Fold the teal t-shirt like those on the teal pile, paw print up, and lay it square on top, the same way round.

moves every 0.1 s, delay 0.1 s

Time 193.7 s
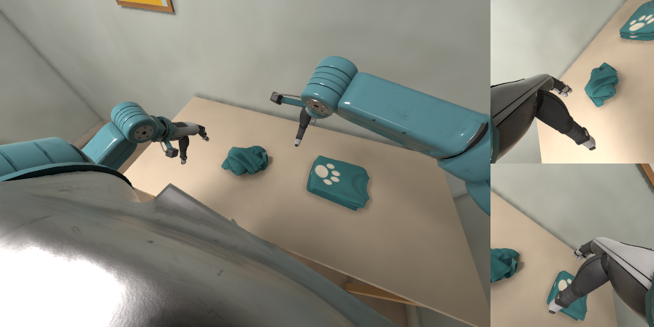C557 R545588336500600500551500586096t515488623i521606624m504606625e589543267 L457610334500600500450500414096t515512623i521394624m504394625e395587267 E531557

hold
B500504502
B499515508
B497529515
B495542522
B494551528
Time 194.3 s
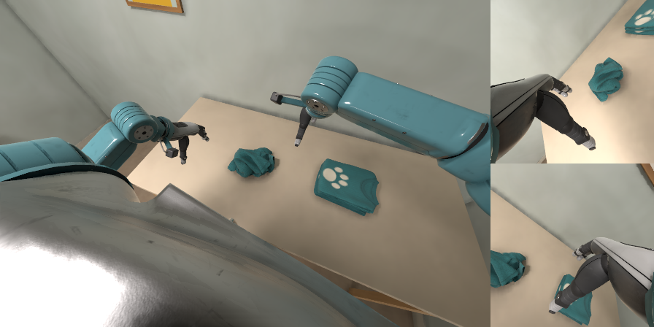C557 R545588336500600500551500586096t515488623i521606624m504606625e590543265 L457610334500600500450500414096t515512623i521394624m504394625e396587267 E531557

B493557531
B493558531
B494555529
B494549527
B495540522
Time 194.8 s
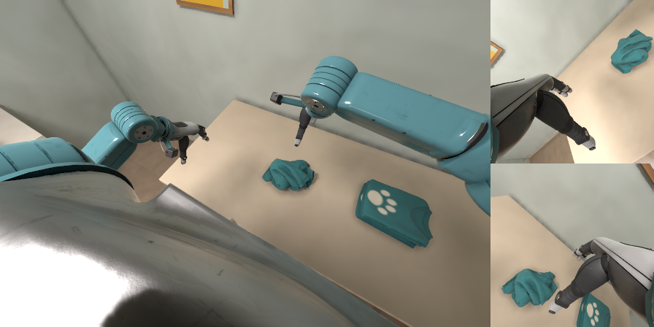C557 R545588335500600500551500586096t515488623i521606624m504606625e592543264 L457611334500600500450500414096t515512623i521394624m504394625e398587267 E531557

B497528515
B499514508
hold
hold
hold
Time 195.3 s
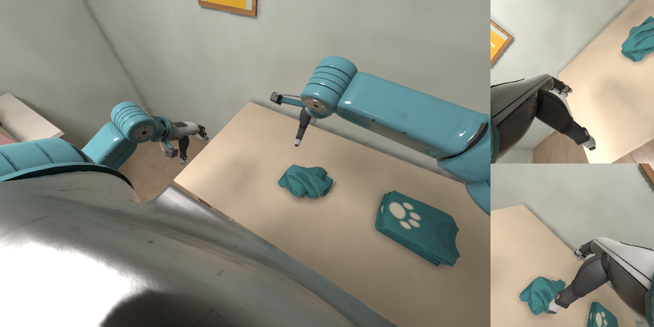C557 R545588336500600500551500586096t515488623i521606624m504606625e589543267 L457611334500600500450500414096t515512623i521394624m504394625e395587267 E531557

hold
hold
hold
hold
E497500
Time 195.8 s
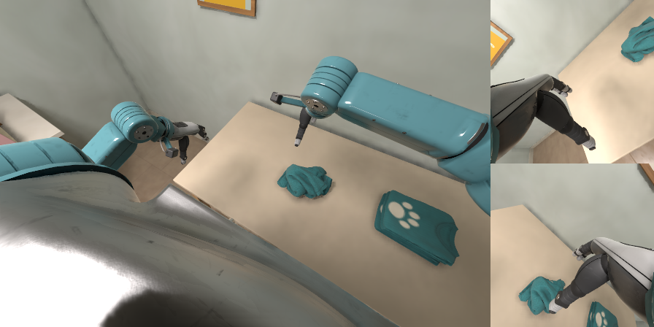C557 R545588336500600500551500586096t515488623i521606624m504606625e589543267 L457610334500600500450500414096t515512623i521394624m504394625e395587267 E531557

E479498
E449496
E419494
E403493
E406493
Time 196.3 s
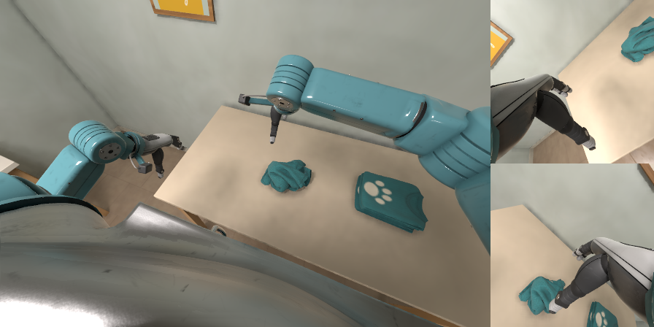C556 R519588343500600500529500596096t515488623i521606624m504606625e578543286 L434611321500600500471500404096t515512623i521394624m504394625e389587241 E517556

E430495
hold
hold
hold
hold
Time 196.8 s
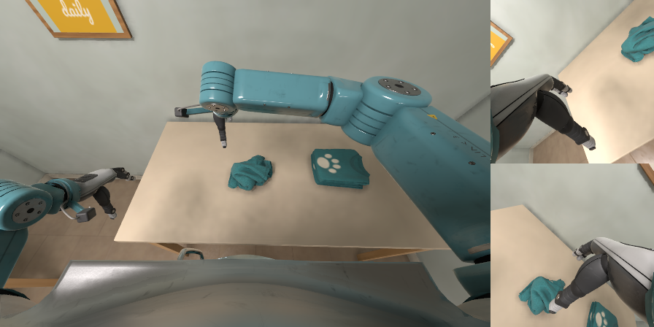C555 R485589343500600500500500600096t515488623i521606624m504606625e557544305 L410611297500600500501500400096t515512623i521394624m504394625e390588207 E500554

hold
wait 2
R503505501
R507512502500501500500t500501500
R512519503500502500500i500499500m500499500
R516525504500503500500m500498500
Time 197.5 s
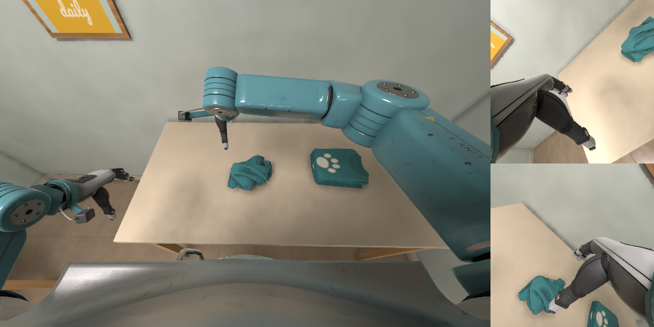C555 R486592343500600500500500600096t515489623i521606624m504606625e559545305 L410611296500600500501500400096t515512623i521394624m504394625e390588207 E500554

R520531505500504500500
R522535505500504500500t500501501i500499501m500498500
R523536505500504500500e516516496
R523536506500504500500t500502501i500498501m500498500e515515495
R522536506500504500500e514516494
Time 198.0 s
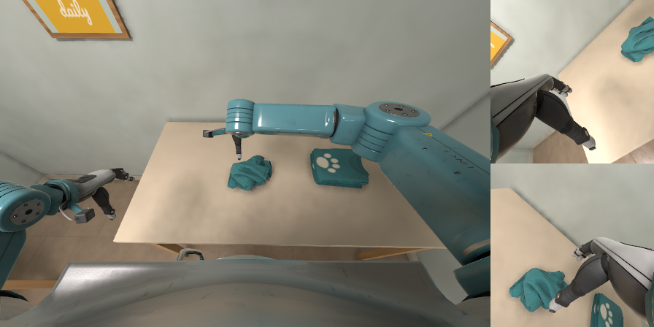C555 R498610346500600500507500600096t515490624i521604625m504604625e566554304 L410611296500600500501500400096t515512623i521394624m504394625e390588207 E500554

R522537506500504500500t500502501i500498501m500498500e513517493
R523537506500504500500t500504501i500496501m500499500e512517493
R523536505500504500500t500502500i500499500m500498500e511516493
R523536505501504500500t500503501e510516492
R522535505501504500500t500507502i500498501m500497501e508516492
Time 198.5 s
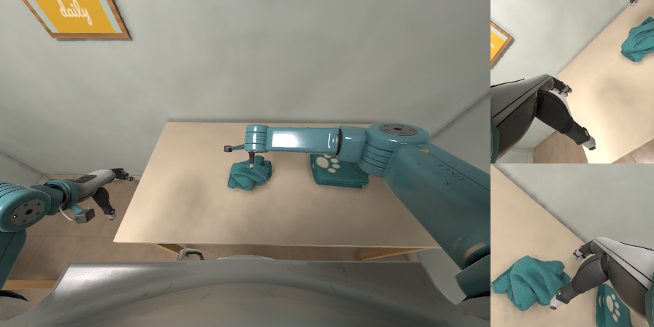C555 R510629349500600500515500599093t515493624i521600626m504601625e573562300 L410611296500600500501500400096t515512623i521394624m504394625e390588207 E500554

R520532505500504500500t500499500i500499500m500499500e506514493
R518528505500503500500t500503501i500496501m500498500e504512494
R513521504500502500500t500496499i500501500m500500499
R509514502t500501500i500499500m500499500
R505508501t500507501i500495501m500497500
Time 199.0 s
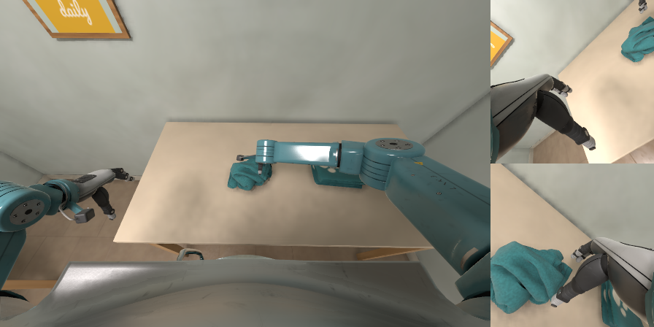C555 R519644351500600500520500598089t515496625i521599626m504599625e576569297 L409611296500600500501500400096t515512623i521394624m504394625e390588207 E500554

Rt500498499i500501499m500500501
Rt500503500i500499500m500498500
Rt500495499i500503499m500502500
R499500500500501500500i500502499
R500503500t500497499i500502499m500501500
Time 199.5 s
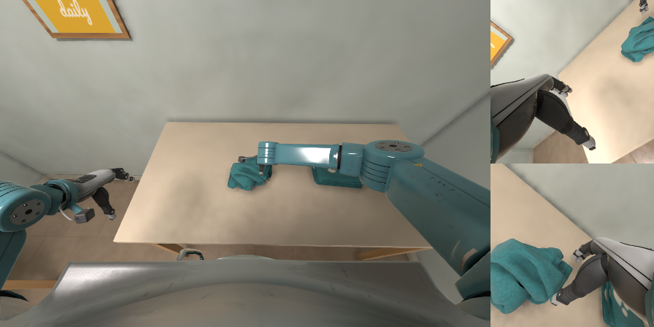C555 R520645352500600500520500598086t515497625i521598626m504598625e576570296 L410611296500600500501500400096t515512623i521394624m504394625e390588207 E500554

R500507499t500500499i500499500m500499500
R501512499t500503501i500498501
R501517499500501500500t500501500i500498500m500498500
R501520498t500504500i500498500m500499500
R501522498501501500500t500511501i500494501m500497500
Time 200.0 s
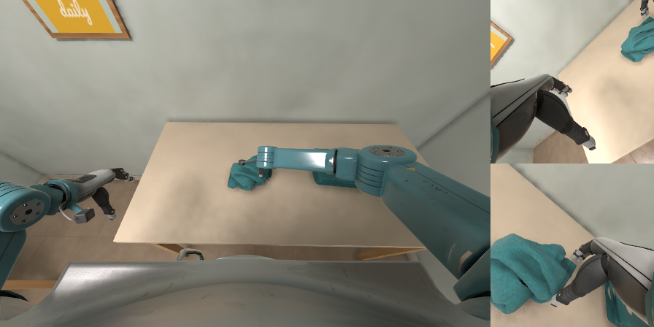C555 R520651351500600500522500598085t515497625i521597626m504597625e574573295 L409611296500600500501500400096t515512623i521394624m504394625e390588207 E500554

R502523498t500501500i500499500
R502523498500501501500t500503500i500497500e491509496
R502521499500502501500t500509500i500493500m500496500
R502518499t500499499i500500499m500498500
R501513499t500500499i500499500m500497500
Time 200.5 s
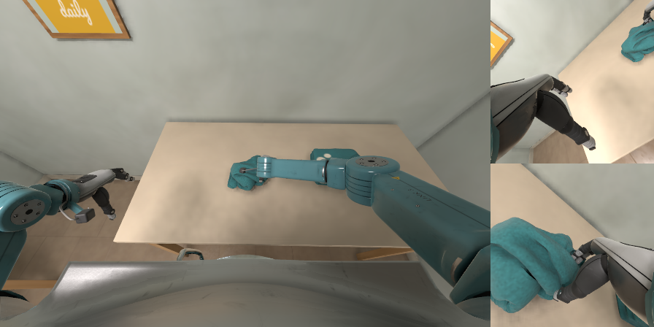C555 R521664350499600500524500597070t515507625i521590626m504593625e570579292 L409611296500600500501500400096t515512623i521394624m504394625e390588207 E500554

R501509499t500502500i500498500m500496500
R500505499t500503500i500497500
Rt500502500
Rt500499500
Rm500498500
hold
Rm500499500
Ri500499500m500499500
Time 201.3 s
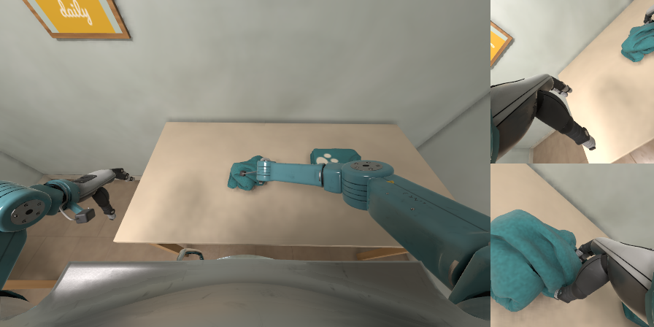C555 R521667350499600500524500597067t515506625i521588626m504587626e568581291 L410611296500600500501500400096t515512623i521394624m504394625e390588207 E500554

Rt500501500m500498500
Rt500511500i500492500m500495500
Rt501521498i500486499m500492499
Rt501527496i500482498m500490498
Rt501524495i500482497m500487498
Rt501513497i500489498m500489499
Rt500500499i500498500m500496500
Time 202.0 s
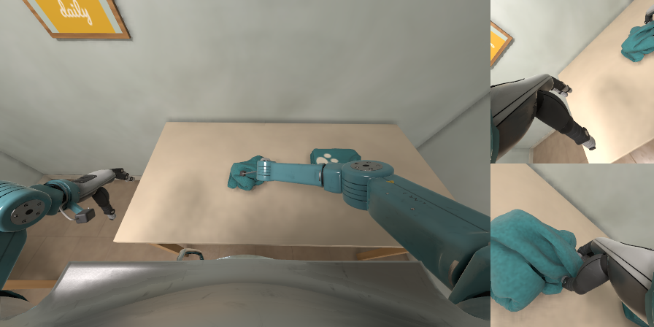C555 R521667350499600500524500597021t516535621i521567623m504573624e568581291 L410611296500600500501500400096t515512623i521394624m504394625e390588207 E500554

Rt499485503i500509502m500505501
Rt498478503i500514502m500510501
Ri500512501m500508501
hold
hold
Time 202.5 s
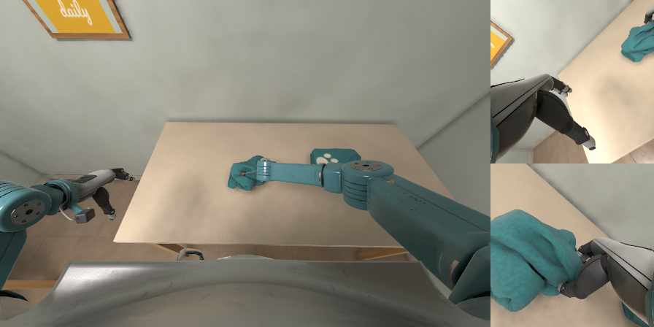C555 R521667350499600500524500597048t515516624i521579625m504579625e568581291 L410611296500600500501500400096t515512623i521394624m504394625e390588207 E500554

hold
Rt501502500i500497500m500498500
Rt501505500i500498500m500499500
Rt501510500i500495500m500498500
Rt500501500i500499500m500500501
Rt500508499i500493499m500496499
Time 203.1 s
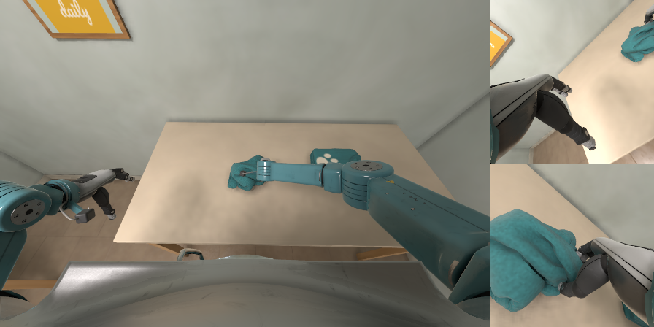C555 R521667350499600500524500597042t516520624i521576625m504578625e568581291 L410611296500600500501500400096t515512623i521394624m504394625e390588207 E500554

Rt501519496i500486498m500492499
Rt502530491i499480495m500488497
Rt503527491i499481495m500488498
Rt502517494i500487496m500490498
Rt501510497i500490498
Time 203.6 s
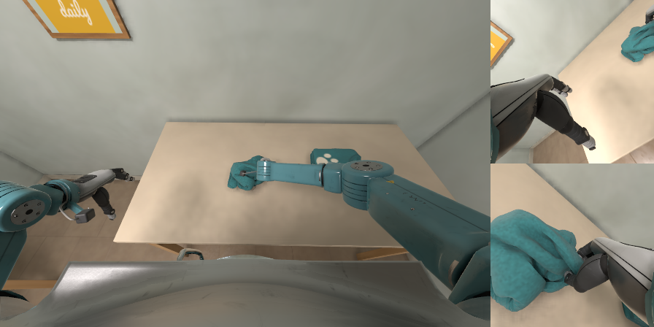C555 R521667350499600500524500597006t517542619i520561622m504565623e568581291 L410611296500600500501500400096t515512623i521394624m504394625e390588207 E500554

Rt501511496i500488497m500495499
Rm500495500
Rt501515494i500486495m500493499
Rt501518492i499484494m500493498
Rt502520492i499483494m500492498
Rt502521490i499481493m500492497
Rt502522490m501491497
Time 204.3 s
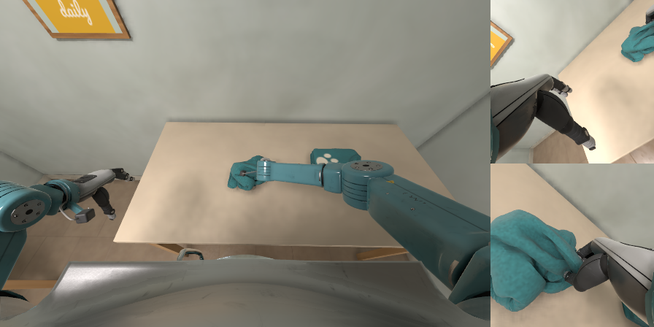C555 R521667350499600500524500597004t517542620i521561624m504561624e568581291 L410611296500600500501500400096t515512623i521394624m504394625e390588207 E500554

Rt502523489i499479492
Rm501491496
Rt502524488i499478491m500490496
Rt502525488
hold
Rt501526487m500489495
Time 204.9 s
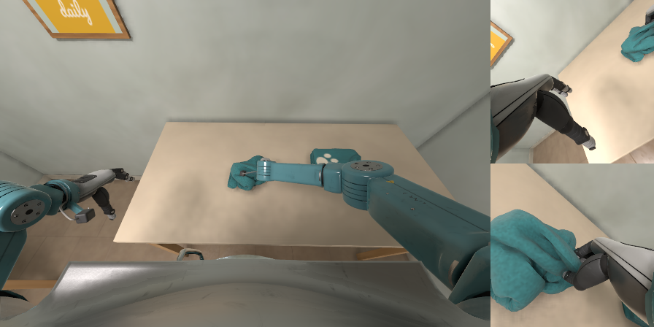C555 R521667350499600500524500597003t518540622i526558625m504559625e568581291 L410611296500600500501500400096t515512623i521394624m504394625e390588207 E500554

Rt501528486
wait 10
R499494501501499499500
R497487501502498499500
R495478501503496500500
R494471500503495500500e513486508
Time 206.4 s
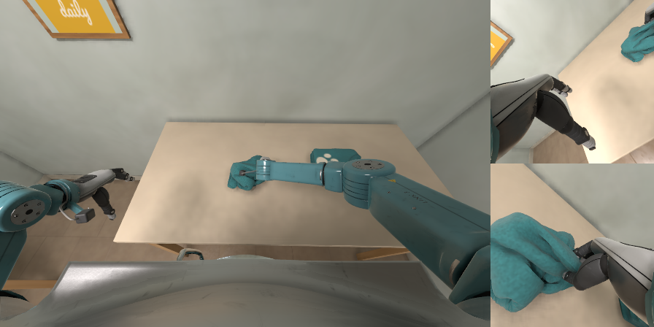C555 R521664350500600502523498597003t518540622i527557625m504559624e569580292 L410611296500600500501500400096t515512623i521394624m504394625e390588207 E500554

R492465501504494499500e513482509
R491461501505493499500e513481509
R491458501505493499500
R492458501505493499500
R493458501505492499500
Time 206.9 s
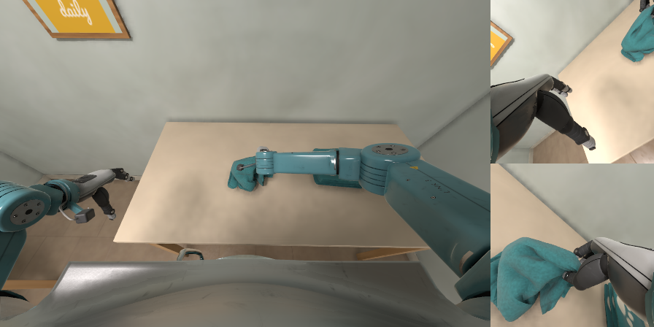C555 R516645351501600510512490599003t518540622i527557625m504559624e576571296 L410611296500600500501500400096t515512623i521394624m504394625e390588207 E500554

R494458501505492499500e512478506
R496458502506493500500e513478505
R496458501507493501500e514480503
R497458501507493502500e515481502
R497458501508492503500e515481501
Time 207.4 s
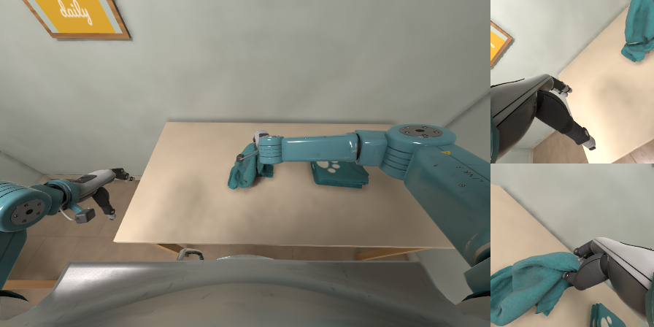C555 R513622352499598521498479598003t518540622i527557625m504559624e583561298 L410611296500600500501500400096t515512623i521394624m504394625e390588207 E500554

R497459501508492503500
R497458501508493503500
R498458501508493502500
R498458501509493502500e513481498
R498459501508493503500e512480498
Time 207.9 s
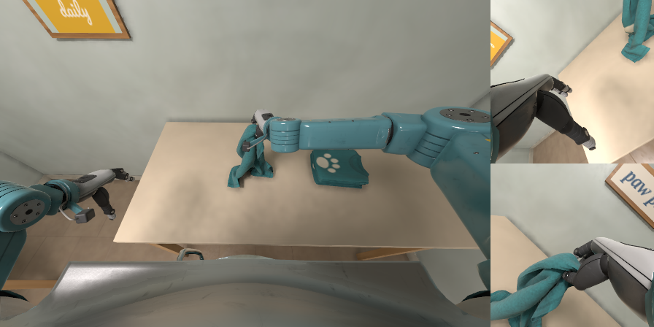C555 R512599353490593535486464592003t518540622i527557625m504559624e591551298 L410611296500600500501500400096t515512623i521394624m504394625e390588207 E500554

R498458501508493503500e512482497
R498458501508492503500e514484495
R499458501508492503500e514484494
R499458501509493503500e513484494
R499458501509493503500e512484494
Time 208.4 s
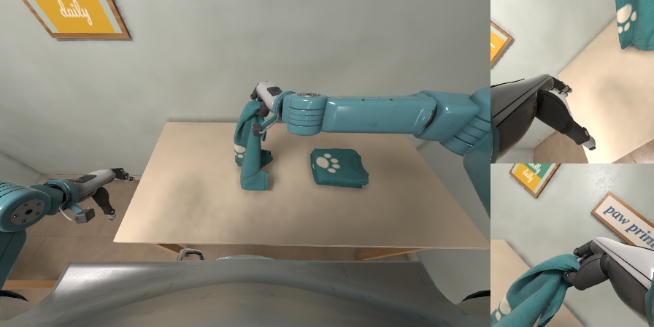C555 R510576354480586547476450583002t518541622i527557625m504559624e598542296 L409611296500600500501500400096t515512623i521394624m504394625e390588207 E500554

R499458502508493502500
R499458502508493502500
R500458502508493503500
R500458502509493503500e509485493
R500458502509492503500e508485493
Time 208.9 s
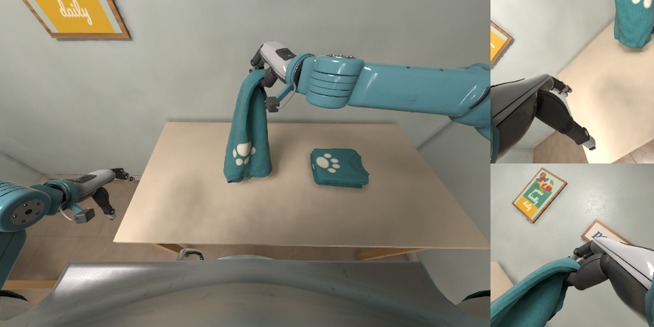C555 R509553355470577556469436571002t518541622i527557625m504559624e603534293 L410611296500600500501500400096t515512623i521394624m504394625e390588207 E500554

R500459502508492503500e509487493
R501463501507494503500e506489494
R501466501507495502500e504489495
R501475501505496502500e503491496
R500483501504497501500e501495498
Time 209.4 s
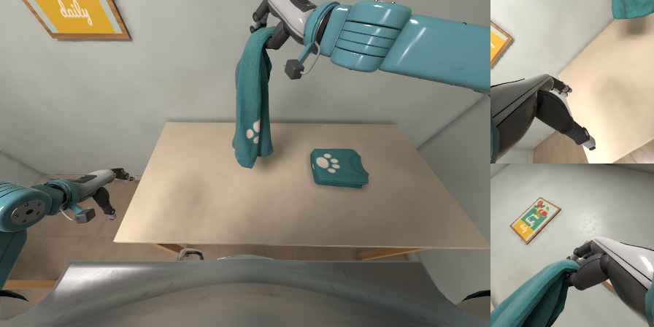C555 R509532356459567562464425556002t517541622i527557625m504559625e607527290 L409611296500600500501500400096t515512623i521394624m504394625e390588207 E500554

R500491501502498501500
hold
hold
hold
hold
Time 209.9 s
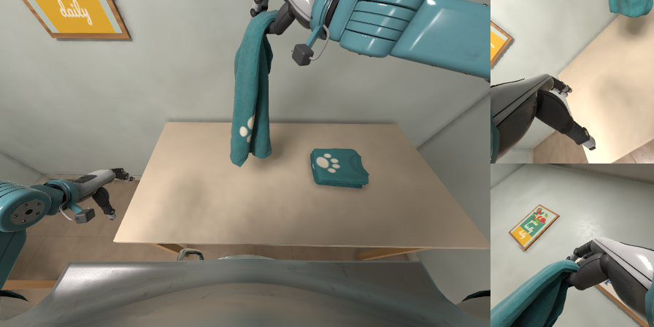C555 R509527357456564563464423553002t517541622i527557625m504559625e608525289 L410611296500600500501500400096t515512623i521394624m504394625e390588207 E500554

hold
hold
hold
hold
hold
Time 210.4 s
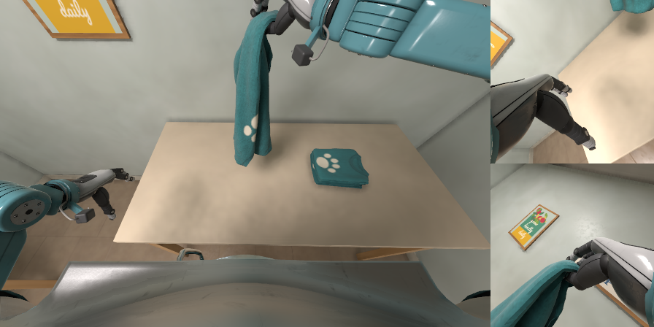C555 R509527357456564563464423553002t517541622i527557625m504559625e608525289 L410611296500600500501500400096t515512623i521394624m504394625e390588207 E500554

hold
hold
hold
hold
hold
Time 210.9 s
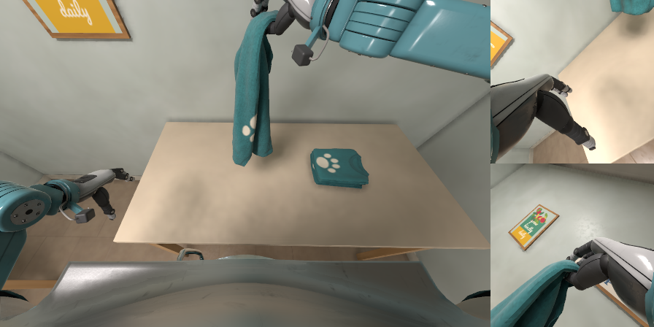C555 R509527357456564563464423553002t517541622i527557625m504559625e608525289 L410611296500600500501500400096t515512623i521394624m504394625e390588207 E500554

hold
hold
hold
hold
hold
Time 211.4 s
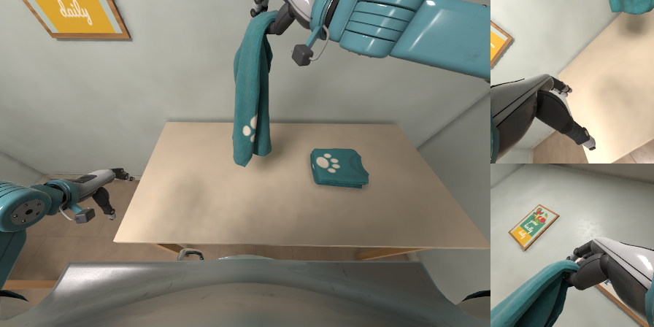C555 R509527357456564563464423553002t517541622i527557625m504559625e608525289 L410611296500600500501500400096t515512623i521394624m504394625e390588207 E500554

hold
hold
hold
hold
hold
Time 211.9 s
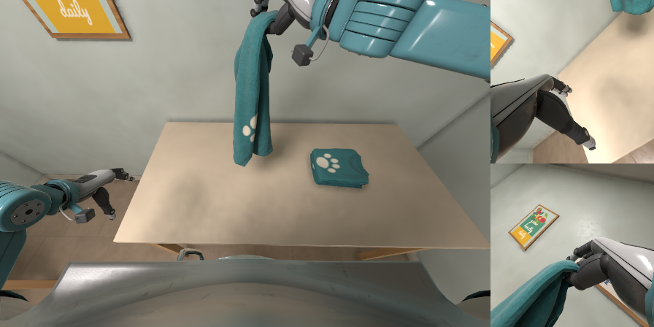C555 R509527357456564563464423553002t517541622i527557625m504559625e608525289 L410611296500600500501500400096t515512623i521394624m504394625e390588207 E500554

hold
hold
hold
hold
hold
hold
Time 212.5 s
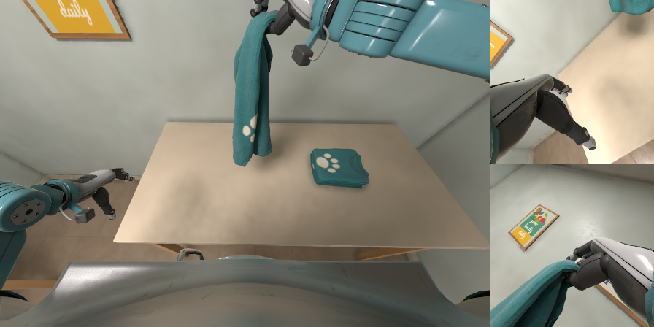C555 R509527357456564563464423553002t517541622i527557625m504559625e608525289 L410611296500600500501500400096t515512623i521394624m504394625e390588207 E500554

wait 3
L503501503501502499500
L506503506503503498500
L509505511505505497500
L512506514506507497500t500499500
L515507517508509496500t500495501i500503501m500502500
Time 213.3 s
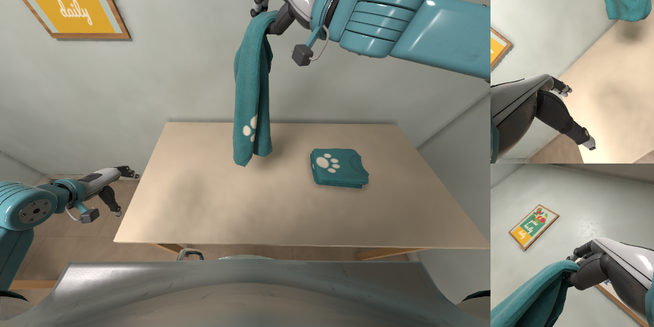C555 R509527357456564563464423553002t517541622i527557625m504559625e608525289 L413613300503600505495505400096t515512623i521394624m504394625e391589207 E500554

L517508519509510495500t500499500i500501500
L518509520509511495500i500501500
L518509521509511494500
L517509521509511494500
L517509520509510495500t500499501i500501501m500501500
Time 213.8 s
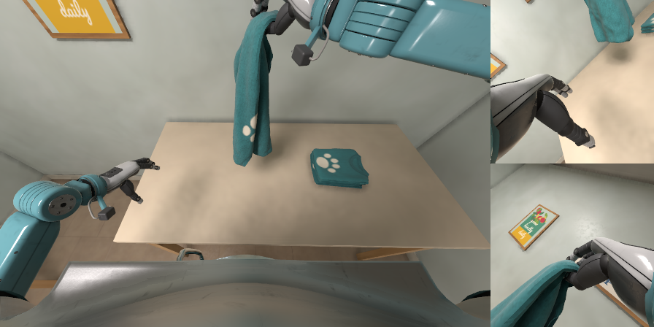C555 R509527357456564563464423553002t517541622i527557625m504559625e608525289 L422617311515597519477522405096t515510623i521396624m504396625e393592211 E500554

L517509520510510495500t500499501
L518509521510511494500m500501500
L517509521509511494500m500501500
L517509521509510495500i500501500
L517509521509510495500t500499500m500501500e504506520
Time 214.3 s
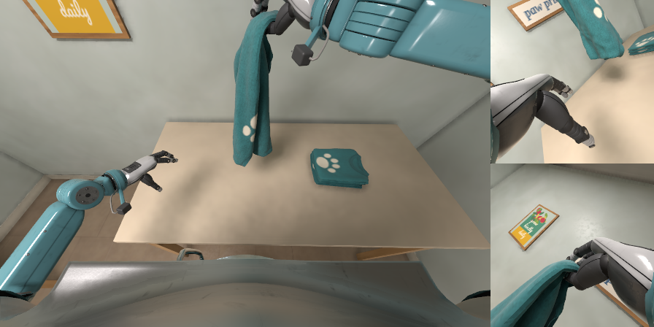C555 R509527357456564563464423553002t517541622i527557625m504559625e608525289 L432622323529591531462540417096t515509624i521397625m504397625e392593218 E500554

L518509521509511495500i500501500m500501500e507508522
L518509521509511495500m500501500
L517510521509511495500t500499500i500501500m500501500
L517510521509510494500m500501500
L517509521509510494500m500502500
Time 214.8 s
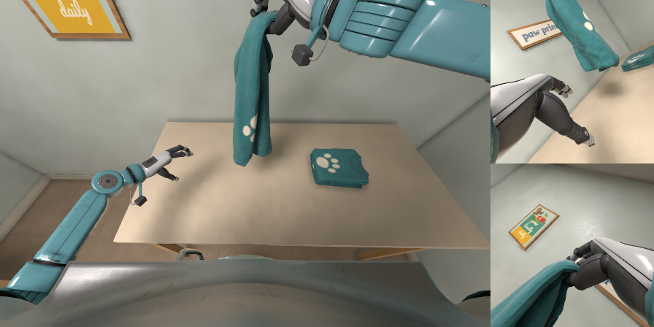C555 R509527357456564563464423553002t517541622i527557625m504559625e608525289 L442627335544582538452557433094t515508624i521399625m504398625e397598231 E500554

L518509521509511495500m500501500
L518510521510511496500t500499500i500501500m500501500
L517510522509511495500
L517509522509510495500m500501500
L515508520508509496500
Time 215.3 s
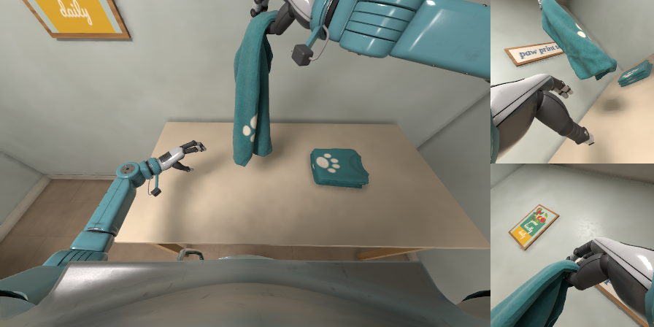C555 R509527357456564563464423553002t517541622i527557625m504559625e608525289 L452631347560569540447572455092t516506624i521400625m504399625e411603248 E500554

L513508516507508497500
L510506512505506498500
L507504509503504498500
L504502505
hold
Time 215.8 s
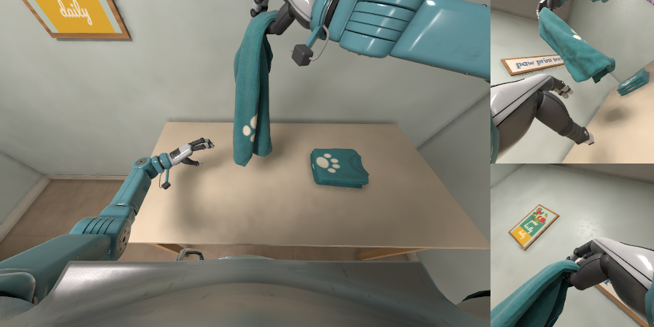C555 R509527357456564563464423553002t517541622i527557625m504559625e608525289 L458634354568561540447579469091t516506624i521400625m504400625e420600265 E500554

hold
hold
R500497500500499500500 L500498498501500499500t499499500i500501500m500501500
R499493500500498500500 L500494497502500497500t500498500
R499489500500497500500 L501489496504500494500t500499500m500501500
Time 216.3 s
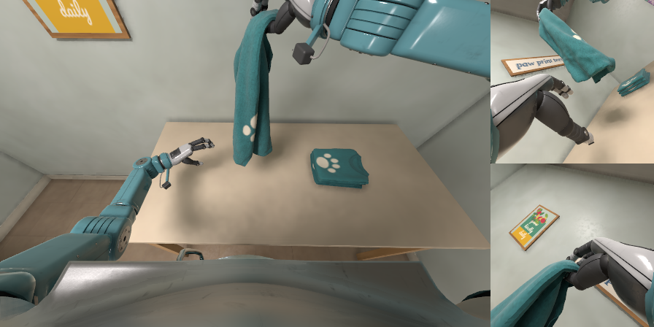C555 R509527357456564563464423553002t517541622i527557625m504559625e608525289 L458634354569561540447579469091t515506624i521401625m504400625e420600265 E500554

R498486500500496500500 L501486494505500492500t500499500
R498483500500496500500 L502483493505500491500i500501500m500501500
R497481500500495500500 L502481492506500489500t500499500i500502500m500502500
R497480500500494500500 L503480492506500488500
R498480500500495500500 L503479492506500489500t500499500m500502500
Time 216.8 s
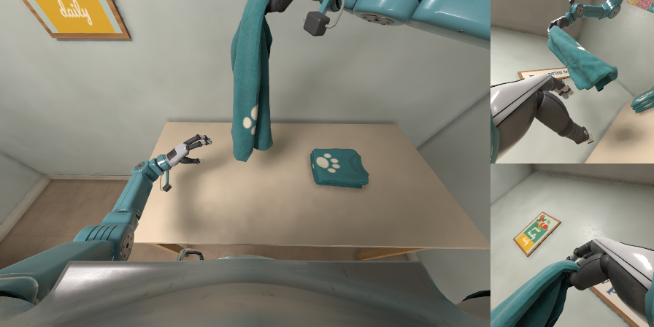C555 R508518357451564559459423550002t517541622i527557625m504559624e607519288 L460624350578544545462590478086t515504624i521403625m504402625e422602262 E500554

R498479500501495500500 L503479492507500489500
R497480500500495500500 L502480492507500489500t500499500
R497480500500494500500e496477493 L503480492506501489500t500499500i500501500m500501500
R498480501500494500500 L503480492506501488500
R498479501500495500500 L503480492507500488500t500495500i500503500m500502500
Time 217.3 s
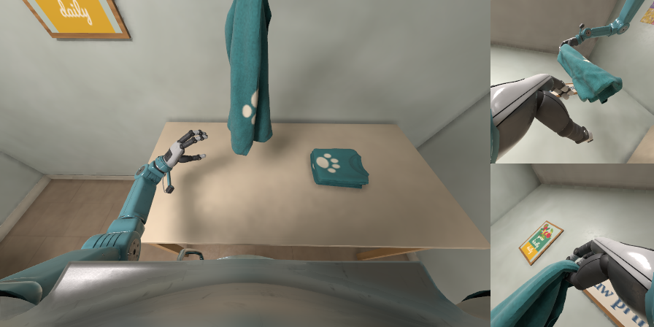C555 R506508356446564554455423546002t518541622i527557625m504559624e606510285 L461613347584524549479597488084t515503624i521404625m504404625e426605258 E500554

R497480500500495500500 L503480492507500489500t500498500i500502500m500502500
R498479500500495500500e492477491 L503480492506500489500t500496500i500503500
R498479501500495500500e493489498 L504480492506500489500t499500500i500501500
R498479501500495500500e495504507 L504480493507500488500m500501500
R498480501500495500500 L504480493507500488500m500502500
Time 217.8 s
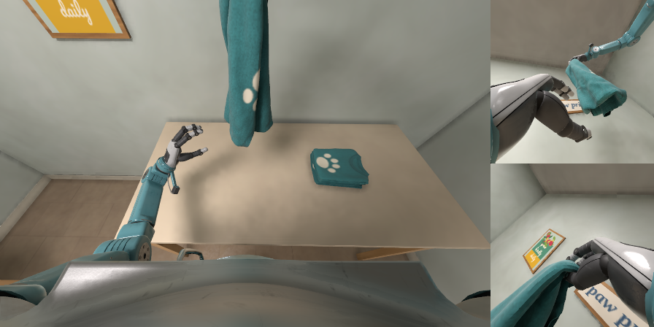C555 R505497357441564549451423541002t518541622i527557625m504559624e602498282 L463602342586500550500600500077t515499624i521407625m504406625e432607256 E500554

R497481500500495500500 L504480493506500489500e510502497
R497480500501494500500 L503480492506500489500t500499500i500501500m500502500
R497480500501494500500 L503480492507500489500t500495500i500503500
R497480500500494501500 L504479493507500489500t500498500i500502500m500502500
R498480500500495501500 L504479493506500489500t500496500i500503500m500502500e511501499
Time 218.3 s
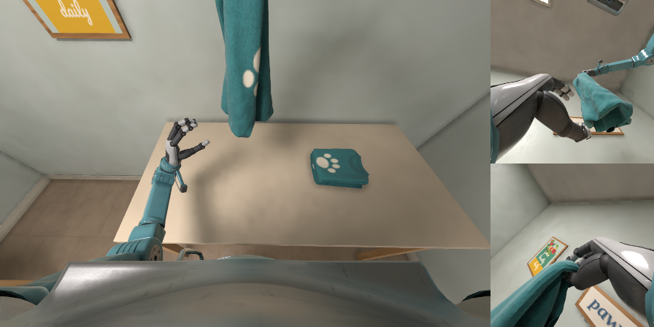C555 R503486357436564543446423536002t518541622i527557625m504559624e598504288 L465590338584476549520597512075t515498624i521408625m504408625e439608255 E500554

R497480500500495500500 L504480492506501488500t500499500i500501500m500501500e506501499
R497480500500495500500 L504480492507500488500t500501500m500501500e505500500
R497480501500495500500 L504480493507500489500t500501500m500501500e505500500
R498482501500495500500 L504482494506500490500e504500500
R498484500500496500500 L504484495505500491500t500499500e502500501
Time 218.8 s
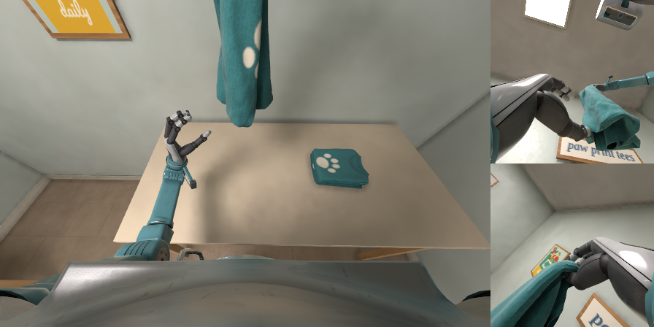C555 R501474357432564535443423530002t518541622i527557625m504559624e590504292 L467577334576452544542588524071t515496624i521410625m504410625e443608254 E500554

R498488500500497500500 L503488496504500493500e501500501
R498492500 L501492497503500496500e500500501
R499496500 L501496498501500498500
R500498500i493481491
L500500500
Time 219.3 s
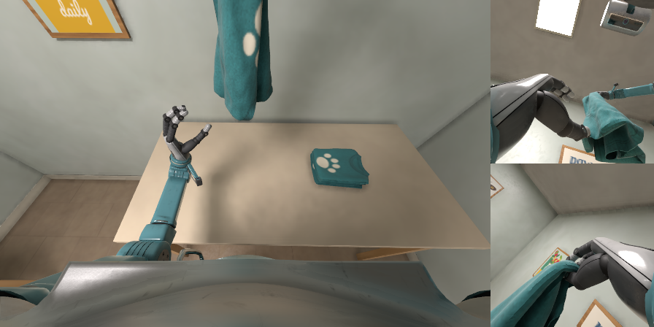C555 R501469356431564533442423528002t518541622i527557625m504559624e585501293 L468571332571443541549582529070t515496624i521410625m504410625e444608254 E500554

R500500500500499500500i492481492m501489496
Ri491483493
Ri492482492 L500500500
Rt504528486i495480490m501489495
hold
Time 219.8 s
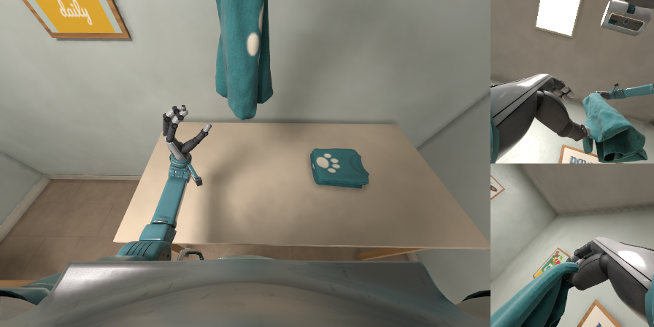C555 R500469356431564532442423527000t515541622i525556625m504558625e584502293 L468571332571443541549582529070t515496624i521410625m504410625e444608254 E500554

hold
Ri496479490
hold
E500499
E500484
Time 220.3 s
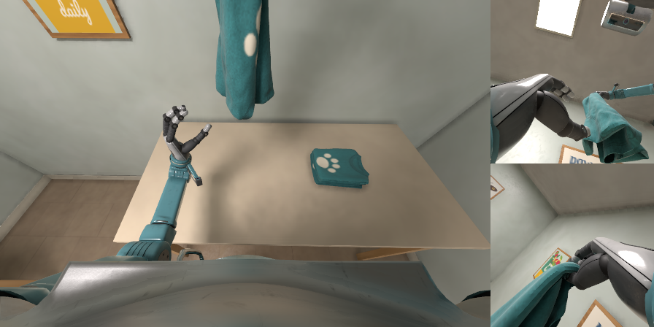C555 R500470356431564532442423527001t514541622i522556625m504558625e584502293 L468571332571443541549582529070t515496624i521410625m504410625e444608254 E500554

E500459
E500435
E500429
E500446
hold
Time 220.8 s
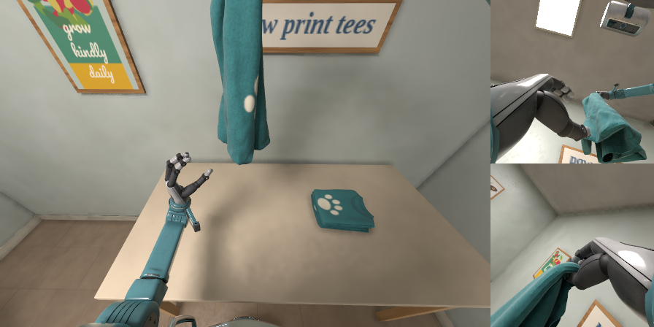C542 R500475354431564532442423527001t514541622i522556625m504558625e584507291 L468577329571443542549582529070t515496624i521410625m504410625e444613251 E500542

hold
hold
hold
hold
hold
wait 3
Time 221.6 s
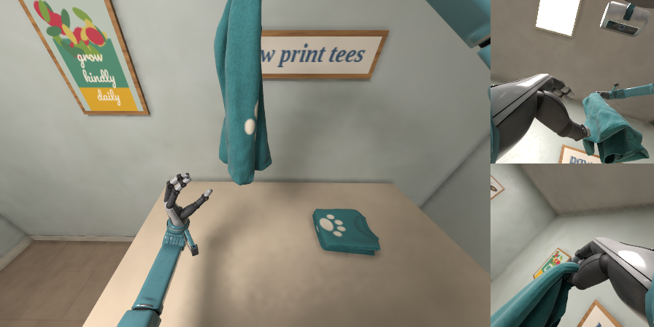C536 R500477353431564532442423527001t514541622i522556625m504558625e584509290 L468579328571443542549582529070t515496624i521410625m504410625e444616250 E500536

hold
hold
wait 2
L503500503
L506500506500501500500t500499500i500501500e498497508
L510500509500502500500m500501500e498495513
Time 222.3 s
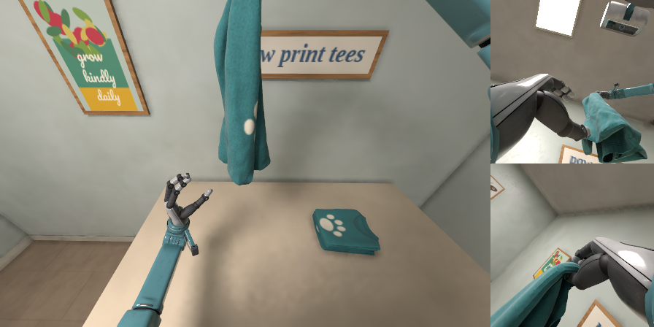C536 R500477353431564532442423527001t514541622i522556625m504558625e584509290 L468579329571443542549582529070t515496624i521410625m504410625e444616251 E500536

L512500512500502500500m499500500e502493516
L515499514500502500500i500501500m500501500e506492518
L517499515500503500500e507491520
L517500514500503500500t500495500i500503500m500502500e506490520
L515500513500502500500t500498500i500502500m500502500
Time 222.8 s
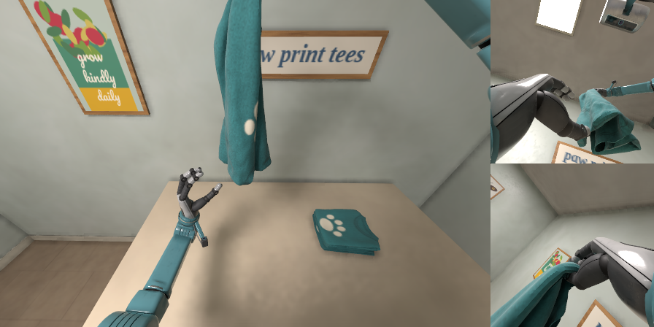C536 R500478353431564532442423527001t514541622i522556625m504558625e584510290 L475579335572442538551582527069t515495624i521411625m504411625e445612259 E500536

L514498511500502500500t500496500i500503500
L515496510t500501500i500501500m500502500
L514492509
L513488508t500501500
L511485507m500501500
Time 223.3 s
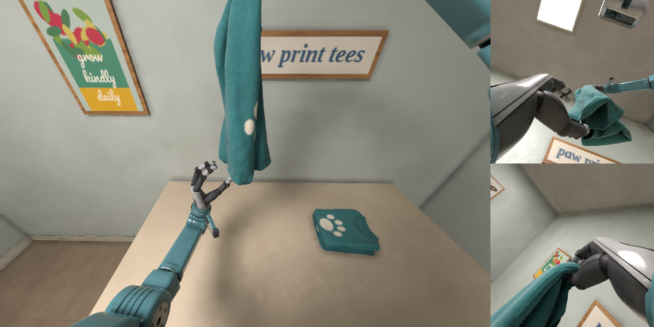C536 R500478353431564532442423527001t514541622i522556625m504558625e584510290 L483577341573442536552582526064t515492624i521414625m504414625e449607267 E500536

L509484505t500499500i500501500e501498503
L506486503
L504491502
L502495501
hold
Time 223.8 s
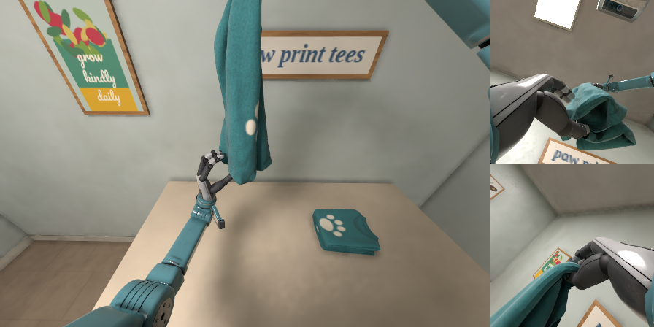C536 R500478353431564532442423527001t514541622i522556625m504558625e584510290 L487570344573442536552582526063t515492624i521415625m504414625e451605269 E500536

hold
hold
hold
hold
hold
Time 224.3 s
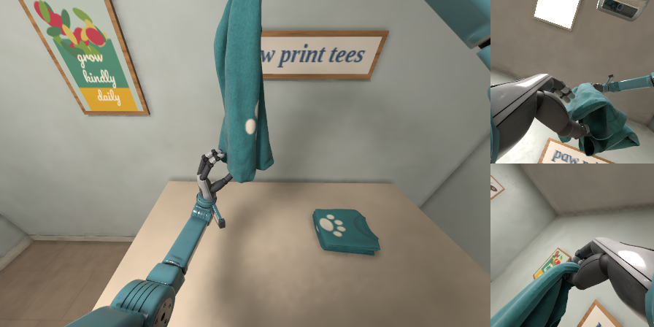C536 R500478353431564532442423527001t514541622i522556625m504558625e584510290 L488570344573442536552582526062t515492624i521415625m504414625e451605269 E500536

hold
hold
hold
hold
hold
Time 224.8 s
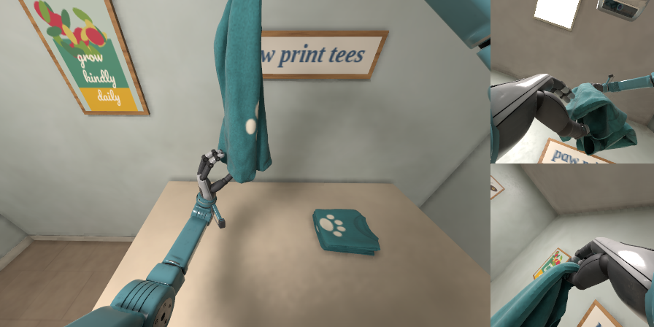C536 R500478353431564532442423527001t514541622i522556625m504558625e584510290 L488570344573442536552582526062t515492624i521415625m504414625e451605269 E500536

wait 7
Lt500494500i500504500m500502500
Lt500499500i500501500m500501500
Lt500496500i500503500m500502500
Lt501488499i500509499m500505499
Lt500499500i500501500m500501500
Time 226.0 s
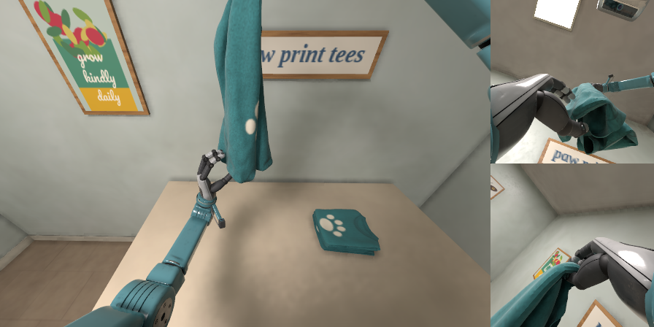C536 R500478353431564532442423527001t514541622i522556625m504558625e584510290 L488570344573442536552582526057t515488624i521418625m504416625e451605269 E500536

L500499500t500493500i500505500m500504500
Lt499503500i501499500
Lt500493499i500505500m500502500
L500499500t500501500i500501500m500501500
Lt500499500
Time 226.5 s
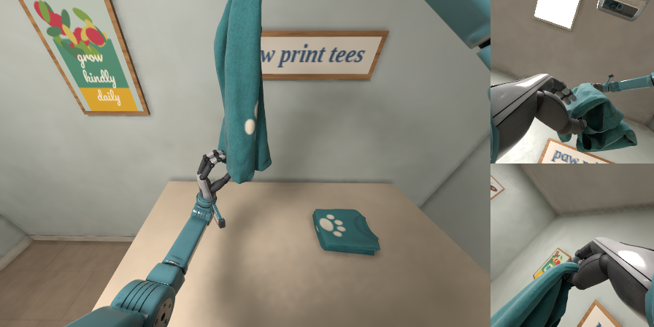C536 R500478353431564532442423527001t514541622i522556625m504558625e584510290 L488570344573442536552582526044t515481624i521424625m504420625e451605269 E500536

Lt500491499i500505499m500505499
Lt500499500i500502500m500503500
Lt500499500i500503500m500504500
Li500498501m500501501
L501499500t501492499i500504500m500502500
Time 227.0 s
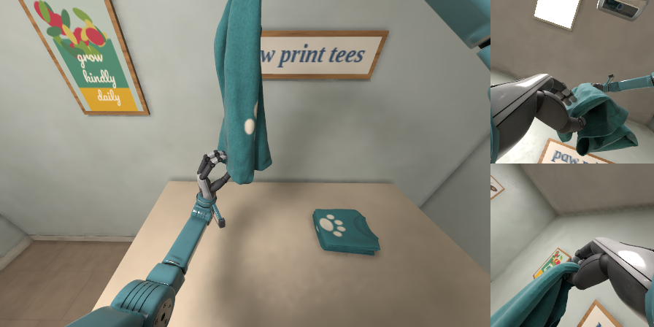C536 R500478353431564532442423527001t514541622i522556625m504558625e584510290 L487569344573442536552582526038t515478624i521427625m504424625e451605269 E500536

Lt501483497i500510498m500504499
Lt502472492i500518496m500509498
Lt502474491i500518495m500510497
Lt501485495i500511497m500508498
Lt500499501i500504500m500504500
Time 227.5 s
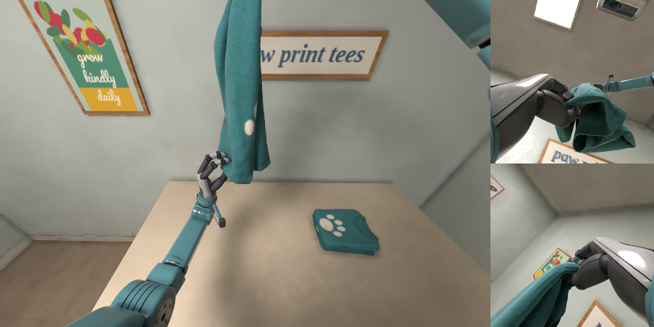C536 R500478353431564532442423527001t514541622i522556625m504558625e584510290 L488569344573442536552582526002t517455618i521441622m504434623e451605269 E500536

Lt499503502i499501500m500500501
Lt499506503i500500501m500499502
Lt499506503i500499501
Lt500506502i500498501
Lt500504502
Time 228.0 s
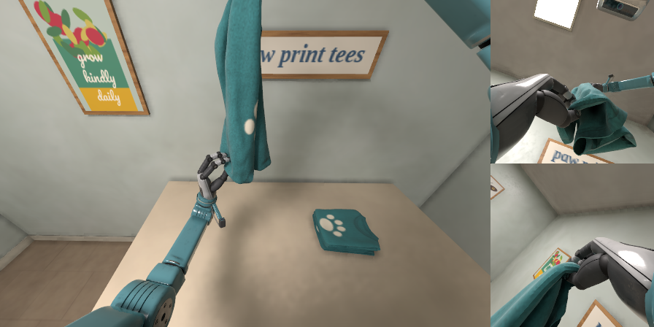C536 R500478353431564532442423527001t514541622i522556625m504558625e584510290 L488569344573442536552582526007t516460622i521441624m504435624e451605269 E500536

Lt500513502i500492501m500497501
Lt499513502i500491501m500495501
Lt500505501i500498501m500501501
Lm500503500
Lt500497500i501500500m500501500
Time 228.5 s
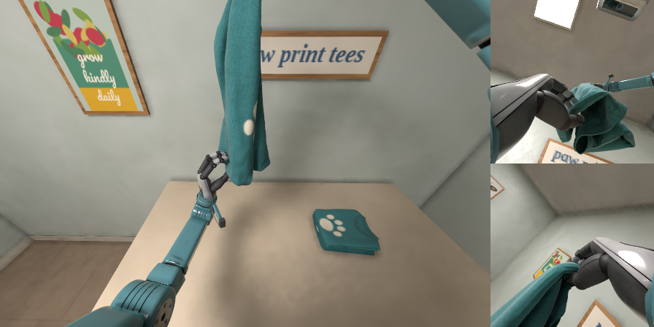C536 R500478353431564532442423527001t514541622i522556625m504558625e584510290 L488569344573442536552582526024t515472625i521434625m504433626e451605269 E500536

Lt500494500i500504500m500505500
Li500505500m500505500
Li500505500
Lt500497499m500501499
Lt501486495i500508497m500505498
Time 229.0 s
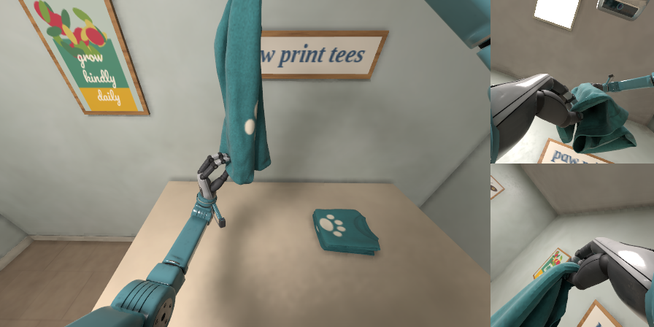C536 R500478353431564532442423527001t514541622i522556625m504558625e584510290 L488569344573442536552582526012t515466625i521439625m504439625e451605269 E500536

Lt502478491i499514495m500508497
Lt503471487i499519492m500510496
Lt503475487m500508496
Lt503475487i498517492
Lt504476487i497518492m501507497
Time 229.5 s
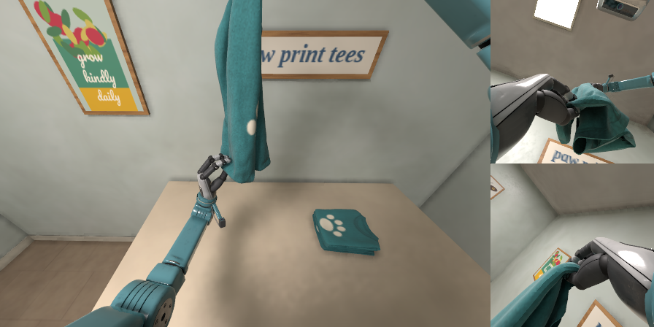C536 R500478353431564532442423527001t514541622i522556625m504558625e584510290 L488569344573442536552582526000t515455621i523444624m504446623e451605269 E500536

hold
Lt504476487i498519491
Lt504476487i493515493m500508497
hold
Li499517492
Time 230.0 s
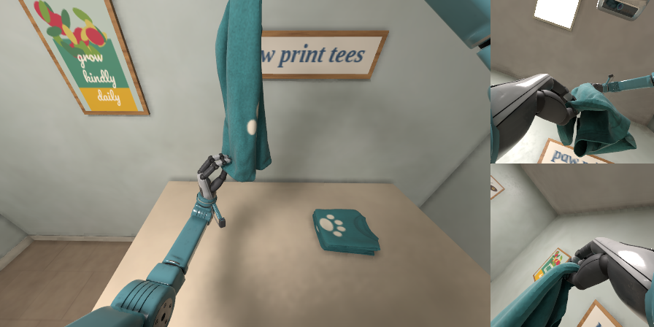C536 R500478353431564532442423527001t514541622i522556625m504558625e584510290 L488569344573442536552582526000t512454621i520446624m504445624e451605269 E500536

Lt507476488i500518492
hold
Lm501509495
Lt508475487i501519491m502510495
Lt509475487
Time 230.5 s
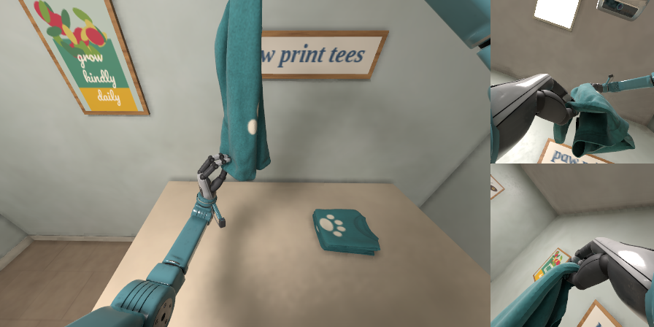C536 R500478353431564532442423527001t514541622i522556625m504558625e584510290 L488569344573442536552582526000t510454621i517445624m502444624e451605269 E500536

Lm502511495
hold
Lt506475486m500512494
hold
hold
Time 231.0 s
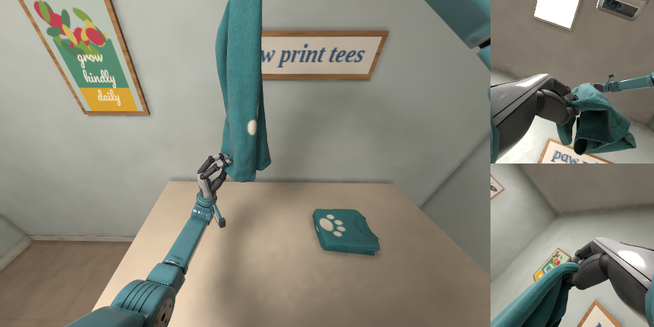C536 R500478353431564532442423527001t514541622i522556625m504558625e584510290 L488569344573442536552582526000t513454621i524448624m503444625e451605269 E500536

hold
hold
hold
hold
hold
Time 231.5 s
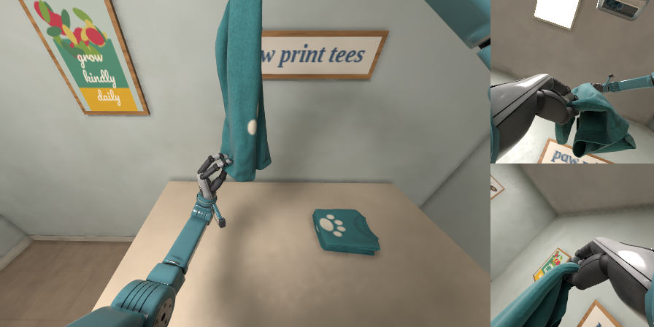C536 R500478353431564532442423527001t514541622i522556625m504558625e584510290 L488569344573442536552582526000t512454621i524448624m503444625e451605269 E500536

hold
hold
hold
hold
hold
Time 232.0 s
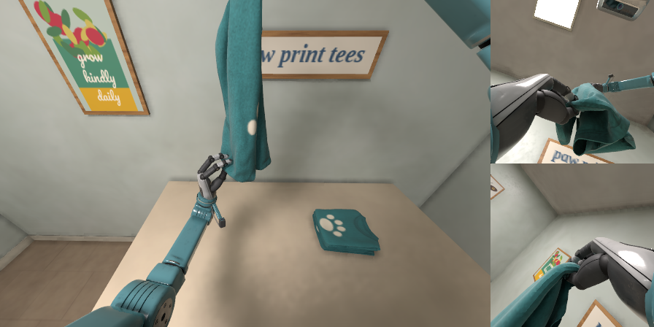C536 R500478353431564532442423527001t514541622i522556625m504558625e584510290 L488569344573442536552582526000t512454621i524448624m503444625e451605269 E500536

hold
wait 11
R506502501 L499498500499501502500
R513506502500501500500 L497497499499501504500
R522510503500501499500 L497496499498501506500
R529513504500501499500 L497495499497502507500e483507493
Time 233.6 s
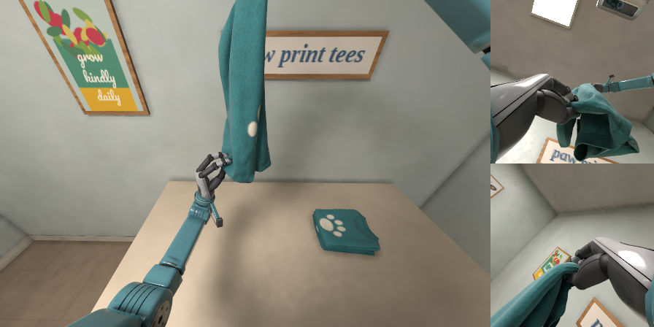C536 R504479353431564533442424528001t514541622i522556625m504558625e587511290 L487568344576446536549584524000t512454621i524448624m503444625e450606268 E500536

R535517505499501499500 L496494498496502509500e482507492
R538521505499501499500 L495493498496502510500e485506491
R538523504499501498500 L494492498496502511500e484504493
R537523504499502498500 L495492499495503511500
R535523505e521514491 L495493499495503511500
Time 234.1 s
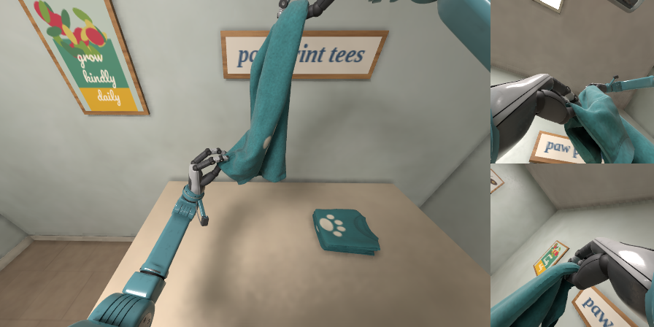C536 R523490356433566534441425530001t514541622i522556625m504558625e599519287 L485565343586463536533593516000t512453621i524448624m503444625e441609264 E500536

R532525505499501498500 L495493499496502510500
R530525504499501498500 L495492499496502510500
R527526503499501498500 L496491499496503511500
R522527503499502499500 L496492499496503511500
R518527503499502499500 L496492500496502511500e483494502
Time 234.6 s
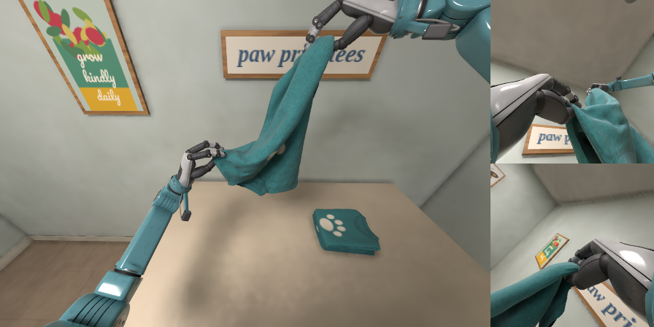C536 R538502358436568535440427532001t514541622i522556625m504558625e609527283 L483562342592482534516598507000t512453621i524448624m503444625e429609263 E500536

R514528502499501498500 L496492500496502511500e487494503
R510528500499501498500 L496492500496502511500e486493504
R505529500498502497500 L497492500495501511500
R501530500497503497500 L497492500495499511500
R499531500497504496500 L497492500495498511500
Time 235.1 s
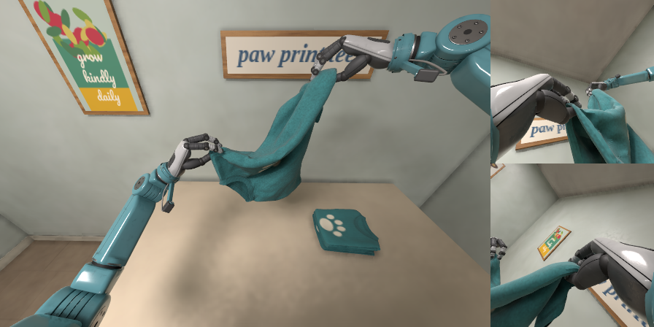C536 R545519359440572535438430536001t514541622i522556625m504558625e615535279 L481558342595507532494600497000t512453621i524448624m503444625e419605265 E500536

R499531500497504496500e507504492 L497492500495498512500e485492502
R500532500497504496500m501488495 L498492500495498512500e470479505
R500533500497504496500 L499491500495498512500
R499534500496504495500 L497493500495498513500
R498535500496503495500t506529485 L498493500495498512500
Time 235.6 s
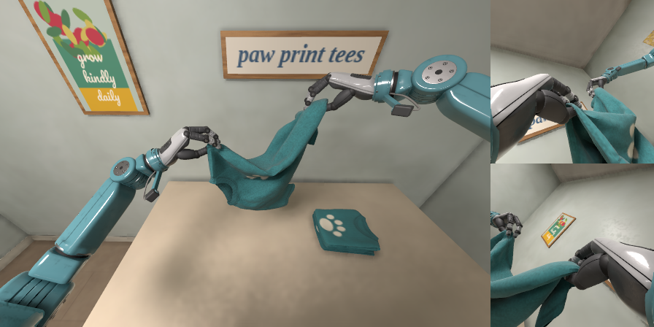C536 R545537359448578536437437545001t514541622i522556625m504558625e619538275 L480555342589531533472595487000t512453621i524448624m503444625e404595268 E500536

R500536500497503496500 L499492501495497512500
R500537500497504496500 L499492501495497512500
R500537499497504496500e503502497 L499492500495498512500
R499539499497504495500 L498492501495498512500
R499539499497504495500 L499492501495497512500
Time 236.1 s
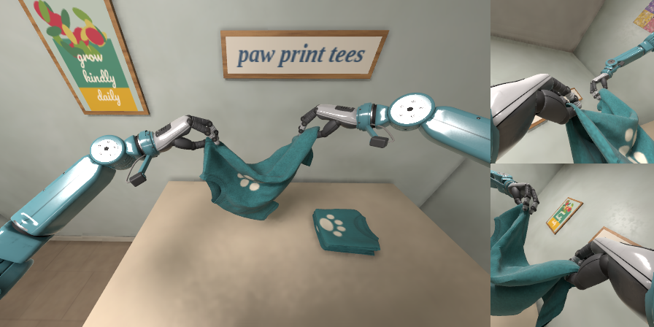C536 R545557359457584534435445553001t514541623i522556625m504558625e621541273 L479552343578553533452585477000t512453621i524448624m503444625e391578271 E500536

R499540499496504496500 L500492501495497512500
R500541499496504496500 L500492501495498512500
R499541499497504496500 L499492502495498512500e497469508
R499538499497503496500 L499493503495497511500
R500533499498503496500 L499494502496497510500m502512495
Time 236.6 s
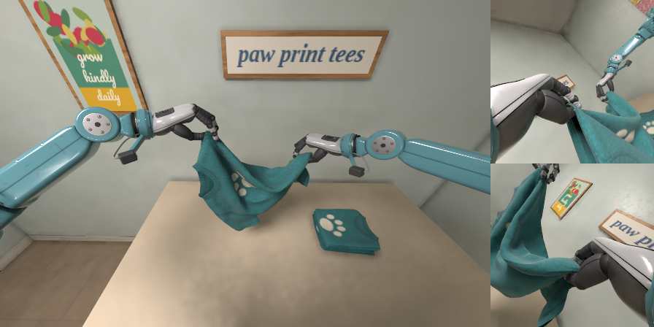C536 R545579358466589531435454561001t513541623i522556625m504558625e621545273 L478549344563572530436570467000t512453621i524449624m503444625e387561275 E500536

R500526499498503497500 L500496501497499507500
R499518499 L500496500498499505500
R499509500 L500498500t507475487m501512494
R500503500 L500499500500500501500
hold
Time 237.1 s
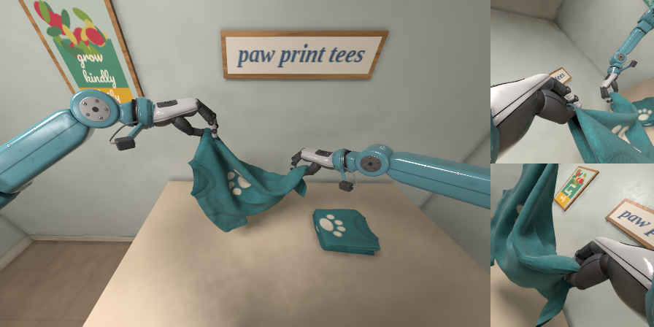C536 R545590358470590530436457564001t513541623i522555625m504558625e620547274 L478547344554579529431561462000t513453621i524448624m504444625e387554278 E500536

hold
Lt507475486
hold
L501500500
hold
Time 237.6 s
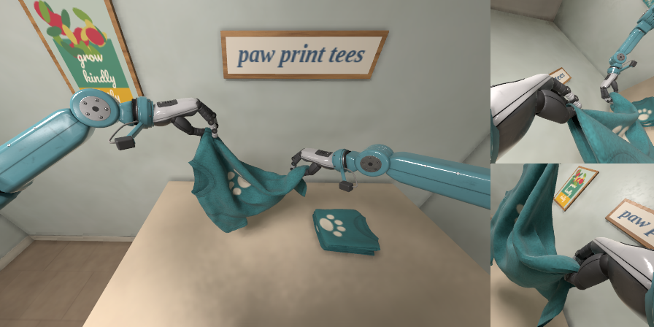C536 R545590358470590530436457564001t513541623i522555625m504558625e620547274 L478547344554579529431561463000t512453621i524448624m503444625e387554278 E500536

hold
hold
hold
hold
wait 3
R497504499499501499500 L500500499500499500500
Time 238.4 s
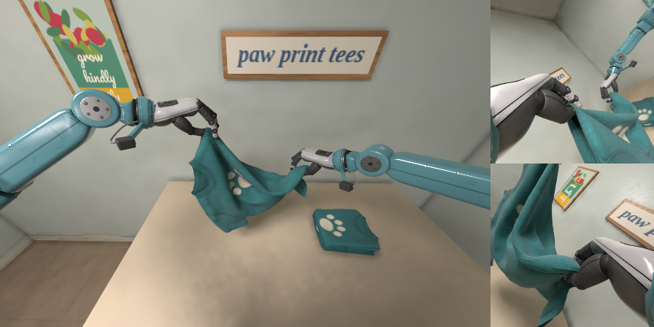C536 R545590358470590530436457564001t513541623i522555625m504558625e620547274 L478547344554579529431561463000t512453621i524448624m503444625e388554278 E500536

R493510499e497496504 L500499499500498500500
R488516498498502499500 L500498500500496501500
R485521497497503498500t506530485 L499498500499495501500
R482524497497504497500 L499499500499494501500
R481527497497505497500 L499499501499493501500
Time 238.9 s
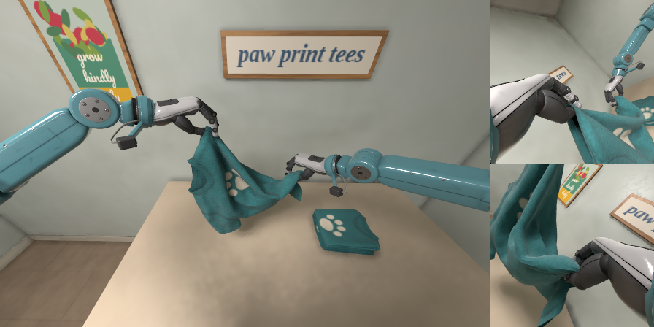C536 R540596357473592528437461567001t513541623i522555625m504558625e618547277 L478547344552579531432561459000t512453621i524448624m503444625e387553278 E500536

R481526497497505497500 L500498501499492501500
R483523497496504497500i498479490 L500497500499492501500
R486520497496504497500 L500497500500492501500
R488518497497505497500i498479490 L499498500500493501500
R491515498497505497500 L499498500499493501500
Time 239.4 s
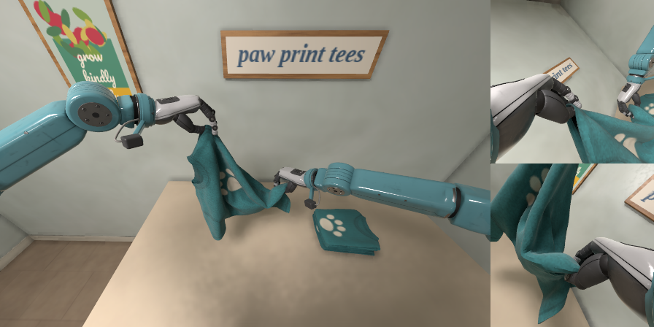C536 R531609355480595524441469574001t512540623i520555625m504558625e611556282 L478546345546581537438559449000t512453621i524448624m503444625e386550277 E500536

R493511498497504498500 L499497501499492502500
R497508498497504498500t505523490i498486493m501491495 L500497501499492502500e500492501
R499506498497503498500t504507497i498496498m500496498 L500497501499492501500
R500504498497503498500t503491501i499509501m500506500 L499496501499491501500
R500504498497503498500t503494501i500504501m500501500 L499497501499491501500
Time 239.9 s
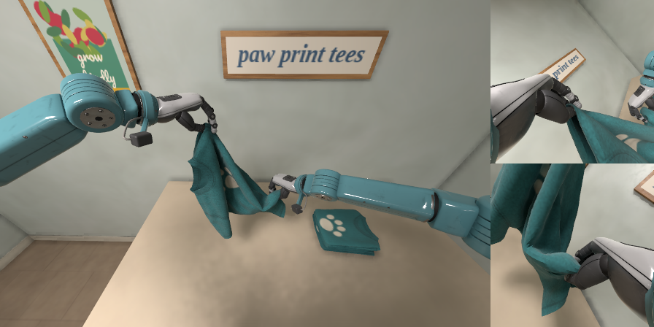C536 R529615354486597520445476580002t512540623i521555625m504558625e607560284 L477544345538582541444557439000t512453621i524448624m503444625e386547278 E500536

R499503499498503498500t503489501i500510501m500507500 L500497501499491501500
R499503499498503498500t501494501i500504500m500502500 L500497501499491501500
R500502499498503499500t500492500i500507500m500507500 L499497501499492501500
R500501499498502499500t499499500i500501500m500502500 L499497501499493501500
R500501500498501499500t500494500i500506500m500506500 L499497501499495501500
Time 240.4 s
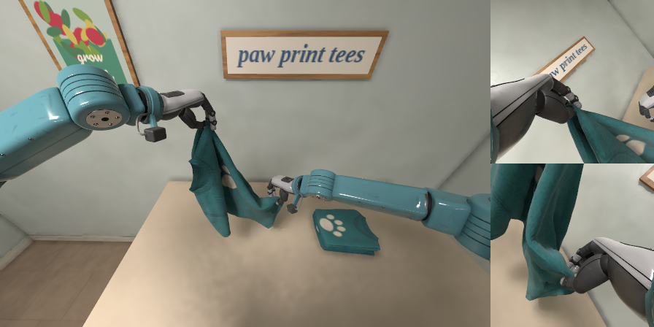C536 R529617353490598516450481584021t516528624i521565625m504565625e606561286 L476543346530584545454554430000t512453621i524448624m503444625e389545280 E500536

R500500500499501499500t500490500i500510500m500510500 L500498500499496501500
Rt500485500i500515500m500515500 L500499500
hold
hold
hold
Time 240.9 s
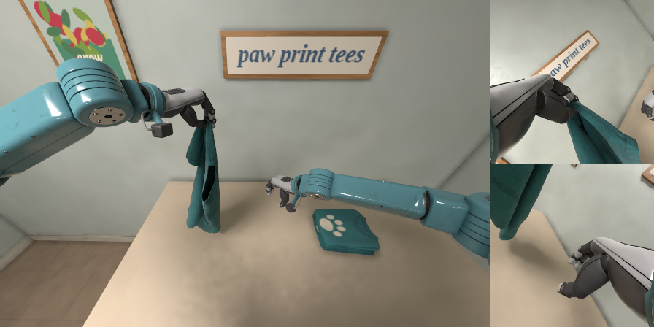C536 R529617353492599515451483585051t515514624i521580626m504580625e605560286 L476542346526585546458553426000t512453621i524448624m503444625e390544282 E500536

hold
hold
hold
hold
hold
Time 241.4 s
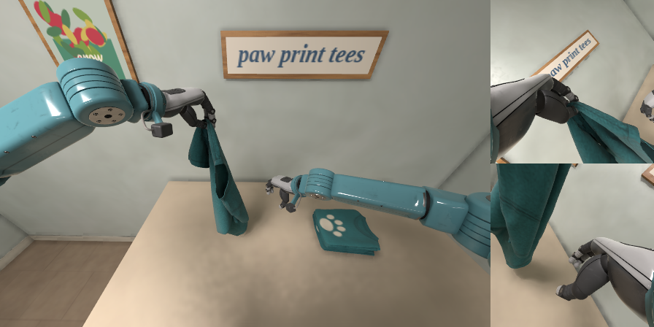C536 R529617353492599515451483585055t515512624i521582626m504582625e605560286 L476542346526585546458553426000t512453621i524448624m503444625e390544282 E500536

hold
hold
hold
hold
hold
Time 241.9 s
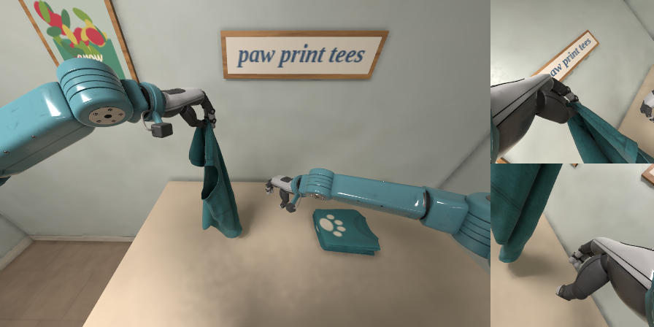C536 R529617353492599515451483585055t515512624i521582626m504582625e605560286 L476542346526585546458553426000t512453621i524448624m503444625e390544282 E500536

hold
hold
hold
hold
hold
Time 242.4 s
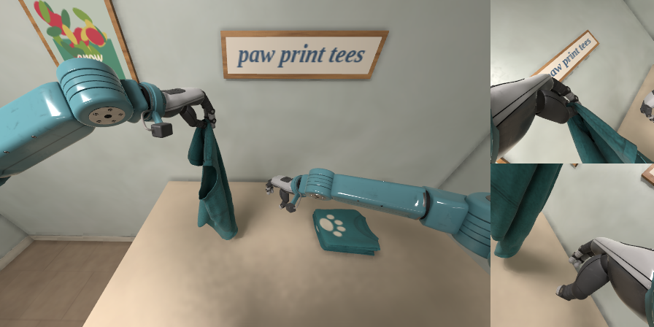C536 R529617353492599515451483585055t515512624i521582626m504582625e605560286 L476542346526585546458553426000t512453621i524448624m503444625e390544282 E500536

hold
hold
hold
hold
hold
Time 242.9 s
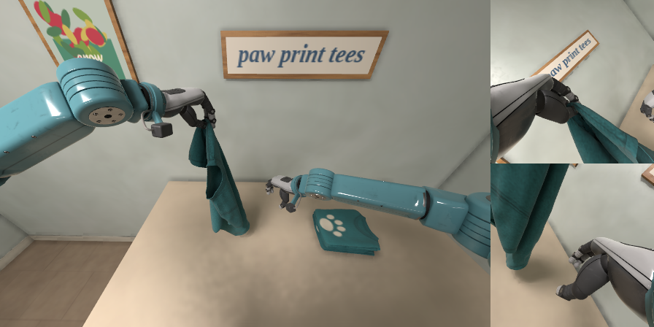C536 R529617353492599515451483585055t515512624i521582626m504582625e605560286 L476542346526585546458553426000t512453621i524448624m503444625e390544282 E500536

hold
hold
hold
hold
hold
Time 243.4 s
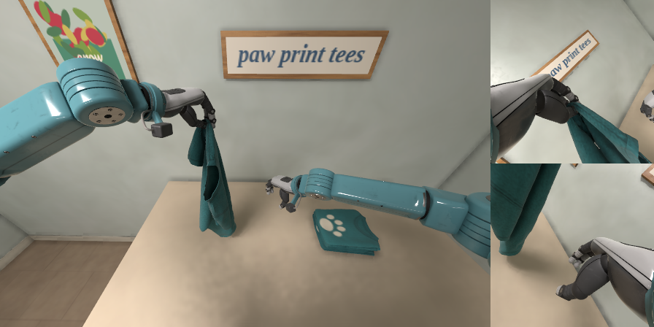C536 R529617353492599515451483585055t515512624i521582626m504582625e605560286 L476542346526585546458553426000t512453621i524448624m503444625e390544282 E500536

hold
hold
hold
hold
hold
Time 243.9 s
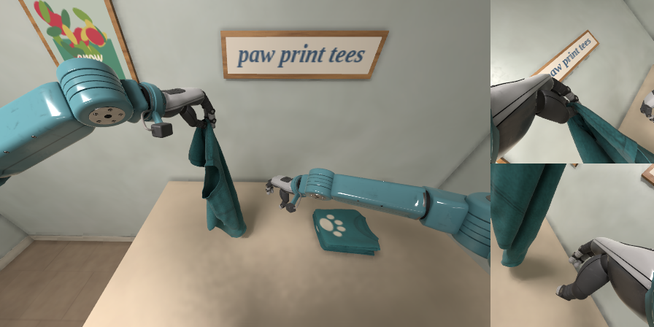C536 R529617353492599515451483585055t515512624i521582626m504582625e605560286 L476542346526585546458553426000t512453621i524448624m503444625e390544282 E500536

hold
hold
hold
hold
hold
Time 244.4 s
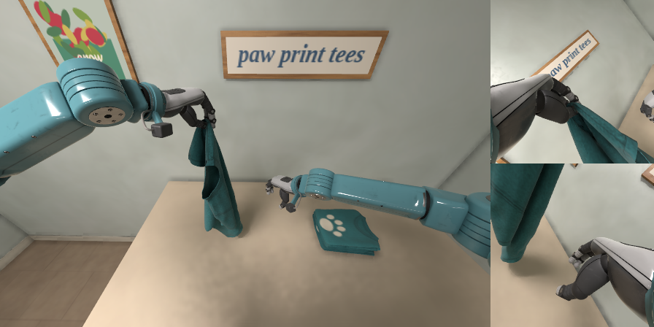C536 R529617353492599515451483585055t515512624i521582626m504582625e605560286 L476542346526585546458553426000t512453621i524448624m503444625e390544282 E500536

hold
hold
hold
hold
hold
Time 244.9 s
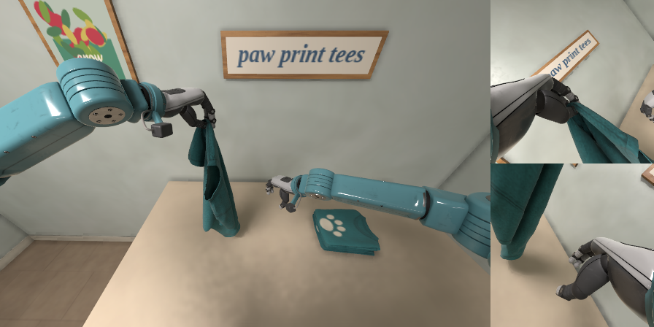C536 R529617353492599515451483585055t515512624i521582626m504582625e605560286 L476542346526585546458553426000t512453621i524448624m503444625e390544282 E500536

hold
hold
hold
hold
hold
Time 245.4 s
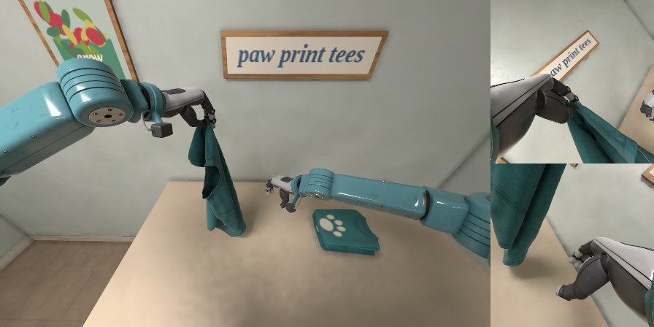C536 R529617353492599515451483585055t515512624i521582626m504582625e605560286 L476542346526585546458553426000t512453621i524448624m503444625e390544282 E500536

hold
hold
hold
hold
hold
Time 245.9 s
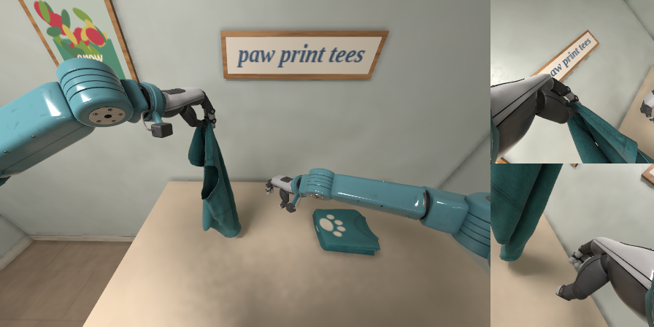C536 R529617353492599515451483585055t515512624i521582626m504582625e605560286 L476542346526585546458553426000t512453621i524448624m503444625e390544282 E500536

hold
hold
hold
hold
hold
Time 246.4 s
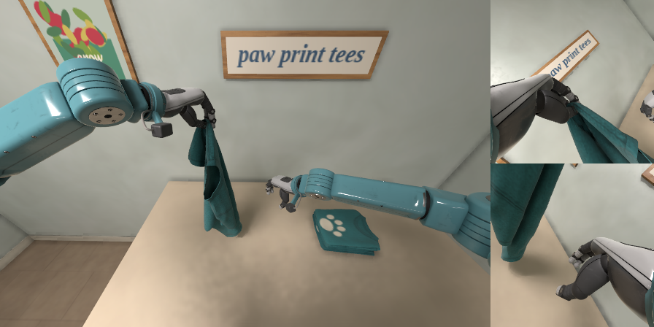C536 R529617353492599515451483585055t515512624i521582626m504582625e605560286 L476542346526585546458553426000t512453621i524448624m503444625e390544282 E500536

hold
hold
hold
hold
hold
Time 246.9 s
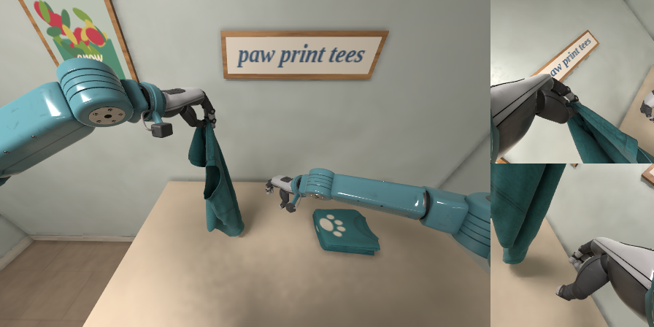C536 R529617353492599515451483585055t515512624i521582626m504582625e605560286 L476542346526585546458553426000t512453621i524448624m503444625e390544282 E500536

hold
hold
hold
hold
hold
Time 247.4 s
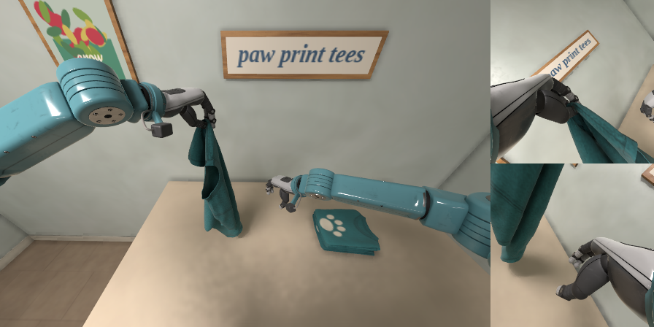C536 R529617353492599515451483585055t515512624i521582626m504582625e605560286 L476542346526585546458553426000t512453621i524448624m503444625e390544282 E500536

hold
hold
hold
hold
hold
hold
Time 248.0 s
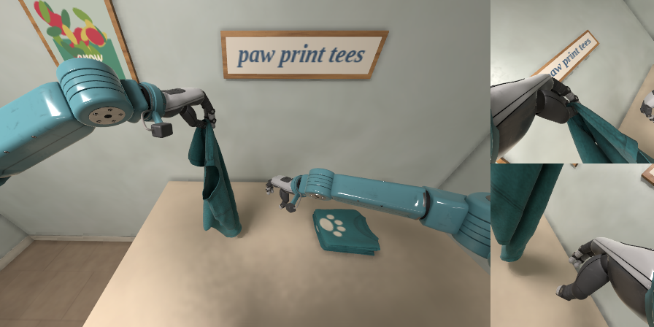C536 R529617353492599515451483585055t515512624i521582626m504582625e605560286 L476542346526585546458553426000t512453621i524448624m503444625e390544282 E500536

hold
hold
hold
hold
hold
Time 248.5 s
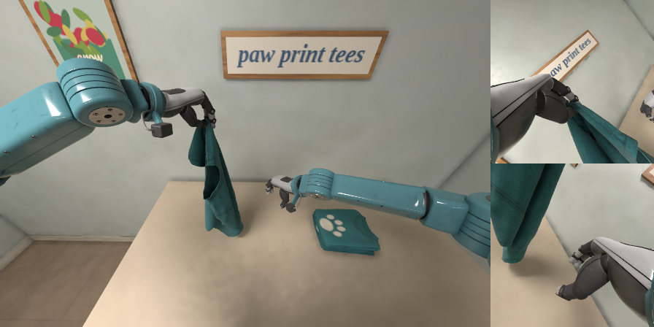C536 R529617353492599515451483585055t515512624i521582626m504582625e605560286 L476542346526585546458553426000t512453621i524448624m503444625e390544282 E500536

hold
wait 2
R499500500500502501500 L501500501500499500500
R499499500500503503500 L501500502
R499499499501504505500 L502500503500497500500
R499499499501506507500 L503499504500496500500
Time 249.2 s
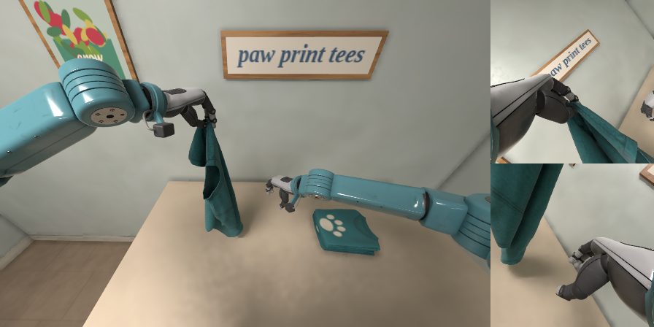C536 R528617353490598515453482586055t515512624i521582626m504582625e605561286 L476542347526585546458553426000t512453621i524448624m503444625e391544282 E500536

R498499498501508508500 L504499505500496500500
R498498499502509509500 L504500506500495500500
R498498499502509509500 L504500506500495500500
R498498498502508509500 L504500506501495500500
R497498498502508509500 L504500506501495500500
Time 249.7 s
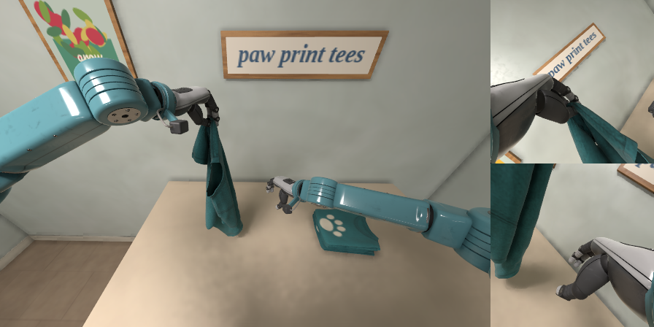C536 R527616353479596519467475591055t515512624i521582626m504582625e607567282 L478542349523585548464553423000t512453621i524448624m503444625e395543285 E500536

R497498498502509510500 L504500506500495500500
R497498498502509510500e500512494 L504500506500494500500
R497499498502509509500 L504500506500494500500
R497499499502509509500 L504500506500495500500
R497499498501509509500 L504500506500495500500
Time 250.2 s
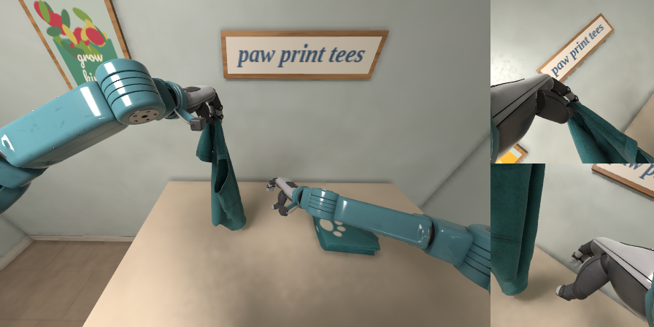C536 R525614352465590528489467594055t515512624i521582626m504582625e608574279 L480542353517585550473553420000t512453621i524448624m503444625e399542289 E500536

R497499498501509509500 L504500506500495500500
R497498498502509510500 L505499506500495500500
R497498498502508510500 L504500506500495500500
R497499498502508509500 L504500506501495500500
R496499498502509509500 L504500506500495500500
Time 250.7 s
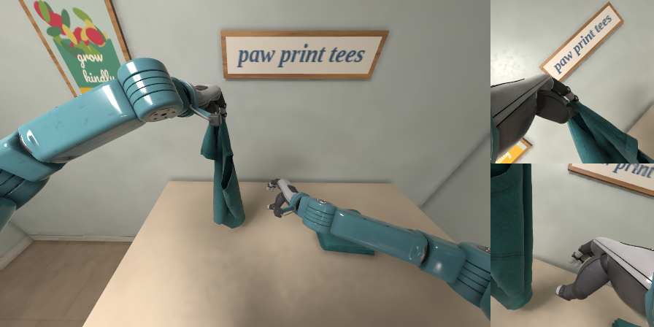C536 R523613351455582536511465593055t515512624i521582626m504582625e606582275 L482542357513585551480553418000t512453621i524448624m503444625e405542292 E500536

R496499498502509509500 L504500506500495500500
R497499498502509509500 L504500506500495500500
R497499498502509509500e492512495 L504500506500495500500
R497499498502509509500 L504500506500495500500
R496499498502509510500 L504500506500494500500
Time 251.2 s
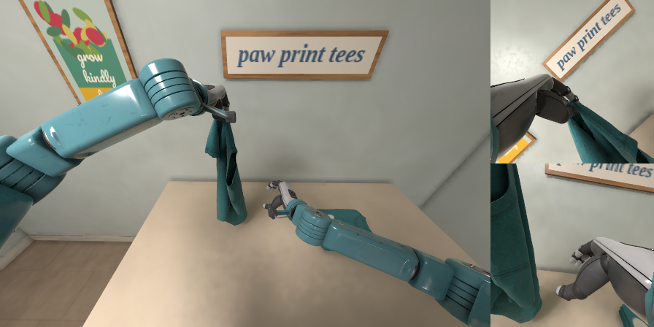C536 R521612351449572547532465588055t515512624i521582626m504582625e602590271 L484542360508585552488553416000t512453621i524448624m503444625e410541295 E500536

R496499498501509510500 L504500506500494500500e511494504
R497499498501509509500 L505499506501495501500
R496499498502509509500 L504499506501495500500
R496498498502509509500 L504500506500495500500
R496499498502509509500 L504500506500495500500
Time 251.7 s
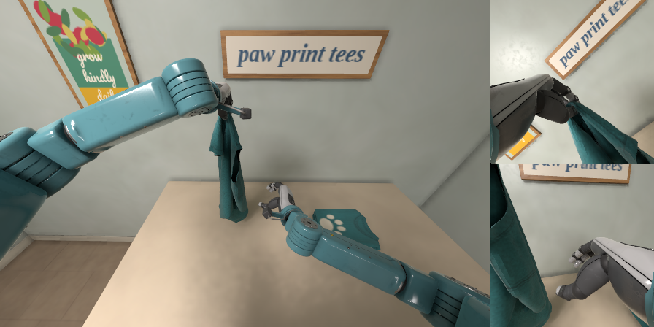C536 R519611350446561558552471580055t515512624i521582626m504582625e596597268 L486542363502585553496553416000t512453621i524448624m503444625e416538297 E500536

R496499498502509509500 L504500506500495500500
R496499498502509509500e486509496 L504500506500495500500
R496499498502509509500 L504500507500495500500
R496499498502508510500 L505500506500495500500
R496499498501508510500 L504500506500495500500
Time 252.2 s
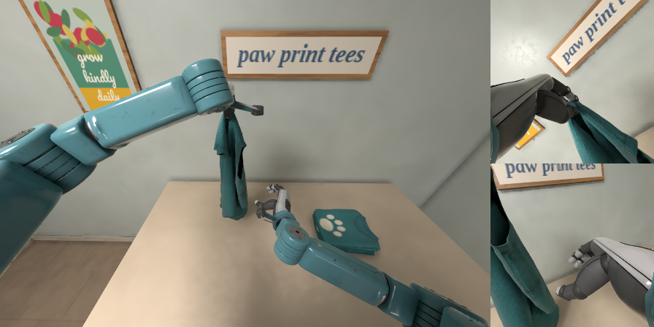C536 R517610349447551568568478570055t515512624i521582626m504582625e588603265 L487542366498585553503553415000t512453621i524448624m503444625e423537299 E500536

R496499498501509509500 L504500506500495500500
R495499498502509509500 L504500506500495500500
R495499498502509509500 L504500506501495500500
R496499498502509509500 L504499506501495500500
R496498499502508508500 L504500506500495500500
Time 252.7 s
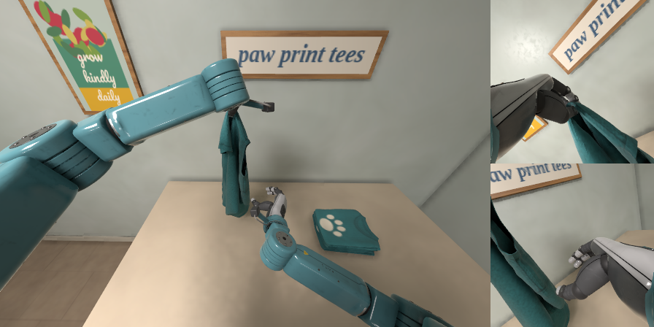C536 R515609348451538578582491556055t515512624i521582626m504582625e579609262 L490543370493585553512553416000t512453621i524448624m503444625e430536300 E500536

R497499499501507507500e487504500 L504500505500496500500
R497499499501505506500 L502500504500497500500
R498499499501504504500 L501499503500498500500
hold
hold
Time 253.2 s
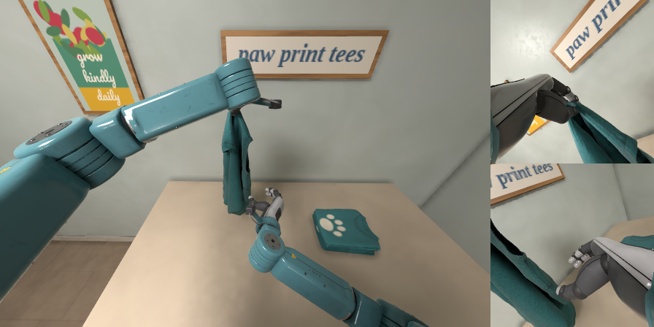C536 R513608348456531584589500546055t515512624i521582626m504582625e572611261 L491542373489585552518553417000t512453621i524448624m503444625e435535300 E500536

hold
hold
hold
hold
hold
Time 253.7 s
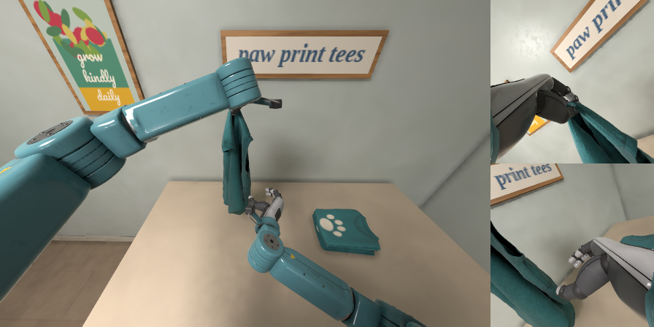C536 R513608348456531585589500546055t515512624i521582626m504582625e572611261 L491542373489585552518553417000t512453621i524448624m503444625e435535301 E500536

hold
hold
hold
hold
hold
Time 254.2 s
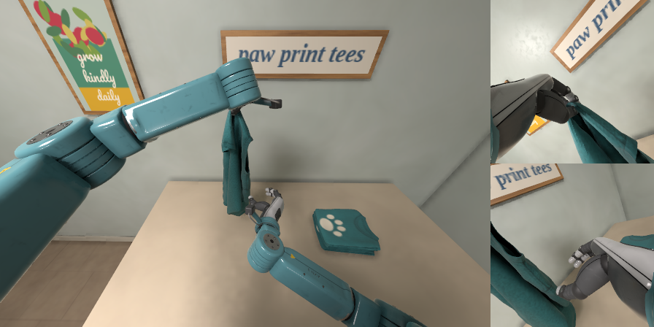C536 R513608348456531585589500546055t515512624i521582626m504582625e572611261 L491542373489585552518553417000t512453621i524448624m503444625e435535301 E500536

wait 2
R496501501m500499500
R492502503t500501500
R488503506t500505500i500497500m500498500 L500500500
R486505508t500503500i500498500m500498500
R485506511t500504500i500497500
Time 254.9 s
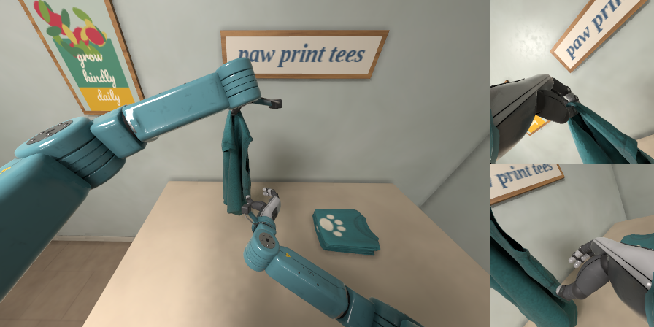C536 R510608349456531585589500546053t515513624i521581626m504581625e569611262 L491542373489585552518553417000t512453621i524448624m503444625e435535301 E500536

R485505513t500509499i500494499m500496499
R487504515t500501500i500499500m500499500
R491505516499500500500t500505500i500496500m500497500e489493511
R495505517t500497500i500500501e492492512
R497504518t500499500i500499500
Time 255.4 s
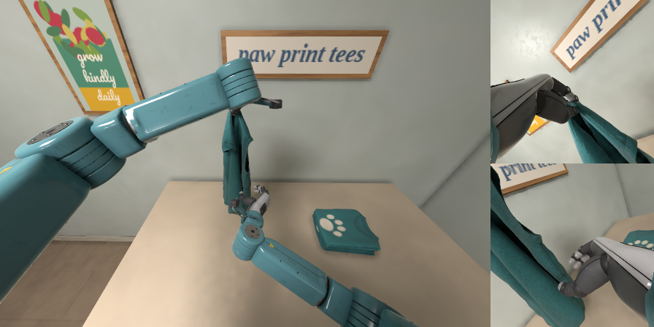C536 R503611357456531585589500546043t515519624i521577625m504578625e561608267 L491542373489585552518553417000t512453621i524448624m503444625e435535301 E500536

R498503518m500499500
R498503517m500499500
R499502513
R500501509
R500500505
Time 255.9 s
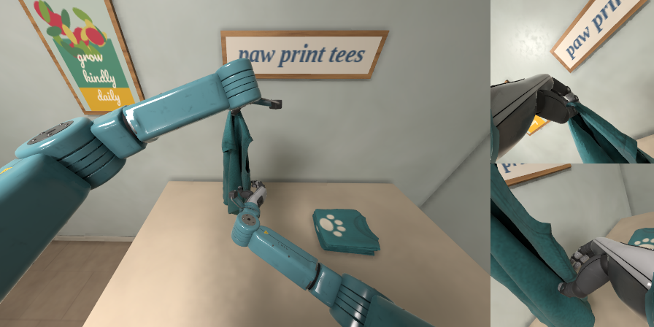C536 R502613366456531584589500546042t515518624i521576625m504576625e557605271 L491543373489585552518553417000t512453621i524448624m503444625e435536301 E500536

hold
hold
hold
hold
hold
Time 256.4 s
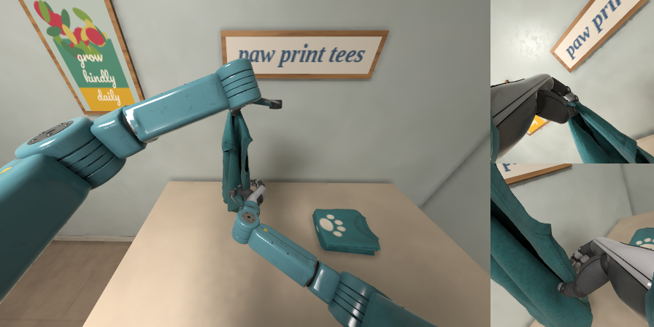C536 R502613367456531584589500546042t515518624i521576625m504575625e557605272 L491543373489585552518553417000t512453621i524448624m503444625e435536301 E500536

hold
hold
hold
hold
hold
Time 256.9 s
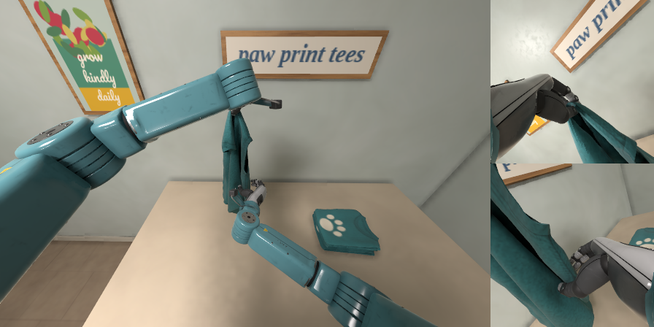C536 R502613367456531584589500546042t515518624i521576625m504575625e557605272 L491543373489585552518553417000t512453621i524448624m503444625e435536301 E500536

hold
hold
hold
hold
hold
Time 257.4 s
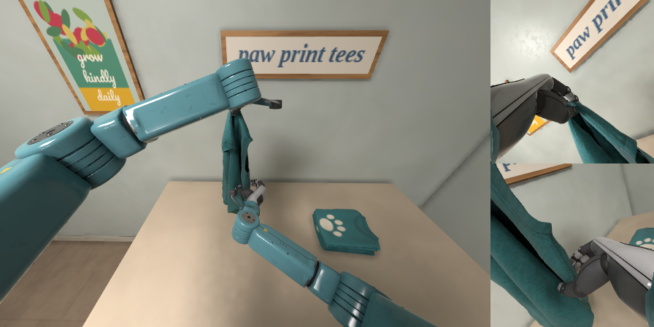C536 R502613367456531584589500546042t515518624i521576625m504575625e557605272 L491543373489585552518553417000t512453621i524448624m503444625e435536301 E500536

hold
Rt500503500i500496500m500497500
Rt500504500i500495500m500495500
Rt500504500i500495500m500495500
Rt500504500i500497500
Rt500505499i500496499
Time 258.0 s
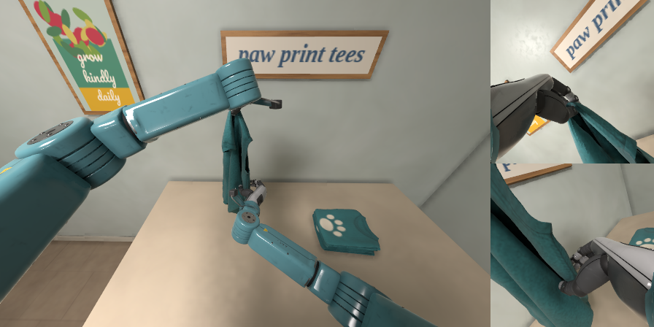C536 R502613367456531584589500546034t515522624i521571625m504571625e557605272 L491543373489585552518553417000t512453621i524448624m503444625e435536301 E500536

Rt501515497i500490498m500495499
Rt502524493i499484495m500492497
Rt503529489i499480493m500489496
Rt502523491i499484495m500490497
Ri500488496m500492498
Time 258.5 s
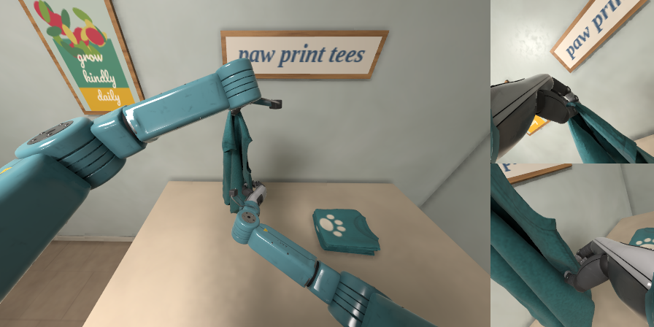C536 R502613367456531584589500546001t516543619i520556622m504561622e557605272 L491543373489585552518553417000t512453621i524448624m503444625e435536301 E500536

Rt502516493i500486495m500494499
Rt503518492i500484494m500494499
Rt502519491i499483493m500493499
Rt502520490i499482493m501493498
Rt502521490i499481492m501493498
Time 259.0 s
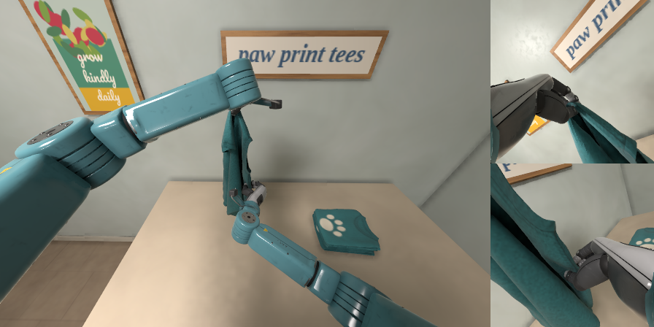C536 R502613367456531584589500546000t517543620i521557624m504556623e557605272 L491543373489585552518553417000t512453621i524448624m503444625e435536301 E500536

Rt503522490i500480492m501493498
Rt503523489i500480491m500493497
Ri501479491m500492497
Rt503524488i500478490
hold
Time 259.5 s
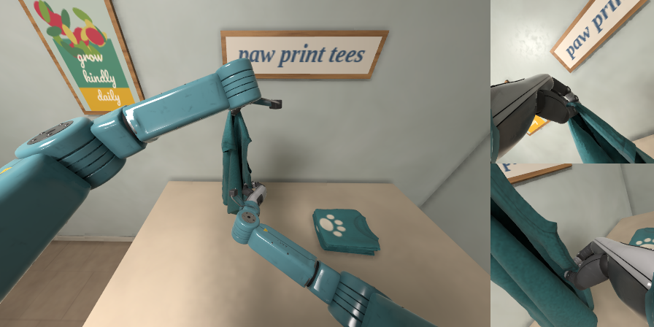C536 R502613367456531584589500546000t515543621i518556625m504554623e557605272 L491543373489585552518553417000t512453621i524448624m503444625e435536301 E500536

Rt504525487m500492496
Ri501478490
Ri500477490
Rt503526487
Rm501493497
Ri498477489m501493497
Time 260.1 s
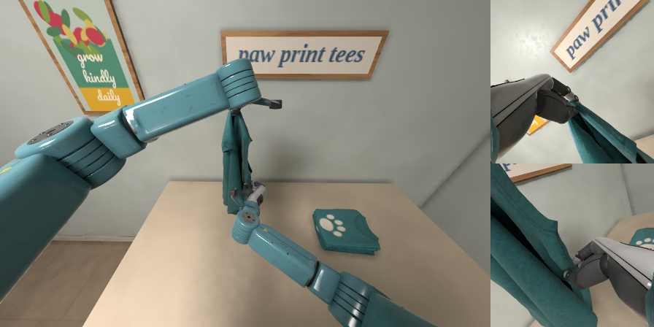C536 R502613367456531584589500546000t517543622i521555625m504551623e557605272 L491543373489585552518553417000t512453621i524448624m503444625e435536301 E500536

Rt502527486
Rm501493497
hold
Rt502528485i497476488m500493496
hold
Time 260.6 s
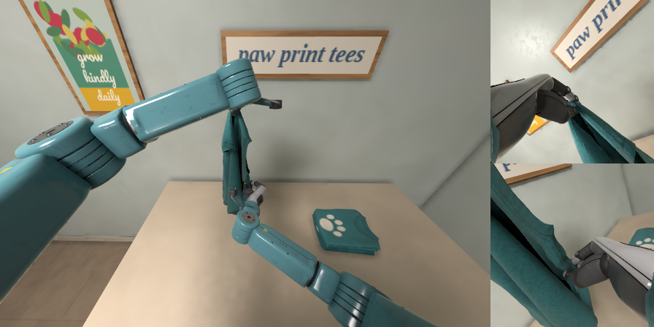C536 R502613367456531584589500546000t518543622i522555626m505550623e557605272 L491543373489585552518553417000t512453621i524448624m503444625e435536301 E500536

hold
Ri497475488
R500500500
hold
Rm502493497
hold
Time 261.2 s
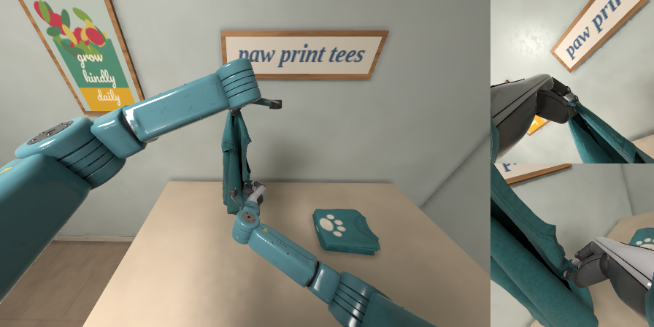C536 R502613367456531584589500546000t517544622i521555626m503549623e557605272 L491543373489585552518553417000t512453621i524448624m503444625e435536301 E500536

hold
hold
Rm499493496
hold
hold
Rt502527485i498474487
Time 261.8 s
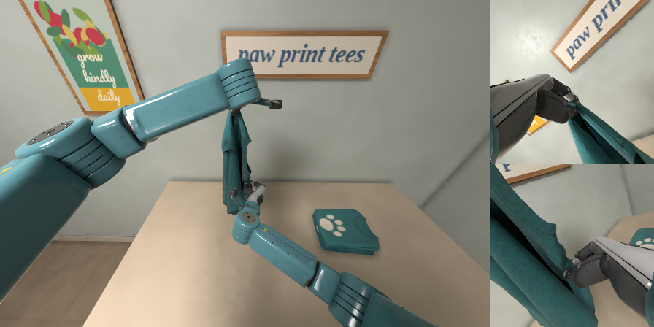C536 R502613367456531584589500546000t518544622i521556626m504549623e557605272 L491543373489585552518553417000t512453621i524448624m503444625e435536301 E500536

hold
Ri498474487
hold
Rt503528485m501493496
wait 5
R503499500500499499500 L498500499
R505497499499497497500 L496501499500501500500
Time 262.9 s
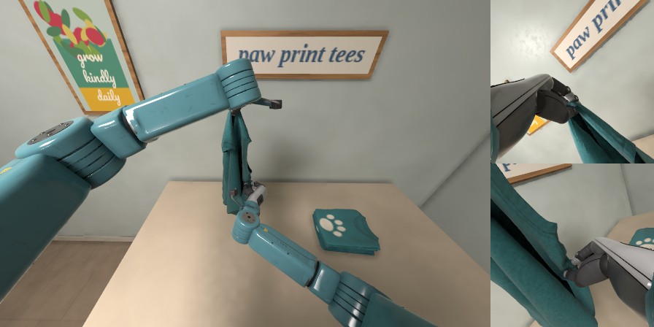C536 R502613367456531584589500546000t517544622i521556626m504549623e557605272 L491543373489585552518553417000t512453621i524448624m503444625e435536301 E500536

R509496499498495495500 L494502498
R512494499498494494500 L492503497500502500500
R515492499498493492500e526496504 L491503497500503500500
R516490499498492491500 L490504497500503500500
R516489499497491491500 L490504496500503500500
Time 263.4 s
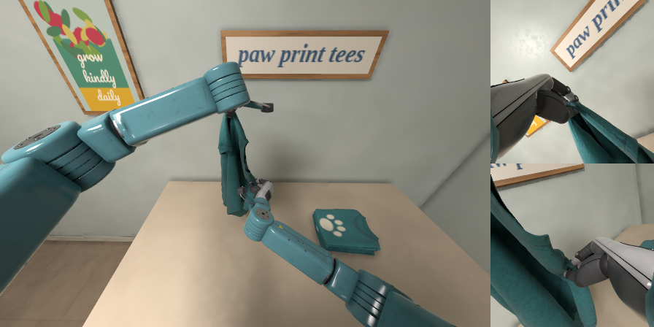C536 R507611366452538579584493554000t517544622i521556626m504549623e566604272 L488544372491585552515553417000t512453621i524448624m503444625e430537300 E500536

R515489498497491491500 L490504496500503500500
R514488498497491491500 L489504496500503500500
R514487498497491491500 L490505496499503500500
R514486499497491491500 L490505496499503500500e485500496
R514486499497491491500 L491504496500503500500
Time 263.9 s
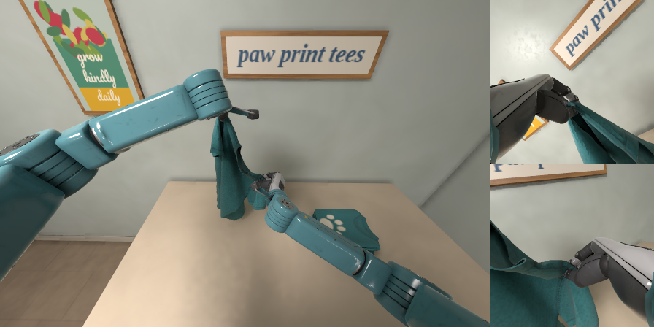C536 R516604365448552567570482569000t517545622i521556626m504549623e581600274 L482546369494585552510553416000t512453621i524448624m503444625e422540299 E500536

R513486498497491491500 L491504496500503500500
R511486498497491491500 L491505496500503500500
R511485499497490491500e523480508 L491504496500503500500
R510485498497491491500e522479508 L492505496500503500500
R510485498498492490500 L493505496499503500500
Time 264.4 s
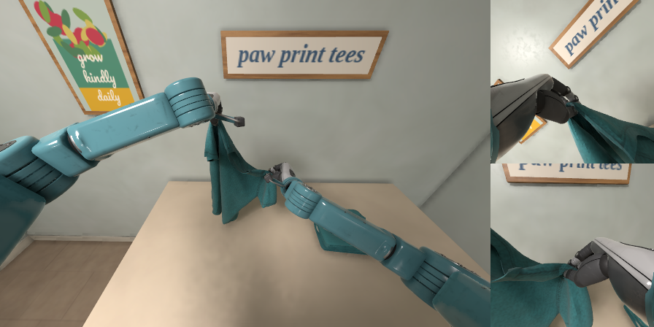C536 R522598364447563557556476579000t517545622i521556626m504549623e593591277 L478549367497585553505553415000t512453621i524448624m503444625e414542296 E500536

R508484498499493489500 L492504495499502499500
R508483497500493489500 L493505495499503499500
R507482497501494489500 L493506496499503499500
R508482498501494488500 L493505496499503499500
R507481497501494488500 L493505495498503499500
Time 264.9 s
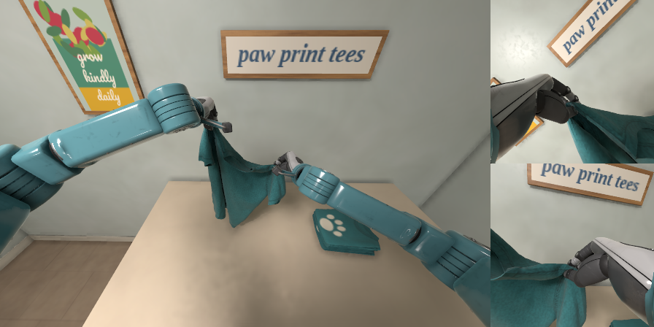C536 R527588362455574549538466586000t517545622i521556626m504549623e600581280 L474551365501586552501552414000t512453621i524449624m503444625e408544294 E500536

R507480497501495488500 L493506495498503498500
R506480497501495488500 L493506495499502498500
R506479497501494488500e508478505 L493505495499502499500
R506478497501494489500 L494506495499503499500
R505477497501494489500 L495506495499503499500
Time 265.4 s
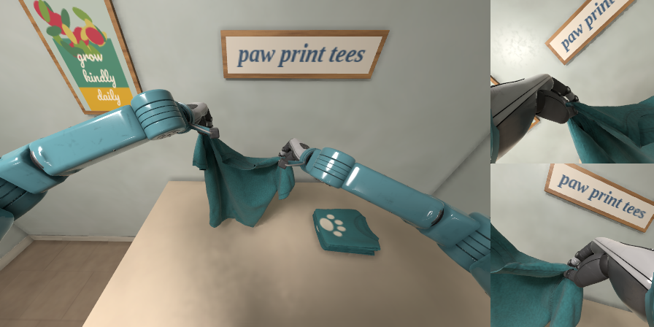C536 R531578360467582547520457588000t517545622i521556626m504549623e604571283 L470554362506587550498550413000t512453621i524449624m503444625e402546290 E500536

R504477496501494488500 L494506495498503499500
R504476496501494488500 L494506495498503499500
R504476497501495488500 L495506494499503498500
R503478497501495489500 L496505495499503499500
R502480497501495491500 L496505496499502499500
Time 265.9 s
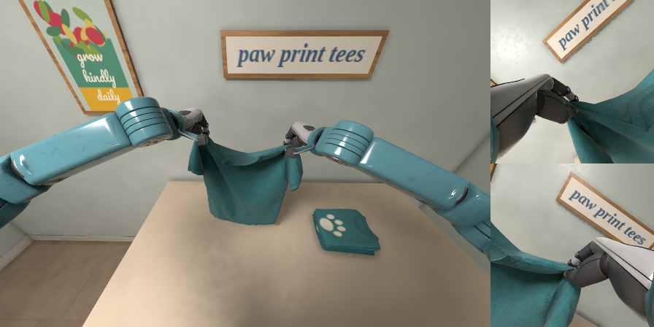C536 R534565359481587546501453588000t517545622i521556626m504549623e606560285 L467558359511588547494548412000t512453621i524449624m503444625e396549287 E500536

R502485498500497494500 L497504497499501499500i495516492
R501490499500498496500 L498503498499501499500
R500494499
R500498500500500499500
Li496517491
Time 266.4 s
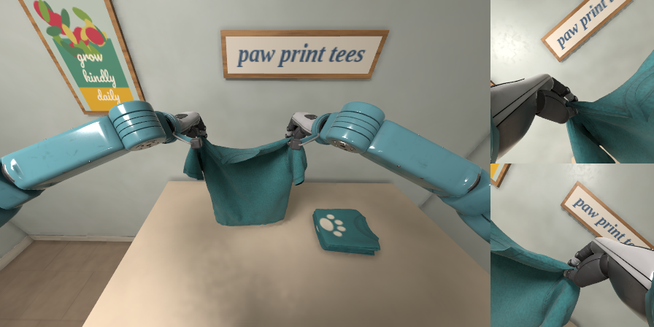C536 R535559358487588546492453588000t517545622i521556626m504549623e606555286 L466559358513588546493547412000t512453621i523448624m503444625e394550285 E500536

hold
hold
hold
hold
hold
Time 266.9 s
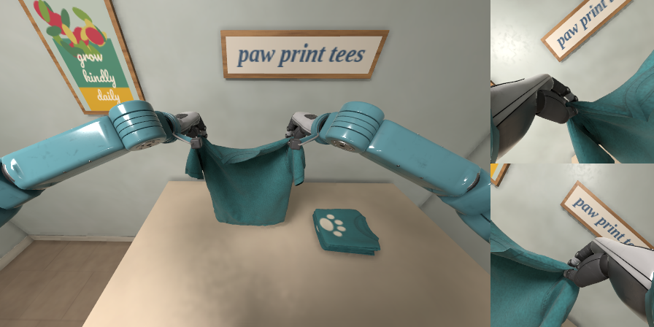C536 R535560358487588546492453588000t517545622i521556626m504549623e606555287 L466559358513588546493547412000t512453621i523449624m503444625e394550285 E500536

hold
hold
hold
hold
hold
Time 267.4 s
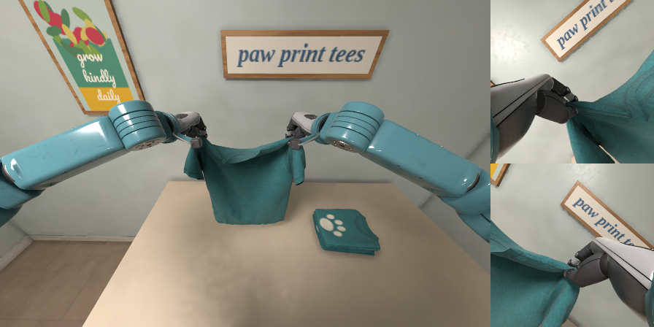C536 R535560358487588546492453588000t517545622i521556626m504549623e606555287 L466559358513588546493547412000t512453621i523449624m503444625e394550285 E500536

hold
hold
hold
hold
hold
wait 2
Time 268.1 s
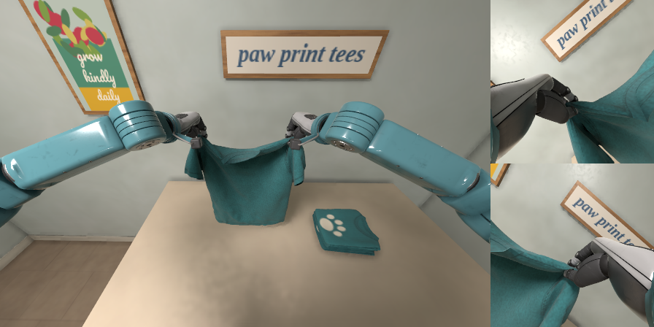C536 R535560358487588546493453588000t517545622i521556626m504549623e606555287 L466559358513588546493547412000t512453621i523449624m503444625e394550285 E500536

hold
hold
hold
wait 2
R500500497499499500500 L500501497499501500500e499496499
R501501494497498499500 L500501493498501501500
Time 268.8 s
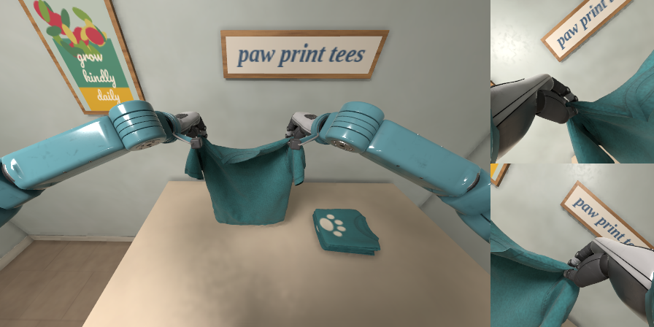C536 R535560358487588546492453588000t517545622i521556626m504549623e606555287 L466559358513588545493546412000t512453621i523449624m503444625e394550285 E500536

R501502490496498499500 L499502489496502501500
R501502486495498499500 L499503487494502501500
R501503484493497499500e507493496 L499503485493503501500
R502503483492497499500 L499503482493503501500
R502504481492497499500 L499503481492503501500
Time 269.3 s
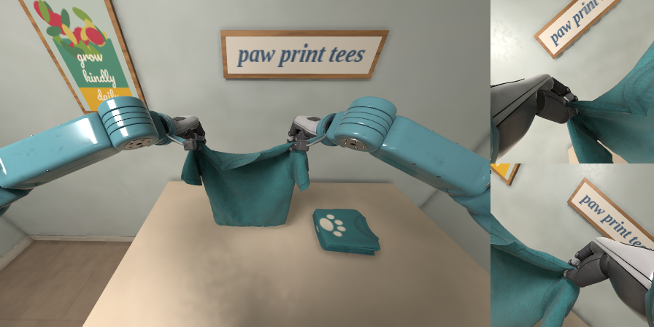C536 R535561352487591538488460591000t517545622i521556626m504549623e608553285 L466561352513592538489539409000t512453621i523449624m503444625e392548283 E500536

R502504481492497499500 L499504481492503501500
R502504481491497499500 L499504481492503501500
R501503482492497499500 L498504482492503502500
R501503484493497499500 L499503484492503502500
R501503486493497499500 L499503486493503501500
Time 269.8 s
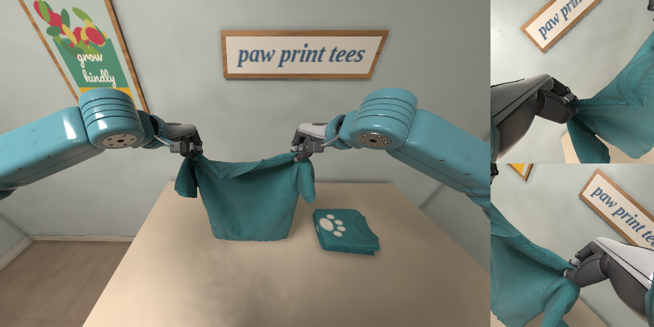C536 R536563340487597522482476595000t517545622i521556626m504549623e611551283 L465563340512597522482524405000t512453621i523449624m503444625e390546281 E500536

R501503489494498499500 L499502489495502500500
R500502492496499499500 L500502492497501500500
R500500496 L500501496
hold
hold
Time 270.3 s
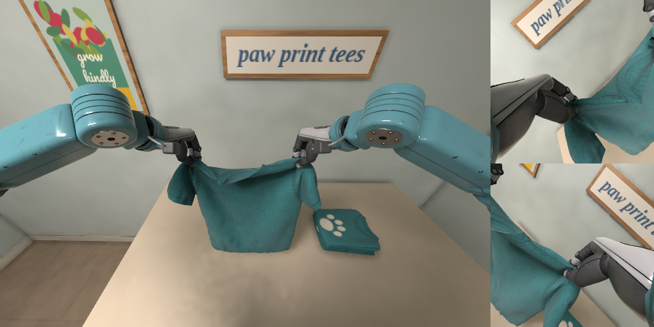C536 R537564335488598515479483596000t517545622i521556626m504549623e612550283 L465564335512598516480518404000t512453621i523449624m503444625e389546280 E500536

hold
R500500500
hold
hold
hold
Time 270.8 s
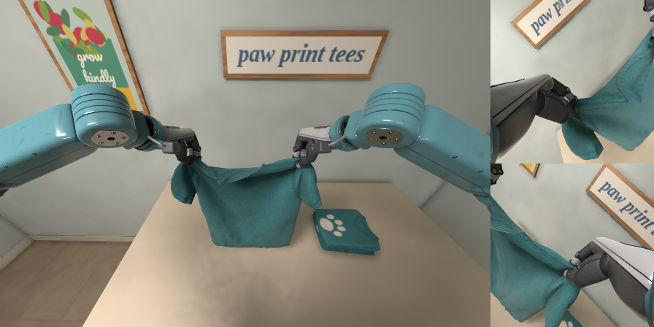C536 R537564335488598515479483596000t517545622i521556626m504549623e612550283 L465564335512598516480518404000t512453621i523449624m503444625e389546280 E500536

hold
hold
hold
hold
hold
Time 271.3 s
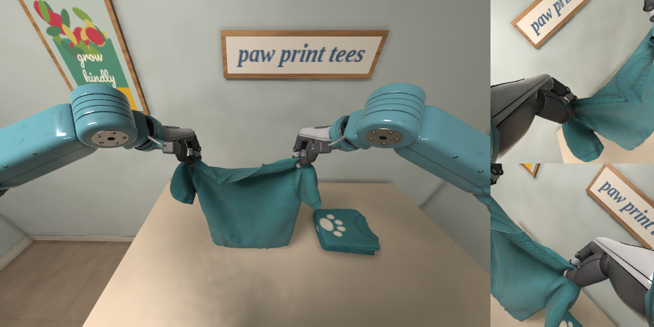C536 R537564335488598515479483596000t517545622i521556626m504549623e612550283 L465564335512598516480518404000t512453621i523449624m503444625e389546280 E500536

hold
hold
hold
hold
hold
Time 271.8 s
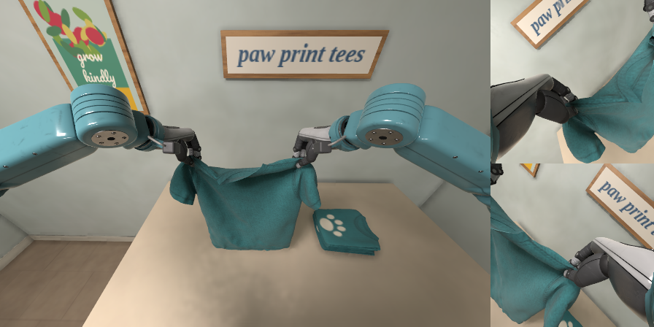C536 R537564335488598515479483596000t517545622i521556626m504549623e612550283 L465564335512598516480518404000t512453621i523449624m503444625e389546280 E500536

hold
hold
hold
hold
hold
hold
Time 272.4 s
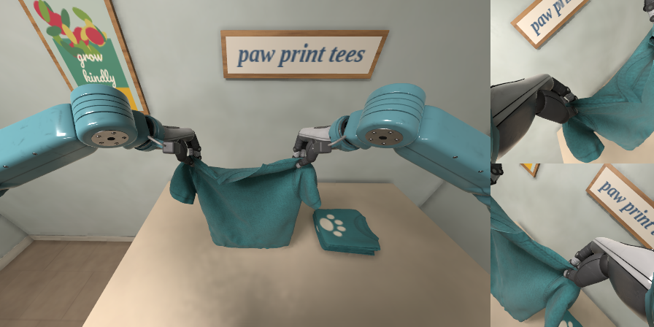C536 R537564335488598515479483596000t517545622i521556626m504549623e612550283 L465564335512598516480518404000t512453621i523449624m503444625e389546280 E500536

hold
hold
hold
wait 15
B498500500
B491500500
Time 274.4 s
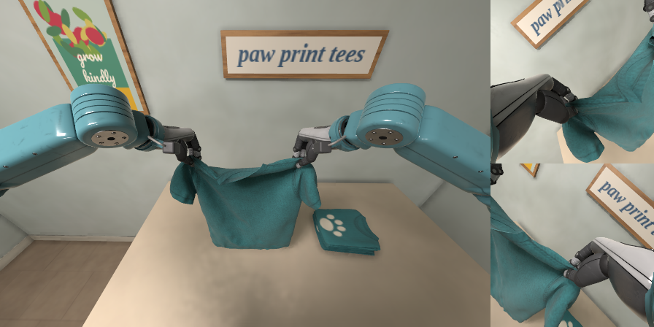C536 R537564335488598515479483596000t517545622i521556626m504549623e612550283 L465564335512598516480518404000t512453621i523449624m503444625e389546280 E500536

B480500500
B469500500
B459500499
B450500499
B443500499
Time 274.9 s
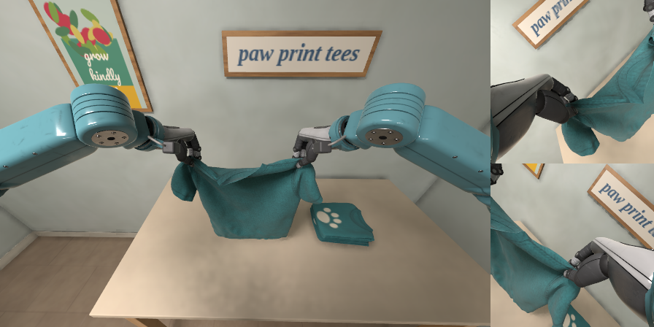C536 R537564335488598515479483596000t517545622i521556626m504549623e612550282 L465564335512598516480518404000t512453621i523449624m503444625e389546280 E500536

B439500500
B436500500
B436500499
B439500499
B443500500
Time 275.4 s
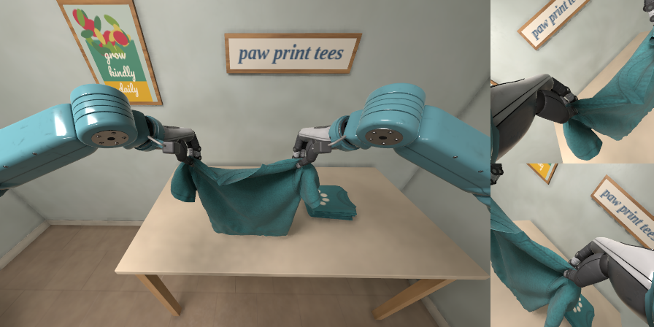C536 R537564336488598515479483596000t517545622i521556626m504549623e612550283 L465564335512598516480518404000t512453621i523449624m503444625e389546281 E500536

B449500500
B457500499
B467500499
B478500500
B489500500
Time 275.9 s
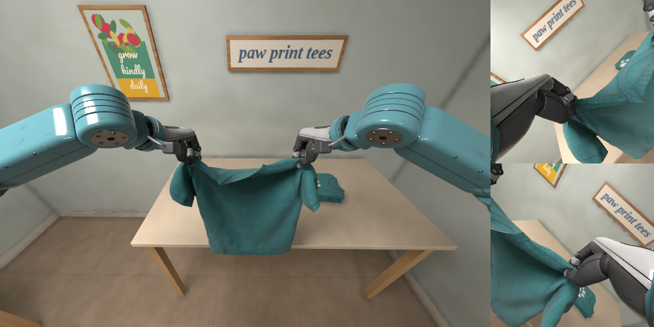C536 R537564336488598515479482596000t517545622i521556626m504549623e612550284 L465564335512598516480518404000t512453621i523449624m503444625e389546281 E500536

hold
hold
hold
hold
hold
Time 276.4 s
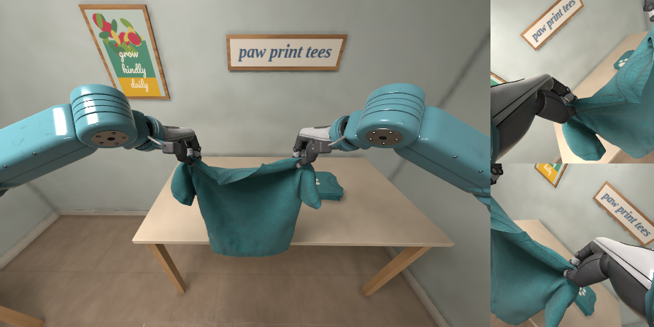C536 R537564335488598515479483596000t517545622i521556626m504549623e612550282 L465564335512598516480518404000t512453621i523449624m503444625e389546280 E500536

hold
hold
hold
hold
hold
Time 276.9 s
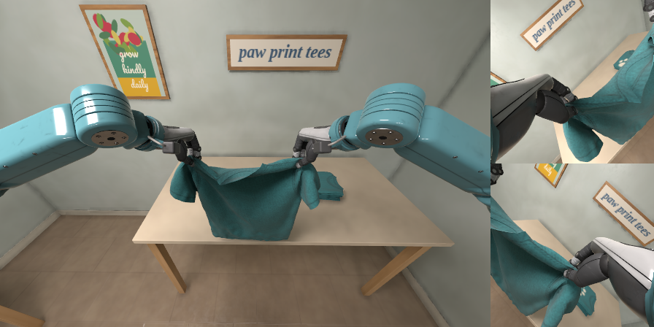C536 R537564335488598515479483596000t517545622i521556626m504549623e612550283 L465564335512598516480518404000t512453621i523449624m503444625e389546280 E500536

hold
hold
E500503
E500518
E500540
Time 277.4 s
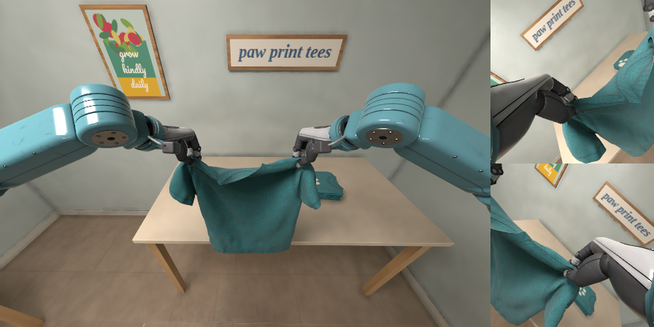C536 R537564335488598515479483596000t517545622i521556626m504549623e612550283 L465564335512598516480518404000t512453621i523449624m503444625e389546280 E500536

E500554
E500546
hold
hold
hold
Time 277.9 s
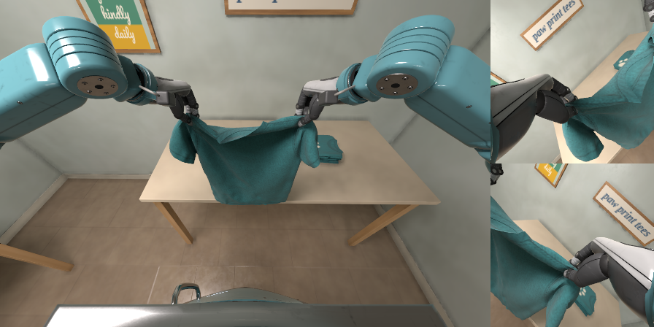C548 R537559337488598515479483596000t517545622i521556626m504549623e612545285 L465559337512598516480518404000t512453621i523449624m503444625e389541283 E500547

hold
hold
hold
hold
hold
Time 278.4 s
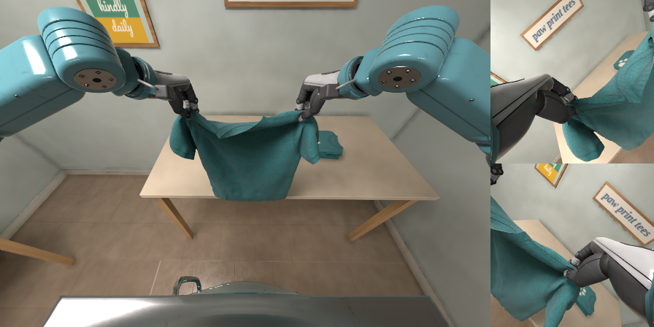C549 R537559338488598515479483596000t517545622i521556626m504549623e612545285 L465559338512598516480518404000t512453621i523449624m503444625e389540283 E500549

hold
hold
hold
hold
hold
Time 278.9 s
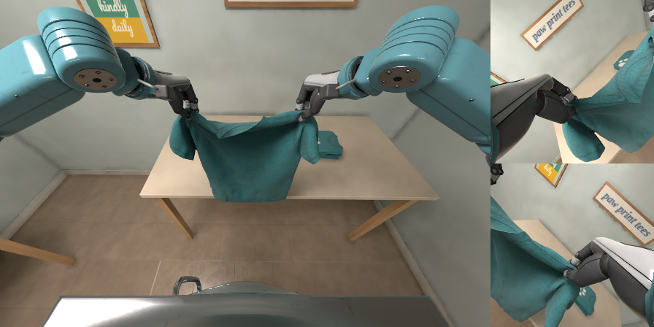C549 R537559338488598515479483596000t517545622i521556626m504549623e612545285 L465559338512598516480518404000t512453621i523449624m503444625e389540283 E500549

hold
hold
hold
hold
hold
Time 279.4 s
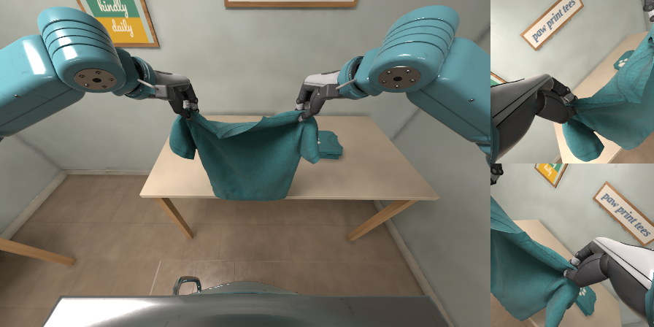C549 R537559338488598515479483596000t517545622i521556626m504549623e612545285 L465559338512598516480518404000t512453621i523449624m503444625e389540283 E500549

hold
hold
hold
hold
hold
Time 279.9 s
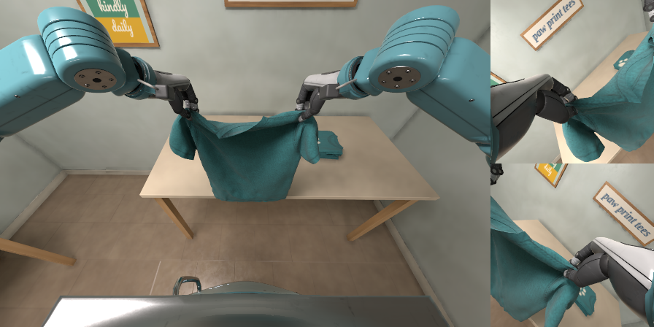C549 R537559338488598515479483596000t517545622i521556626m504549623e612545285 L465559338512598516480518404000t512453621i523449624m503444625e389540283 E500549

hold
R500501500
R500503500e499506501 L500503500e501507501
R500508500e498514502 L500508500e502515503
R500513500e497520503 L500514500e502521504
R500517501e497523504 L500517501e502524504
R500521501e498526504 L500520501e502528504
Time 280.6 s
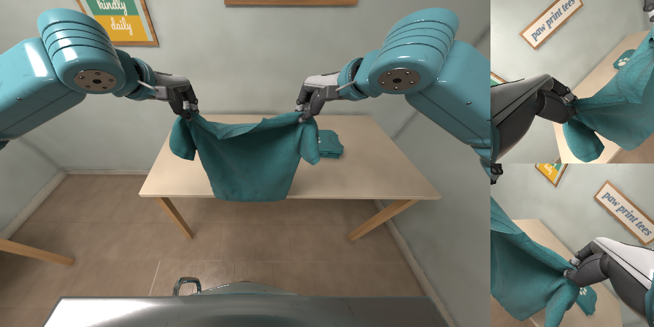C549 R537559337488598515479483596000t517545622i521556626m504549623e611547285 L465559337512598516480518404000t512453621i523449624m503444625e389542283 E500549

R500524500e498528503 L500524500e502530504
R500526500e499529503 L500526500e501530503
R500525500e499528503 L500525500e501528504
R500522500e499526504 L500522501e502526505
R500522500e499525504 L500522501e502526505
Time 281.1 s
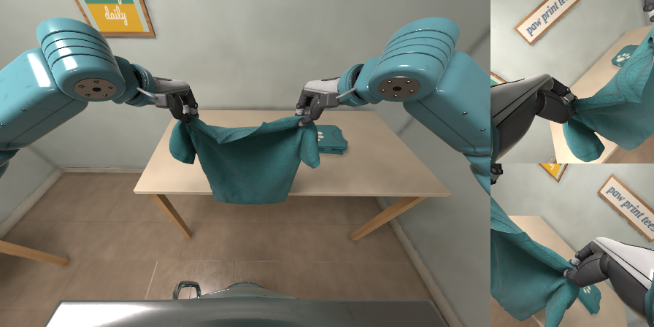C549 R537561335488598515479483596000t517545622i521556626m504549623e611551284 L465561335512598516480518404000t512453621i523449624m503444625e390547283 E500549

R500522500e499525505 L500522500499500500500e501527505
R500522500499500500500e498526505 L500522500e501526505
R500520501e498524505 L500521500e501524505
R500519500e499522505 L500519500e501523505
R500521500e500523505 L500521500e501524505
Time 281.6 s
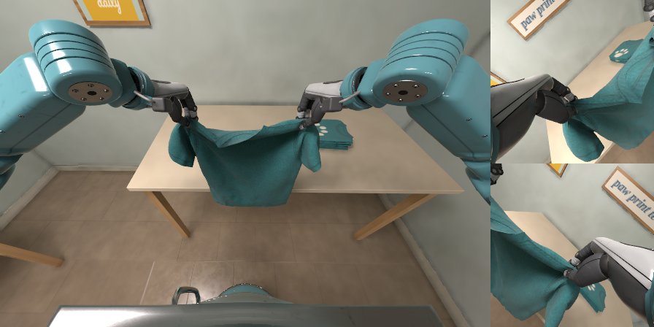C549 R537561332488598514479483596000t517545622i521556626m504549623e610554284 L465561332512598515480517404000t512453621i523449624m503444625e391550282 E500549

R500521500e499524505 L500521500e501525505
R500520500e499523505 L500520500e501524505
R500520500e499523505 L500520500e501523505
R500520500e499523505 L500520500e501523505
R500520500e499522505 L500519500e501522505
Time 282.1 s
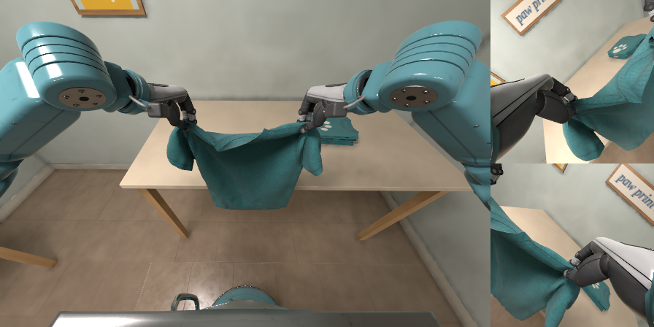C549 R537561329488598514479483596000t517545622i521556626m504549623e610555283 L465561329512598515480517404000t512453621i523449624m503444625e391552282 E500549

R500519501e500521506 L500519500e501522506
R500519500e499522507 L500520500e501523507
R500520500e499524507 L501520500e501524507
R500520500e499523507 L500520500e501524507
R500520500e499524507 L500520500e501525507
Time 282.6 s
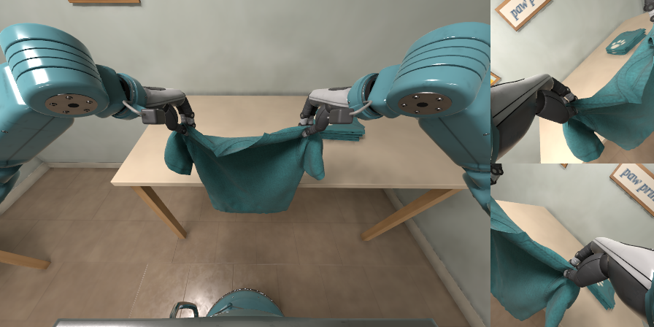C549 R537561324488598514479483596000t517545622i521556626m504549623e609556282 L466561324512598515480517404000t512453621i523449624m503444625e391553280 E500549

R500520500e499524507 L500520500e501524507
R500520500e499523507 L500520500e501523507
R500520499e499523508 L500520500e501524507
R500520499e498524508 L500520500e502525508
R500518500e498523509 L500518499e503524509
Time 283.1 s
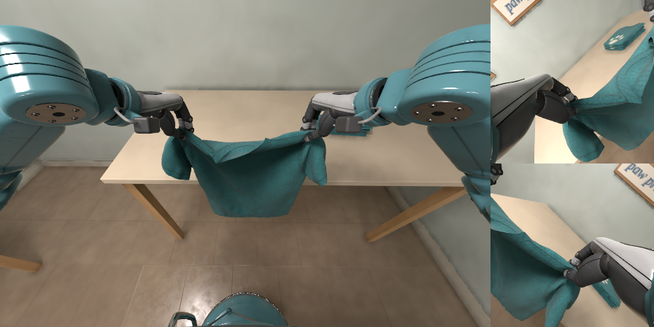C549 R537560319488598514479483596000t517545622i521556626m504549623e609557280 L466560320512598515480517404000t512453621i523449624m503444625e392554279 E500549

R500514500e497520511 L500514499e503521510
R500509499e497515510 L500509499e503516509
R500505499501500500500e498509506 L500505499e503510506
R500501499 L500501499501500500500e502504502
hold
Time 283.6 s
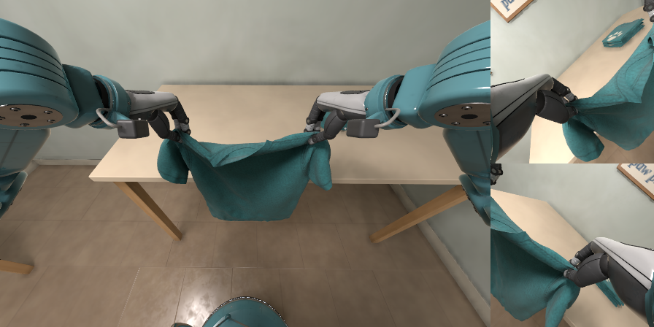C549 R537557315488598515480483596000t517545622i521556626m504549623e608557280 L466557315512598515480517404000t512453621i523449624m503444625e394555279 E500549

hold
hold
hold
hold
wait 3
R500501504 L500501504
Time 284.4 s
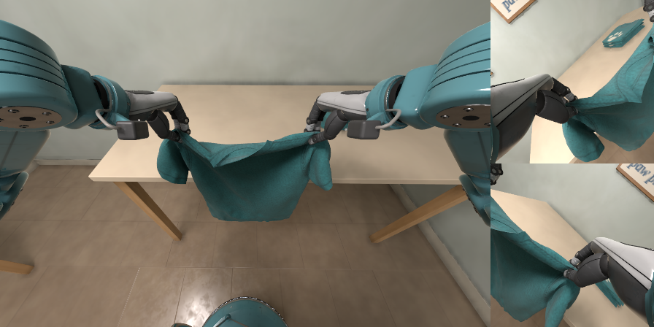C549 R537557315488598515479482596000t517545622i521556626m504549623e608557280 L466557315512598516480518404000t512453621i523449624m503444625e394555279 E500549

R500502509e503496498 L500502509
R500504514e505493497 L499504514
R501505518500501500500e504496498 L499505518500499499500
R501507523 L499507522499499498500
R500508526 L499507525
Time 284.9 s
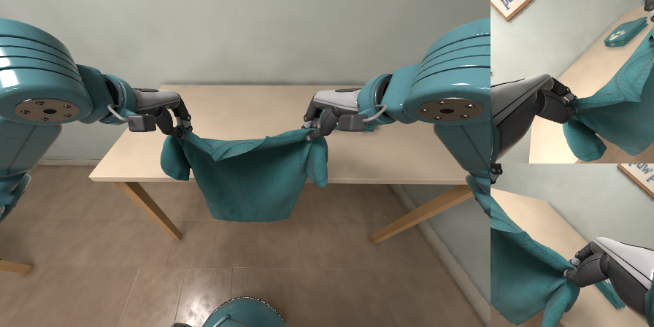C549 R537559319488598515480483596000t517545622i521556626m504549623e609556280 L465559319512598516480518404000t512453621i523449624m503444625e394556279 E500549

R500508526500501501500 L499508526500499499500
R501508526 L499509525500499499500
R501508526 L499509525500499498500
R500509526 L499509526500499498500
R500510525500501500500 L499509526
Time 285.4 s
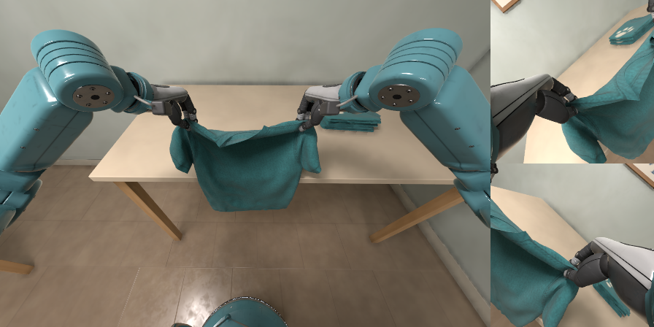C549 R537563334487598515481483597000t517545622i521556626m504549623e607558281 L465563334515598514482517403000t512453621i523449624m503444625e396559279 E500549

R501510525 L499510525500499499500
R501510525e491508504 L499510525500499499500
R500511525500501501500 L499510524500499499500
R500511525 L499511524
R500511525501501500500 L499511525501499499500
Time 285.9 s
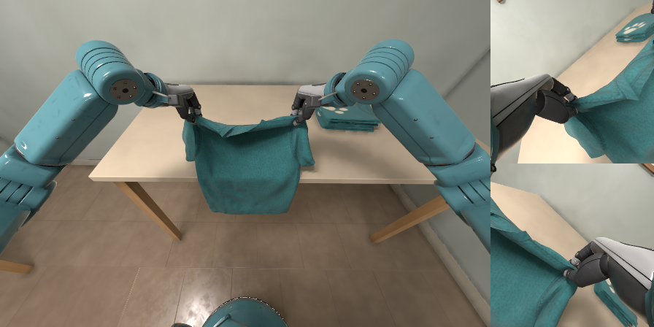C549 R537569348487598514482484597000t517545622i521556626m504549623e602561283 L464568347517598514484516403000t512453621i523449624m503444625e399561281 E500549

R500511524 L499512525
R500512524501501500500 L499512524500499499500
R501512524 L499513524500499499500
R501513524500501500500 L499512524500499499500
R500512522500501500500 L499512522500499499500
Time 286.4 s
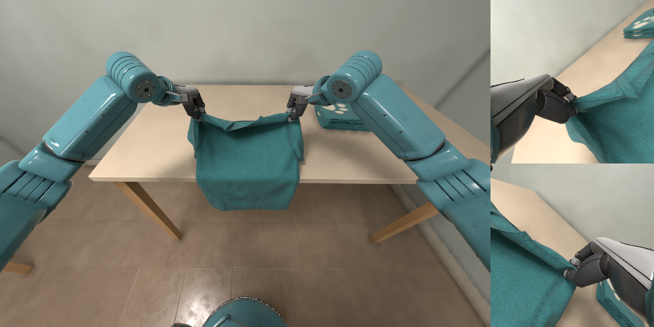C549 R537575361487598515484483597000t517545622i521556626m504549623e597563286 L464575361518597514486517402000t512453621i523449624m503444625e404563284 E500549

R500510519 L499510519501499499500
R500507514501501500500 L499508514
R500505509 L500506509
R500503504 L500503505
hold
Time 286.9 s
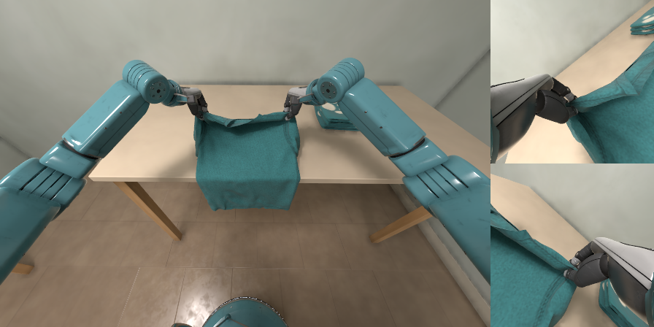C549 R537580370487598515485483597000t517545622i521556626m504549623e592563288 L463580370519597514487517402000t512453621i523449624m503444625e408564286 E500549

R500500500
hold
hold
hold
L499500500
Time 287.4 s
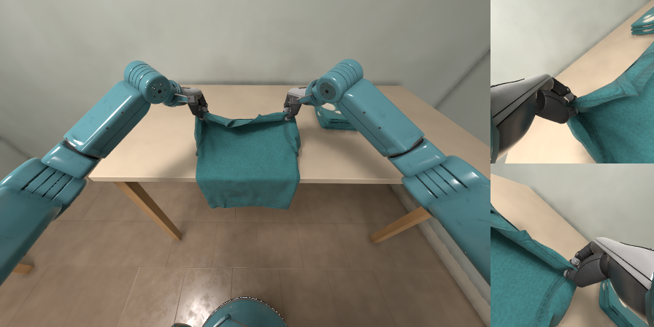C549 R537580371487598515485483597000t517545622i521556626m504549623e592563288 L463580370519597515487517402000t512453621i523449624m503444625e409564286 E500549

hold
hold
hold
hold
hold
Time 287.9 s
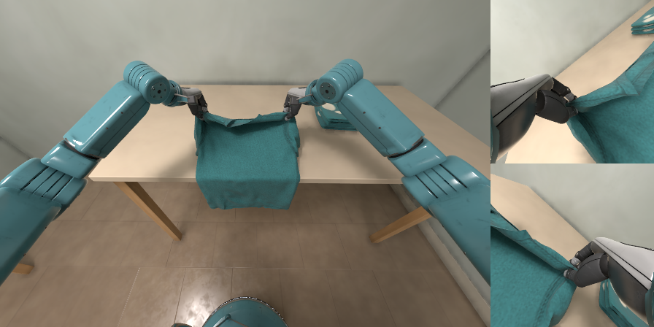C549 R537580371487598515485483597000t517545622i521556626m504549623e592563288 L463580370519597515487517402000t512453621i523449624m503444625e408564286 E500549

hold
hold
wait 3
R500496498 L500496498
R500492496 L500492496
R500486493499500499500 L500486492499500501500e496491501
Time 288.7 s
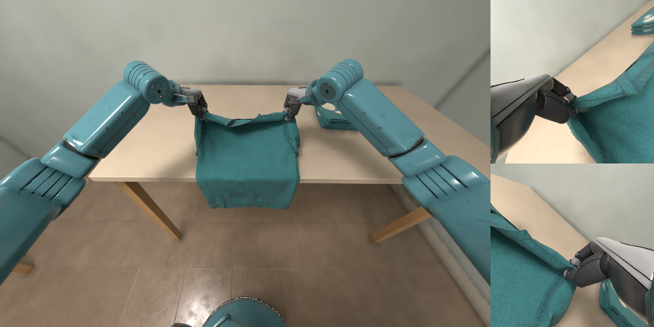C549 R537580370487598515485483597000t517545622i521556626m504549623e592563288 L463580370519597515487517402000t512453621i523449624m503444625e408564286 E500549

R499482490 L501482490499499502500
R499478487499500499500 L501477488500499503500
R500476486499500498500 L502476486499500503500
R500474486 L502474485499500503500
R499474486499501499500 L501474485499500503500
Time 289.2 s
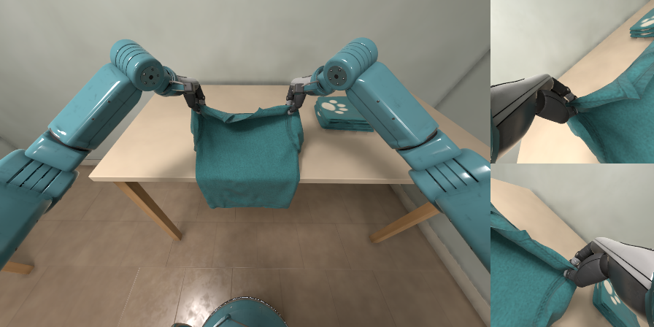C549 R537570365489598514485484598000t517545622i521556626m504549623e593559289 L464570364515598514487516402000t512453621i524449624m503444626e407559287 E500549

R499474486499501498500e502484503 L501473486500499503500
R499475486 L501474486499499503500
R500477487499500499500 L502477487499500503500
R499480489499500499500 L502480489499500503500
R499485492 L501485492
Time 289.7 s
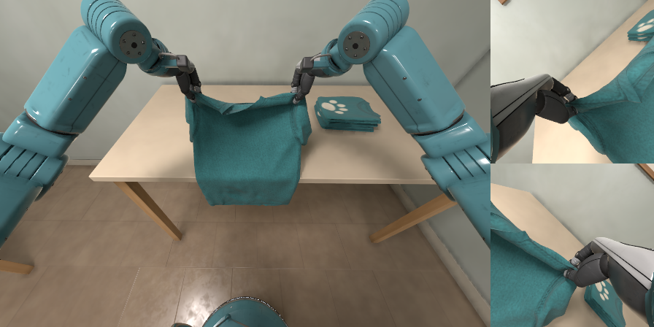C549 R537556357492599513486486598000t517545622i521556626m504549623e594552291 L464556357510599513487514402000t512453621i524449624m503444626e407552289 E500549

R499490495 L500490494500500501500
R500494497 L500495497500500501500
L500498499
hold
hold
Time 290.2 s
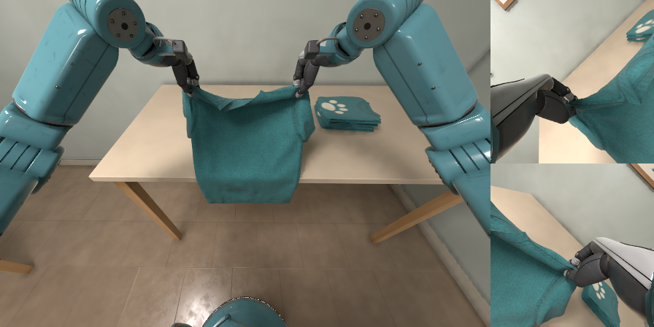C549 R536551354492599513485486598000t517545622i521556626m504549623e594549291 L464551354507599513487514402000t512453621i524449624m503444626e408549290 E500549

hold
hold
hold
hold
B502500500
B509500500
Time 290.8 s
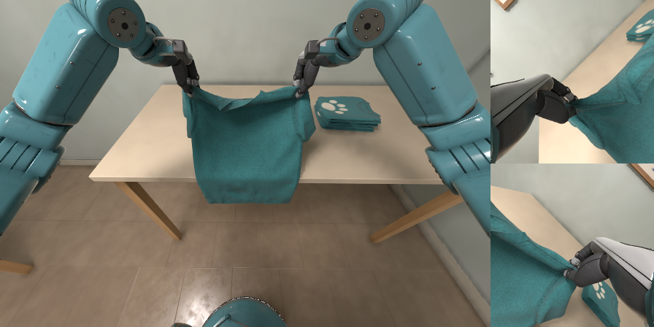C549 R537551355492599513485486598000t517545622i521556626m504549623e594549291 L464551354507599513487514402000t512453621i524449624m503444626e408549290 E500549

B521500500
B534500500
B545500500
B554500501
B559500501
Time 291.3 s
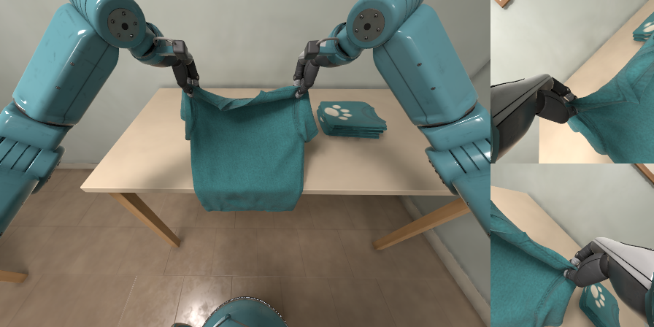C549 R537551355493599513485486598000t517545622i521556626m504549623e594549291 L464551354507599513487514402000t512453621i524449624m503444626e408549290 E500549

B560500500
B558500500
B552500501
B544500501
B533500500
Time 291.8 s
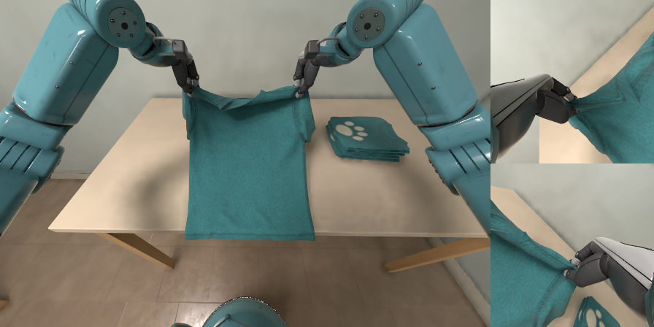C549 R537552354492599513485486598000t517545622i521556626m504549623e594549291 L464551354507599513487514402000t512453621i524449624m503444626e408549290 E500549

B520500500
hold
hold
hold
hold
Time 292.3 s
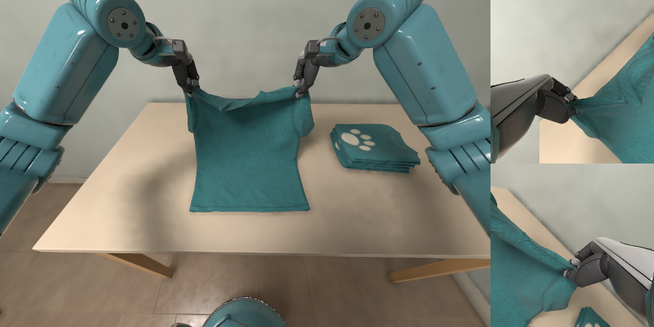C549 R537551355492599513485486598000t517545622i521556626m504549623e594549291 L464551354507599513487514402000t512453621i524449624m503444626e408549290 E500549

hold
hold
hold
hold
hold
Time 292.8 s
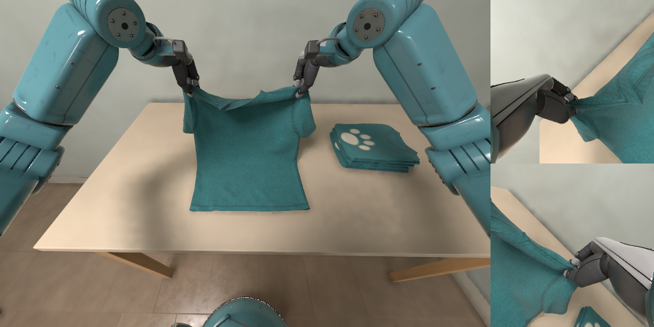C549 R537551355492599513485486598000t517545622i521556626m504549623e594549291 L464551354507599513487514402000t512453621i524449624m503444626e408549290 E500549

hold
hold
hold
hold
hold
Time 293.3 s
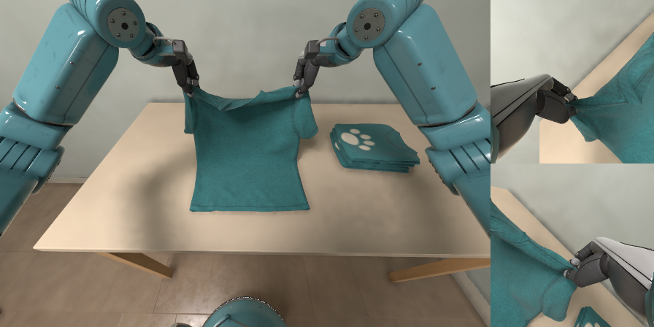C549 R537551355492599513485486598000t517545622i521556626m504549623e594549291 L464551354507599513487514402000t512453621i524449624m503444626e408549290 E500549

hold
hold
hold
hold
hold
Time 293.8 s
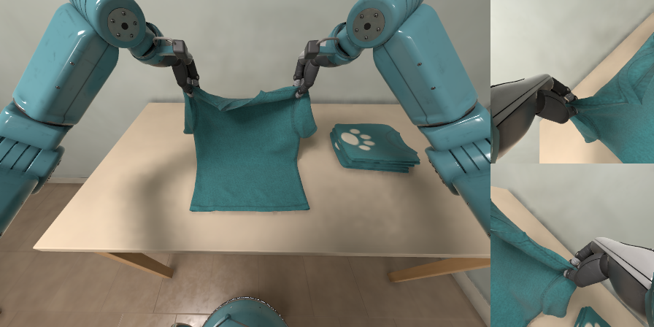C549 R537551355492599513485486598000t517545622i521556626m504549623e594549291 L464551354507599513487514402000t512453621i524449624m503444626e408549290 E500549

hold
hold
hold
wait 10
R500500498 L500500498
R500500496 L500500496 B503500500
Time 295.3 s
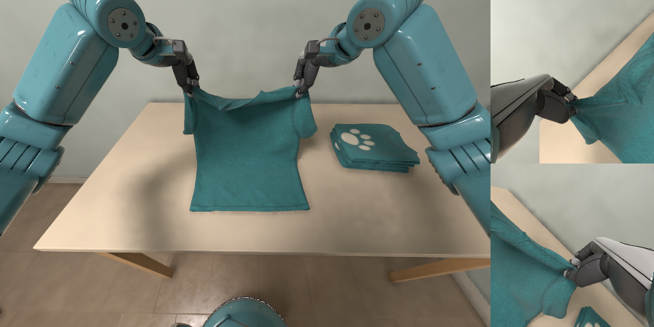C549 R537551354492599513485486598000t517545622i521556626m504549623e594549291 L464551354507599513487514402000t512453621i524449624m503444626e408549290 E500549

R499500494 L499500494 B506499500
R499501493 L499501493 B508499500
R500501491 L499500491 B510499500
R499499488 L499499488 B511499500
R498500487 L499500487 B512499500
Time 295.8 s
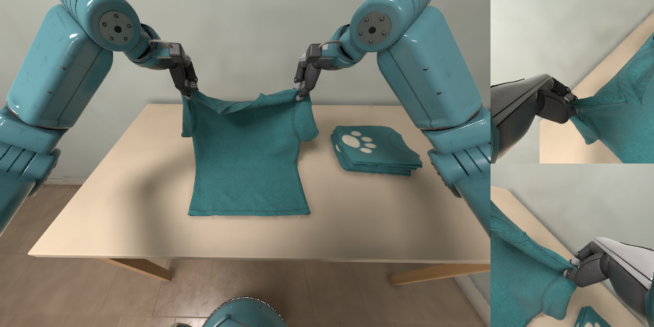C549 R536552350492599513485486598000t517545622i521556626m504549623e595550290 L464551350507599513487514402000t512452621i524449624m503444626e406549289 E500549

R499500486 L499500486 B514499500
R499500485 L499500485 B515499500
R499500485 L499500485 B515499500
R498500484 L499500484 B515499500
R498500484 L498500484 B515499500
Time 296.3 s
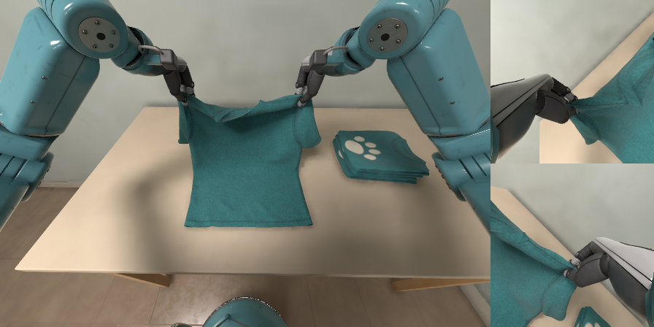C549 R536551342492599513486486598000t517545622i521556626m504549623e597551288 L464551342508599513487514402000t512452621i524449624m503444626e403551286 E500549

R499500486 L498500486 B514498500
R499500486 L499500487 B514498500
R499500487 L500500486 B513499500
R499500489 L499500488 B511499500
R499499490 L498500490 B509499500
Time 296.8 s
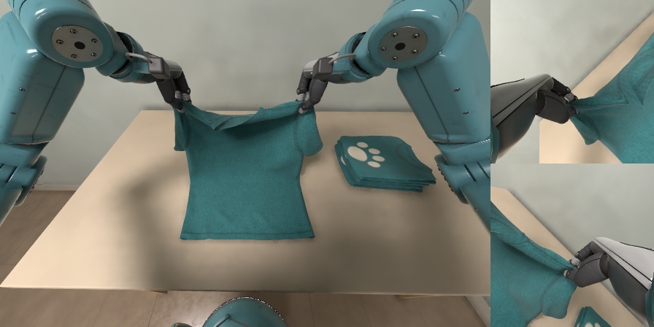C549 R535552335492599513485486598000t517545622i521556626m504549623e598552288 L463551334508599513487514402000t512452621i524449624m503444626e401551285 E500549

R500499491 L499499492 B508500500
R500500494 L500500495 B506500500
R499501497 L499500497 B503500500
hold
hold
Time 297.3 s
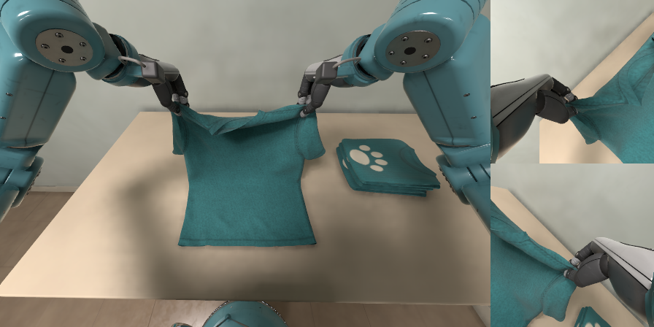C549 R535552332493599513486486598000t517545622i521556626m504549623e598552288 L463551331507599513487514402000t512452621i524449624m503444626e400552285 E500549

L500500500
hold
hold
hold
hold
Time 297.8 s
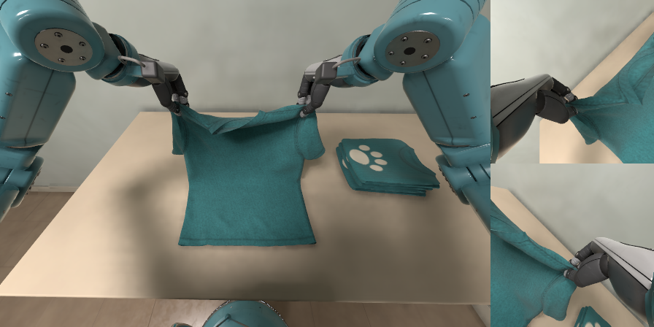C549 R535552332493599513485486598000t517545622i521556626m504549623e598552288 L463551331507599513487514402000t512452621i524449624m503444626e400552285 E500549

hold
hold
hold
hold
hold
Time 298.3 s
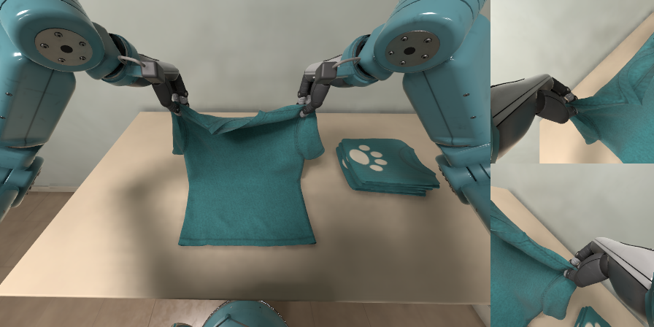C549 R535552332492599513485486598000t517545622i521556626m504549623e598552288 L463551331507599513487514402000t512452621i524449624m503444626e400552285 E500549

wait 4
R501503502 L500503502
R501506504500500499500e506498497 L501506504500500501500e496498498
R502511506500499498500e509495496 L502511506500501502500e494495497
R502513508e507499496 L502514508e496499498
R502516511500499498500 L502517511501501502500
R502518514501499498500 L503518513501501502500
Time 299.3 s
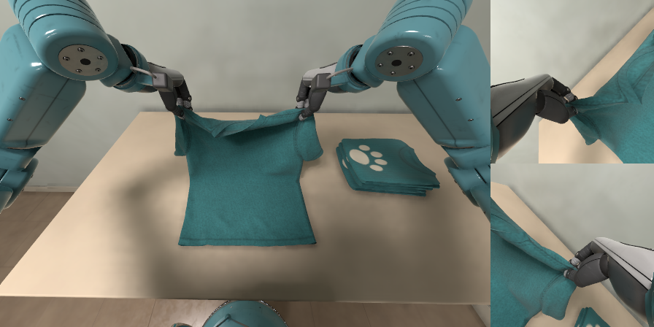C549 R535556334494599513484486598000t517545622i521556626m504549623e601551287 L463555333506599513486513402000t512452621i524449624m503444626e398551284 E500549

R502519514501499498500 L503519514500501502500
R502519514500498498500 L503519514500501502500
R501518515 L502518515501502501500
R501519515 L501519515
R501518515501499500500 L501518515500501500500
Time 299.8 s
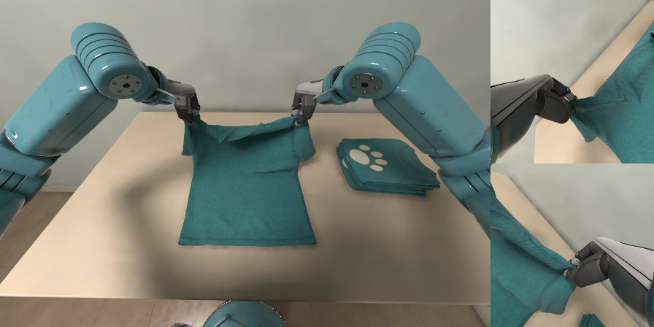C549 R536565342497599513481487597000t517545622i521556626m504549623e601556285 L465565341502599513483514402000t512452621i524449624m503444626e400555284 E500549

R501517515501498500500 L502517515500501500500
R501515514e496510498 L501515514501501500500e505511499
R500514512500499500500 L501513512501501500500
R500510510500499500500 L500510510500501500500
R500507507 L500508507
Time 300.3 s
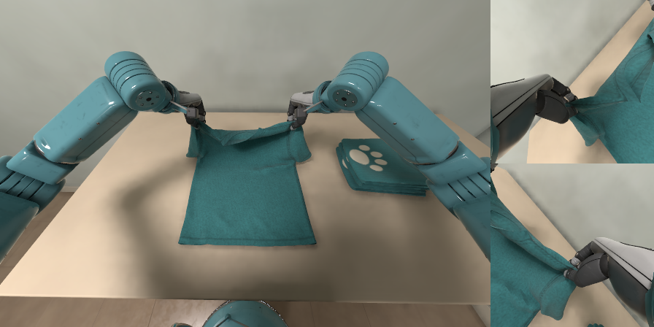C549 R537575349497599514479486597000t517545622i521556626m504549623e600561285 L465574349503599514481514403000t512452621i524449624m503444626e402561284 E500549

R500503503
L500501501
hold
hold
hold
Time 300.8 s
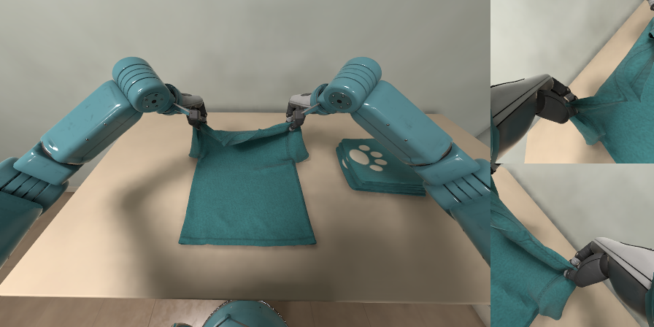C549 R537576351497599514479486597000t517545622i521556626m504549623e600562285 L465576351503599513481514403000t512452621i524449624m503444626e403561284 E500549

hold
hold
hold
hold
hold
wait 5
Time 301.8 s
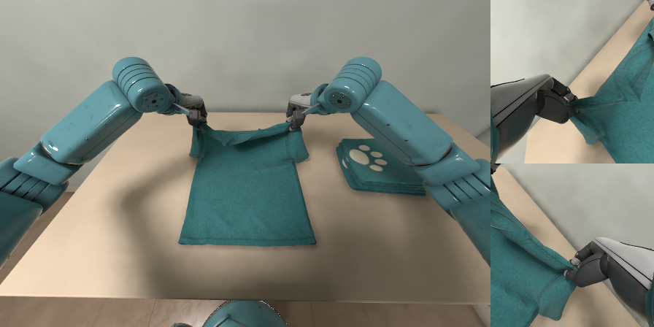C549 R537576351497599514479486597000t517545622i521556626m504549623e600562285 L465576351503599514481514403000t512452621i524449624m503444626e403561284 E500549

hold
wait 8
R499502502500499499500 L502502501500501501500
R497505504500499498500 L504504503500501502500
R494508506500499498500 L507507506500501502500
R492510508499499497500 L508510509500501503500
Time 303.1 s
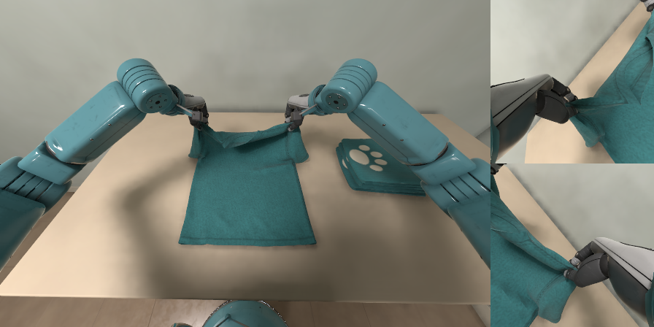C549 R536578352499599514478486597000t517545622i521556626m504549623e599562285 L466578352501599514479513403000t512452621i524449624m503444626e404562284 E500549

R490512510499499496500 L510513510499501504500
R489513512500499495500 L511514512499501505500
R490515513500499495500 L511514512500501505500
R490515513499499495500 L510514512500501505500
R490514513499499495500 L509514513500501505500
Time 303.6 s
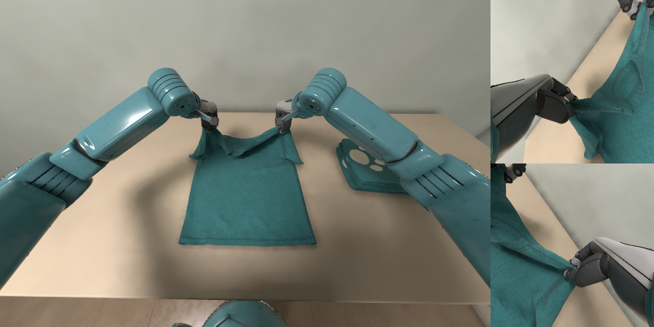C549 R531585358506599512475490596000t517545622i521556626m504549623e592563289 L471585358493599512477510403000t512452621i524449624m503444626e411562288 E500549

R491514513500499495500 L509513514500501504500
R492514513501499496500 L509514513500501504500
R492514513500499496500 L508514513500500504500
R492514514500500496500 L507514514500500504500
R492513515500500496500 L507514515500500504500
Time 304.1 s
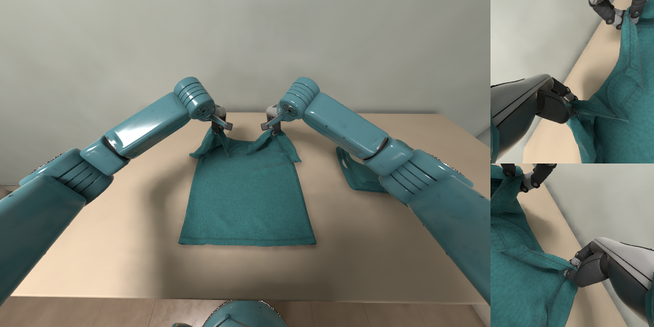C549 R526592366515598511473493596000t517545622i521556626m504549623e583563292 L476592365485598511475507403000t512452621i524449624m503444626e420563291 E500549

R493514515500500496500 L507514515501500504500
R494513515501501496500 L507514515501500504500
R495512513501501496500 L506512514500500504500
R495510512501500497500 L504510512500500503500
R497508509500500498500 L503508509501500502500
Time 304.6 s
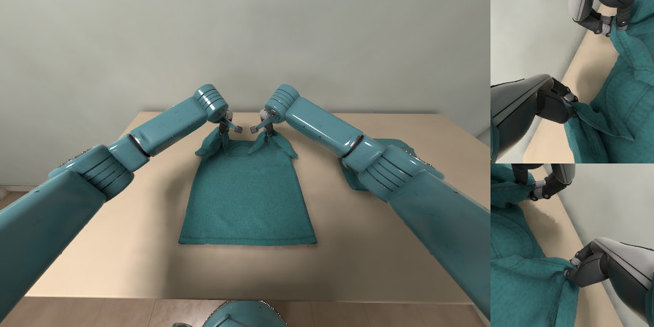C549 R523599373521597512473494596000t517545622i521556626m504549623e573563294 L478599372479597511474505403000t512452621i524449624m503444626e430562294 E500549

R498506507 L502505506501500501500
L501502503
hold
hold
hold
hold
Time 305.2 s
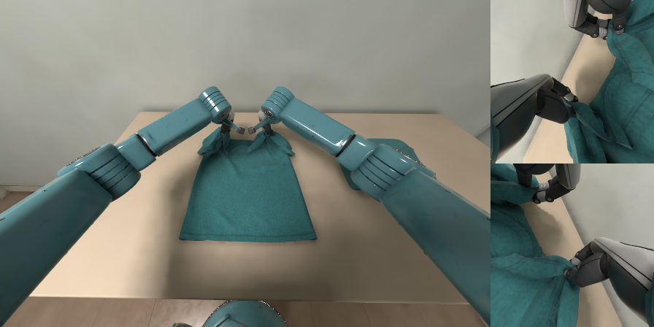C549 R522601376523597512473495596000t517545622i521556626m504549623e569562295 L479601375477597512474506404000t512452621i524449624m503444626e433562294 E500549

R500500500500500499500
hold
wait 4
R502501501500500501500 L498502501499499500500
R504502502499501502500 L496503502499498499500
R507504503498502503500 L493504503498498498500
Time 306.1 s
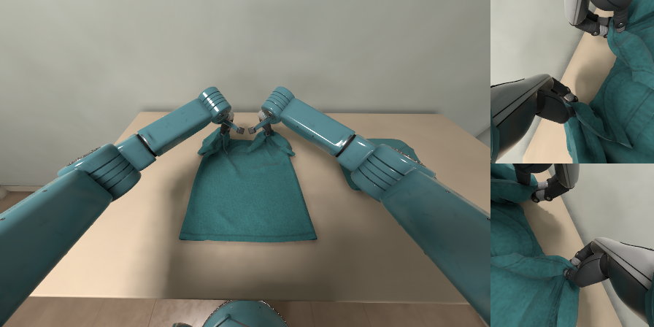C549 R523602376523597512473495596000t517545622i521556626m504549623e569563295 L479602375477597511475505403000t512452621i524449624m503444626e433562294 E500549

R509505504497503503500 L490505504497497497500
R512505505497504504500 L488506506497496496500
R513505506497504505500 L488505506497496495500
R513504506496504505500 L487504507496496495500
R512502506496504506500 L488503507496495494500
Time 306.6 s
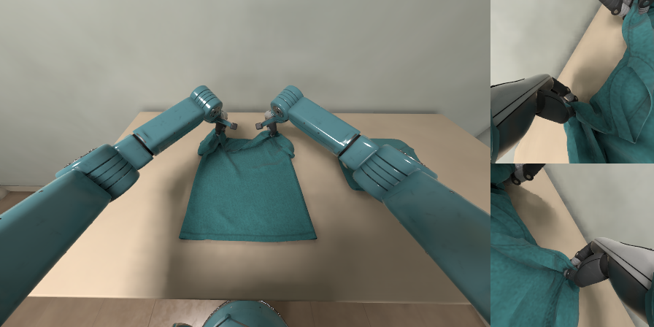C549 R528604378517598506479498598000t517545622i521556626m504549623e570563295 L474604377483598505481502402000t512452621i524449624m503444626e432562294 E500549

R512501507496504506500 L488501507496495494500
R513501508496505506500 L488501508496495494500
R512501509496505507500 L488501509496495493500
R512501509496505507500 L488501508496495493500
R511501508497505506500 L489500508497495494500
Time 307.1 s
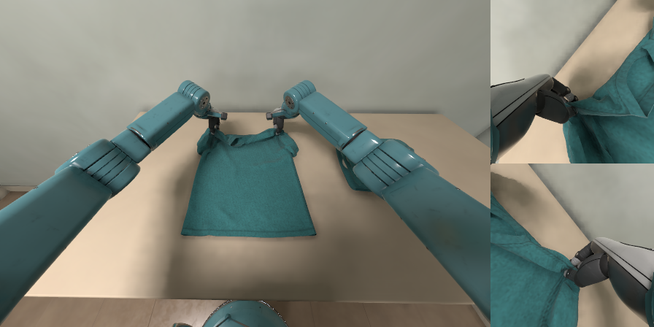C549 R535605382504600496488505599000t517545622i521556626m504549623e570561295 L467605381496600495491495401000t512452621i524449624m503444626e433560295 E500549

R509500507497504505500 L491500507497496495500
R507500505498503504500 L493500505498497496500
R505500504499502503500 L495500504499498497500
hold
hold
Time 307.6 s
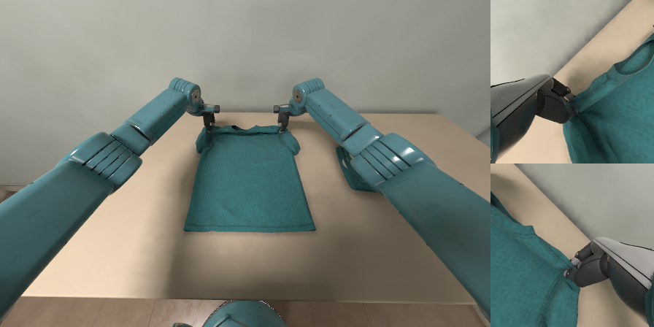C549 R538605385496600491493508599000t517545622i521556626m504549623e567558297 L464605384504600491496491400000t512452621i524449624m503444626e435557296 E500549

hold
hold
hold
hold
hold
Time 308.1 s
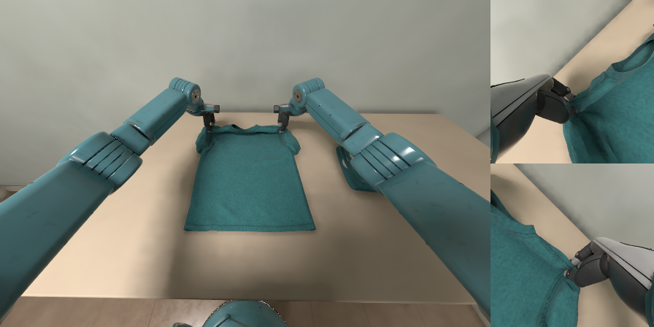C549 R538605385496600492493508599000t517545622i521556626m504549623e567557297 L464605384504600491496492400000t512452621i524449624m503444626e436557296 E500549

hold
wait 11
R500500502 L500500502501500500500
R500500504502500500500t501521490i498479490m501496498 L500501504502500500500t506482491i496512494m502510495
R500500505503501500500t499503498i499493496m500506500 L499501505503500500500t504500499i497500499m501501498
R501501505503501500500t498494502i499499499m500507502 L500500504503500500500t504510503i499495501m501499499
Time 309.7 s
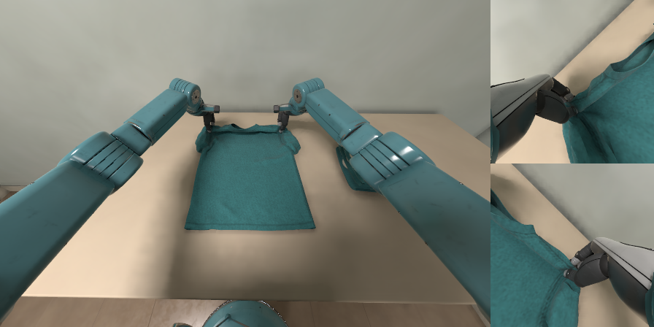C549 R538605386496600493493506600000t518545622i522556626m504549623e567557297 L464605385504600493496493400000t511453621i522448624m504444626e436557296 E500549

R500500504503500500500t497486502i499505499m500512502 L500500504503500500500t505518503i500489501m500494499
R499500504504500500500t497488502i499502499m500507502 L500500504503500500500t506514504i500493502m500498500
R500500504504500500500t498487501i500508499m500509500 L500500504503500500500t502513501i500491501m500493500
R500501504503500499500t500497500i500502500m500502500 L500500504503500500500t500504500i500497500m500497500
R500500504503500499500t500495500i500507500m500506500 L500500504504500500500t499506500i500494500m500493500
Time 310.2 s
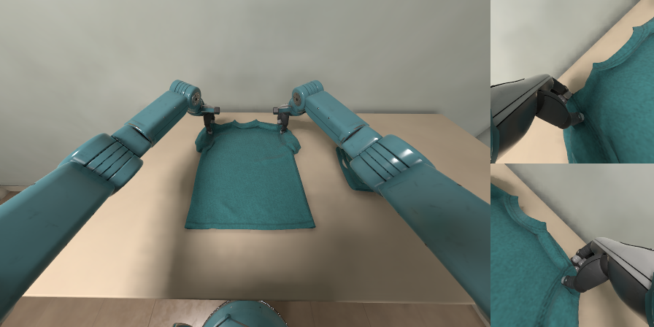C549 R538605388496600500494500600017t514530624i521562625m504562625e567558296 L463605388504600499496499400019t516471625i521436626m504437625e436558296 E500549

R500500504503500500500t501498500i500503500m500502500 L500500504504500500500t499500500i500499500m500498500
R500500503503500500500t500493500i500508500m500508500 L500501503503500500500t500506500i500494500m500494500
R500500503503500500500t500498500i500502500m500502500 L500500503503500500500t500501500i500498500m500498500
R500500503503500499500t500493500i500507500m500507500 L500499503503500501500t500507500i500493500m500493500
R500499503503500499500t500497500i500502500m500502500 L500499503503500501500t500502500i500498500m500498500
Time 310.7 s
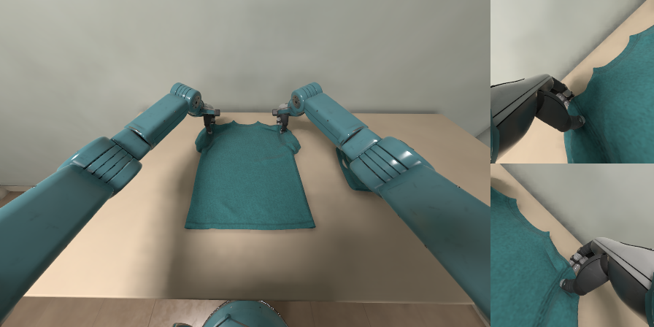C549 R538605391497600505494495600028t515525624i521569625m504569625e567559296 L463605390504600505496505400029t515475624i521431626m504431625e434559295 E500549

R500498503504500500500t500492500i500507500m500507500 L501499503503500501500t500507500i500494500m500494500
R500499503504500500500t500498500i500502500m500502500 L500499503503500500500t500502500i500499500m500499500
R500499503503500499500t500495500i500505500m500505500 L500498503503500500500t500505500i500495500m500495500
R500498503503500499500t500498500i500502500m500502500 L500498503503499501500t500501500i500499500m500498500
R500497503503500500500t500497500i500503500m500503500 L500498503504500501500t500503500i500497500m500496500
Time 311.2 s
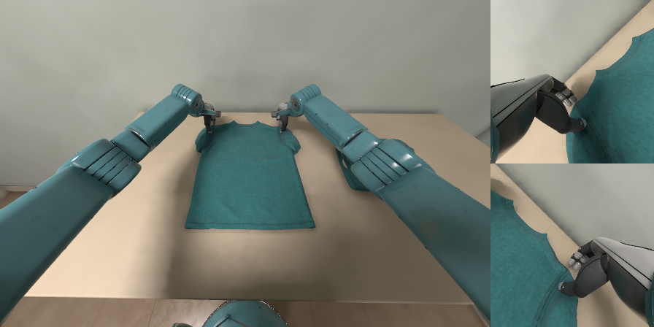C549 R538604392498599511494489599042t515519624i521575625m504575625e569560296 L463605392502599511496511401042t515481624i521425626m504425625e434560295 E500549

R500498502503500500500t500498500m500502500 L501498502504500500500m500499500
R499498502503500499500t500498500i500502500m500502500 L499498502503500500500t500503500i500497500m500498500
R500498502503500499500 L500498502502500501500
L500498501502500501500
hold
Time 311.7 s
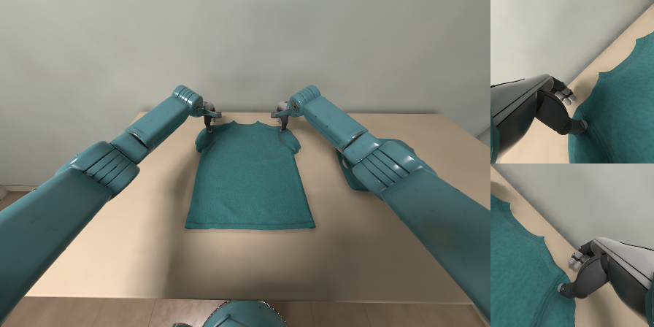C549 R538603394499599517494483598047t515516624i521578625m504578625e570561295 L464603393501599516496516401048t515484624i521422626m504422625e433561294 E500549

hold
hold
R500495499501500500500t501499500i500501500m500501500 L500495500t500501500m500499500e496496501
R501489498t501497500i500502500m500502500e509496500 L499490499501501500500t500502500i500498500m500498500e492495501
R503483497502499500500i500502500m500502500 L497484497502502500500
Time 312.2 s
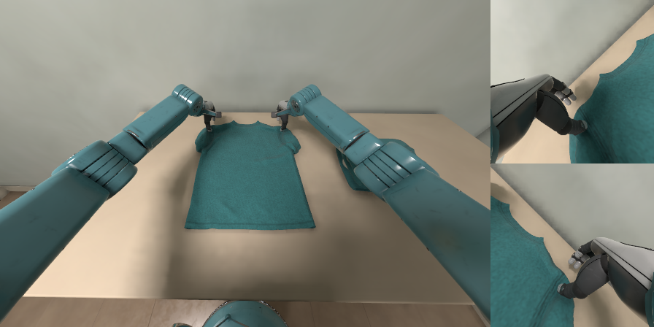C549 R538602393499598518494482598048t515516624i521579625m504579625e570562295 L463602393501598517496517402049t515485624i521421626m504421625e432561294 E500549

R504479495502498500500i500502500m500502500 L496479495t500502500i500498500m500498500
R506477493501497500500t500498500i500502500m500502500 L495476492501502500500t500502500i500498500m500498500
R507476491501497500500t500498500i500502500m500502500 L494476491501503500500t500502500i500498500m500498500
R508476488500497500500i500502500 L491477488500504500500t500502500
R509478486498496500500t500498500i500502500m500502500 L490477486498504500500t500502500i500498500m500498500
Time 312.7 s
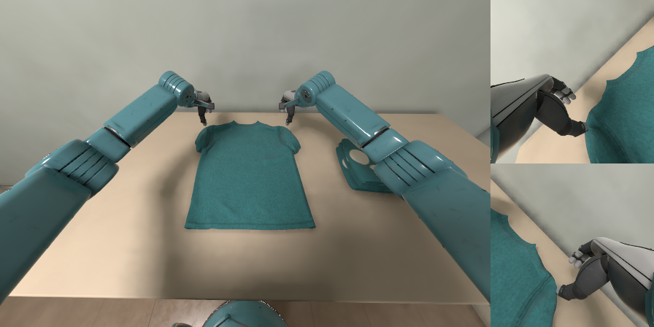C549 R541590390498598521490479597055t515512624i521582625m504582625e579560294 L461590389502598520491520402054t515488625i521418626m504418625e423559293 E500549

R512479484497496500500 L489479484498503500500
R513480481498497500500 L488480481498503500500
R514482478498497500500t500499500 L486482478497504500500
R515484476497496500500t500499500i500501500m500501500 L484484477497504500500t501501500i500499500m500499500
R516487477497496500500 L485488477497503501500
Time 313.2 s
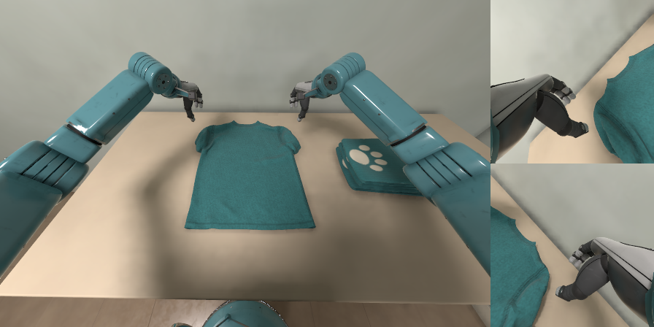C549 R548579380497599517483483597058t515510624i521583625m504583625e591558291 L454579379503599516485517403058t515489625i521417626m504417625e412557290 E500549

R514490479498497500500e522495489 L486490478498503501500t500501500
R511493483498498500500 L489493483
R508496488 L492496488499501500500
R504499494 L496499494
L499499498499501500500
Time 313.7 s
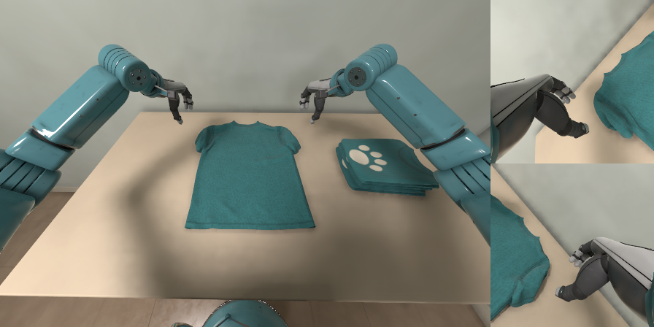C549 R554575371497599514479486597059t515510624i521584625m504584625e601556286 L448576370502599514481514403059t515490625i522416626m504416625e402557285 E500549

hold
hold
R496500495500498499500 L499501500
R490500490499496499500i500499500m500499500 L499501500499502500500t500499500
R484500483499494499500 L499501500499504500500i500501500m500501500
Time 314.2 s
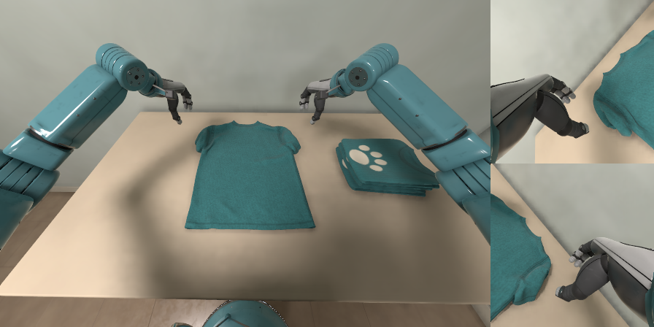C549 R553575369497599514477486596059t515510624i521584625m504584625e601557285 L448576369502599513480513403059t515490625i522416626m504416625e401557285 E500549

R478500478498492500500t500501500m501500500 L500501501499505500500i500502500m500502500
R474501472498490499500i500499500m500499500 L500503500499506500500t500496500
R470501470498489499500t500502500i500498500m500498500 L499503500499506500500t500498500
R468501469497488499500t500504500i500497500 L498504500499506501500t500496500i500503500m500502500
R468502469497488499500t500502500m500498500 L499505500499507501500t500499500i500502500e498497500
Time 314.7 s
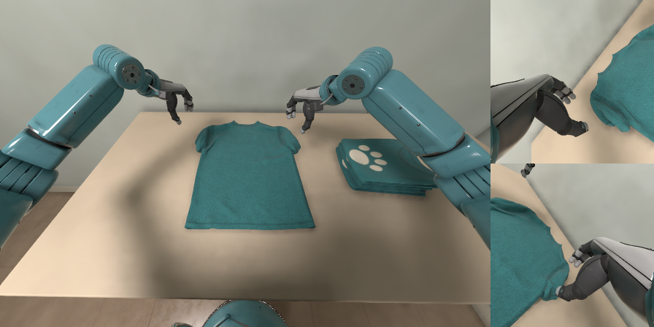C549 R539576355497599510461489591056t515511624i521582625m504582625e602558284 L448577369504599511470511405055t515488625i521418626m504418625e401557284 E500549

R468502469497488499500t500504500i500498500 L499505500498507501500t500496500i500502500
R468502470498488499500t500508500i500495500m500497500 L499505500498507500500t500499500m500502500
R467503470498489498500t500501500i500499500m500499500 L500505500499507500500t500497500i500503500
R467503471497489498500t500505500i500496500m500497500 L499506500499507500500t499500500i500502500m500502500
R467502472497488499500t500498500i500501500m500499500 L499507500499507501500t500496500i500503500
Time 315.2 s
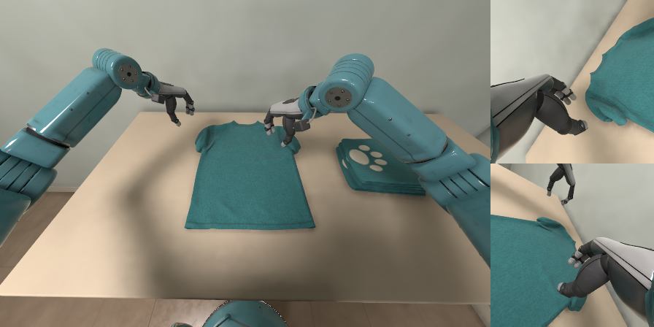C549 R522577338498600506442494581047t515517624i521578625m504580625e597560286 L447579369504600508457509410048t515484625i521421626m504421625e401556284 E500549

R468503472497488499500t500499500i500500501m500498500e486500508 L499507500498507501500t500499500i500501500m500502500
R468504472497488499500i500501500e484500508 L500507500498507501500
R467504473498488499500t500501500i500499500m500498500e481501508 L499507500499506500500i500501500m500502500
R467504473498488499500t500504500i500497500 L499507500499506500500
R467504473499488499500t500502500i500498500m500498500 L499508500499507501500m501500500
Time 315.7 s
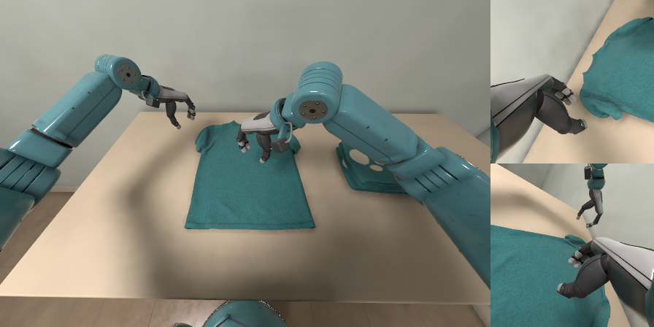C549 R506578324500600501427499568046t515516624i521577625m504577625e588561291 L447583369503600505447506415045t515483625i521423626m504423625e402557285 E500549

R467506474499488500500t500504500i500497500 L500508501499507501500t500499500m500501500
R467509475499488500500t500499500i500499500 L500509500499507501500i500501500m501500500
R467511475500488501500t500499500m500499500 L499510500499507501500t500495499i500504499m500502499
R467513475500487501500t500499500 L499511500499507501500t500499500i500501500m499500500
R467516476500487500500t500501500i500499500m500499500 L500511500499507501500t500496500i500503500m500501500
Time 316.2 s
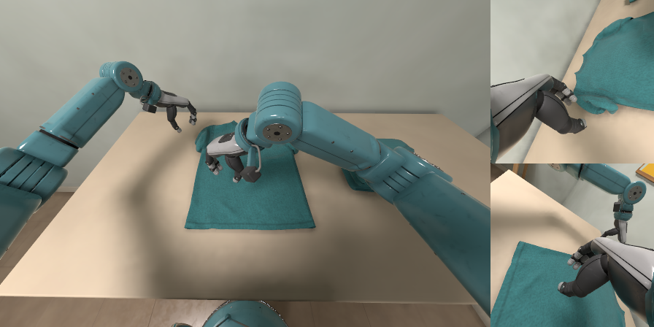C549 R487583309500600500412500548041t515518624i521575625m504575625e576563294 L446588369502600503436503424040t515481624i521426625m504424625e404557286 E500549

R466518477500488500500t500502500m500498500 L500511500499507501500t500501500i500500501m500502500
R466518477500488500500t500504500i500497500 L499512500499507501500t500497500i500502500m500501500
R467519477500487501500t500502500i500499500 L499513500499507501500t500501500i500500499m500502500
R470518480500488501500t500503500i500497500m500499500 L500512500499507500500i500500499
R474516483500490500500t500501500i500499500 L500510501499506500500t500501500
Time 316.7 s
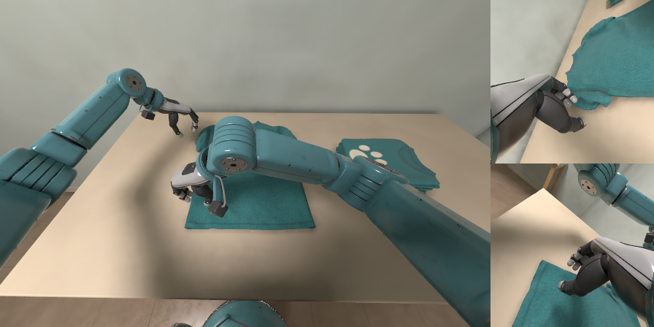C549 R471592297501600500404500528037t515521624i521572625m504573625e562568293 L446594369501600501427501432037t515479624i521427625m504426625e407559287 E500549

R480512487500493500500t499500500i500501500 L500508501500504501500
R487509491500495500500t500499500i500501500 L500505500500502501500
R493504496 L500503500
hold
R500500500 L500500500500501500500
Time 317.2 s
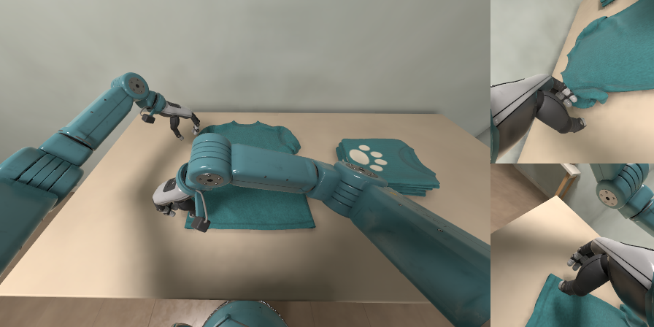C549 R461598291501600500401501516036t515521624i521572625m504573625e554570292 L446598369500600500422500437038t515480624i521427625m504427625e409559288 E500549

hold
hold
R500502500 L500502500
R500504500 L500504500
R500506500 L500506499
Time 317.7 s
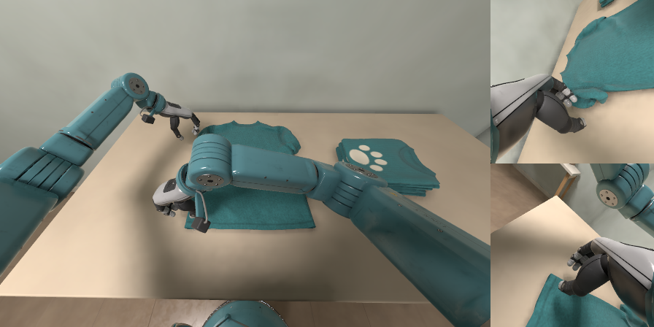C549 R461598291501600500401500516036t515521624i521572625m504573625e554571292 L446598369500600500422500438038t515480624i521427625m504427625e409559288 E500549

R500508500 L501507499
R500510500 L501509499
R500511500 L501511499
R500511500 L501510500
R500509500 L501509500
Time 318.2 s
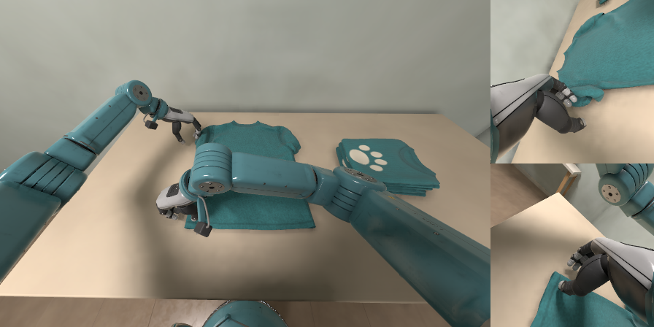C549 R461603291501600500401500516036t515521624i521572625m504573625e554573290 L446603369500600500422500438038t515480624i521427625m504427625e409562287 E500549

R500507500 L501507499
R500505500 L500505499
hold
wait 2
R500501500
L500501500
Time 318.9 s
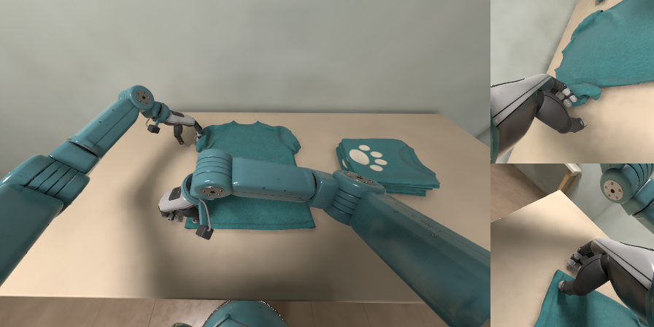C549 R461606291501600500401501516036t515521624i521572625m504573625e555575290 L447605368500600500422500438038t515480624i521427625m504427625e410563287 E500549

L500502500
R500501500 L500503500
L500503500
R500501500 L500503500
R500501500 L500502500
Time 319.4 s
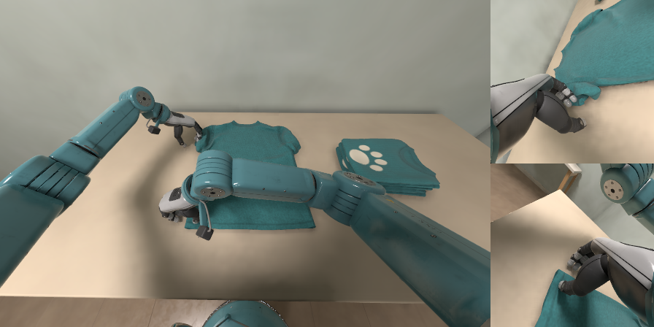C549 R461606291501600500401501516036t515521624i521572625m504573625e555575290 L447606368500600500422500438038t515480624i521427625m504427625e410563287 E500549

R500502500 L500503500
Li500500501
hold
L500503500
hold
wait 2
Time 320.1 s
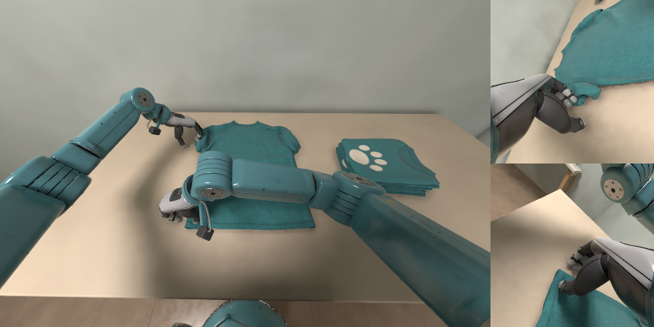C549 R461607291501600500401501516036t515521624i521572625m504573625e555575290 L447607369501600500422501438038t515480624i521428625m504427625e410564287 E500549

R500501501 L499503500
L498503500499499501500i499498500
L496503500499498501500
R500502500 L494503501500497501500
Rt499500500 L492503502500497501500
L492503502499497501500
L491503502499496500500
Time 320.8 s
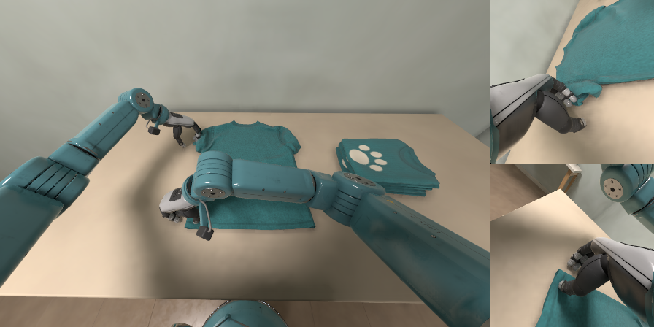C549 R461607291501600500401501516036t515521624i521572625m504573625e555575290 L445607369500600500424500435039t515480624i521426625m504427625e409564287 E500549

L491503502500496500500
Rt500499500 L491503503500496501500i501500500
L491503503499496501500i501501500
L491503502499496501500
L490503502500496501500
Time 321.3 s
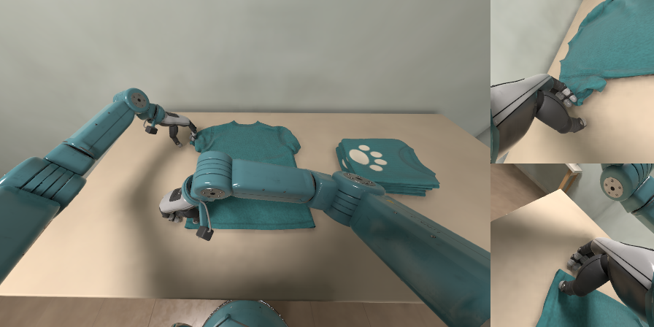C549 R461607291501600500401501516036t515521624i521572625m504573625e555575290 L441607370500600500429500430039t515480624i521426625m504427625e408563286 E500549

L491503502500496501500
L492503502499496501500i499501500
L494504502499497501500
L495504501i499502500
L496503500500499501500
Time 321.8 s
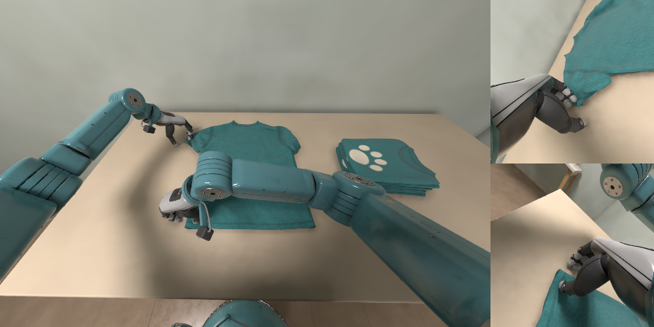C549 R461607291501600500401501516036t515521624i521572625m504573625e555575290 L437607372500600500433500426038t515480624i521426625m504427625e407563286 E500549

hold
hold
hold
L501497501
L502495502499500500500
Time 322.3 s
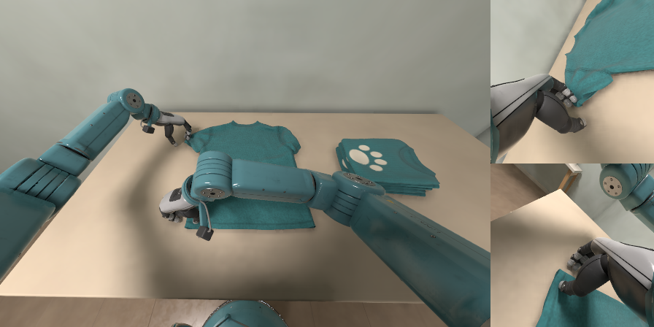C549 R461607291501600500401501516036t515521624i521572625m504573625e555575290 L436607372500600500434500425038t515480624i521427625m504427625e406563285 E500549

L504494503
L504495503i500499500
L504498503
L504502503
L504505503
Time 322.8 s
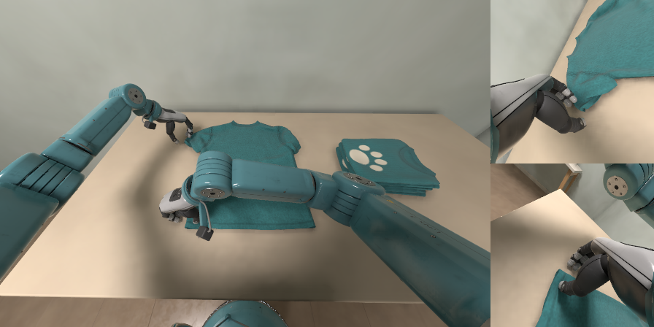C549 R461607291501600500401501516036t515521624i521572625m504573625e555575289 L438605373500600499434499425038t515480624i521427625m504427625e408562287 E500549

L504507502
L503506501
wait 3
Li501499500
hold
L500502500
Rt500500501 L500503500
hold
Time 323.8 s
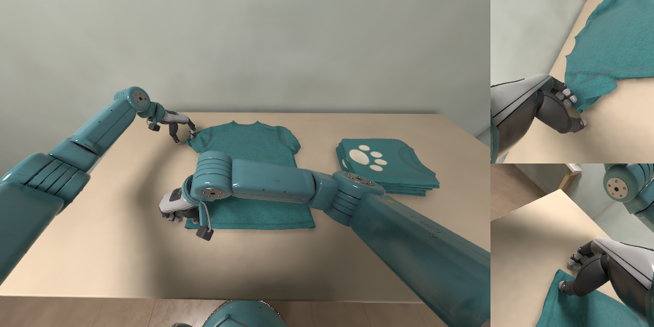C549 R461607291501600500401501516036t515521624i521572625m504573625e555575289 L440607374500600500434500425038t515480624i521427625m504427625e410562288 E500549

R500503501 L500503500i500499501
hold
R501502500
L500504500
Rt500499500 Li500498500
Rt500499499
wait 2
Rt500499500 Li500497500
Rt500501500i500498500 Lt500499500i500499500
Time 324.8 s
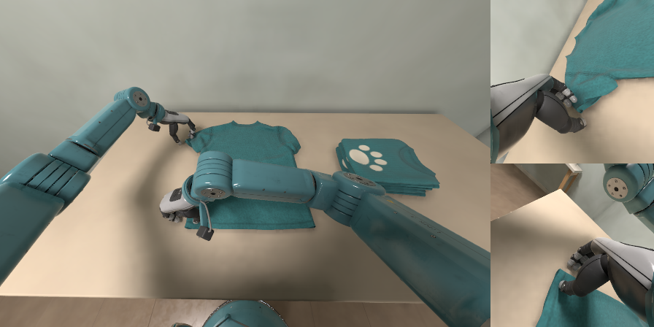C549 R461607291501600500401501516036t515522624i521572625m504573625e555575290 L440607374500600500434500425038t515480624i521427625m504427625e410563288 E500549

R502502500t501508499i500494499m500497499 L501504501t500493499i500504500m500502500
R503502500t500504500i500495500m500495500 L501504502t500498500i500501500
R503502500 L502504503t500496500i500503500m500504500
R502502500t500502501i500497501m500496501 Lt500497500i500503500m500504500
R503502500t500502501i500497500m500496500 L501503502i500502501m500504500
R503502500t500502501i500495500m500495500 L501503502t500496500i500502501m500504500
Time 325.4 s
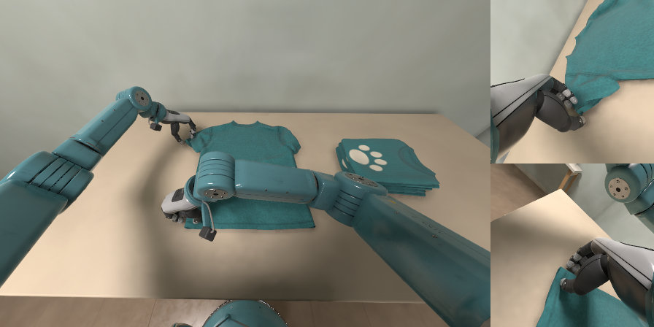C549 R462607291501600501401501516025t515527624i521567626m504568625e556576290 L441607375500600500434500425029t515475624i521432624m504431625e412562289 E500549

R503502500t500503501m500496500 L501504502i500502501m500504501
R503503500t500503500i500495500m500495500 L501504502t500497500i500503500m500504500
R504503500t500504500 L502504502t500496500i500503500m500505500
R504503500t501511496i500491497m500495498 L502504502i500503501m500505500
R503502500t502523491i499483493m500492496 L501504502t500496500i500502501m500505500
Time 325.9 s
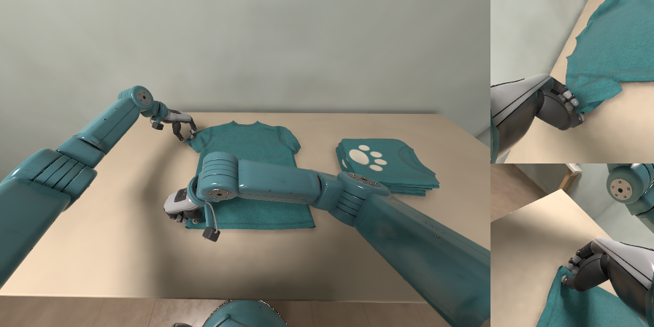C549 R464607291501600501401500516012t516533624i521560626m504561625e558576290 L442607376500600500434500425018t516470624i521438625m504437625e414561290 E500549

R503502499t503530485i499479490m500489495 L501504502t500496500i500502501m500505500
R503501499t503525488i499483492 L501504502i500504500m500505500
R502502500 Lt499496500m500505500
Ri503482492 L500504501t499496500i500503500m500505500
Rt506525488i503481492m501494498 Lt500496500i500503501m500505500
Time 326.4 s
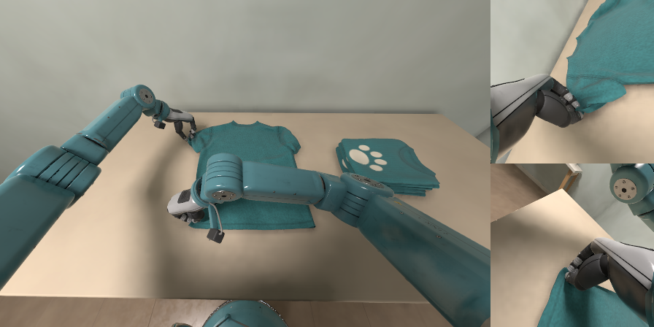C549 R465608290500600501401500516000t513542621i517555624m504553622e559576289 L443607377500600500434500425005t515465624i521445625m504445625e415561291 E500549

R500502500i502480492 Lt500496500i500503501m500505500
R500503500t505525487i501479491 Lt500495500i500504500m500505500
Rt504526487m501493497 Lt500495500i500506499m500504500
Ri497480490m501493497 Lt500493500i500502500
Lt501491498i500506498m500503499
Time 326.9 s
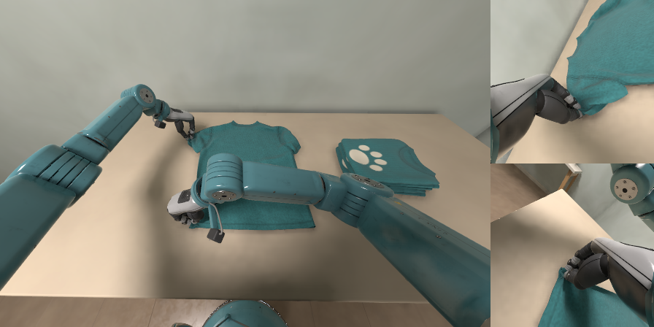C549 R465608290500600501401500516000t515542622i522554624m504553623e559576289 L443607377500600500434500425000t515462625i521448626m504452626e416560291 E500549

Rt504527486 Lt502477491i498515494m501507496
Ri498479490m500492496 Lt504465483i497524489m501511494
Lt505461479i497526486m501511493
Lt506461480i498526487
hold
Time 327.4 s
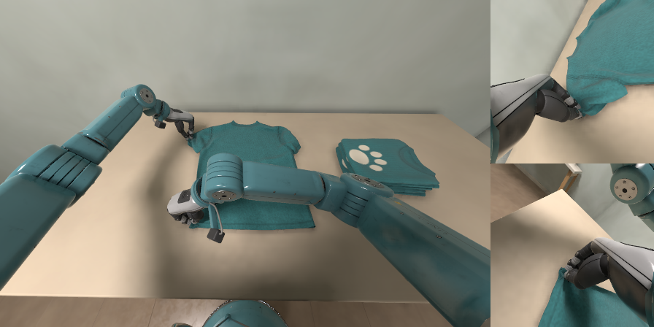C549 R465607290500600501401500516000t515542622i521553625m505553623e559576289 L443607377500600500434500425000t515461626i521449626m505458623e416560291 E500549

hold
Lm501507496
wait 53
R501502501 L502501499
R503501501 L505498499499499501500
R504498501 L508493500
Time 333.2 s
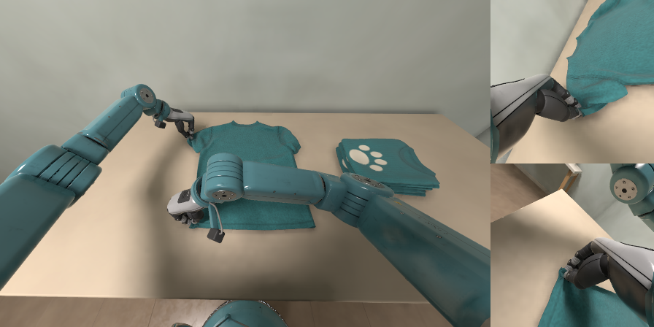C549 R466607290500600500401500516000t515542622i522553625m505552623e559576289 L443607377500600499434499425000t515459625i522449626m504459623e416560291 E500549

R505496500 L511487500500498500500
R506494500499501501500 L514483500
R506493500 L515482500500498500500
R506492500 L517482500500498500500
R506492500 L517482500500498500500
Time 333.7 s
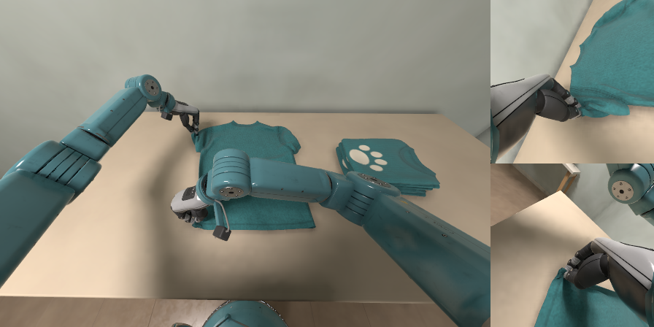C549 R468604290500600500401500517000t515542622i522553625m505552623e562576289 L450599377499600499437499423000t515458625i522449626m504459623e416558291 E500549

R507492500 L517482501500497500500
R507493501 L517482500500497500500
R507493501 L518483500500498500500
R507493500 L518483500500498500500
R508493500 L519484500500497500500
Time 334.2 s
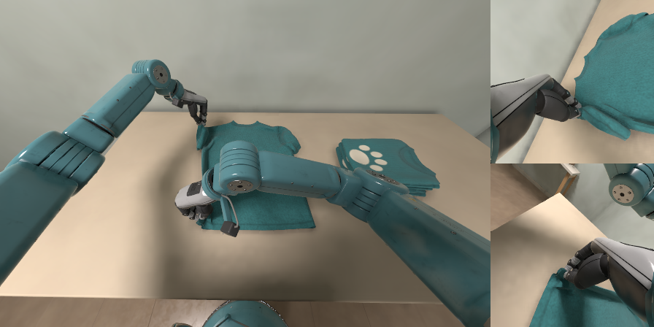C549 R472601291500600500401500517000t515542622i522553625m505552623e565574290 L458590377499600499440499420000t514458625i522448626m504459623e419555293 E500549

R508494500 L519485500500497500500
R508494500 L520485500500498500500
R508494500 L521485500500498500500
R508495500 L521489500500497500500
R508497501 L522495500500497500500
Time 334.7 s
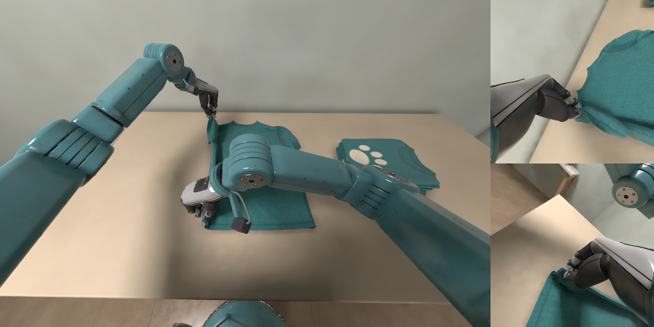C549 R476597291500600500401500517000t515542622i522553625m505552623e568572291 L469582377499600499444499417000t514458625i522448626m504459623e425551296 E500549

R509500501 L522502501500497500500
R509503500 L522508501500497500500
R508505500 L522512500500497500500
R508505500 L521514500501497500500
R508505500 L520515500501497499500
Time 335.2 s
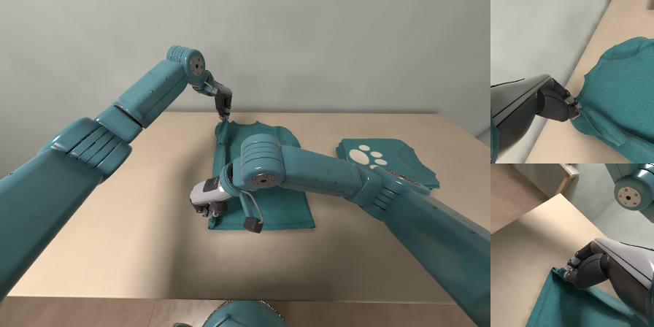C549 R481597291500600500401500517000t515542622i522553625m505552623e573573290 L481583377499600499449499414000t514458625i522448626m504459623e433551297 E500549

R508506500 L520515500500497500500
R508506500 L519516500500497500500
R508506500 L519516500500497500500
R507507501 L518517500
R507507500 L518517500500498500500
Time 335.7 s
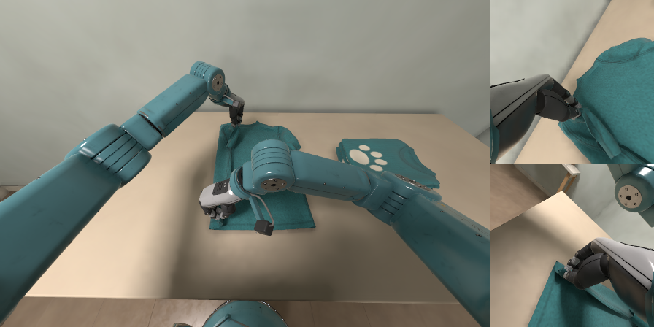C549 R485601291500600500401500517000t515542622i522553625m505552623e578574288 L492592378500600499454499411000t514458625i522448626m504459623e441554297 E500549

R507506500 L517518500500497500500
R507506500 L517518500500497500500e516501498
R506506501 L516516500e514498499
R505505501 L513513500501498500500e512497500
R504504500 L510510500e510498499
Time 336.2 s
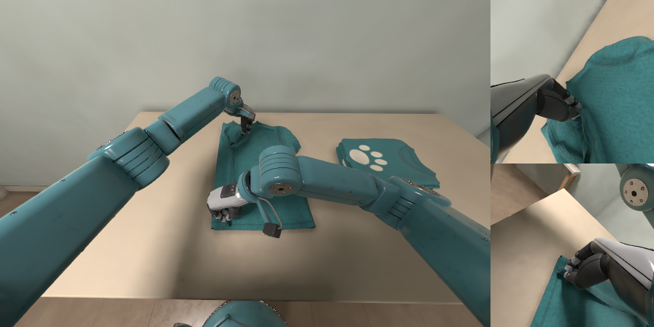C549 R489604291500600499401500517000t515542622i522553625m505552623e582576286 L501602377500600499457499410000t514458625i522448626m504459623e450554296 E500549

R502503500 L507507500e508498499
R501502500
hold
L500500500
hold
hold
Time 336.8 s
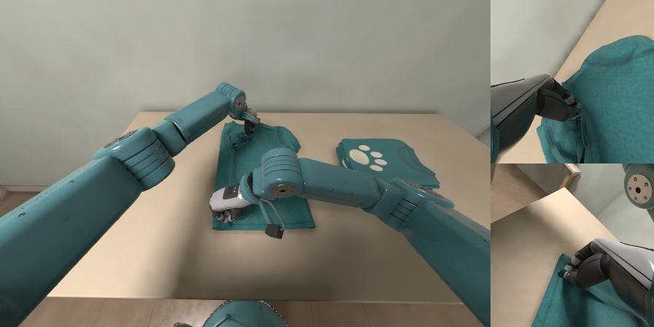C549 R490605291500600499401500517000t515542622i522553625m505552623e583577285 L504604378500600499458499409000t514458625i522448626m504459623e453554296 E500549

R502500500 L502501501500499500500
R503500499 L505501501501499499500
R504500498 L507501501502499499500
R503500498 L505502502e504497499
R503500499 L506501502502499499500e504496500
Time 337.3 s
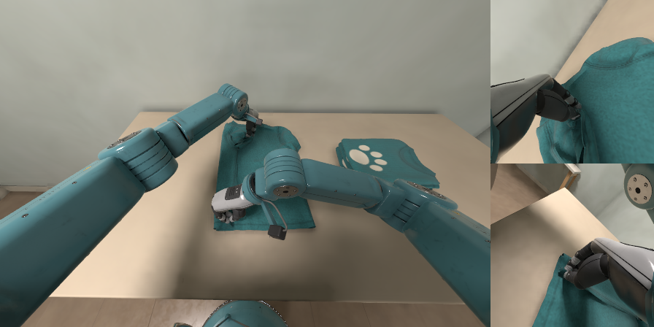C549 R491605291500600500401500517000t515542622i522553625m505552623e584576285 L506605378501600501460501409000t514458625i522448626m504459623e455554296 E500549

R503500499 L505500502e502497500
L503501500e502499500
R501501500 L501501500
hold
hold
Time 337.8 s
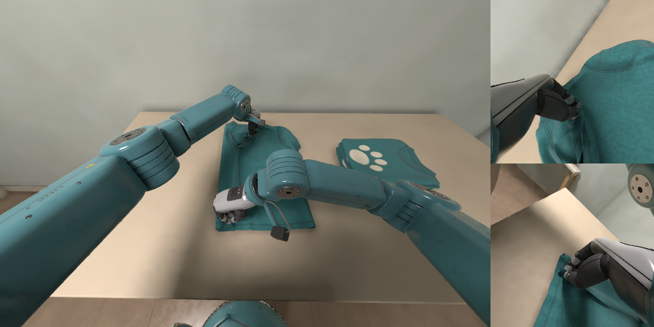C549 R492605290500600500401500517000t515542622i522553625m505552623e585577284 L507605379501600503460503408000t514458625i523448626m504459623e456552295 E500549

hold
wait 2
R502500500t504527486 L502500501t505465481i496526487m501505496
R504500499t503520491i498485493m500496498 L504500502501500500500t504473487i496520491m500502498
R505500499t501504499i499498499m499503501 L505500502502500499500t502491496i498505497m500491502
R504500499t500494502i500504501m499506502 L504500502t501499500i499501499m499491503
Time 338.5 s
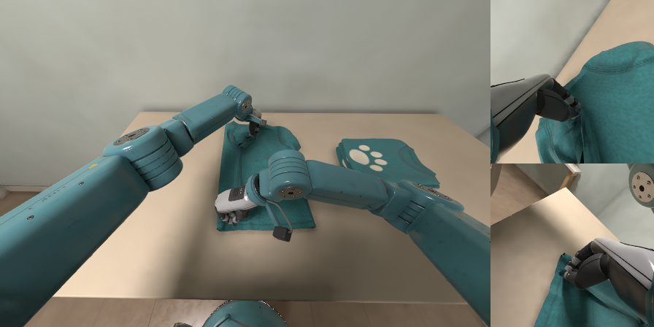C549 R493605290500600500401500517000t515542622i521553625m505552623e586577284 L508605379502600503460503408000t514458625i522448626m504459622e458552295 E500549

R504500499t500487502i501511500m500512502 L503500502501500500500t501507500i498492500m500486503
R505500499t501490502i501506500m500506501 L505499502501500500500t502504500i499500499m500493502
R505500500t500490501i500508500m500507500 L505499502502500499500t502510500i499495498m500490501
R504499500t500497500i500502500m500502500 L504499501t501503500i500500499m501497500
R504499499t500494500i500506500m500507500 L503500500501499500500t500506500i500494500m501492500
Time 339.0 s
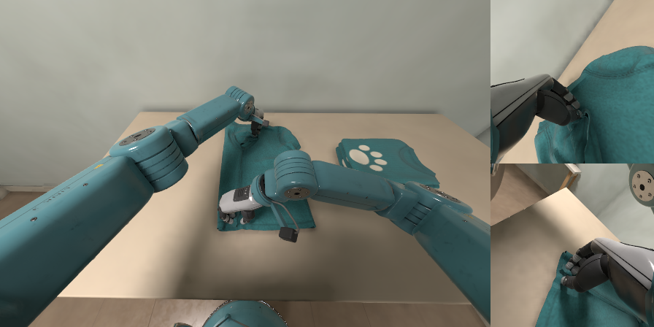C549 R495605290500600500401500517016t515531625i521563625m504562625e589576283 L511605380503600506460506408003t515462624i521444625m504445625e461552295 E500549

R505500499t500499500i500502500m500502500 L505499500501499500500t499502500i500497501m500496500
R505500500t500495500i500505500m500505500 L505499500t499507500i500492500m500492500
R504499500t500498500i500502500m500502500 L504499500501499499500t500502500i500498500m500498500
R504499500t500495500i500504500m500504500 L504499500t500507500i500493500m500493500
R504499500t500498500i500502500m500502500 L504499500501499500500t500502500i500498500m500498500
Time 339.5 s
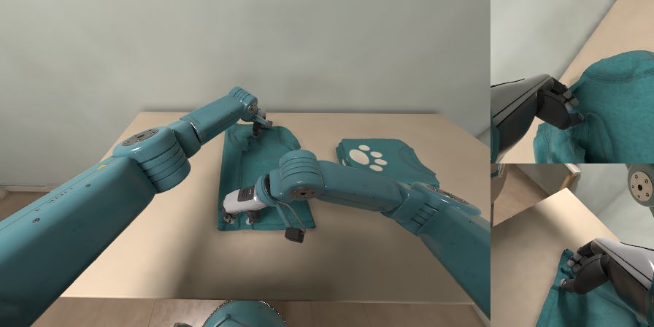C549 R498605290500600499401500517029t515525624i521569625m504569625e591576282 L513604380504600508462509408019t515470624i521436625m504436625e462552294 E500549

R505498499t500496500i500503500m500503500 L505498500501499500500t500508500i500493500m500493500
R505498499 L505498500501499500500t500502500i500498500m500498500
R504498500t500497500i500502500m500502500 L504498500501499500500t500507500i500494500m500494500
R504498500 L504498499
Ri500501500m500501500
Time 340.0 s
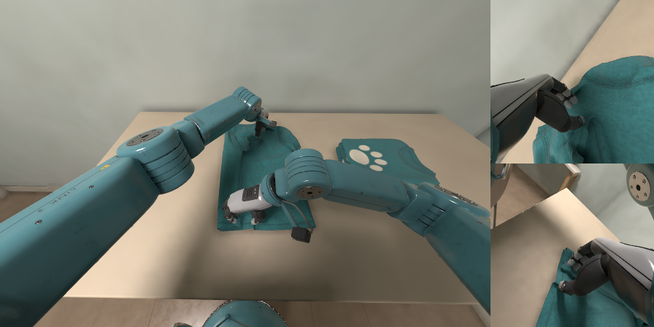C549 R500604290500600500401500517036t515521624i521572625m504572625e593575282 L515603380503599509463510407031t515476624i521430625m504430625e464551294 E500549

L501500500
R500500500
hold
L500500500
R500499500 L500499500
R501494500500501500500 L500494498e489497504
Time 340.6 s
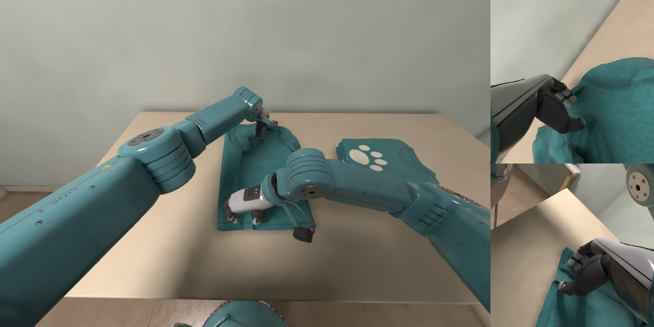C549 R501604289500600499401500517038t515521624i521573625m504573625e594575281 L516603380503599510464510407038t515480624i521427625m504427625e465551293 E500549

R503488501500503500500t500499500i500501500m500501500 L499487496i500499500m500499500e481495506
R505480502501506500500 L497479494500500499500e476492508
R508475503501508499500 L496472492t500501500e474487507
R512475505500509499500 L494474490e475487506
R515476507500510500500 L493477490500501500500e477489505
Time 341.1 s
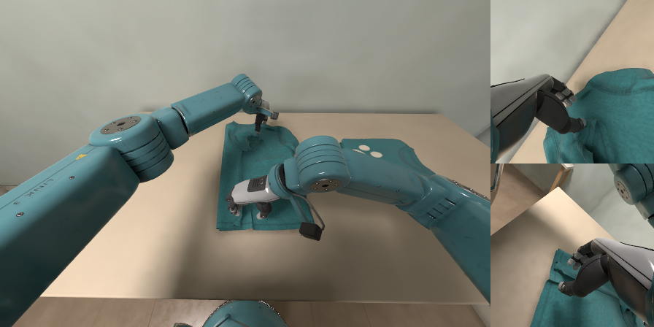C549 R504594291500600501403500526039t515520624i521574625m504574625e595571283 L515593377504599510464511407039t515480624i521426625m504426625e455547297 E500549

R518479508500510500500 L491480491499502500500
R521482510500509500500 L488482492499503500500
R524484513500509500500 L485485492499504500500
R527485514499509500500 L482486492499504500500
R530487516499509500500 L480488492499503501500
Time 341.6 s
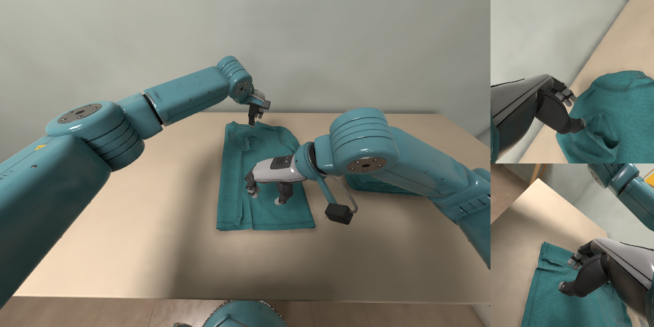C549 R515584296500600500410500543039t515520624i521574625m504574625e603564282 L508583372505599509459510409040t515481624i521426625m504426625e442543298 E500549

R532488518500509499500 L478490492498503501500
R535490520500509499500 L475491493498504500500
R537492522500509500500 L473492494499504500500
R537495521500508500500 L474496495499503501500
R534497519500507500500 L477497496499502500500e479497496
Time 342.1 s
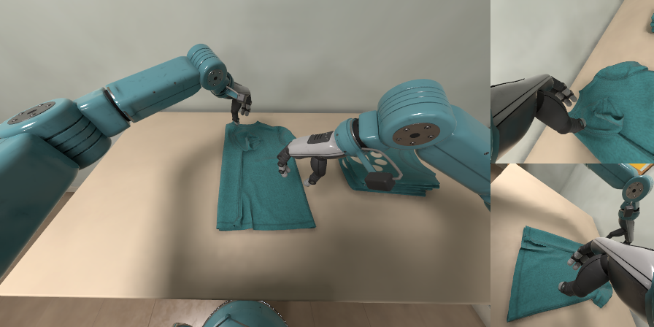C549 R533578307500600500418500557039t515520624i521574625m504574625e615559273 L495578368504600508453509412040t515481624i521426625m504426625e428542297 E500549

R526498515500506499500 L481499497499502500500
R518499511500504499500 L486499498
R509500506 L493500500
hold
R500500500 L500500500
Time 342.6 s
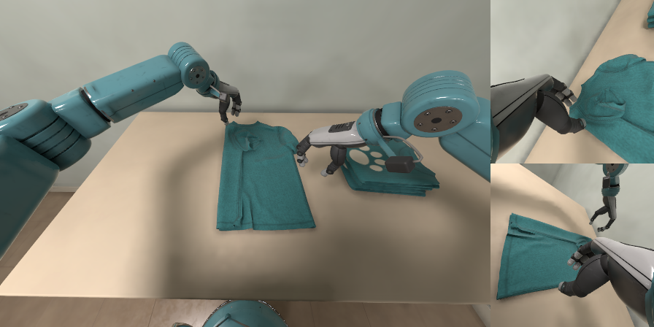C549 R544578313500600500423501563039t515520624i521574625m504574625e621556266 L488578367504600507451508413040t515481624i521426625m504426625e420541295 E500549

hold
R500500501 L500500499
R502500506 L502500493500502500500
R504500512 L503500486499504501500
R507500519 L505500477499506501500
R509501526 L508501469499509501500t501499500i500501500
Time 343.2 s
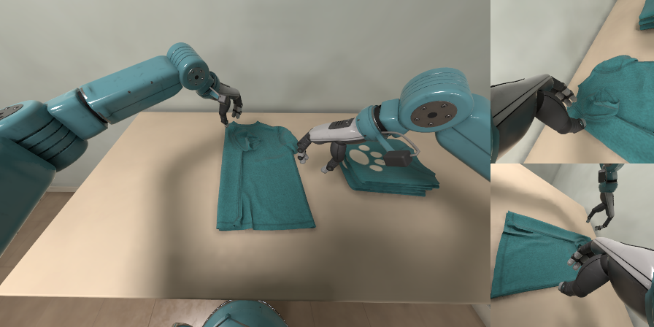C549 R545578316500600499423501563039t515520624i521574625m504574625e621556267 L489578363504600506448507415040t515481624i521426625m504426625e419542295 E500549

R510501531 L511501463499511501500
R511502534501500500500 L514501460499512501500e490499497
R511502534e493498510 L516500459498512501500m500501500e493497498
R511503532 L517500460498512501500m500501500
R509503531 L518501462498513501500
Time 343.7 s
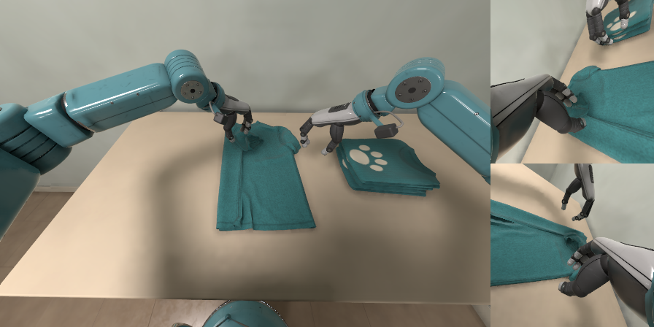C549 R550578332500600500422500563039t515520624i521574625m504574625e617556272 L495578345503600504433505426039t515480624i521427625m504426625e413542293 E500549

R508503530 L519502463498513502500
R507503528 L520501465498513502500t500496500i500503500m500501500
R506504525t501501500 L520501466498512501500t500499500i500501500
R504504524501501500500i500499500m500499500 L521502468498512501500t500497500i500502500m500501500
R502505522 L522502470499512501500t500501500i500499500e514498505
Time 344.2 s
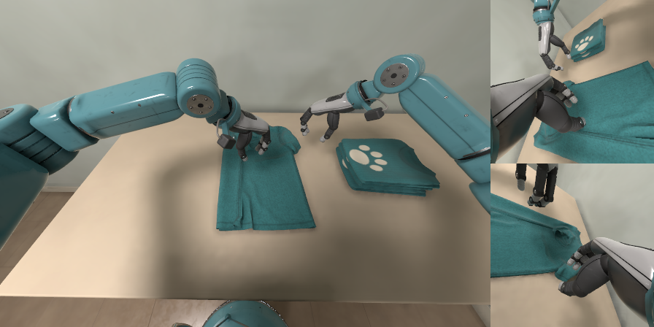C549 R554580349500600500422500563039t515520624i521574625m504574625e611556278 L507579323501600501416501445035t516478624i521428625m504427625e415543294 E500549

R501506520 L524503472499511500500e515498505
R500506519 L524506473499509500500
R500507519 L526510473500508500500
R500509518 L528512474500508500500
R499511516 L530515476500508500500
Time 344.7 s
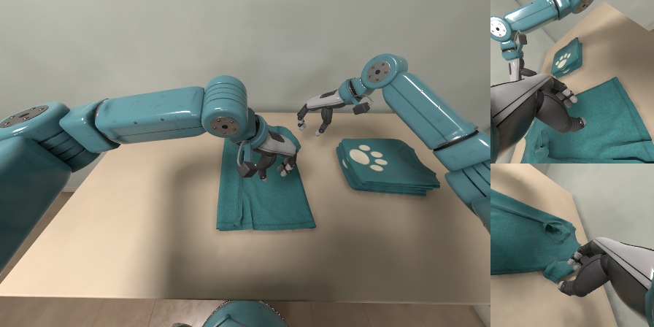C549 R554584359500600500423500564037t515521624i521573625m504573625e604556284 L520582308500600500408500461036t515479624i521428625m504428625e424543296 E500549

R499511515 L531518477500508500500
R500512515 L533520478500508499500
R499513513 L533521480500508499500
R499513510 L531520483500507500500
R499511508 L528518486500506500500
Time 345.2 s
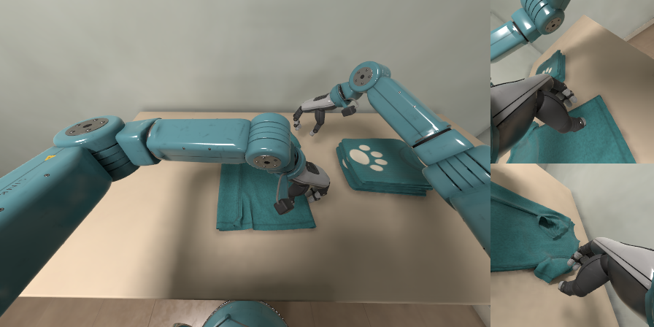C549 R554590367500600500423500564037t515521624i521573625m504573625e597557288 L537592296500600500403500475036t515479624i521428625m504428625e440549298 E500549

R499508506 L521514490500505500500
R499506504 L514510493500503499500
L508505496500502499500
hold
hold
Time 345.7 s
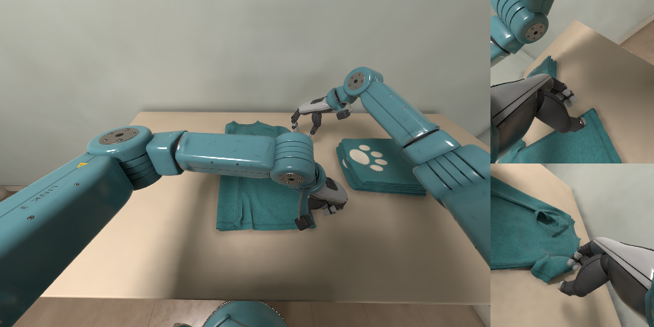C549 R554594369500600500423500564037t515521624i521573625m504573625e594557289 L546598292500600500402500482036t515479624i521428625m504428625e450553296 E500549

hold
R502502500
R505504500 L500501501
R507506500 L500502501
R508507500500501500500 L500503501
R507508501 L500504501
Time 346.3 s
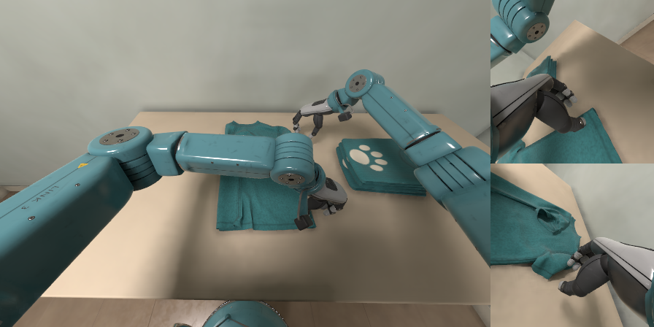C549 R556595369500600500423500564037t515521624i521573625m504573625e595558289 L546598293500600500402500482036t515479624i521428625m504428625e450553296 E500549

R506509502500501500500 L500504501
R504509502500502500500 L500505500e500498500
R503509501 L500505500e500499500
R500509501500501500500 L500505500
R496509502 L500506500
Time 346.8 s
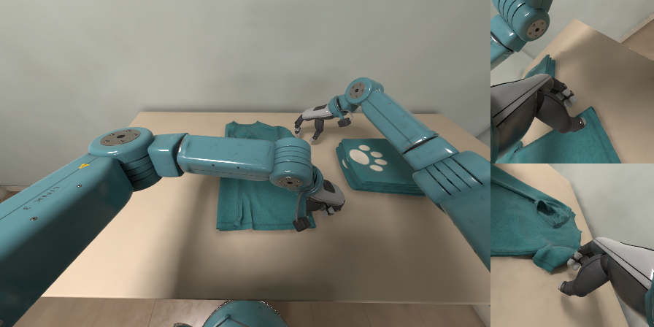C549 R558600370500600500425500566037t515521624i521573625m504573625e595560288 L546601293500600500402500482036t515479624i521428625m504428625e450554296 E500549

R492507503 L499506501
R490506503 L499506500
R489505503 L500505500
R489504503 L501505500
R491503503 L500505500
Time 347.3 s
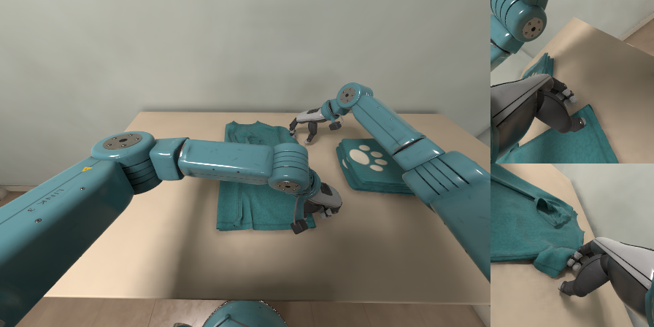C549 R553604371500600500425500566037t515521624i521573625m504573625e592561289 L546604293500600500402500482036t515479624i521428625m504428625e450556296 E500549

R496504502 L500505499
R499505500 L500504500
R499505499 L500503500
R500503500 L500502500
hold
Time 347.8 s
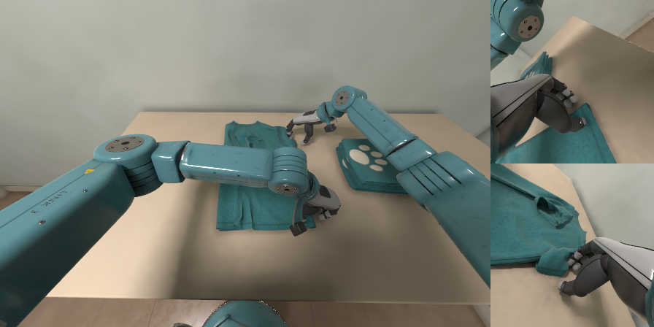C549 R552606372500600500425500566037t515521624i521573625m504573625e590562290 L546606293500600500402500482036t515479624i521428625m504428625e450557296 E500549

R500500500
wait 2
R500501500 L500501500
L500502500
R500502500 L500503500
hold
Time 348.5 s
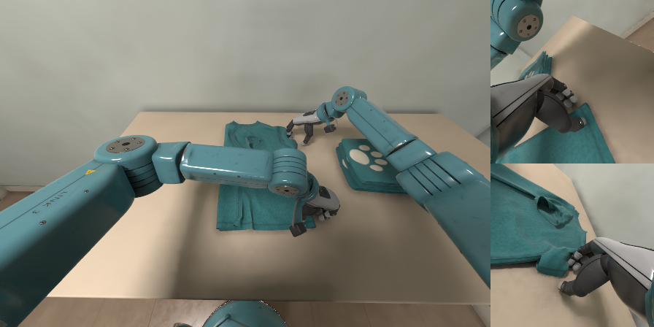C549 R552606372500600500425500566037t515521624i521573625m504573625e590562290 L546607293500600500402500482036t515479624i521428625m504428625e450557295 E500549

R500502500 L500502500
L500503500
hold
R500502500i500501500
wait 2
Ri500501501
R501502500
R502502501
R503502502499501500500 L500502500
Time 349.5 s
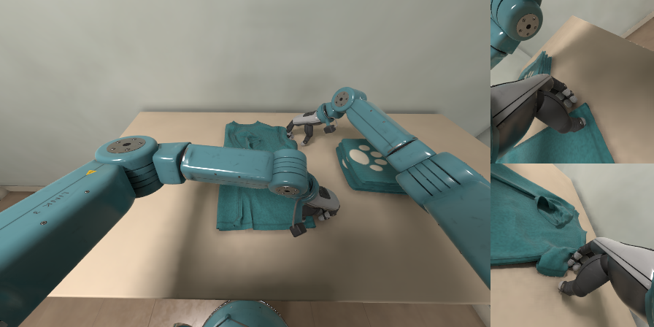C549 R552607372500600501425499566037t515521624i521573626m504573625e590563290 L546607293500600500402500482036t515479624i521428625m504428625e450558296 E500549

R505502502499502500500 Lt500500501
R506502503499503499500i499501500
R508502503500503499500 L501502501
R508502504500503500500 L501502501
R509502504500503500500
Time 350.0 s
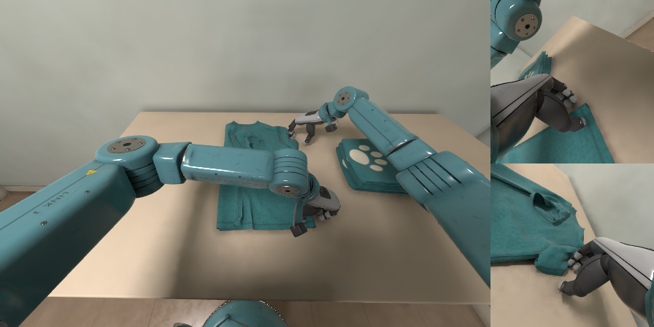C549 R554607373499600500427499569038t515521624i521574626m504573625e590562290 L546607293500600500402500482036t515479625i521428625m504428625e450558296 E500549

R508501504499503499500
R508501504499503499500 Lt501499499
R507502503500503499500 L501502501
R507502503i500500499
R506502503500502500500
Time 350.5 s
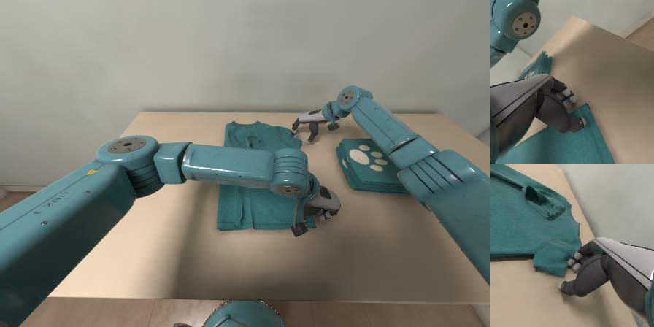C549 R558607375500600500431500572038t515521624i521574626m504573625e590561290 L547607293500600500402500482037t515479624i521428625m504428625e450558295 E500549

R505501502499502500500i501500500 Lt500499500
R503501501i501500500
Lt500498500
Ri500499500
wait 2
R500497500
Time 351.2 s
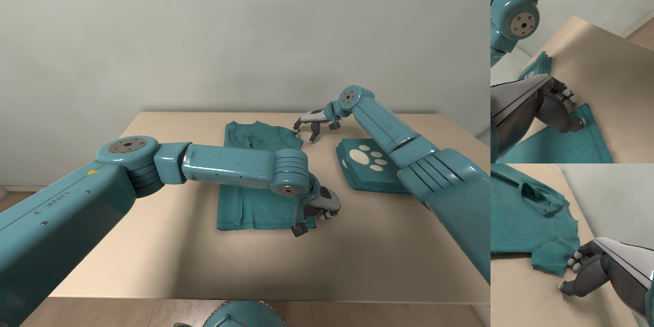C549 R559607376499600499432500574038t515521624i522574625m504573625e590561290 L547607293500600500402500482036t515479624i521428625m504428625e450558295 E500549

R500493500i499499501
R499491501
R499490501501500499500
R499490500
R499491500i500500499
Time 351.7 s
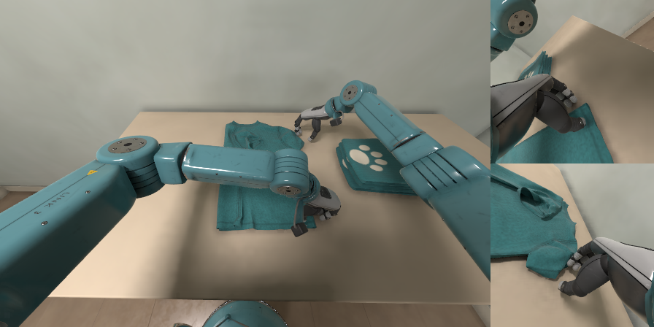C549 R559603376501600500432500574037t515521624i521573626m504573625e590560290 L547607293500600500402500482036t515479624i521428625m504428625e451558295 E500549

R500494500
hold
R500500500 Lt500499501
hold
L500502500
R497501496500499500500
R495502492500497501500
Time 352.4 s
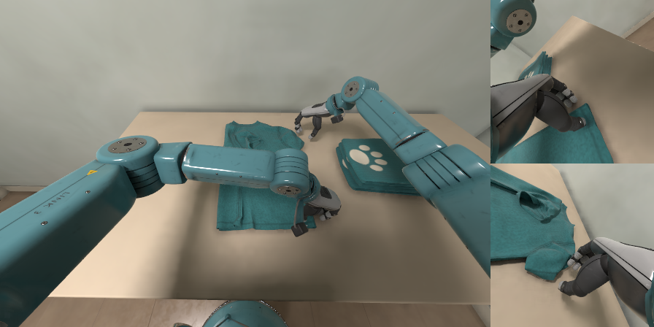C549 R559601376501600500432500574037t515521624i521573625m504573625e591559290 L547607293500600500402500482036t515478625i521428625m504428625e451558295 E500549

R495503491500496501500 Lt501499499
R496503494500496500500 Lt501500499
R497505497500497500500
R499507499
R500510499
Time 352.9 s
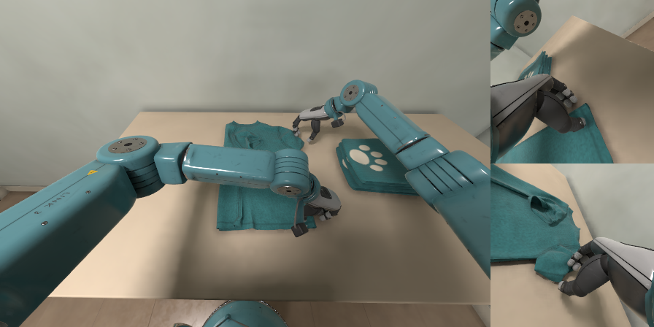C549 R557602372500600500428500569037t515521624i521573625m504573625e593561289 L547607293500600500402500482036t515479624i521428625m504428625e451558295 E500549

R500512500
R500508500
R500503500
hold
hold
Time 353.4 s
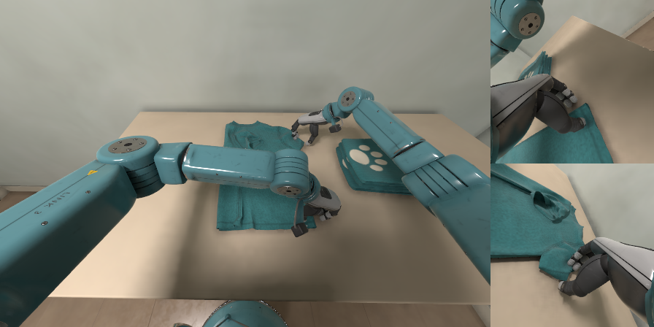C549 R556606372500600500428500569037t515521624i521573625m504573625e592563288 L547607293500600500402500482036t515479624i521428625m504428625e451558295 E500549

R500501500
R500502500i501501501
L500503500
R500502500
Lt501499501
R500503500i500501500
hold
L500504501
Lt502499500
hold
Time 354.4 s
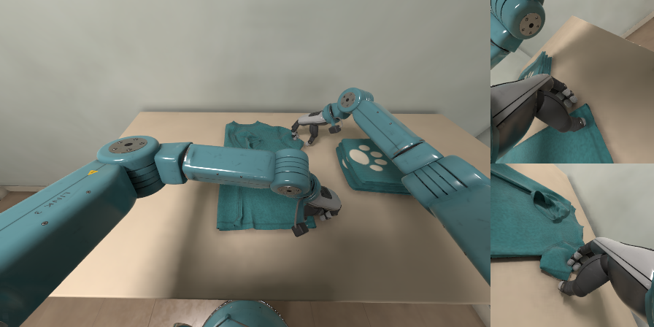C549 R556607372500600501428499569037t515521624i521573626m504573625e592563288 L547607293500600500402500482036t515479625i521428625m504428625e451558295 E500549

hold
R500503501t500501500i500499500 L499504500t501496499i500501500
R499503501t500507499i500495499m500498500 L498503500t501492498i500504499m500502499
R498503502t500505500i500495500m500495500 L497503500t500495500i500505500m500505500
R498503502t500501500i500499500m500498500 L497503500t500494499i500503499m500502499
R499502502t500508498i500494499m500497499 L497502500t501487497i500508498m500504499
R499503502t502522493i499486496m500493497 L497502500t500499500i500503500m500503500
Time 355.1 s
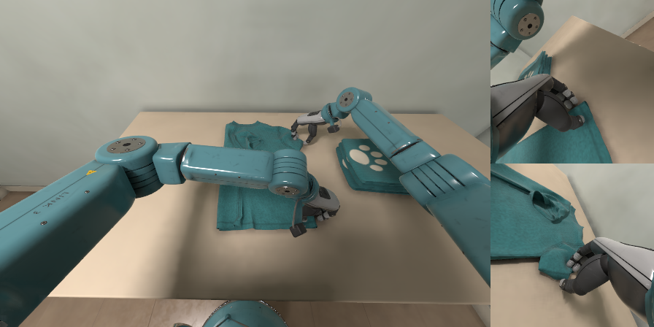C549 R556607373499600501428499569029t516525624i521568625m504569625e591563289 L546607293500600500402500482027t515473624i521432625m504431625e450558295 E500549

R499503502t503533487i499479493m500489496 L497502500t500500501i500501501m500503501
R499502501 L497502499t499503502i500500501m500503501
R498502501t502517493i500487495m500493499 L496502499t500501502i500503501m500504501
R498502502i499486495 L496503500t500500501m500505500
R498502502t502517493i499485495m501494499 L496504500t500499501i500504500m500505500
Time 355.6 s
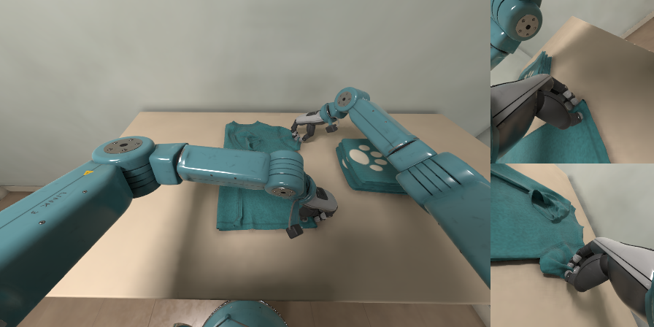C549 R555607374500600500428499569001t516544619i521558622m504560622e590563290 L544607292500600500402500482016t515467623i521436625m504436625e448558296 E500549

R498503502t502519491i499483494m501494498 L496504500t500499501i500506500m500506500
R498503503t503520491i500482493m501493498 L496503500t500499501i500506500m500505500
R498504503t503521490m500492498 L496503500t500499501i500506500m500505500
Ri499482493 L496504500t500499501i500507500m500506500
R499503500t502522489i497481492m500495498 Lt500499501i500507500m500506500
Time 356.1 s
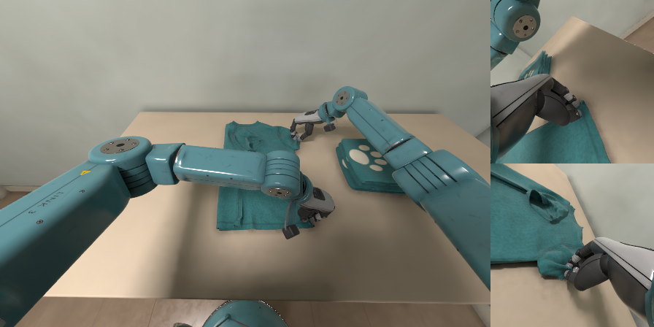C549 R554607375500600501428499569000t517544620i523557624m505555622e588562291 L543607292500600500402500482003t515461624i521443626m504443626e447558296 E500549

R499503500m500496498 Lt500498501i500508499m500506500
Rt504522489i497480491m500497499 L499504501t500496500i500509497m500507499
L499504501t500495499m500504498
Ri500479491 Lt502483494i498516494m501508496
Rt505520490m500497499 Lt504471486i496523489m501512493
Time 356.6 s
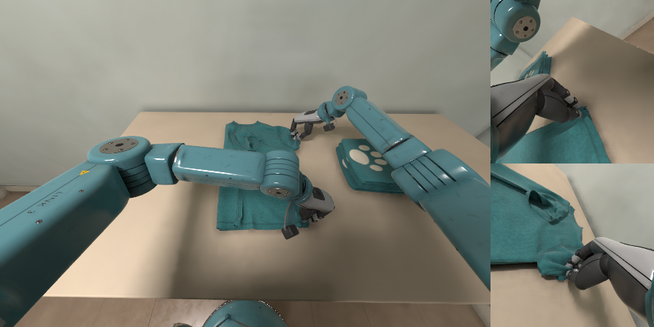C549 R554607375500600501428499569000t514547619i524555624m504551621e587562291 L543607292500600500402500482000t515461625i522447626m504448627e446558296 E500549

Rt505520490i494482492m501496499 Lt505464481i495528486m501514492
Lm501514492
Ri495481491m501495498
Rt506521489m500494497
R500502500t506521489i496480491 L498503501
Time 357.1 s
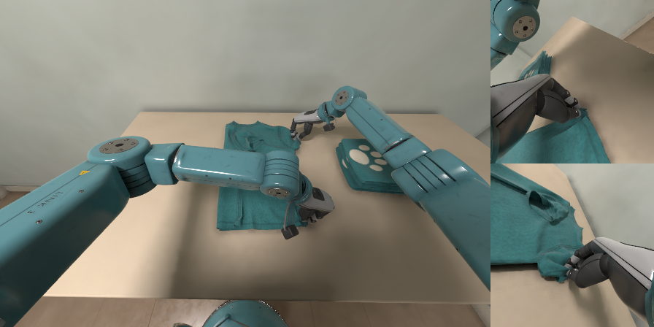C549 R553607375500600501428499569000t513548620i523555624m505552623e588562291 L543607292500600500402500482000t514459625i522448626m504449626e446558296 E500549

R498500500m500493497 L497502501
R494496500i497478490 L496500501
R490491500499500500500t506522488m501493497 L495498501
R488485500499501500500m501493497 L494495500
R486483500 L494493500500499501500
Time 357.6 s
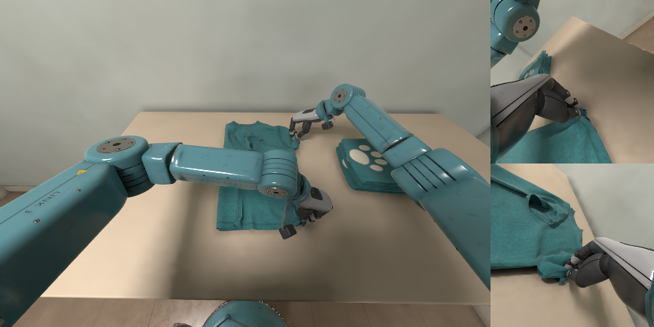C549 R551605375500600500428500569000t513548620i523554625m504552623e587561291 L541606292500600500402500482000t514459625i522448626m504449626e445558296 E500549

R485482500500501500500 L494492500
R485482500500502500500t506523488i496478489 L493493500
R484482499500502500500 L493493500
R484483499500502500500m501492496 L493493499
R483483500 L493493499
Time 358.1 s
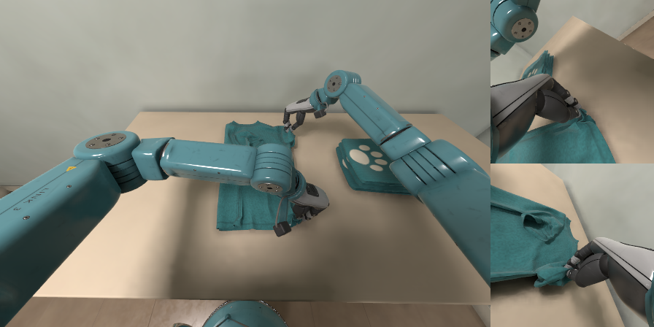C549 R543595374500600499430500571000t512549621i522555625m504552624e585558293 L538602292499600500402499481000t514459625i522448626m504449626e442556296 E500549

R483484500500502500500i497477489 L493493500
R483484499500502500500 L493493500
R482485499500502500500 L492494500
R482485500500502500500 L492494500
R481484500500502500500 L492494500
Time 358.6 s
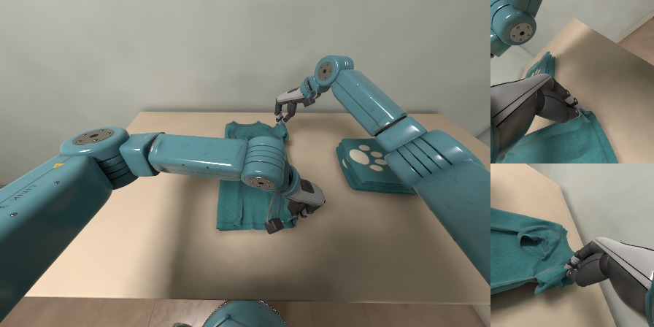C549 R534587374500600500432500574000t512549621i523555626m505552624e581554295 L534599292499600500402499481000t514459625i522448626m504449626e438554297 E500549

R480488499500502500500 L491495499
R479495499500502500500 L491498499
R478502499500502500500 L491501500
R479508500500503500500 L491504500
R479511499 L491505499
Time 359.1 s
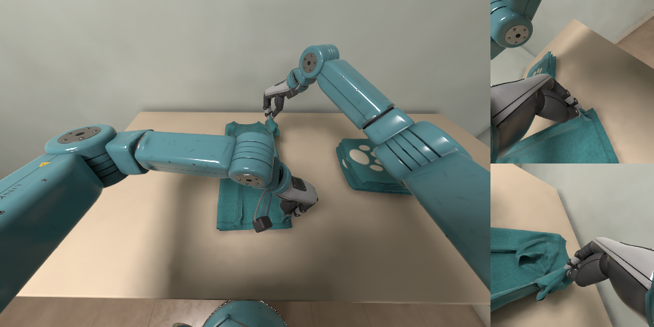C549 R523582374500600500435501576000t513549621i523555626m505552624e574552297 L529597291499600500402499481000t514459625i522448626m504449626e433553297 E500549

R479513499500502500500 L491506499
R480513500500502501500 L491506500
R481514500500502500500 L492506500
R482514499500502500500e489502500 L492506500
R482515499500502500500e490503500 L492507499
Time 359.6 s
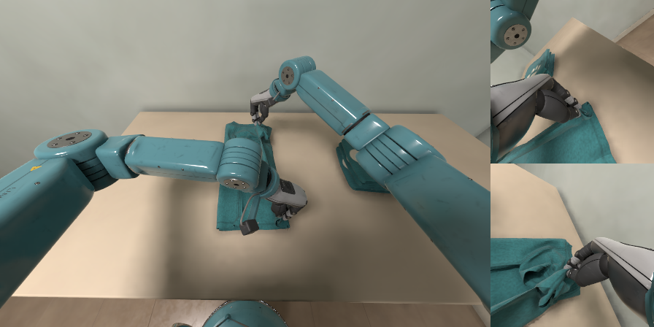C549 R512589373500600499438501579000t513549621i523555626m505552624e567554297 L524600291499600500402499481000t514459625i522448626m504449626e429555296 E500549

R482515499501502500500 L492507499
R483517500500502500500 L492508500
R483515500500502500500 L493507500
R485513499500502500500 L494506500
R488511499 L495505500
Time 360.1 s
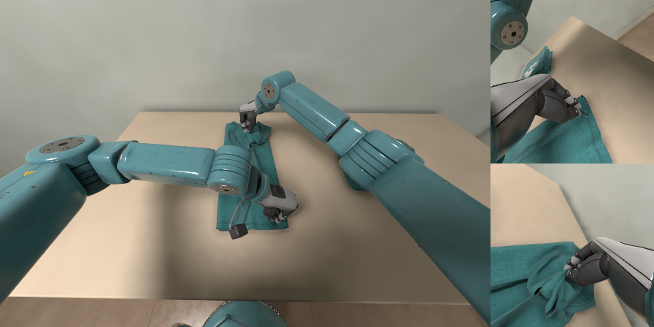C549 R502597373500600499441501581000t513549621i523555626m505552624e560556297 L520603291499600500402499481000t514459625i522448626m504449626e424557294 E500549

R492509500 L497504500
R496505500500501500500 L498502500
R498502500 L499501500e499497500
hold
hold
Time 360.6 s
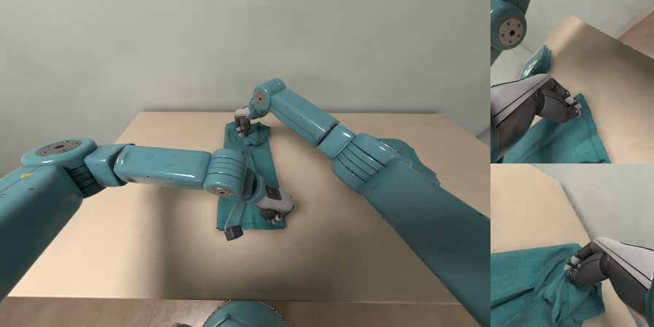C549 R499601373500600499443501582000t513549621i523555626m505552624e557557297 L518605291499600500402499481000t514459625i522448626m504449626e423557294 E500549

hold
hold
Rt506520489i497479490m500492496
R499499501t504508496i497488494m500497498
Rt503491503i499501499m499505501
R498498501t503488504i500502500
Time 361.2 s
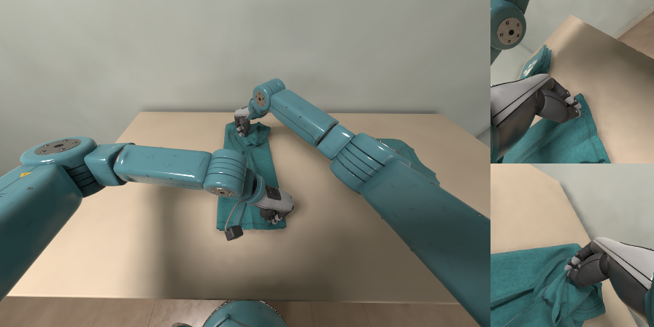C549 R498601373500600499443501582000t512548621i521555626m504553624e556557297 L518605291499600500402499481000t514459625i522448626m504449626e423557294 E500549

Rt504480504i500508500m500511501
R499499501t504486503i499503500m500506501
R499499501t503485501i499508500m501511501
Rt501496500i499503500m500506501
R499499500t499495499i499509499m501512500
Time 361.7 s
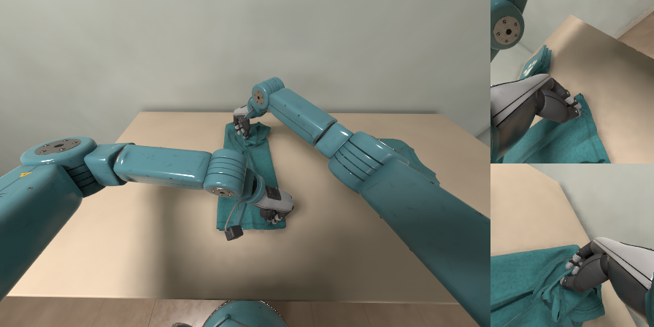C549 R498600373500600499443501582022t516527625i521564626m504563625e555556297 L518605291499600500402499481000t514459625i522448626m504449626e423557294 E500549

R499499501i499508499m500511500
R499499501i500507499m500511500
hold
Rt500502500i500503499
Rt501508499i500497500m500497500
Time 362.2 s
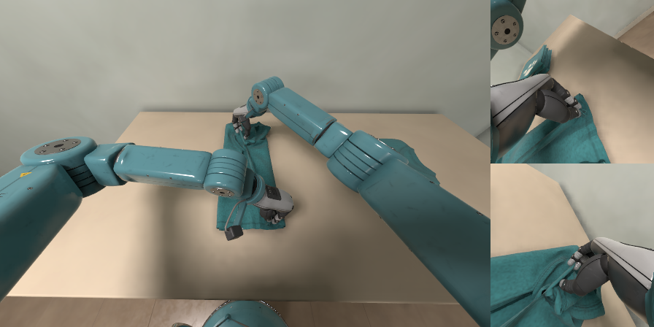C549 R497600373500600499443501582035t515524624i521573625m504575625e554556297 L518605291499600500402499481000t514459625i522448626m504449626e423557294 E500549

Rt501517496i500490499m500493499
Rt502523492i499484497m500490498
hold
Rt501506498i500495499
Rt500497502i500501501m500500501
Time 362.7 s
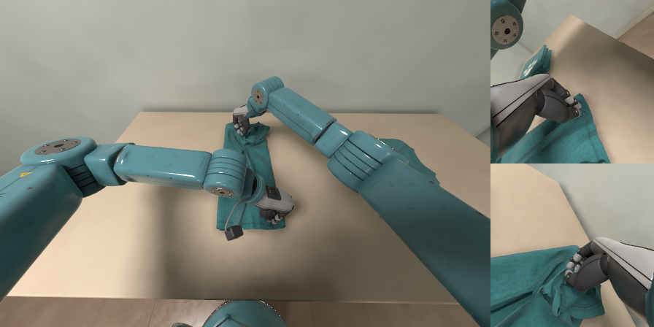C549 R497600373500600499443501582004t517545618i520561622m504565623e554556297 L518605291499600500402499481000t514459625i522448626m504449626e423557294 E500549

Rt499495503i500502501m500501501
R500496499500499500500t499492503i500504501m500502501
R501492499501497500500t499488503i500505502m500502501
R504487498501496500500t499484503i500508502m500505501
R506484496500495500500t500489502i500505501m500502501
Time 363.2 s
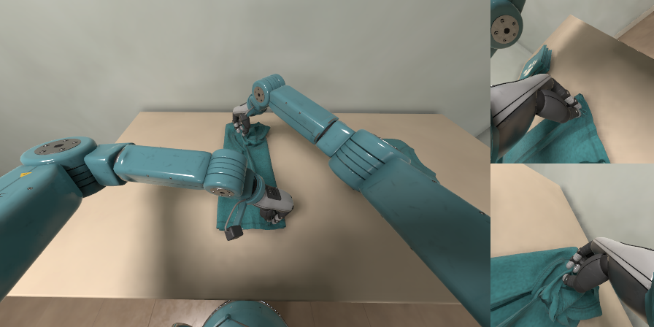C549 R498597373500600500441500581018t515534623i521565625m504568624e555556297 L518605291499600500402499481000t514459625i522448626m504449626e423557294 E500549

R508483494500493500500t500490501i500507501m500505501
R510485493500492500500i500506500
R514488491500492500500i500506500m501504500
R516490490500491501500t500499500m501502500
R517493490500491500500
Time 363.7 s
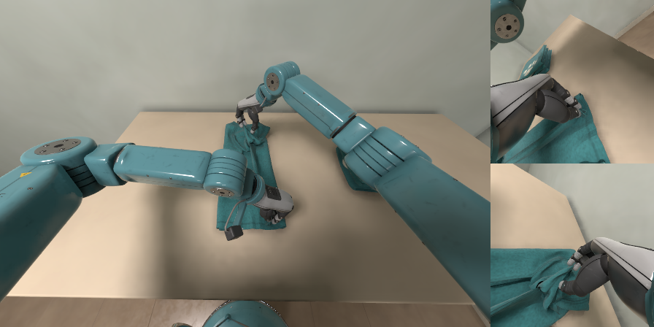C549 R503589369500600501430500572038t515521624i521574625m504574625e563555297 L518605291499600500402499481000t514459625i522448626m504449626e423557294 E500549

R517495490499492500500
R513497492499494500500i500499500m500499500
R510499494
R505501497500498500500i500498501
Rm500499500
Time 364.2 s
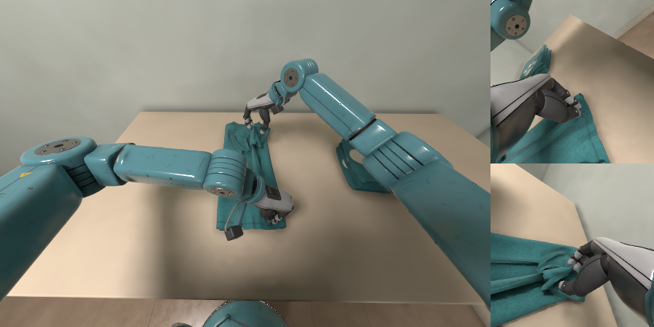C549 R510587365500600501423500564038t515521624i521574625m504574625e572556296 L518605291499600500402499481000t514459625i522448626m504449626e423557294 E500549

R500500500i500498500m500499500
Rm500499500
R500500500m500499500
R499503501
R497506502
R495509503500499500500
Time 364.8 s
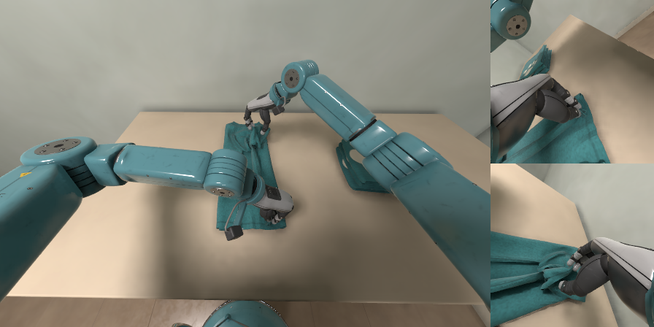C549 R510588365500600500422500563036t515521624i521572626m504572625e572557296 L518605291499600500402499481000t514459625i522448626m504449626e423557294 E500549

R493511503
R493512503499499500500
R493512504
R494509503500499500500i499499500
R496507502
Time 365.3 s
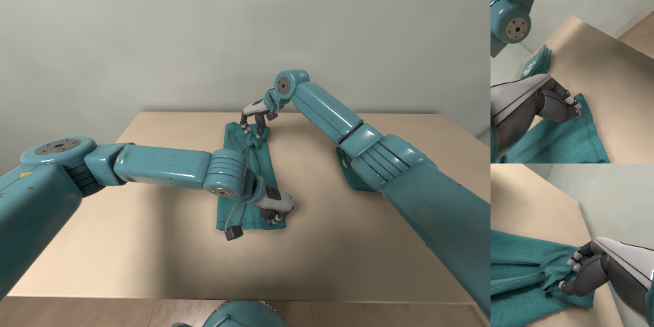C549 R507594367500600499421500562036t515521624i521572626m504572625e568558296 L518605291499600500402499481000t514459625i522448626m504449626e423557294 E500549

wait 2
R500500500
Rm500501500
Ri500501500
Rt500496501i500505501m500497498
Rt500486502i498516502m501483487
Rt500475501i496526500m501473469
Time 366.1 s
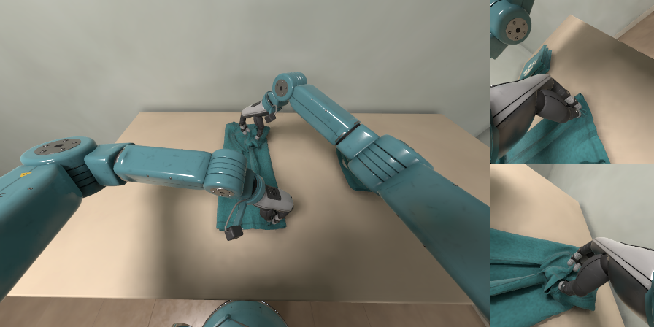C549 R506595367500600500421500561038t515519625i521575626m504570624e566558296 L518605291499600500402499481000t514459625i522448626m504449626e423557294 E500549

Rt500473498i495526497m502476460
Rt500480497i496517496m501488467
Rm501497483
Rm500499493
Rm500501495
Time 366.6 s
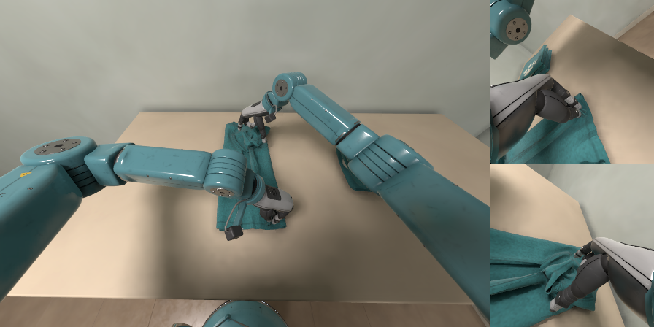C549 R506595367500600500421500561070t515489623i515605624m506543579e566558296 L518605291499600500402499481000t514459625i522448626m504449626e423557294 E500549

hold
hold
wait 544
R500498500500499500500t500502501i500498501
R500496499500498500500t500504501i500496501
R501493499500497500500
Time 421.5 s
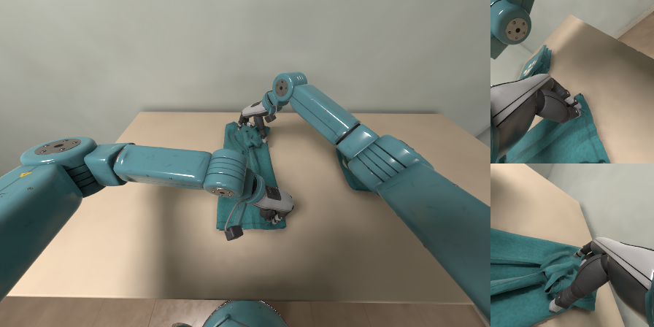C549 R506595367500600500421500561071t515489623i515605624m506544575e566558296 L518605291499600500402499481000t514460625i522448626m504450626e423557294 E500549

R502491499500496500500i500495501
R502491499500495499500t501505501i500495501
R501491499500494500500i500494500
R501494498500494500500i500495500
R502497498500494500500t500504500i500496500
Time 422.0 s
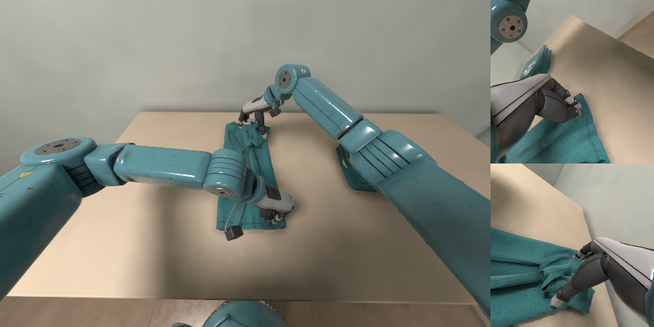C549 R507591367500600500417500555062t515494624i515598626m506544575e566556297 L518605291499600500402499481000t514460625i522448626m504450626e423557294 E500549

R503499498500495500500t500508500i500495500
R502500498500495500500t500504499i500495500
R502500498500494500500t500492499i500496500
R502500498500494500500i500494500
R502500498500494500500t500492499
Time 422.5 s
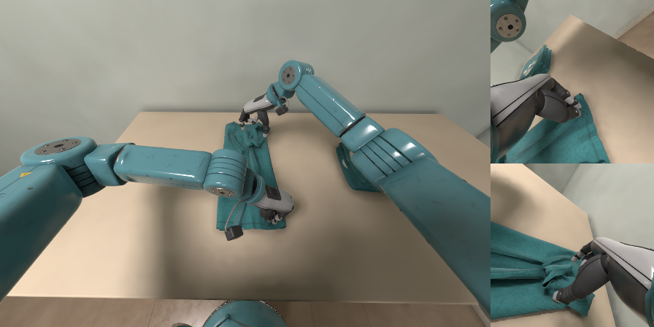C549 R508590366500600500411500545052t516500625i515589625m506544575e566555297 L518605291499600500402499481000t514460625i522448626m504450626e423557294 E500549

R502500498500495500500i500494500
R502500498500495500500i500490500
R503501498500494500500t499506501i500496500m500500499
R503501498500494500500t500520502i501486498m500500497
R503501498500495500500t500506500i500497500m501500500
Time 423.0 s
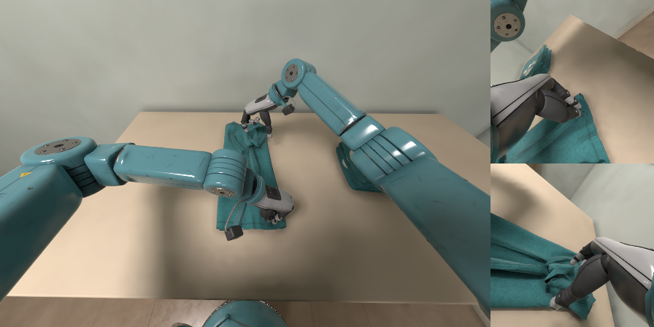C549 R509590365500600500407500536054t516492624i515579626m506544575e566555297 L518605291499600500402499481000t514460625i522448626m504450626e423557294 E500549

R503501498500495500500t500505499i500496500m500500501
R503502498500496500500t500505499i499497501
R501501499500497500500t500509499
R501501499500498499500t500511500i500495500
Rt500512500i500496500
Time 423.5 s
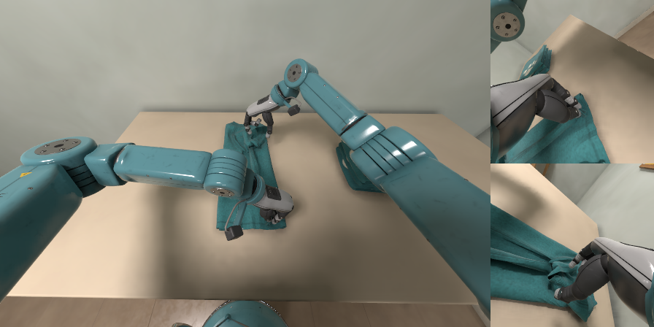C549 R510591364500600500404500527034t515508625i515571626m506544574e566555297 L518605291499600500402499481000t514460625i522448626m504450626e423557294 E500549

R500500500500499500500t500512500
Rt500511500i500498500
R500500500t500503500i500495499
Rt501512497i502485496m500500498
Rt500503500i499500500m500500501
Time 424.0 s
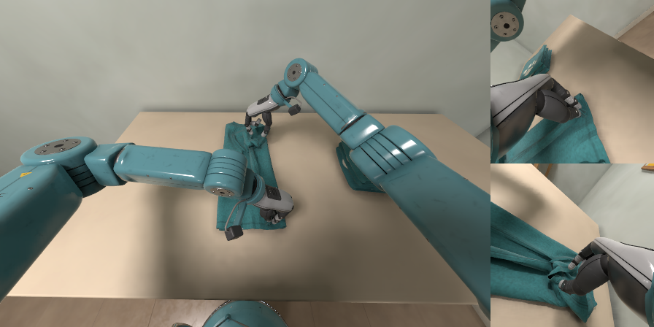C549 R510591363500600500403500526017t515523625i515566625m506544574e565554298 L518605291499600500402499481000t514460625i522448626m504450626e423557294 E500549

Rt500507499i500497499m500500499
Rt499499501i499508502m500500501
hold
hold
hold
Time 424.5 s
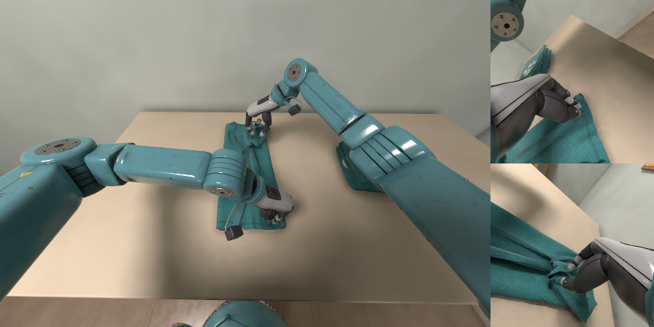C549 R511591363500600500403500526010t515529624i516564625m506544574e565554298 L518605291499600500402499481000t514460625i522448626m504450626e423557294 E500549

R500502500t500499500
R500505500
R500508500
R500509500
R501511500
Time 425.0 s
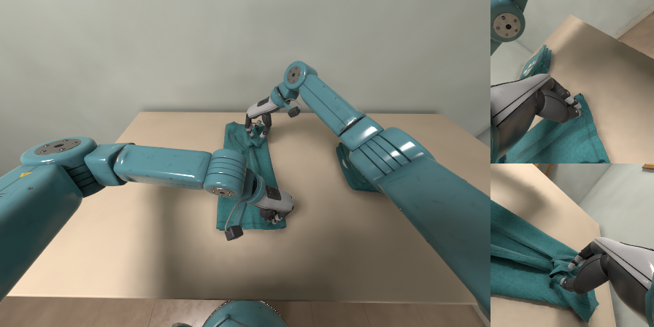C549 R511593363500600500403500526012t515528624i515566626m506544574e565555297 L518605291499600500402499481000t514460625i522448626m504450626e423557294 E500549

R501513500
R501514500
R500514500
R500513500
R500511500
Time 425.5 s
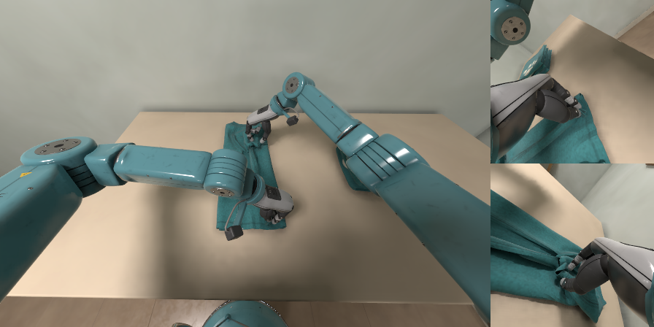C549 R511600363500600500403500526012t515527624i515566626m506544574e565558296 L518605291499600500402499481000t514460625i522448626m504450626e423557294 E500549

R501507500
R500505500
R500503500
hold
hold
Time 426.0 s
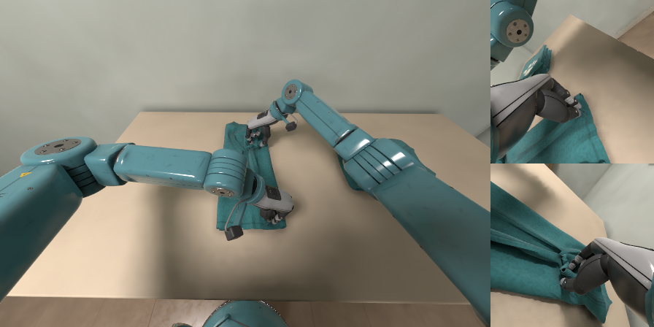C549 R511604363500600500403500526012t515527624i515566626m506544574e565560296 L518605291499600500402499481000t514460625i522448626m504450626e423557294 E500549

Rt500502500i500498500
Rt500505499i500494498m500500499
Rt501511498i502488497m500500497
Rt501514496i502486495
Rt501513496i502488496m500500497
Rt501515494i502486494m500500497
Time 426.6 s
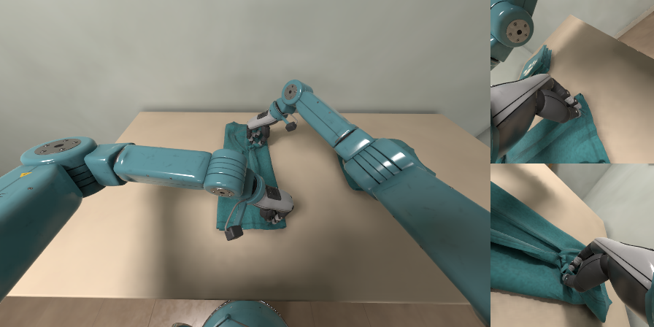C549 R511604363500600500403500526000t516538622i517554622m506544572e565560296 L518605291499600500402499481000t514460625i522448626m504450626e423557294 E500549

Rt502517493i503484493m500500497
Rt503523489i504479489m500500497
Rt503524489i504477489m500500497
Rt502525488i502477488m500500497
Rt503526488i504476487m500500497
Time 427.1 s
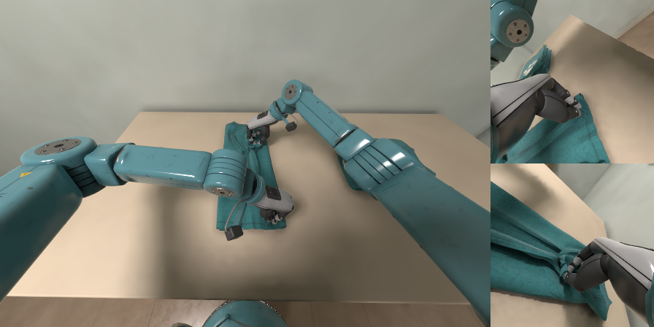C549 R511604363500600500403500526000t516538622i517553623m506544567e565560296 L518605291499600500402499481000t514460625i522448626m504450626e423557294 E500549

Rt504528487i505475487m500500497
Rm500501498
Ri505474486m500501498
Rt504529486i505474485
Rt504530486i505473485
hold
Ri505473485
Rt504530485i505472484
Rt504531485
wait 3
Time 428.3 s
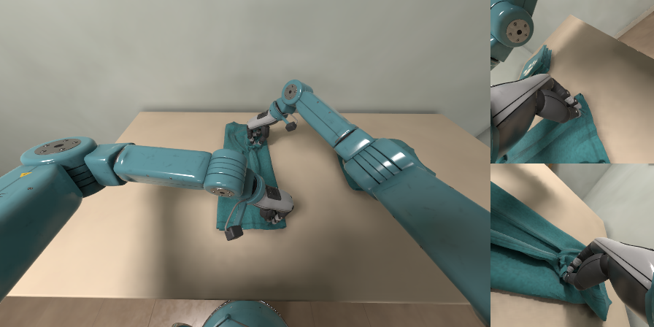C549 R511604363500600500403500526000t515539623i517553624m506545563e565560296 L518605291499600500402499481000t514460625i522448626m504450626e423557294 E500549

R500497500500501500500e503496501
R500494501500502500500e504495501
R501491502500503500500
R500488502500503500500
R500485504500504500500
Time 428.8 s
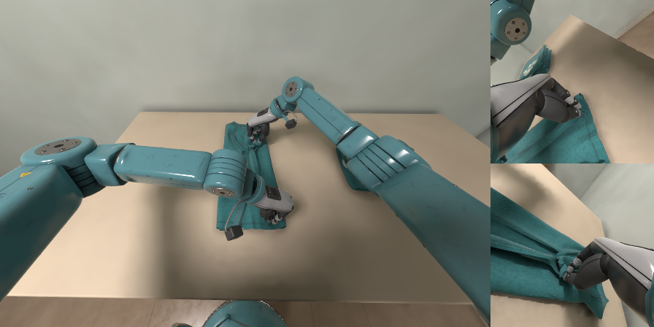C549 R511601364500600500404500529000t515539623i517553624m506545563e566559296 L518605291499600500402499481000t514460625i522448626m504450626e423557294 E500549

R500484505499505500500
R500483505499505500500
R500483505500506500500
R500484506500509500500
R500484508500512500500
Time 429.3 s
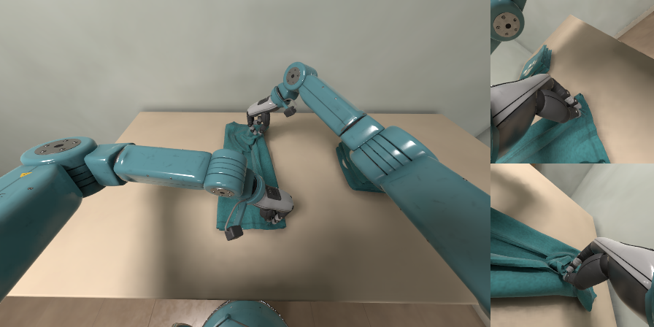C549 R511592366500600500408500539000t515539623i517553624m506545563e566554297 L518605291499600500402499481000t514460625i522448626m504450626e423557294 E500549

R499485509500513500500
R499485510501512500500
R499487510501511500500
R499489509500510500500
R500491507500508500500
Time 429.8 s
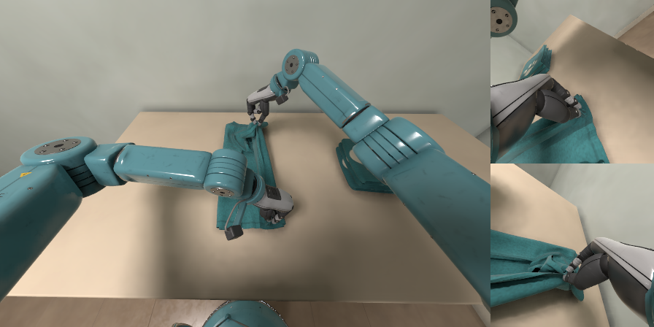C549 R511585371500600500418500557000t515539623i517553624m506545563e565551298 L518605291499600500402499481000t514460625i522448626m504450626e423557294 E500549

R500493505501505500500
R500497503501503500500
hold
R499499501
hold
hold
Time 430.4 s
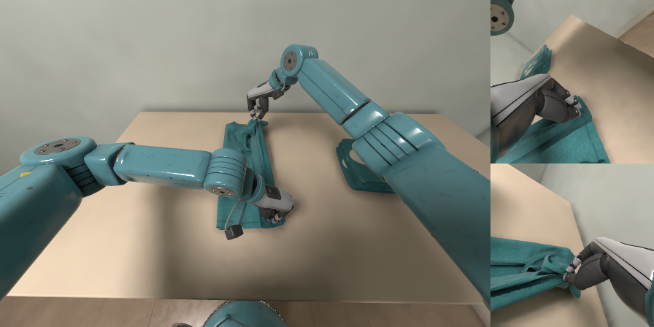C549 R511582373500600500423500564000t515538623i517553624m506545563e564549299 L518605291499600500402499481000t514460625i522448626m504450626e423557294 E500549

hold
R502501500500498500500
R503503498500497500500
R505506497500495500500
R507508496501493500500
R508511495500492501500
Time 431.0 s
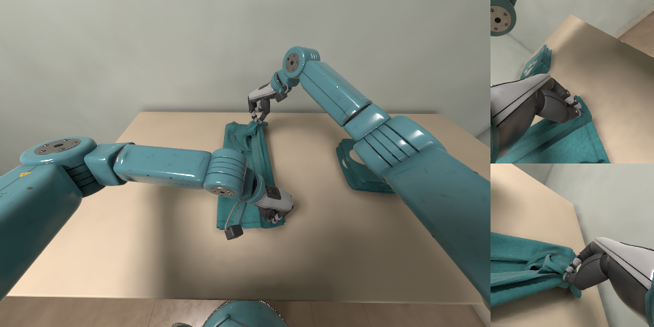C549 R512584372500600500420500560000t515538623i517553624m506545563e565550298 L518605291499600500402499481000t514460625i522448626m504450626e423557294 E500549

R508512494500492500500
R507513493500491500500
R506514493500491500500
R503514494500491500500
R501514494500492500500
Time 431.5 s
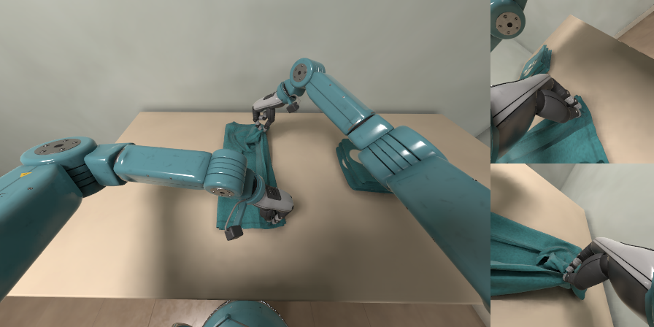C549 R516591369500600500412500547000t515539623i517553624m506545563e569554297 L518605291499600500402499481000t514460625i522448626m504450626e423557294 E500549

R500514494500493500500
R500515495500494500500
R500515495500495500500
R499515495500495500500
R499514496500495500500
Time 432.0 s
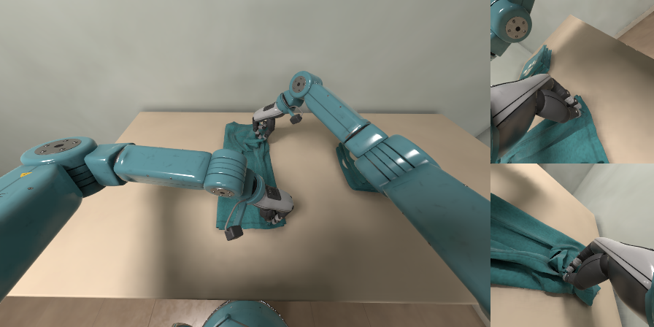C549 R516598366500600500407500537000t515539623i517553624m506545563e569558296 L518605291499600500402499481000t514460625i522448626m504450626e423557294 E500549

R498512497499495500500i506471484
R499509497
R499506498500498500500
Rt504532484
R500501500i506471483
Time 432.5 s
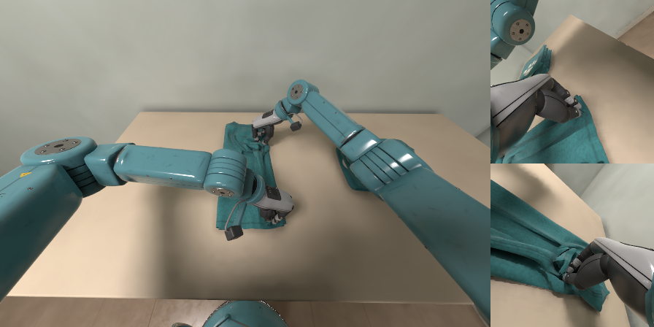C549 R515603364500600500405500530000t515538624i517552624m506545563e568561296 L518605291499600500402499481000t514460625i522448626m504450626e423557294 E500549

R500501500
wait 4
Rt504530486i505474486m500500501
Rt502518493i503485493m500500502
R499499500t500501500i499502500m500499506
Rt499495501i497508501m500499510
Ri495509501
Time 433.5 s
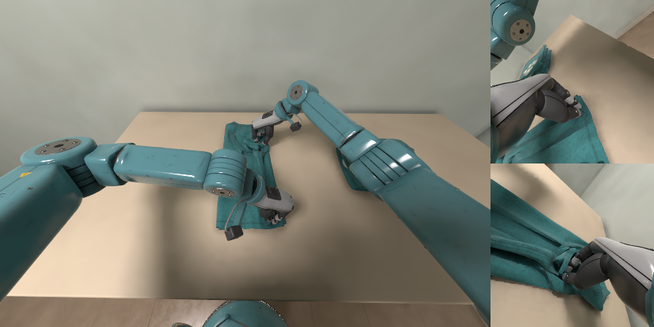C549 R515604364500600500405500530000t516538624i521553625m506544565e568561296 L518605291499600500402499481000t514460625i522448626m504450626e423557294 E500549

Rt499494501i496508501m500500506
Rt500498500i499502500m500500502
hold
Rt501498500i500502500
R499499501i500502500
hold
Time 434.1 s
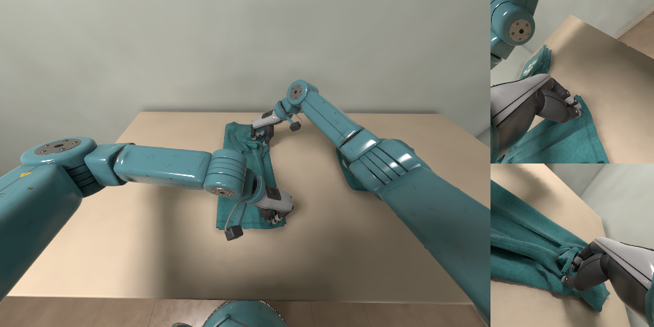C549 R515604364500600500405500530004t515533624i515561625m506544574e568561296 L518605291499600500402499481000t514460625i522448626m504450626e423557294 E500549

hold
Rt500496500i500504500
hold
hold
hold
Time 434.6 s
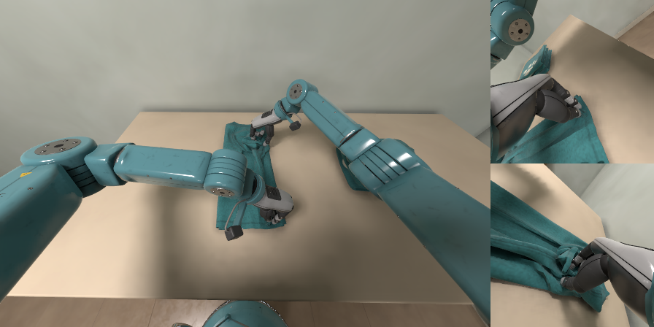C549 R515603364500600500405500530011t515528625i516565625m506544574e567560296 L518605291499600500402499481000t514460625i522448626m504450626e423557294 E500549

Rt500497500i500503500
R499499500
hold
hold
Ri499501500
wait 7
R500496501500501500500
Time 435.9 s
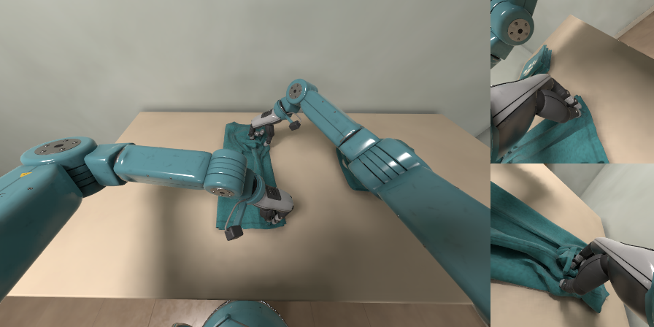C549 R514603364500600500405500530016t515525625i515569625m506544574e567560296 L518605291499600500402499481000t514460625i522448626m504450626e423557294 E500549

R501492502500503500500
R502487503500506500500
R504483504500508500500e510493501
R505481506500509500500
R506481507500510500500
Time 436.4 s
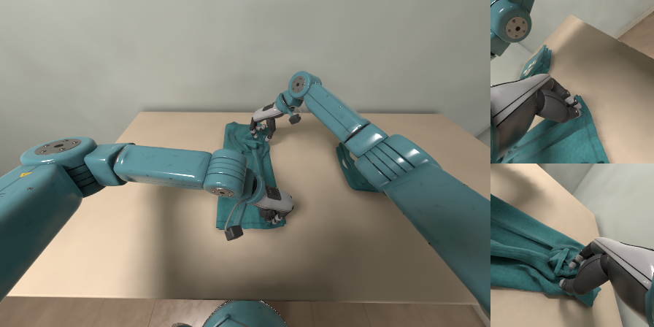C549 R515598366500600500407500537016t515525625i515569625m506544574e569558296 L518605291499600500402499481000t514460625i522448626m504450626e423557294 E500549

R507482508500512500500
R508484508500512500500
R510487510500513500500
R511488511501513500500
R511490511500511500500
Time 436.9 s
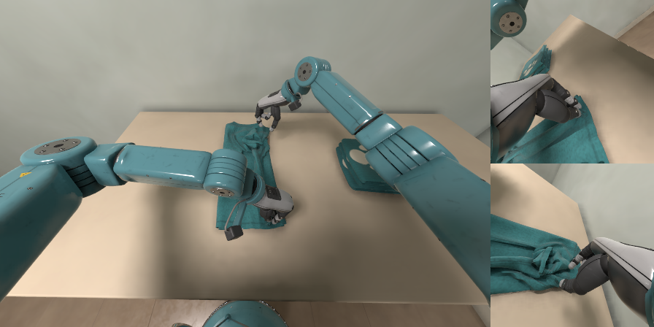C549 R520588371500600500419500559016t515525625i515569625m506544574e573554297 L518605291499600500402499481000t514460625i522448626m504450625e423557294 E500549

R510493510500510500500
R507495508500508500500
R506497505500505500500
R503499503
R501500501501501500500
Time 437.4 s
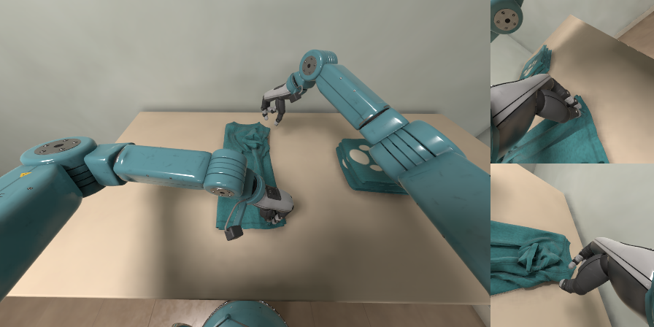C549 R524585375500600500428500569016t515525625i515569625m506544574e573551297 L518605291499600500402499481000t514460625i522448626m504450625e423557294 E500549

hold
hold
R499501499499498500500
R497502498499496500500i500499500
R494502497500493500500
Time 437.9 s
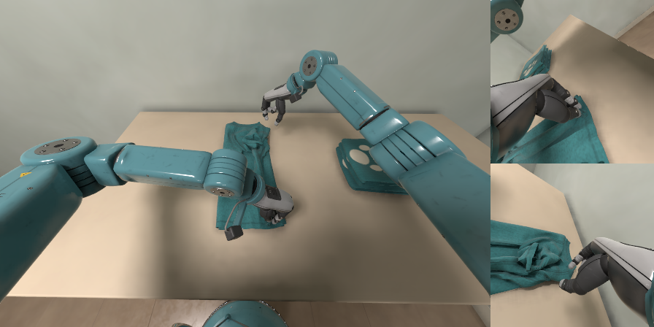C549 R524585375500600500427500569016t515525625i515569625m506544574e573552297 L518605291499600500402499481000t514460625i522448626m504450625e423557294 E500549

R493503495500491500500t500501500i501500500
R492504494500489500500i500499500
R491505494500488500500i499500500
R490505493500487500500t500505499i500496499m500500499
R490504493500487499500t500502500i500498500m499500500
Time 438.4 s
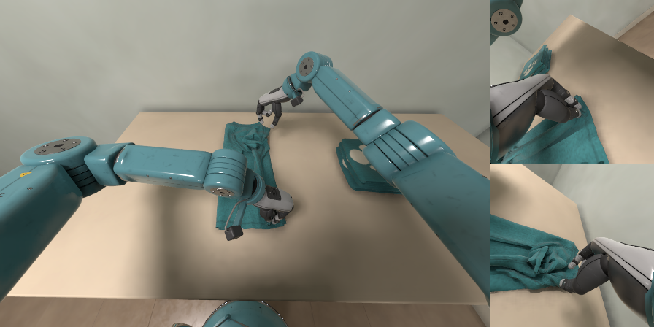C549 R520587372500600500416500553015t515526625i515568625m506544574e570552298 L518605291499600500402499481000t514460625i522448626m504450625e423557294 E500549

R490504493500487499500t500503499i500498499
R490504493500488500500t501506499i501495499m500500498
R491505494500489500500t500501500i500501500m500500501
R492504495499490500500t500503499i500497500m501500500
R494502497499492500500t499497501i499502501m500500502
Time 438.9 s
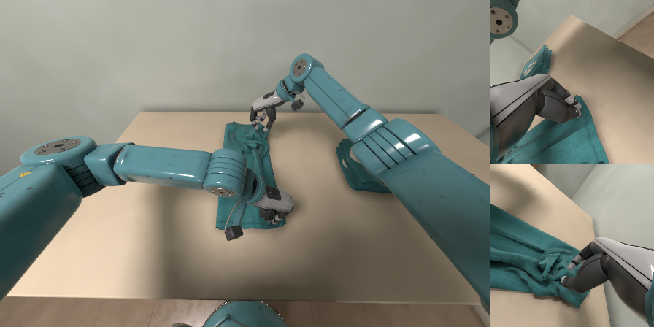C549 R515590368501600500406501533008t516531624i516565625m506543573e565551298 L518605291499600500402499481000t514460625i522448626m504450625e423557294 E500549

R496501498500495500500t500501500i500499500m500501500
Rt500497501i500501501m500500501
R500501499500499500500
hold
hold
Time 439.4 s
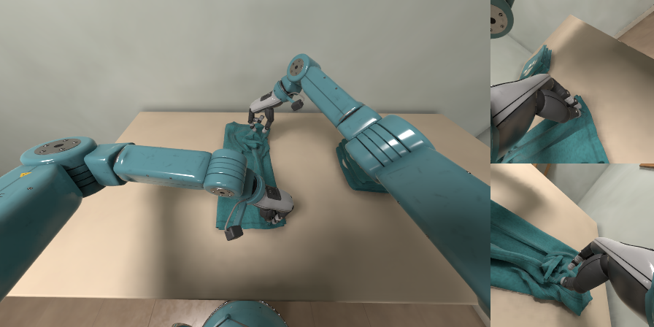C549 R513590367500600500404500526010t515529624i516565626m506543574e561550298 L518605291499600500402499481000t514460625i522448626m504450625e423557294 E500549

R500502499
R501505497
R502509496
R502511495t500501500i500499500
R502514494
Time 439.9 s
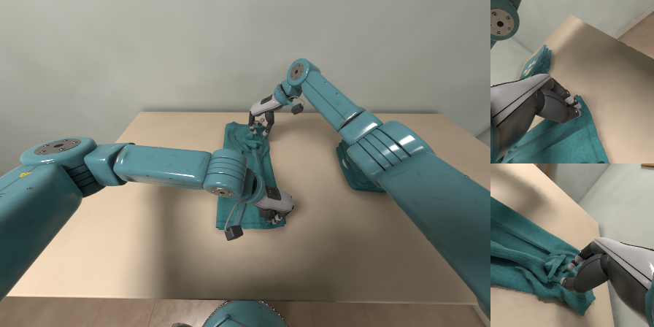C549 R513592366500600500404500526011t515529624i516565626m507543575e563552298 L518605291499600500402499481000t514460625i522448626m504450625e423557294 E500549

R501516495
R501516497
R501513498
R501510498
R501508499
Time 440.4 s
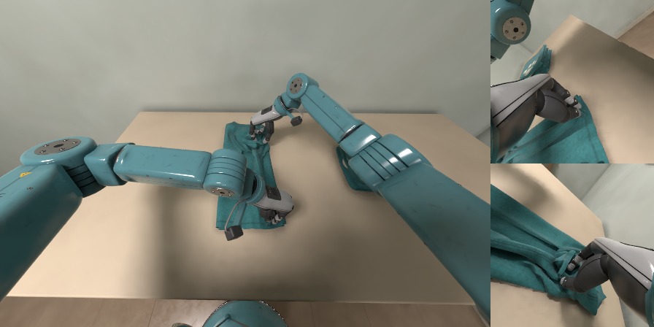C549 R514600364500600500404500526009t516530624i516565626m507543575e566558296 L518605291499600500402499481000t514460625i522448626m504450625e423557294 E500549

hold
hold
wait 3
R500501500t500503500i500496500
Rt500506498i500493498m500500499
R500501500t501518494i502481493m500500497
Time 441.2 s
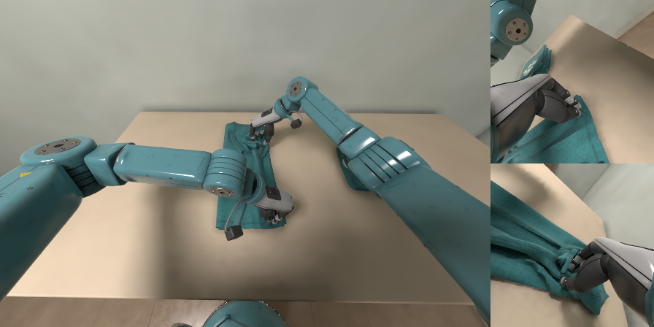C549 R514602364500600500404500526008t516530624i516564626m507543575e567559296 L518605291499600500402499481000t514460625i522448626m504450625e423557294 E500549

Rt503529488i505472487
Rt503528487i505474486m500500497
Rm500500497
Rm500500497
Rt503526487i504475487m500500497
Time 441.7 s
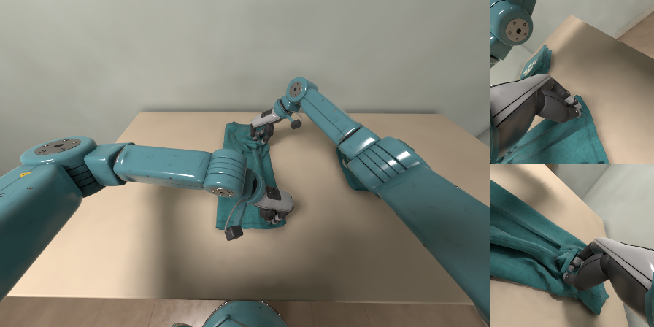C549 R514602364500600500404500526000t516539622i517554623m507543571e566559296 L518605291499600500402499481000t514460625i522448626m504450625e423557294 E500549

Rt503527487m500500497
Ri504474486m500500497
Rt503528487i504473486m500500497
Rm500500497
Rt503528486
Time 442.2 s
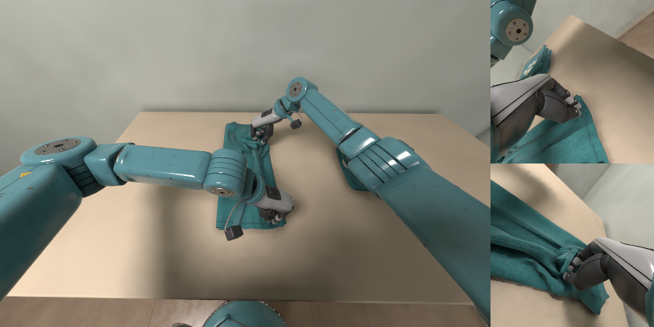C549 R514602364500600500404500526000t516539623i518554624m507544565e566559296 L518605291499600500402499481000t514460625i522448626m504450625e423557294 E500549

Rt504529485i505472484m500501498
Rt504530485
Rm500501499
Rt504530485
R500498500500501500500
R500495500
R499492501501502501500e505496501
R499490501501503501500
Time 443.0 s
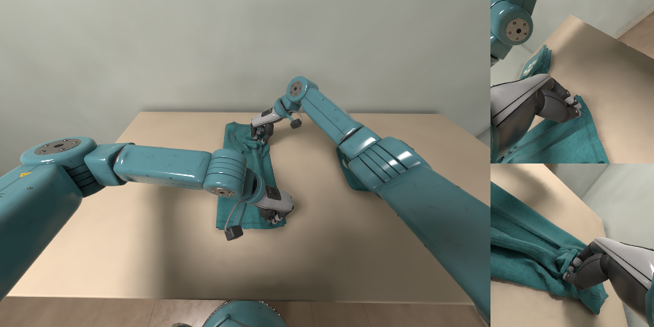C549 R514602364500600500404500527000t515539623i517554624m507545563e567559296 L518605291499600500402499481000t514460625i522448626m504450625e423557294 E500549

R499489501500504500500
R498488503500505500500
R497486504500507500500
R497486504500508500500
R497488505500508500500
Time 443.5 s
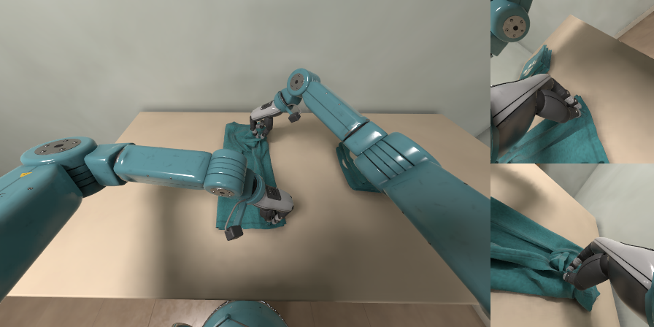C549 R513595365500600500407500536000t515539623i517554624m507545563e569557297 L518605291499600500402499481000t514460625i522448626m504450625e423557294 E500549

R496490505500507500500
R496493504500505500500
R498495503500503500500
R499498501500502500500
hold
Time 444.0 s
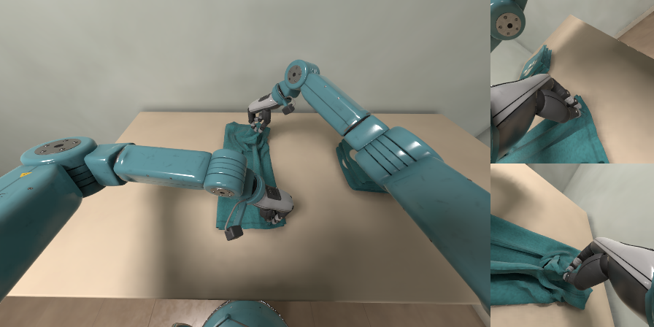C549 R512590367500600500411500546000t515539623i517554624m507545563e568554297 L518605291499600500402499481000t514460625i522448626m504450625e423557294 E500549

hold
hold
hold
R499498501500501500500
R498495502500503500500
R496492503500505500500
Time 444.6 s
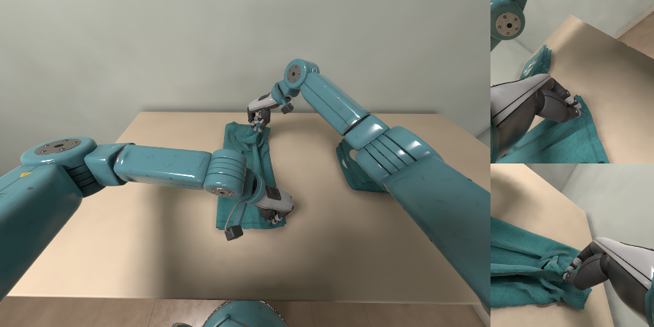C549 R511590368500600500412500548000t515539623i517554624m507545563e568554297 L518605291499600500402499481000t514460625i522448626m504450625e423557294 E500549

R494491504500507500500
R493490505500508500500
R491491505500509500500
R490493505500509500500
R490496505500509501500
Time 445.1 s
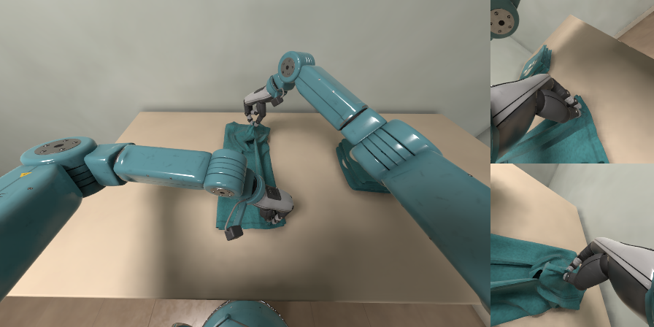C549 R508585370500600500420500560000t515539623i517554624m507545563e565552298 L518605291499600500402499481000t514460625i522448626m504450625e423557294 E500549

R489498505500509501500
R488500505501508500500
R488501504501507499500
R489501503500506500500
R492501503500505500500
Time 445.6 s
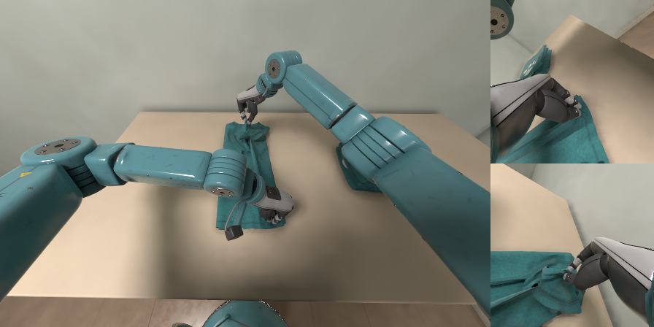C549 R502585372500600500429500571000t515539623i517554624m507545563e560550298 L518605291499600500402499481000t514460625i522448626m504450625e423557294 E500549

R494502502500503500500i506472484
R496501501
hold
hold
hold
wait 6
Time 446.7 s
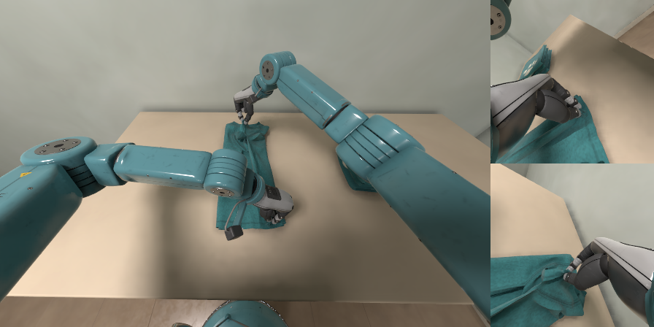C549 R499585373500600500432500573000t515539623i517554624m507545563e557550298 L518605291499600500402499481000t514460625i522448626m504450625e423557294 E500549

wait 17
R503499501500501500500
R507497501
R512496501
R515495501
R518495501
R520495501
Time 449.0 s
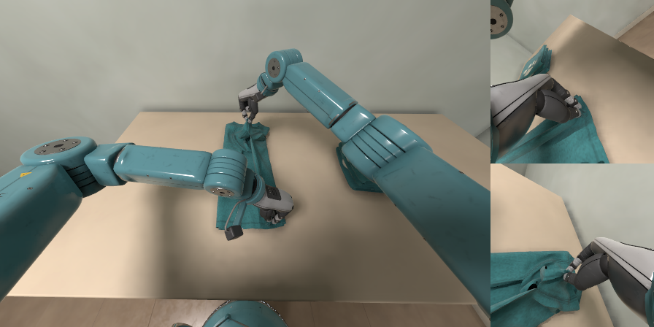C549 R504584373500600500433500574000t514539623i517554624m507545563e561550298 L518605291499600500402499481000t514460625i522448626m504450625e423557294 E500549

R521497501
R521498500e518499499
R522500500
R522500500
R521502500
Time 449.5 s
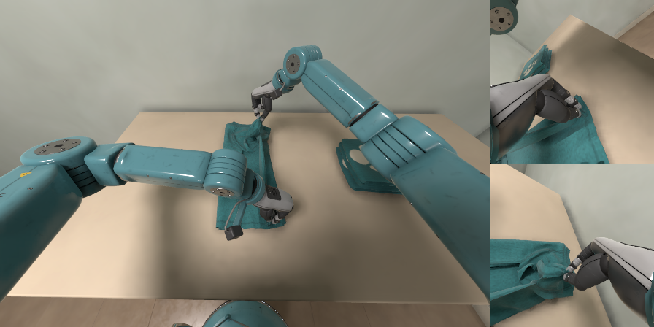C549 R515582374500600500433500574000t514539623i517554624m507545563e570550298 L518605291499600500402499481000t514460625i522448626m504450626e423557294 E500549

R521502501
R520502501
R517503500
R512503500
R508502500
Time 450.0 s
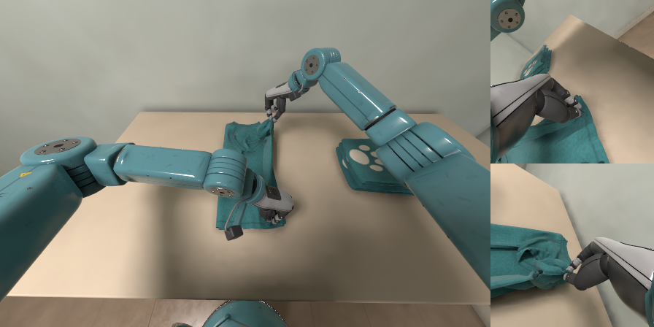C549 R526583374500600500433500574000t514539623i517554624m507545563e577552296 L518605291499600500402499481000t514460625i522448626m504450626e423557294 E500549

R505500501
hold
hold
R499500500
hold
hold
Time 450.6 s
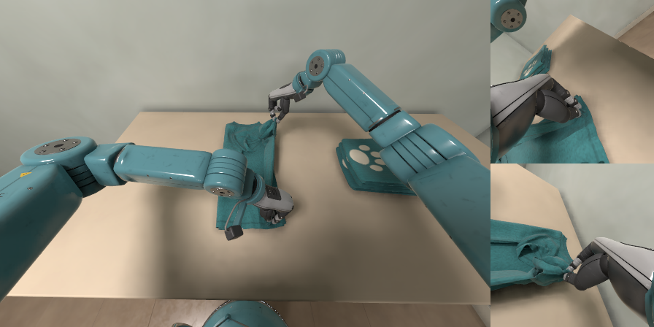C549 R528584374500600500433500574000t514539623i517553624m507545563e578552296 L518605291499600500402499481000t514460625i522448626m504450626e423557294 E500549

R500500500
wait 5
R504502500
R508505500
R511507500
R510507500
R504505499
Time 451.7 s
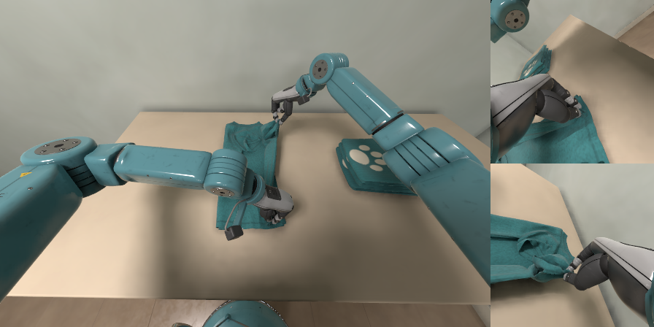C549 R532586374500600500433500574000t514539623i517553624m507545563e580554295 L518605291499600500402499481000t514460625i522448626m504450626e423557294 E500549

R496501498
R487497498500500499500
R480495497
R478496497
R479498497
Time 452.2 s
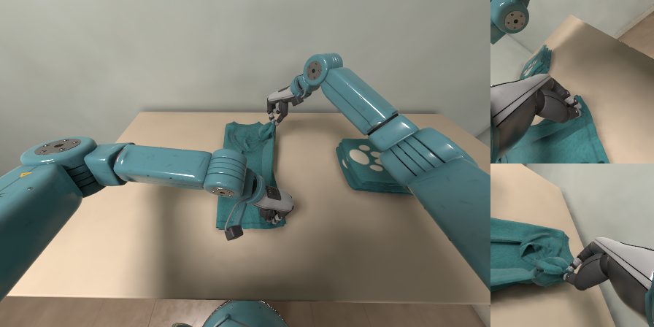C549 R526586372501600500433500574000t514539623i517553624m507545563e579554296 L518605291499600500402499481000t514460625i522448626m504450626e423557294 E500549

R480501497
R480503498
R481505498
R482506498
R483507498
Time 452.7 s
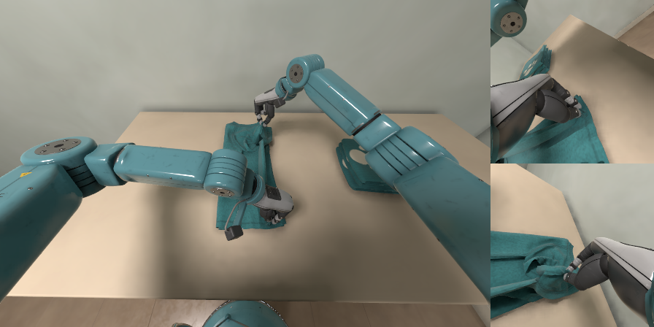C549 R515587371500600500433500574000t514539623i517553624m507545563e573554297 L518605291499600500402499481000t514460625i522448626m504450625e423557294 E500549

R483508498
R484510498
R484512499
R485513499
R486513499
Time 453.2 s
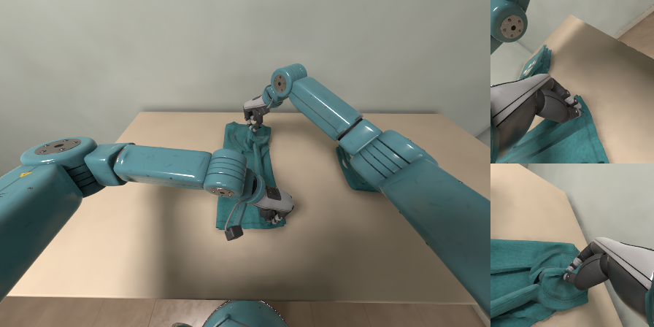C549 R507592370501600500433500574000t514539623i517553624m507545563e567556297 L518605291499600500402499481000t514460625i522448626m504450625e423557294 E500549

R488512499e493502500
R489511499
R492508500
R495506499
R497503500
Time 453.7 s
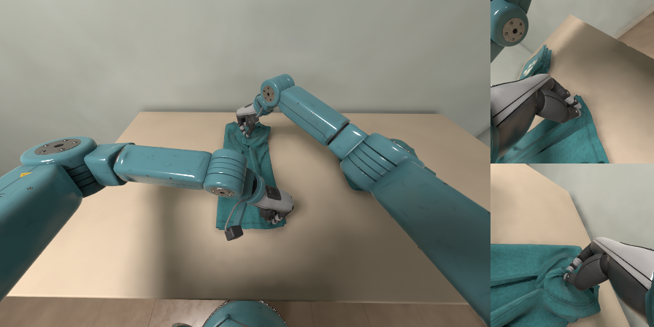C549 R501598370501600500433500574000t514539623i517553624m507545563e562558297 L518605291499600500402499481000t514460625i522448626m504450625e423557294 E500549

hold
hold
hold
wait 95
R499502501
R499504502
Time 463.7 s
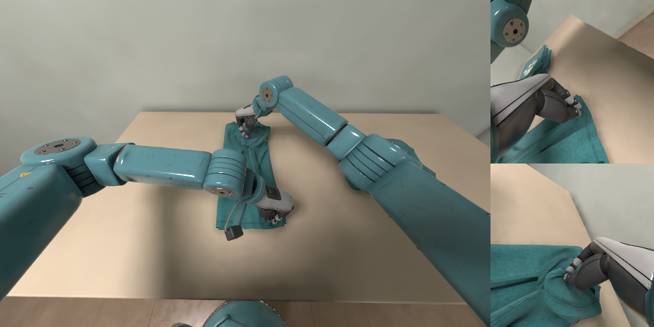C549 R500598370501600500433500574000t513539623i517553624m507545563e561558297 L518605291499600500402499481000t514460625i522448626m504450625e423557294 E500549

R498506503
R498505503500500501500
R499503502
R500501501
hold
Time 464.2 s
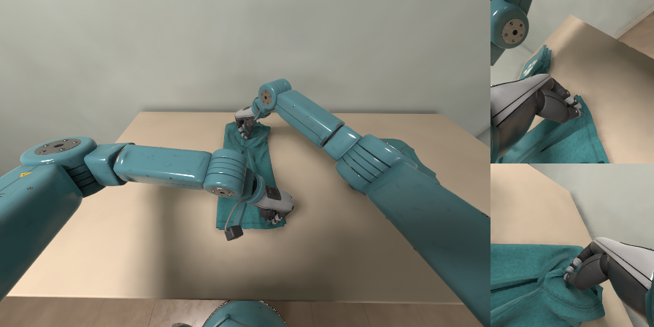C549 R500600371500600500433500574000t513539623i517553624m507545563e559558297 L518605291499600500402499481000t514460625i522448626m504450625e423557294 E500549

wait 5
Rt506530485 L498500500
Rt505524490i504479490m500500502 L497499500t504471487i497522490m501509495
Rt503506498i501496498m500497504 L497499500t502489495i498506496m501499498
Rt502496501i499505501m500499509 L497499500t501498499i499500499m500498499
Rt502488501i498513501m500500506 L496499500t501505500i500494499m501492500
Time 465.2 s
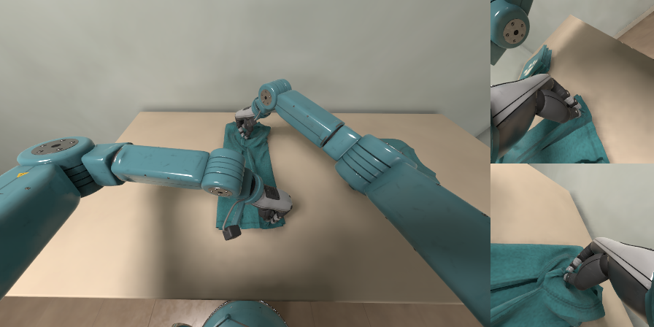C549 R500600371500600500433500574000t514539623i517553624m507544565e559558297 L517605291499600500402499481000t514460625i521448626m504449626e422557293 E500549

Rt502486501i498515501m500500504 L496498500t502503500i500497499m500496500
Ri499510501m499500502 L497499500t502508500i500492499m500491500
Rt500497500i500503500m499500502 L497499500t501512500i500488499m500490500
Ri500499500m500500502 Lt500513500i500487500m500487500
Rt499502500m500500502
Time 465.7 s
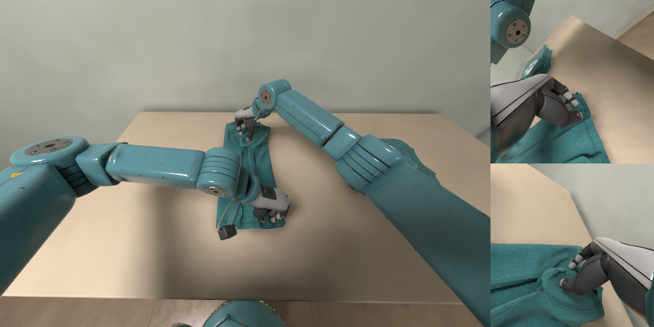C549 R500600371500600500433500574015t516525624i515568625m506543572e559558297 L516604291499600500402499481010t516466624i521440625m504440625e420556293 E500549

Li500496501
Lm500499500
Rt500503500i500497500
Rt501508498i501492498m500501498
Rt501511497i501489497m500500497 L499500500
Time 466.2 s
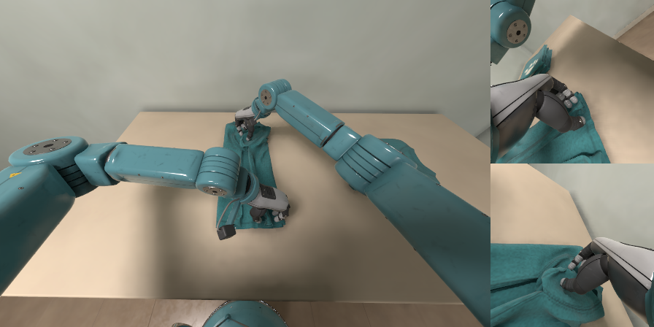C549 R500600371500600500433500574011t515528624i515566625m506543574e559558297 L515604291499600500402499481032t515477624i521429626m504430625e420556293 E500549

R499499501t501507498i501493498m500500497 L497500500
R498498501t499494502i499506502m500500502 L495499500
R496496502m500500502 L493498500500501499500
Rt499492502m500500502 L495498500
Rm500500501
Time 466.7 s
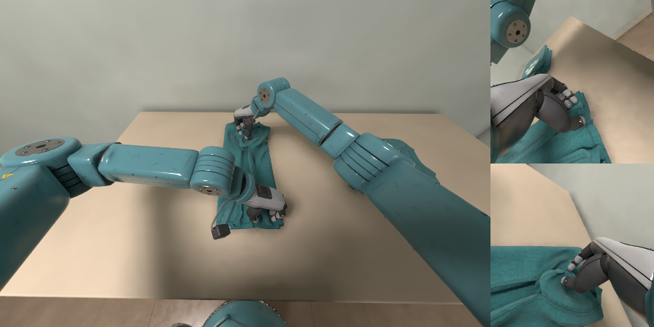C549 R498599372500600500432500574009t515529624i515565625m506543573e558557297 L513604291500600500402500482032t515477624i521429626m504430625e417556292 E500549

hold
R500500500
hold
hold
R500496500i500501500 L494500500
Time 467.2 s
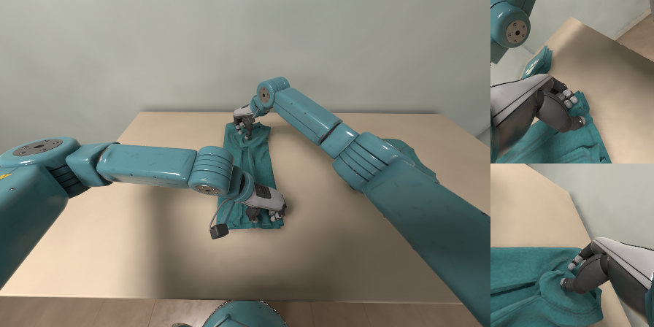C549 R498599372500600500433500574012t515527624i515566626m506543574e558557297 L513604291500600500402500482032t515477624i521429626m504430625e417556292 E500549

R500492500t500498500i500502500 L486499500
R500486500 L480498500500498500500
R501482498i500502500 L477494501500496500500t500501500m500499500
R506476493500502500500t501498500i500502500 L477482505500493500500
R511474487500503500500i500502500 L478471509500489500500i500499500
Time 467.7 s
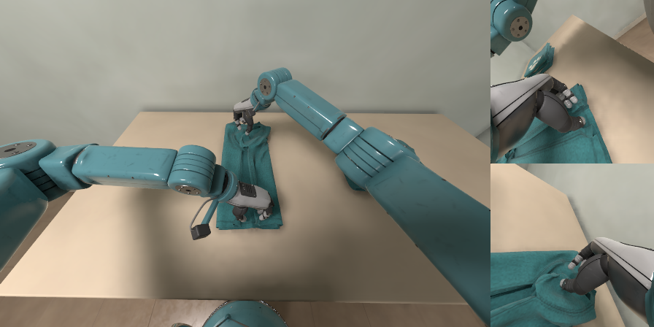C549 R499592371500600500433500574015t515526624i515568626m506543574e558555297 L504601291500600500402500478033t515477624i521429626m504429625e409555289 E500549

R515481482500503500500t500498500i499502500 L480473510500487500500t500501500m500499500
R516490479499504500500t500498500i500502500 L482480512500486501500t500501500m500499500
R518495475499504500500t500498500i500502500 L484485514500485501500i500499500
R520495471499504500500t500498500i500502500 L485487515500485500500t500502500i500499500m500499500
R521497467499504500500t500498500i500502500 L486489516500485500500
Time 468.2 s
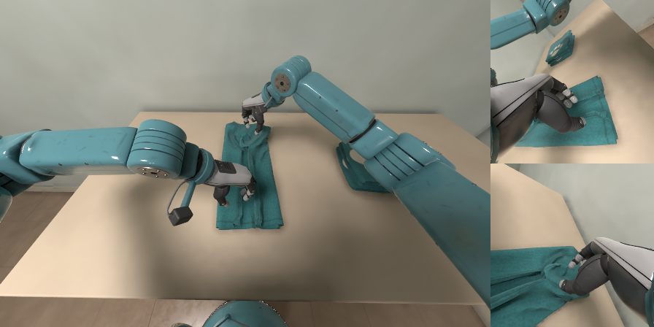C549 R506585361500600501438499578018t515523624i515570626m506543574e573557296 L495590297500600500410500456035t515478624i521428626m504428625e400548286 E500549

R520498466500504500500t500498500i500502500e533506489 L488491517500485500500i500499500m500499500
R518499466499504500500t500498500 L489495517500485500500e497493498
R515500465499504500500 L491498516500485501500
R513501465499504499500 L492500515500485501500
R512502465499504499500 L493500514500486500500
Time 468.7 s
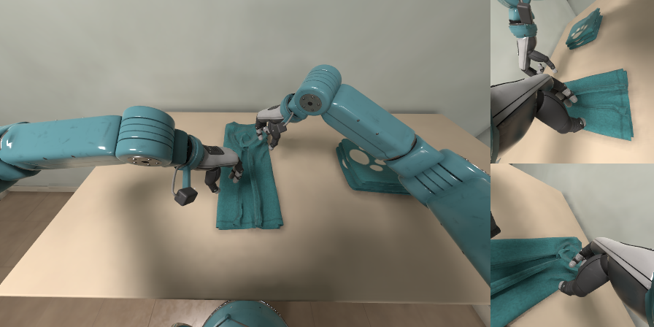C549 R517584341500600501445499583022t515521624i515573626m506543574e590561290 L488586306500600500428500431038t515479624i521427626m504427625e397545284 E500549

R510503463499503500500 L493500515500486500500
R509504462499503500500 L493500515500486500500
R508504465499503500500 L495500513500487500500
R506504470499503500500 L497500511501489500500
R504503477499503500500 L498500508501492500500
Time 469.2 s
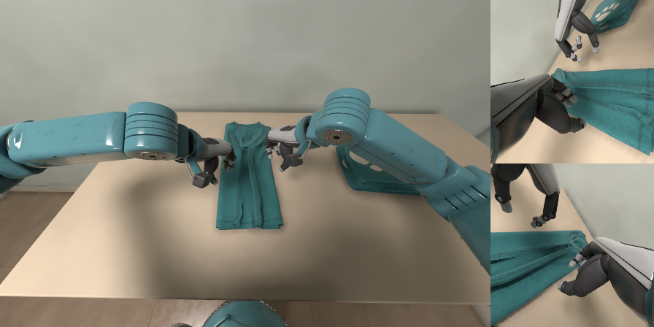C549 R523585322500600501450499587022t515521624i515573626m506543574e600564283 L485586314500600500447500415038t515480624i521427626m504427625e398545285 E500549

R503503484 L499501506500494501500
R501502492
L500500501500499500500
hold
hold
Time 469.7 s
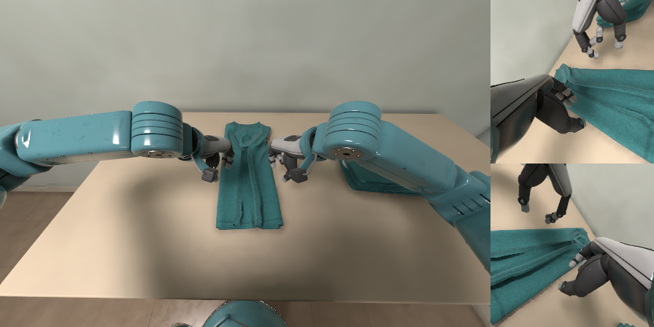C549 R524586316500600500452500588022t515521624i515573626m506543574e602566281 L484586316500600500454500411038t515480624i521427626m504427625e400546286 E500549

hold
Lt500504501i499495501m500504498
Lt500513502i498485502m501517487
Lt500524501i496476500m501529467
Lt500527498i495477498m502523458
Lt500520497i496482496m501511465
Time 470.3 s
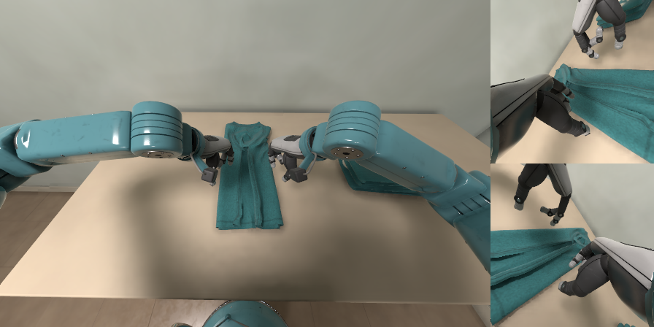C549 R524586316500600500452500588022t515521624i515573626m506543574e602566281 L484586316500600500454500411053t515497626i518407627m505451602e400546286 E500549

Li498491497m501502485
Lm500501494
Lm500500497
B499500500
B491500500
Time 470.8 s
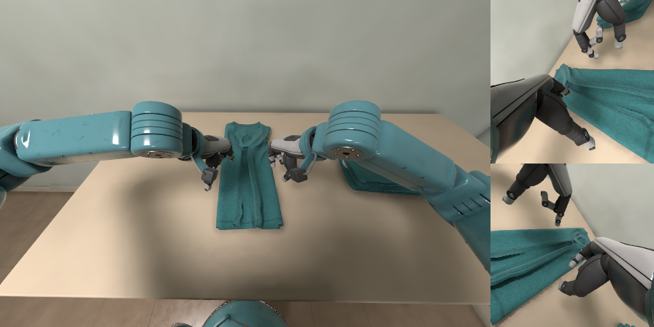C549 R524586316500600500452500588022t515521624i515573626m506543574e602566281 L484586316500600500454500411070t515512623i516398625m506457575e400546286 E500549

B476500500
B461500500
B452500500
B450500500
R500500500 B456500500
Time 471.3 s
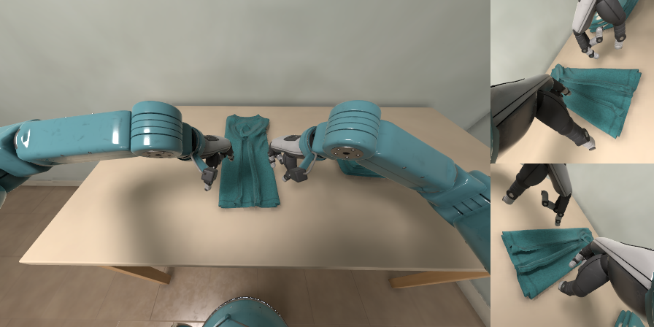C549 R524586317500600500452500588022t515521624i515573626m506543574e602566284 L484586316500600500454500411070t515512623i516399625m506456575e400546289 E500549

B468500500
B485500500
hold
hold
hold
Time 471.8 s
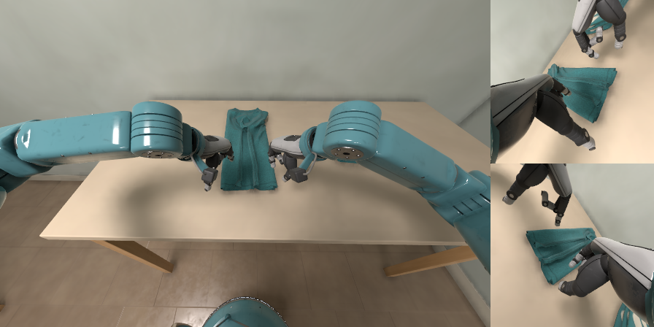C549 R524586316500600500452500588022t515521624i515573626m506543574e602566281 L484586316500600500454500411070t515512623i516399625m506456575e400546285 E500549

hold
hold
hold
hold
hold
hold
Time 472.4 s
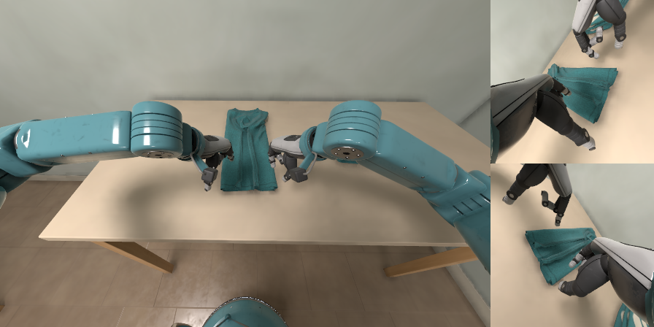C549 R524586316500600500452500588022t515521624i515573626m506543574e602566281 L484586316500600500454500411070t515512623i516399625m506456575e400546286 E500549

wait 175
R500501500 L500501500t500494501i499501500
R500503500501500500500 L499503500501500500500t501490503i500505502m500500499
R499505501502500501500 L499505500502500499500t500494501i500501500
R499506501 L499506499502500499500t500494500i500503499
R499508501502500501500 L499508499502500499500t500498499i500501499
R499509501503500502500 L498509499503500498500t500496500i500505500
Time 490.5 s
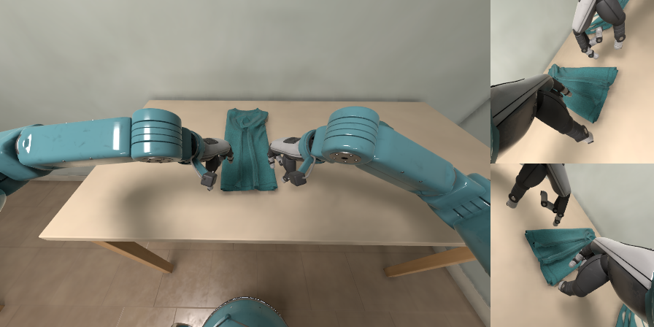C549 R523588317499600502452498588022t515521624i515573626m506543574e602567280 L484588316501600502454502411060t515504625i515403626m506456574e399547285 E500549

R499510501503500502500 L498509500503500498500t500491500i500505500
R500509501503500501500 L499509500503500499500t500492500i500507500
R500509501503500501500 L499510499503500499500t500489500i500511500
R500510500502500502500 L499510499502500498500t500496500i500505500
R499510500502500501500 L499509500502500499500t501484499i501516499m500500498
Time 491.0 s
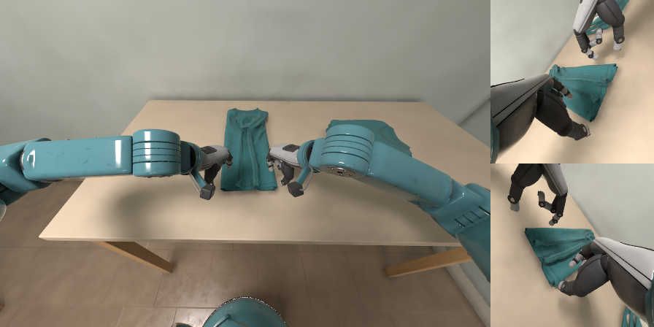C549 R523592317497600507452493587022t515521624i515573626m506543574e604570277 L483593316503600507454508412046t515494625i515411626m506456574e397551283 E500549

R500510500 L500509500t500498500i500502500m500500501
R500509500 L501509500t500497500i500504500m500500501
R500509500500500501500 L500510500500500499500t499498500i499503500
R500509500 L500510500t500497500
R500509500 L500509500t500496500i500505500
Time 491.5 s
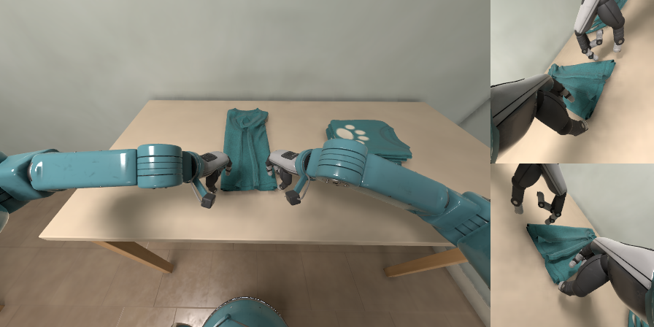C549 R523598317495599509452490587022t515521624i515573626m506543574e605573274 L483598316505599509454510412031t515485625i515422626m506456574e396555281 E500549

R501510500 L500509500t500497500i500504500
R500510500 L500509500t500490498i501510498m500500497
R500508500 L500509500t500499500i500501500m501500500
R500507500 L500508500t500500501i500498500m500500501
R500506500 L500506500t500503501
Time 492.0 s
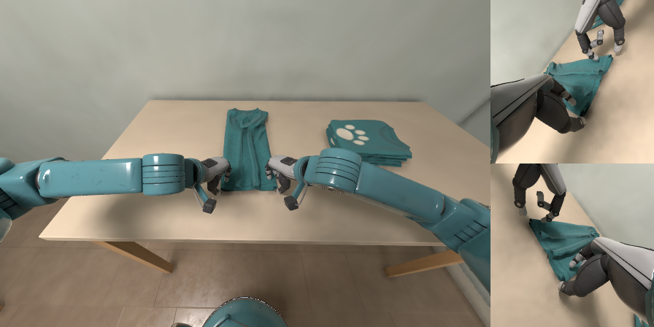C549 R523603317495599509452490587022t515521624i515573626m506543574e606576272 L483603316505599509454510412018t515477624i516432624m506456573e396558280 E500549

R500504500 L500503500
L500501500
hold
hold
R500501500 L500501500
R500502500 L500502500
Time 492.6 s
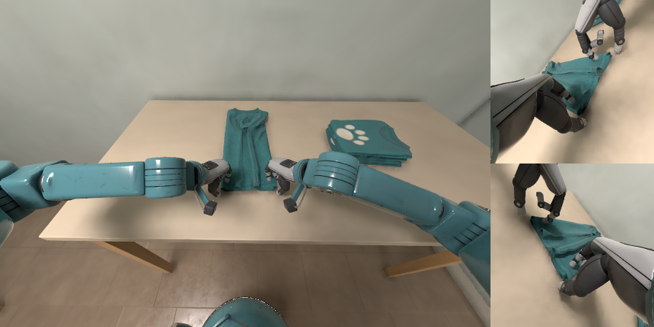C549 R523605317495599509452490587022t515521624i515573626m506543574e606576272 L483605316505599509454510412023t515480625i516427625m506456575e396559280 E500549

R500503500 L500503500
R500503500 L500503501
R500503500 L500503501
R500503501 L500503500
R499503501 L500503500
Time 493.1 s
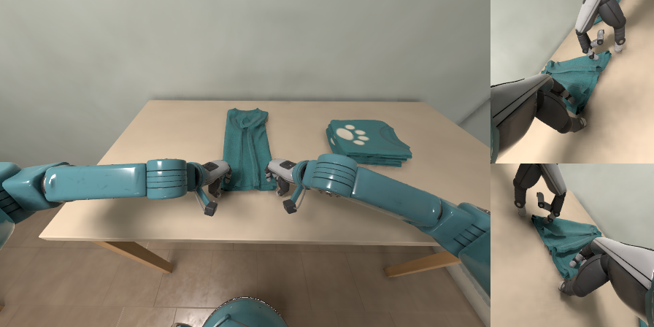C549 R523606318495599509452490587022t515521624i515573626m506543574e606577271 L483606316505599509454511412023t515480625i516427625m506456575e396560280 E500549

R499503500 L500504500
R500504500
L500503500
hold
R500503501
Rt501500500
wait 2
Rt501502500i500498499 L500503501t501498500
R499503502t501508499i501491498m500500499 L501503502t501493499i500505499m500500499
R499503503t502517497i502484496m500500497 L501503503t501484497i501513498m500500497
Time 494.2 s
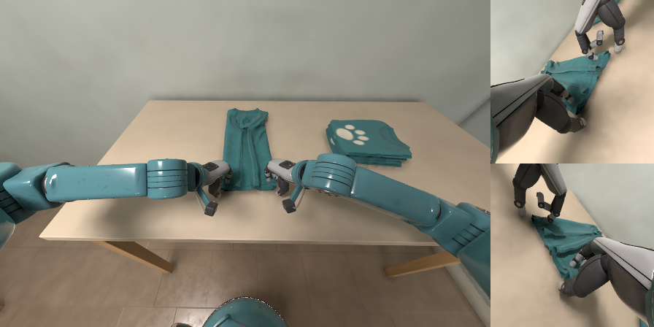C549 R522606318495599509452490587023t515520624i515573626m506543574e605577272 L483606316505599509454510412023t515480624i516427625m506456575e396560280 E500549

R499503503t503527492i503475492 L501502503t503473493i503523494
R499502503t502525492i503478492m500500497 L501501503t502476492i503521493m500500497
R498500502t502523491i503479491m500500497 L502500502t503475490i504524490m500500497
R498501502m500500497 L502501503m500500497
R499502503t502521491i503481491m500500497 L501503503t503480491i504520491m500500497
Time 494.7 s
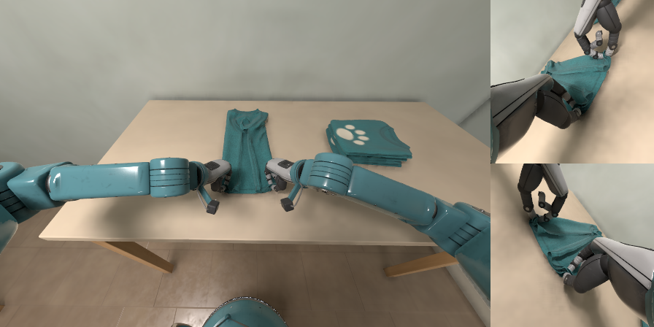C549 R522607319495599509452490587000t517538621i518554621m506543570e605577272 L484607317505599509454510412000t516459620i516444621m506456570e397560280 E500549

R499503503t502523490i503479490m500500497 L501503503t503478490i504521490m500500497
R499503503t502524489i503478489m500500497 L501503503t503477489i505523489m500500497
R499503503t503525489i505477489m500500497 L501503503m500500497
R498503503i505476488 L501503503t503476489i505524488m500500497
R498503503t503526488m500501498 L501503503i505525488
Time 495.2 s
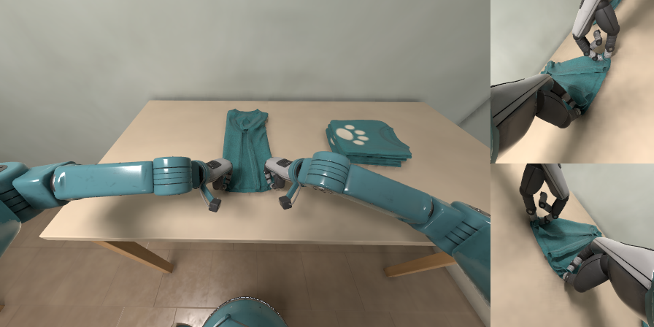C549 R521607321495599509452489587000t516539622i517554622m507544565e604578273 L485607319505599509454511412000t516459621i516444623m506456566e398561281 E500549

R499503504t503527487i505475487 L501503503m500499498
Rm500501499 L501503503t503475488i505526487
Rt503528487 Lt503474487
Ri505475486 Li505526486
R500503501i505474486 Lt503473487
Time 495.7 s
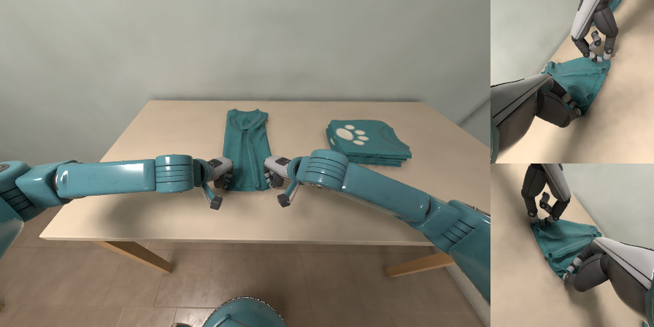C549 R520607322495599509452489587000t516538622i517553623m507545563e603578273 L485607320505599510454511412000t516459622i517444623m506455563e398560282 E500549

Rt503529486
hold
Li505527486
Ri505473485
hold
hold
Rt503530486
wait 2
R501502500t504530485i506472484 L499502500
R501500500 L499500500
R501497499t504531485 L499497499t504473486i506528485
R501493498500500499500 L499493498500499501500
R501490497i506472484 L499490497
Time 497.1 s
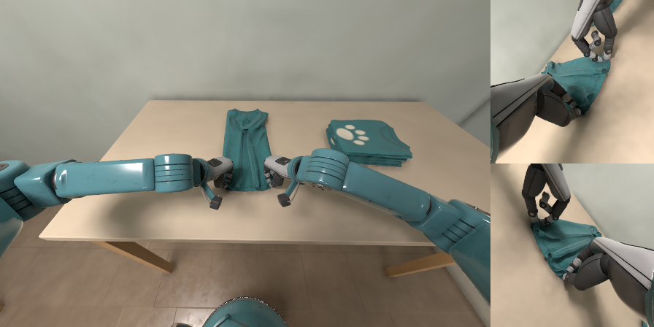C549 R521606321495599509452490587000t516538623i517553624m507545563e603577273 L485606319505599509454511412000t516459622i516444624m506455563e398560281 E500549

R500489496 L500490495t504472486
R500490495 L500490494
R501491494i506471484 L500490494
R501492494 L499491494
R500493494 L499493495
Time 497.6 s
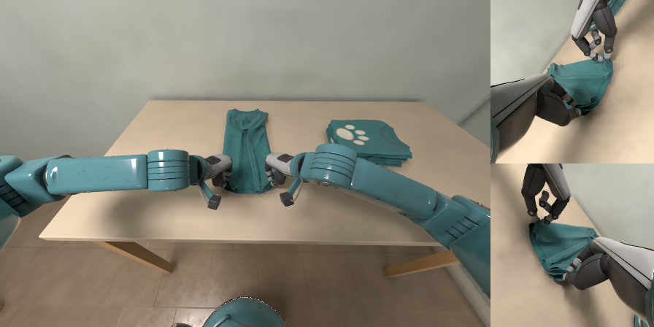C549 R521602319495599509452490587000t516539623i517553624m507545563e603576274 L485602317505599509455511411000t516459622i516444624m506455563e398558282 E500549

R499494495t504532484 L500495496i506529485
R500496497i506471483 L500496497
L501498498
Lt504471485
L500500500i506529484
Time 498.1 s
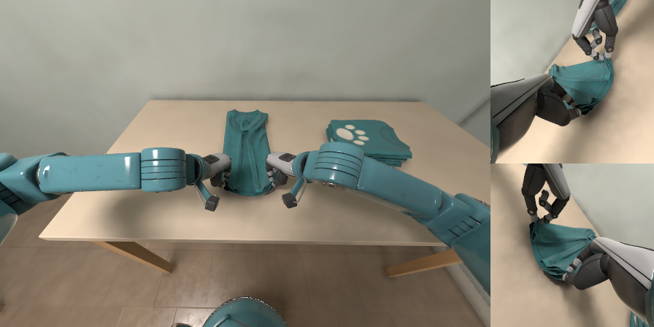C549 R521598317495599509452490587000t516538624i517553624m507545563e603575275 L485598315504599509455510411000t516459623i516444624m506455563e398557282 E500549

hold
R500500499
R501499497 L500499498499500501500
R501499495499500500500 L499499495
R502497493498500499500 L498497493498501501500
R503496491498501499500 L496496491497501501500
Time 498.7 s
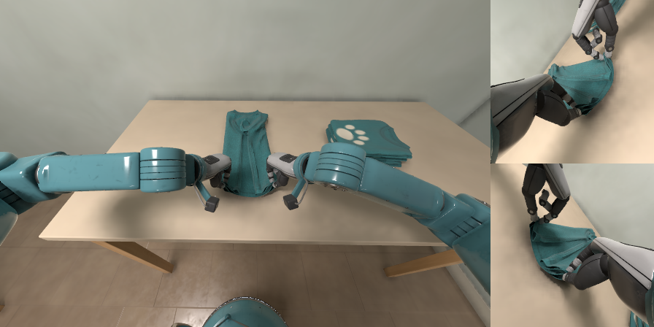C549 R521598315496600508452491587000t516538624i517553624m507545563e604575275 L484598313504600508454509411000t516459623i516444624m506455563e398556282 E500549

R503494490498501499500 L497494491497500501500
R503492490497500499500 L497493491497500501500
R502490492 L497491492
R501489493 L498489494
R501488495 L499488495e499490502
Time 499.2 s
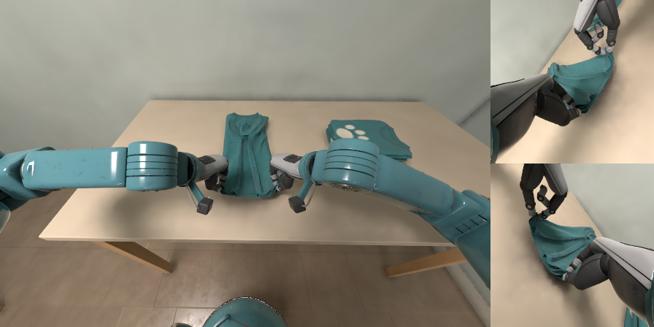C549 R523594310497600505453494588000t516538624i517553624m507545563e604573276 L483594309502600504454505411000t516459623i516444624m506455563e397554282 E500549

R501489496 L499489496
R500491497 L499491498
R500493499 L500493499
R500496500 L500496500
hold
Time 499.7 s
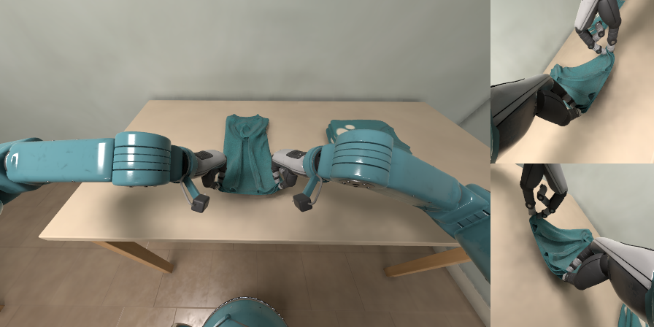C549 R523589308497600505453494588000t516538624i517553624m507545563e604571277 L482589307502600504454505411000t516459623i516444624m506455563e396550283 E500549

hold
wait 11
R500496502 L500496502
R500492505499501499500 L500492505500499500500
R499488509 L500488509499499501500
R499485513499501499500 L499485513499499501500
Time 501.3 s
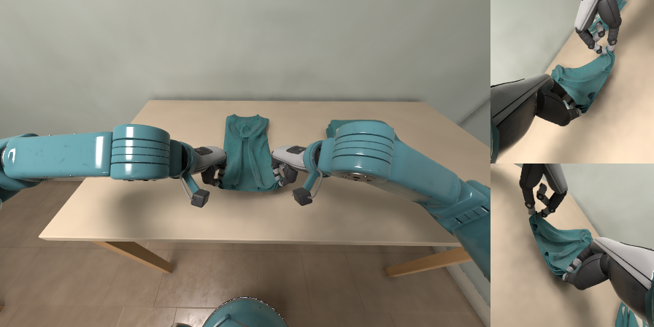C549 R523587309498600504453495588000t516538624i517553624m507545563e603569279 L482587308502600504454504411000t516459623i516444624m506455563e397549283 E500549

R499481516498502499500 L499481516499498501500
R499479518498502499500 L500479518499498501500
R499479520498502499500 L500479520499498500500
R500480521 L499480521499498500500
R499481521499501499500 L499481521499498501500
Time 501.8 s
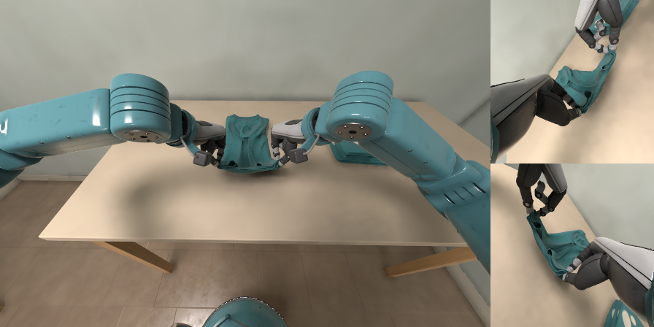C549 R523577318500600501456499590000t516538624i517553624m507545563e598563285 L482577317501600502457502410000t516459623i516444624m506455563e399543286 E500549

R499482522e493484509 L500481521
R499482523 L500482522
R499483523 L499483523
R499484523 L499484524
R500484523 L499485524e507489504
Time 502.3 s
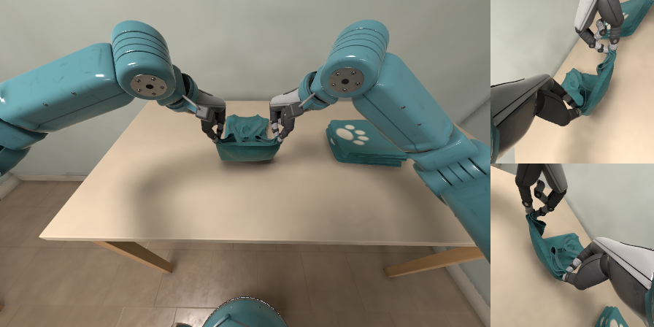C549 R522567332501600499457501590000t516538624i517553624m507545563e593556290 L481567330500600500458500409000t516459623i516444624m506455563e403538288 E500549

R500486522 L500486522
R500489520 L499489519
R499492515 L499492515
R499494510 L500494510
R500497505 L500497505
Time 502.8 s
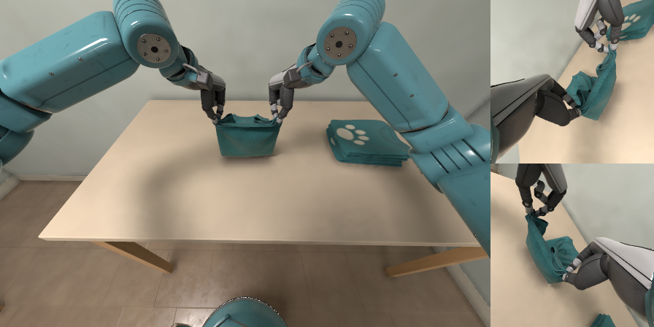C549 R522560341501600500456501590000t516538624i517553624m507545563e589550293 L481560340500600500458500409000t516459623i516444624m506455563e406534290 E500549

L500499502
hold
hold
hold
hold
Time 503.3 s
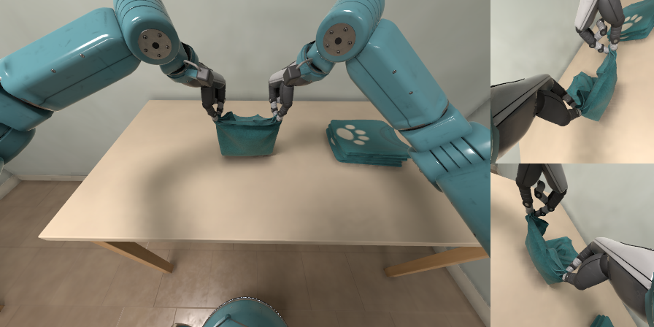C549 R522560342501600500457500590000t516538624i517553624m507545563e588550293 L481560341500600501459501409000t516459623i516444624m506455563e407534290 E500549

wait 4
B503500500
B513500500
B529500500
L500502503499500500500 B543500500
B550500500
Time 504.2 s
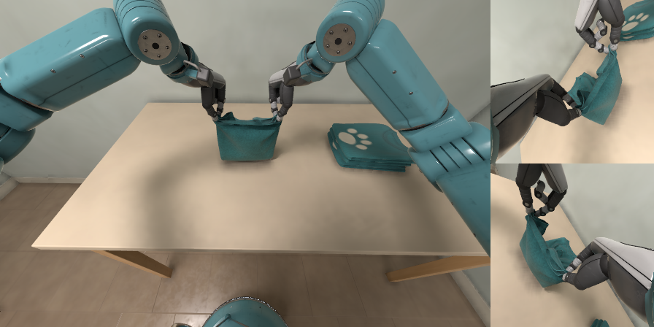C549 R522560342501600500457500590000t516538624i517553624m507545563e588550292 L481560341500600501459501409000t516459623i516444624m506455563e407534288 E500549

B550500499
B544500499
L500499499 B533500500
B517500500
hold
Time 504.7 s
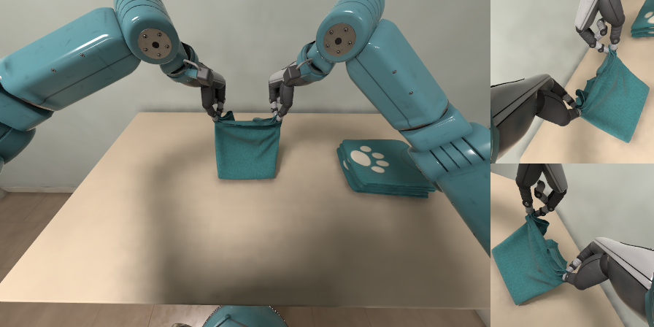C550 R522560342501600500457501590000t516538624i517553624m507545563e588549293 L481560341500600500459500409000t516459623i516444624m506455563e407533289 E500549

hold
hold
hold
hold
hold
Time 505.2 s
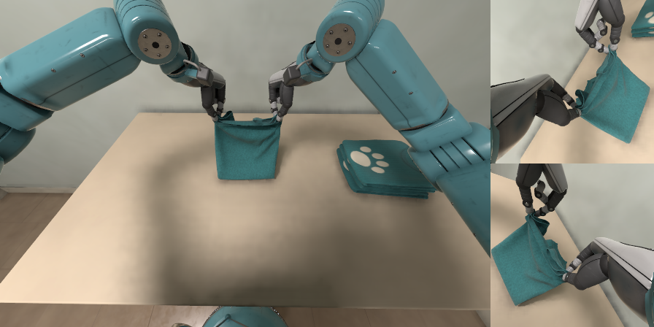C549 R522560342501600500457500590000t516538624i517553624m507545563e588550293 L481560341500600500459500409000t516459623i516444624m506455563e407533290 E500549

hold
hold
hold
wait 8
R500502503 L500502503
R500504506 L500504506
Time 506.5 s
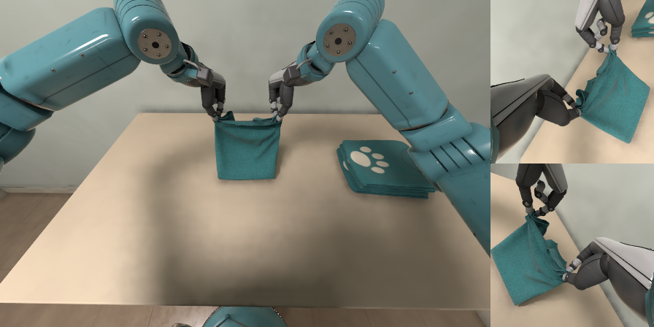C549 R522560342501600500457500590000t516538624i517553624m507545563e588550293 L481560341500600500459500409000t516459623i516444624m506455563e407533290 E500549

R499507509500501500500 L500507509500499500500
R499509512 L499509512
R499511514500501500500 L499512514500499500500
R499513516500501500500 L499513516500498500500
R500514517500502500500 L500513517
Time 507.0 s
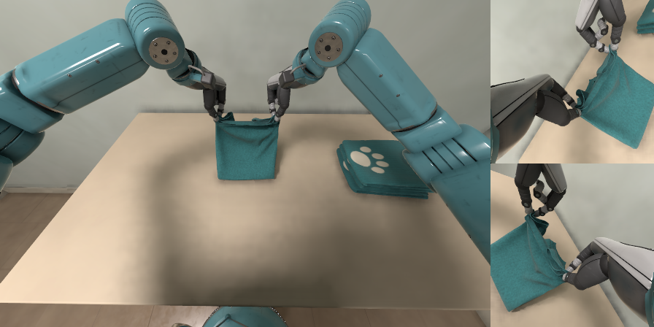C549 R521564348500600500458500591000t515538624i517553624m507545563e587551294 L481564346500600500460500408000t516459623i516444624m506455563e409536291 E500549

R500514517 L500514517500499500500
R499513517501501500500 L499514517500499500500
R499514516501501500500 L499514517501498500500
R500514516500502500500 L499514516501498500500
R500515516 L500515516
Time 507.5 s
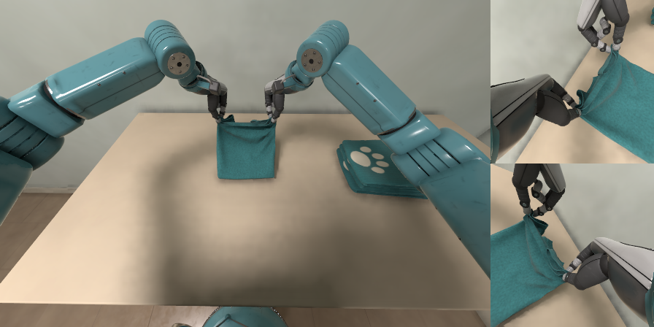C549 R521571357501600500460500592000t515538624i517553624m507545563e583553294 L480571356500600500462500407000t516459623i516445624m506455563e412539293 E500549

R500515516501501500500 L500514516500499500500
R500515515501501500500 L499514516500498500500
R500514515 L500515515
R500515515500501501500 L499516515
R500515515500502500500 L500515515501499500500
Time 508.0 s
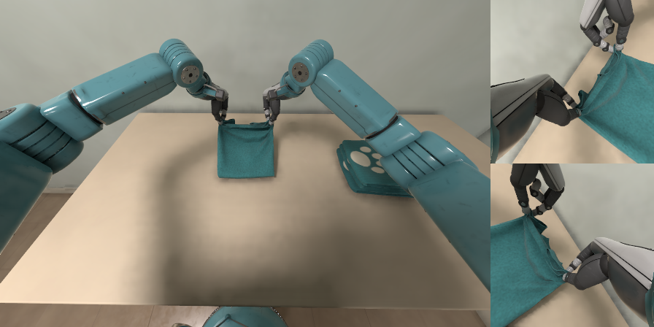C549 R521579365501600500462500592000t515538624i517553624m507545563e579555295 L480579364500600500465499406000t516459623i516445624m506455563e417543294 E500549

R500515515 L499515515
R500514513501501500500 L500514513500499500500
R500513511 L500512512500499500500
R500509508500501500500 L500509509
R500506506 L499507506501499500500
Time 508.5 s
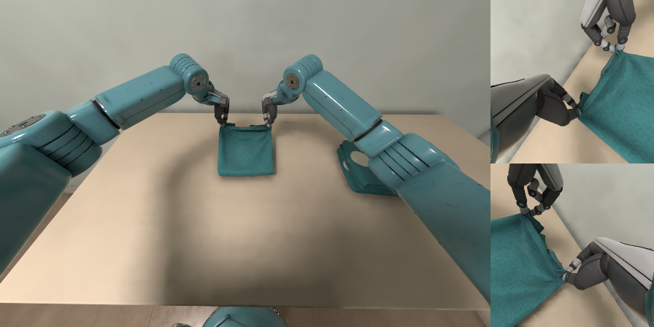C549 R521587372500600500464500593000t515538624i517553624m507545563e574557296 L480587372500600500466500406000t516459623i516445624m506455563e423546296 E500549

hold
R500501501501500500500
hold
L500500500
hold
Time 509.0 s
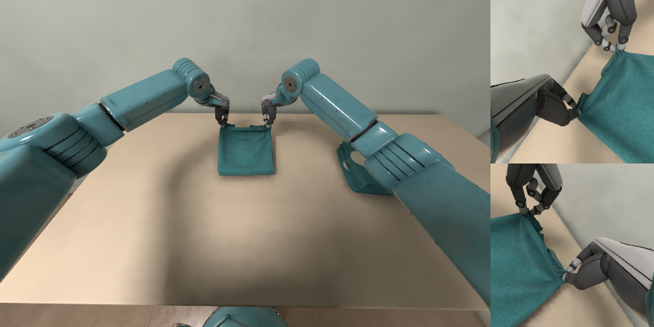C549 R521589374500600500465500594000t515538624i517553624m507545563e573557296 L480589373500600500467500406000t516459623i516445624m506455563e424547296 E500549

hold
hold
L500500499
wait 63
R500501501 L500501502
R500503503 L500503503
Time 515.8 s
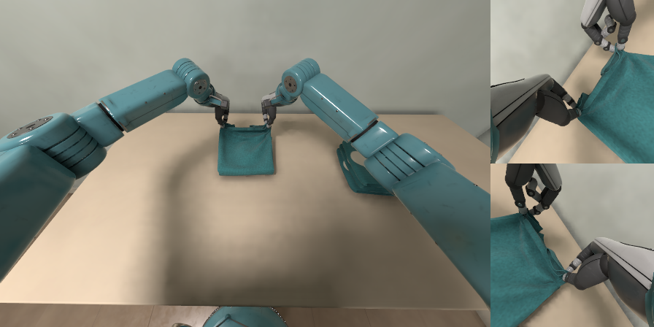C549 R521589374500600500465500594000t515538624i517553624m507545563e573557296 L480589373500600500467500406000t516459623i516445624m506455563e423547296 E500549

R500505505 L501505505
R500506506 L500507507
R500507508 L500508508
R499509508 L500509509499500499500
R499510508499500500500 L500510509
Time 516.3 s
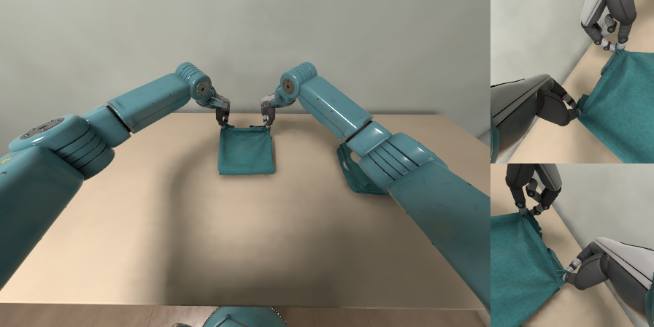C549 R521592377500600500465500594000t515538624i517553624m507545563e571557296 L480592376500600500467500406000t516459623i516445624m506455563e426548296 E500549

R500510508 L500511509500500500500
R500510508 L500511508
R501511507 L500511508
R500510506 L500510507
R500508505 L500509506
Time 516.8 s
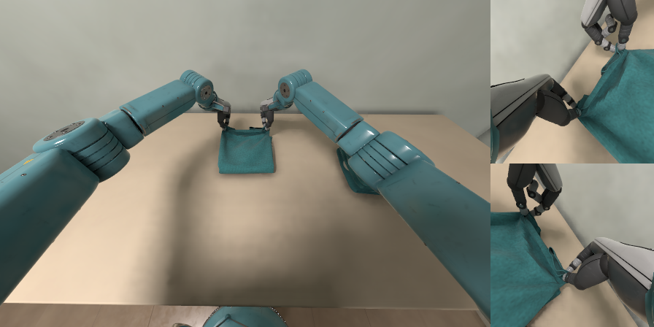C549 R521597381500600499465501594000t515538624i517553624m507545563e566557297 L480598381500600499467499406000t516459623i516445624m506455563e432550297 E500549

R500506504 L500507504
R500505503 L500505502
L500502501
hold
hold
hold
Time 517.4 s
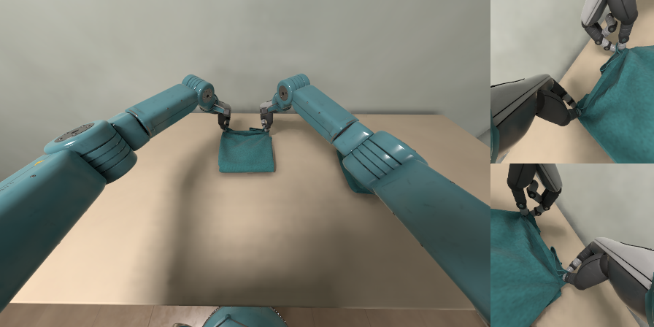C549 R521600383500600499465501594000t515538624i517553624m507545563e563557297 L480601382500600500467500406000t516459623i516445624m506455563e435551297 E500549

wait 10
R500500501 L500500501
Rt503528487i505475487m500500501 L500500502t503475489i505524488m500500501
R499499502t501511496i501492496m500498504 Lt501492497i502510496m500502504
Rt500500499i499503500m500498507 L500500502t500504501i500498501m500503507
R500500502t500491501i499512501m500499506 Lt500514501i499489501m500501506
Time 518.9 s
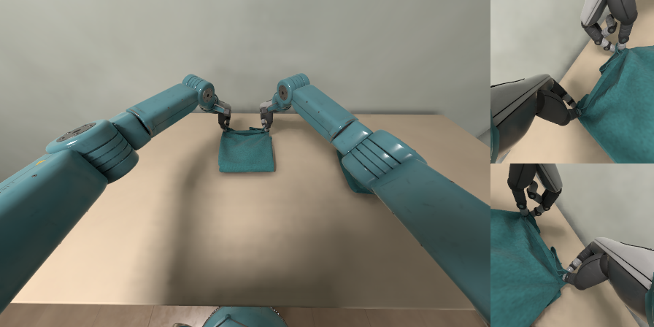C549 R521600383500600499465501594000t515538624i517553624m507544564e562556297 L480601383500600500467500406000t515459623i516444624m506456564e436551297 E500549

R500500502t500487501i499515501m500500504 L500500502t499516501i498487501m500500504
Ri499513501m500500502 Lt500512501i499491501m500500503
Rt500495500i499505500m500500502 Lt500504500m500500502
Ri499500500m500500502 Lt500499500i500501500m500500502
Rt500501500i500498500m500500502 Lm500500502
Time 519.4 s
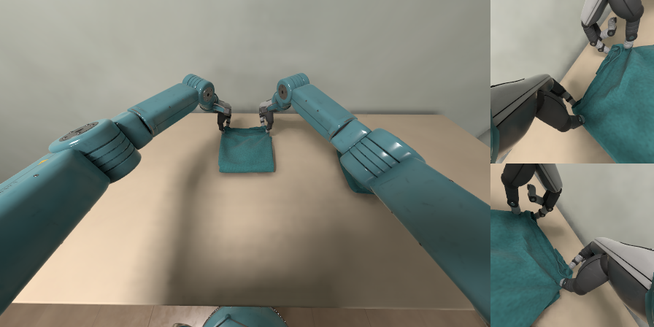C549 R521600384500600499465501594014t515526624i515568625m507543571e561556297 L480601384500600500467500406014t515474624i515432626m506458572e437551297 E500549

Rm500500502 Lm500499502
Rt500504500i501498500m499501502
Rt500508499i501494499m500501499
Rt500499500i500499500m500501501
Ri499501500
Rt500496501
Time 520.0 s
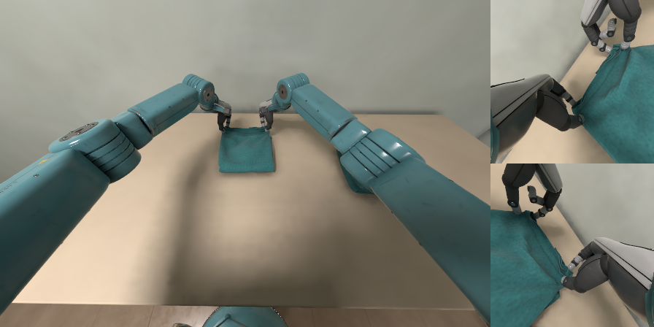C549 R521600384500600499465501594007t515531624i516564625m507544573e561556297 L480601384500600500467500406013t515473624i515434626m507457574e437551297 E500549

hold
hold
hold
R500498501 L500497501
R500495503 L500495502
R500491503501500500500 L500492502
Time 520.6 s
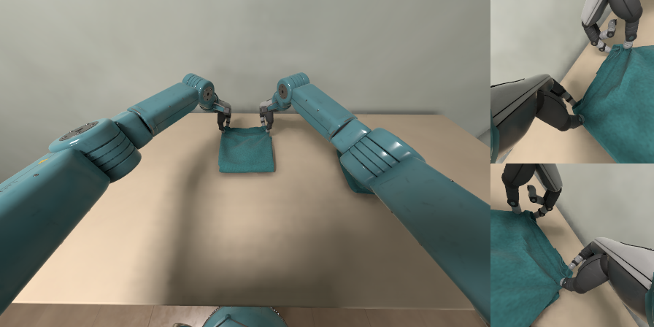C549 R521599384500600499465501594013t515527625i515566625m507544574e561555297 L480600384500600500467500406013t515473624i515434626m507457574e437551297 E500549

R500490502 L500489502
R501488501 L500486501
R500486500 L500485500
R500486499 L500486498e494491501
R500488497 L500488497e493492501
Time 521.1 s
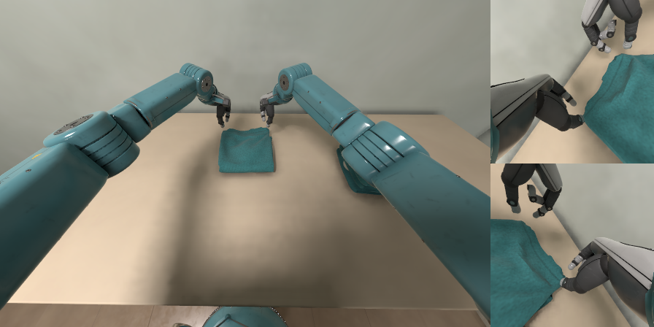C549 R521593385500600500465500594013t515527625i515566625m507544574e561552298 L480593384500600500467500406013t515473624i515434626m507457574e438547298 E500549

R500491497 L500491497
R500494497 L500493498
R500497498
L500499499
hold
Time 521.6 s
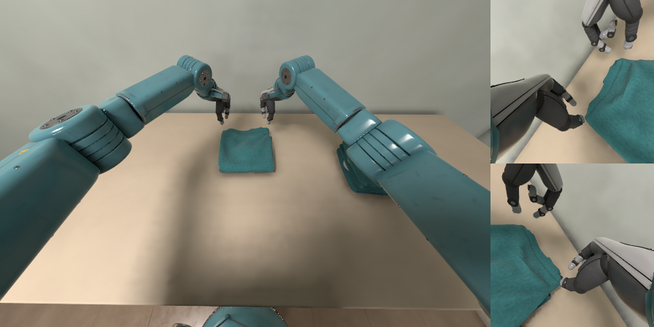C549 R521589384500600500465500594013t515527625i515566625m507544574e563552298 L480590383500600500467500406013t515473624i515434626m507457574e435545298 E500549

hold
R500498495t500499499i500501500 L500499494501501500500t500501500i500499500
R500497488501501501500t500498499i500502500e519507497 L500497487501503500500t500503500i500497500
R500496479502502501500t500497500i500503500 L499495479501505499500
R500495471502502501500t500497500 L499494472502506499500
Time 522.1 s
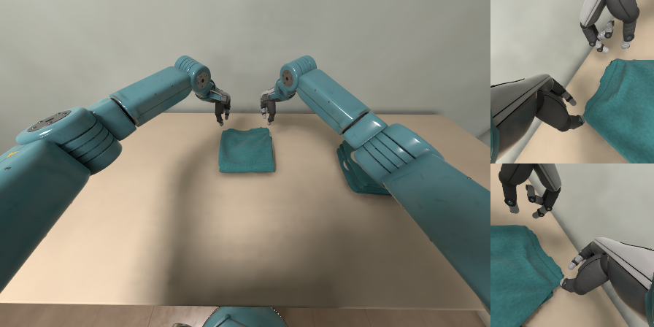C549 R521588380500600501466498594014t515526624i515567625m507544574e567553298 L480589379500600501464501407015t515474624i515432626m507457574e431546297 E500549

R499495465502502501500t500496500i500504500 L498495466502508499500t500503500i500497500
R499495462502503501500t500497500 L498496462502509499500
R499497460502503501500t500495500i500505500 L499497460502509498500t500505500i500495500e465503487
R499498460502503501500t500497500i500503500 L499498460502509498500t500502500i500498500e468502486
R499500460502503501500t500496500i500504500 L500501460502510498500t500504500i499496500e471504485
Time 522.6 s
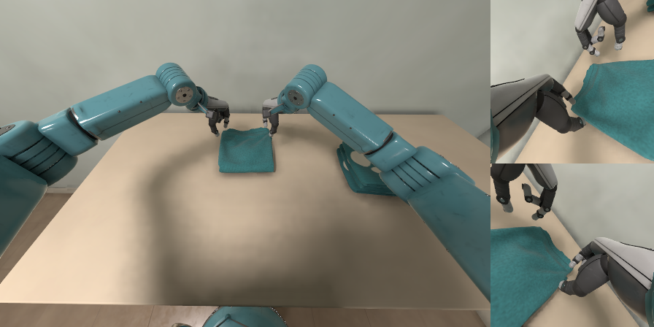C549 R520586361498600507471493595022t515521624i515573625m507544574e582562292 L479586360503600506451507413022t515479624i515427626m507457574e411548292 E500549

R500503460502503501500i500502500 L500502461502510498500t500502500i499498500
R500506460502503501500t500496500i500503500 L500505461502510498500t500504500i500496500
R499507461503502501500e515511489 L500507462502510498500t500502500i500499500
R499508464503502501500t500497500i500503500 L500508465502509498500t500504500i500497500
R500508469502502501500t500498500 L500508470501507498500t500502500
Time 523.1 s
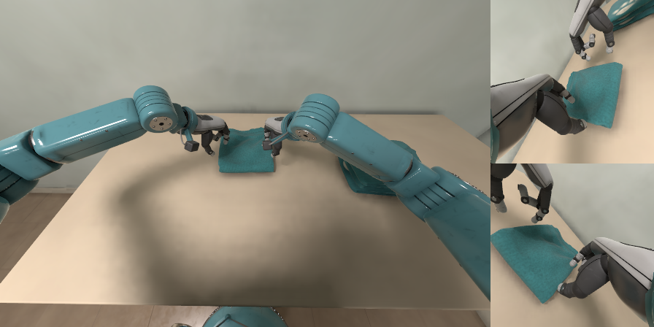C549 R520588340496599513476486596029t515516624i515577625m507544574e592568286 L480588340508599511436513424028t515483624i515423626m507457574e397551283 E500549

R500507477501502500500t500498500i500502500 L500507478501506498500t500503500i500497500
R499505484 L499505485501504499500
R499503492500501500500 L499503492500502499500
hold
hold
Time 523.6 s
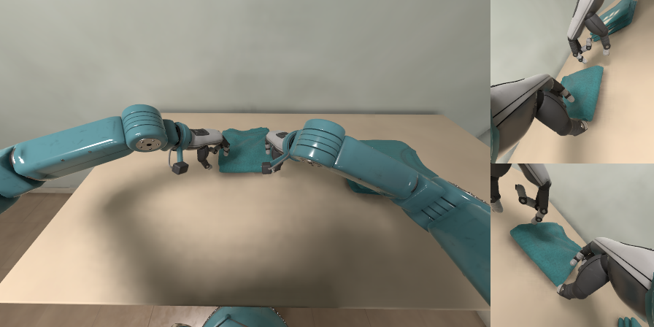C549 R520591330496599516479484596032t515514624i515579625m507544574e595572282 L480591331511599512431516429032t515486624i515421626m507457574e391554278 E500549

hold
R500501500 L500502501
R500503500 L500503501
R500505500 L500505500
R500507500 L500507500
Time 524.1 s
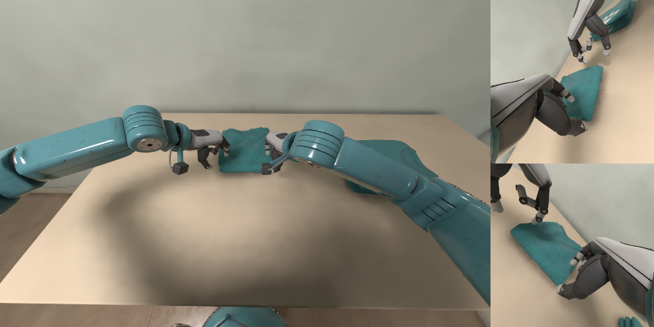C549 R520591330496599515478484596032t515514624i515579625m507544574e595573282 L480592331511599511431516429032t514486624i515421626m507457574e391554278 E500549

R500508500 L500508500
R500509501 L501509500500500501500
R500509501 L501509501
R500509500 L500509501
R500509499 L500509500
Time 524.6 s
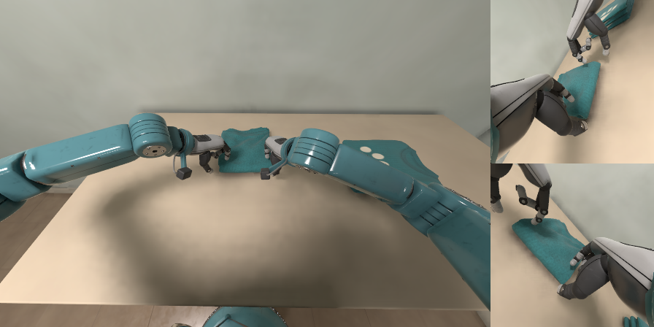C549 R520596331496599515478484596032t515514624i515579625m507544574e595575281 L480596331510599511431515429032t514486624i515421626m507457574e392557277 E500549

R500509500 L500509500e500501499
R500509500 L500509500
R500509500500499499500 L500508500
R499508500 L500508500
R499507500500500500500 L501507501
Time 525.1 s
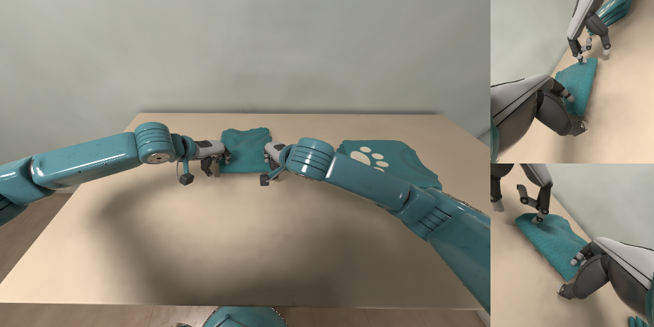C549 R520601331497599515478484596032t515514624i515579625m507544574e595577279 L480601331510599511431515429032t514486624i515421626m507457574e392558277 E500549

R500506500 L500506500
R500504500 L500504500
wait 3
L500500500
R500501500 L500501500
R500502501 L500502500
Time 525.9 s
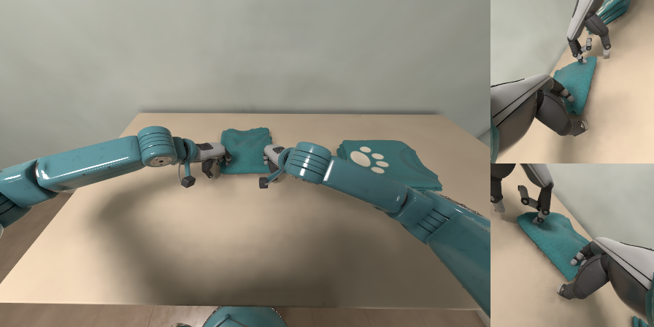C549 R520603331497599515478484596032t515514624i515579625m507544574e595578278 L480604331510599511431515429032t514486624i515421626m507457574e392560277 E500549

R500503501 L500503501
R500504500 L501503501
R500504500 L501504500
R500504501 L500504500
R500504501 L500503500
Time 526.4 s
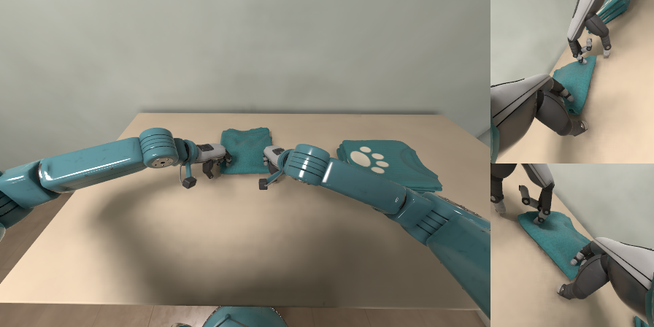C549 R520605331497599515478484596032t515514624i515579625m507544574e595579278 L480605332510599512431516429032t514486624i515421626m507457574e393560277 E500549

R500503501 L500503500
R500504500 L500504500
Rt501500500 L500505501t501500500
L500505501499500500500
R500504501 L500504500i500500499
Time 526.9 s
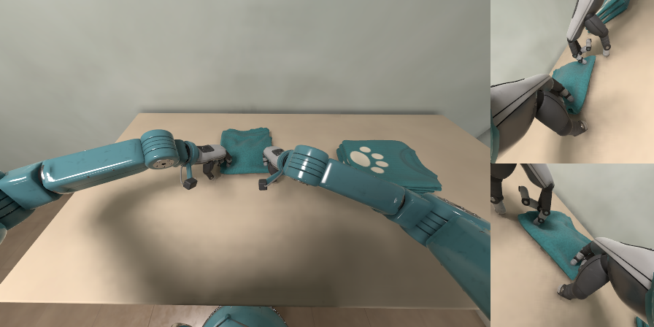C549 R520606331496599515478484596032t514515624i515579625m507544574e595579278 L480606332511599512431516429033t514486624i515420626m507457574e393561277 E500549

hold
Rt502500501 Lt501500501
Li501501500
Lt502500501
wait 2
R500504501t501502500i500498500 L500504501t501499500
R500504502t501509499i501491499m500500498 L501504502t501493499i500506500m500500499
R500504503t502518497i502483497m500500497 L502504502t502484497i501515498m500500497
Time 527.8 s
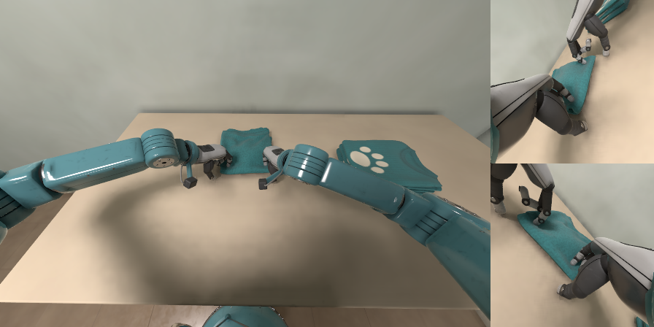C549 R520606331497599515478485596032t514514625i515579625m507544574e595579278 L480606332510599511431515429032t514486625i516421625m507457574e393561277 E500549

R500503504t503530493i503473493m500500497 L502504503t502471494i502526495
R499502504t502526493i502476493m500500497 L502503503t502473493i502525493m500500497
R499501503t501516495i501485496m500500497 L502501501t501480494i502521494m500500497
R500501503t500509498i501491498m500500497 L502502501t501489497i502512496m500500497
R500502503t500506499i501493499m500500497 L502503502t501493499i502508498m500500497
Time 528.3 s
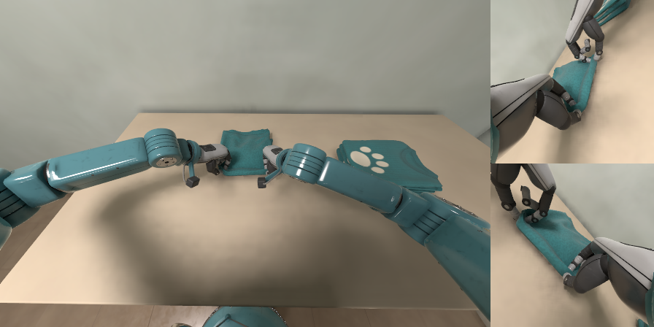C549 R519606333496599515478485596000t516538620i517557621m507544570e594579278 L481606333511599511431515429000t516462620i516442622m507456570e394561278 E500549

R500503504t500508498i501492498m500500497 L502503503t501492498i501509498m500500497
R499503504t500507499i501493499m500500497 L502503503t500493498i500508498m500500497
R500503504t500510498i501491498m500500497 L502503503t501487496i501512496m500500497
R500503504m500500497 L502504503t501488496i502511496
R500504504t501516494i502486494m500501498 L502504503t502480492i503518492m500499498
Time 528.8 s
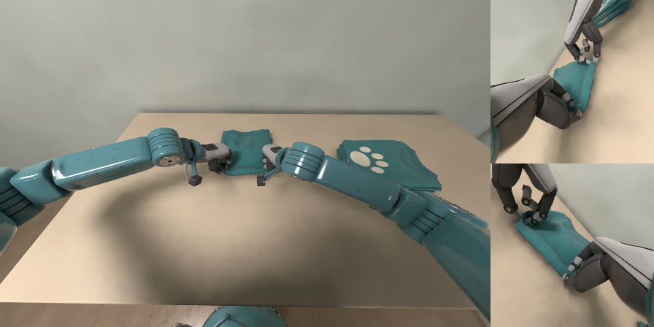C549 R519607335496599515478484596000t516537622i517556623m507544566e594579279 L482606334511599511431516429000t516463622i516444622m507456565e396562279 E500549

R499504504t501515495i502487495 L502503503
Rt502524490i504479490 Lt502476489i502523489m500499499
Rt503527487i505476487 L501504500t502475488
Rt503528487i505475487 L501504500
R500504501t503528486i505474486 Lt504473487i502524487
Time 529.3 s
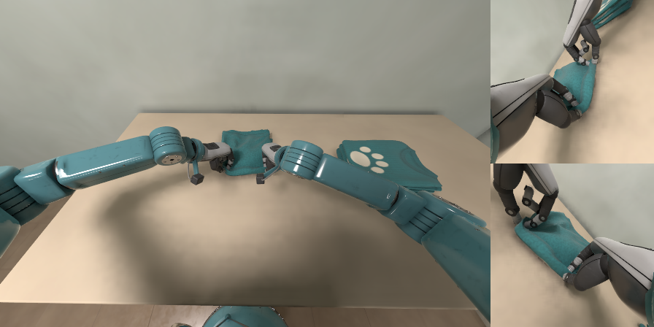C549 R519606336496599516478484596000t516538623i517555623m507545563e593579279 L483606335511599511431516429000t516462622i521445623m507455563e396562280 E500549

hold
Rt503528486 Li503525487
Ri505473486 Li504525487
Lt505472487
Rt503529486 Li504525487
Ri505473485
Li504526486
Rt503530485 Lt505471486i505526486
hold
R500504501 L499503501
R500502501i505472485 L498501502
R501498501 L498498502
R501494500 L498494501
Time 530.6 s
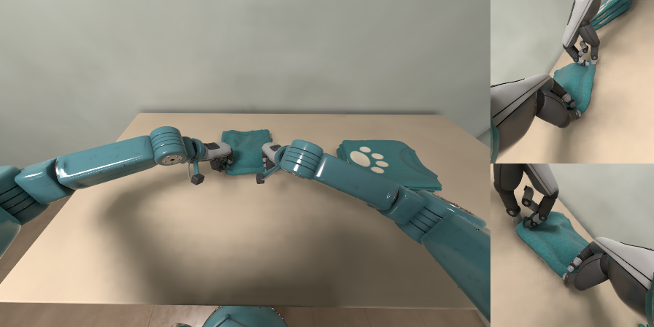C549 R519606336496599516478484596000t516539623i517554624m507545563e593579279 L484606335511599511431516429000t513461622i517445623m507455563e397562280 E500549

R501491500499500499500 L499490501500500501500
R500488501498500499500t504531485 L499487501499500501500
R500486502498500500500 L500486502499500501500i506527486
R501486503498500500500 L499486503499500502500
R501487503497500499500i506471484 L499487503498500502500
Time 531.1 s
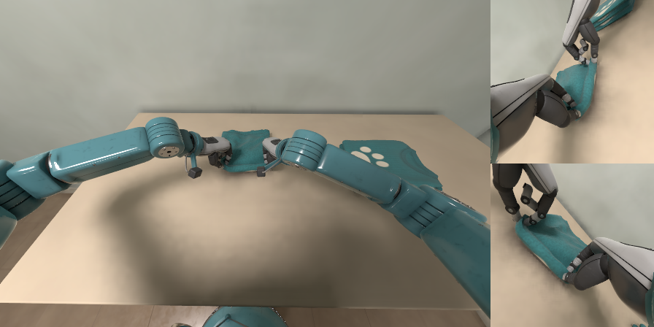C549 R519601336497599513478486597000t516539623i517554624m507545563e593576281 L483601335509599510431514429000t513461623i516445623m507455563e397559280 E500549

R501488504 L499489503t506470485i506527485
R500491503498500500500t504531484 L499491504499500501500
R500493503t504532484 L500493503499500501500
R500496502 L500496502
L500499501
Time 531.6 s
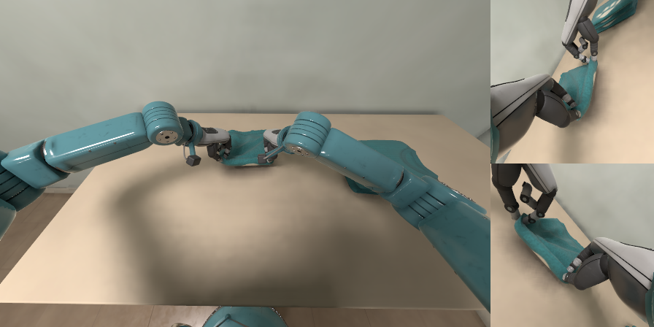C549 R519595338498600510478490597000t516538623i516554624m507545563e591573284 L482595337507599507431510429000t513462623i517446624m507455563e398555282 E500549

L500500500
hold
hold
R500497501 L500497501500500501500
R500494502 L500493502
R501489504499501499500 L500489504499500501500
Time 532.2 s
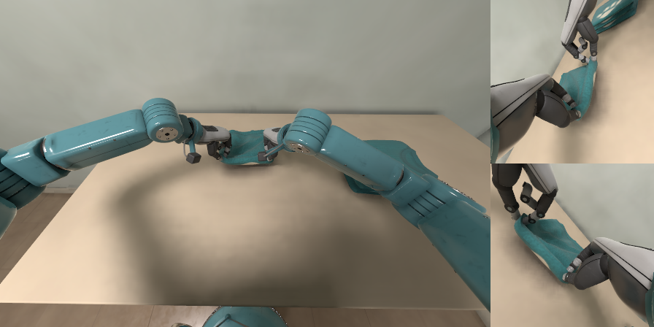C549 R519594338498600510478490597000t516538624i516554624m507545563e591573284 L482594337506600507430510429000t513462623i517446624m507455563e398555283 E500549

R501485505 L500486505
R500482506498500500500 L499482506499500501500
R500480506498500500500 L500480506499501501500
R500479506 L500478507499501501500
R500478507499501500500 L500478507
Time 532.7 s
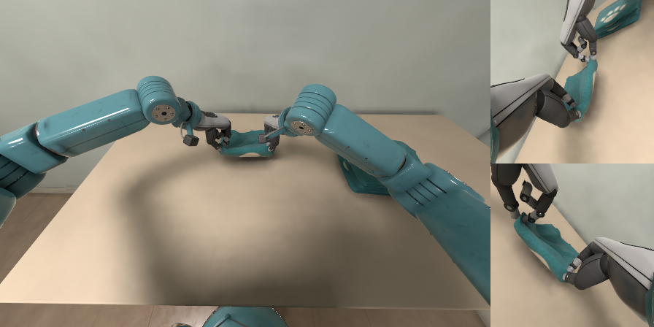C549 R520585341499600507478493597000t516538624i516554624m507545563e588568288 L482585340505600505430507429000t513462623i517446624m507455563e400550285 E500549

R500478507 L500479507499500501500
R500479507499501499500e495483508 L500479507499501501500e506485505
R501479507498501499500 L500479507499501501500
R500479507 L499478507499501501500
R500479507498500500500 L499479507499501502500
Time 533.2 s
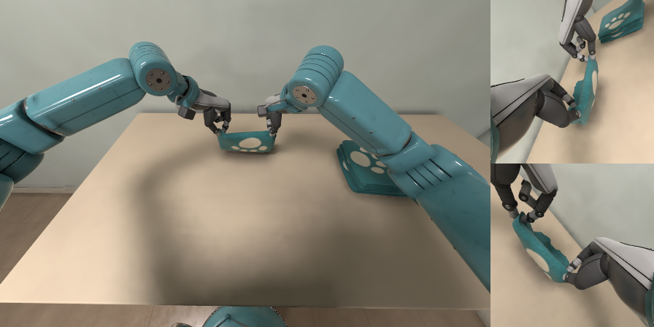C549 R520574345499600504480495598000t516538624i516554624m507545563e585560292 L482573344503600504429505430000t514462623i517446624m507455563e403543288 E500549

R500479507 L500479507499501502500
R500478507499501500500 L500479507
R500478507499501500500 L500478507499501501500
R500478506498501499500 L500478506498501501500
R500479506 L500478506499501501500
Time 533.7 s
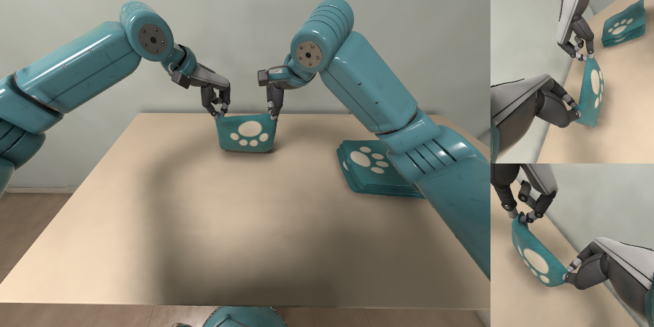C549 R520562348500600502481498598000t516538624i516554624m507545563e581552295 L482562348501600501427502431000t514462623i517446624m507455563e407537291 E500549

R500478505499501500500 L500479505499501501500
R500478504 L500478503500501501500
R500478502500501500500 L500478502500502501500
R500479502500502499500 L500478502
R500480502 L500480502500501500500
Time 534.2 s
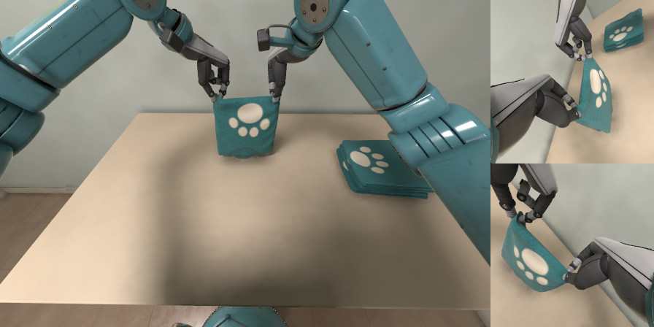C549 R519550350500600500483500598000t515538624i516554624m507545563e577544297 L482550349500600500426500433000t514462623i517446624m507455563e412531292 E500549

R500482501500501500500 L499483501500501500500e504488500
R500487501500501500500 L500487501500501500500e502490499
R500491500500501500500 L500491500
R500495500 L500496500
L500498500
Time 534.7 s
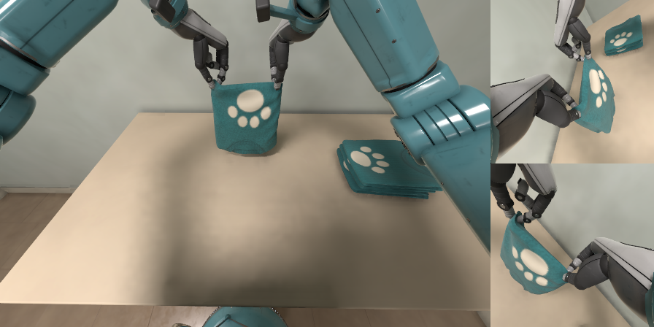C549 R519542350500600500485500599000t515538624i516554624m507545563e574538298 L482542350500600500425500434000t514462623i517446624m507455563e414525292 E500549

hold
hold
hold
hold
hold
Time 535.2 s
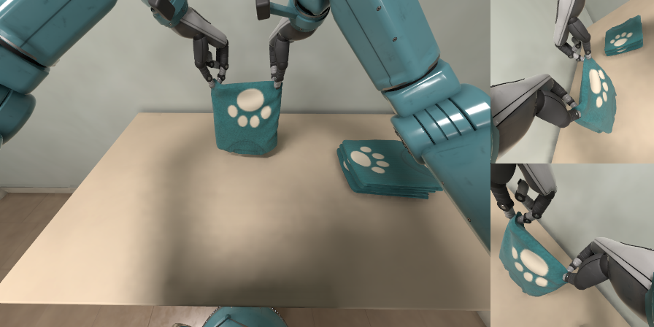C549 R519542351500600500485500599000t515538624i516554624m507545563e574537298 L482542350500600500425500434000t514462623i517446624m507455563e415525292 E500549

hold
hold
hold
hold
hold
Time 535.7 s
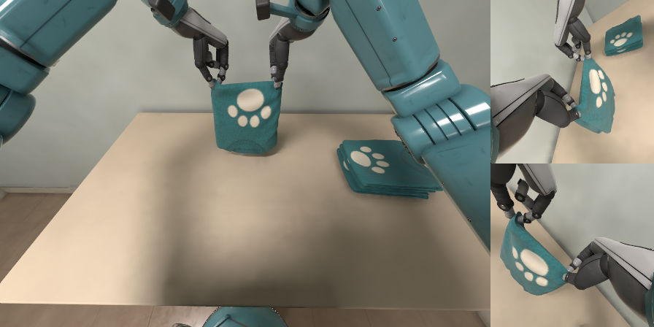C549 R519542351500600500485500599000t515538624i516554624m507545563e574537298 L482542350500600500425500434000t514462623i517446624m507455563e415525292 E500549

hold
hold
hold
hold
hold
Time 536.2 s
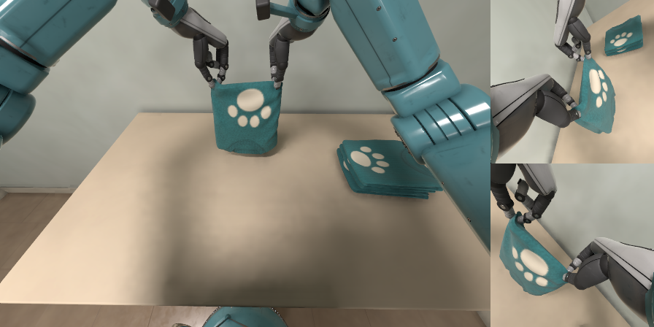C549 R519542351500600500485500599000t515538624i516554624m507545563e574537298 L482542350500600500425500434000t514462623i517446624m507455563e415525292 E500549

hold
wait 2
E488502
E464505
E432509
E401512
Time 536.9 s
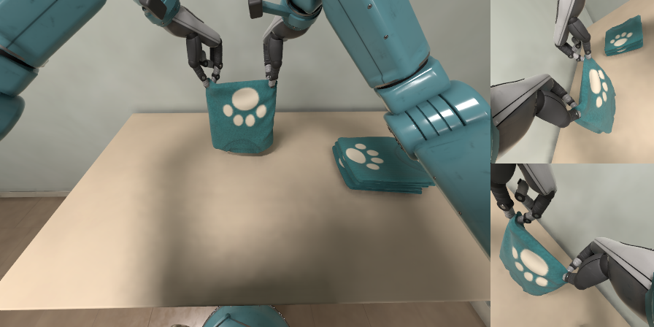C550 R513542351500600500480500598000t515538624i516554624m507545563e570537302 L476542349500600500428500430000t514462623i517446624m507455563e411525288 E497549

E375515
E359518
E354518
E362517
E380515
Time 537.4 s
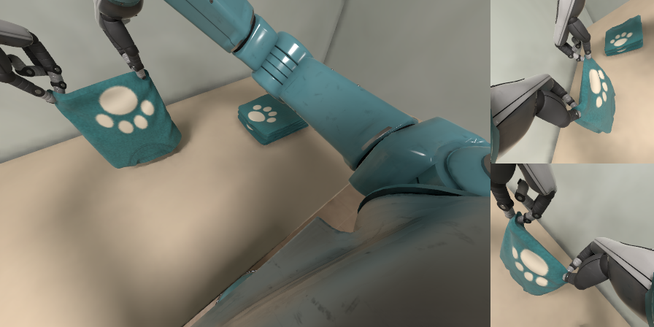C555 R434540334500600500424500565000t515538624i516554624m507545563e510535330 L406540309500600500486500401000t514462623i517446624m507455563e393523221 E459554

E408512
E443507
hold
hold
hold
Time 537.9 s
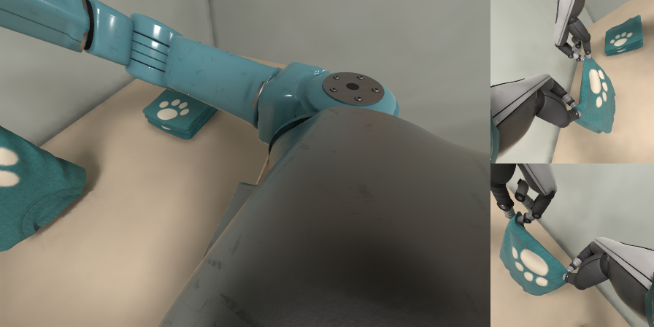C558 R394539293500600500403500524000t515538624i516554624m507545563e463534324 L380539258500600500532500405000t514462623i517446624m507455563e408521174 E432557

hold
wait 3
E512499
E536496
E568492
E599488
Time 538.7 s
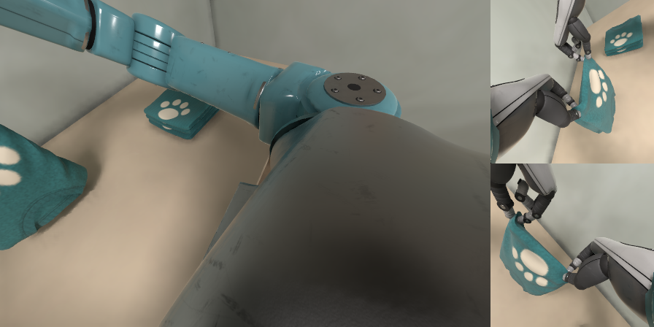C558 R396539296500600500404500527000t515538624i516554624m507545563e466534325 L381539262500600500529500404000t514462623i517446624m507455563e406521177 E434557

E625484
E641482
E645482
E638483
E620485
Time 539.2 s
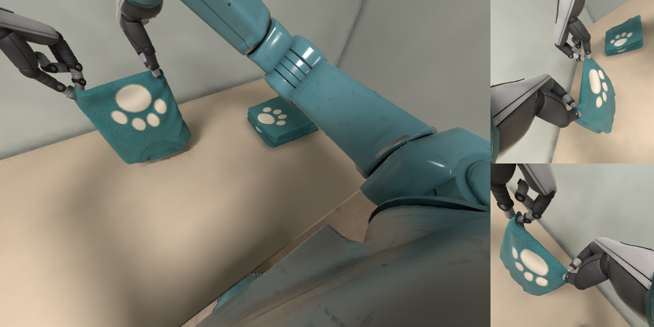C553 R459541346500600500440500580000t515538624i516554624m507545563e532536325 L427541327500600500464500407000t514462623i517446624m507455563e394523245 E472552

E592488
E557493
hold
hold
hold
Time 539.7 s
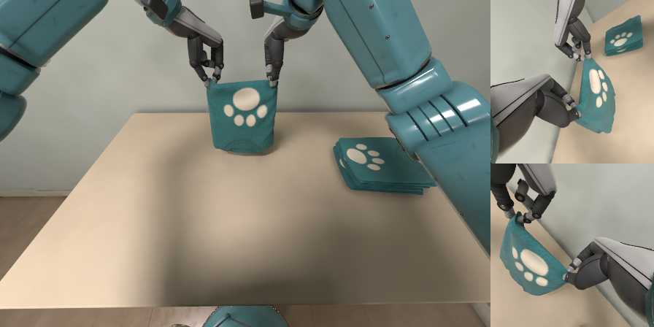C550 R518542351500600500483500599000t515538624i516554624m507545563e573537299 L480542350500600500426500433000t514462623i517446624m507455563e414525291 E499549

hold
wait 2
R503499501500499500500 L503499499500499500500
R507497501500497500500 L506497497500497500500
R511495502500494500500 L510495494500495500500
R513494503500492500500 L513494492500493500500
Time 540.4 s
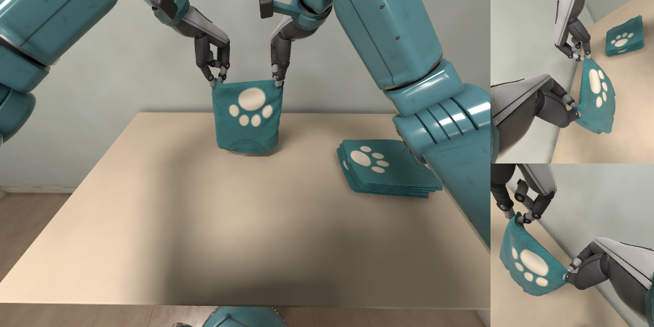C550 R521542351500600500483500598000t515538624i516554624m507545563e575537298 L483542349500600500426500433000t514462623i517446624m507455563e415524292 E500549

R516492504500490500500 L517493491500491500500
R517492504500489500500 L519492490500490500500
R518491504500489501500 L520491489500490500500
R517491504500489500500 L520491490500490500500
R517490504500489500500 L520491490500490500500
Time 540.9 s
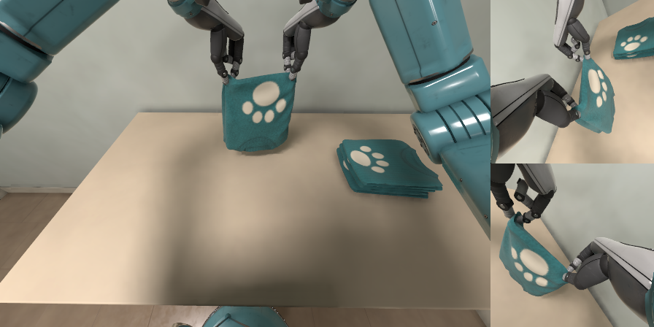C549 R529538353500600500465500594000t516538624i516554624m507545563e581536297 L492538344500600500438500422000t513462623i517446624m507455563e420520293 E500549

R516490504500489500500 L520490490500490500500
R516490504500489500500 L520490490500490500500
R515492504500489500500 L521492490500490500500
R514495504500489500500 L521495491500489500500
R515498504500490500500 L521498491500489500500e520488499
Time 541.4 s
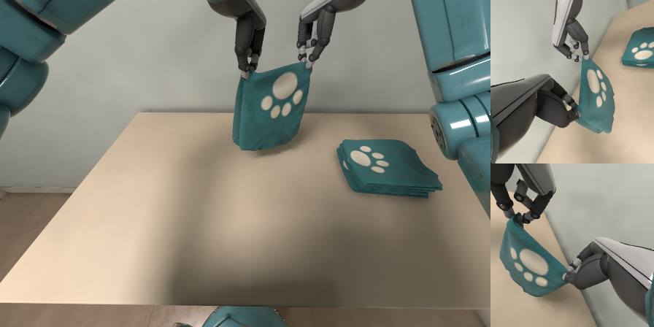C549 R537533355500600500446500584000t516539624i516554624m507545563e585533296 L503533339500600500454500411000t513462623i517446624m507455563e429514293 E500549

R515499504500490500500 L522499490500490500500e520489497
R514500503500489500500 L523499490500490500500e523490497
R514501503500489500500 L523501491500490500500
R514499503500489499500 L522500491500490500500
R513499502500489499500 L522499490500490500500
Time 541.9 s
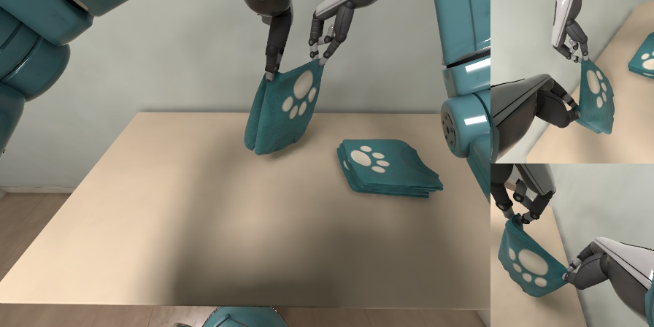C550 R545532357500600500430500572000t516539624i516554624m507545563e587532294 L515532334500600500472500404000t512462623i517446624m507455563e441508292 E500549

R512500502500489500500 L523500491500490500500e526489492
R513500503500489500500 L523500492500490500500e527483488
R513499502500490500500 L522500492500490501500e528484486
R510500501500491500500 L520500493501491500500e527487487
R509501501500492500500 L518500495501492500500
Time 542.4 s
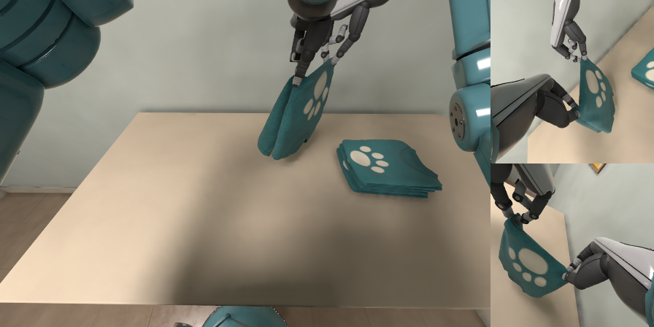C549 R552532358500600500417500556000t517539624i516554624m507545563e586528294 L527532330500600499491499400000t512461623i517446624m507455563e456502287 E500549

R507500501500494500500 L514499496500494500500
R505500501500496499500 L509500497500496500500
R502500501500498499500 L504500498
hold
hold
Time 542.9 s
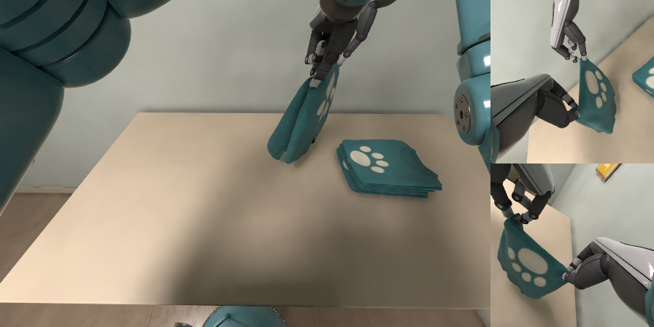C550 R555532359500600500412500548000t517539624i516554624m507545563e585526294 L534532328500600500501500400000t511461622i517446623m507455563e465500284 E500549

hold
hold
hold
hold
hold
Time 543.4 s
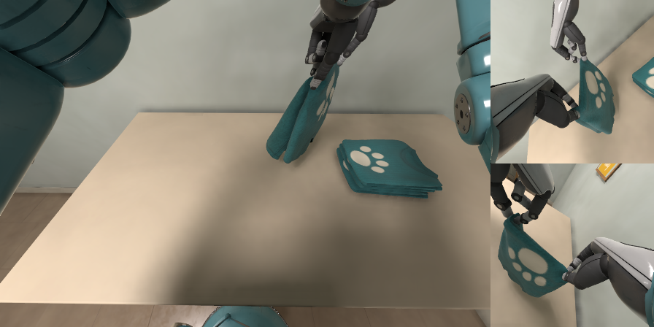C550 R555532359500600500412500548000t517539624i516554624m507545563e585526294 L534532328500600500501500400000t511461622i517446623m507455563e465500284 E500549

hold
hold
hold
hold
hold
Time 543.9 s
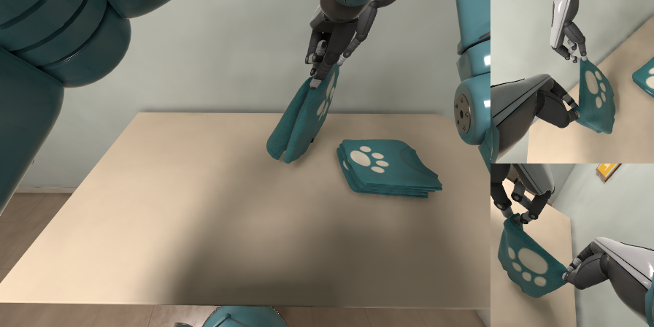C550 R555532359500600500412500548000t517539624i516554624m507545563e585526294 L534532328500600500501500400000t511461622i517446623m507455563e465500284 E500549

hold
B499499501
B498495502
B496489505
B494483508
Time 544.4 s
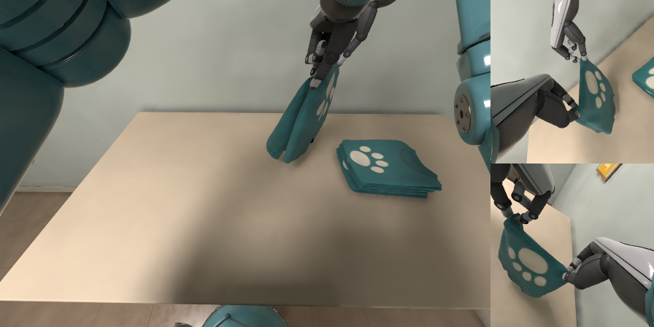C550 R555532359501600500412501548000t517539624i516554624m507545563e585526294 L534532328500600500501500400000t511461622i517446623m507455563e465500284 E500549

B492478511
B491473513
B489468515
B487463518
B486458520
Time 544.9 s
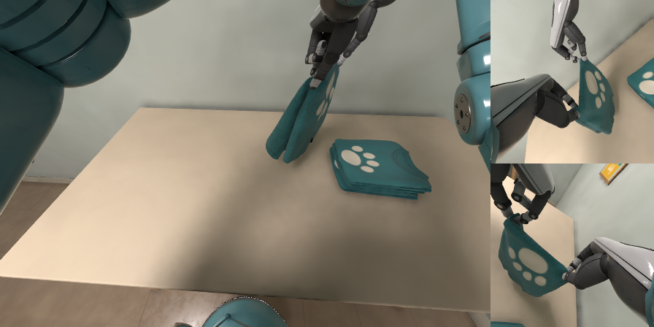C550 R555532359501600500412501548000t517539624i516554624m507545563e584526294 L534532328500600500501500400000t511461622i517446623m507455563e464500285 E500549

B485454522
B484450524
B482446526
B481443527
B480440529
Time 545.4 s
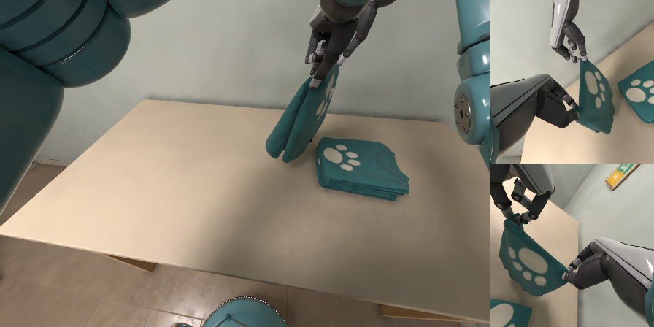C550 R555532359501600500412501548000t517539624i516554624m507545563e583526294 L534532328500600500501500400000t511461622i517446623m507455563e463500285 E500549

B480437530
B479435531
B479434531
B478433532
B478432533
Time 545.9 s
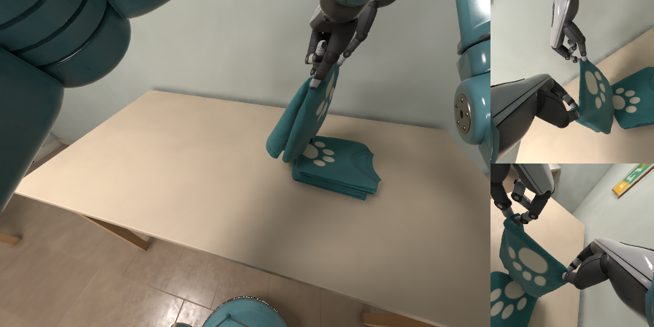C549 R555532359501600500412501548000t517539624i516554624m507545563e583526295 L534532328500600500501500400000t511461622i517446623m507455563e462501286 E500549

B478432533
Lt508470486 B478432532
Ri506470483 B478432532
Li506527485 B479434532
B479436531
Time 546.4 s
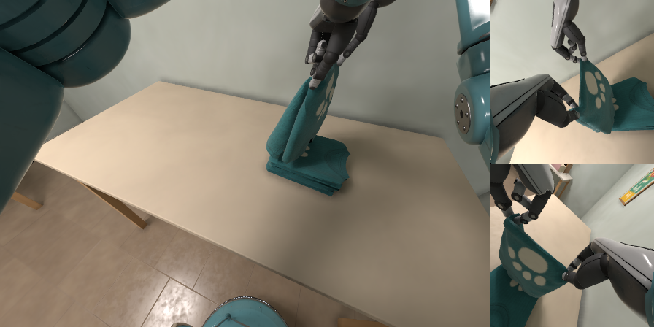C549 R555532359500600500412501548000t517539624i516554624m507545563e583526295 L534532328500600500501500400000t510461623i517446624m507455563e462500286 E500549

Lt509470485 B480438530
B481440529
B481443527
B482446525
B483450524
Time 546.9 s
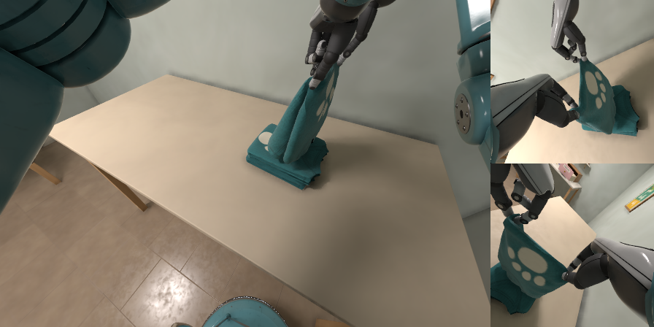C550 R555532359500600500412501548000t518539624i517554624m507545563e583526295 L534532328500600500501500400000t510461623i517446624m507455563e463500285 E500549

B485454522
B486459520
B488464518
B489468515
B491473513
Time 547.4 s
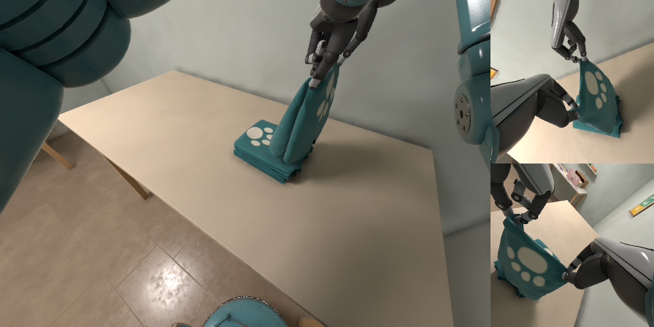C549 R555532359500600500412500548000t518539624i517554624m507545563e584526295 L534532328500600500501500400000t510461623i517446624m507455563e464501285 E500549

B493478510
B494484507
B496490505
B498495503
hold
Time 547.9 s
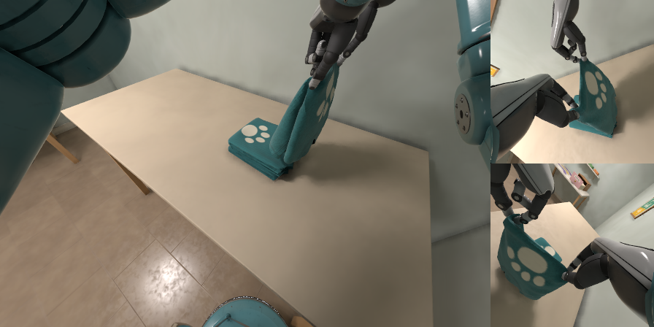C549 R555532359500600500412500548000t518539624i517554624m507545563e585526294 L534532328500600500501500400000t510461623i517446624m507455563e465501284 E500549

hold
hold
hold
hold
hold
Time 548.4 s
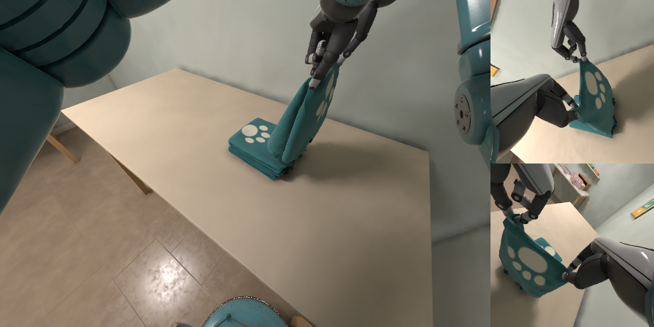C549 R555532359500600500412500548000t518539624i517554624m507545563e585526294 L534532328500600500501500400000t510461623i517446624m507455563e465500284 E500549

hold
hold
L500500500
hold
hold
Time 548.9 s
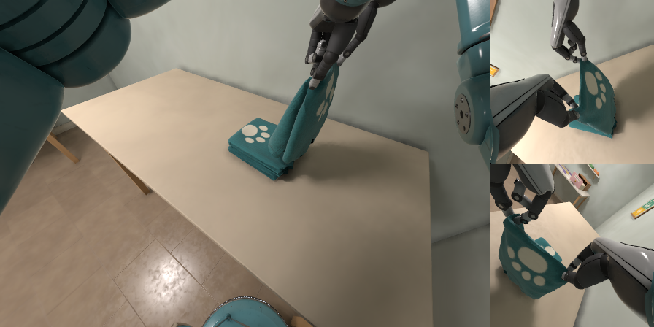C550 R555532359500600500412500548000t518539624i517554624m507545563e585526294 L534532328500600500501500400000t510461623i517446624m507455563e465500284 E500549

hold
hold
hold
hold
hold
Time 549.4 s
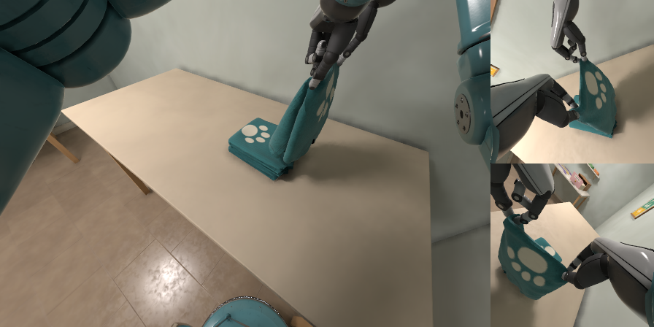C550 R555532359500600500412500548000t518539624i517554624m507545563e585526294 L534532328500600500501500400000t510461623i517446624m507455563e465500284 E500549

hold
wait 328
R501501499 L501500498500501500500
R503501497 L503501497e500496497
R504502496 L504502496500502500500e500494496
R505503495 L505503494500503500500e500495497
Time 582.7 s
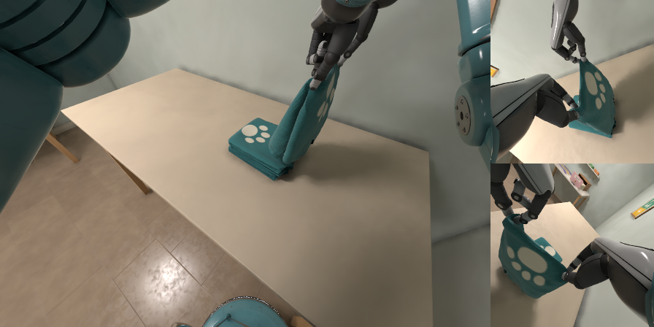C550 R556533358501600500412500548000t518539624i517554624m507545563e586527294 L535533327500600500500500400000t509461623i517447623m507455563e465500283 E500549

R505505494 L505505494500504500500
R506506494 L506506494500504500500
R505507495 L505507495499503500500
R505507496 L505507495499503500500
R504508497 L504508496500503500500
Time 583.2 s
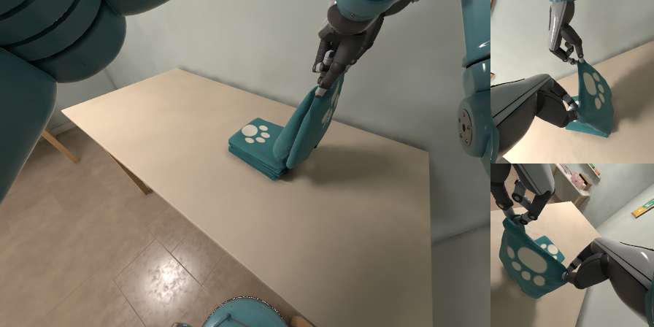C549 R559535355501600500412500548000t518539624i517554624m507545563e591531293 L537535325500600500494500400000t509461623i517447623m507455563e465499283 E500549

R502509497 L503509497500503500500
R502509498 L501509498
R502508499 L501508499500501500500
R501506499 L501506499500501500500
R500505500 L500505499500501500500
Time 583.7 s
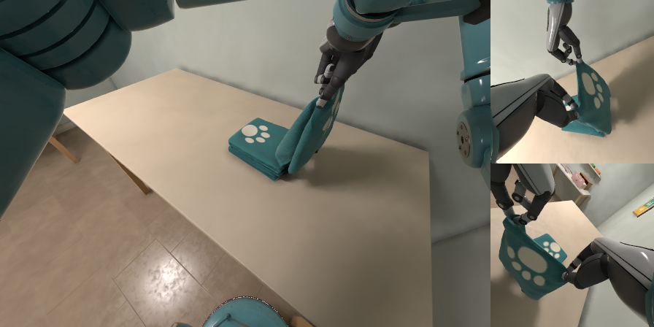C550 R560540354500600500412500548000t518539624i517554624m507545563e594536292 L539540323500600500490500401000t509461623i517447623m507455563e465501284 E500549

hold
R500501500
hold
hold
hold
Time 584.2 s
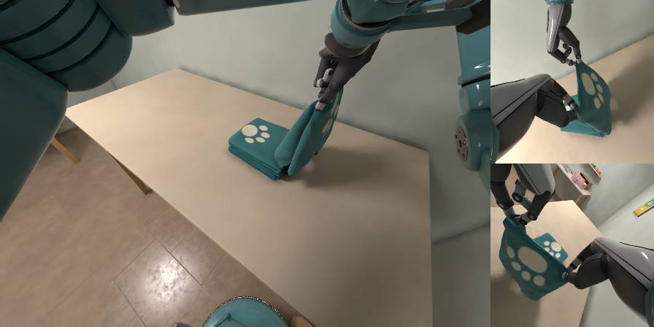C549 R560541354500600500412500548000t518539624i517554624m507545563e594537292 L539541323500600500489500401000t509461623i517447623m507455563e464502285 E500549

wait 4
R501500500 L502500499
R502499499 L503500498
R503499497 L505499496
R503499497 L506499495
R504500497500500501500 L507499494
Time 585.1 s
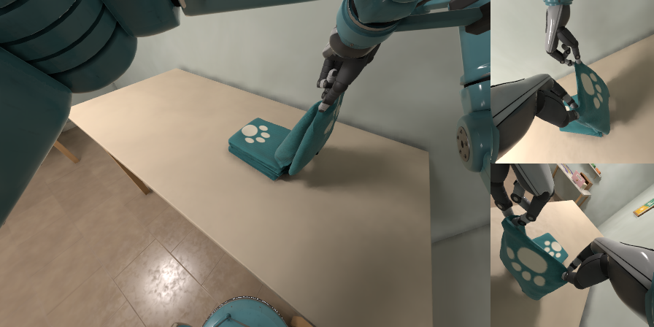C550 R561541353500600500412501548000t518539624i517554624m507545563e595537292 L541541322500600500489500401000t509461623i517447623m507455563e465502284 E500549

R504500497 L507500494
R504500497 L507500494
R504501497 L506501495
R504504497 L506504495
R504507498 L505507495
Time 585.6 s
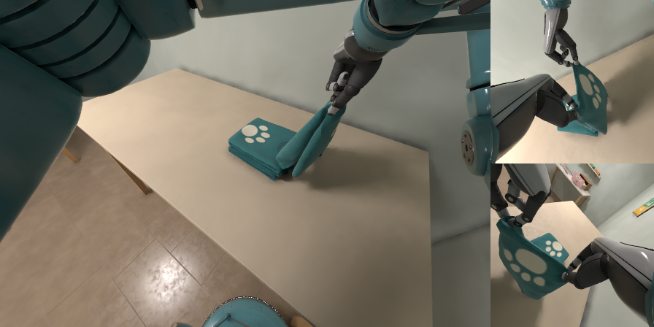C549 R563541352500600500412500548000t518539624i517554624m507545563e597539290 L544541319500600500489500401000t509461623i517447623m507455563e469502283 E500549

R502508499 L503508497
R500508500 L501508499
R499508501 L499508500
R499507501 L497507501
R498505502 L496505502
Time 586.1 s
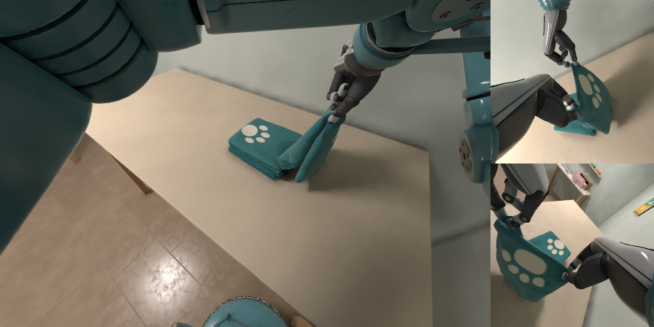C549 R564546351500600500412500548000t518539624i517554624m507545563e598542289 L545546318500600500489500401000t509461623i517447623m507455563e470504284 E500549

R498503502 L497504502
R499502501
hold
hold
hold
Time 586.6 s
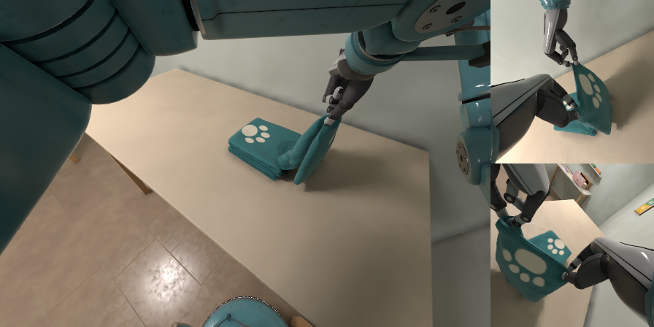C550 R563547352500600500412500548000t518539624i517554624m507545563e598543290 L544547319500600500489500401000t509461623i517447623m507455563e468504284 E500549

hold
hold
hold
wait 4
R500498500 L499498500
R499496500 L499495501
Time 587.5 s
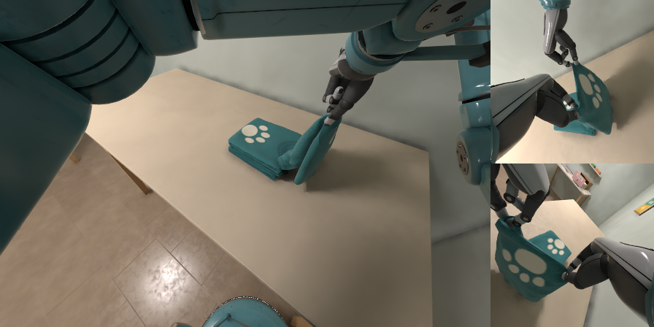C550 R563547352500600500412500548000t518539624i517554624m507545563e598543290 L544547319500600500489500401000t509461623i517447623m507455563e468504284 E500549

R499493500 L498492501
R499490501500499500500 L498491500500501500500e498493497
R500488500 L499489500
R500488499 L500488499
R503487499 L503487498
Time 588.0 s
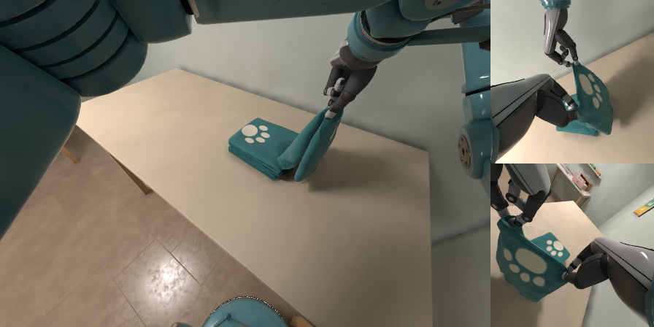C550 R563543352499600500412500547000t518539624i517554624m507545563e597540290 L543543319500600500488500401000t509461623i517447623m507455563e468502283 E500549

R505487498e503488498 L505486497
R507489496e507489496 L506489495
R508493494e509493495 L507493494
R508497494e509497495 L509497494
R509499495e510499493 L509500493
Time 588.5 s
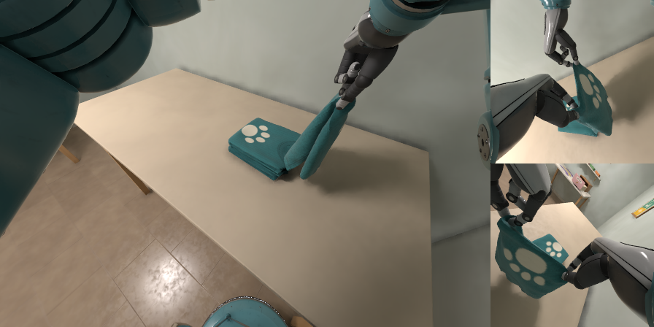C549 R565537350500600500412500547000t518539624i517554624m507545563e599535289 L546537317500600500488500401000t509461623i517447623m507455563e471500281 E500549

R509502495e510501493 L509502493
R508503495e510502493 L508503494
R506504496 L507503495
R504503497 L505503496
R502502498 L502502498
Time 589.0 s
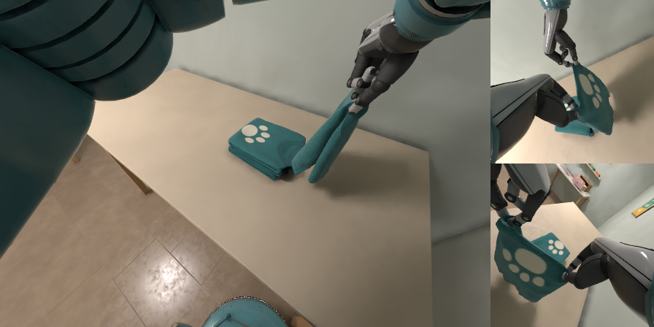C549 R569538347500600500412500547000t518539624i517554624m507545563e604535286 L551538314500600500488500401000t509461623i517447623m507455563e476501278 E500549

hold
hold
L500500500
hold
hold
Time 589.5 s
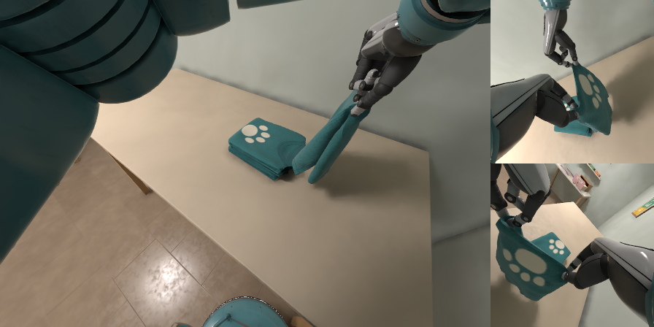C550 R570538346499600500412500547000t518539624i517554624m507545563e605536286 L551538314500600500488500401000t509461623i517447623m507455563e476501278 E500549

hold
hold
hold
hold
hold
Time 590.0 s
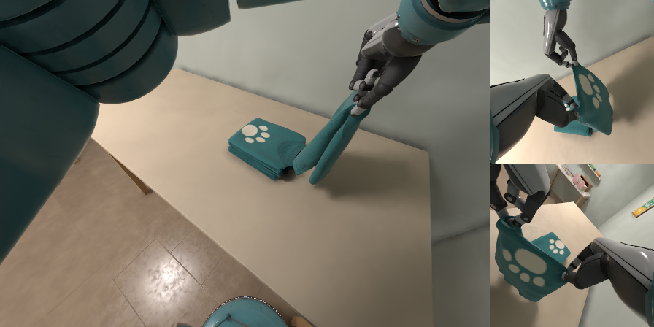C550 R570538346500600500412500547000t518539624i517554624m507545563e605536286 L551538314500600500488500401000t509461623i517447623m507455563e476501278 E500549

hold
hold
hold
hold
hold
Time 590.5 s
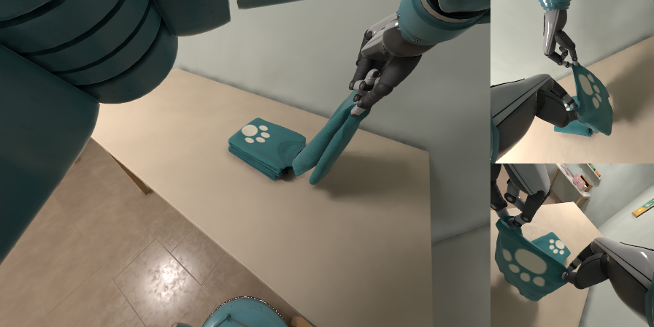C550 R570538346500600500412500547000t518539624i517554624m507545563e605536286 L551538314500600500488500401000t509461623i517447623m507455563e476501278 E500549

hold
hold
hold
hold
hold
hold
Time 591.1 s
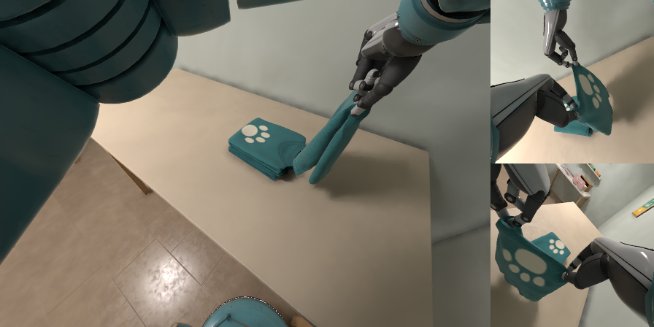C550 R570538346500600500412500547000t518539624i517554624m507545563e605536286 L551538314500600500488500401000t509461623i517447623m507455563e476501278 E500549

hold
hold
R502501499 L501501499500502500500
R504502498 L503502498500505500500
R506503497501500499500 L505503497500508500500
R506504497 L505504496500509500500
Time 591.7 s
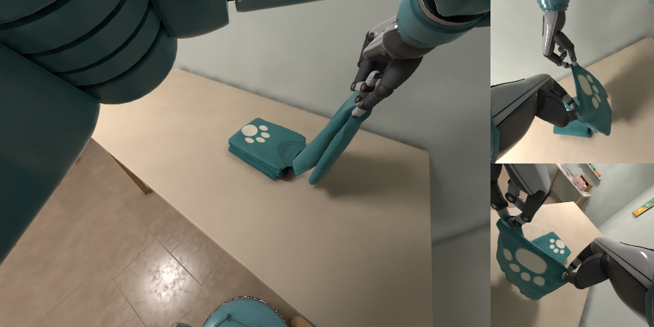C550 R571539346500600500412500547000t518539624i517554624m507545563e605536285 L552539313500600500484500401000t509461623i517447623m507455563e476501279 E500549

R505506497 L504506496500510500500
R504508498 L503508497499509500500
R502510499 L502510498499505500500i506527485
R501511499 L501511499
R501511499 L500511500
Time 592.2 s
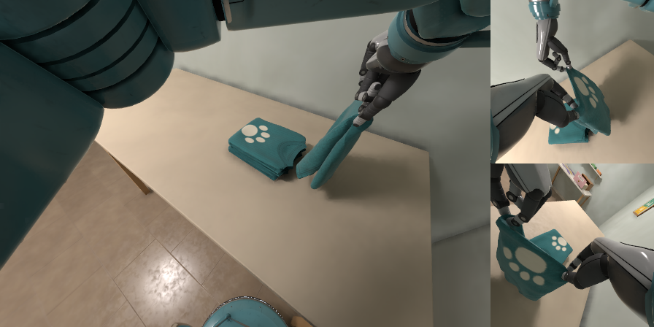C550 R573543345500600501412500547000t518539624i517554624m507545563e608539283 L554543312500600500470500404000t509461623i517447623m507455563e474503281 E500549

R501510500 L499511500
R500508501 L500508500
R500506501 L500506500
hold
hold
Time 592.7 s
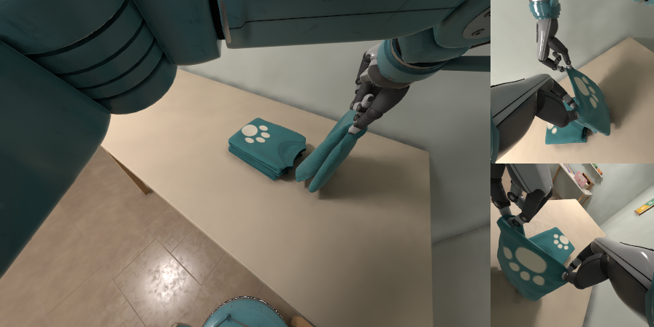C550 R573548344500600501412500547000t518539624i517554624m507545563e610542282 L554548312500600500470500404000t509461623i517447624m507455563e473506283 E500549

hold
hold
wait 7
B501501500
B502503500
B504506500
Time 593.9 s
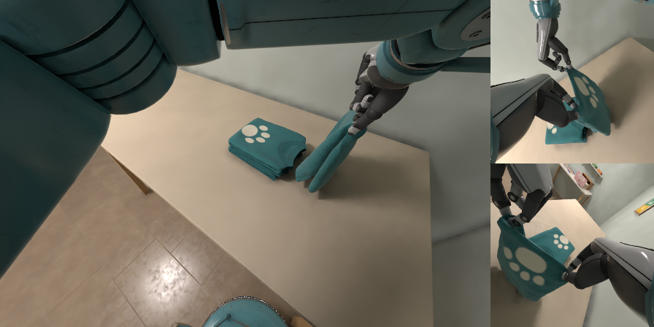C549 R573548344500600501412500547000t518539624i517554624m507545563e610543282 L554548312500600500470500404000t509461623i517447624m507455563e473506283 E500549

B506507500
B507508500
B507510500
B508511500
L499500499 B509512500
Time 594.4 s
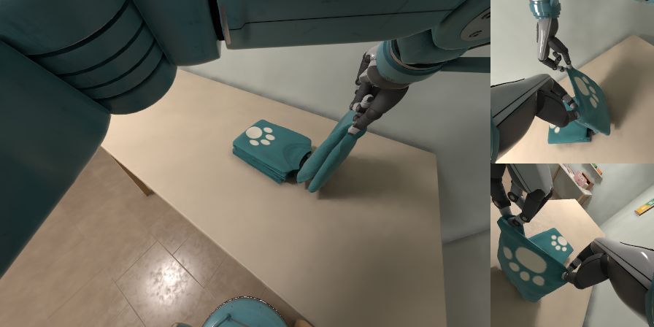C549 R573548344500600501412500547000t518539624i517554624m507545563e610543281 L554548312500600500471500404000t509461623i517447624m507455563e474506282 E500549

B509512500
B509511500
B508511500
B508511500
B507509500
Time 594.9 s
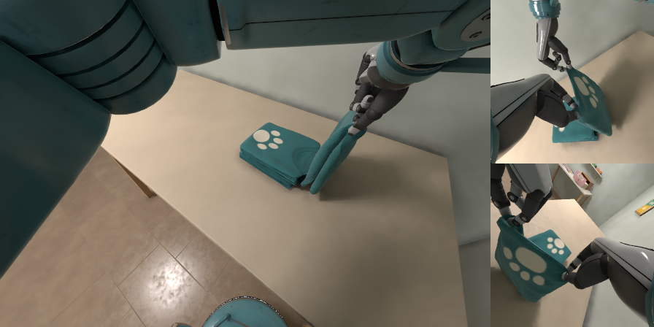C550 R573548344500600501412500547000t518539624i517554624m507545563e610543281 L554548312500600500471500404000t509461623i517447624m507455563e474506282 E500549

B506508500
B505506500
B504505500
hold
hold
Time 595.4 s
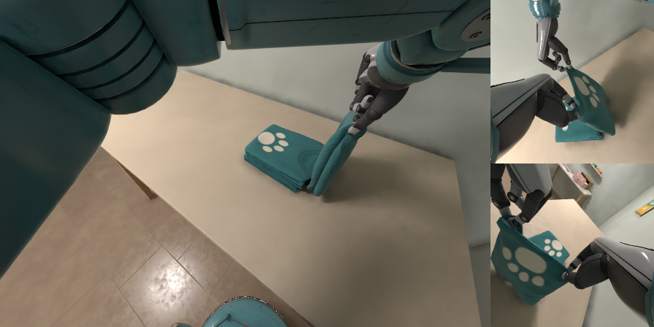C550 R573548344500600501412500547000t518539624i517554624m507545563e610543281 L554548312500600500471500404000t509461623i517447624m507455563e474506283 E500549

hold
hold
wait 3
R500500500 L500500500
hold
hold
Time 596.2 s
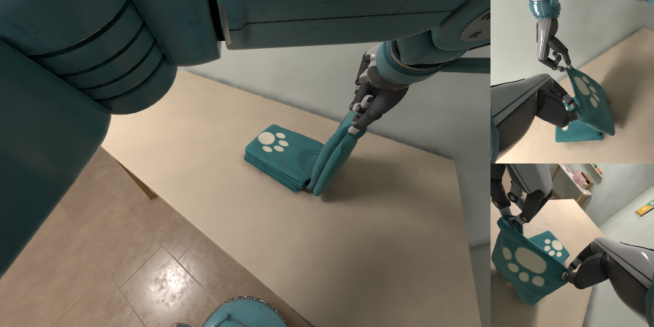C550 R573548344500600501412500547000t518539624i517554624m507545563e610543282 L554548312500600500471500404000t509461623i517447624m507455563e473506283 E500549

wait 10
B501501500
B503504500
B504506500
B506508500
B507509500
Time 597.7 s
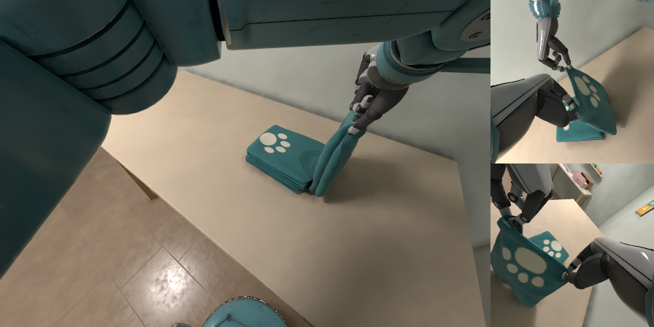C550 R573548344500600501412500547000t518539624i517554624m507545563e610543281 L554548312500600500471500404000t509461623i517447624m507455563e474506282 E500549

B508510500
B508511500
B508512500
B508512500
B509511500
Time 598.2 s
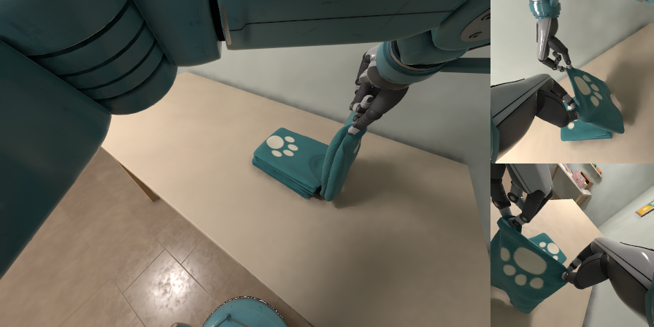C549 R573548344500600501412500547000t518539624i517554624m507545563e610543281 L554548312500600500471500404000t509461623i517447624m507455563e474506282 E500549

B508511500
B507510500
B506508500
B505506500
B503504500
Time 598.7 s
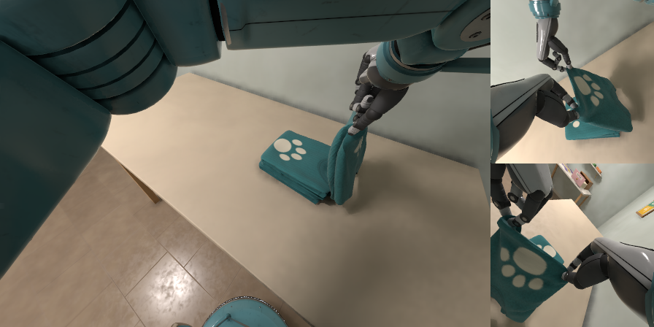C549 R573548344500600501412500547000t518539624i517554624m507545563e610543281 L554548312500600500471500404000t509461623i517447624m507455563e474506282 E500549

hold
hold
hold
hold
hold
hold
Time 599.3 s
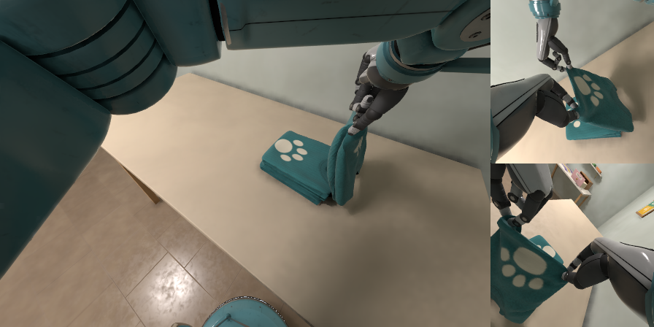C549 R573548344500600501412500547000t518539624i517554624m507545563e610543282 L554548312500600500471500404000t509461623i517447624m507455563e473506283 E500549

hold
R499500501 L498500501500499500500
R497500502 L496500502500498500500
R495500503 L494500504500497500500
R494500504500501500500 L492500505500497500500
R492500505 L490500506500496500500
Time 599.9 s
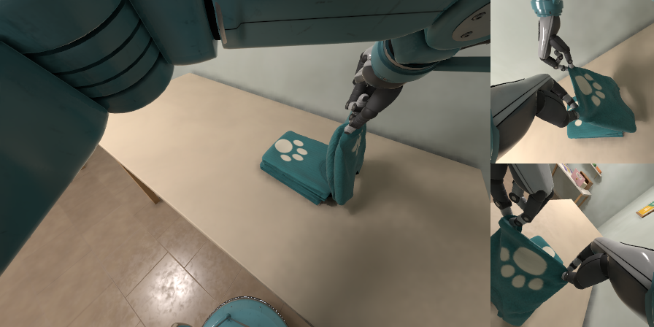C549 R572548345500600501412500547000t518539624i517554624m507545563e609543282 L552548313500600500474500403000t509461623i517447624m507455563e473506283 E500549

R491500506 L489500506500495500500
R492500506 L489501507500494500500
R492501506500501500500 L490501507500494501500t510469485
R492501506 L490500506500494501500
R491501506 L489500506500495500500
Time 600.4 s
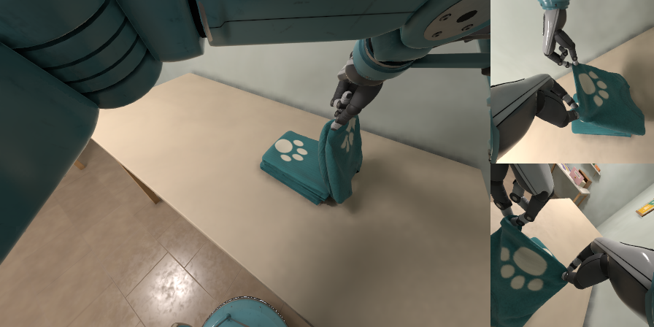C550 R567548348500600500413500549000t518539624i517554624m507545563e606542285 L547548317500600500484500401000t509461623i517447624m507455563e470505284 E500549

R491501506500501500500 L489501507500495500500i506527485
R491502506 L490503507500495500500
R492503506 L491504507500495500500
R492504506 L491504507500495500500t510469485i506527485
R492506507 L490505507500495500500
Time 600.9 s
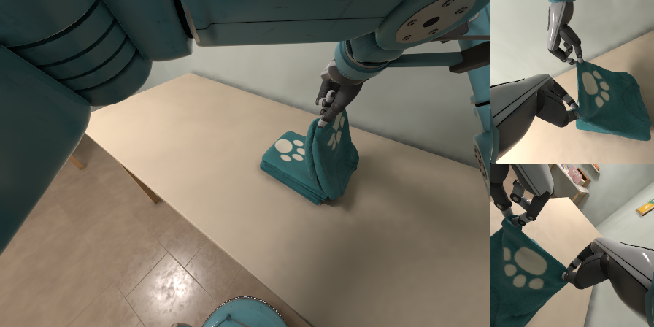C549 R563549351500600500413500550000t518539624i517554624m507545563e602542287 L541549321500600500493500400000t509461623i517447623m507455563e467506286 E500549

R492507507 L491506506500495500500
R492507506500501500500 L491507506500495501500
R493508506 L491508506500495501500
R494508505 L492508506500496500500
R494507505 L494507505500496500500
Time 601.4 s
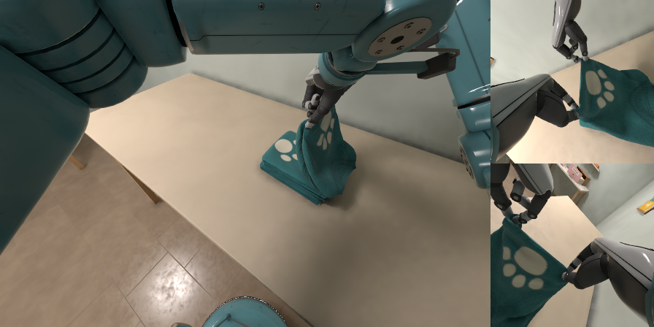C549 R559553355500600500414500550000t518539624i517554624m507545563e599543289 L537553324500600500503500400000t509461623i517448623m507455563e465507287 E500549

R495505504 L495505504500497500500e498499500
R497503503 L497503502
L498502500500499500500
hold
R500500500 L500500500
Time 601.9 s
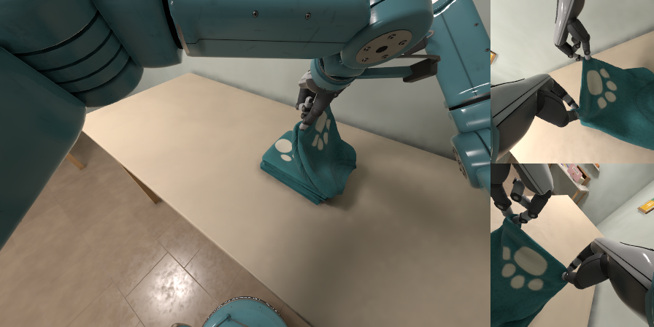C550 R557555356500600500414500550000t518539624i517554624m507545563e598544290 L535555325500600500507500400000t509461623i517447624m507455563e464507288 E500549

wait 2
R500500501 L500500500
R500500502 L500500501
R499500503500501500500 L500500503
R498499504 L500499504
R498499505500501500500 L500499504500499500500
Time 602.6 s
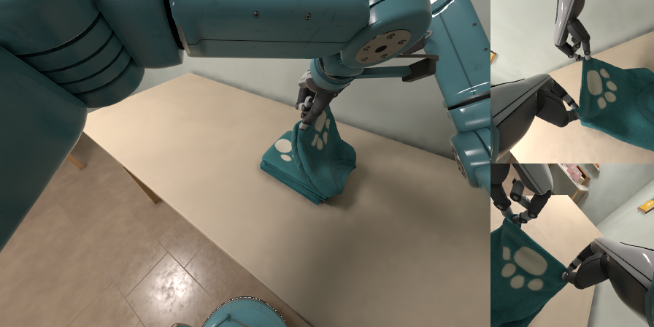C549 R557555357500600500414500551000t518539624i517554624m507545563e597544290 L535555326500600500507500400000t509461623i517447624m507455563e464507288 E500549

R497499506 L499499504
R498499506500501500500 L499499504
R498499506 L499499505500499500500
R498499506500501500500 L500499505
R497499506 L500499505500499500500
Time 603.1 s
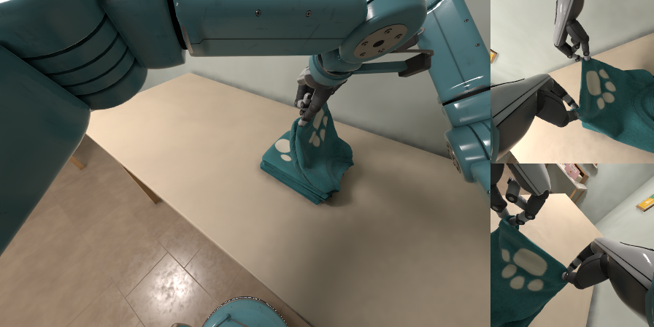C550 R555554359500600500415500552000t518539624i517554624m507545563e595542291 L534554328500600500508500400000t509461623i517447624m507455563e464508288 E500549

R498499506501501500500 L500499504i506527485
R498499505 L499499503
R499499503 L500499503e499507503
R499500502 L500499502500499500500e500508503
L500500501
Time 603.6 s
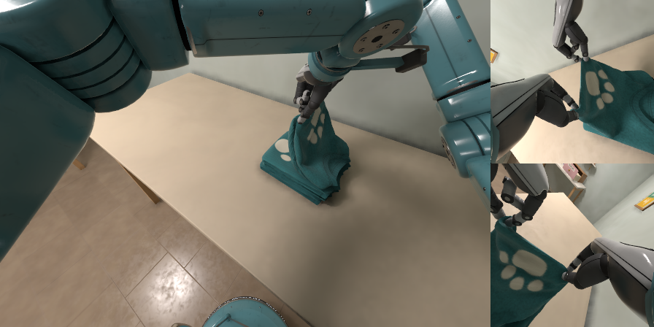C549 R554554362500600500415500553000t518539624i517554624m507545563e592540293 L534554331500600500509500400000t508461623i517448624m507455563e465509288 E500549

R500500501 Lt511468484
Li506527484
hold
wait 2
R500501500 L499502500
R499504501 L498504501
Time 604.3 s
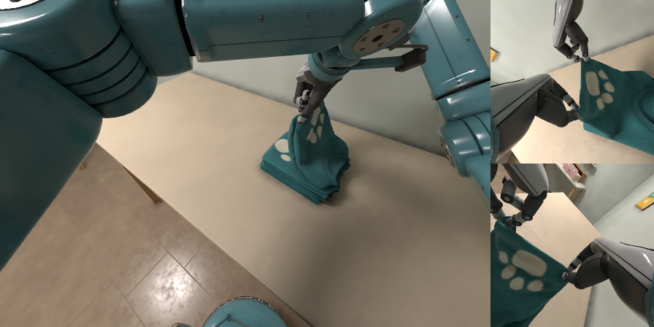C549 R554554363500600500415500553000t518539624i517554624m507545563e592540293 L534554331500600500510500401000t508461623i517448624m507455563e465510289 E500549

R498506501499501500500 L497506501500499500500
R497508501 L496508501499498500500
R496509501499500499500 L495510502499498500500
R496511502 L494511503499498500500
R496511502 L494511502499497500500
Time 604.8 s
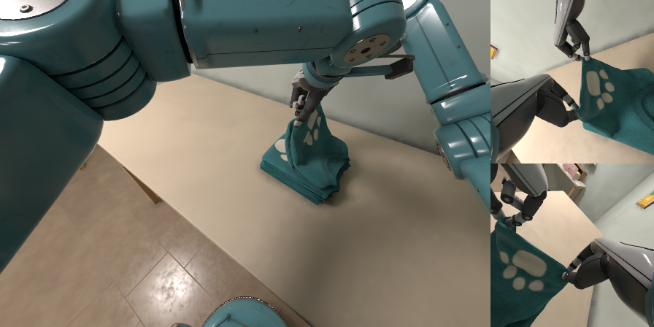C549 R553558363501600499416501554000t518539624i517554624m507545563e591542293 L533558332500600499512499401000t508461623i517448624m507455563e464512290 E500549

R496512502500500499500 L494512502499497500500
R496511502 L494512502499498500500
R495511502499500499500 L494511503499498500500
R495511502499500499500 L494511503499497500500e496513505
R495512502499500499500 L494512502499497500500
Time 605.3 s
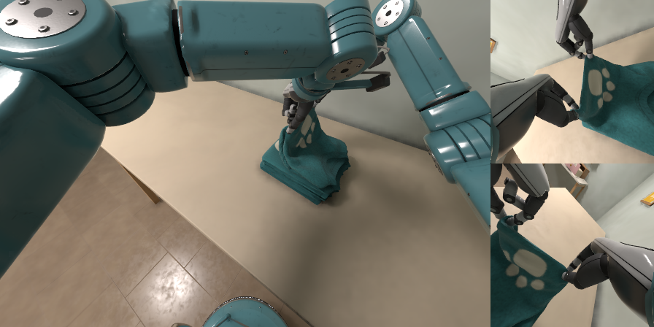C550 R551563364502600499416502554000t518539624i517554624m507545563e590545293 L530563333500600498516498401000t508461623i517448624m507455563e462515291 E500549

R495512502499500499500 L494512502499498500500
R495511502499500498500 L494511503498498499500
R495511502 L493511503498498499500
R494511503499500498500 L493511503498498500500
R494512502 L494512502498498500500
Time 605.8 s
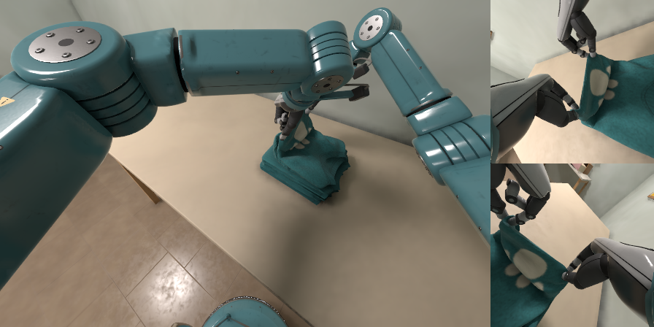C550 R548570365505600497416506554000t518539624i517554624m507545563e588547294 L526570335502600495521494402000t508461623i517448624m507455563e459521294 E500549

R495511502499500499500 L494512502498498500500
R495512502499500498500t502532484 L493511503498498500500t511468485
R494511503 L493511503498497499500
R494511503499500498500 L494512503498497499500
R495512503499500498500 L495512503498498500500e497510502
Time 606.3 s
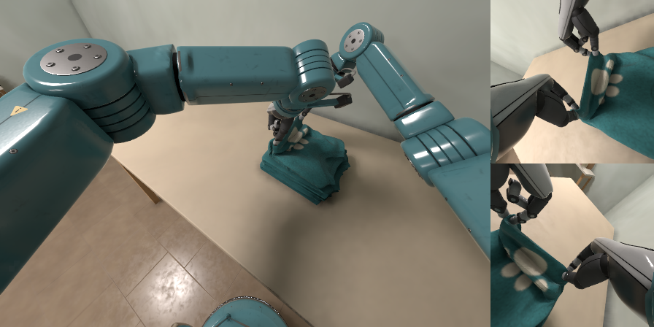C549 R545576366508600495416509554000t518539624i517554624m507545563e584549295 L523576336503600491525491404000t508461623i517448624m507455563e457524295 E500549

R495511502499500498500 L495512502498498500500i506528484e497515503
R495511502499500498500 L494511503498497499500e495514503
R494512503499500498500 L494512503497497499500
R494512503499500498500 L494511503497498499500t511468484
R495510503499500498500 L495511503498498499500
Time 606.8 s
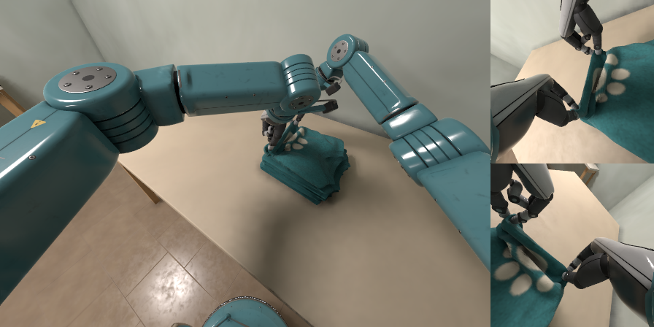C550 R542583367511599492417514553000t518539624i517554624m507545563e580550296 L520583337504599487530487406000t508461623i517448624m507455563e455530296 E500549

R496509503499500498500 L496509502498498500500
R497507502499500498500 L497507501498498500500
R499505501 L498506501
R499502501
hold
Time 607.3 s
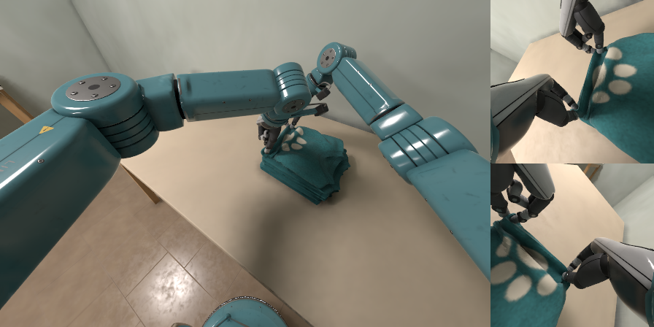C549 R540587369514599491417517553000t518539624i517554624m507545563e576550297 L518587339506599484533483407000t508461623i517448624m507455563e454533297 E500549

hold
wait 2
R501501500
R502501499 L501501499
R503500499 L503500498
R504500498 L504500497
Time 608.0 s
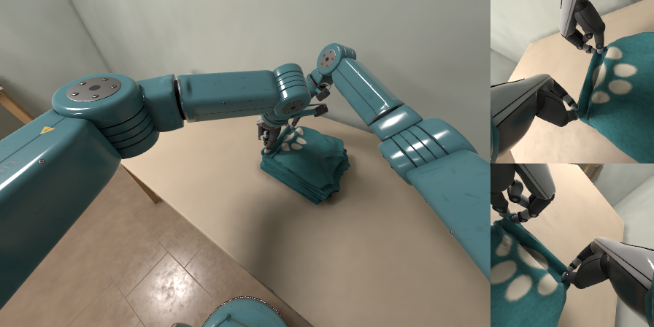C549 R540587368514599491417517553000t518539624i517554624m507545563e576550297 L518587338506599484533483407000t508461623i517448624m507455563e454533297 E500549

R504500498 L504500497
R505500497 L504501497
R505500497 L504500497
R505500497 L505500496
R505500497499499500500 L505500496
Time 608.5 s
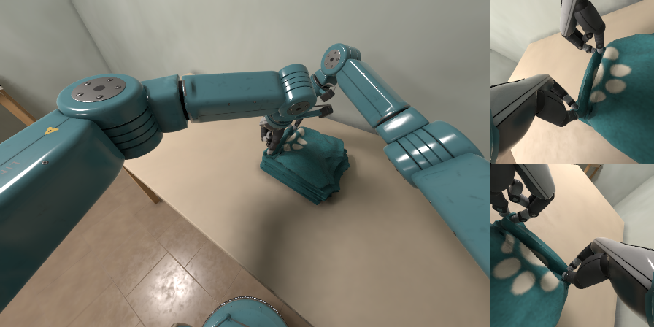C549 R543587367514599491417517553000t518539624i517554624m507545563e579551296 L520587337506599484533483407000t508461623i517448624m507455563e456533297 E500549

R505500497 L505500497
R504500498 L504500497
R504500498 L504500497
L503500498
R502500499
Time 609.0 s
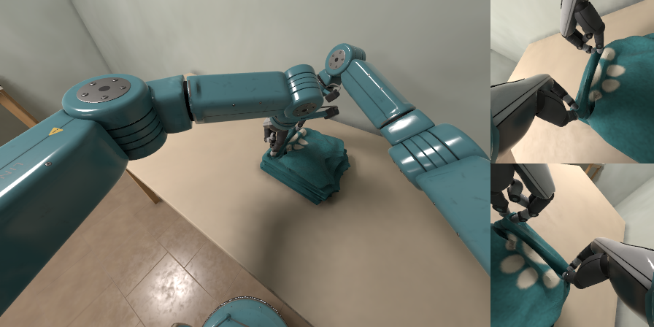C549 R545587366515598490417518552000t518539624i517554625m507545563e582552295 L522586335506599484533483407000t508461623i517448624m507455563e458533296 E500549

L501501499
hold
hold
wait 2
R500500501 L499500500499500500500
R498499502500500499500 L498500501498500499500
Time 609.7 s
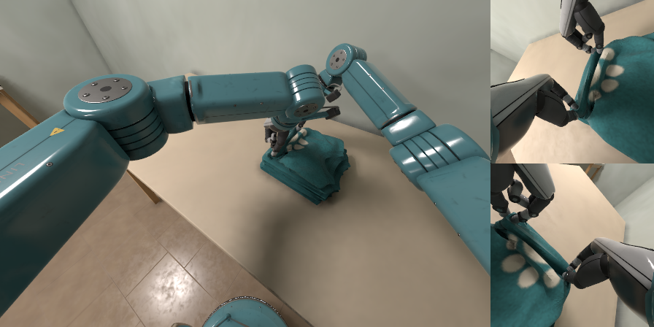C549 R545587365515598490417518552000t518539624i517554625m507545563e582552295 L523586335506599484533483407000t508461623i517448624m507455563e458533296 E500549

R497499503500501498500 L496499503
R496499503499501498500 L495499503498500499500
R495499504499501498500 L495499504497500499500
R494499504499502497500 L494499504497500499500
R493499504499502497500 L494499505497500499500
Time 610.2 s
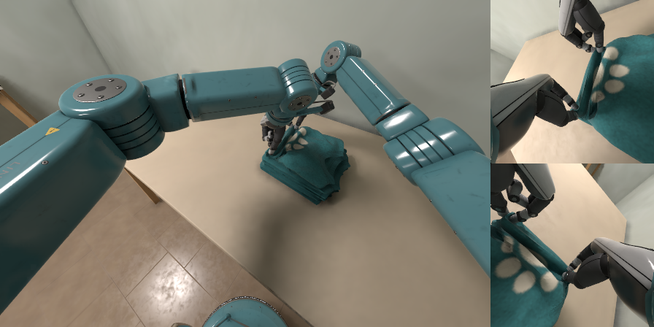C549 R543586367517598488418521554000t518539624i517554624m507545563e578550296 L520586337507598480533478408000t507461623i517448624m507455563e457533297 E500549

R494499504499502497500 L494499505497500499500
R494500505499502498500 L494500505496499499500
R494500505499502499500 L493501504496498499500
R493501505499503499500 L493502504496498499500
R494501505499503498500 L494502504496499498500
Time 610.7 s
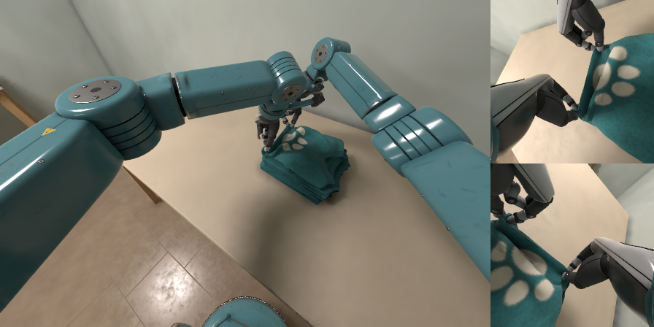C549 R540586369521597485421525556000t518539624i517554624m507545563e572546298 L517586339510596474534472410000t507461623i517448624m507455563e455534297 E500549

R495501504499502498500 L495502504496499498500
R495502503500502499500 L495502504497499499500
R496502503500502499500 L496502503498499500500
R498502503 L497501501498499500500
R499500502500501500500
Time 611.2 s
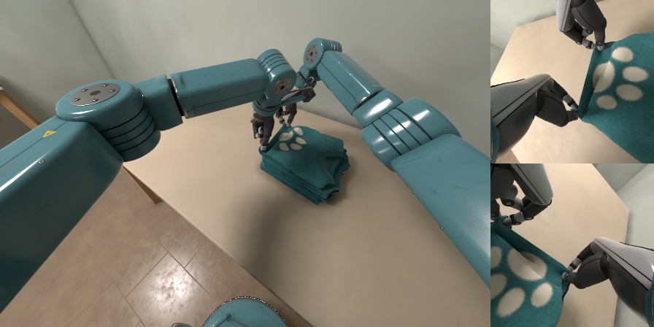C549 R537587371522596483424528559000t518539624i517554624m507545563e565543299 L515586341513594468535466413000t507461623i517449624m507455563e454535297 E500549

L500500500
hold
hold
L499500501i505527485
R499500500t500524489i504478489m500500502 L498500502t510476490i503520490m500500502
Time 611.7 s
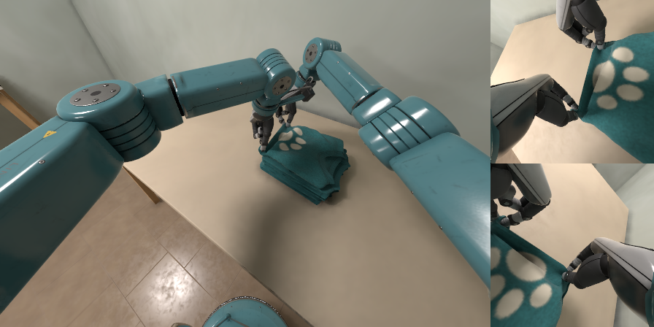C549 R537587371522596483425528560000t518539624i517554624m507545563e564542299 L515586341513594468535465413000t507461623i517449624m507455563e454535297 E500549

Rt499506497i501495497m500497504 L498500502t508494498i500502498m500500504
Rt497497500i499504500m499499509 L498500502t508503501i498494501m499500508
R499499500t497489501i498511501 L498499501t508510501i497487501
Rt497493501i499507501m500501506 L498499502t508507502i498491502
R499499500t499490501i499509501m500500502 Lt504510501i498489501m500500502
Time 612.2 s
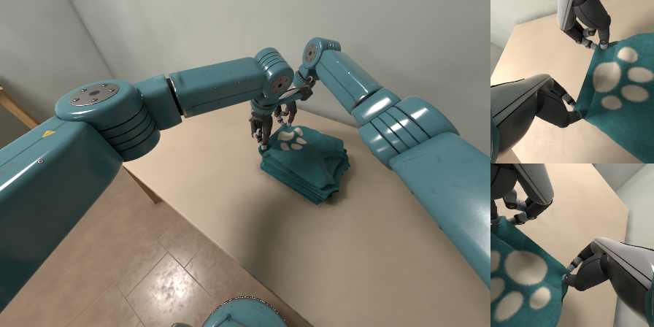C550 R537586371522596483425528560001t516536624i516559625m506543571e564542299 L514586341513594468535465413001t514465624i516442625m506455570e453535297 E500549

Rt500497500i500502500m500500502 L499499502t500503500i499496500m500500502
R499500500t501493500i500506500 L499499502t499507500i500494500
R499500500t500495500 L498500502t498505500i500496500
L499500501m500501501
Rt500498500
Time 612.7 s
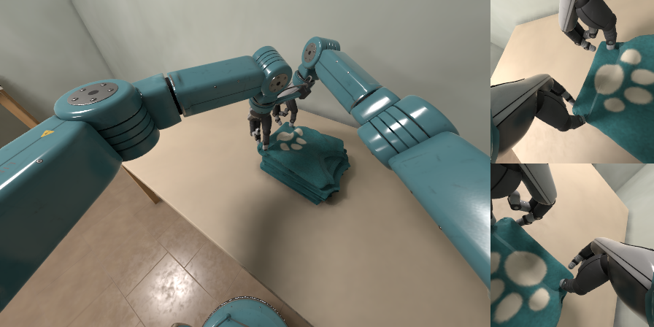C549 R536586371522596483425528560017t515524625i515569625m506544574e563542299 L513586343513594468535465413018t516476625i515431626m506455573e453535297 E500549

hold
Lm500501501
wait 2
R500498500500500501500 L500498500
R500495500501501502500t500499500i500501500 L499496500501500500500i500499500
R501493500502503503500 L499493500502501500500
R501492499503504504500i500501500 L499490500502501500500t500501500i500499500
R501489500504504504500t500499500 L500489500503501501500i500499500
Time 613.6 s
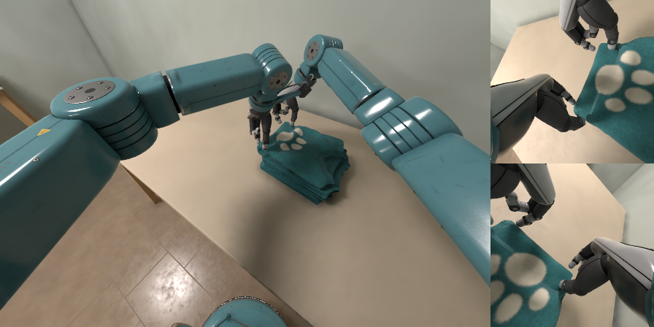C549 R536584371519597484425525562019t515523624i516570625m506544574e566543299 L513584343513594469535467412019t515477625i515430626m506457575e452534297 E500549

R501488499504504504500e518502497 L500488500503501501500e499489500
R501487498503505504500e517501497 L500487499503502501500
R501487497503505503500t500499500i499501500 L501487498504504501500t500501500i500499500
R501488496503504503500 L501489498504504502500
R502488495502503503500i500501500 L501489499504504502500
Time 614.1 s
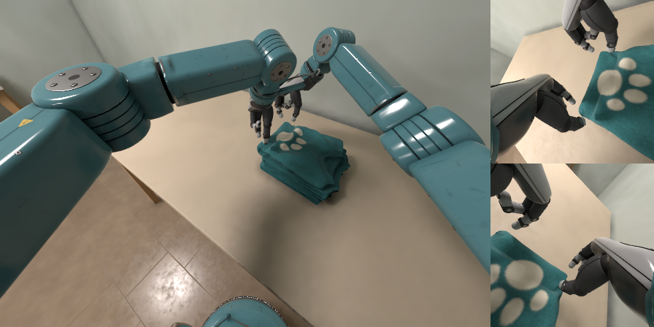C549 R536579371512599489429516569020t515522624i516571625m506544574e576546298 L513579343510596473533472410020t515478625i515429626m506457575e451530297 E500549

R503489494502503503500 L502490498503504501500
R502491494502503503500 L502491498503503501500
R502493496502503502500 L501493498502502501500
R501495497 L501495498
R501498498 L500498499501501500500
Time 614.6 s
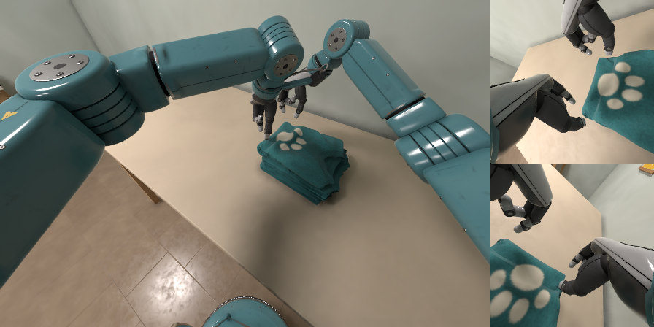C549 R537573368506600493433509573021t515522624i515572626m506544574e582548296 L513573342506598479527479406021t515478625i515428626m506457575e451527297 E500549

hold
R500500500
hold
L501500500
R502500498 L504500498500501500500
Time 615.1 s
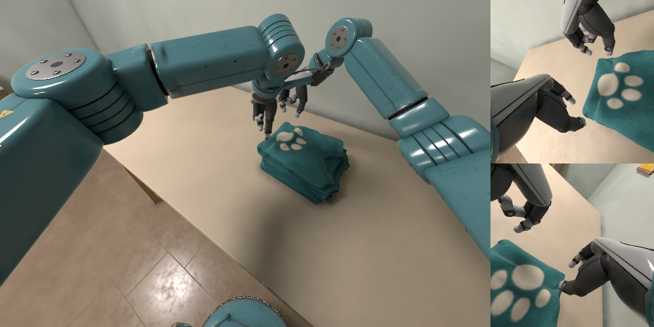C549 R537572367506600493433509574021t515522624i515572626m506544574e583548296 L513572342506598481526480406021t515478625i515428626m506457575e450526297 E500549

R505500496500501501500 L507500495501502500500
R509500494501501501500 L511500492502504500500
R512500492 L515500490502505500500i500501500
R514500489501501501500 L518500488503506501500
R516501488t500501500i499499500 L520500487504507501500t500499500
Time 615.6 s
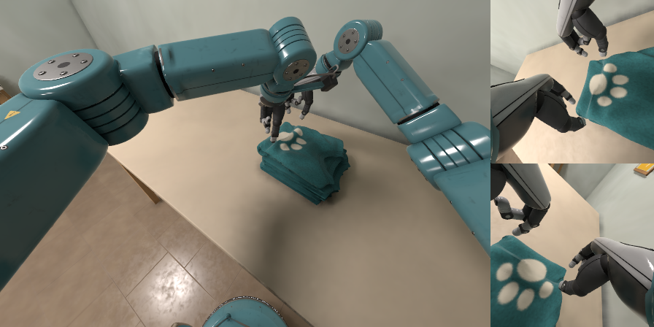C550 R542572365505600495434507575021t515522624i515572626m506544574e588550294 L519572338504598483520482404021t515478625i515428626m506457575e452526297 E500549

R517502487501501501500 L521501487504507501500
R517501487501501501500i500499500 L522502487504507500500
R517502487501501501500 L522502488504507500500e513498497
R517502488501501501500t500501500i500499500 L521502487503507500500t500499500i500501500e512495496
R517502488 L520502488503508501500e513498496
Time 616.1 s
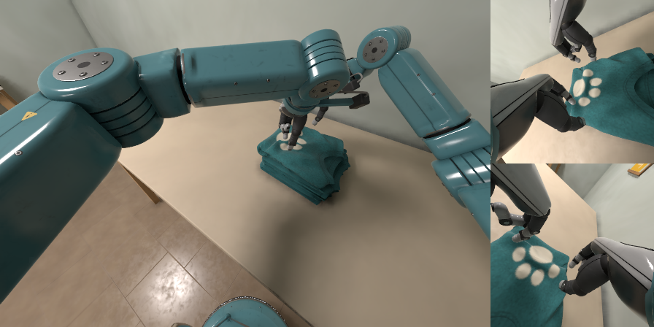C549 R550573358503600497435505576020t515523624i515571626m506544574e598554288 L529573332502599489509489401020t515477625i515429626m506457575e459526295 E500549

R517502486500501501500i500499500 L521502488503509500500t500499500
R518505485501502501500 L523504487503509500500t500499500i500502500
R520507485t500501500i500498500 L525506487503510499500i500501500
R520508484501501501500i500499500 L525509487503511499500t500495499i500505499m500500499
R518510485i500499500e521503479 L523510489503511500500t500497500i500502500
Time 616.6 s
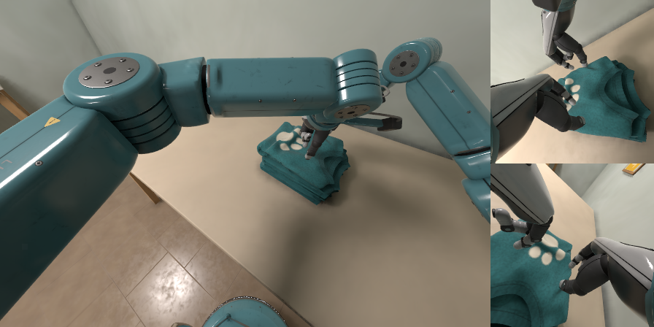C549 R560575350501600499437502578018t515524624i515570626m506544574e609557279 L543575325500600495490495401018t515476625i516430626m506457575e466527293 E500549

R515512489500501501500 L517512492503510500500t500496499i500504499
R510513493500502501500 L512514494502509499500t500501500i500499500
R505514496 L506516497501505499500t500501500i499500500m500500501
R502515498 L502516499
R501513500 L501514499e500513501
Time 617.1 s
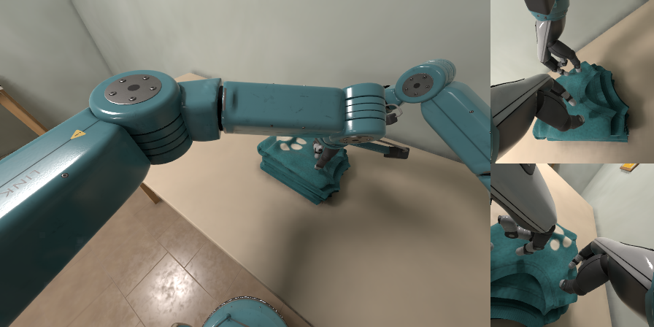C549 R566582345500600500439500579018t515524624i515570626m506544574e616560271 L550583322500600499476499403014t515474624i515432625m506457574e470531292 E500549

R500510500 L500511500e499513501
Le499508501
R500501500
R500500500
L500500500
hold
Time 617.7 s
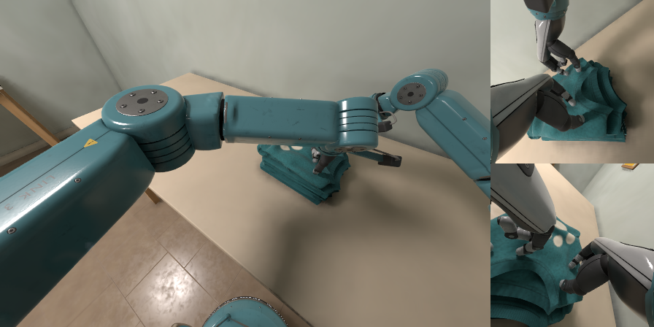C549 R566585345500600500439500579018t515524624i515570626m506544574e617561270 L550586321500600499476499403014t515474624i515432625m506457574e470535292 E500549

R500501500 L500501500
hold
R500502500
L500501500
R500502500
hold
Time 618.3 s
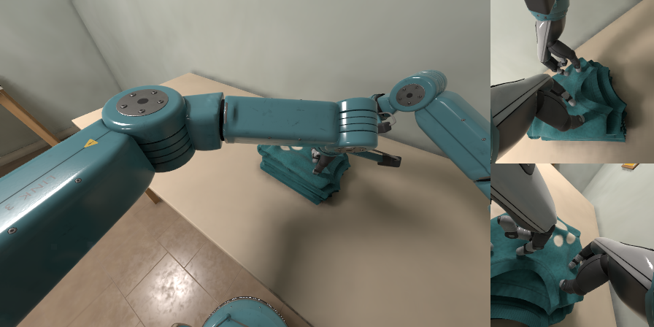C549 R566586345500600500439500579018t515524624i515570626m506544574e617561270 L550586321500600499476499403014t515474624i515432625m506457574e470535292 E500549

R500501500
R500501500
R500502500 L500501500
R500502500
R500502500
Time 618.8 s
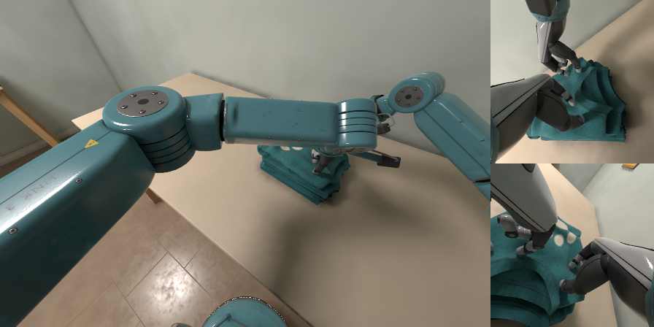C549 R566587345500600500439500579018t515524624i515570626m506544574e617562270 L550587321500600499476499403014t515474624i515432625m506457574e470535292 E500549

hold
R500501500
R500501500
R500501500 L500501500
hold
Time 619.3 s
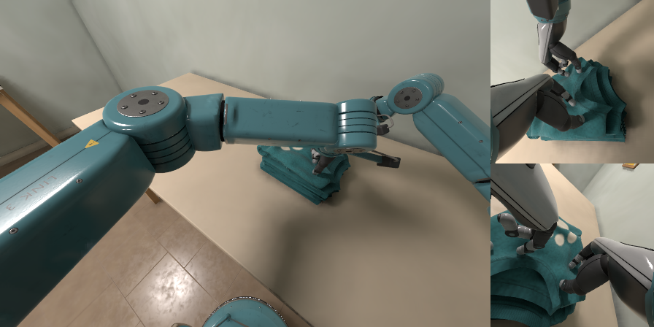C549 R566587345500600500439500579018t515524624i515570626m506544574e617562269 L550587321500600499476499403014t515474624i515432625m506457574e470535292 E500549

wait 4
R500501500
L500501500
R500502500 L500502500
R500502500i499499499 L500502500
R500502500 L500502500
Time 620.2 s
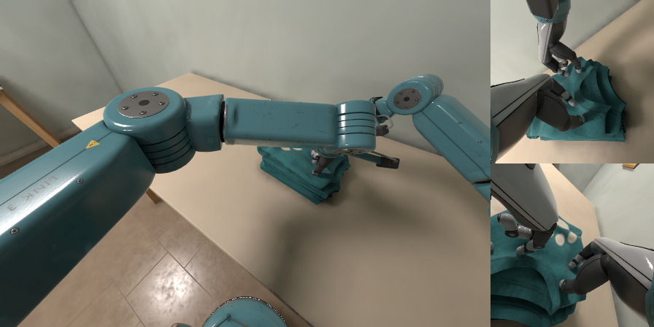C549 R566588345500600500439500579017t515524624i515569626m506544574e617562269 L550587321500600499476499403014t515474624i515432625m506457574e470536292 E500549

R500502500 L500502500
R500502500 L500502500
R501502500 L500502500
R501502500i500501501 L500502500
R500502500 L500502500i501500500
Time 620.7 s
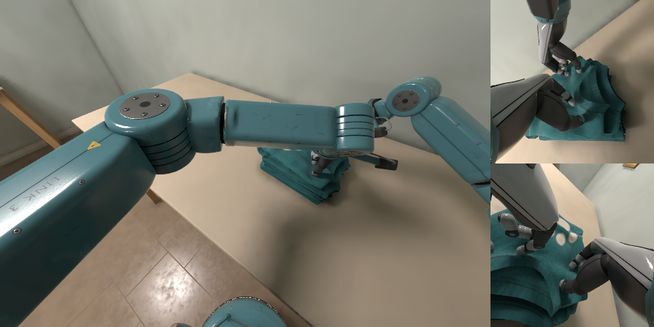C549 R566589345500600500439500579017t515524624i515569625m506544574e617563269 L550588321500600499476499403014t515474624i515433625m506457574e470536293 E500549

R500502500 L500503500
R500503501
R500503501 L500503500
R500504500i500501500 L500503500500501500500
R500500500 L500500500500500500500i499500500
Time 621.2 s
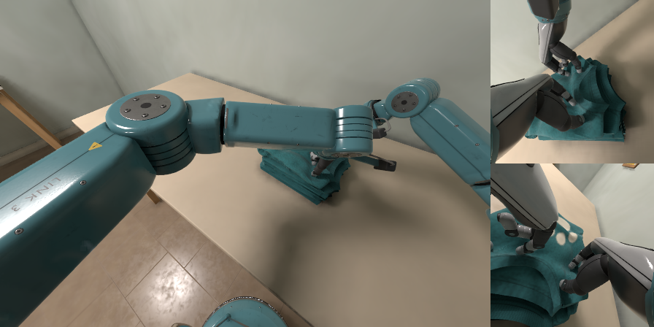C549 R566589346500600500439500579017t515524624i515568625m506544574e617563269 L550589322500600500476500403014t515474624i516433625m506457574e470537293 E500549

R500500500500500500500
L501501500
Ri500502500
hold
hold
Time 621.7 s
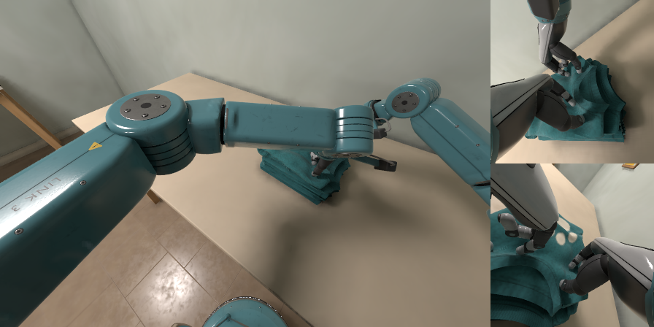C549 R566589345500600500439500579017t515524624i515569625m506544574e617563269 L550589321500600500476500403014t515474624i515433625m506457574e470537293 E500549

Li500500501
hold
hold
R500502500 L500502500
Ri499502501 Li500499500
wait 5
Ri500502500 Li500499499
hold
hold
Li500498500
Lt500497499i500502500m500500499
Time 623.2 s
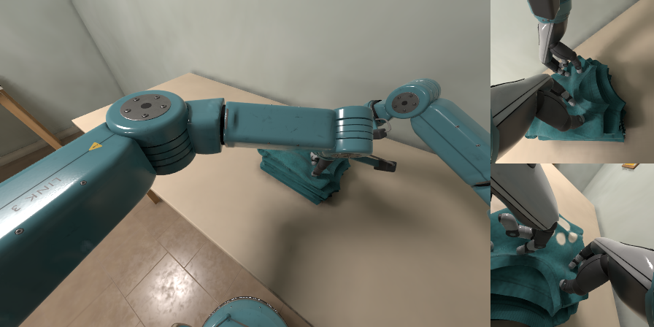C549 R566589345500600500439499579017t515524624i515569625m506544574e617563269 L550589321500600500476500403014t515474624i515432625m506457575e470537293 E500549

Lt501492498i501507499m500500497
Lt501487497i502511498
Lm500500497
Lt500495499i500506499m500500497
Lt500501501i500501500m500500497
Lt499503501i499499500m500500497
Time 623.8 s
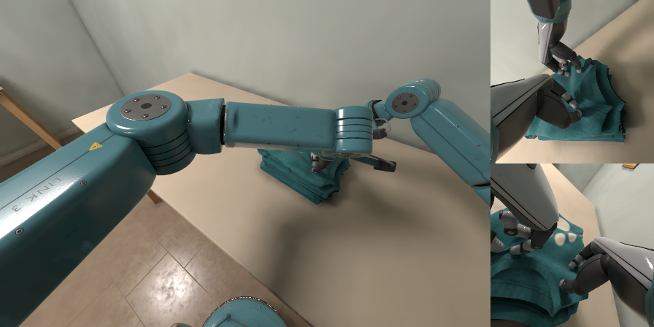C549 R566589345500600500439499579017t515524624i515569625m506544574e617563269 L550589321500600500476500403000t516462622i516441624m506457570e470537293 E500549

Ri500503501 Lt499503502i499499501m500500497
Lt499503501i499498501m500499498
Lm500499500
Lm500500502
Ri500502500 L500501501m500500503
Lt500501501m500500503
R502502500 L501501500m500500503
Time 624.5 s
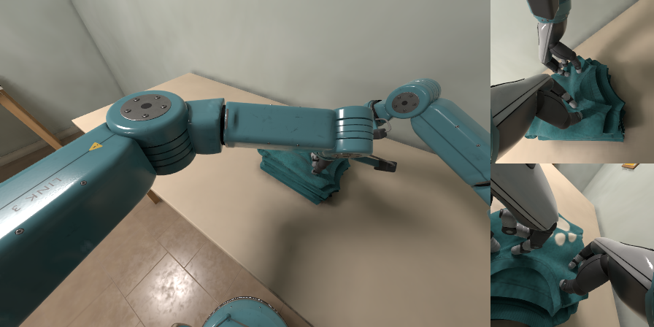C549 R566589345500600500439499579017t515524624i515569626m506544574e617563269 L550589321500600500476500403004t515466623i516439625m506456569e470537293 E500549

R503502499 L502501499
R503502498i499502500 L503502498m500500502
R503502498 L503502498
R504502498 L503501498
R504502498 L504501498
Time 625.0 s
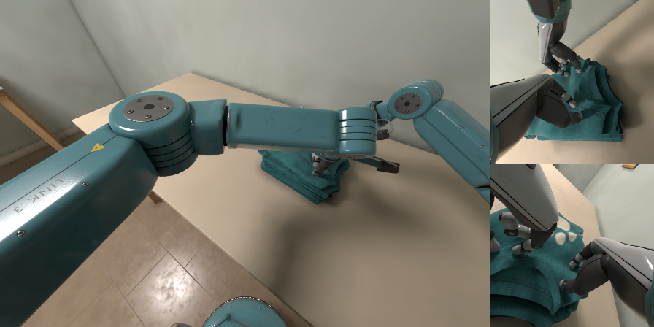C549 R567589345499600500439499579018t515524624i515572626m506544574e618563268 L551589321500600500476500403005t515467624i515438625m507457572e471537292 E500549

Ri500498500 Lm500500501
hold
R501502500i500497500
Ri500497500
Ri500496499
hold
Ri500496499
hold
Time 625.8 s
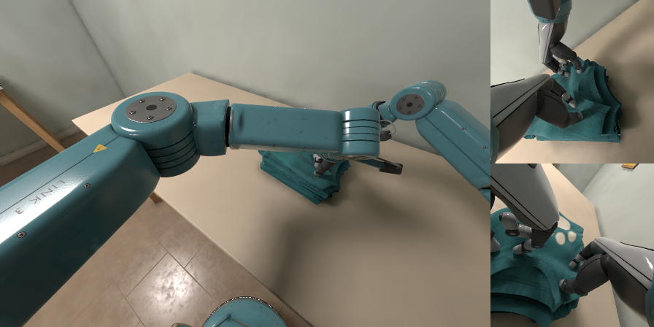C549 R568589344499600500439499579017t515524624i515570625m506544574e619563267 L552589320500600500476500403005t515467624i515438625m507457573e472537292 E500549

Ri500497500 L501502499
R502502499 L502502498
R503502498 L503501498
R504502497 L504501497
R504502497 L504502497
R504502498i501496500 L504502497
R504502498 L504501498
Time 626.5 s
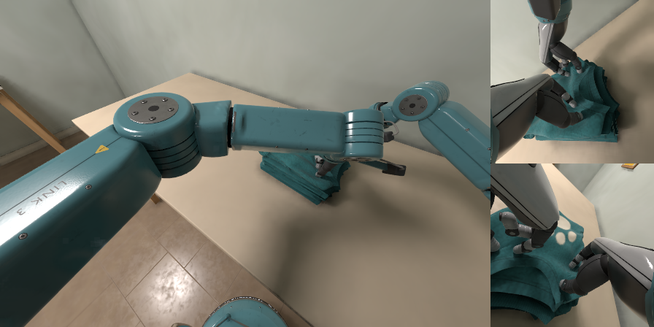C549 R569589343500600501439499579018t515524624i515570626m506544574e619563266 L553589319500600500476500403005t515467624i515437625m507457573e473537291 E500549

R504502498 L504501498499501500500
R504503498i500496499 L504502498
R503503498
hold
L501501499
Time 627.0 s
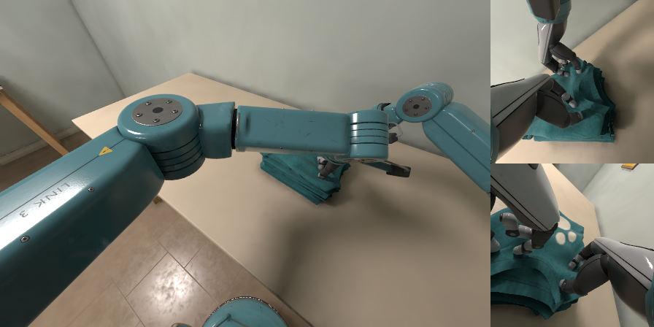C549 R570590342499600501439499579017t515524624i515569626m506544574e620562265 L554589319500600499476499403005t515467624i515437625m507457573e474537291 E500549

hold
Ri500497499
R502501500
R502498500 L501498500t500502500i500499500
R501495500t500499500i500498500 L500495500t501504500i500498500m500500501
R500493500i500499500 L500493500t501508500i500495500
R500492500i500501500 L500493500501500500500t501505500i500497500
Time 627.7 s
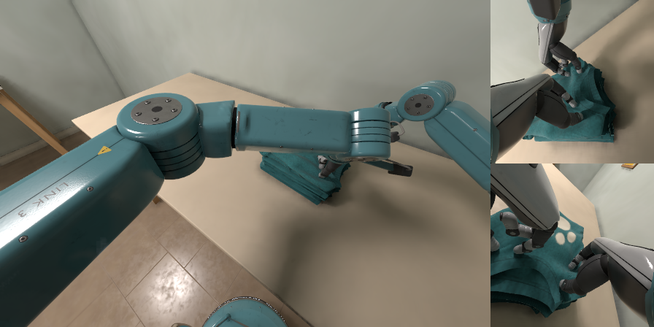C550 R570589342500600500439500579016t515524624i515567625m506544574e620562265 L554588318500600499475499403007t515469624i515436625m507456573e474537291 E500549

R500492500i500502500 L500493500t500505500i500496500
R500492500499500500500i500503500 L500493500
hold
hold
hold
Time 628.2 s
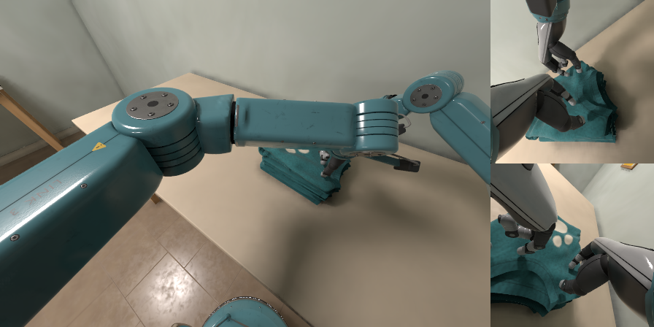C549 R570585342500600499439500579018t515523624i515569625m506544574e620561266 L554585318500600500475500403016t515475624i515432625m507456574e474535291 E500549

hold
R500499500 L500499500t500501500i500499500
R500495500 L499496501
R500490500t500498500i500502501 L498491501t500502500i500497500
R499484500501499499500 L497485501
R500480500t500498500i500502500 L495480502t500503500i500497500
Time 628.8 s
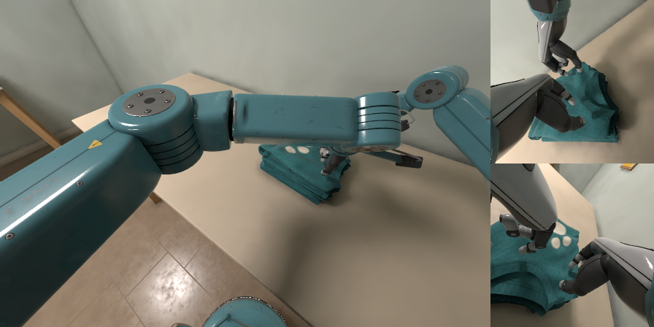C550 R570582342500600499439500579020t515523624i515571625m506544574e620560267 L553582319500600500475500403019t515477624i515429625m507456574e473534291 E500549

R500479499 L491479503
R501479497t500498500i499502500 L488480504t500503500i500498500
R503480494500501500500 L485480505500499500500e486486504
R505482491t500498500i500502500 L481482505500498500500t500502500i500498500e483482504
R508483488500501500500 L477483505500497500500e479485505
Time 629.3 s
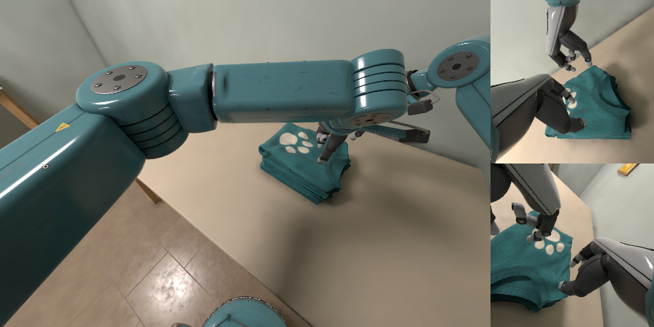C550 R571571340501600500439500579023t515520624i515574626m506544574e620556268 L547571321500600500476500403024t515480624i515426625m507456574e468528292 E500549

R509484486500501500500t500498500i500501500 L474485505t500502500i500498500e477487505
R511486485i500501500 L472486505499498500500e475484504
R511488483500501500500t501498500i500502500 L472487506500498500500t500502500e474481502
R512490483499502500500 L472490506500498501500
R512491483t500498500i500502500 L473491506500497501500i500499500
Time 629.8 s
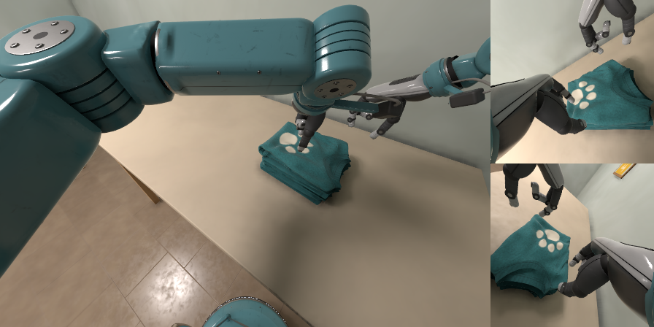C550 R577563332501600501441500581027t515518624i515576625m506544574e625552263 L533563323501600501480501402027t515482624i515424625m507456574e455519294 E500549

R511492482500502500500 L473492506
R511493481500502500500t500498500i500501500 L474492506499498500500t501502500i500498500
R512493480500502500500 L473493506499498500500
R513493480500502500500i500501500 L473494506500498500500t500502500
R514494478499502500500t500499500 L473494506500498500500
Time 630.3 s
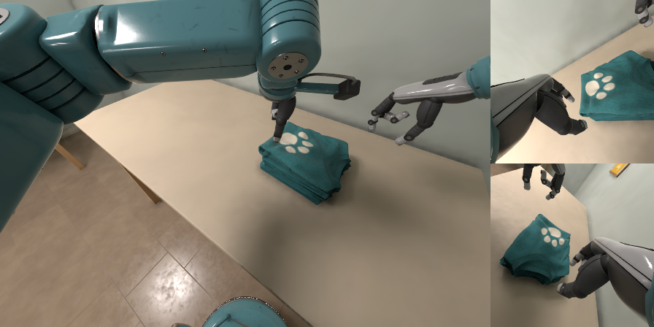C550 R582559323501600501443500582029t515516624i515577625m506544574e630548253 L520559326500600500484500401029t515484624i515423625m507456574e442517295 E500549

R514496477499502501500t500499500i500501500 L473495507500498501500t500501500i500499500e478497498
R513497478i500501500 L475497506500498501500e478497497
R511498481500501500500t500499500i500501500 L478498505500498500500t500501500e481498497
R509498485 L483499504
R506499490499501500500 L488500503499499500500
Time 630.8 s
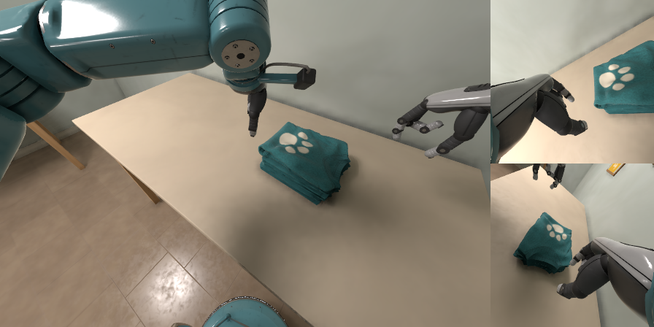C549 R589557312500600501446500584031t515515624i515579625m506544574e636539236 L506557329500600500488501401031t515485624i515422625m507456574e430517294 E500549

R504500495 L494500501
hold
hold
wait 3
L500500501
hold
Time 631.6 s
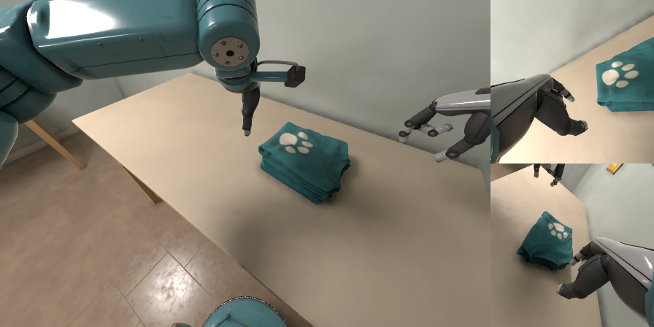C549 R591557309500600500447500585031t515515624i515579625m506544574e637536231 L503557330500600500489500401032t515485624i515421625m507456574e427517294 E500549

L500500501
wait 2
R500500498500501500500t500498500i500502500 L499499500t500501500i500498500
R500499496t500497500i500503500 L497498499t500503500i500497500
R500498494500502500500t500497500i500503500 L495497499i500496500
R501497493 L494497499
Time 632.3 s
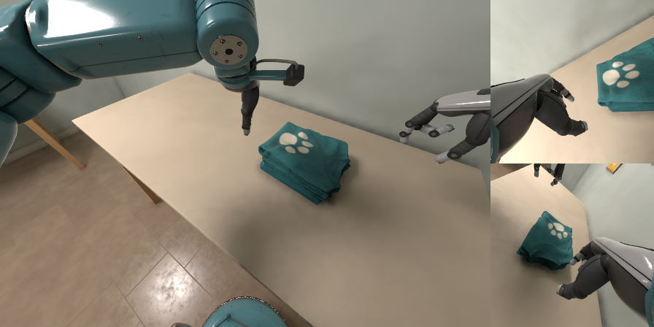C550 R591557308501600500447500585033t515514624i515580625m506544574e637535230 L502557330500600500489500401032t515486624i515421625m507456574e427517294 E500549

R501496491500503500500t500495500i500504500 L492497499500501500500t500505500i500496500
R501496489500503500500t500498500i500502500 L491496499t500502500i500498500
R501496489500503500500t500494500i500506500 L491496498t500506500i500494500
R501496489500503500500t500498500i500502500 L491496498500501501500t500502500i500499500
R501496489500504500500t500493500i500507500 L490496499t500507500i500494500
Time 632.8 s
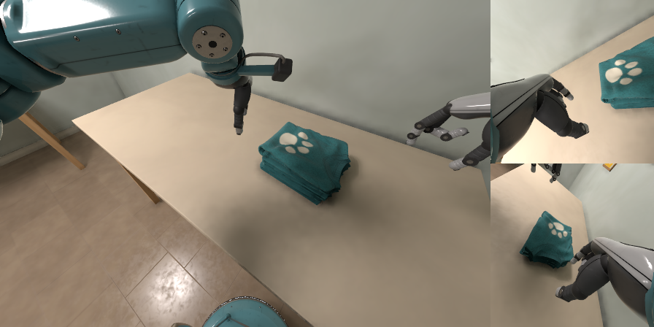C549 R592555303501600500452501588040t515509624i515585625m506544574e636529223 L498555329500600500488500401040t515491624i515415625m507456574e423517293 E500549

R501496489500504500500t500497500i500502500 L491495499500501500500t500502500i500499500
R501496489500503501500t500493500i500507500 L491495498t500507500i500493500
R501496489500503501500t500497500i500503500 L491496499t500502500i500498500
R502496489500503500500t500493500i500507500 L491496499500501500500t500506500i500493500
R501496489500503500500t500497500i500503500 L490496499t500502500i500498500
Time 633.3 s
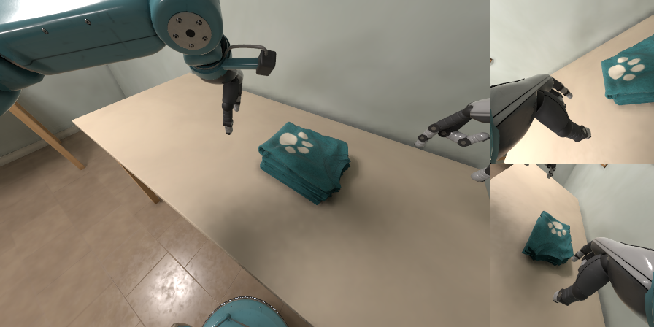C549 R592553297500600500458500591052t515501625i515593626m506544574e635523214 L493553329500600500486500401051t515498624i515408625m507456574e418516291 E500549

R501495489500503500500t500493500i500507500 L491496498t500507500i500493500
R501496489500503500500t500497500i500503500 L491496498500501500500t500502500i500498500
R501496490500503500500t500494499i500505499 L492496499t500507500i500494500
R501497492 L493497499t500503500i500498500
R501498494500502500500t500496499i500504499 L494498499t500506499i500495499
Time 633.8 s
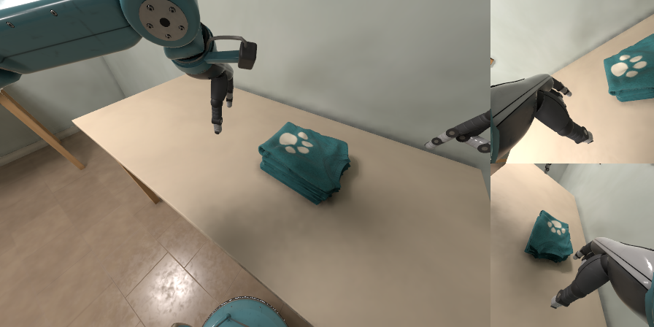C549 R593550291500600501463500593063t515494624i515600625m506544574e632519206 L488550328500600500484500401061t515505624i515401625m507456574e413516289 E500549

R500498496 L496498500
R500499498
hold
hold
hold
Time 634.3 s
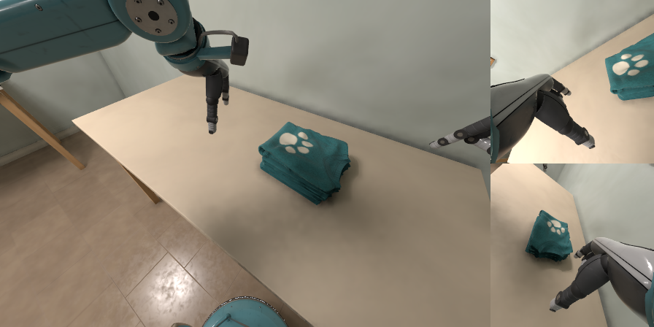C550 R593550290500600501465500594069t515490624i515604624m506544574e632519204 L486549328500600500484500401068t515510624i515398625m507456574e411516289 E500549

hold
hold
hold
hold
hold
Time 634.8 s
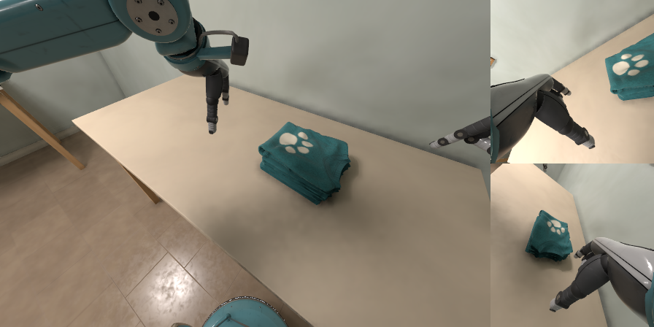C549 R593550290500600501465500594069t515490624i515604624m506544574e632519204 L486549328500600500484500401068t515510624i515398625m507456574e411516289 E500549

hold
hold
hold
hold
hold
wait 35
done
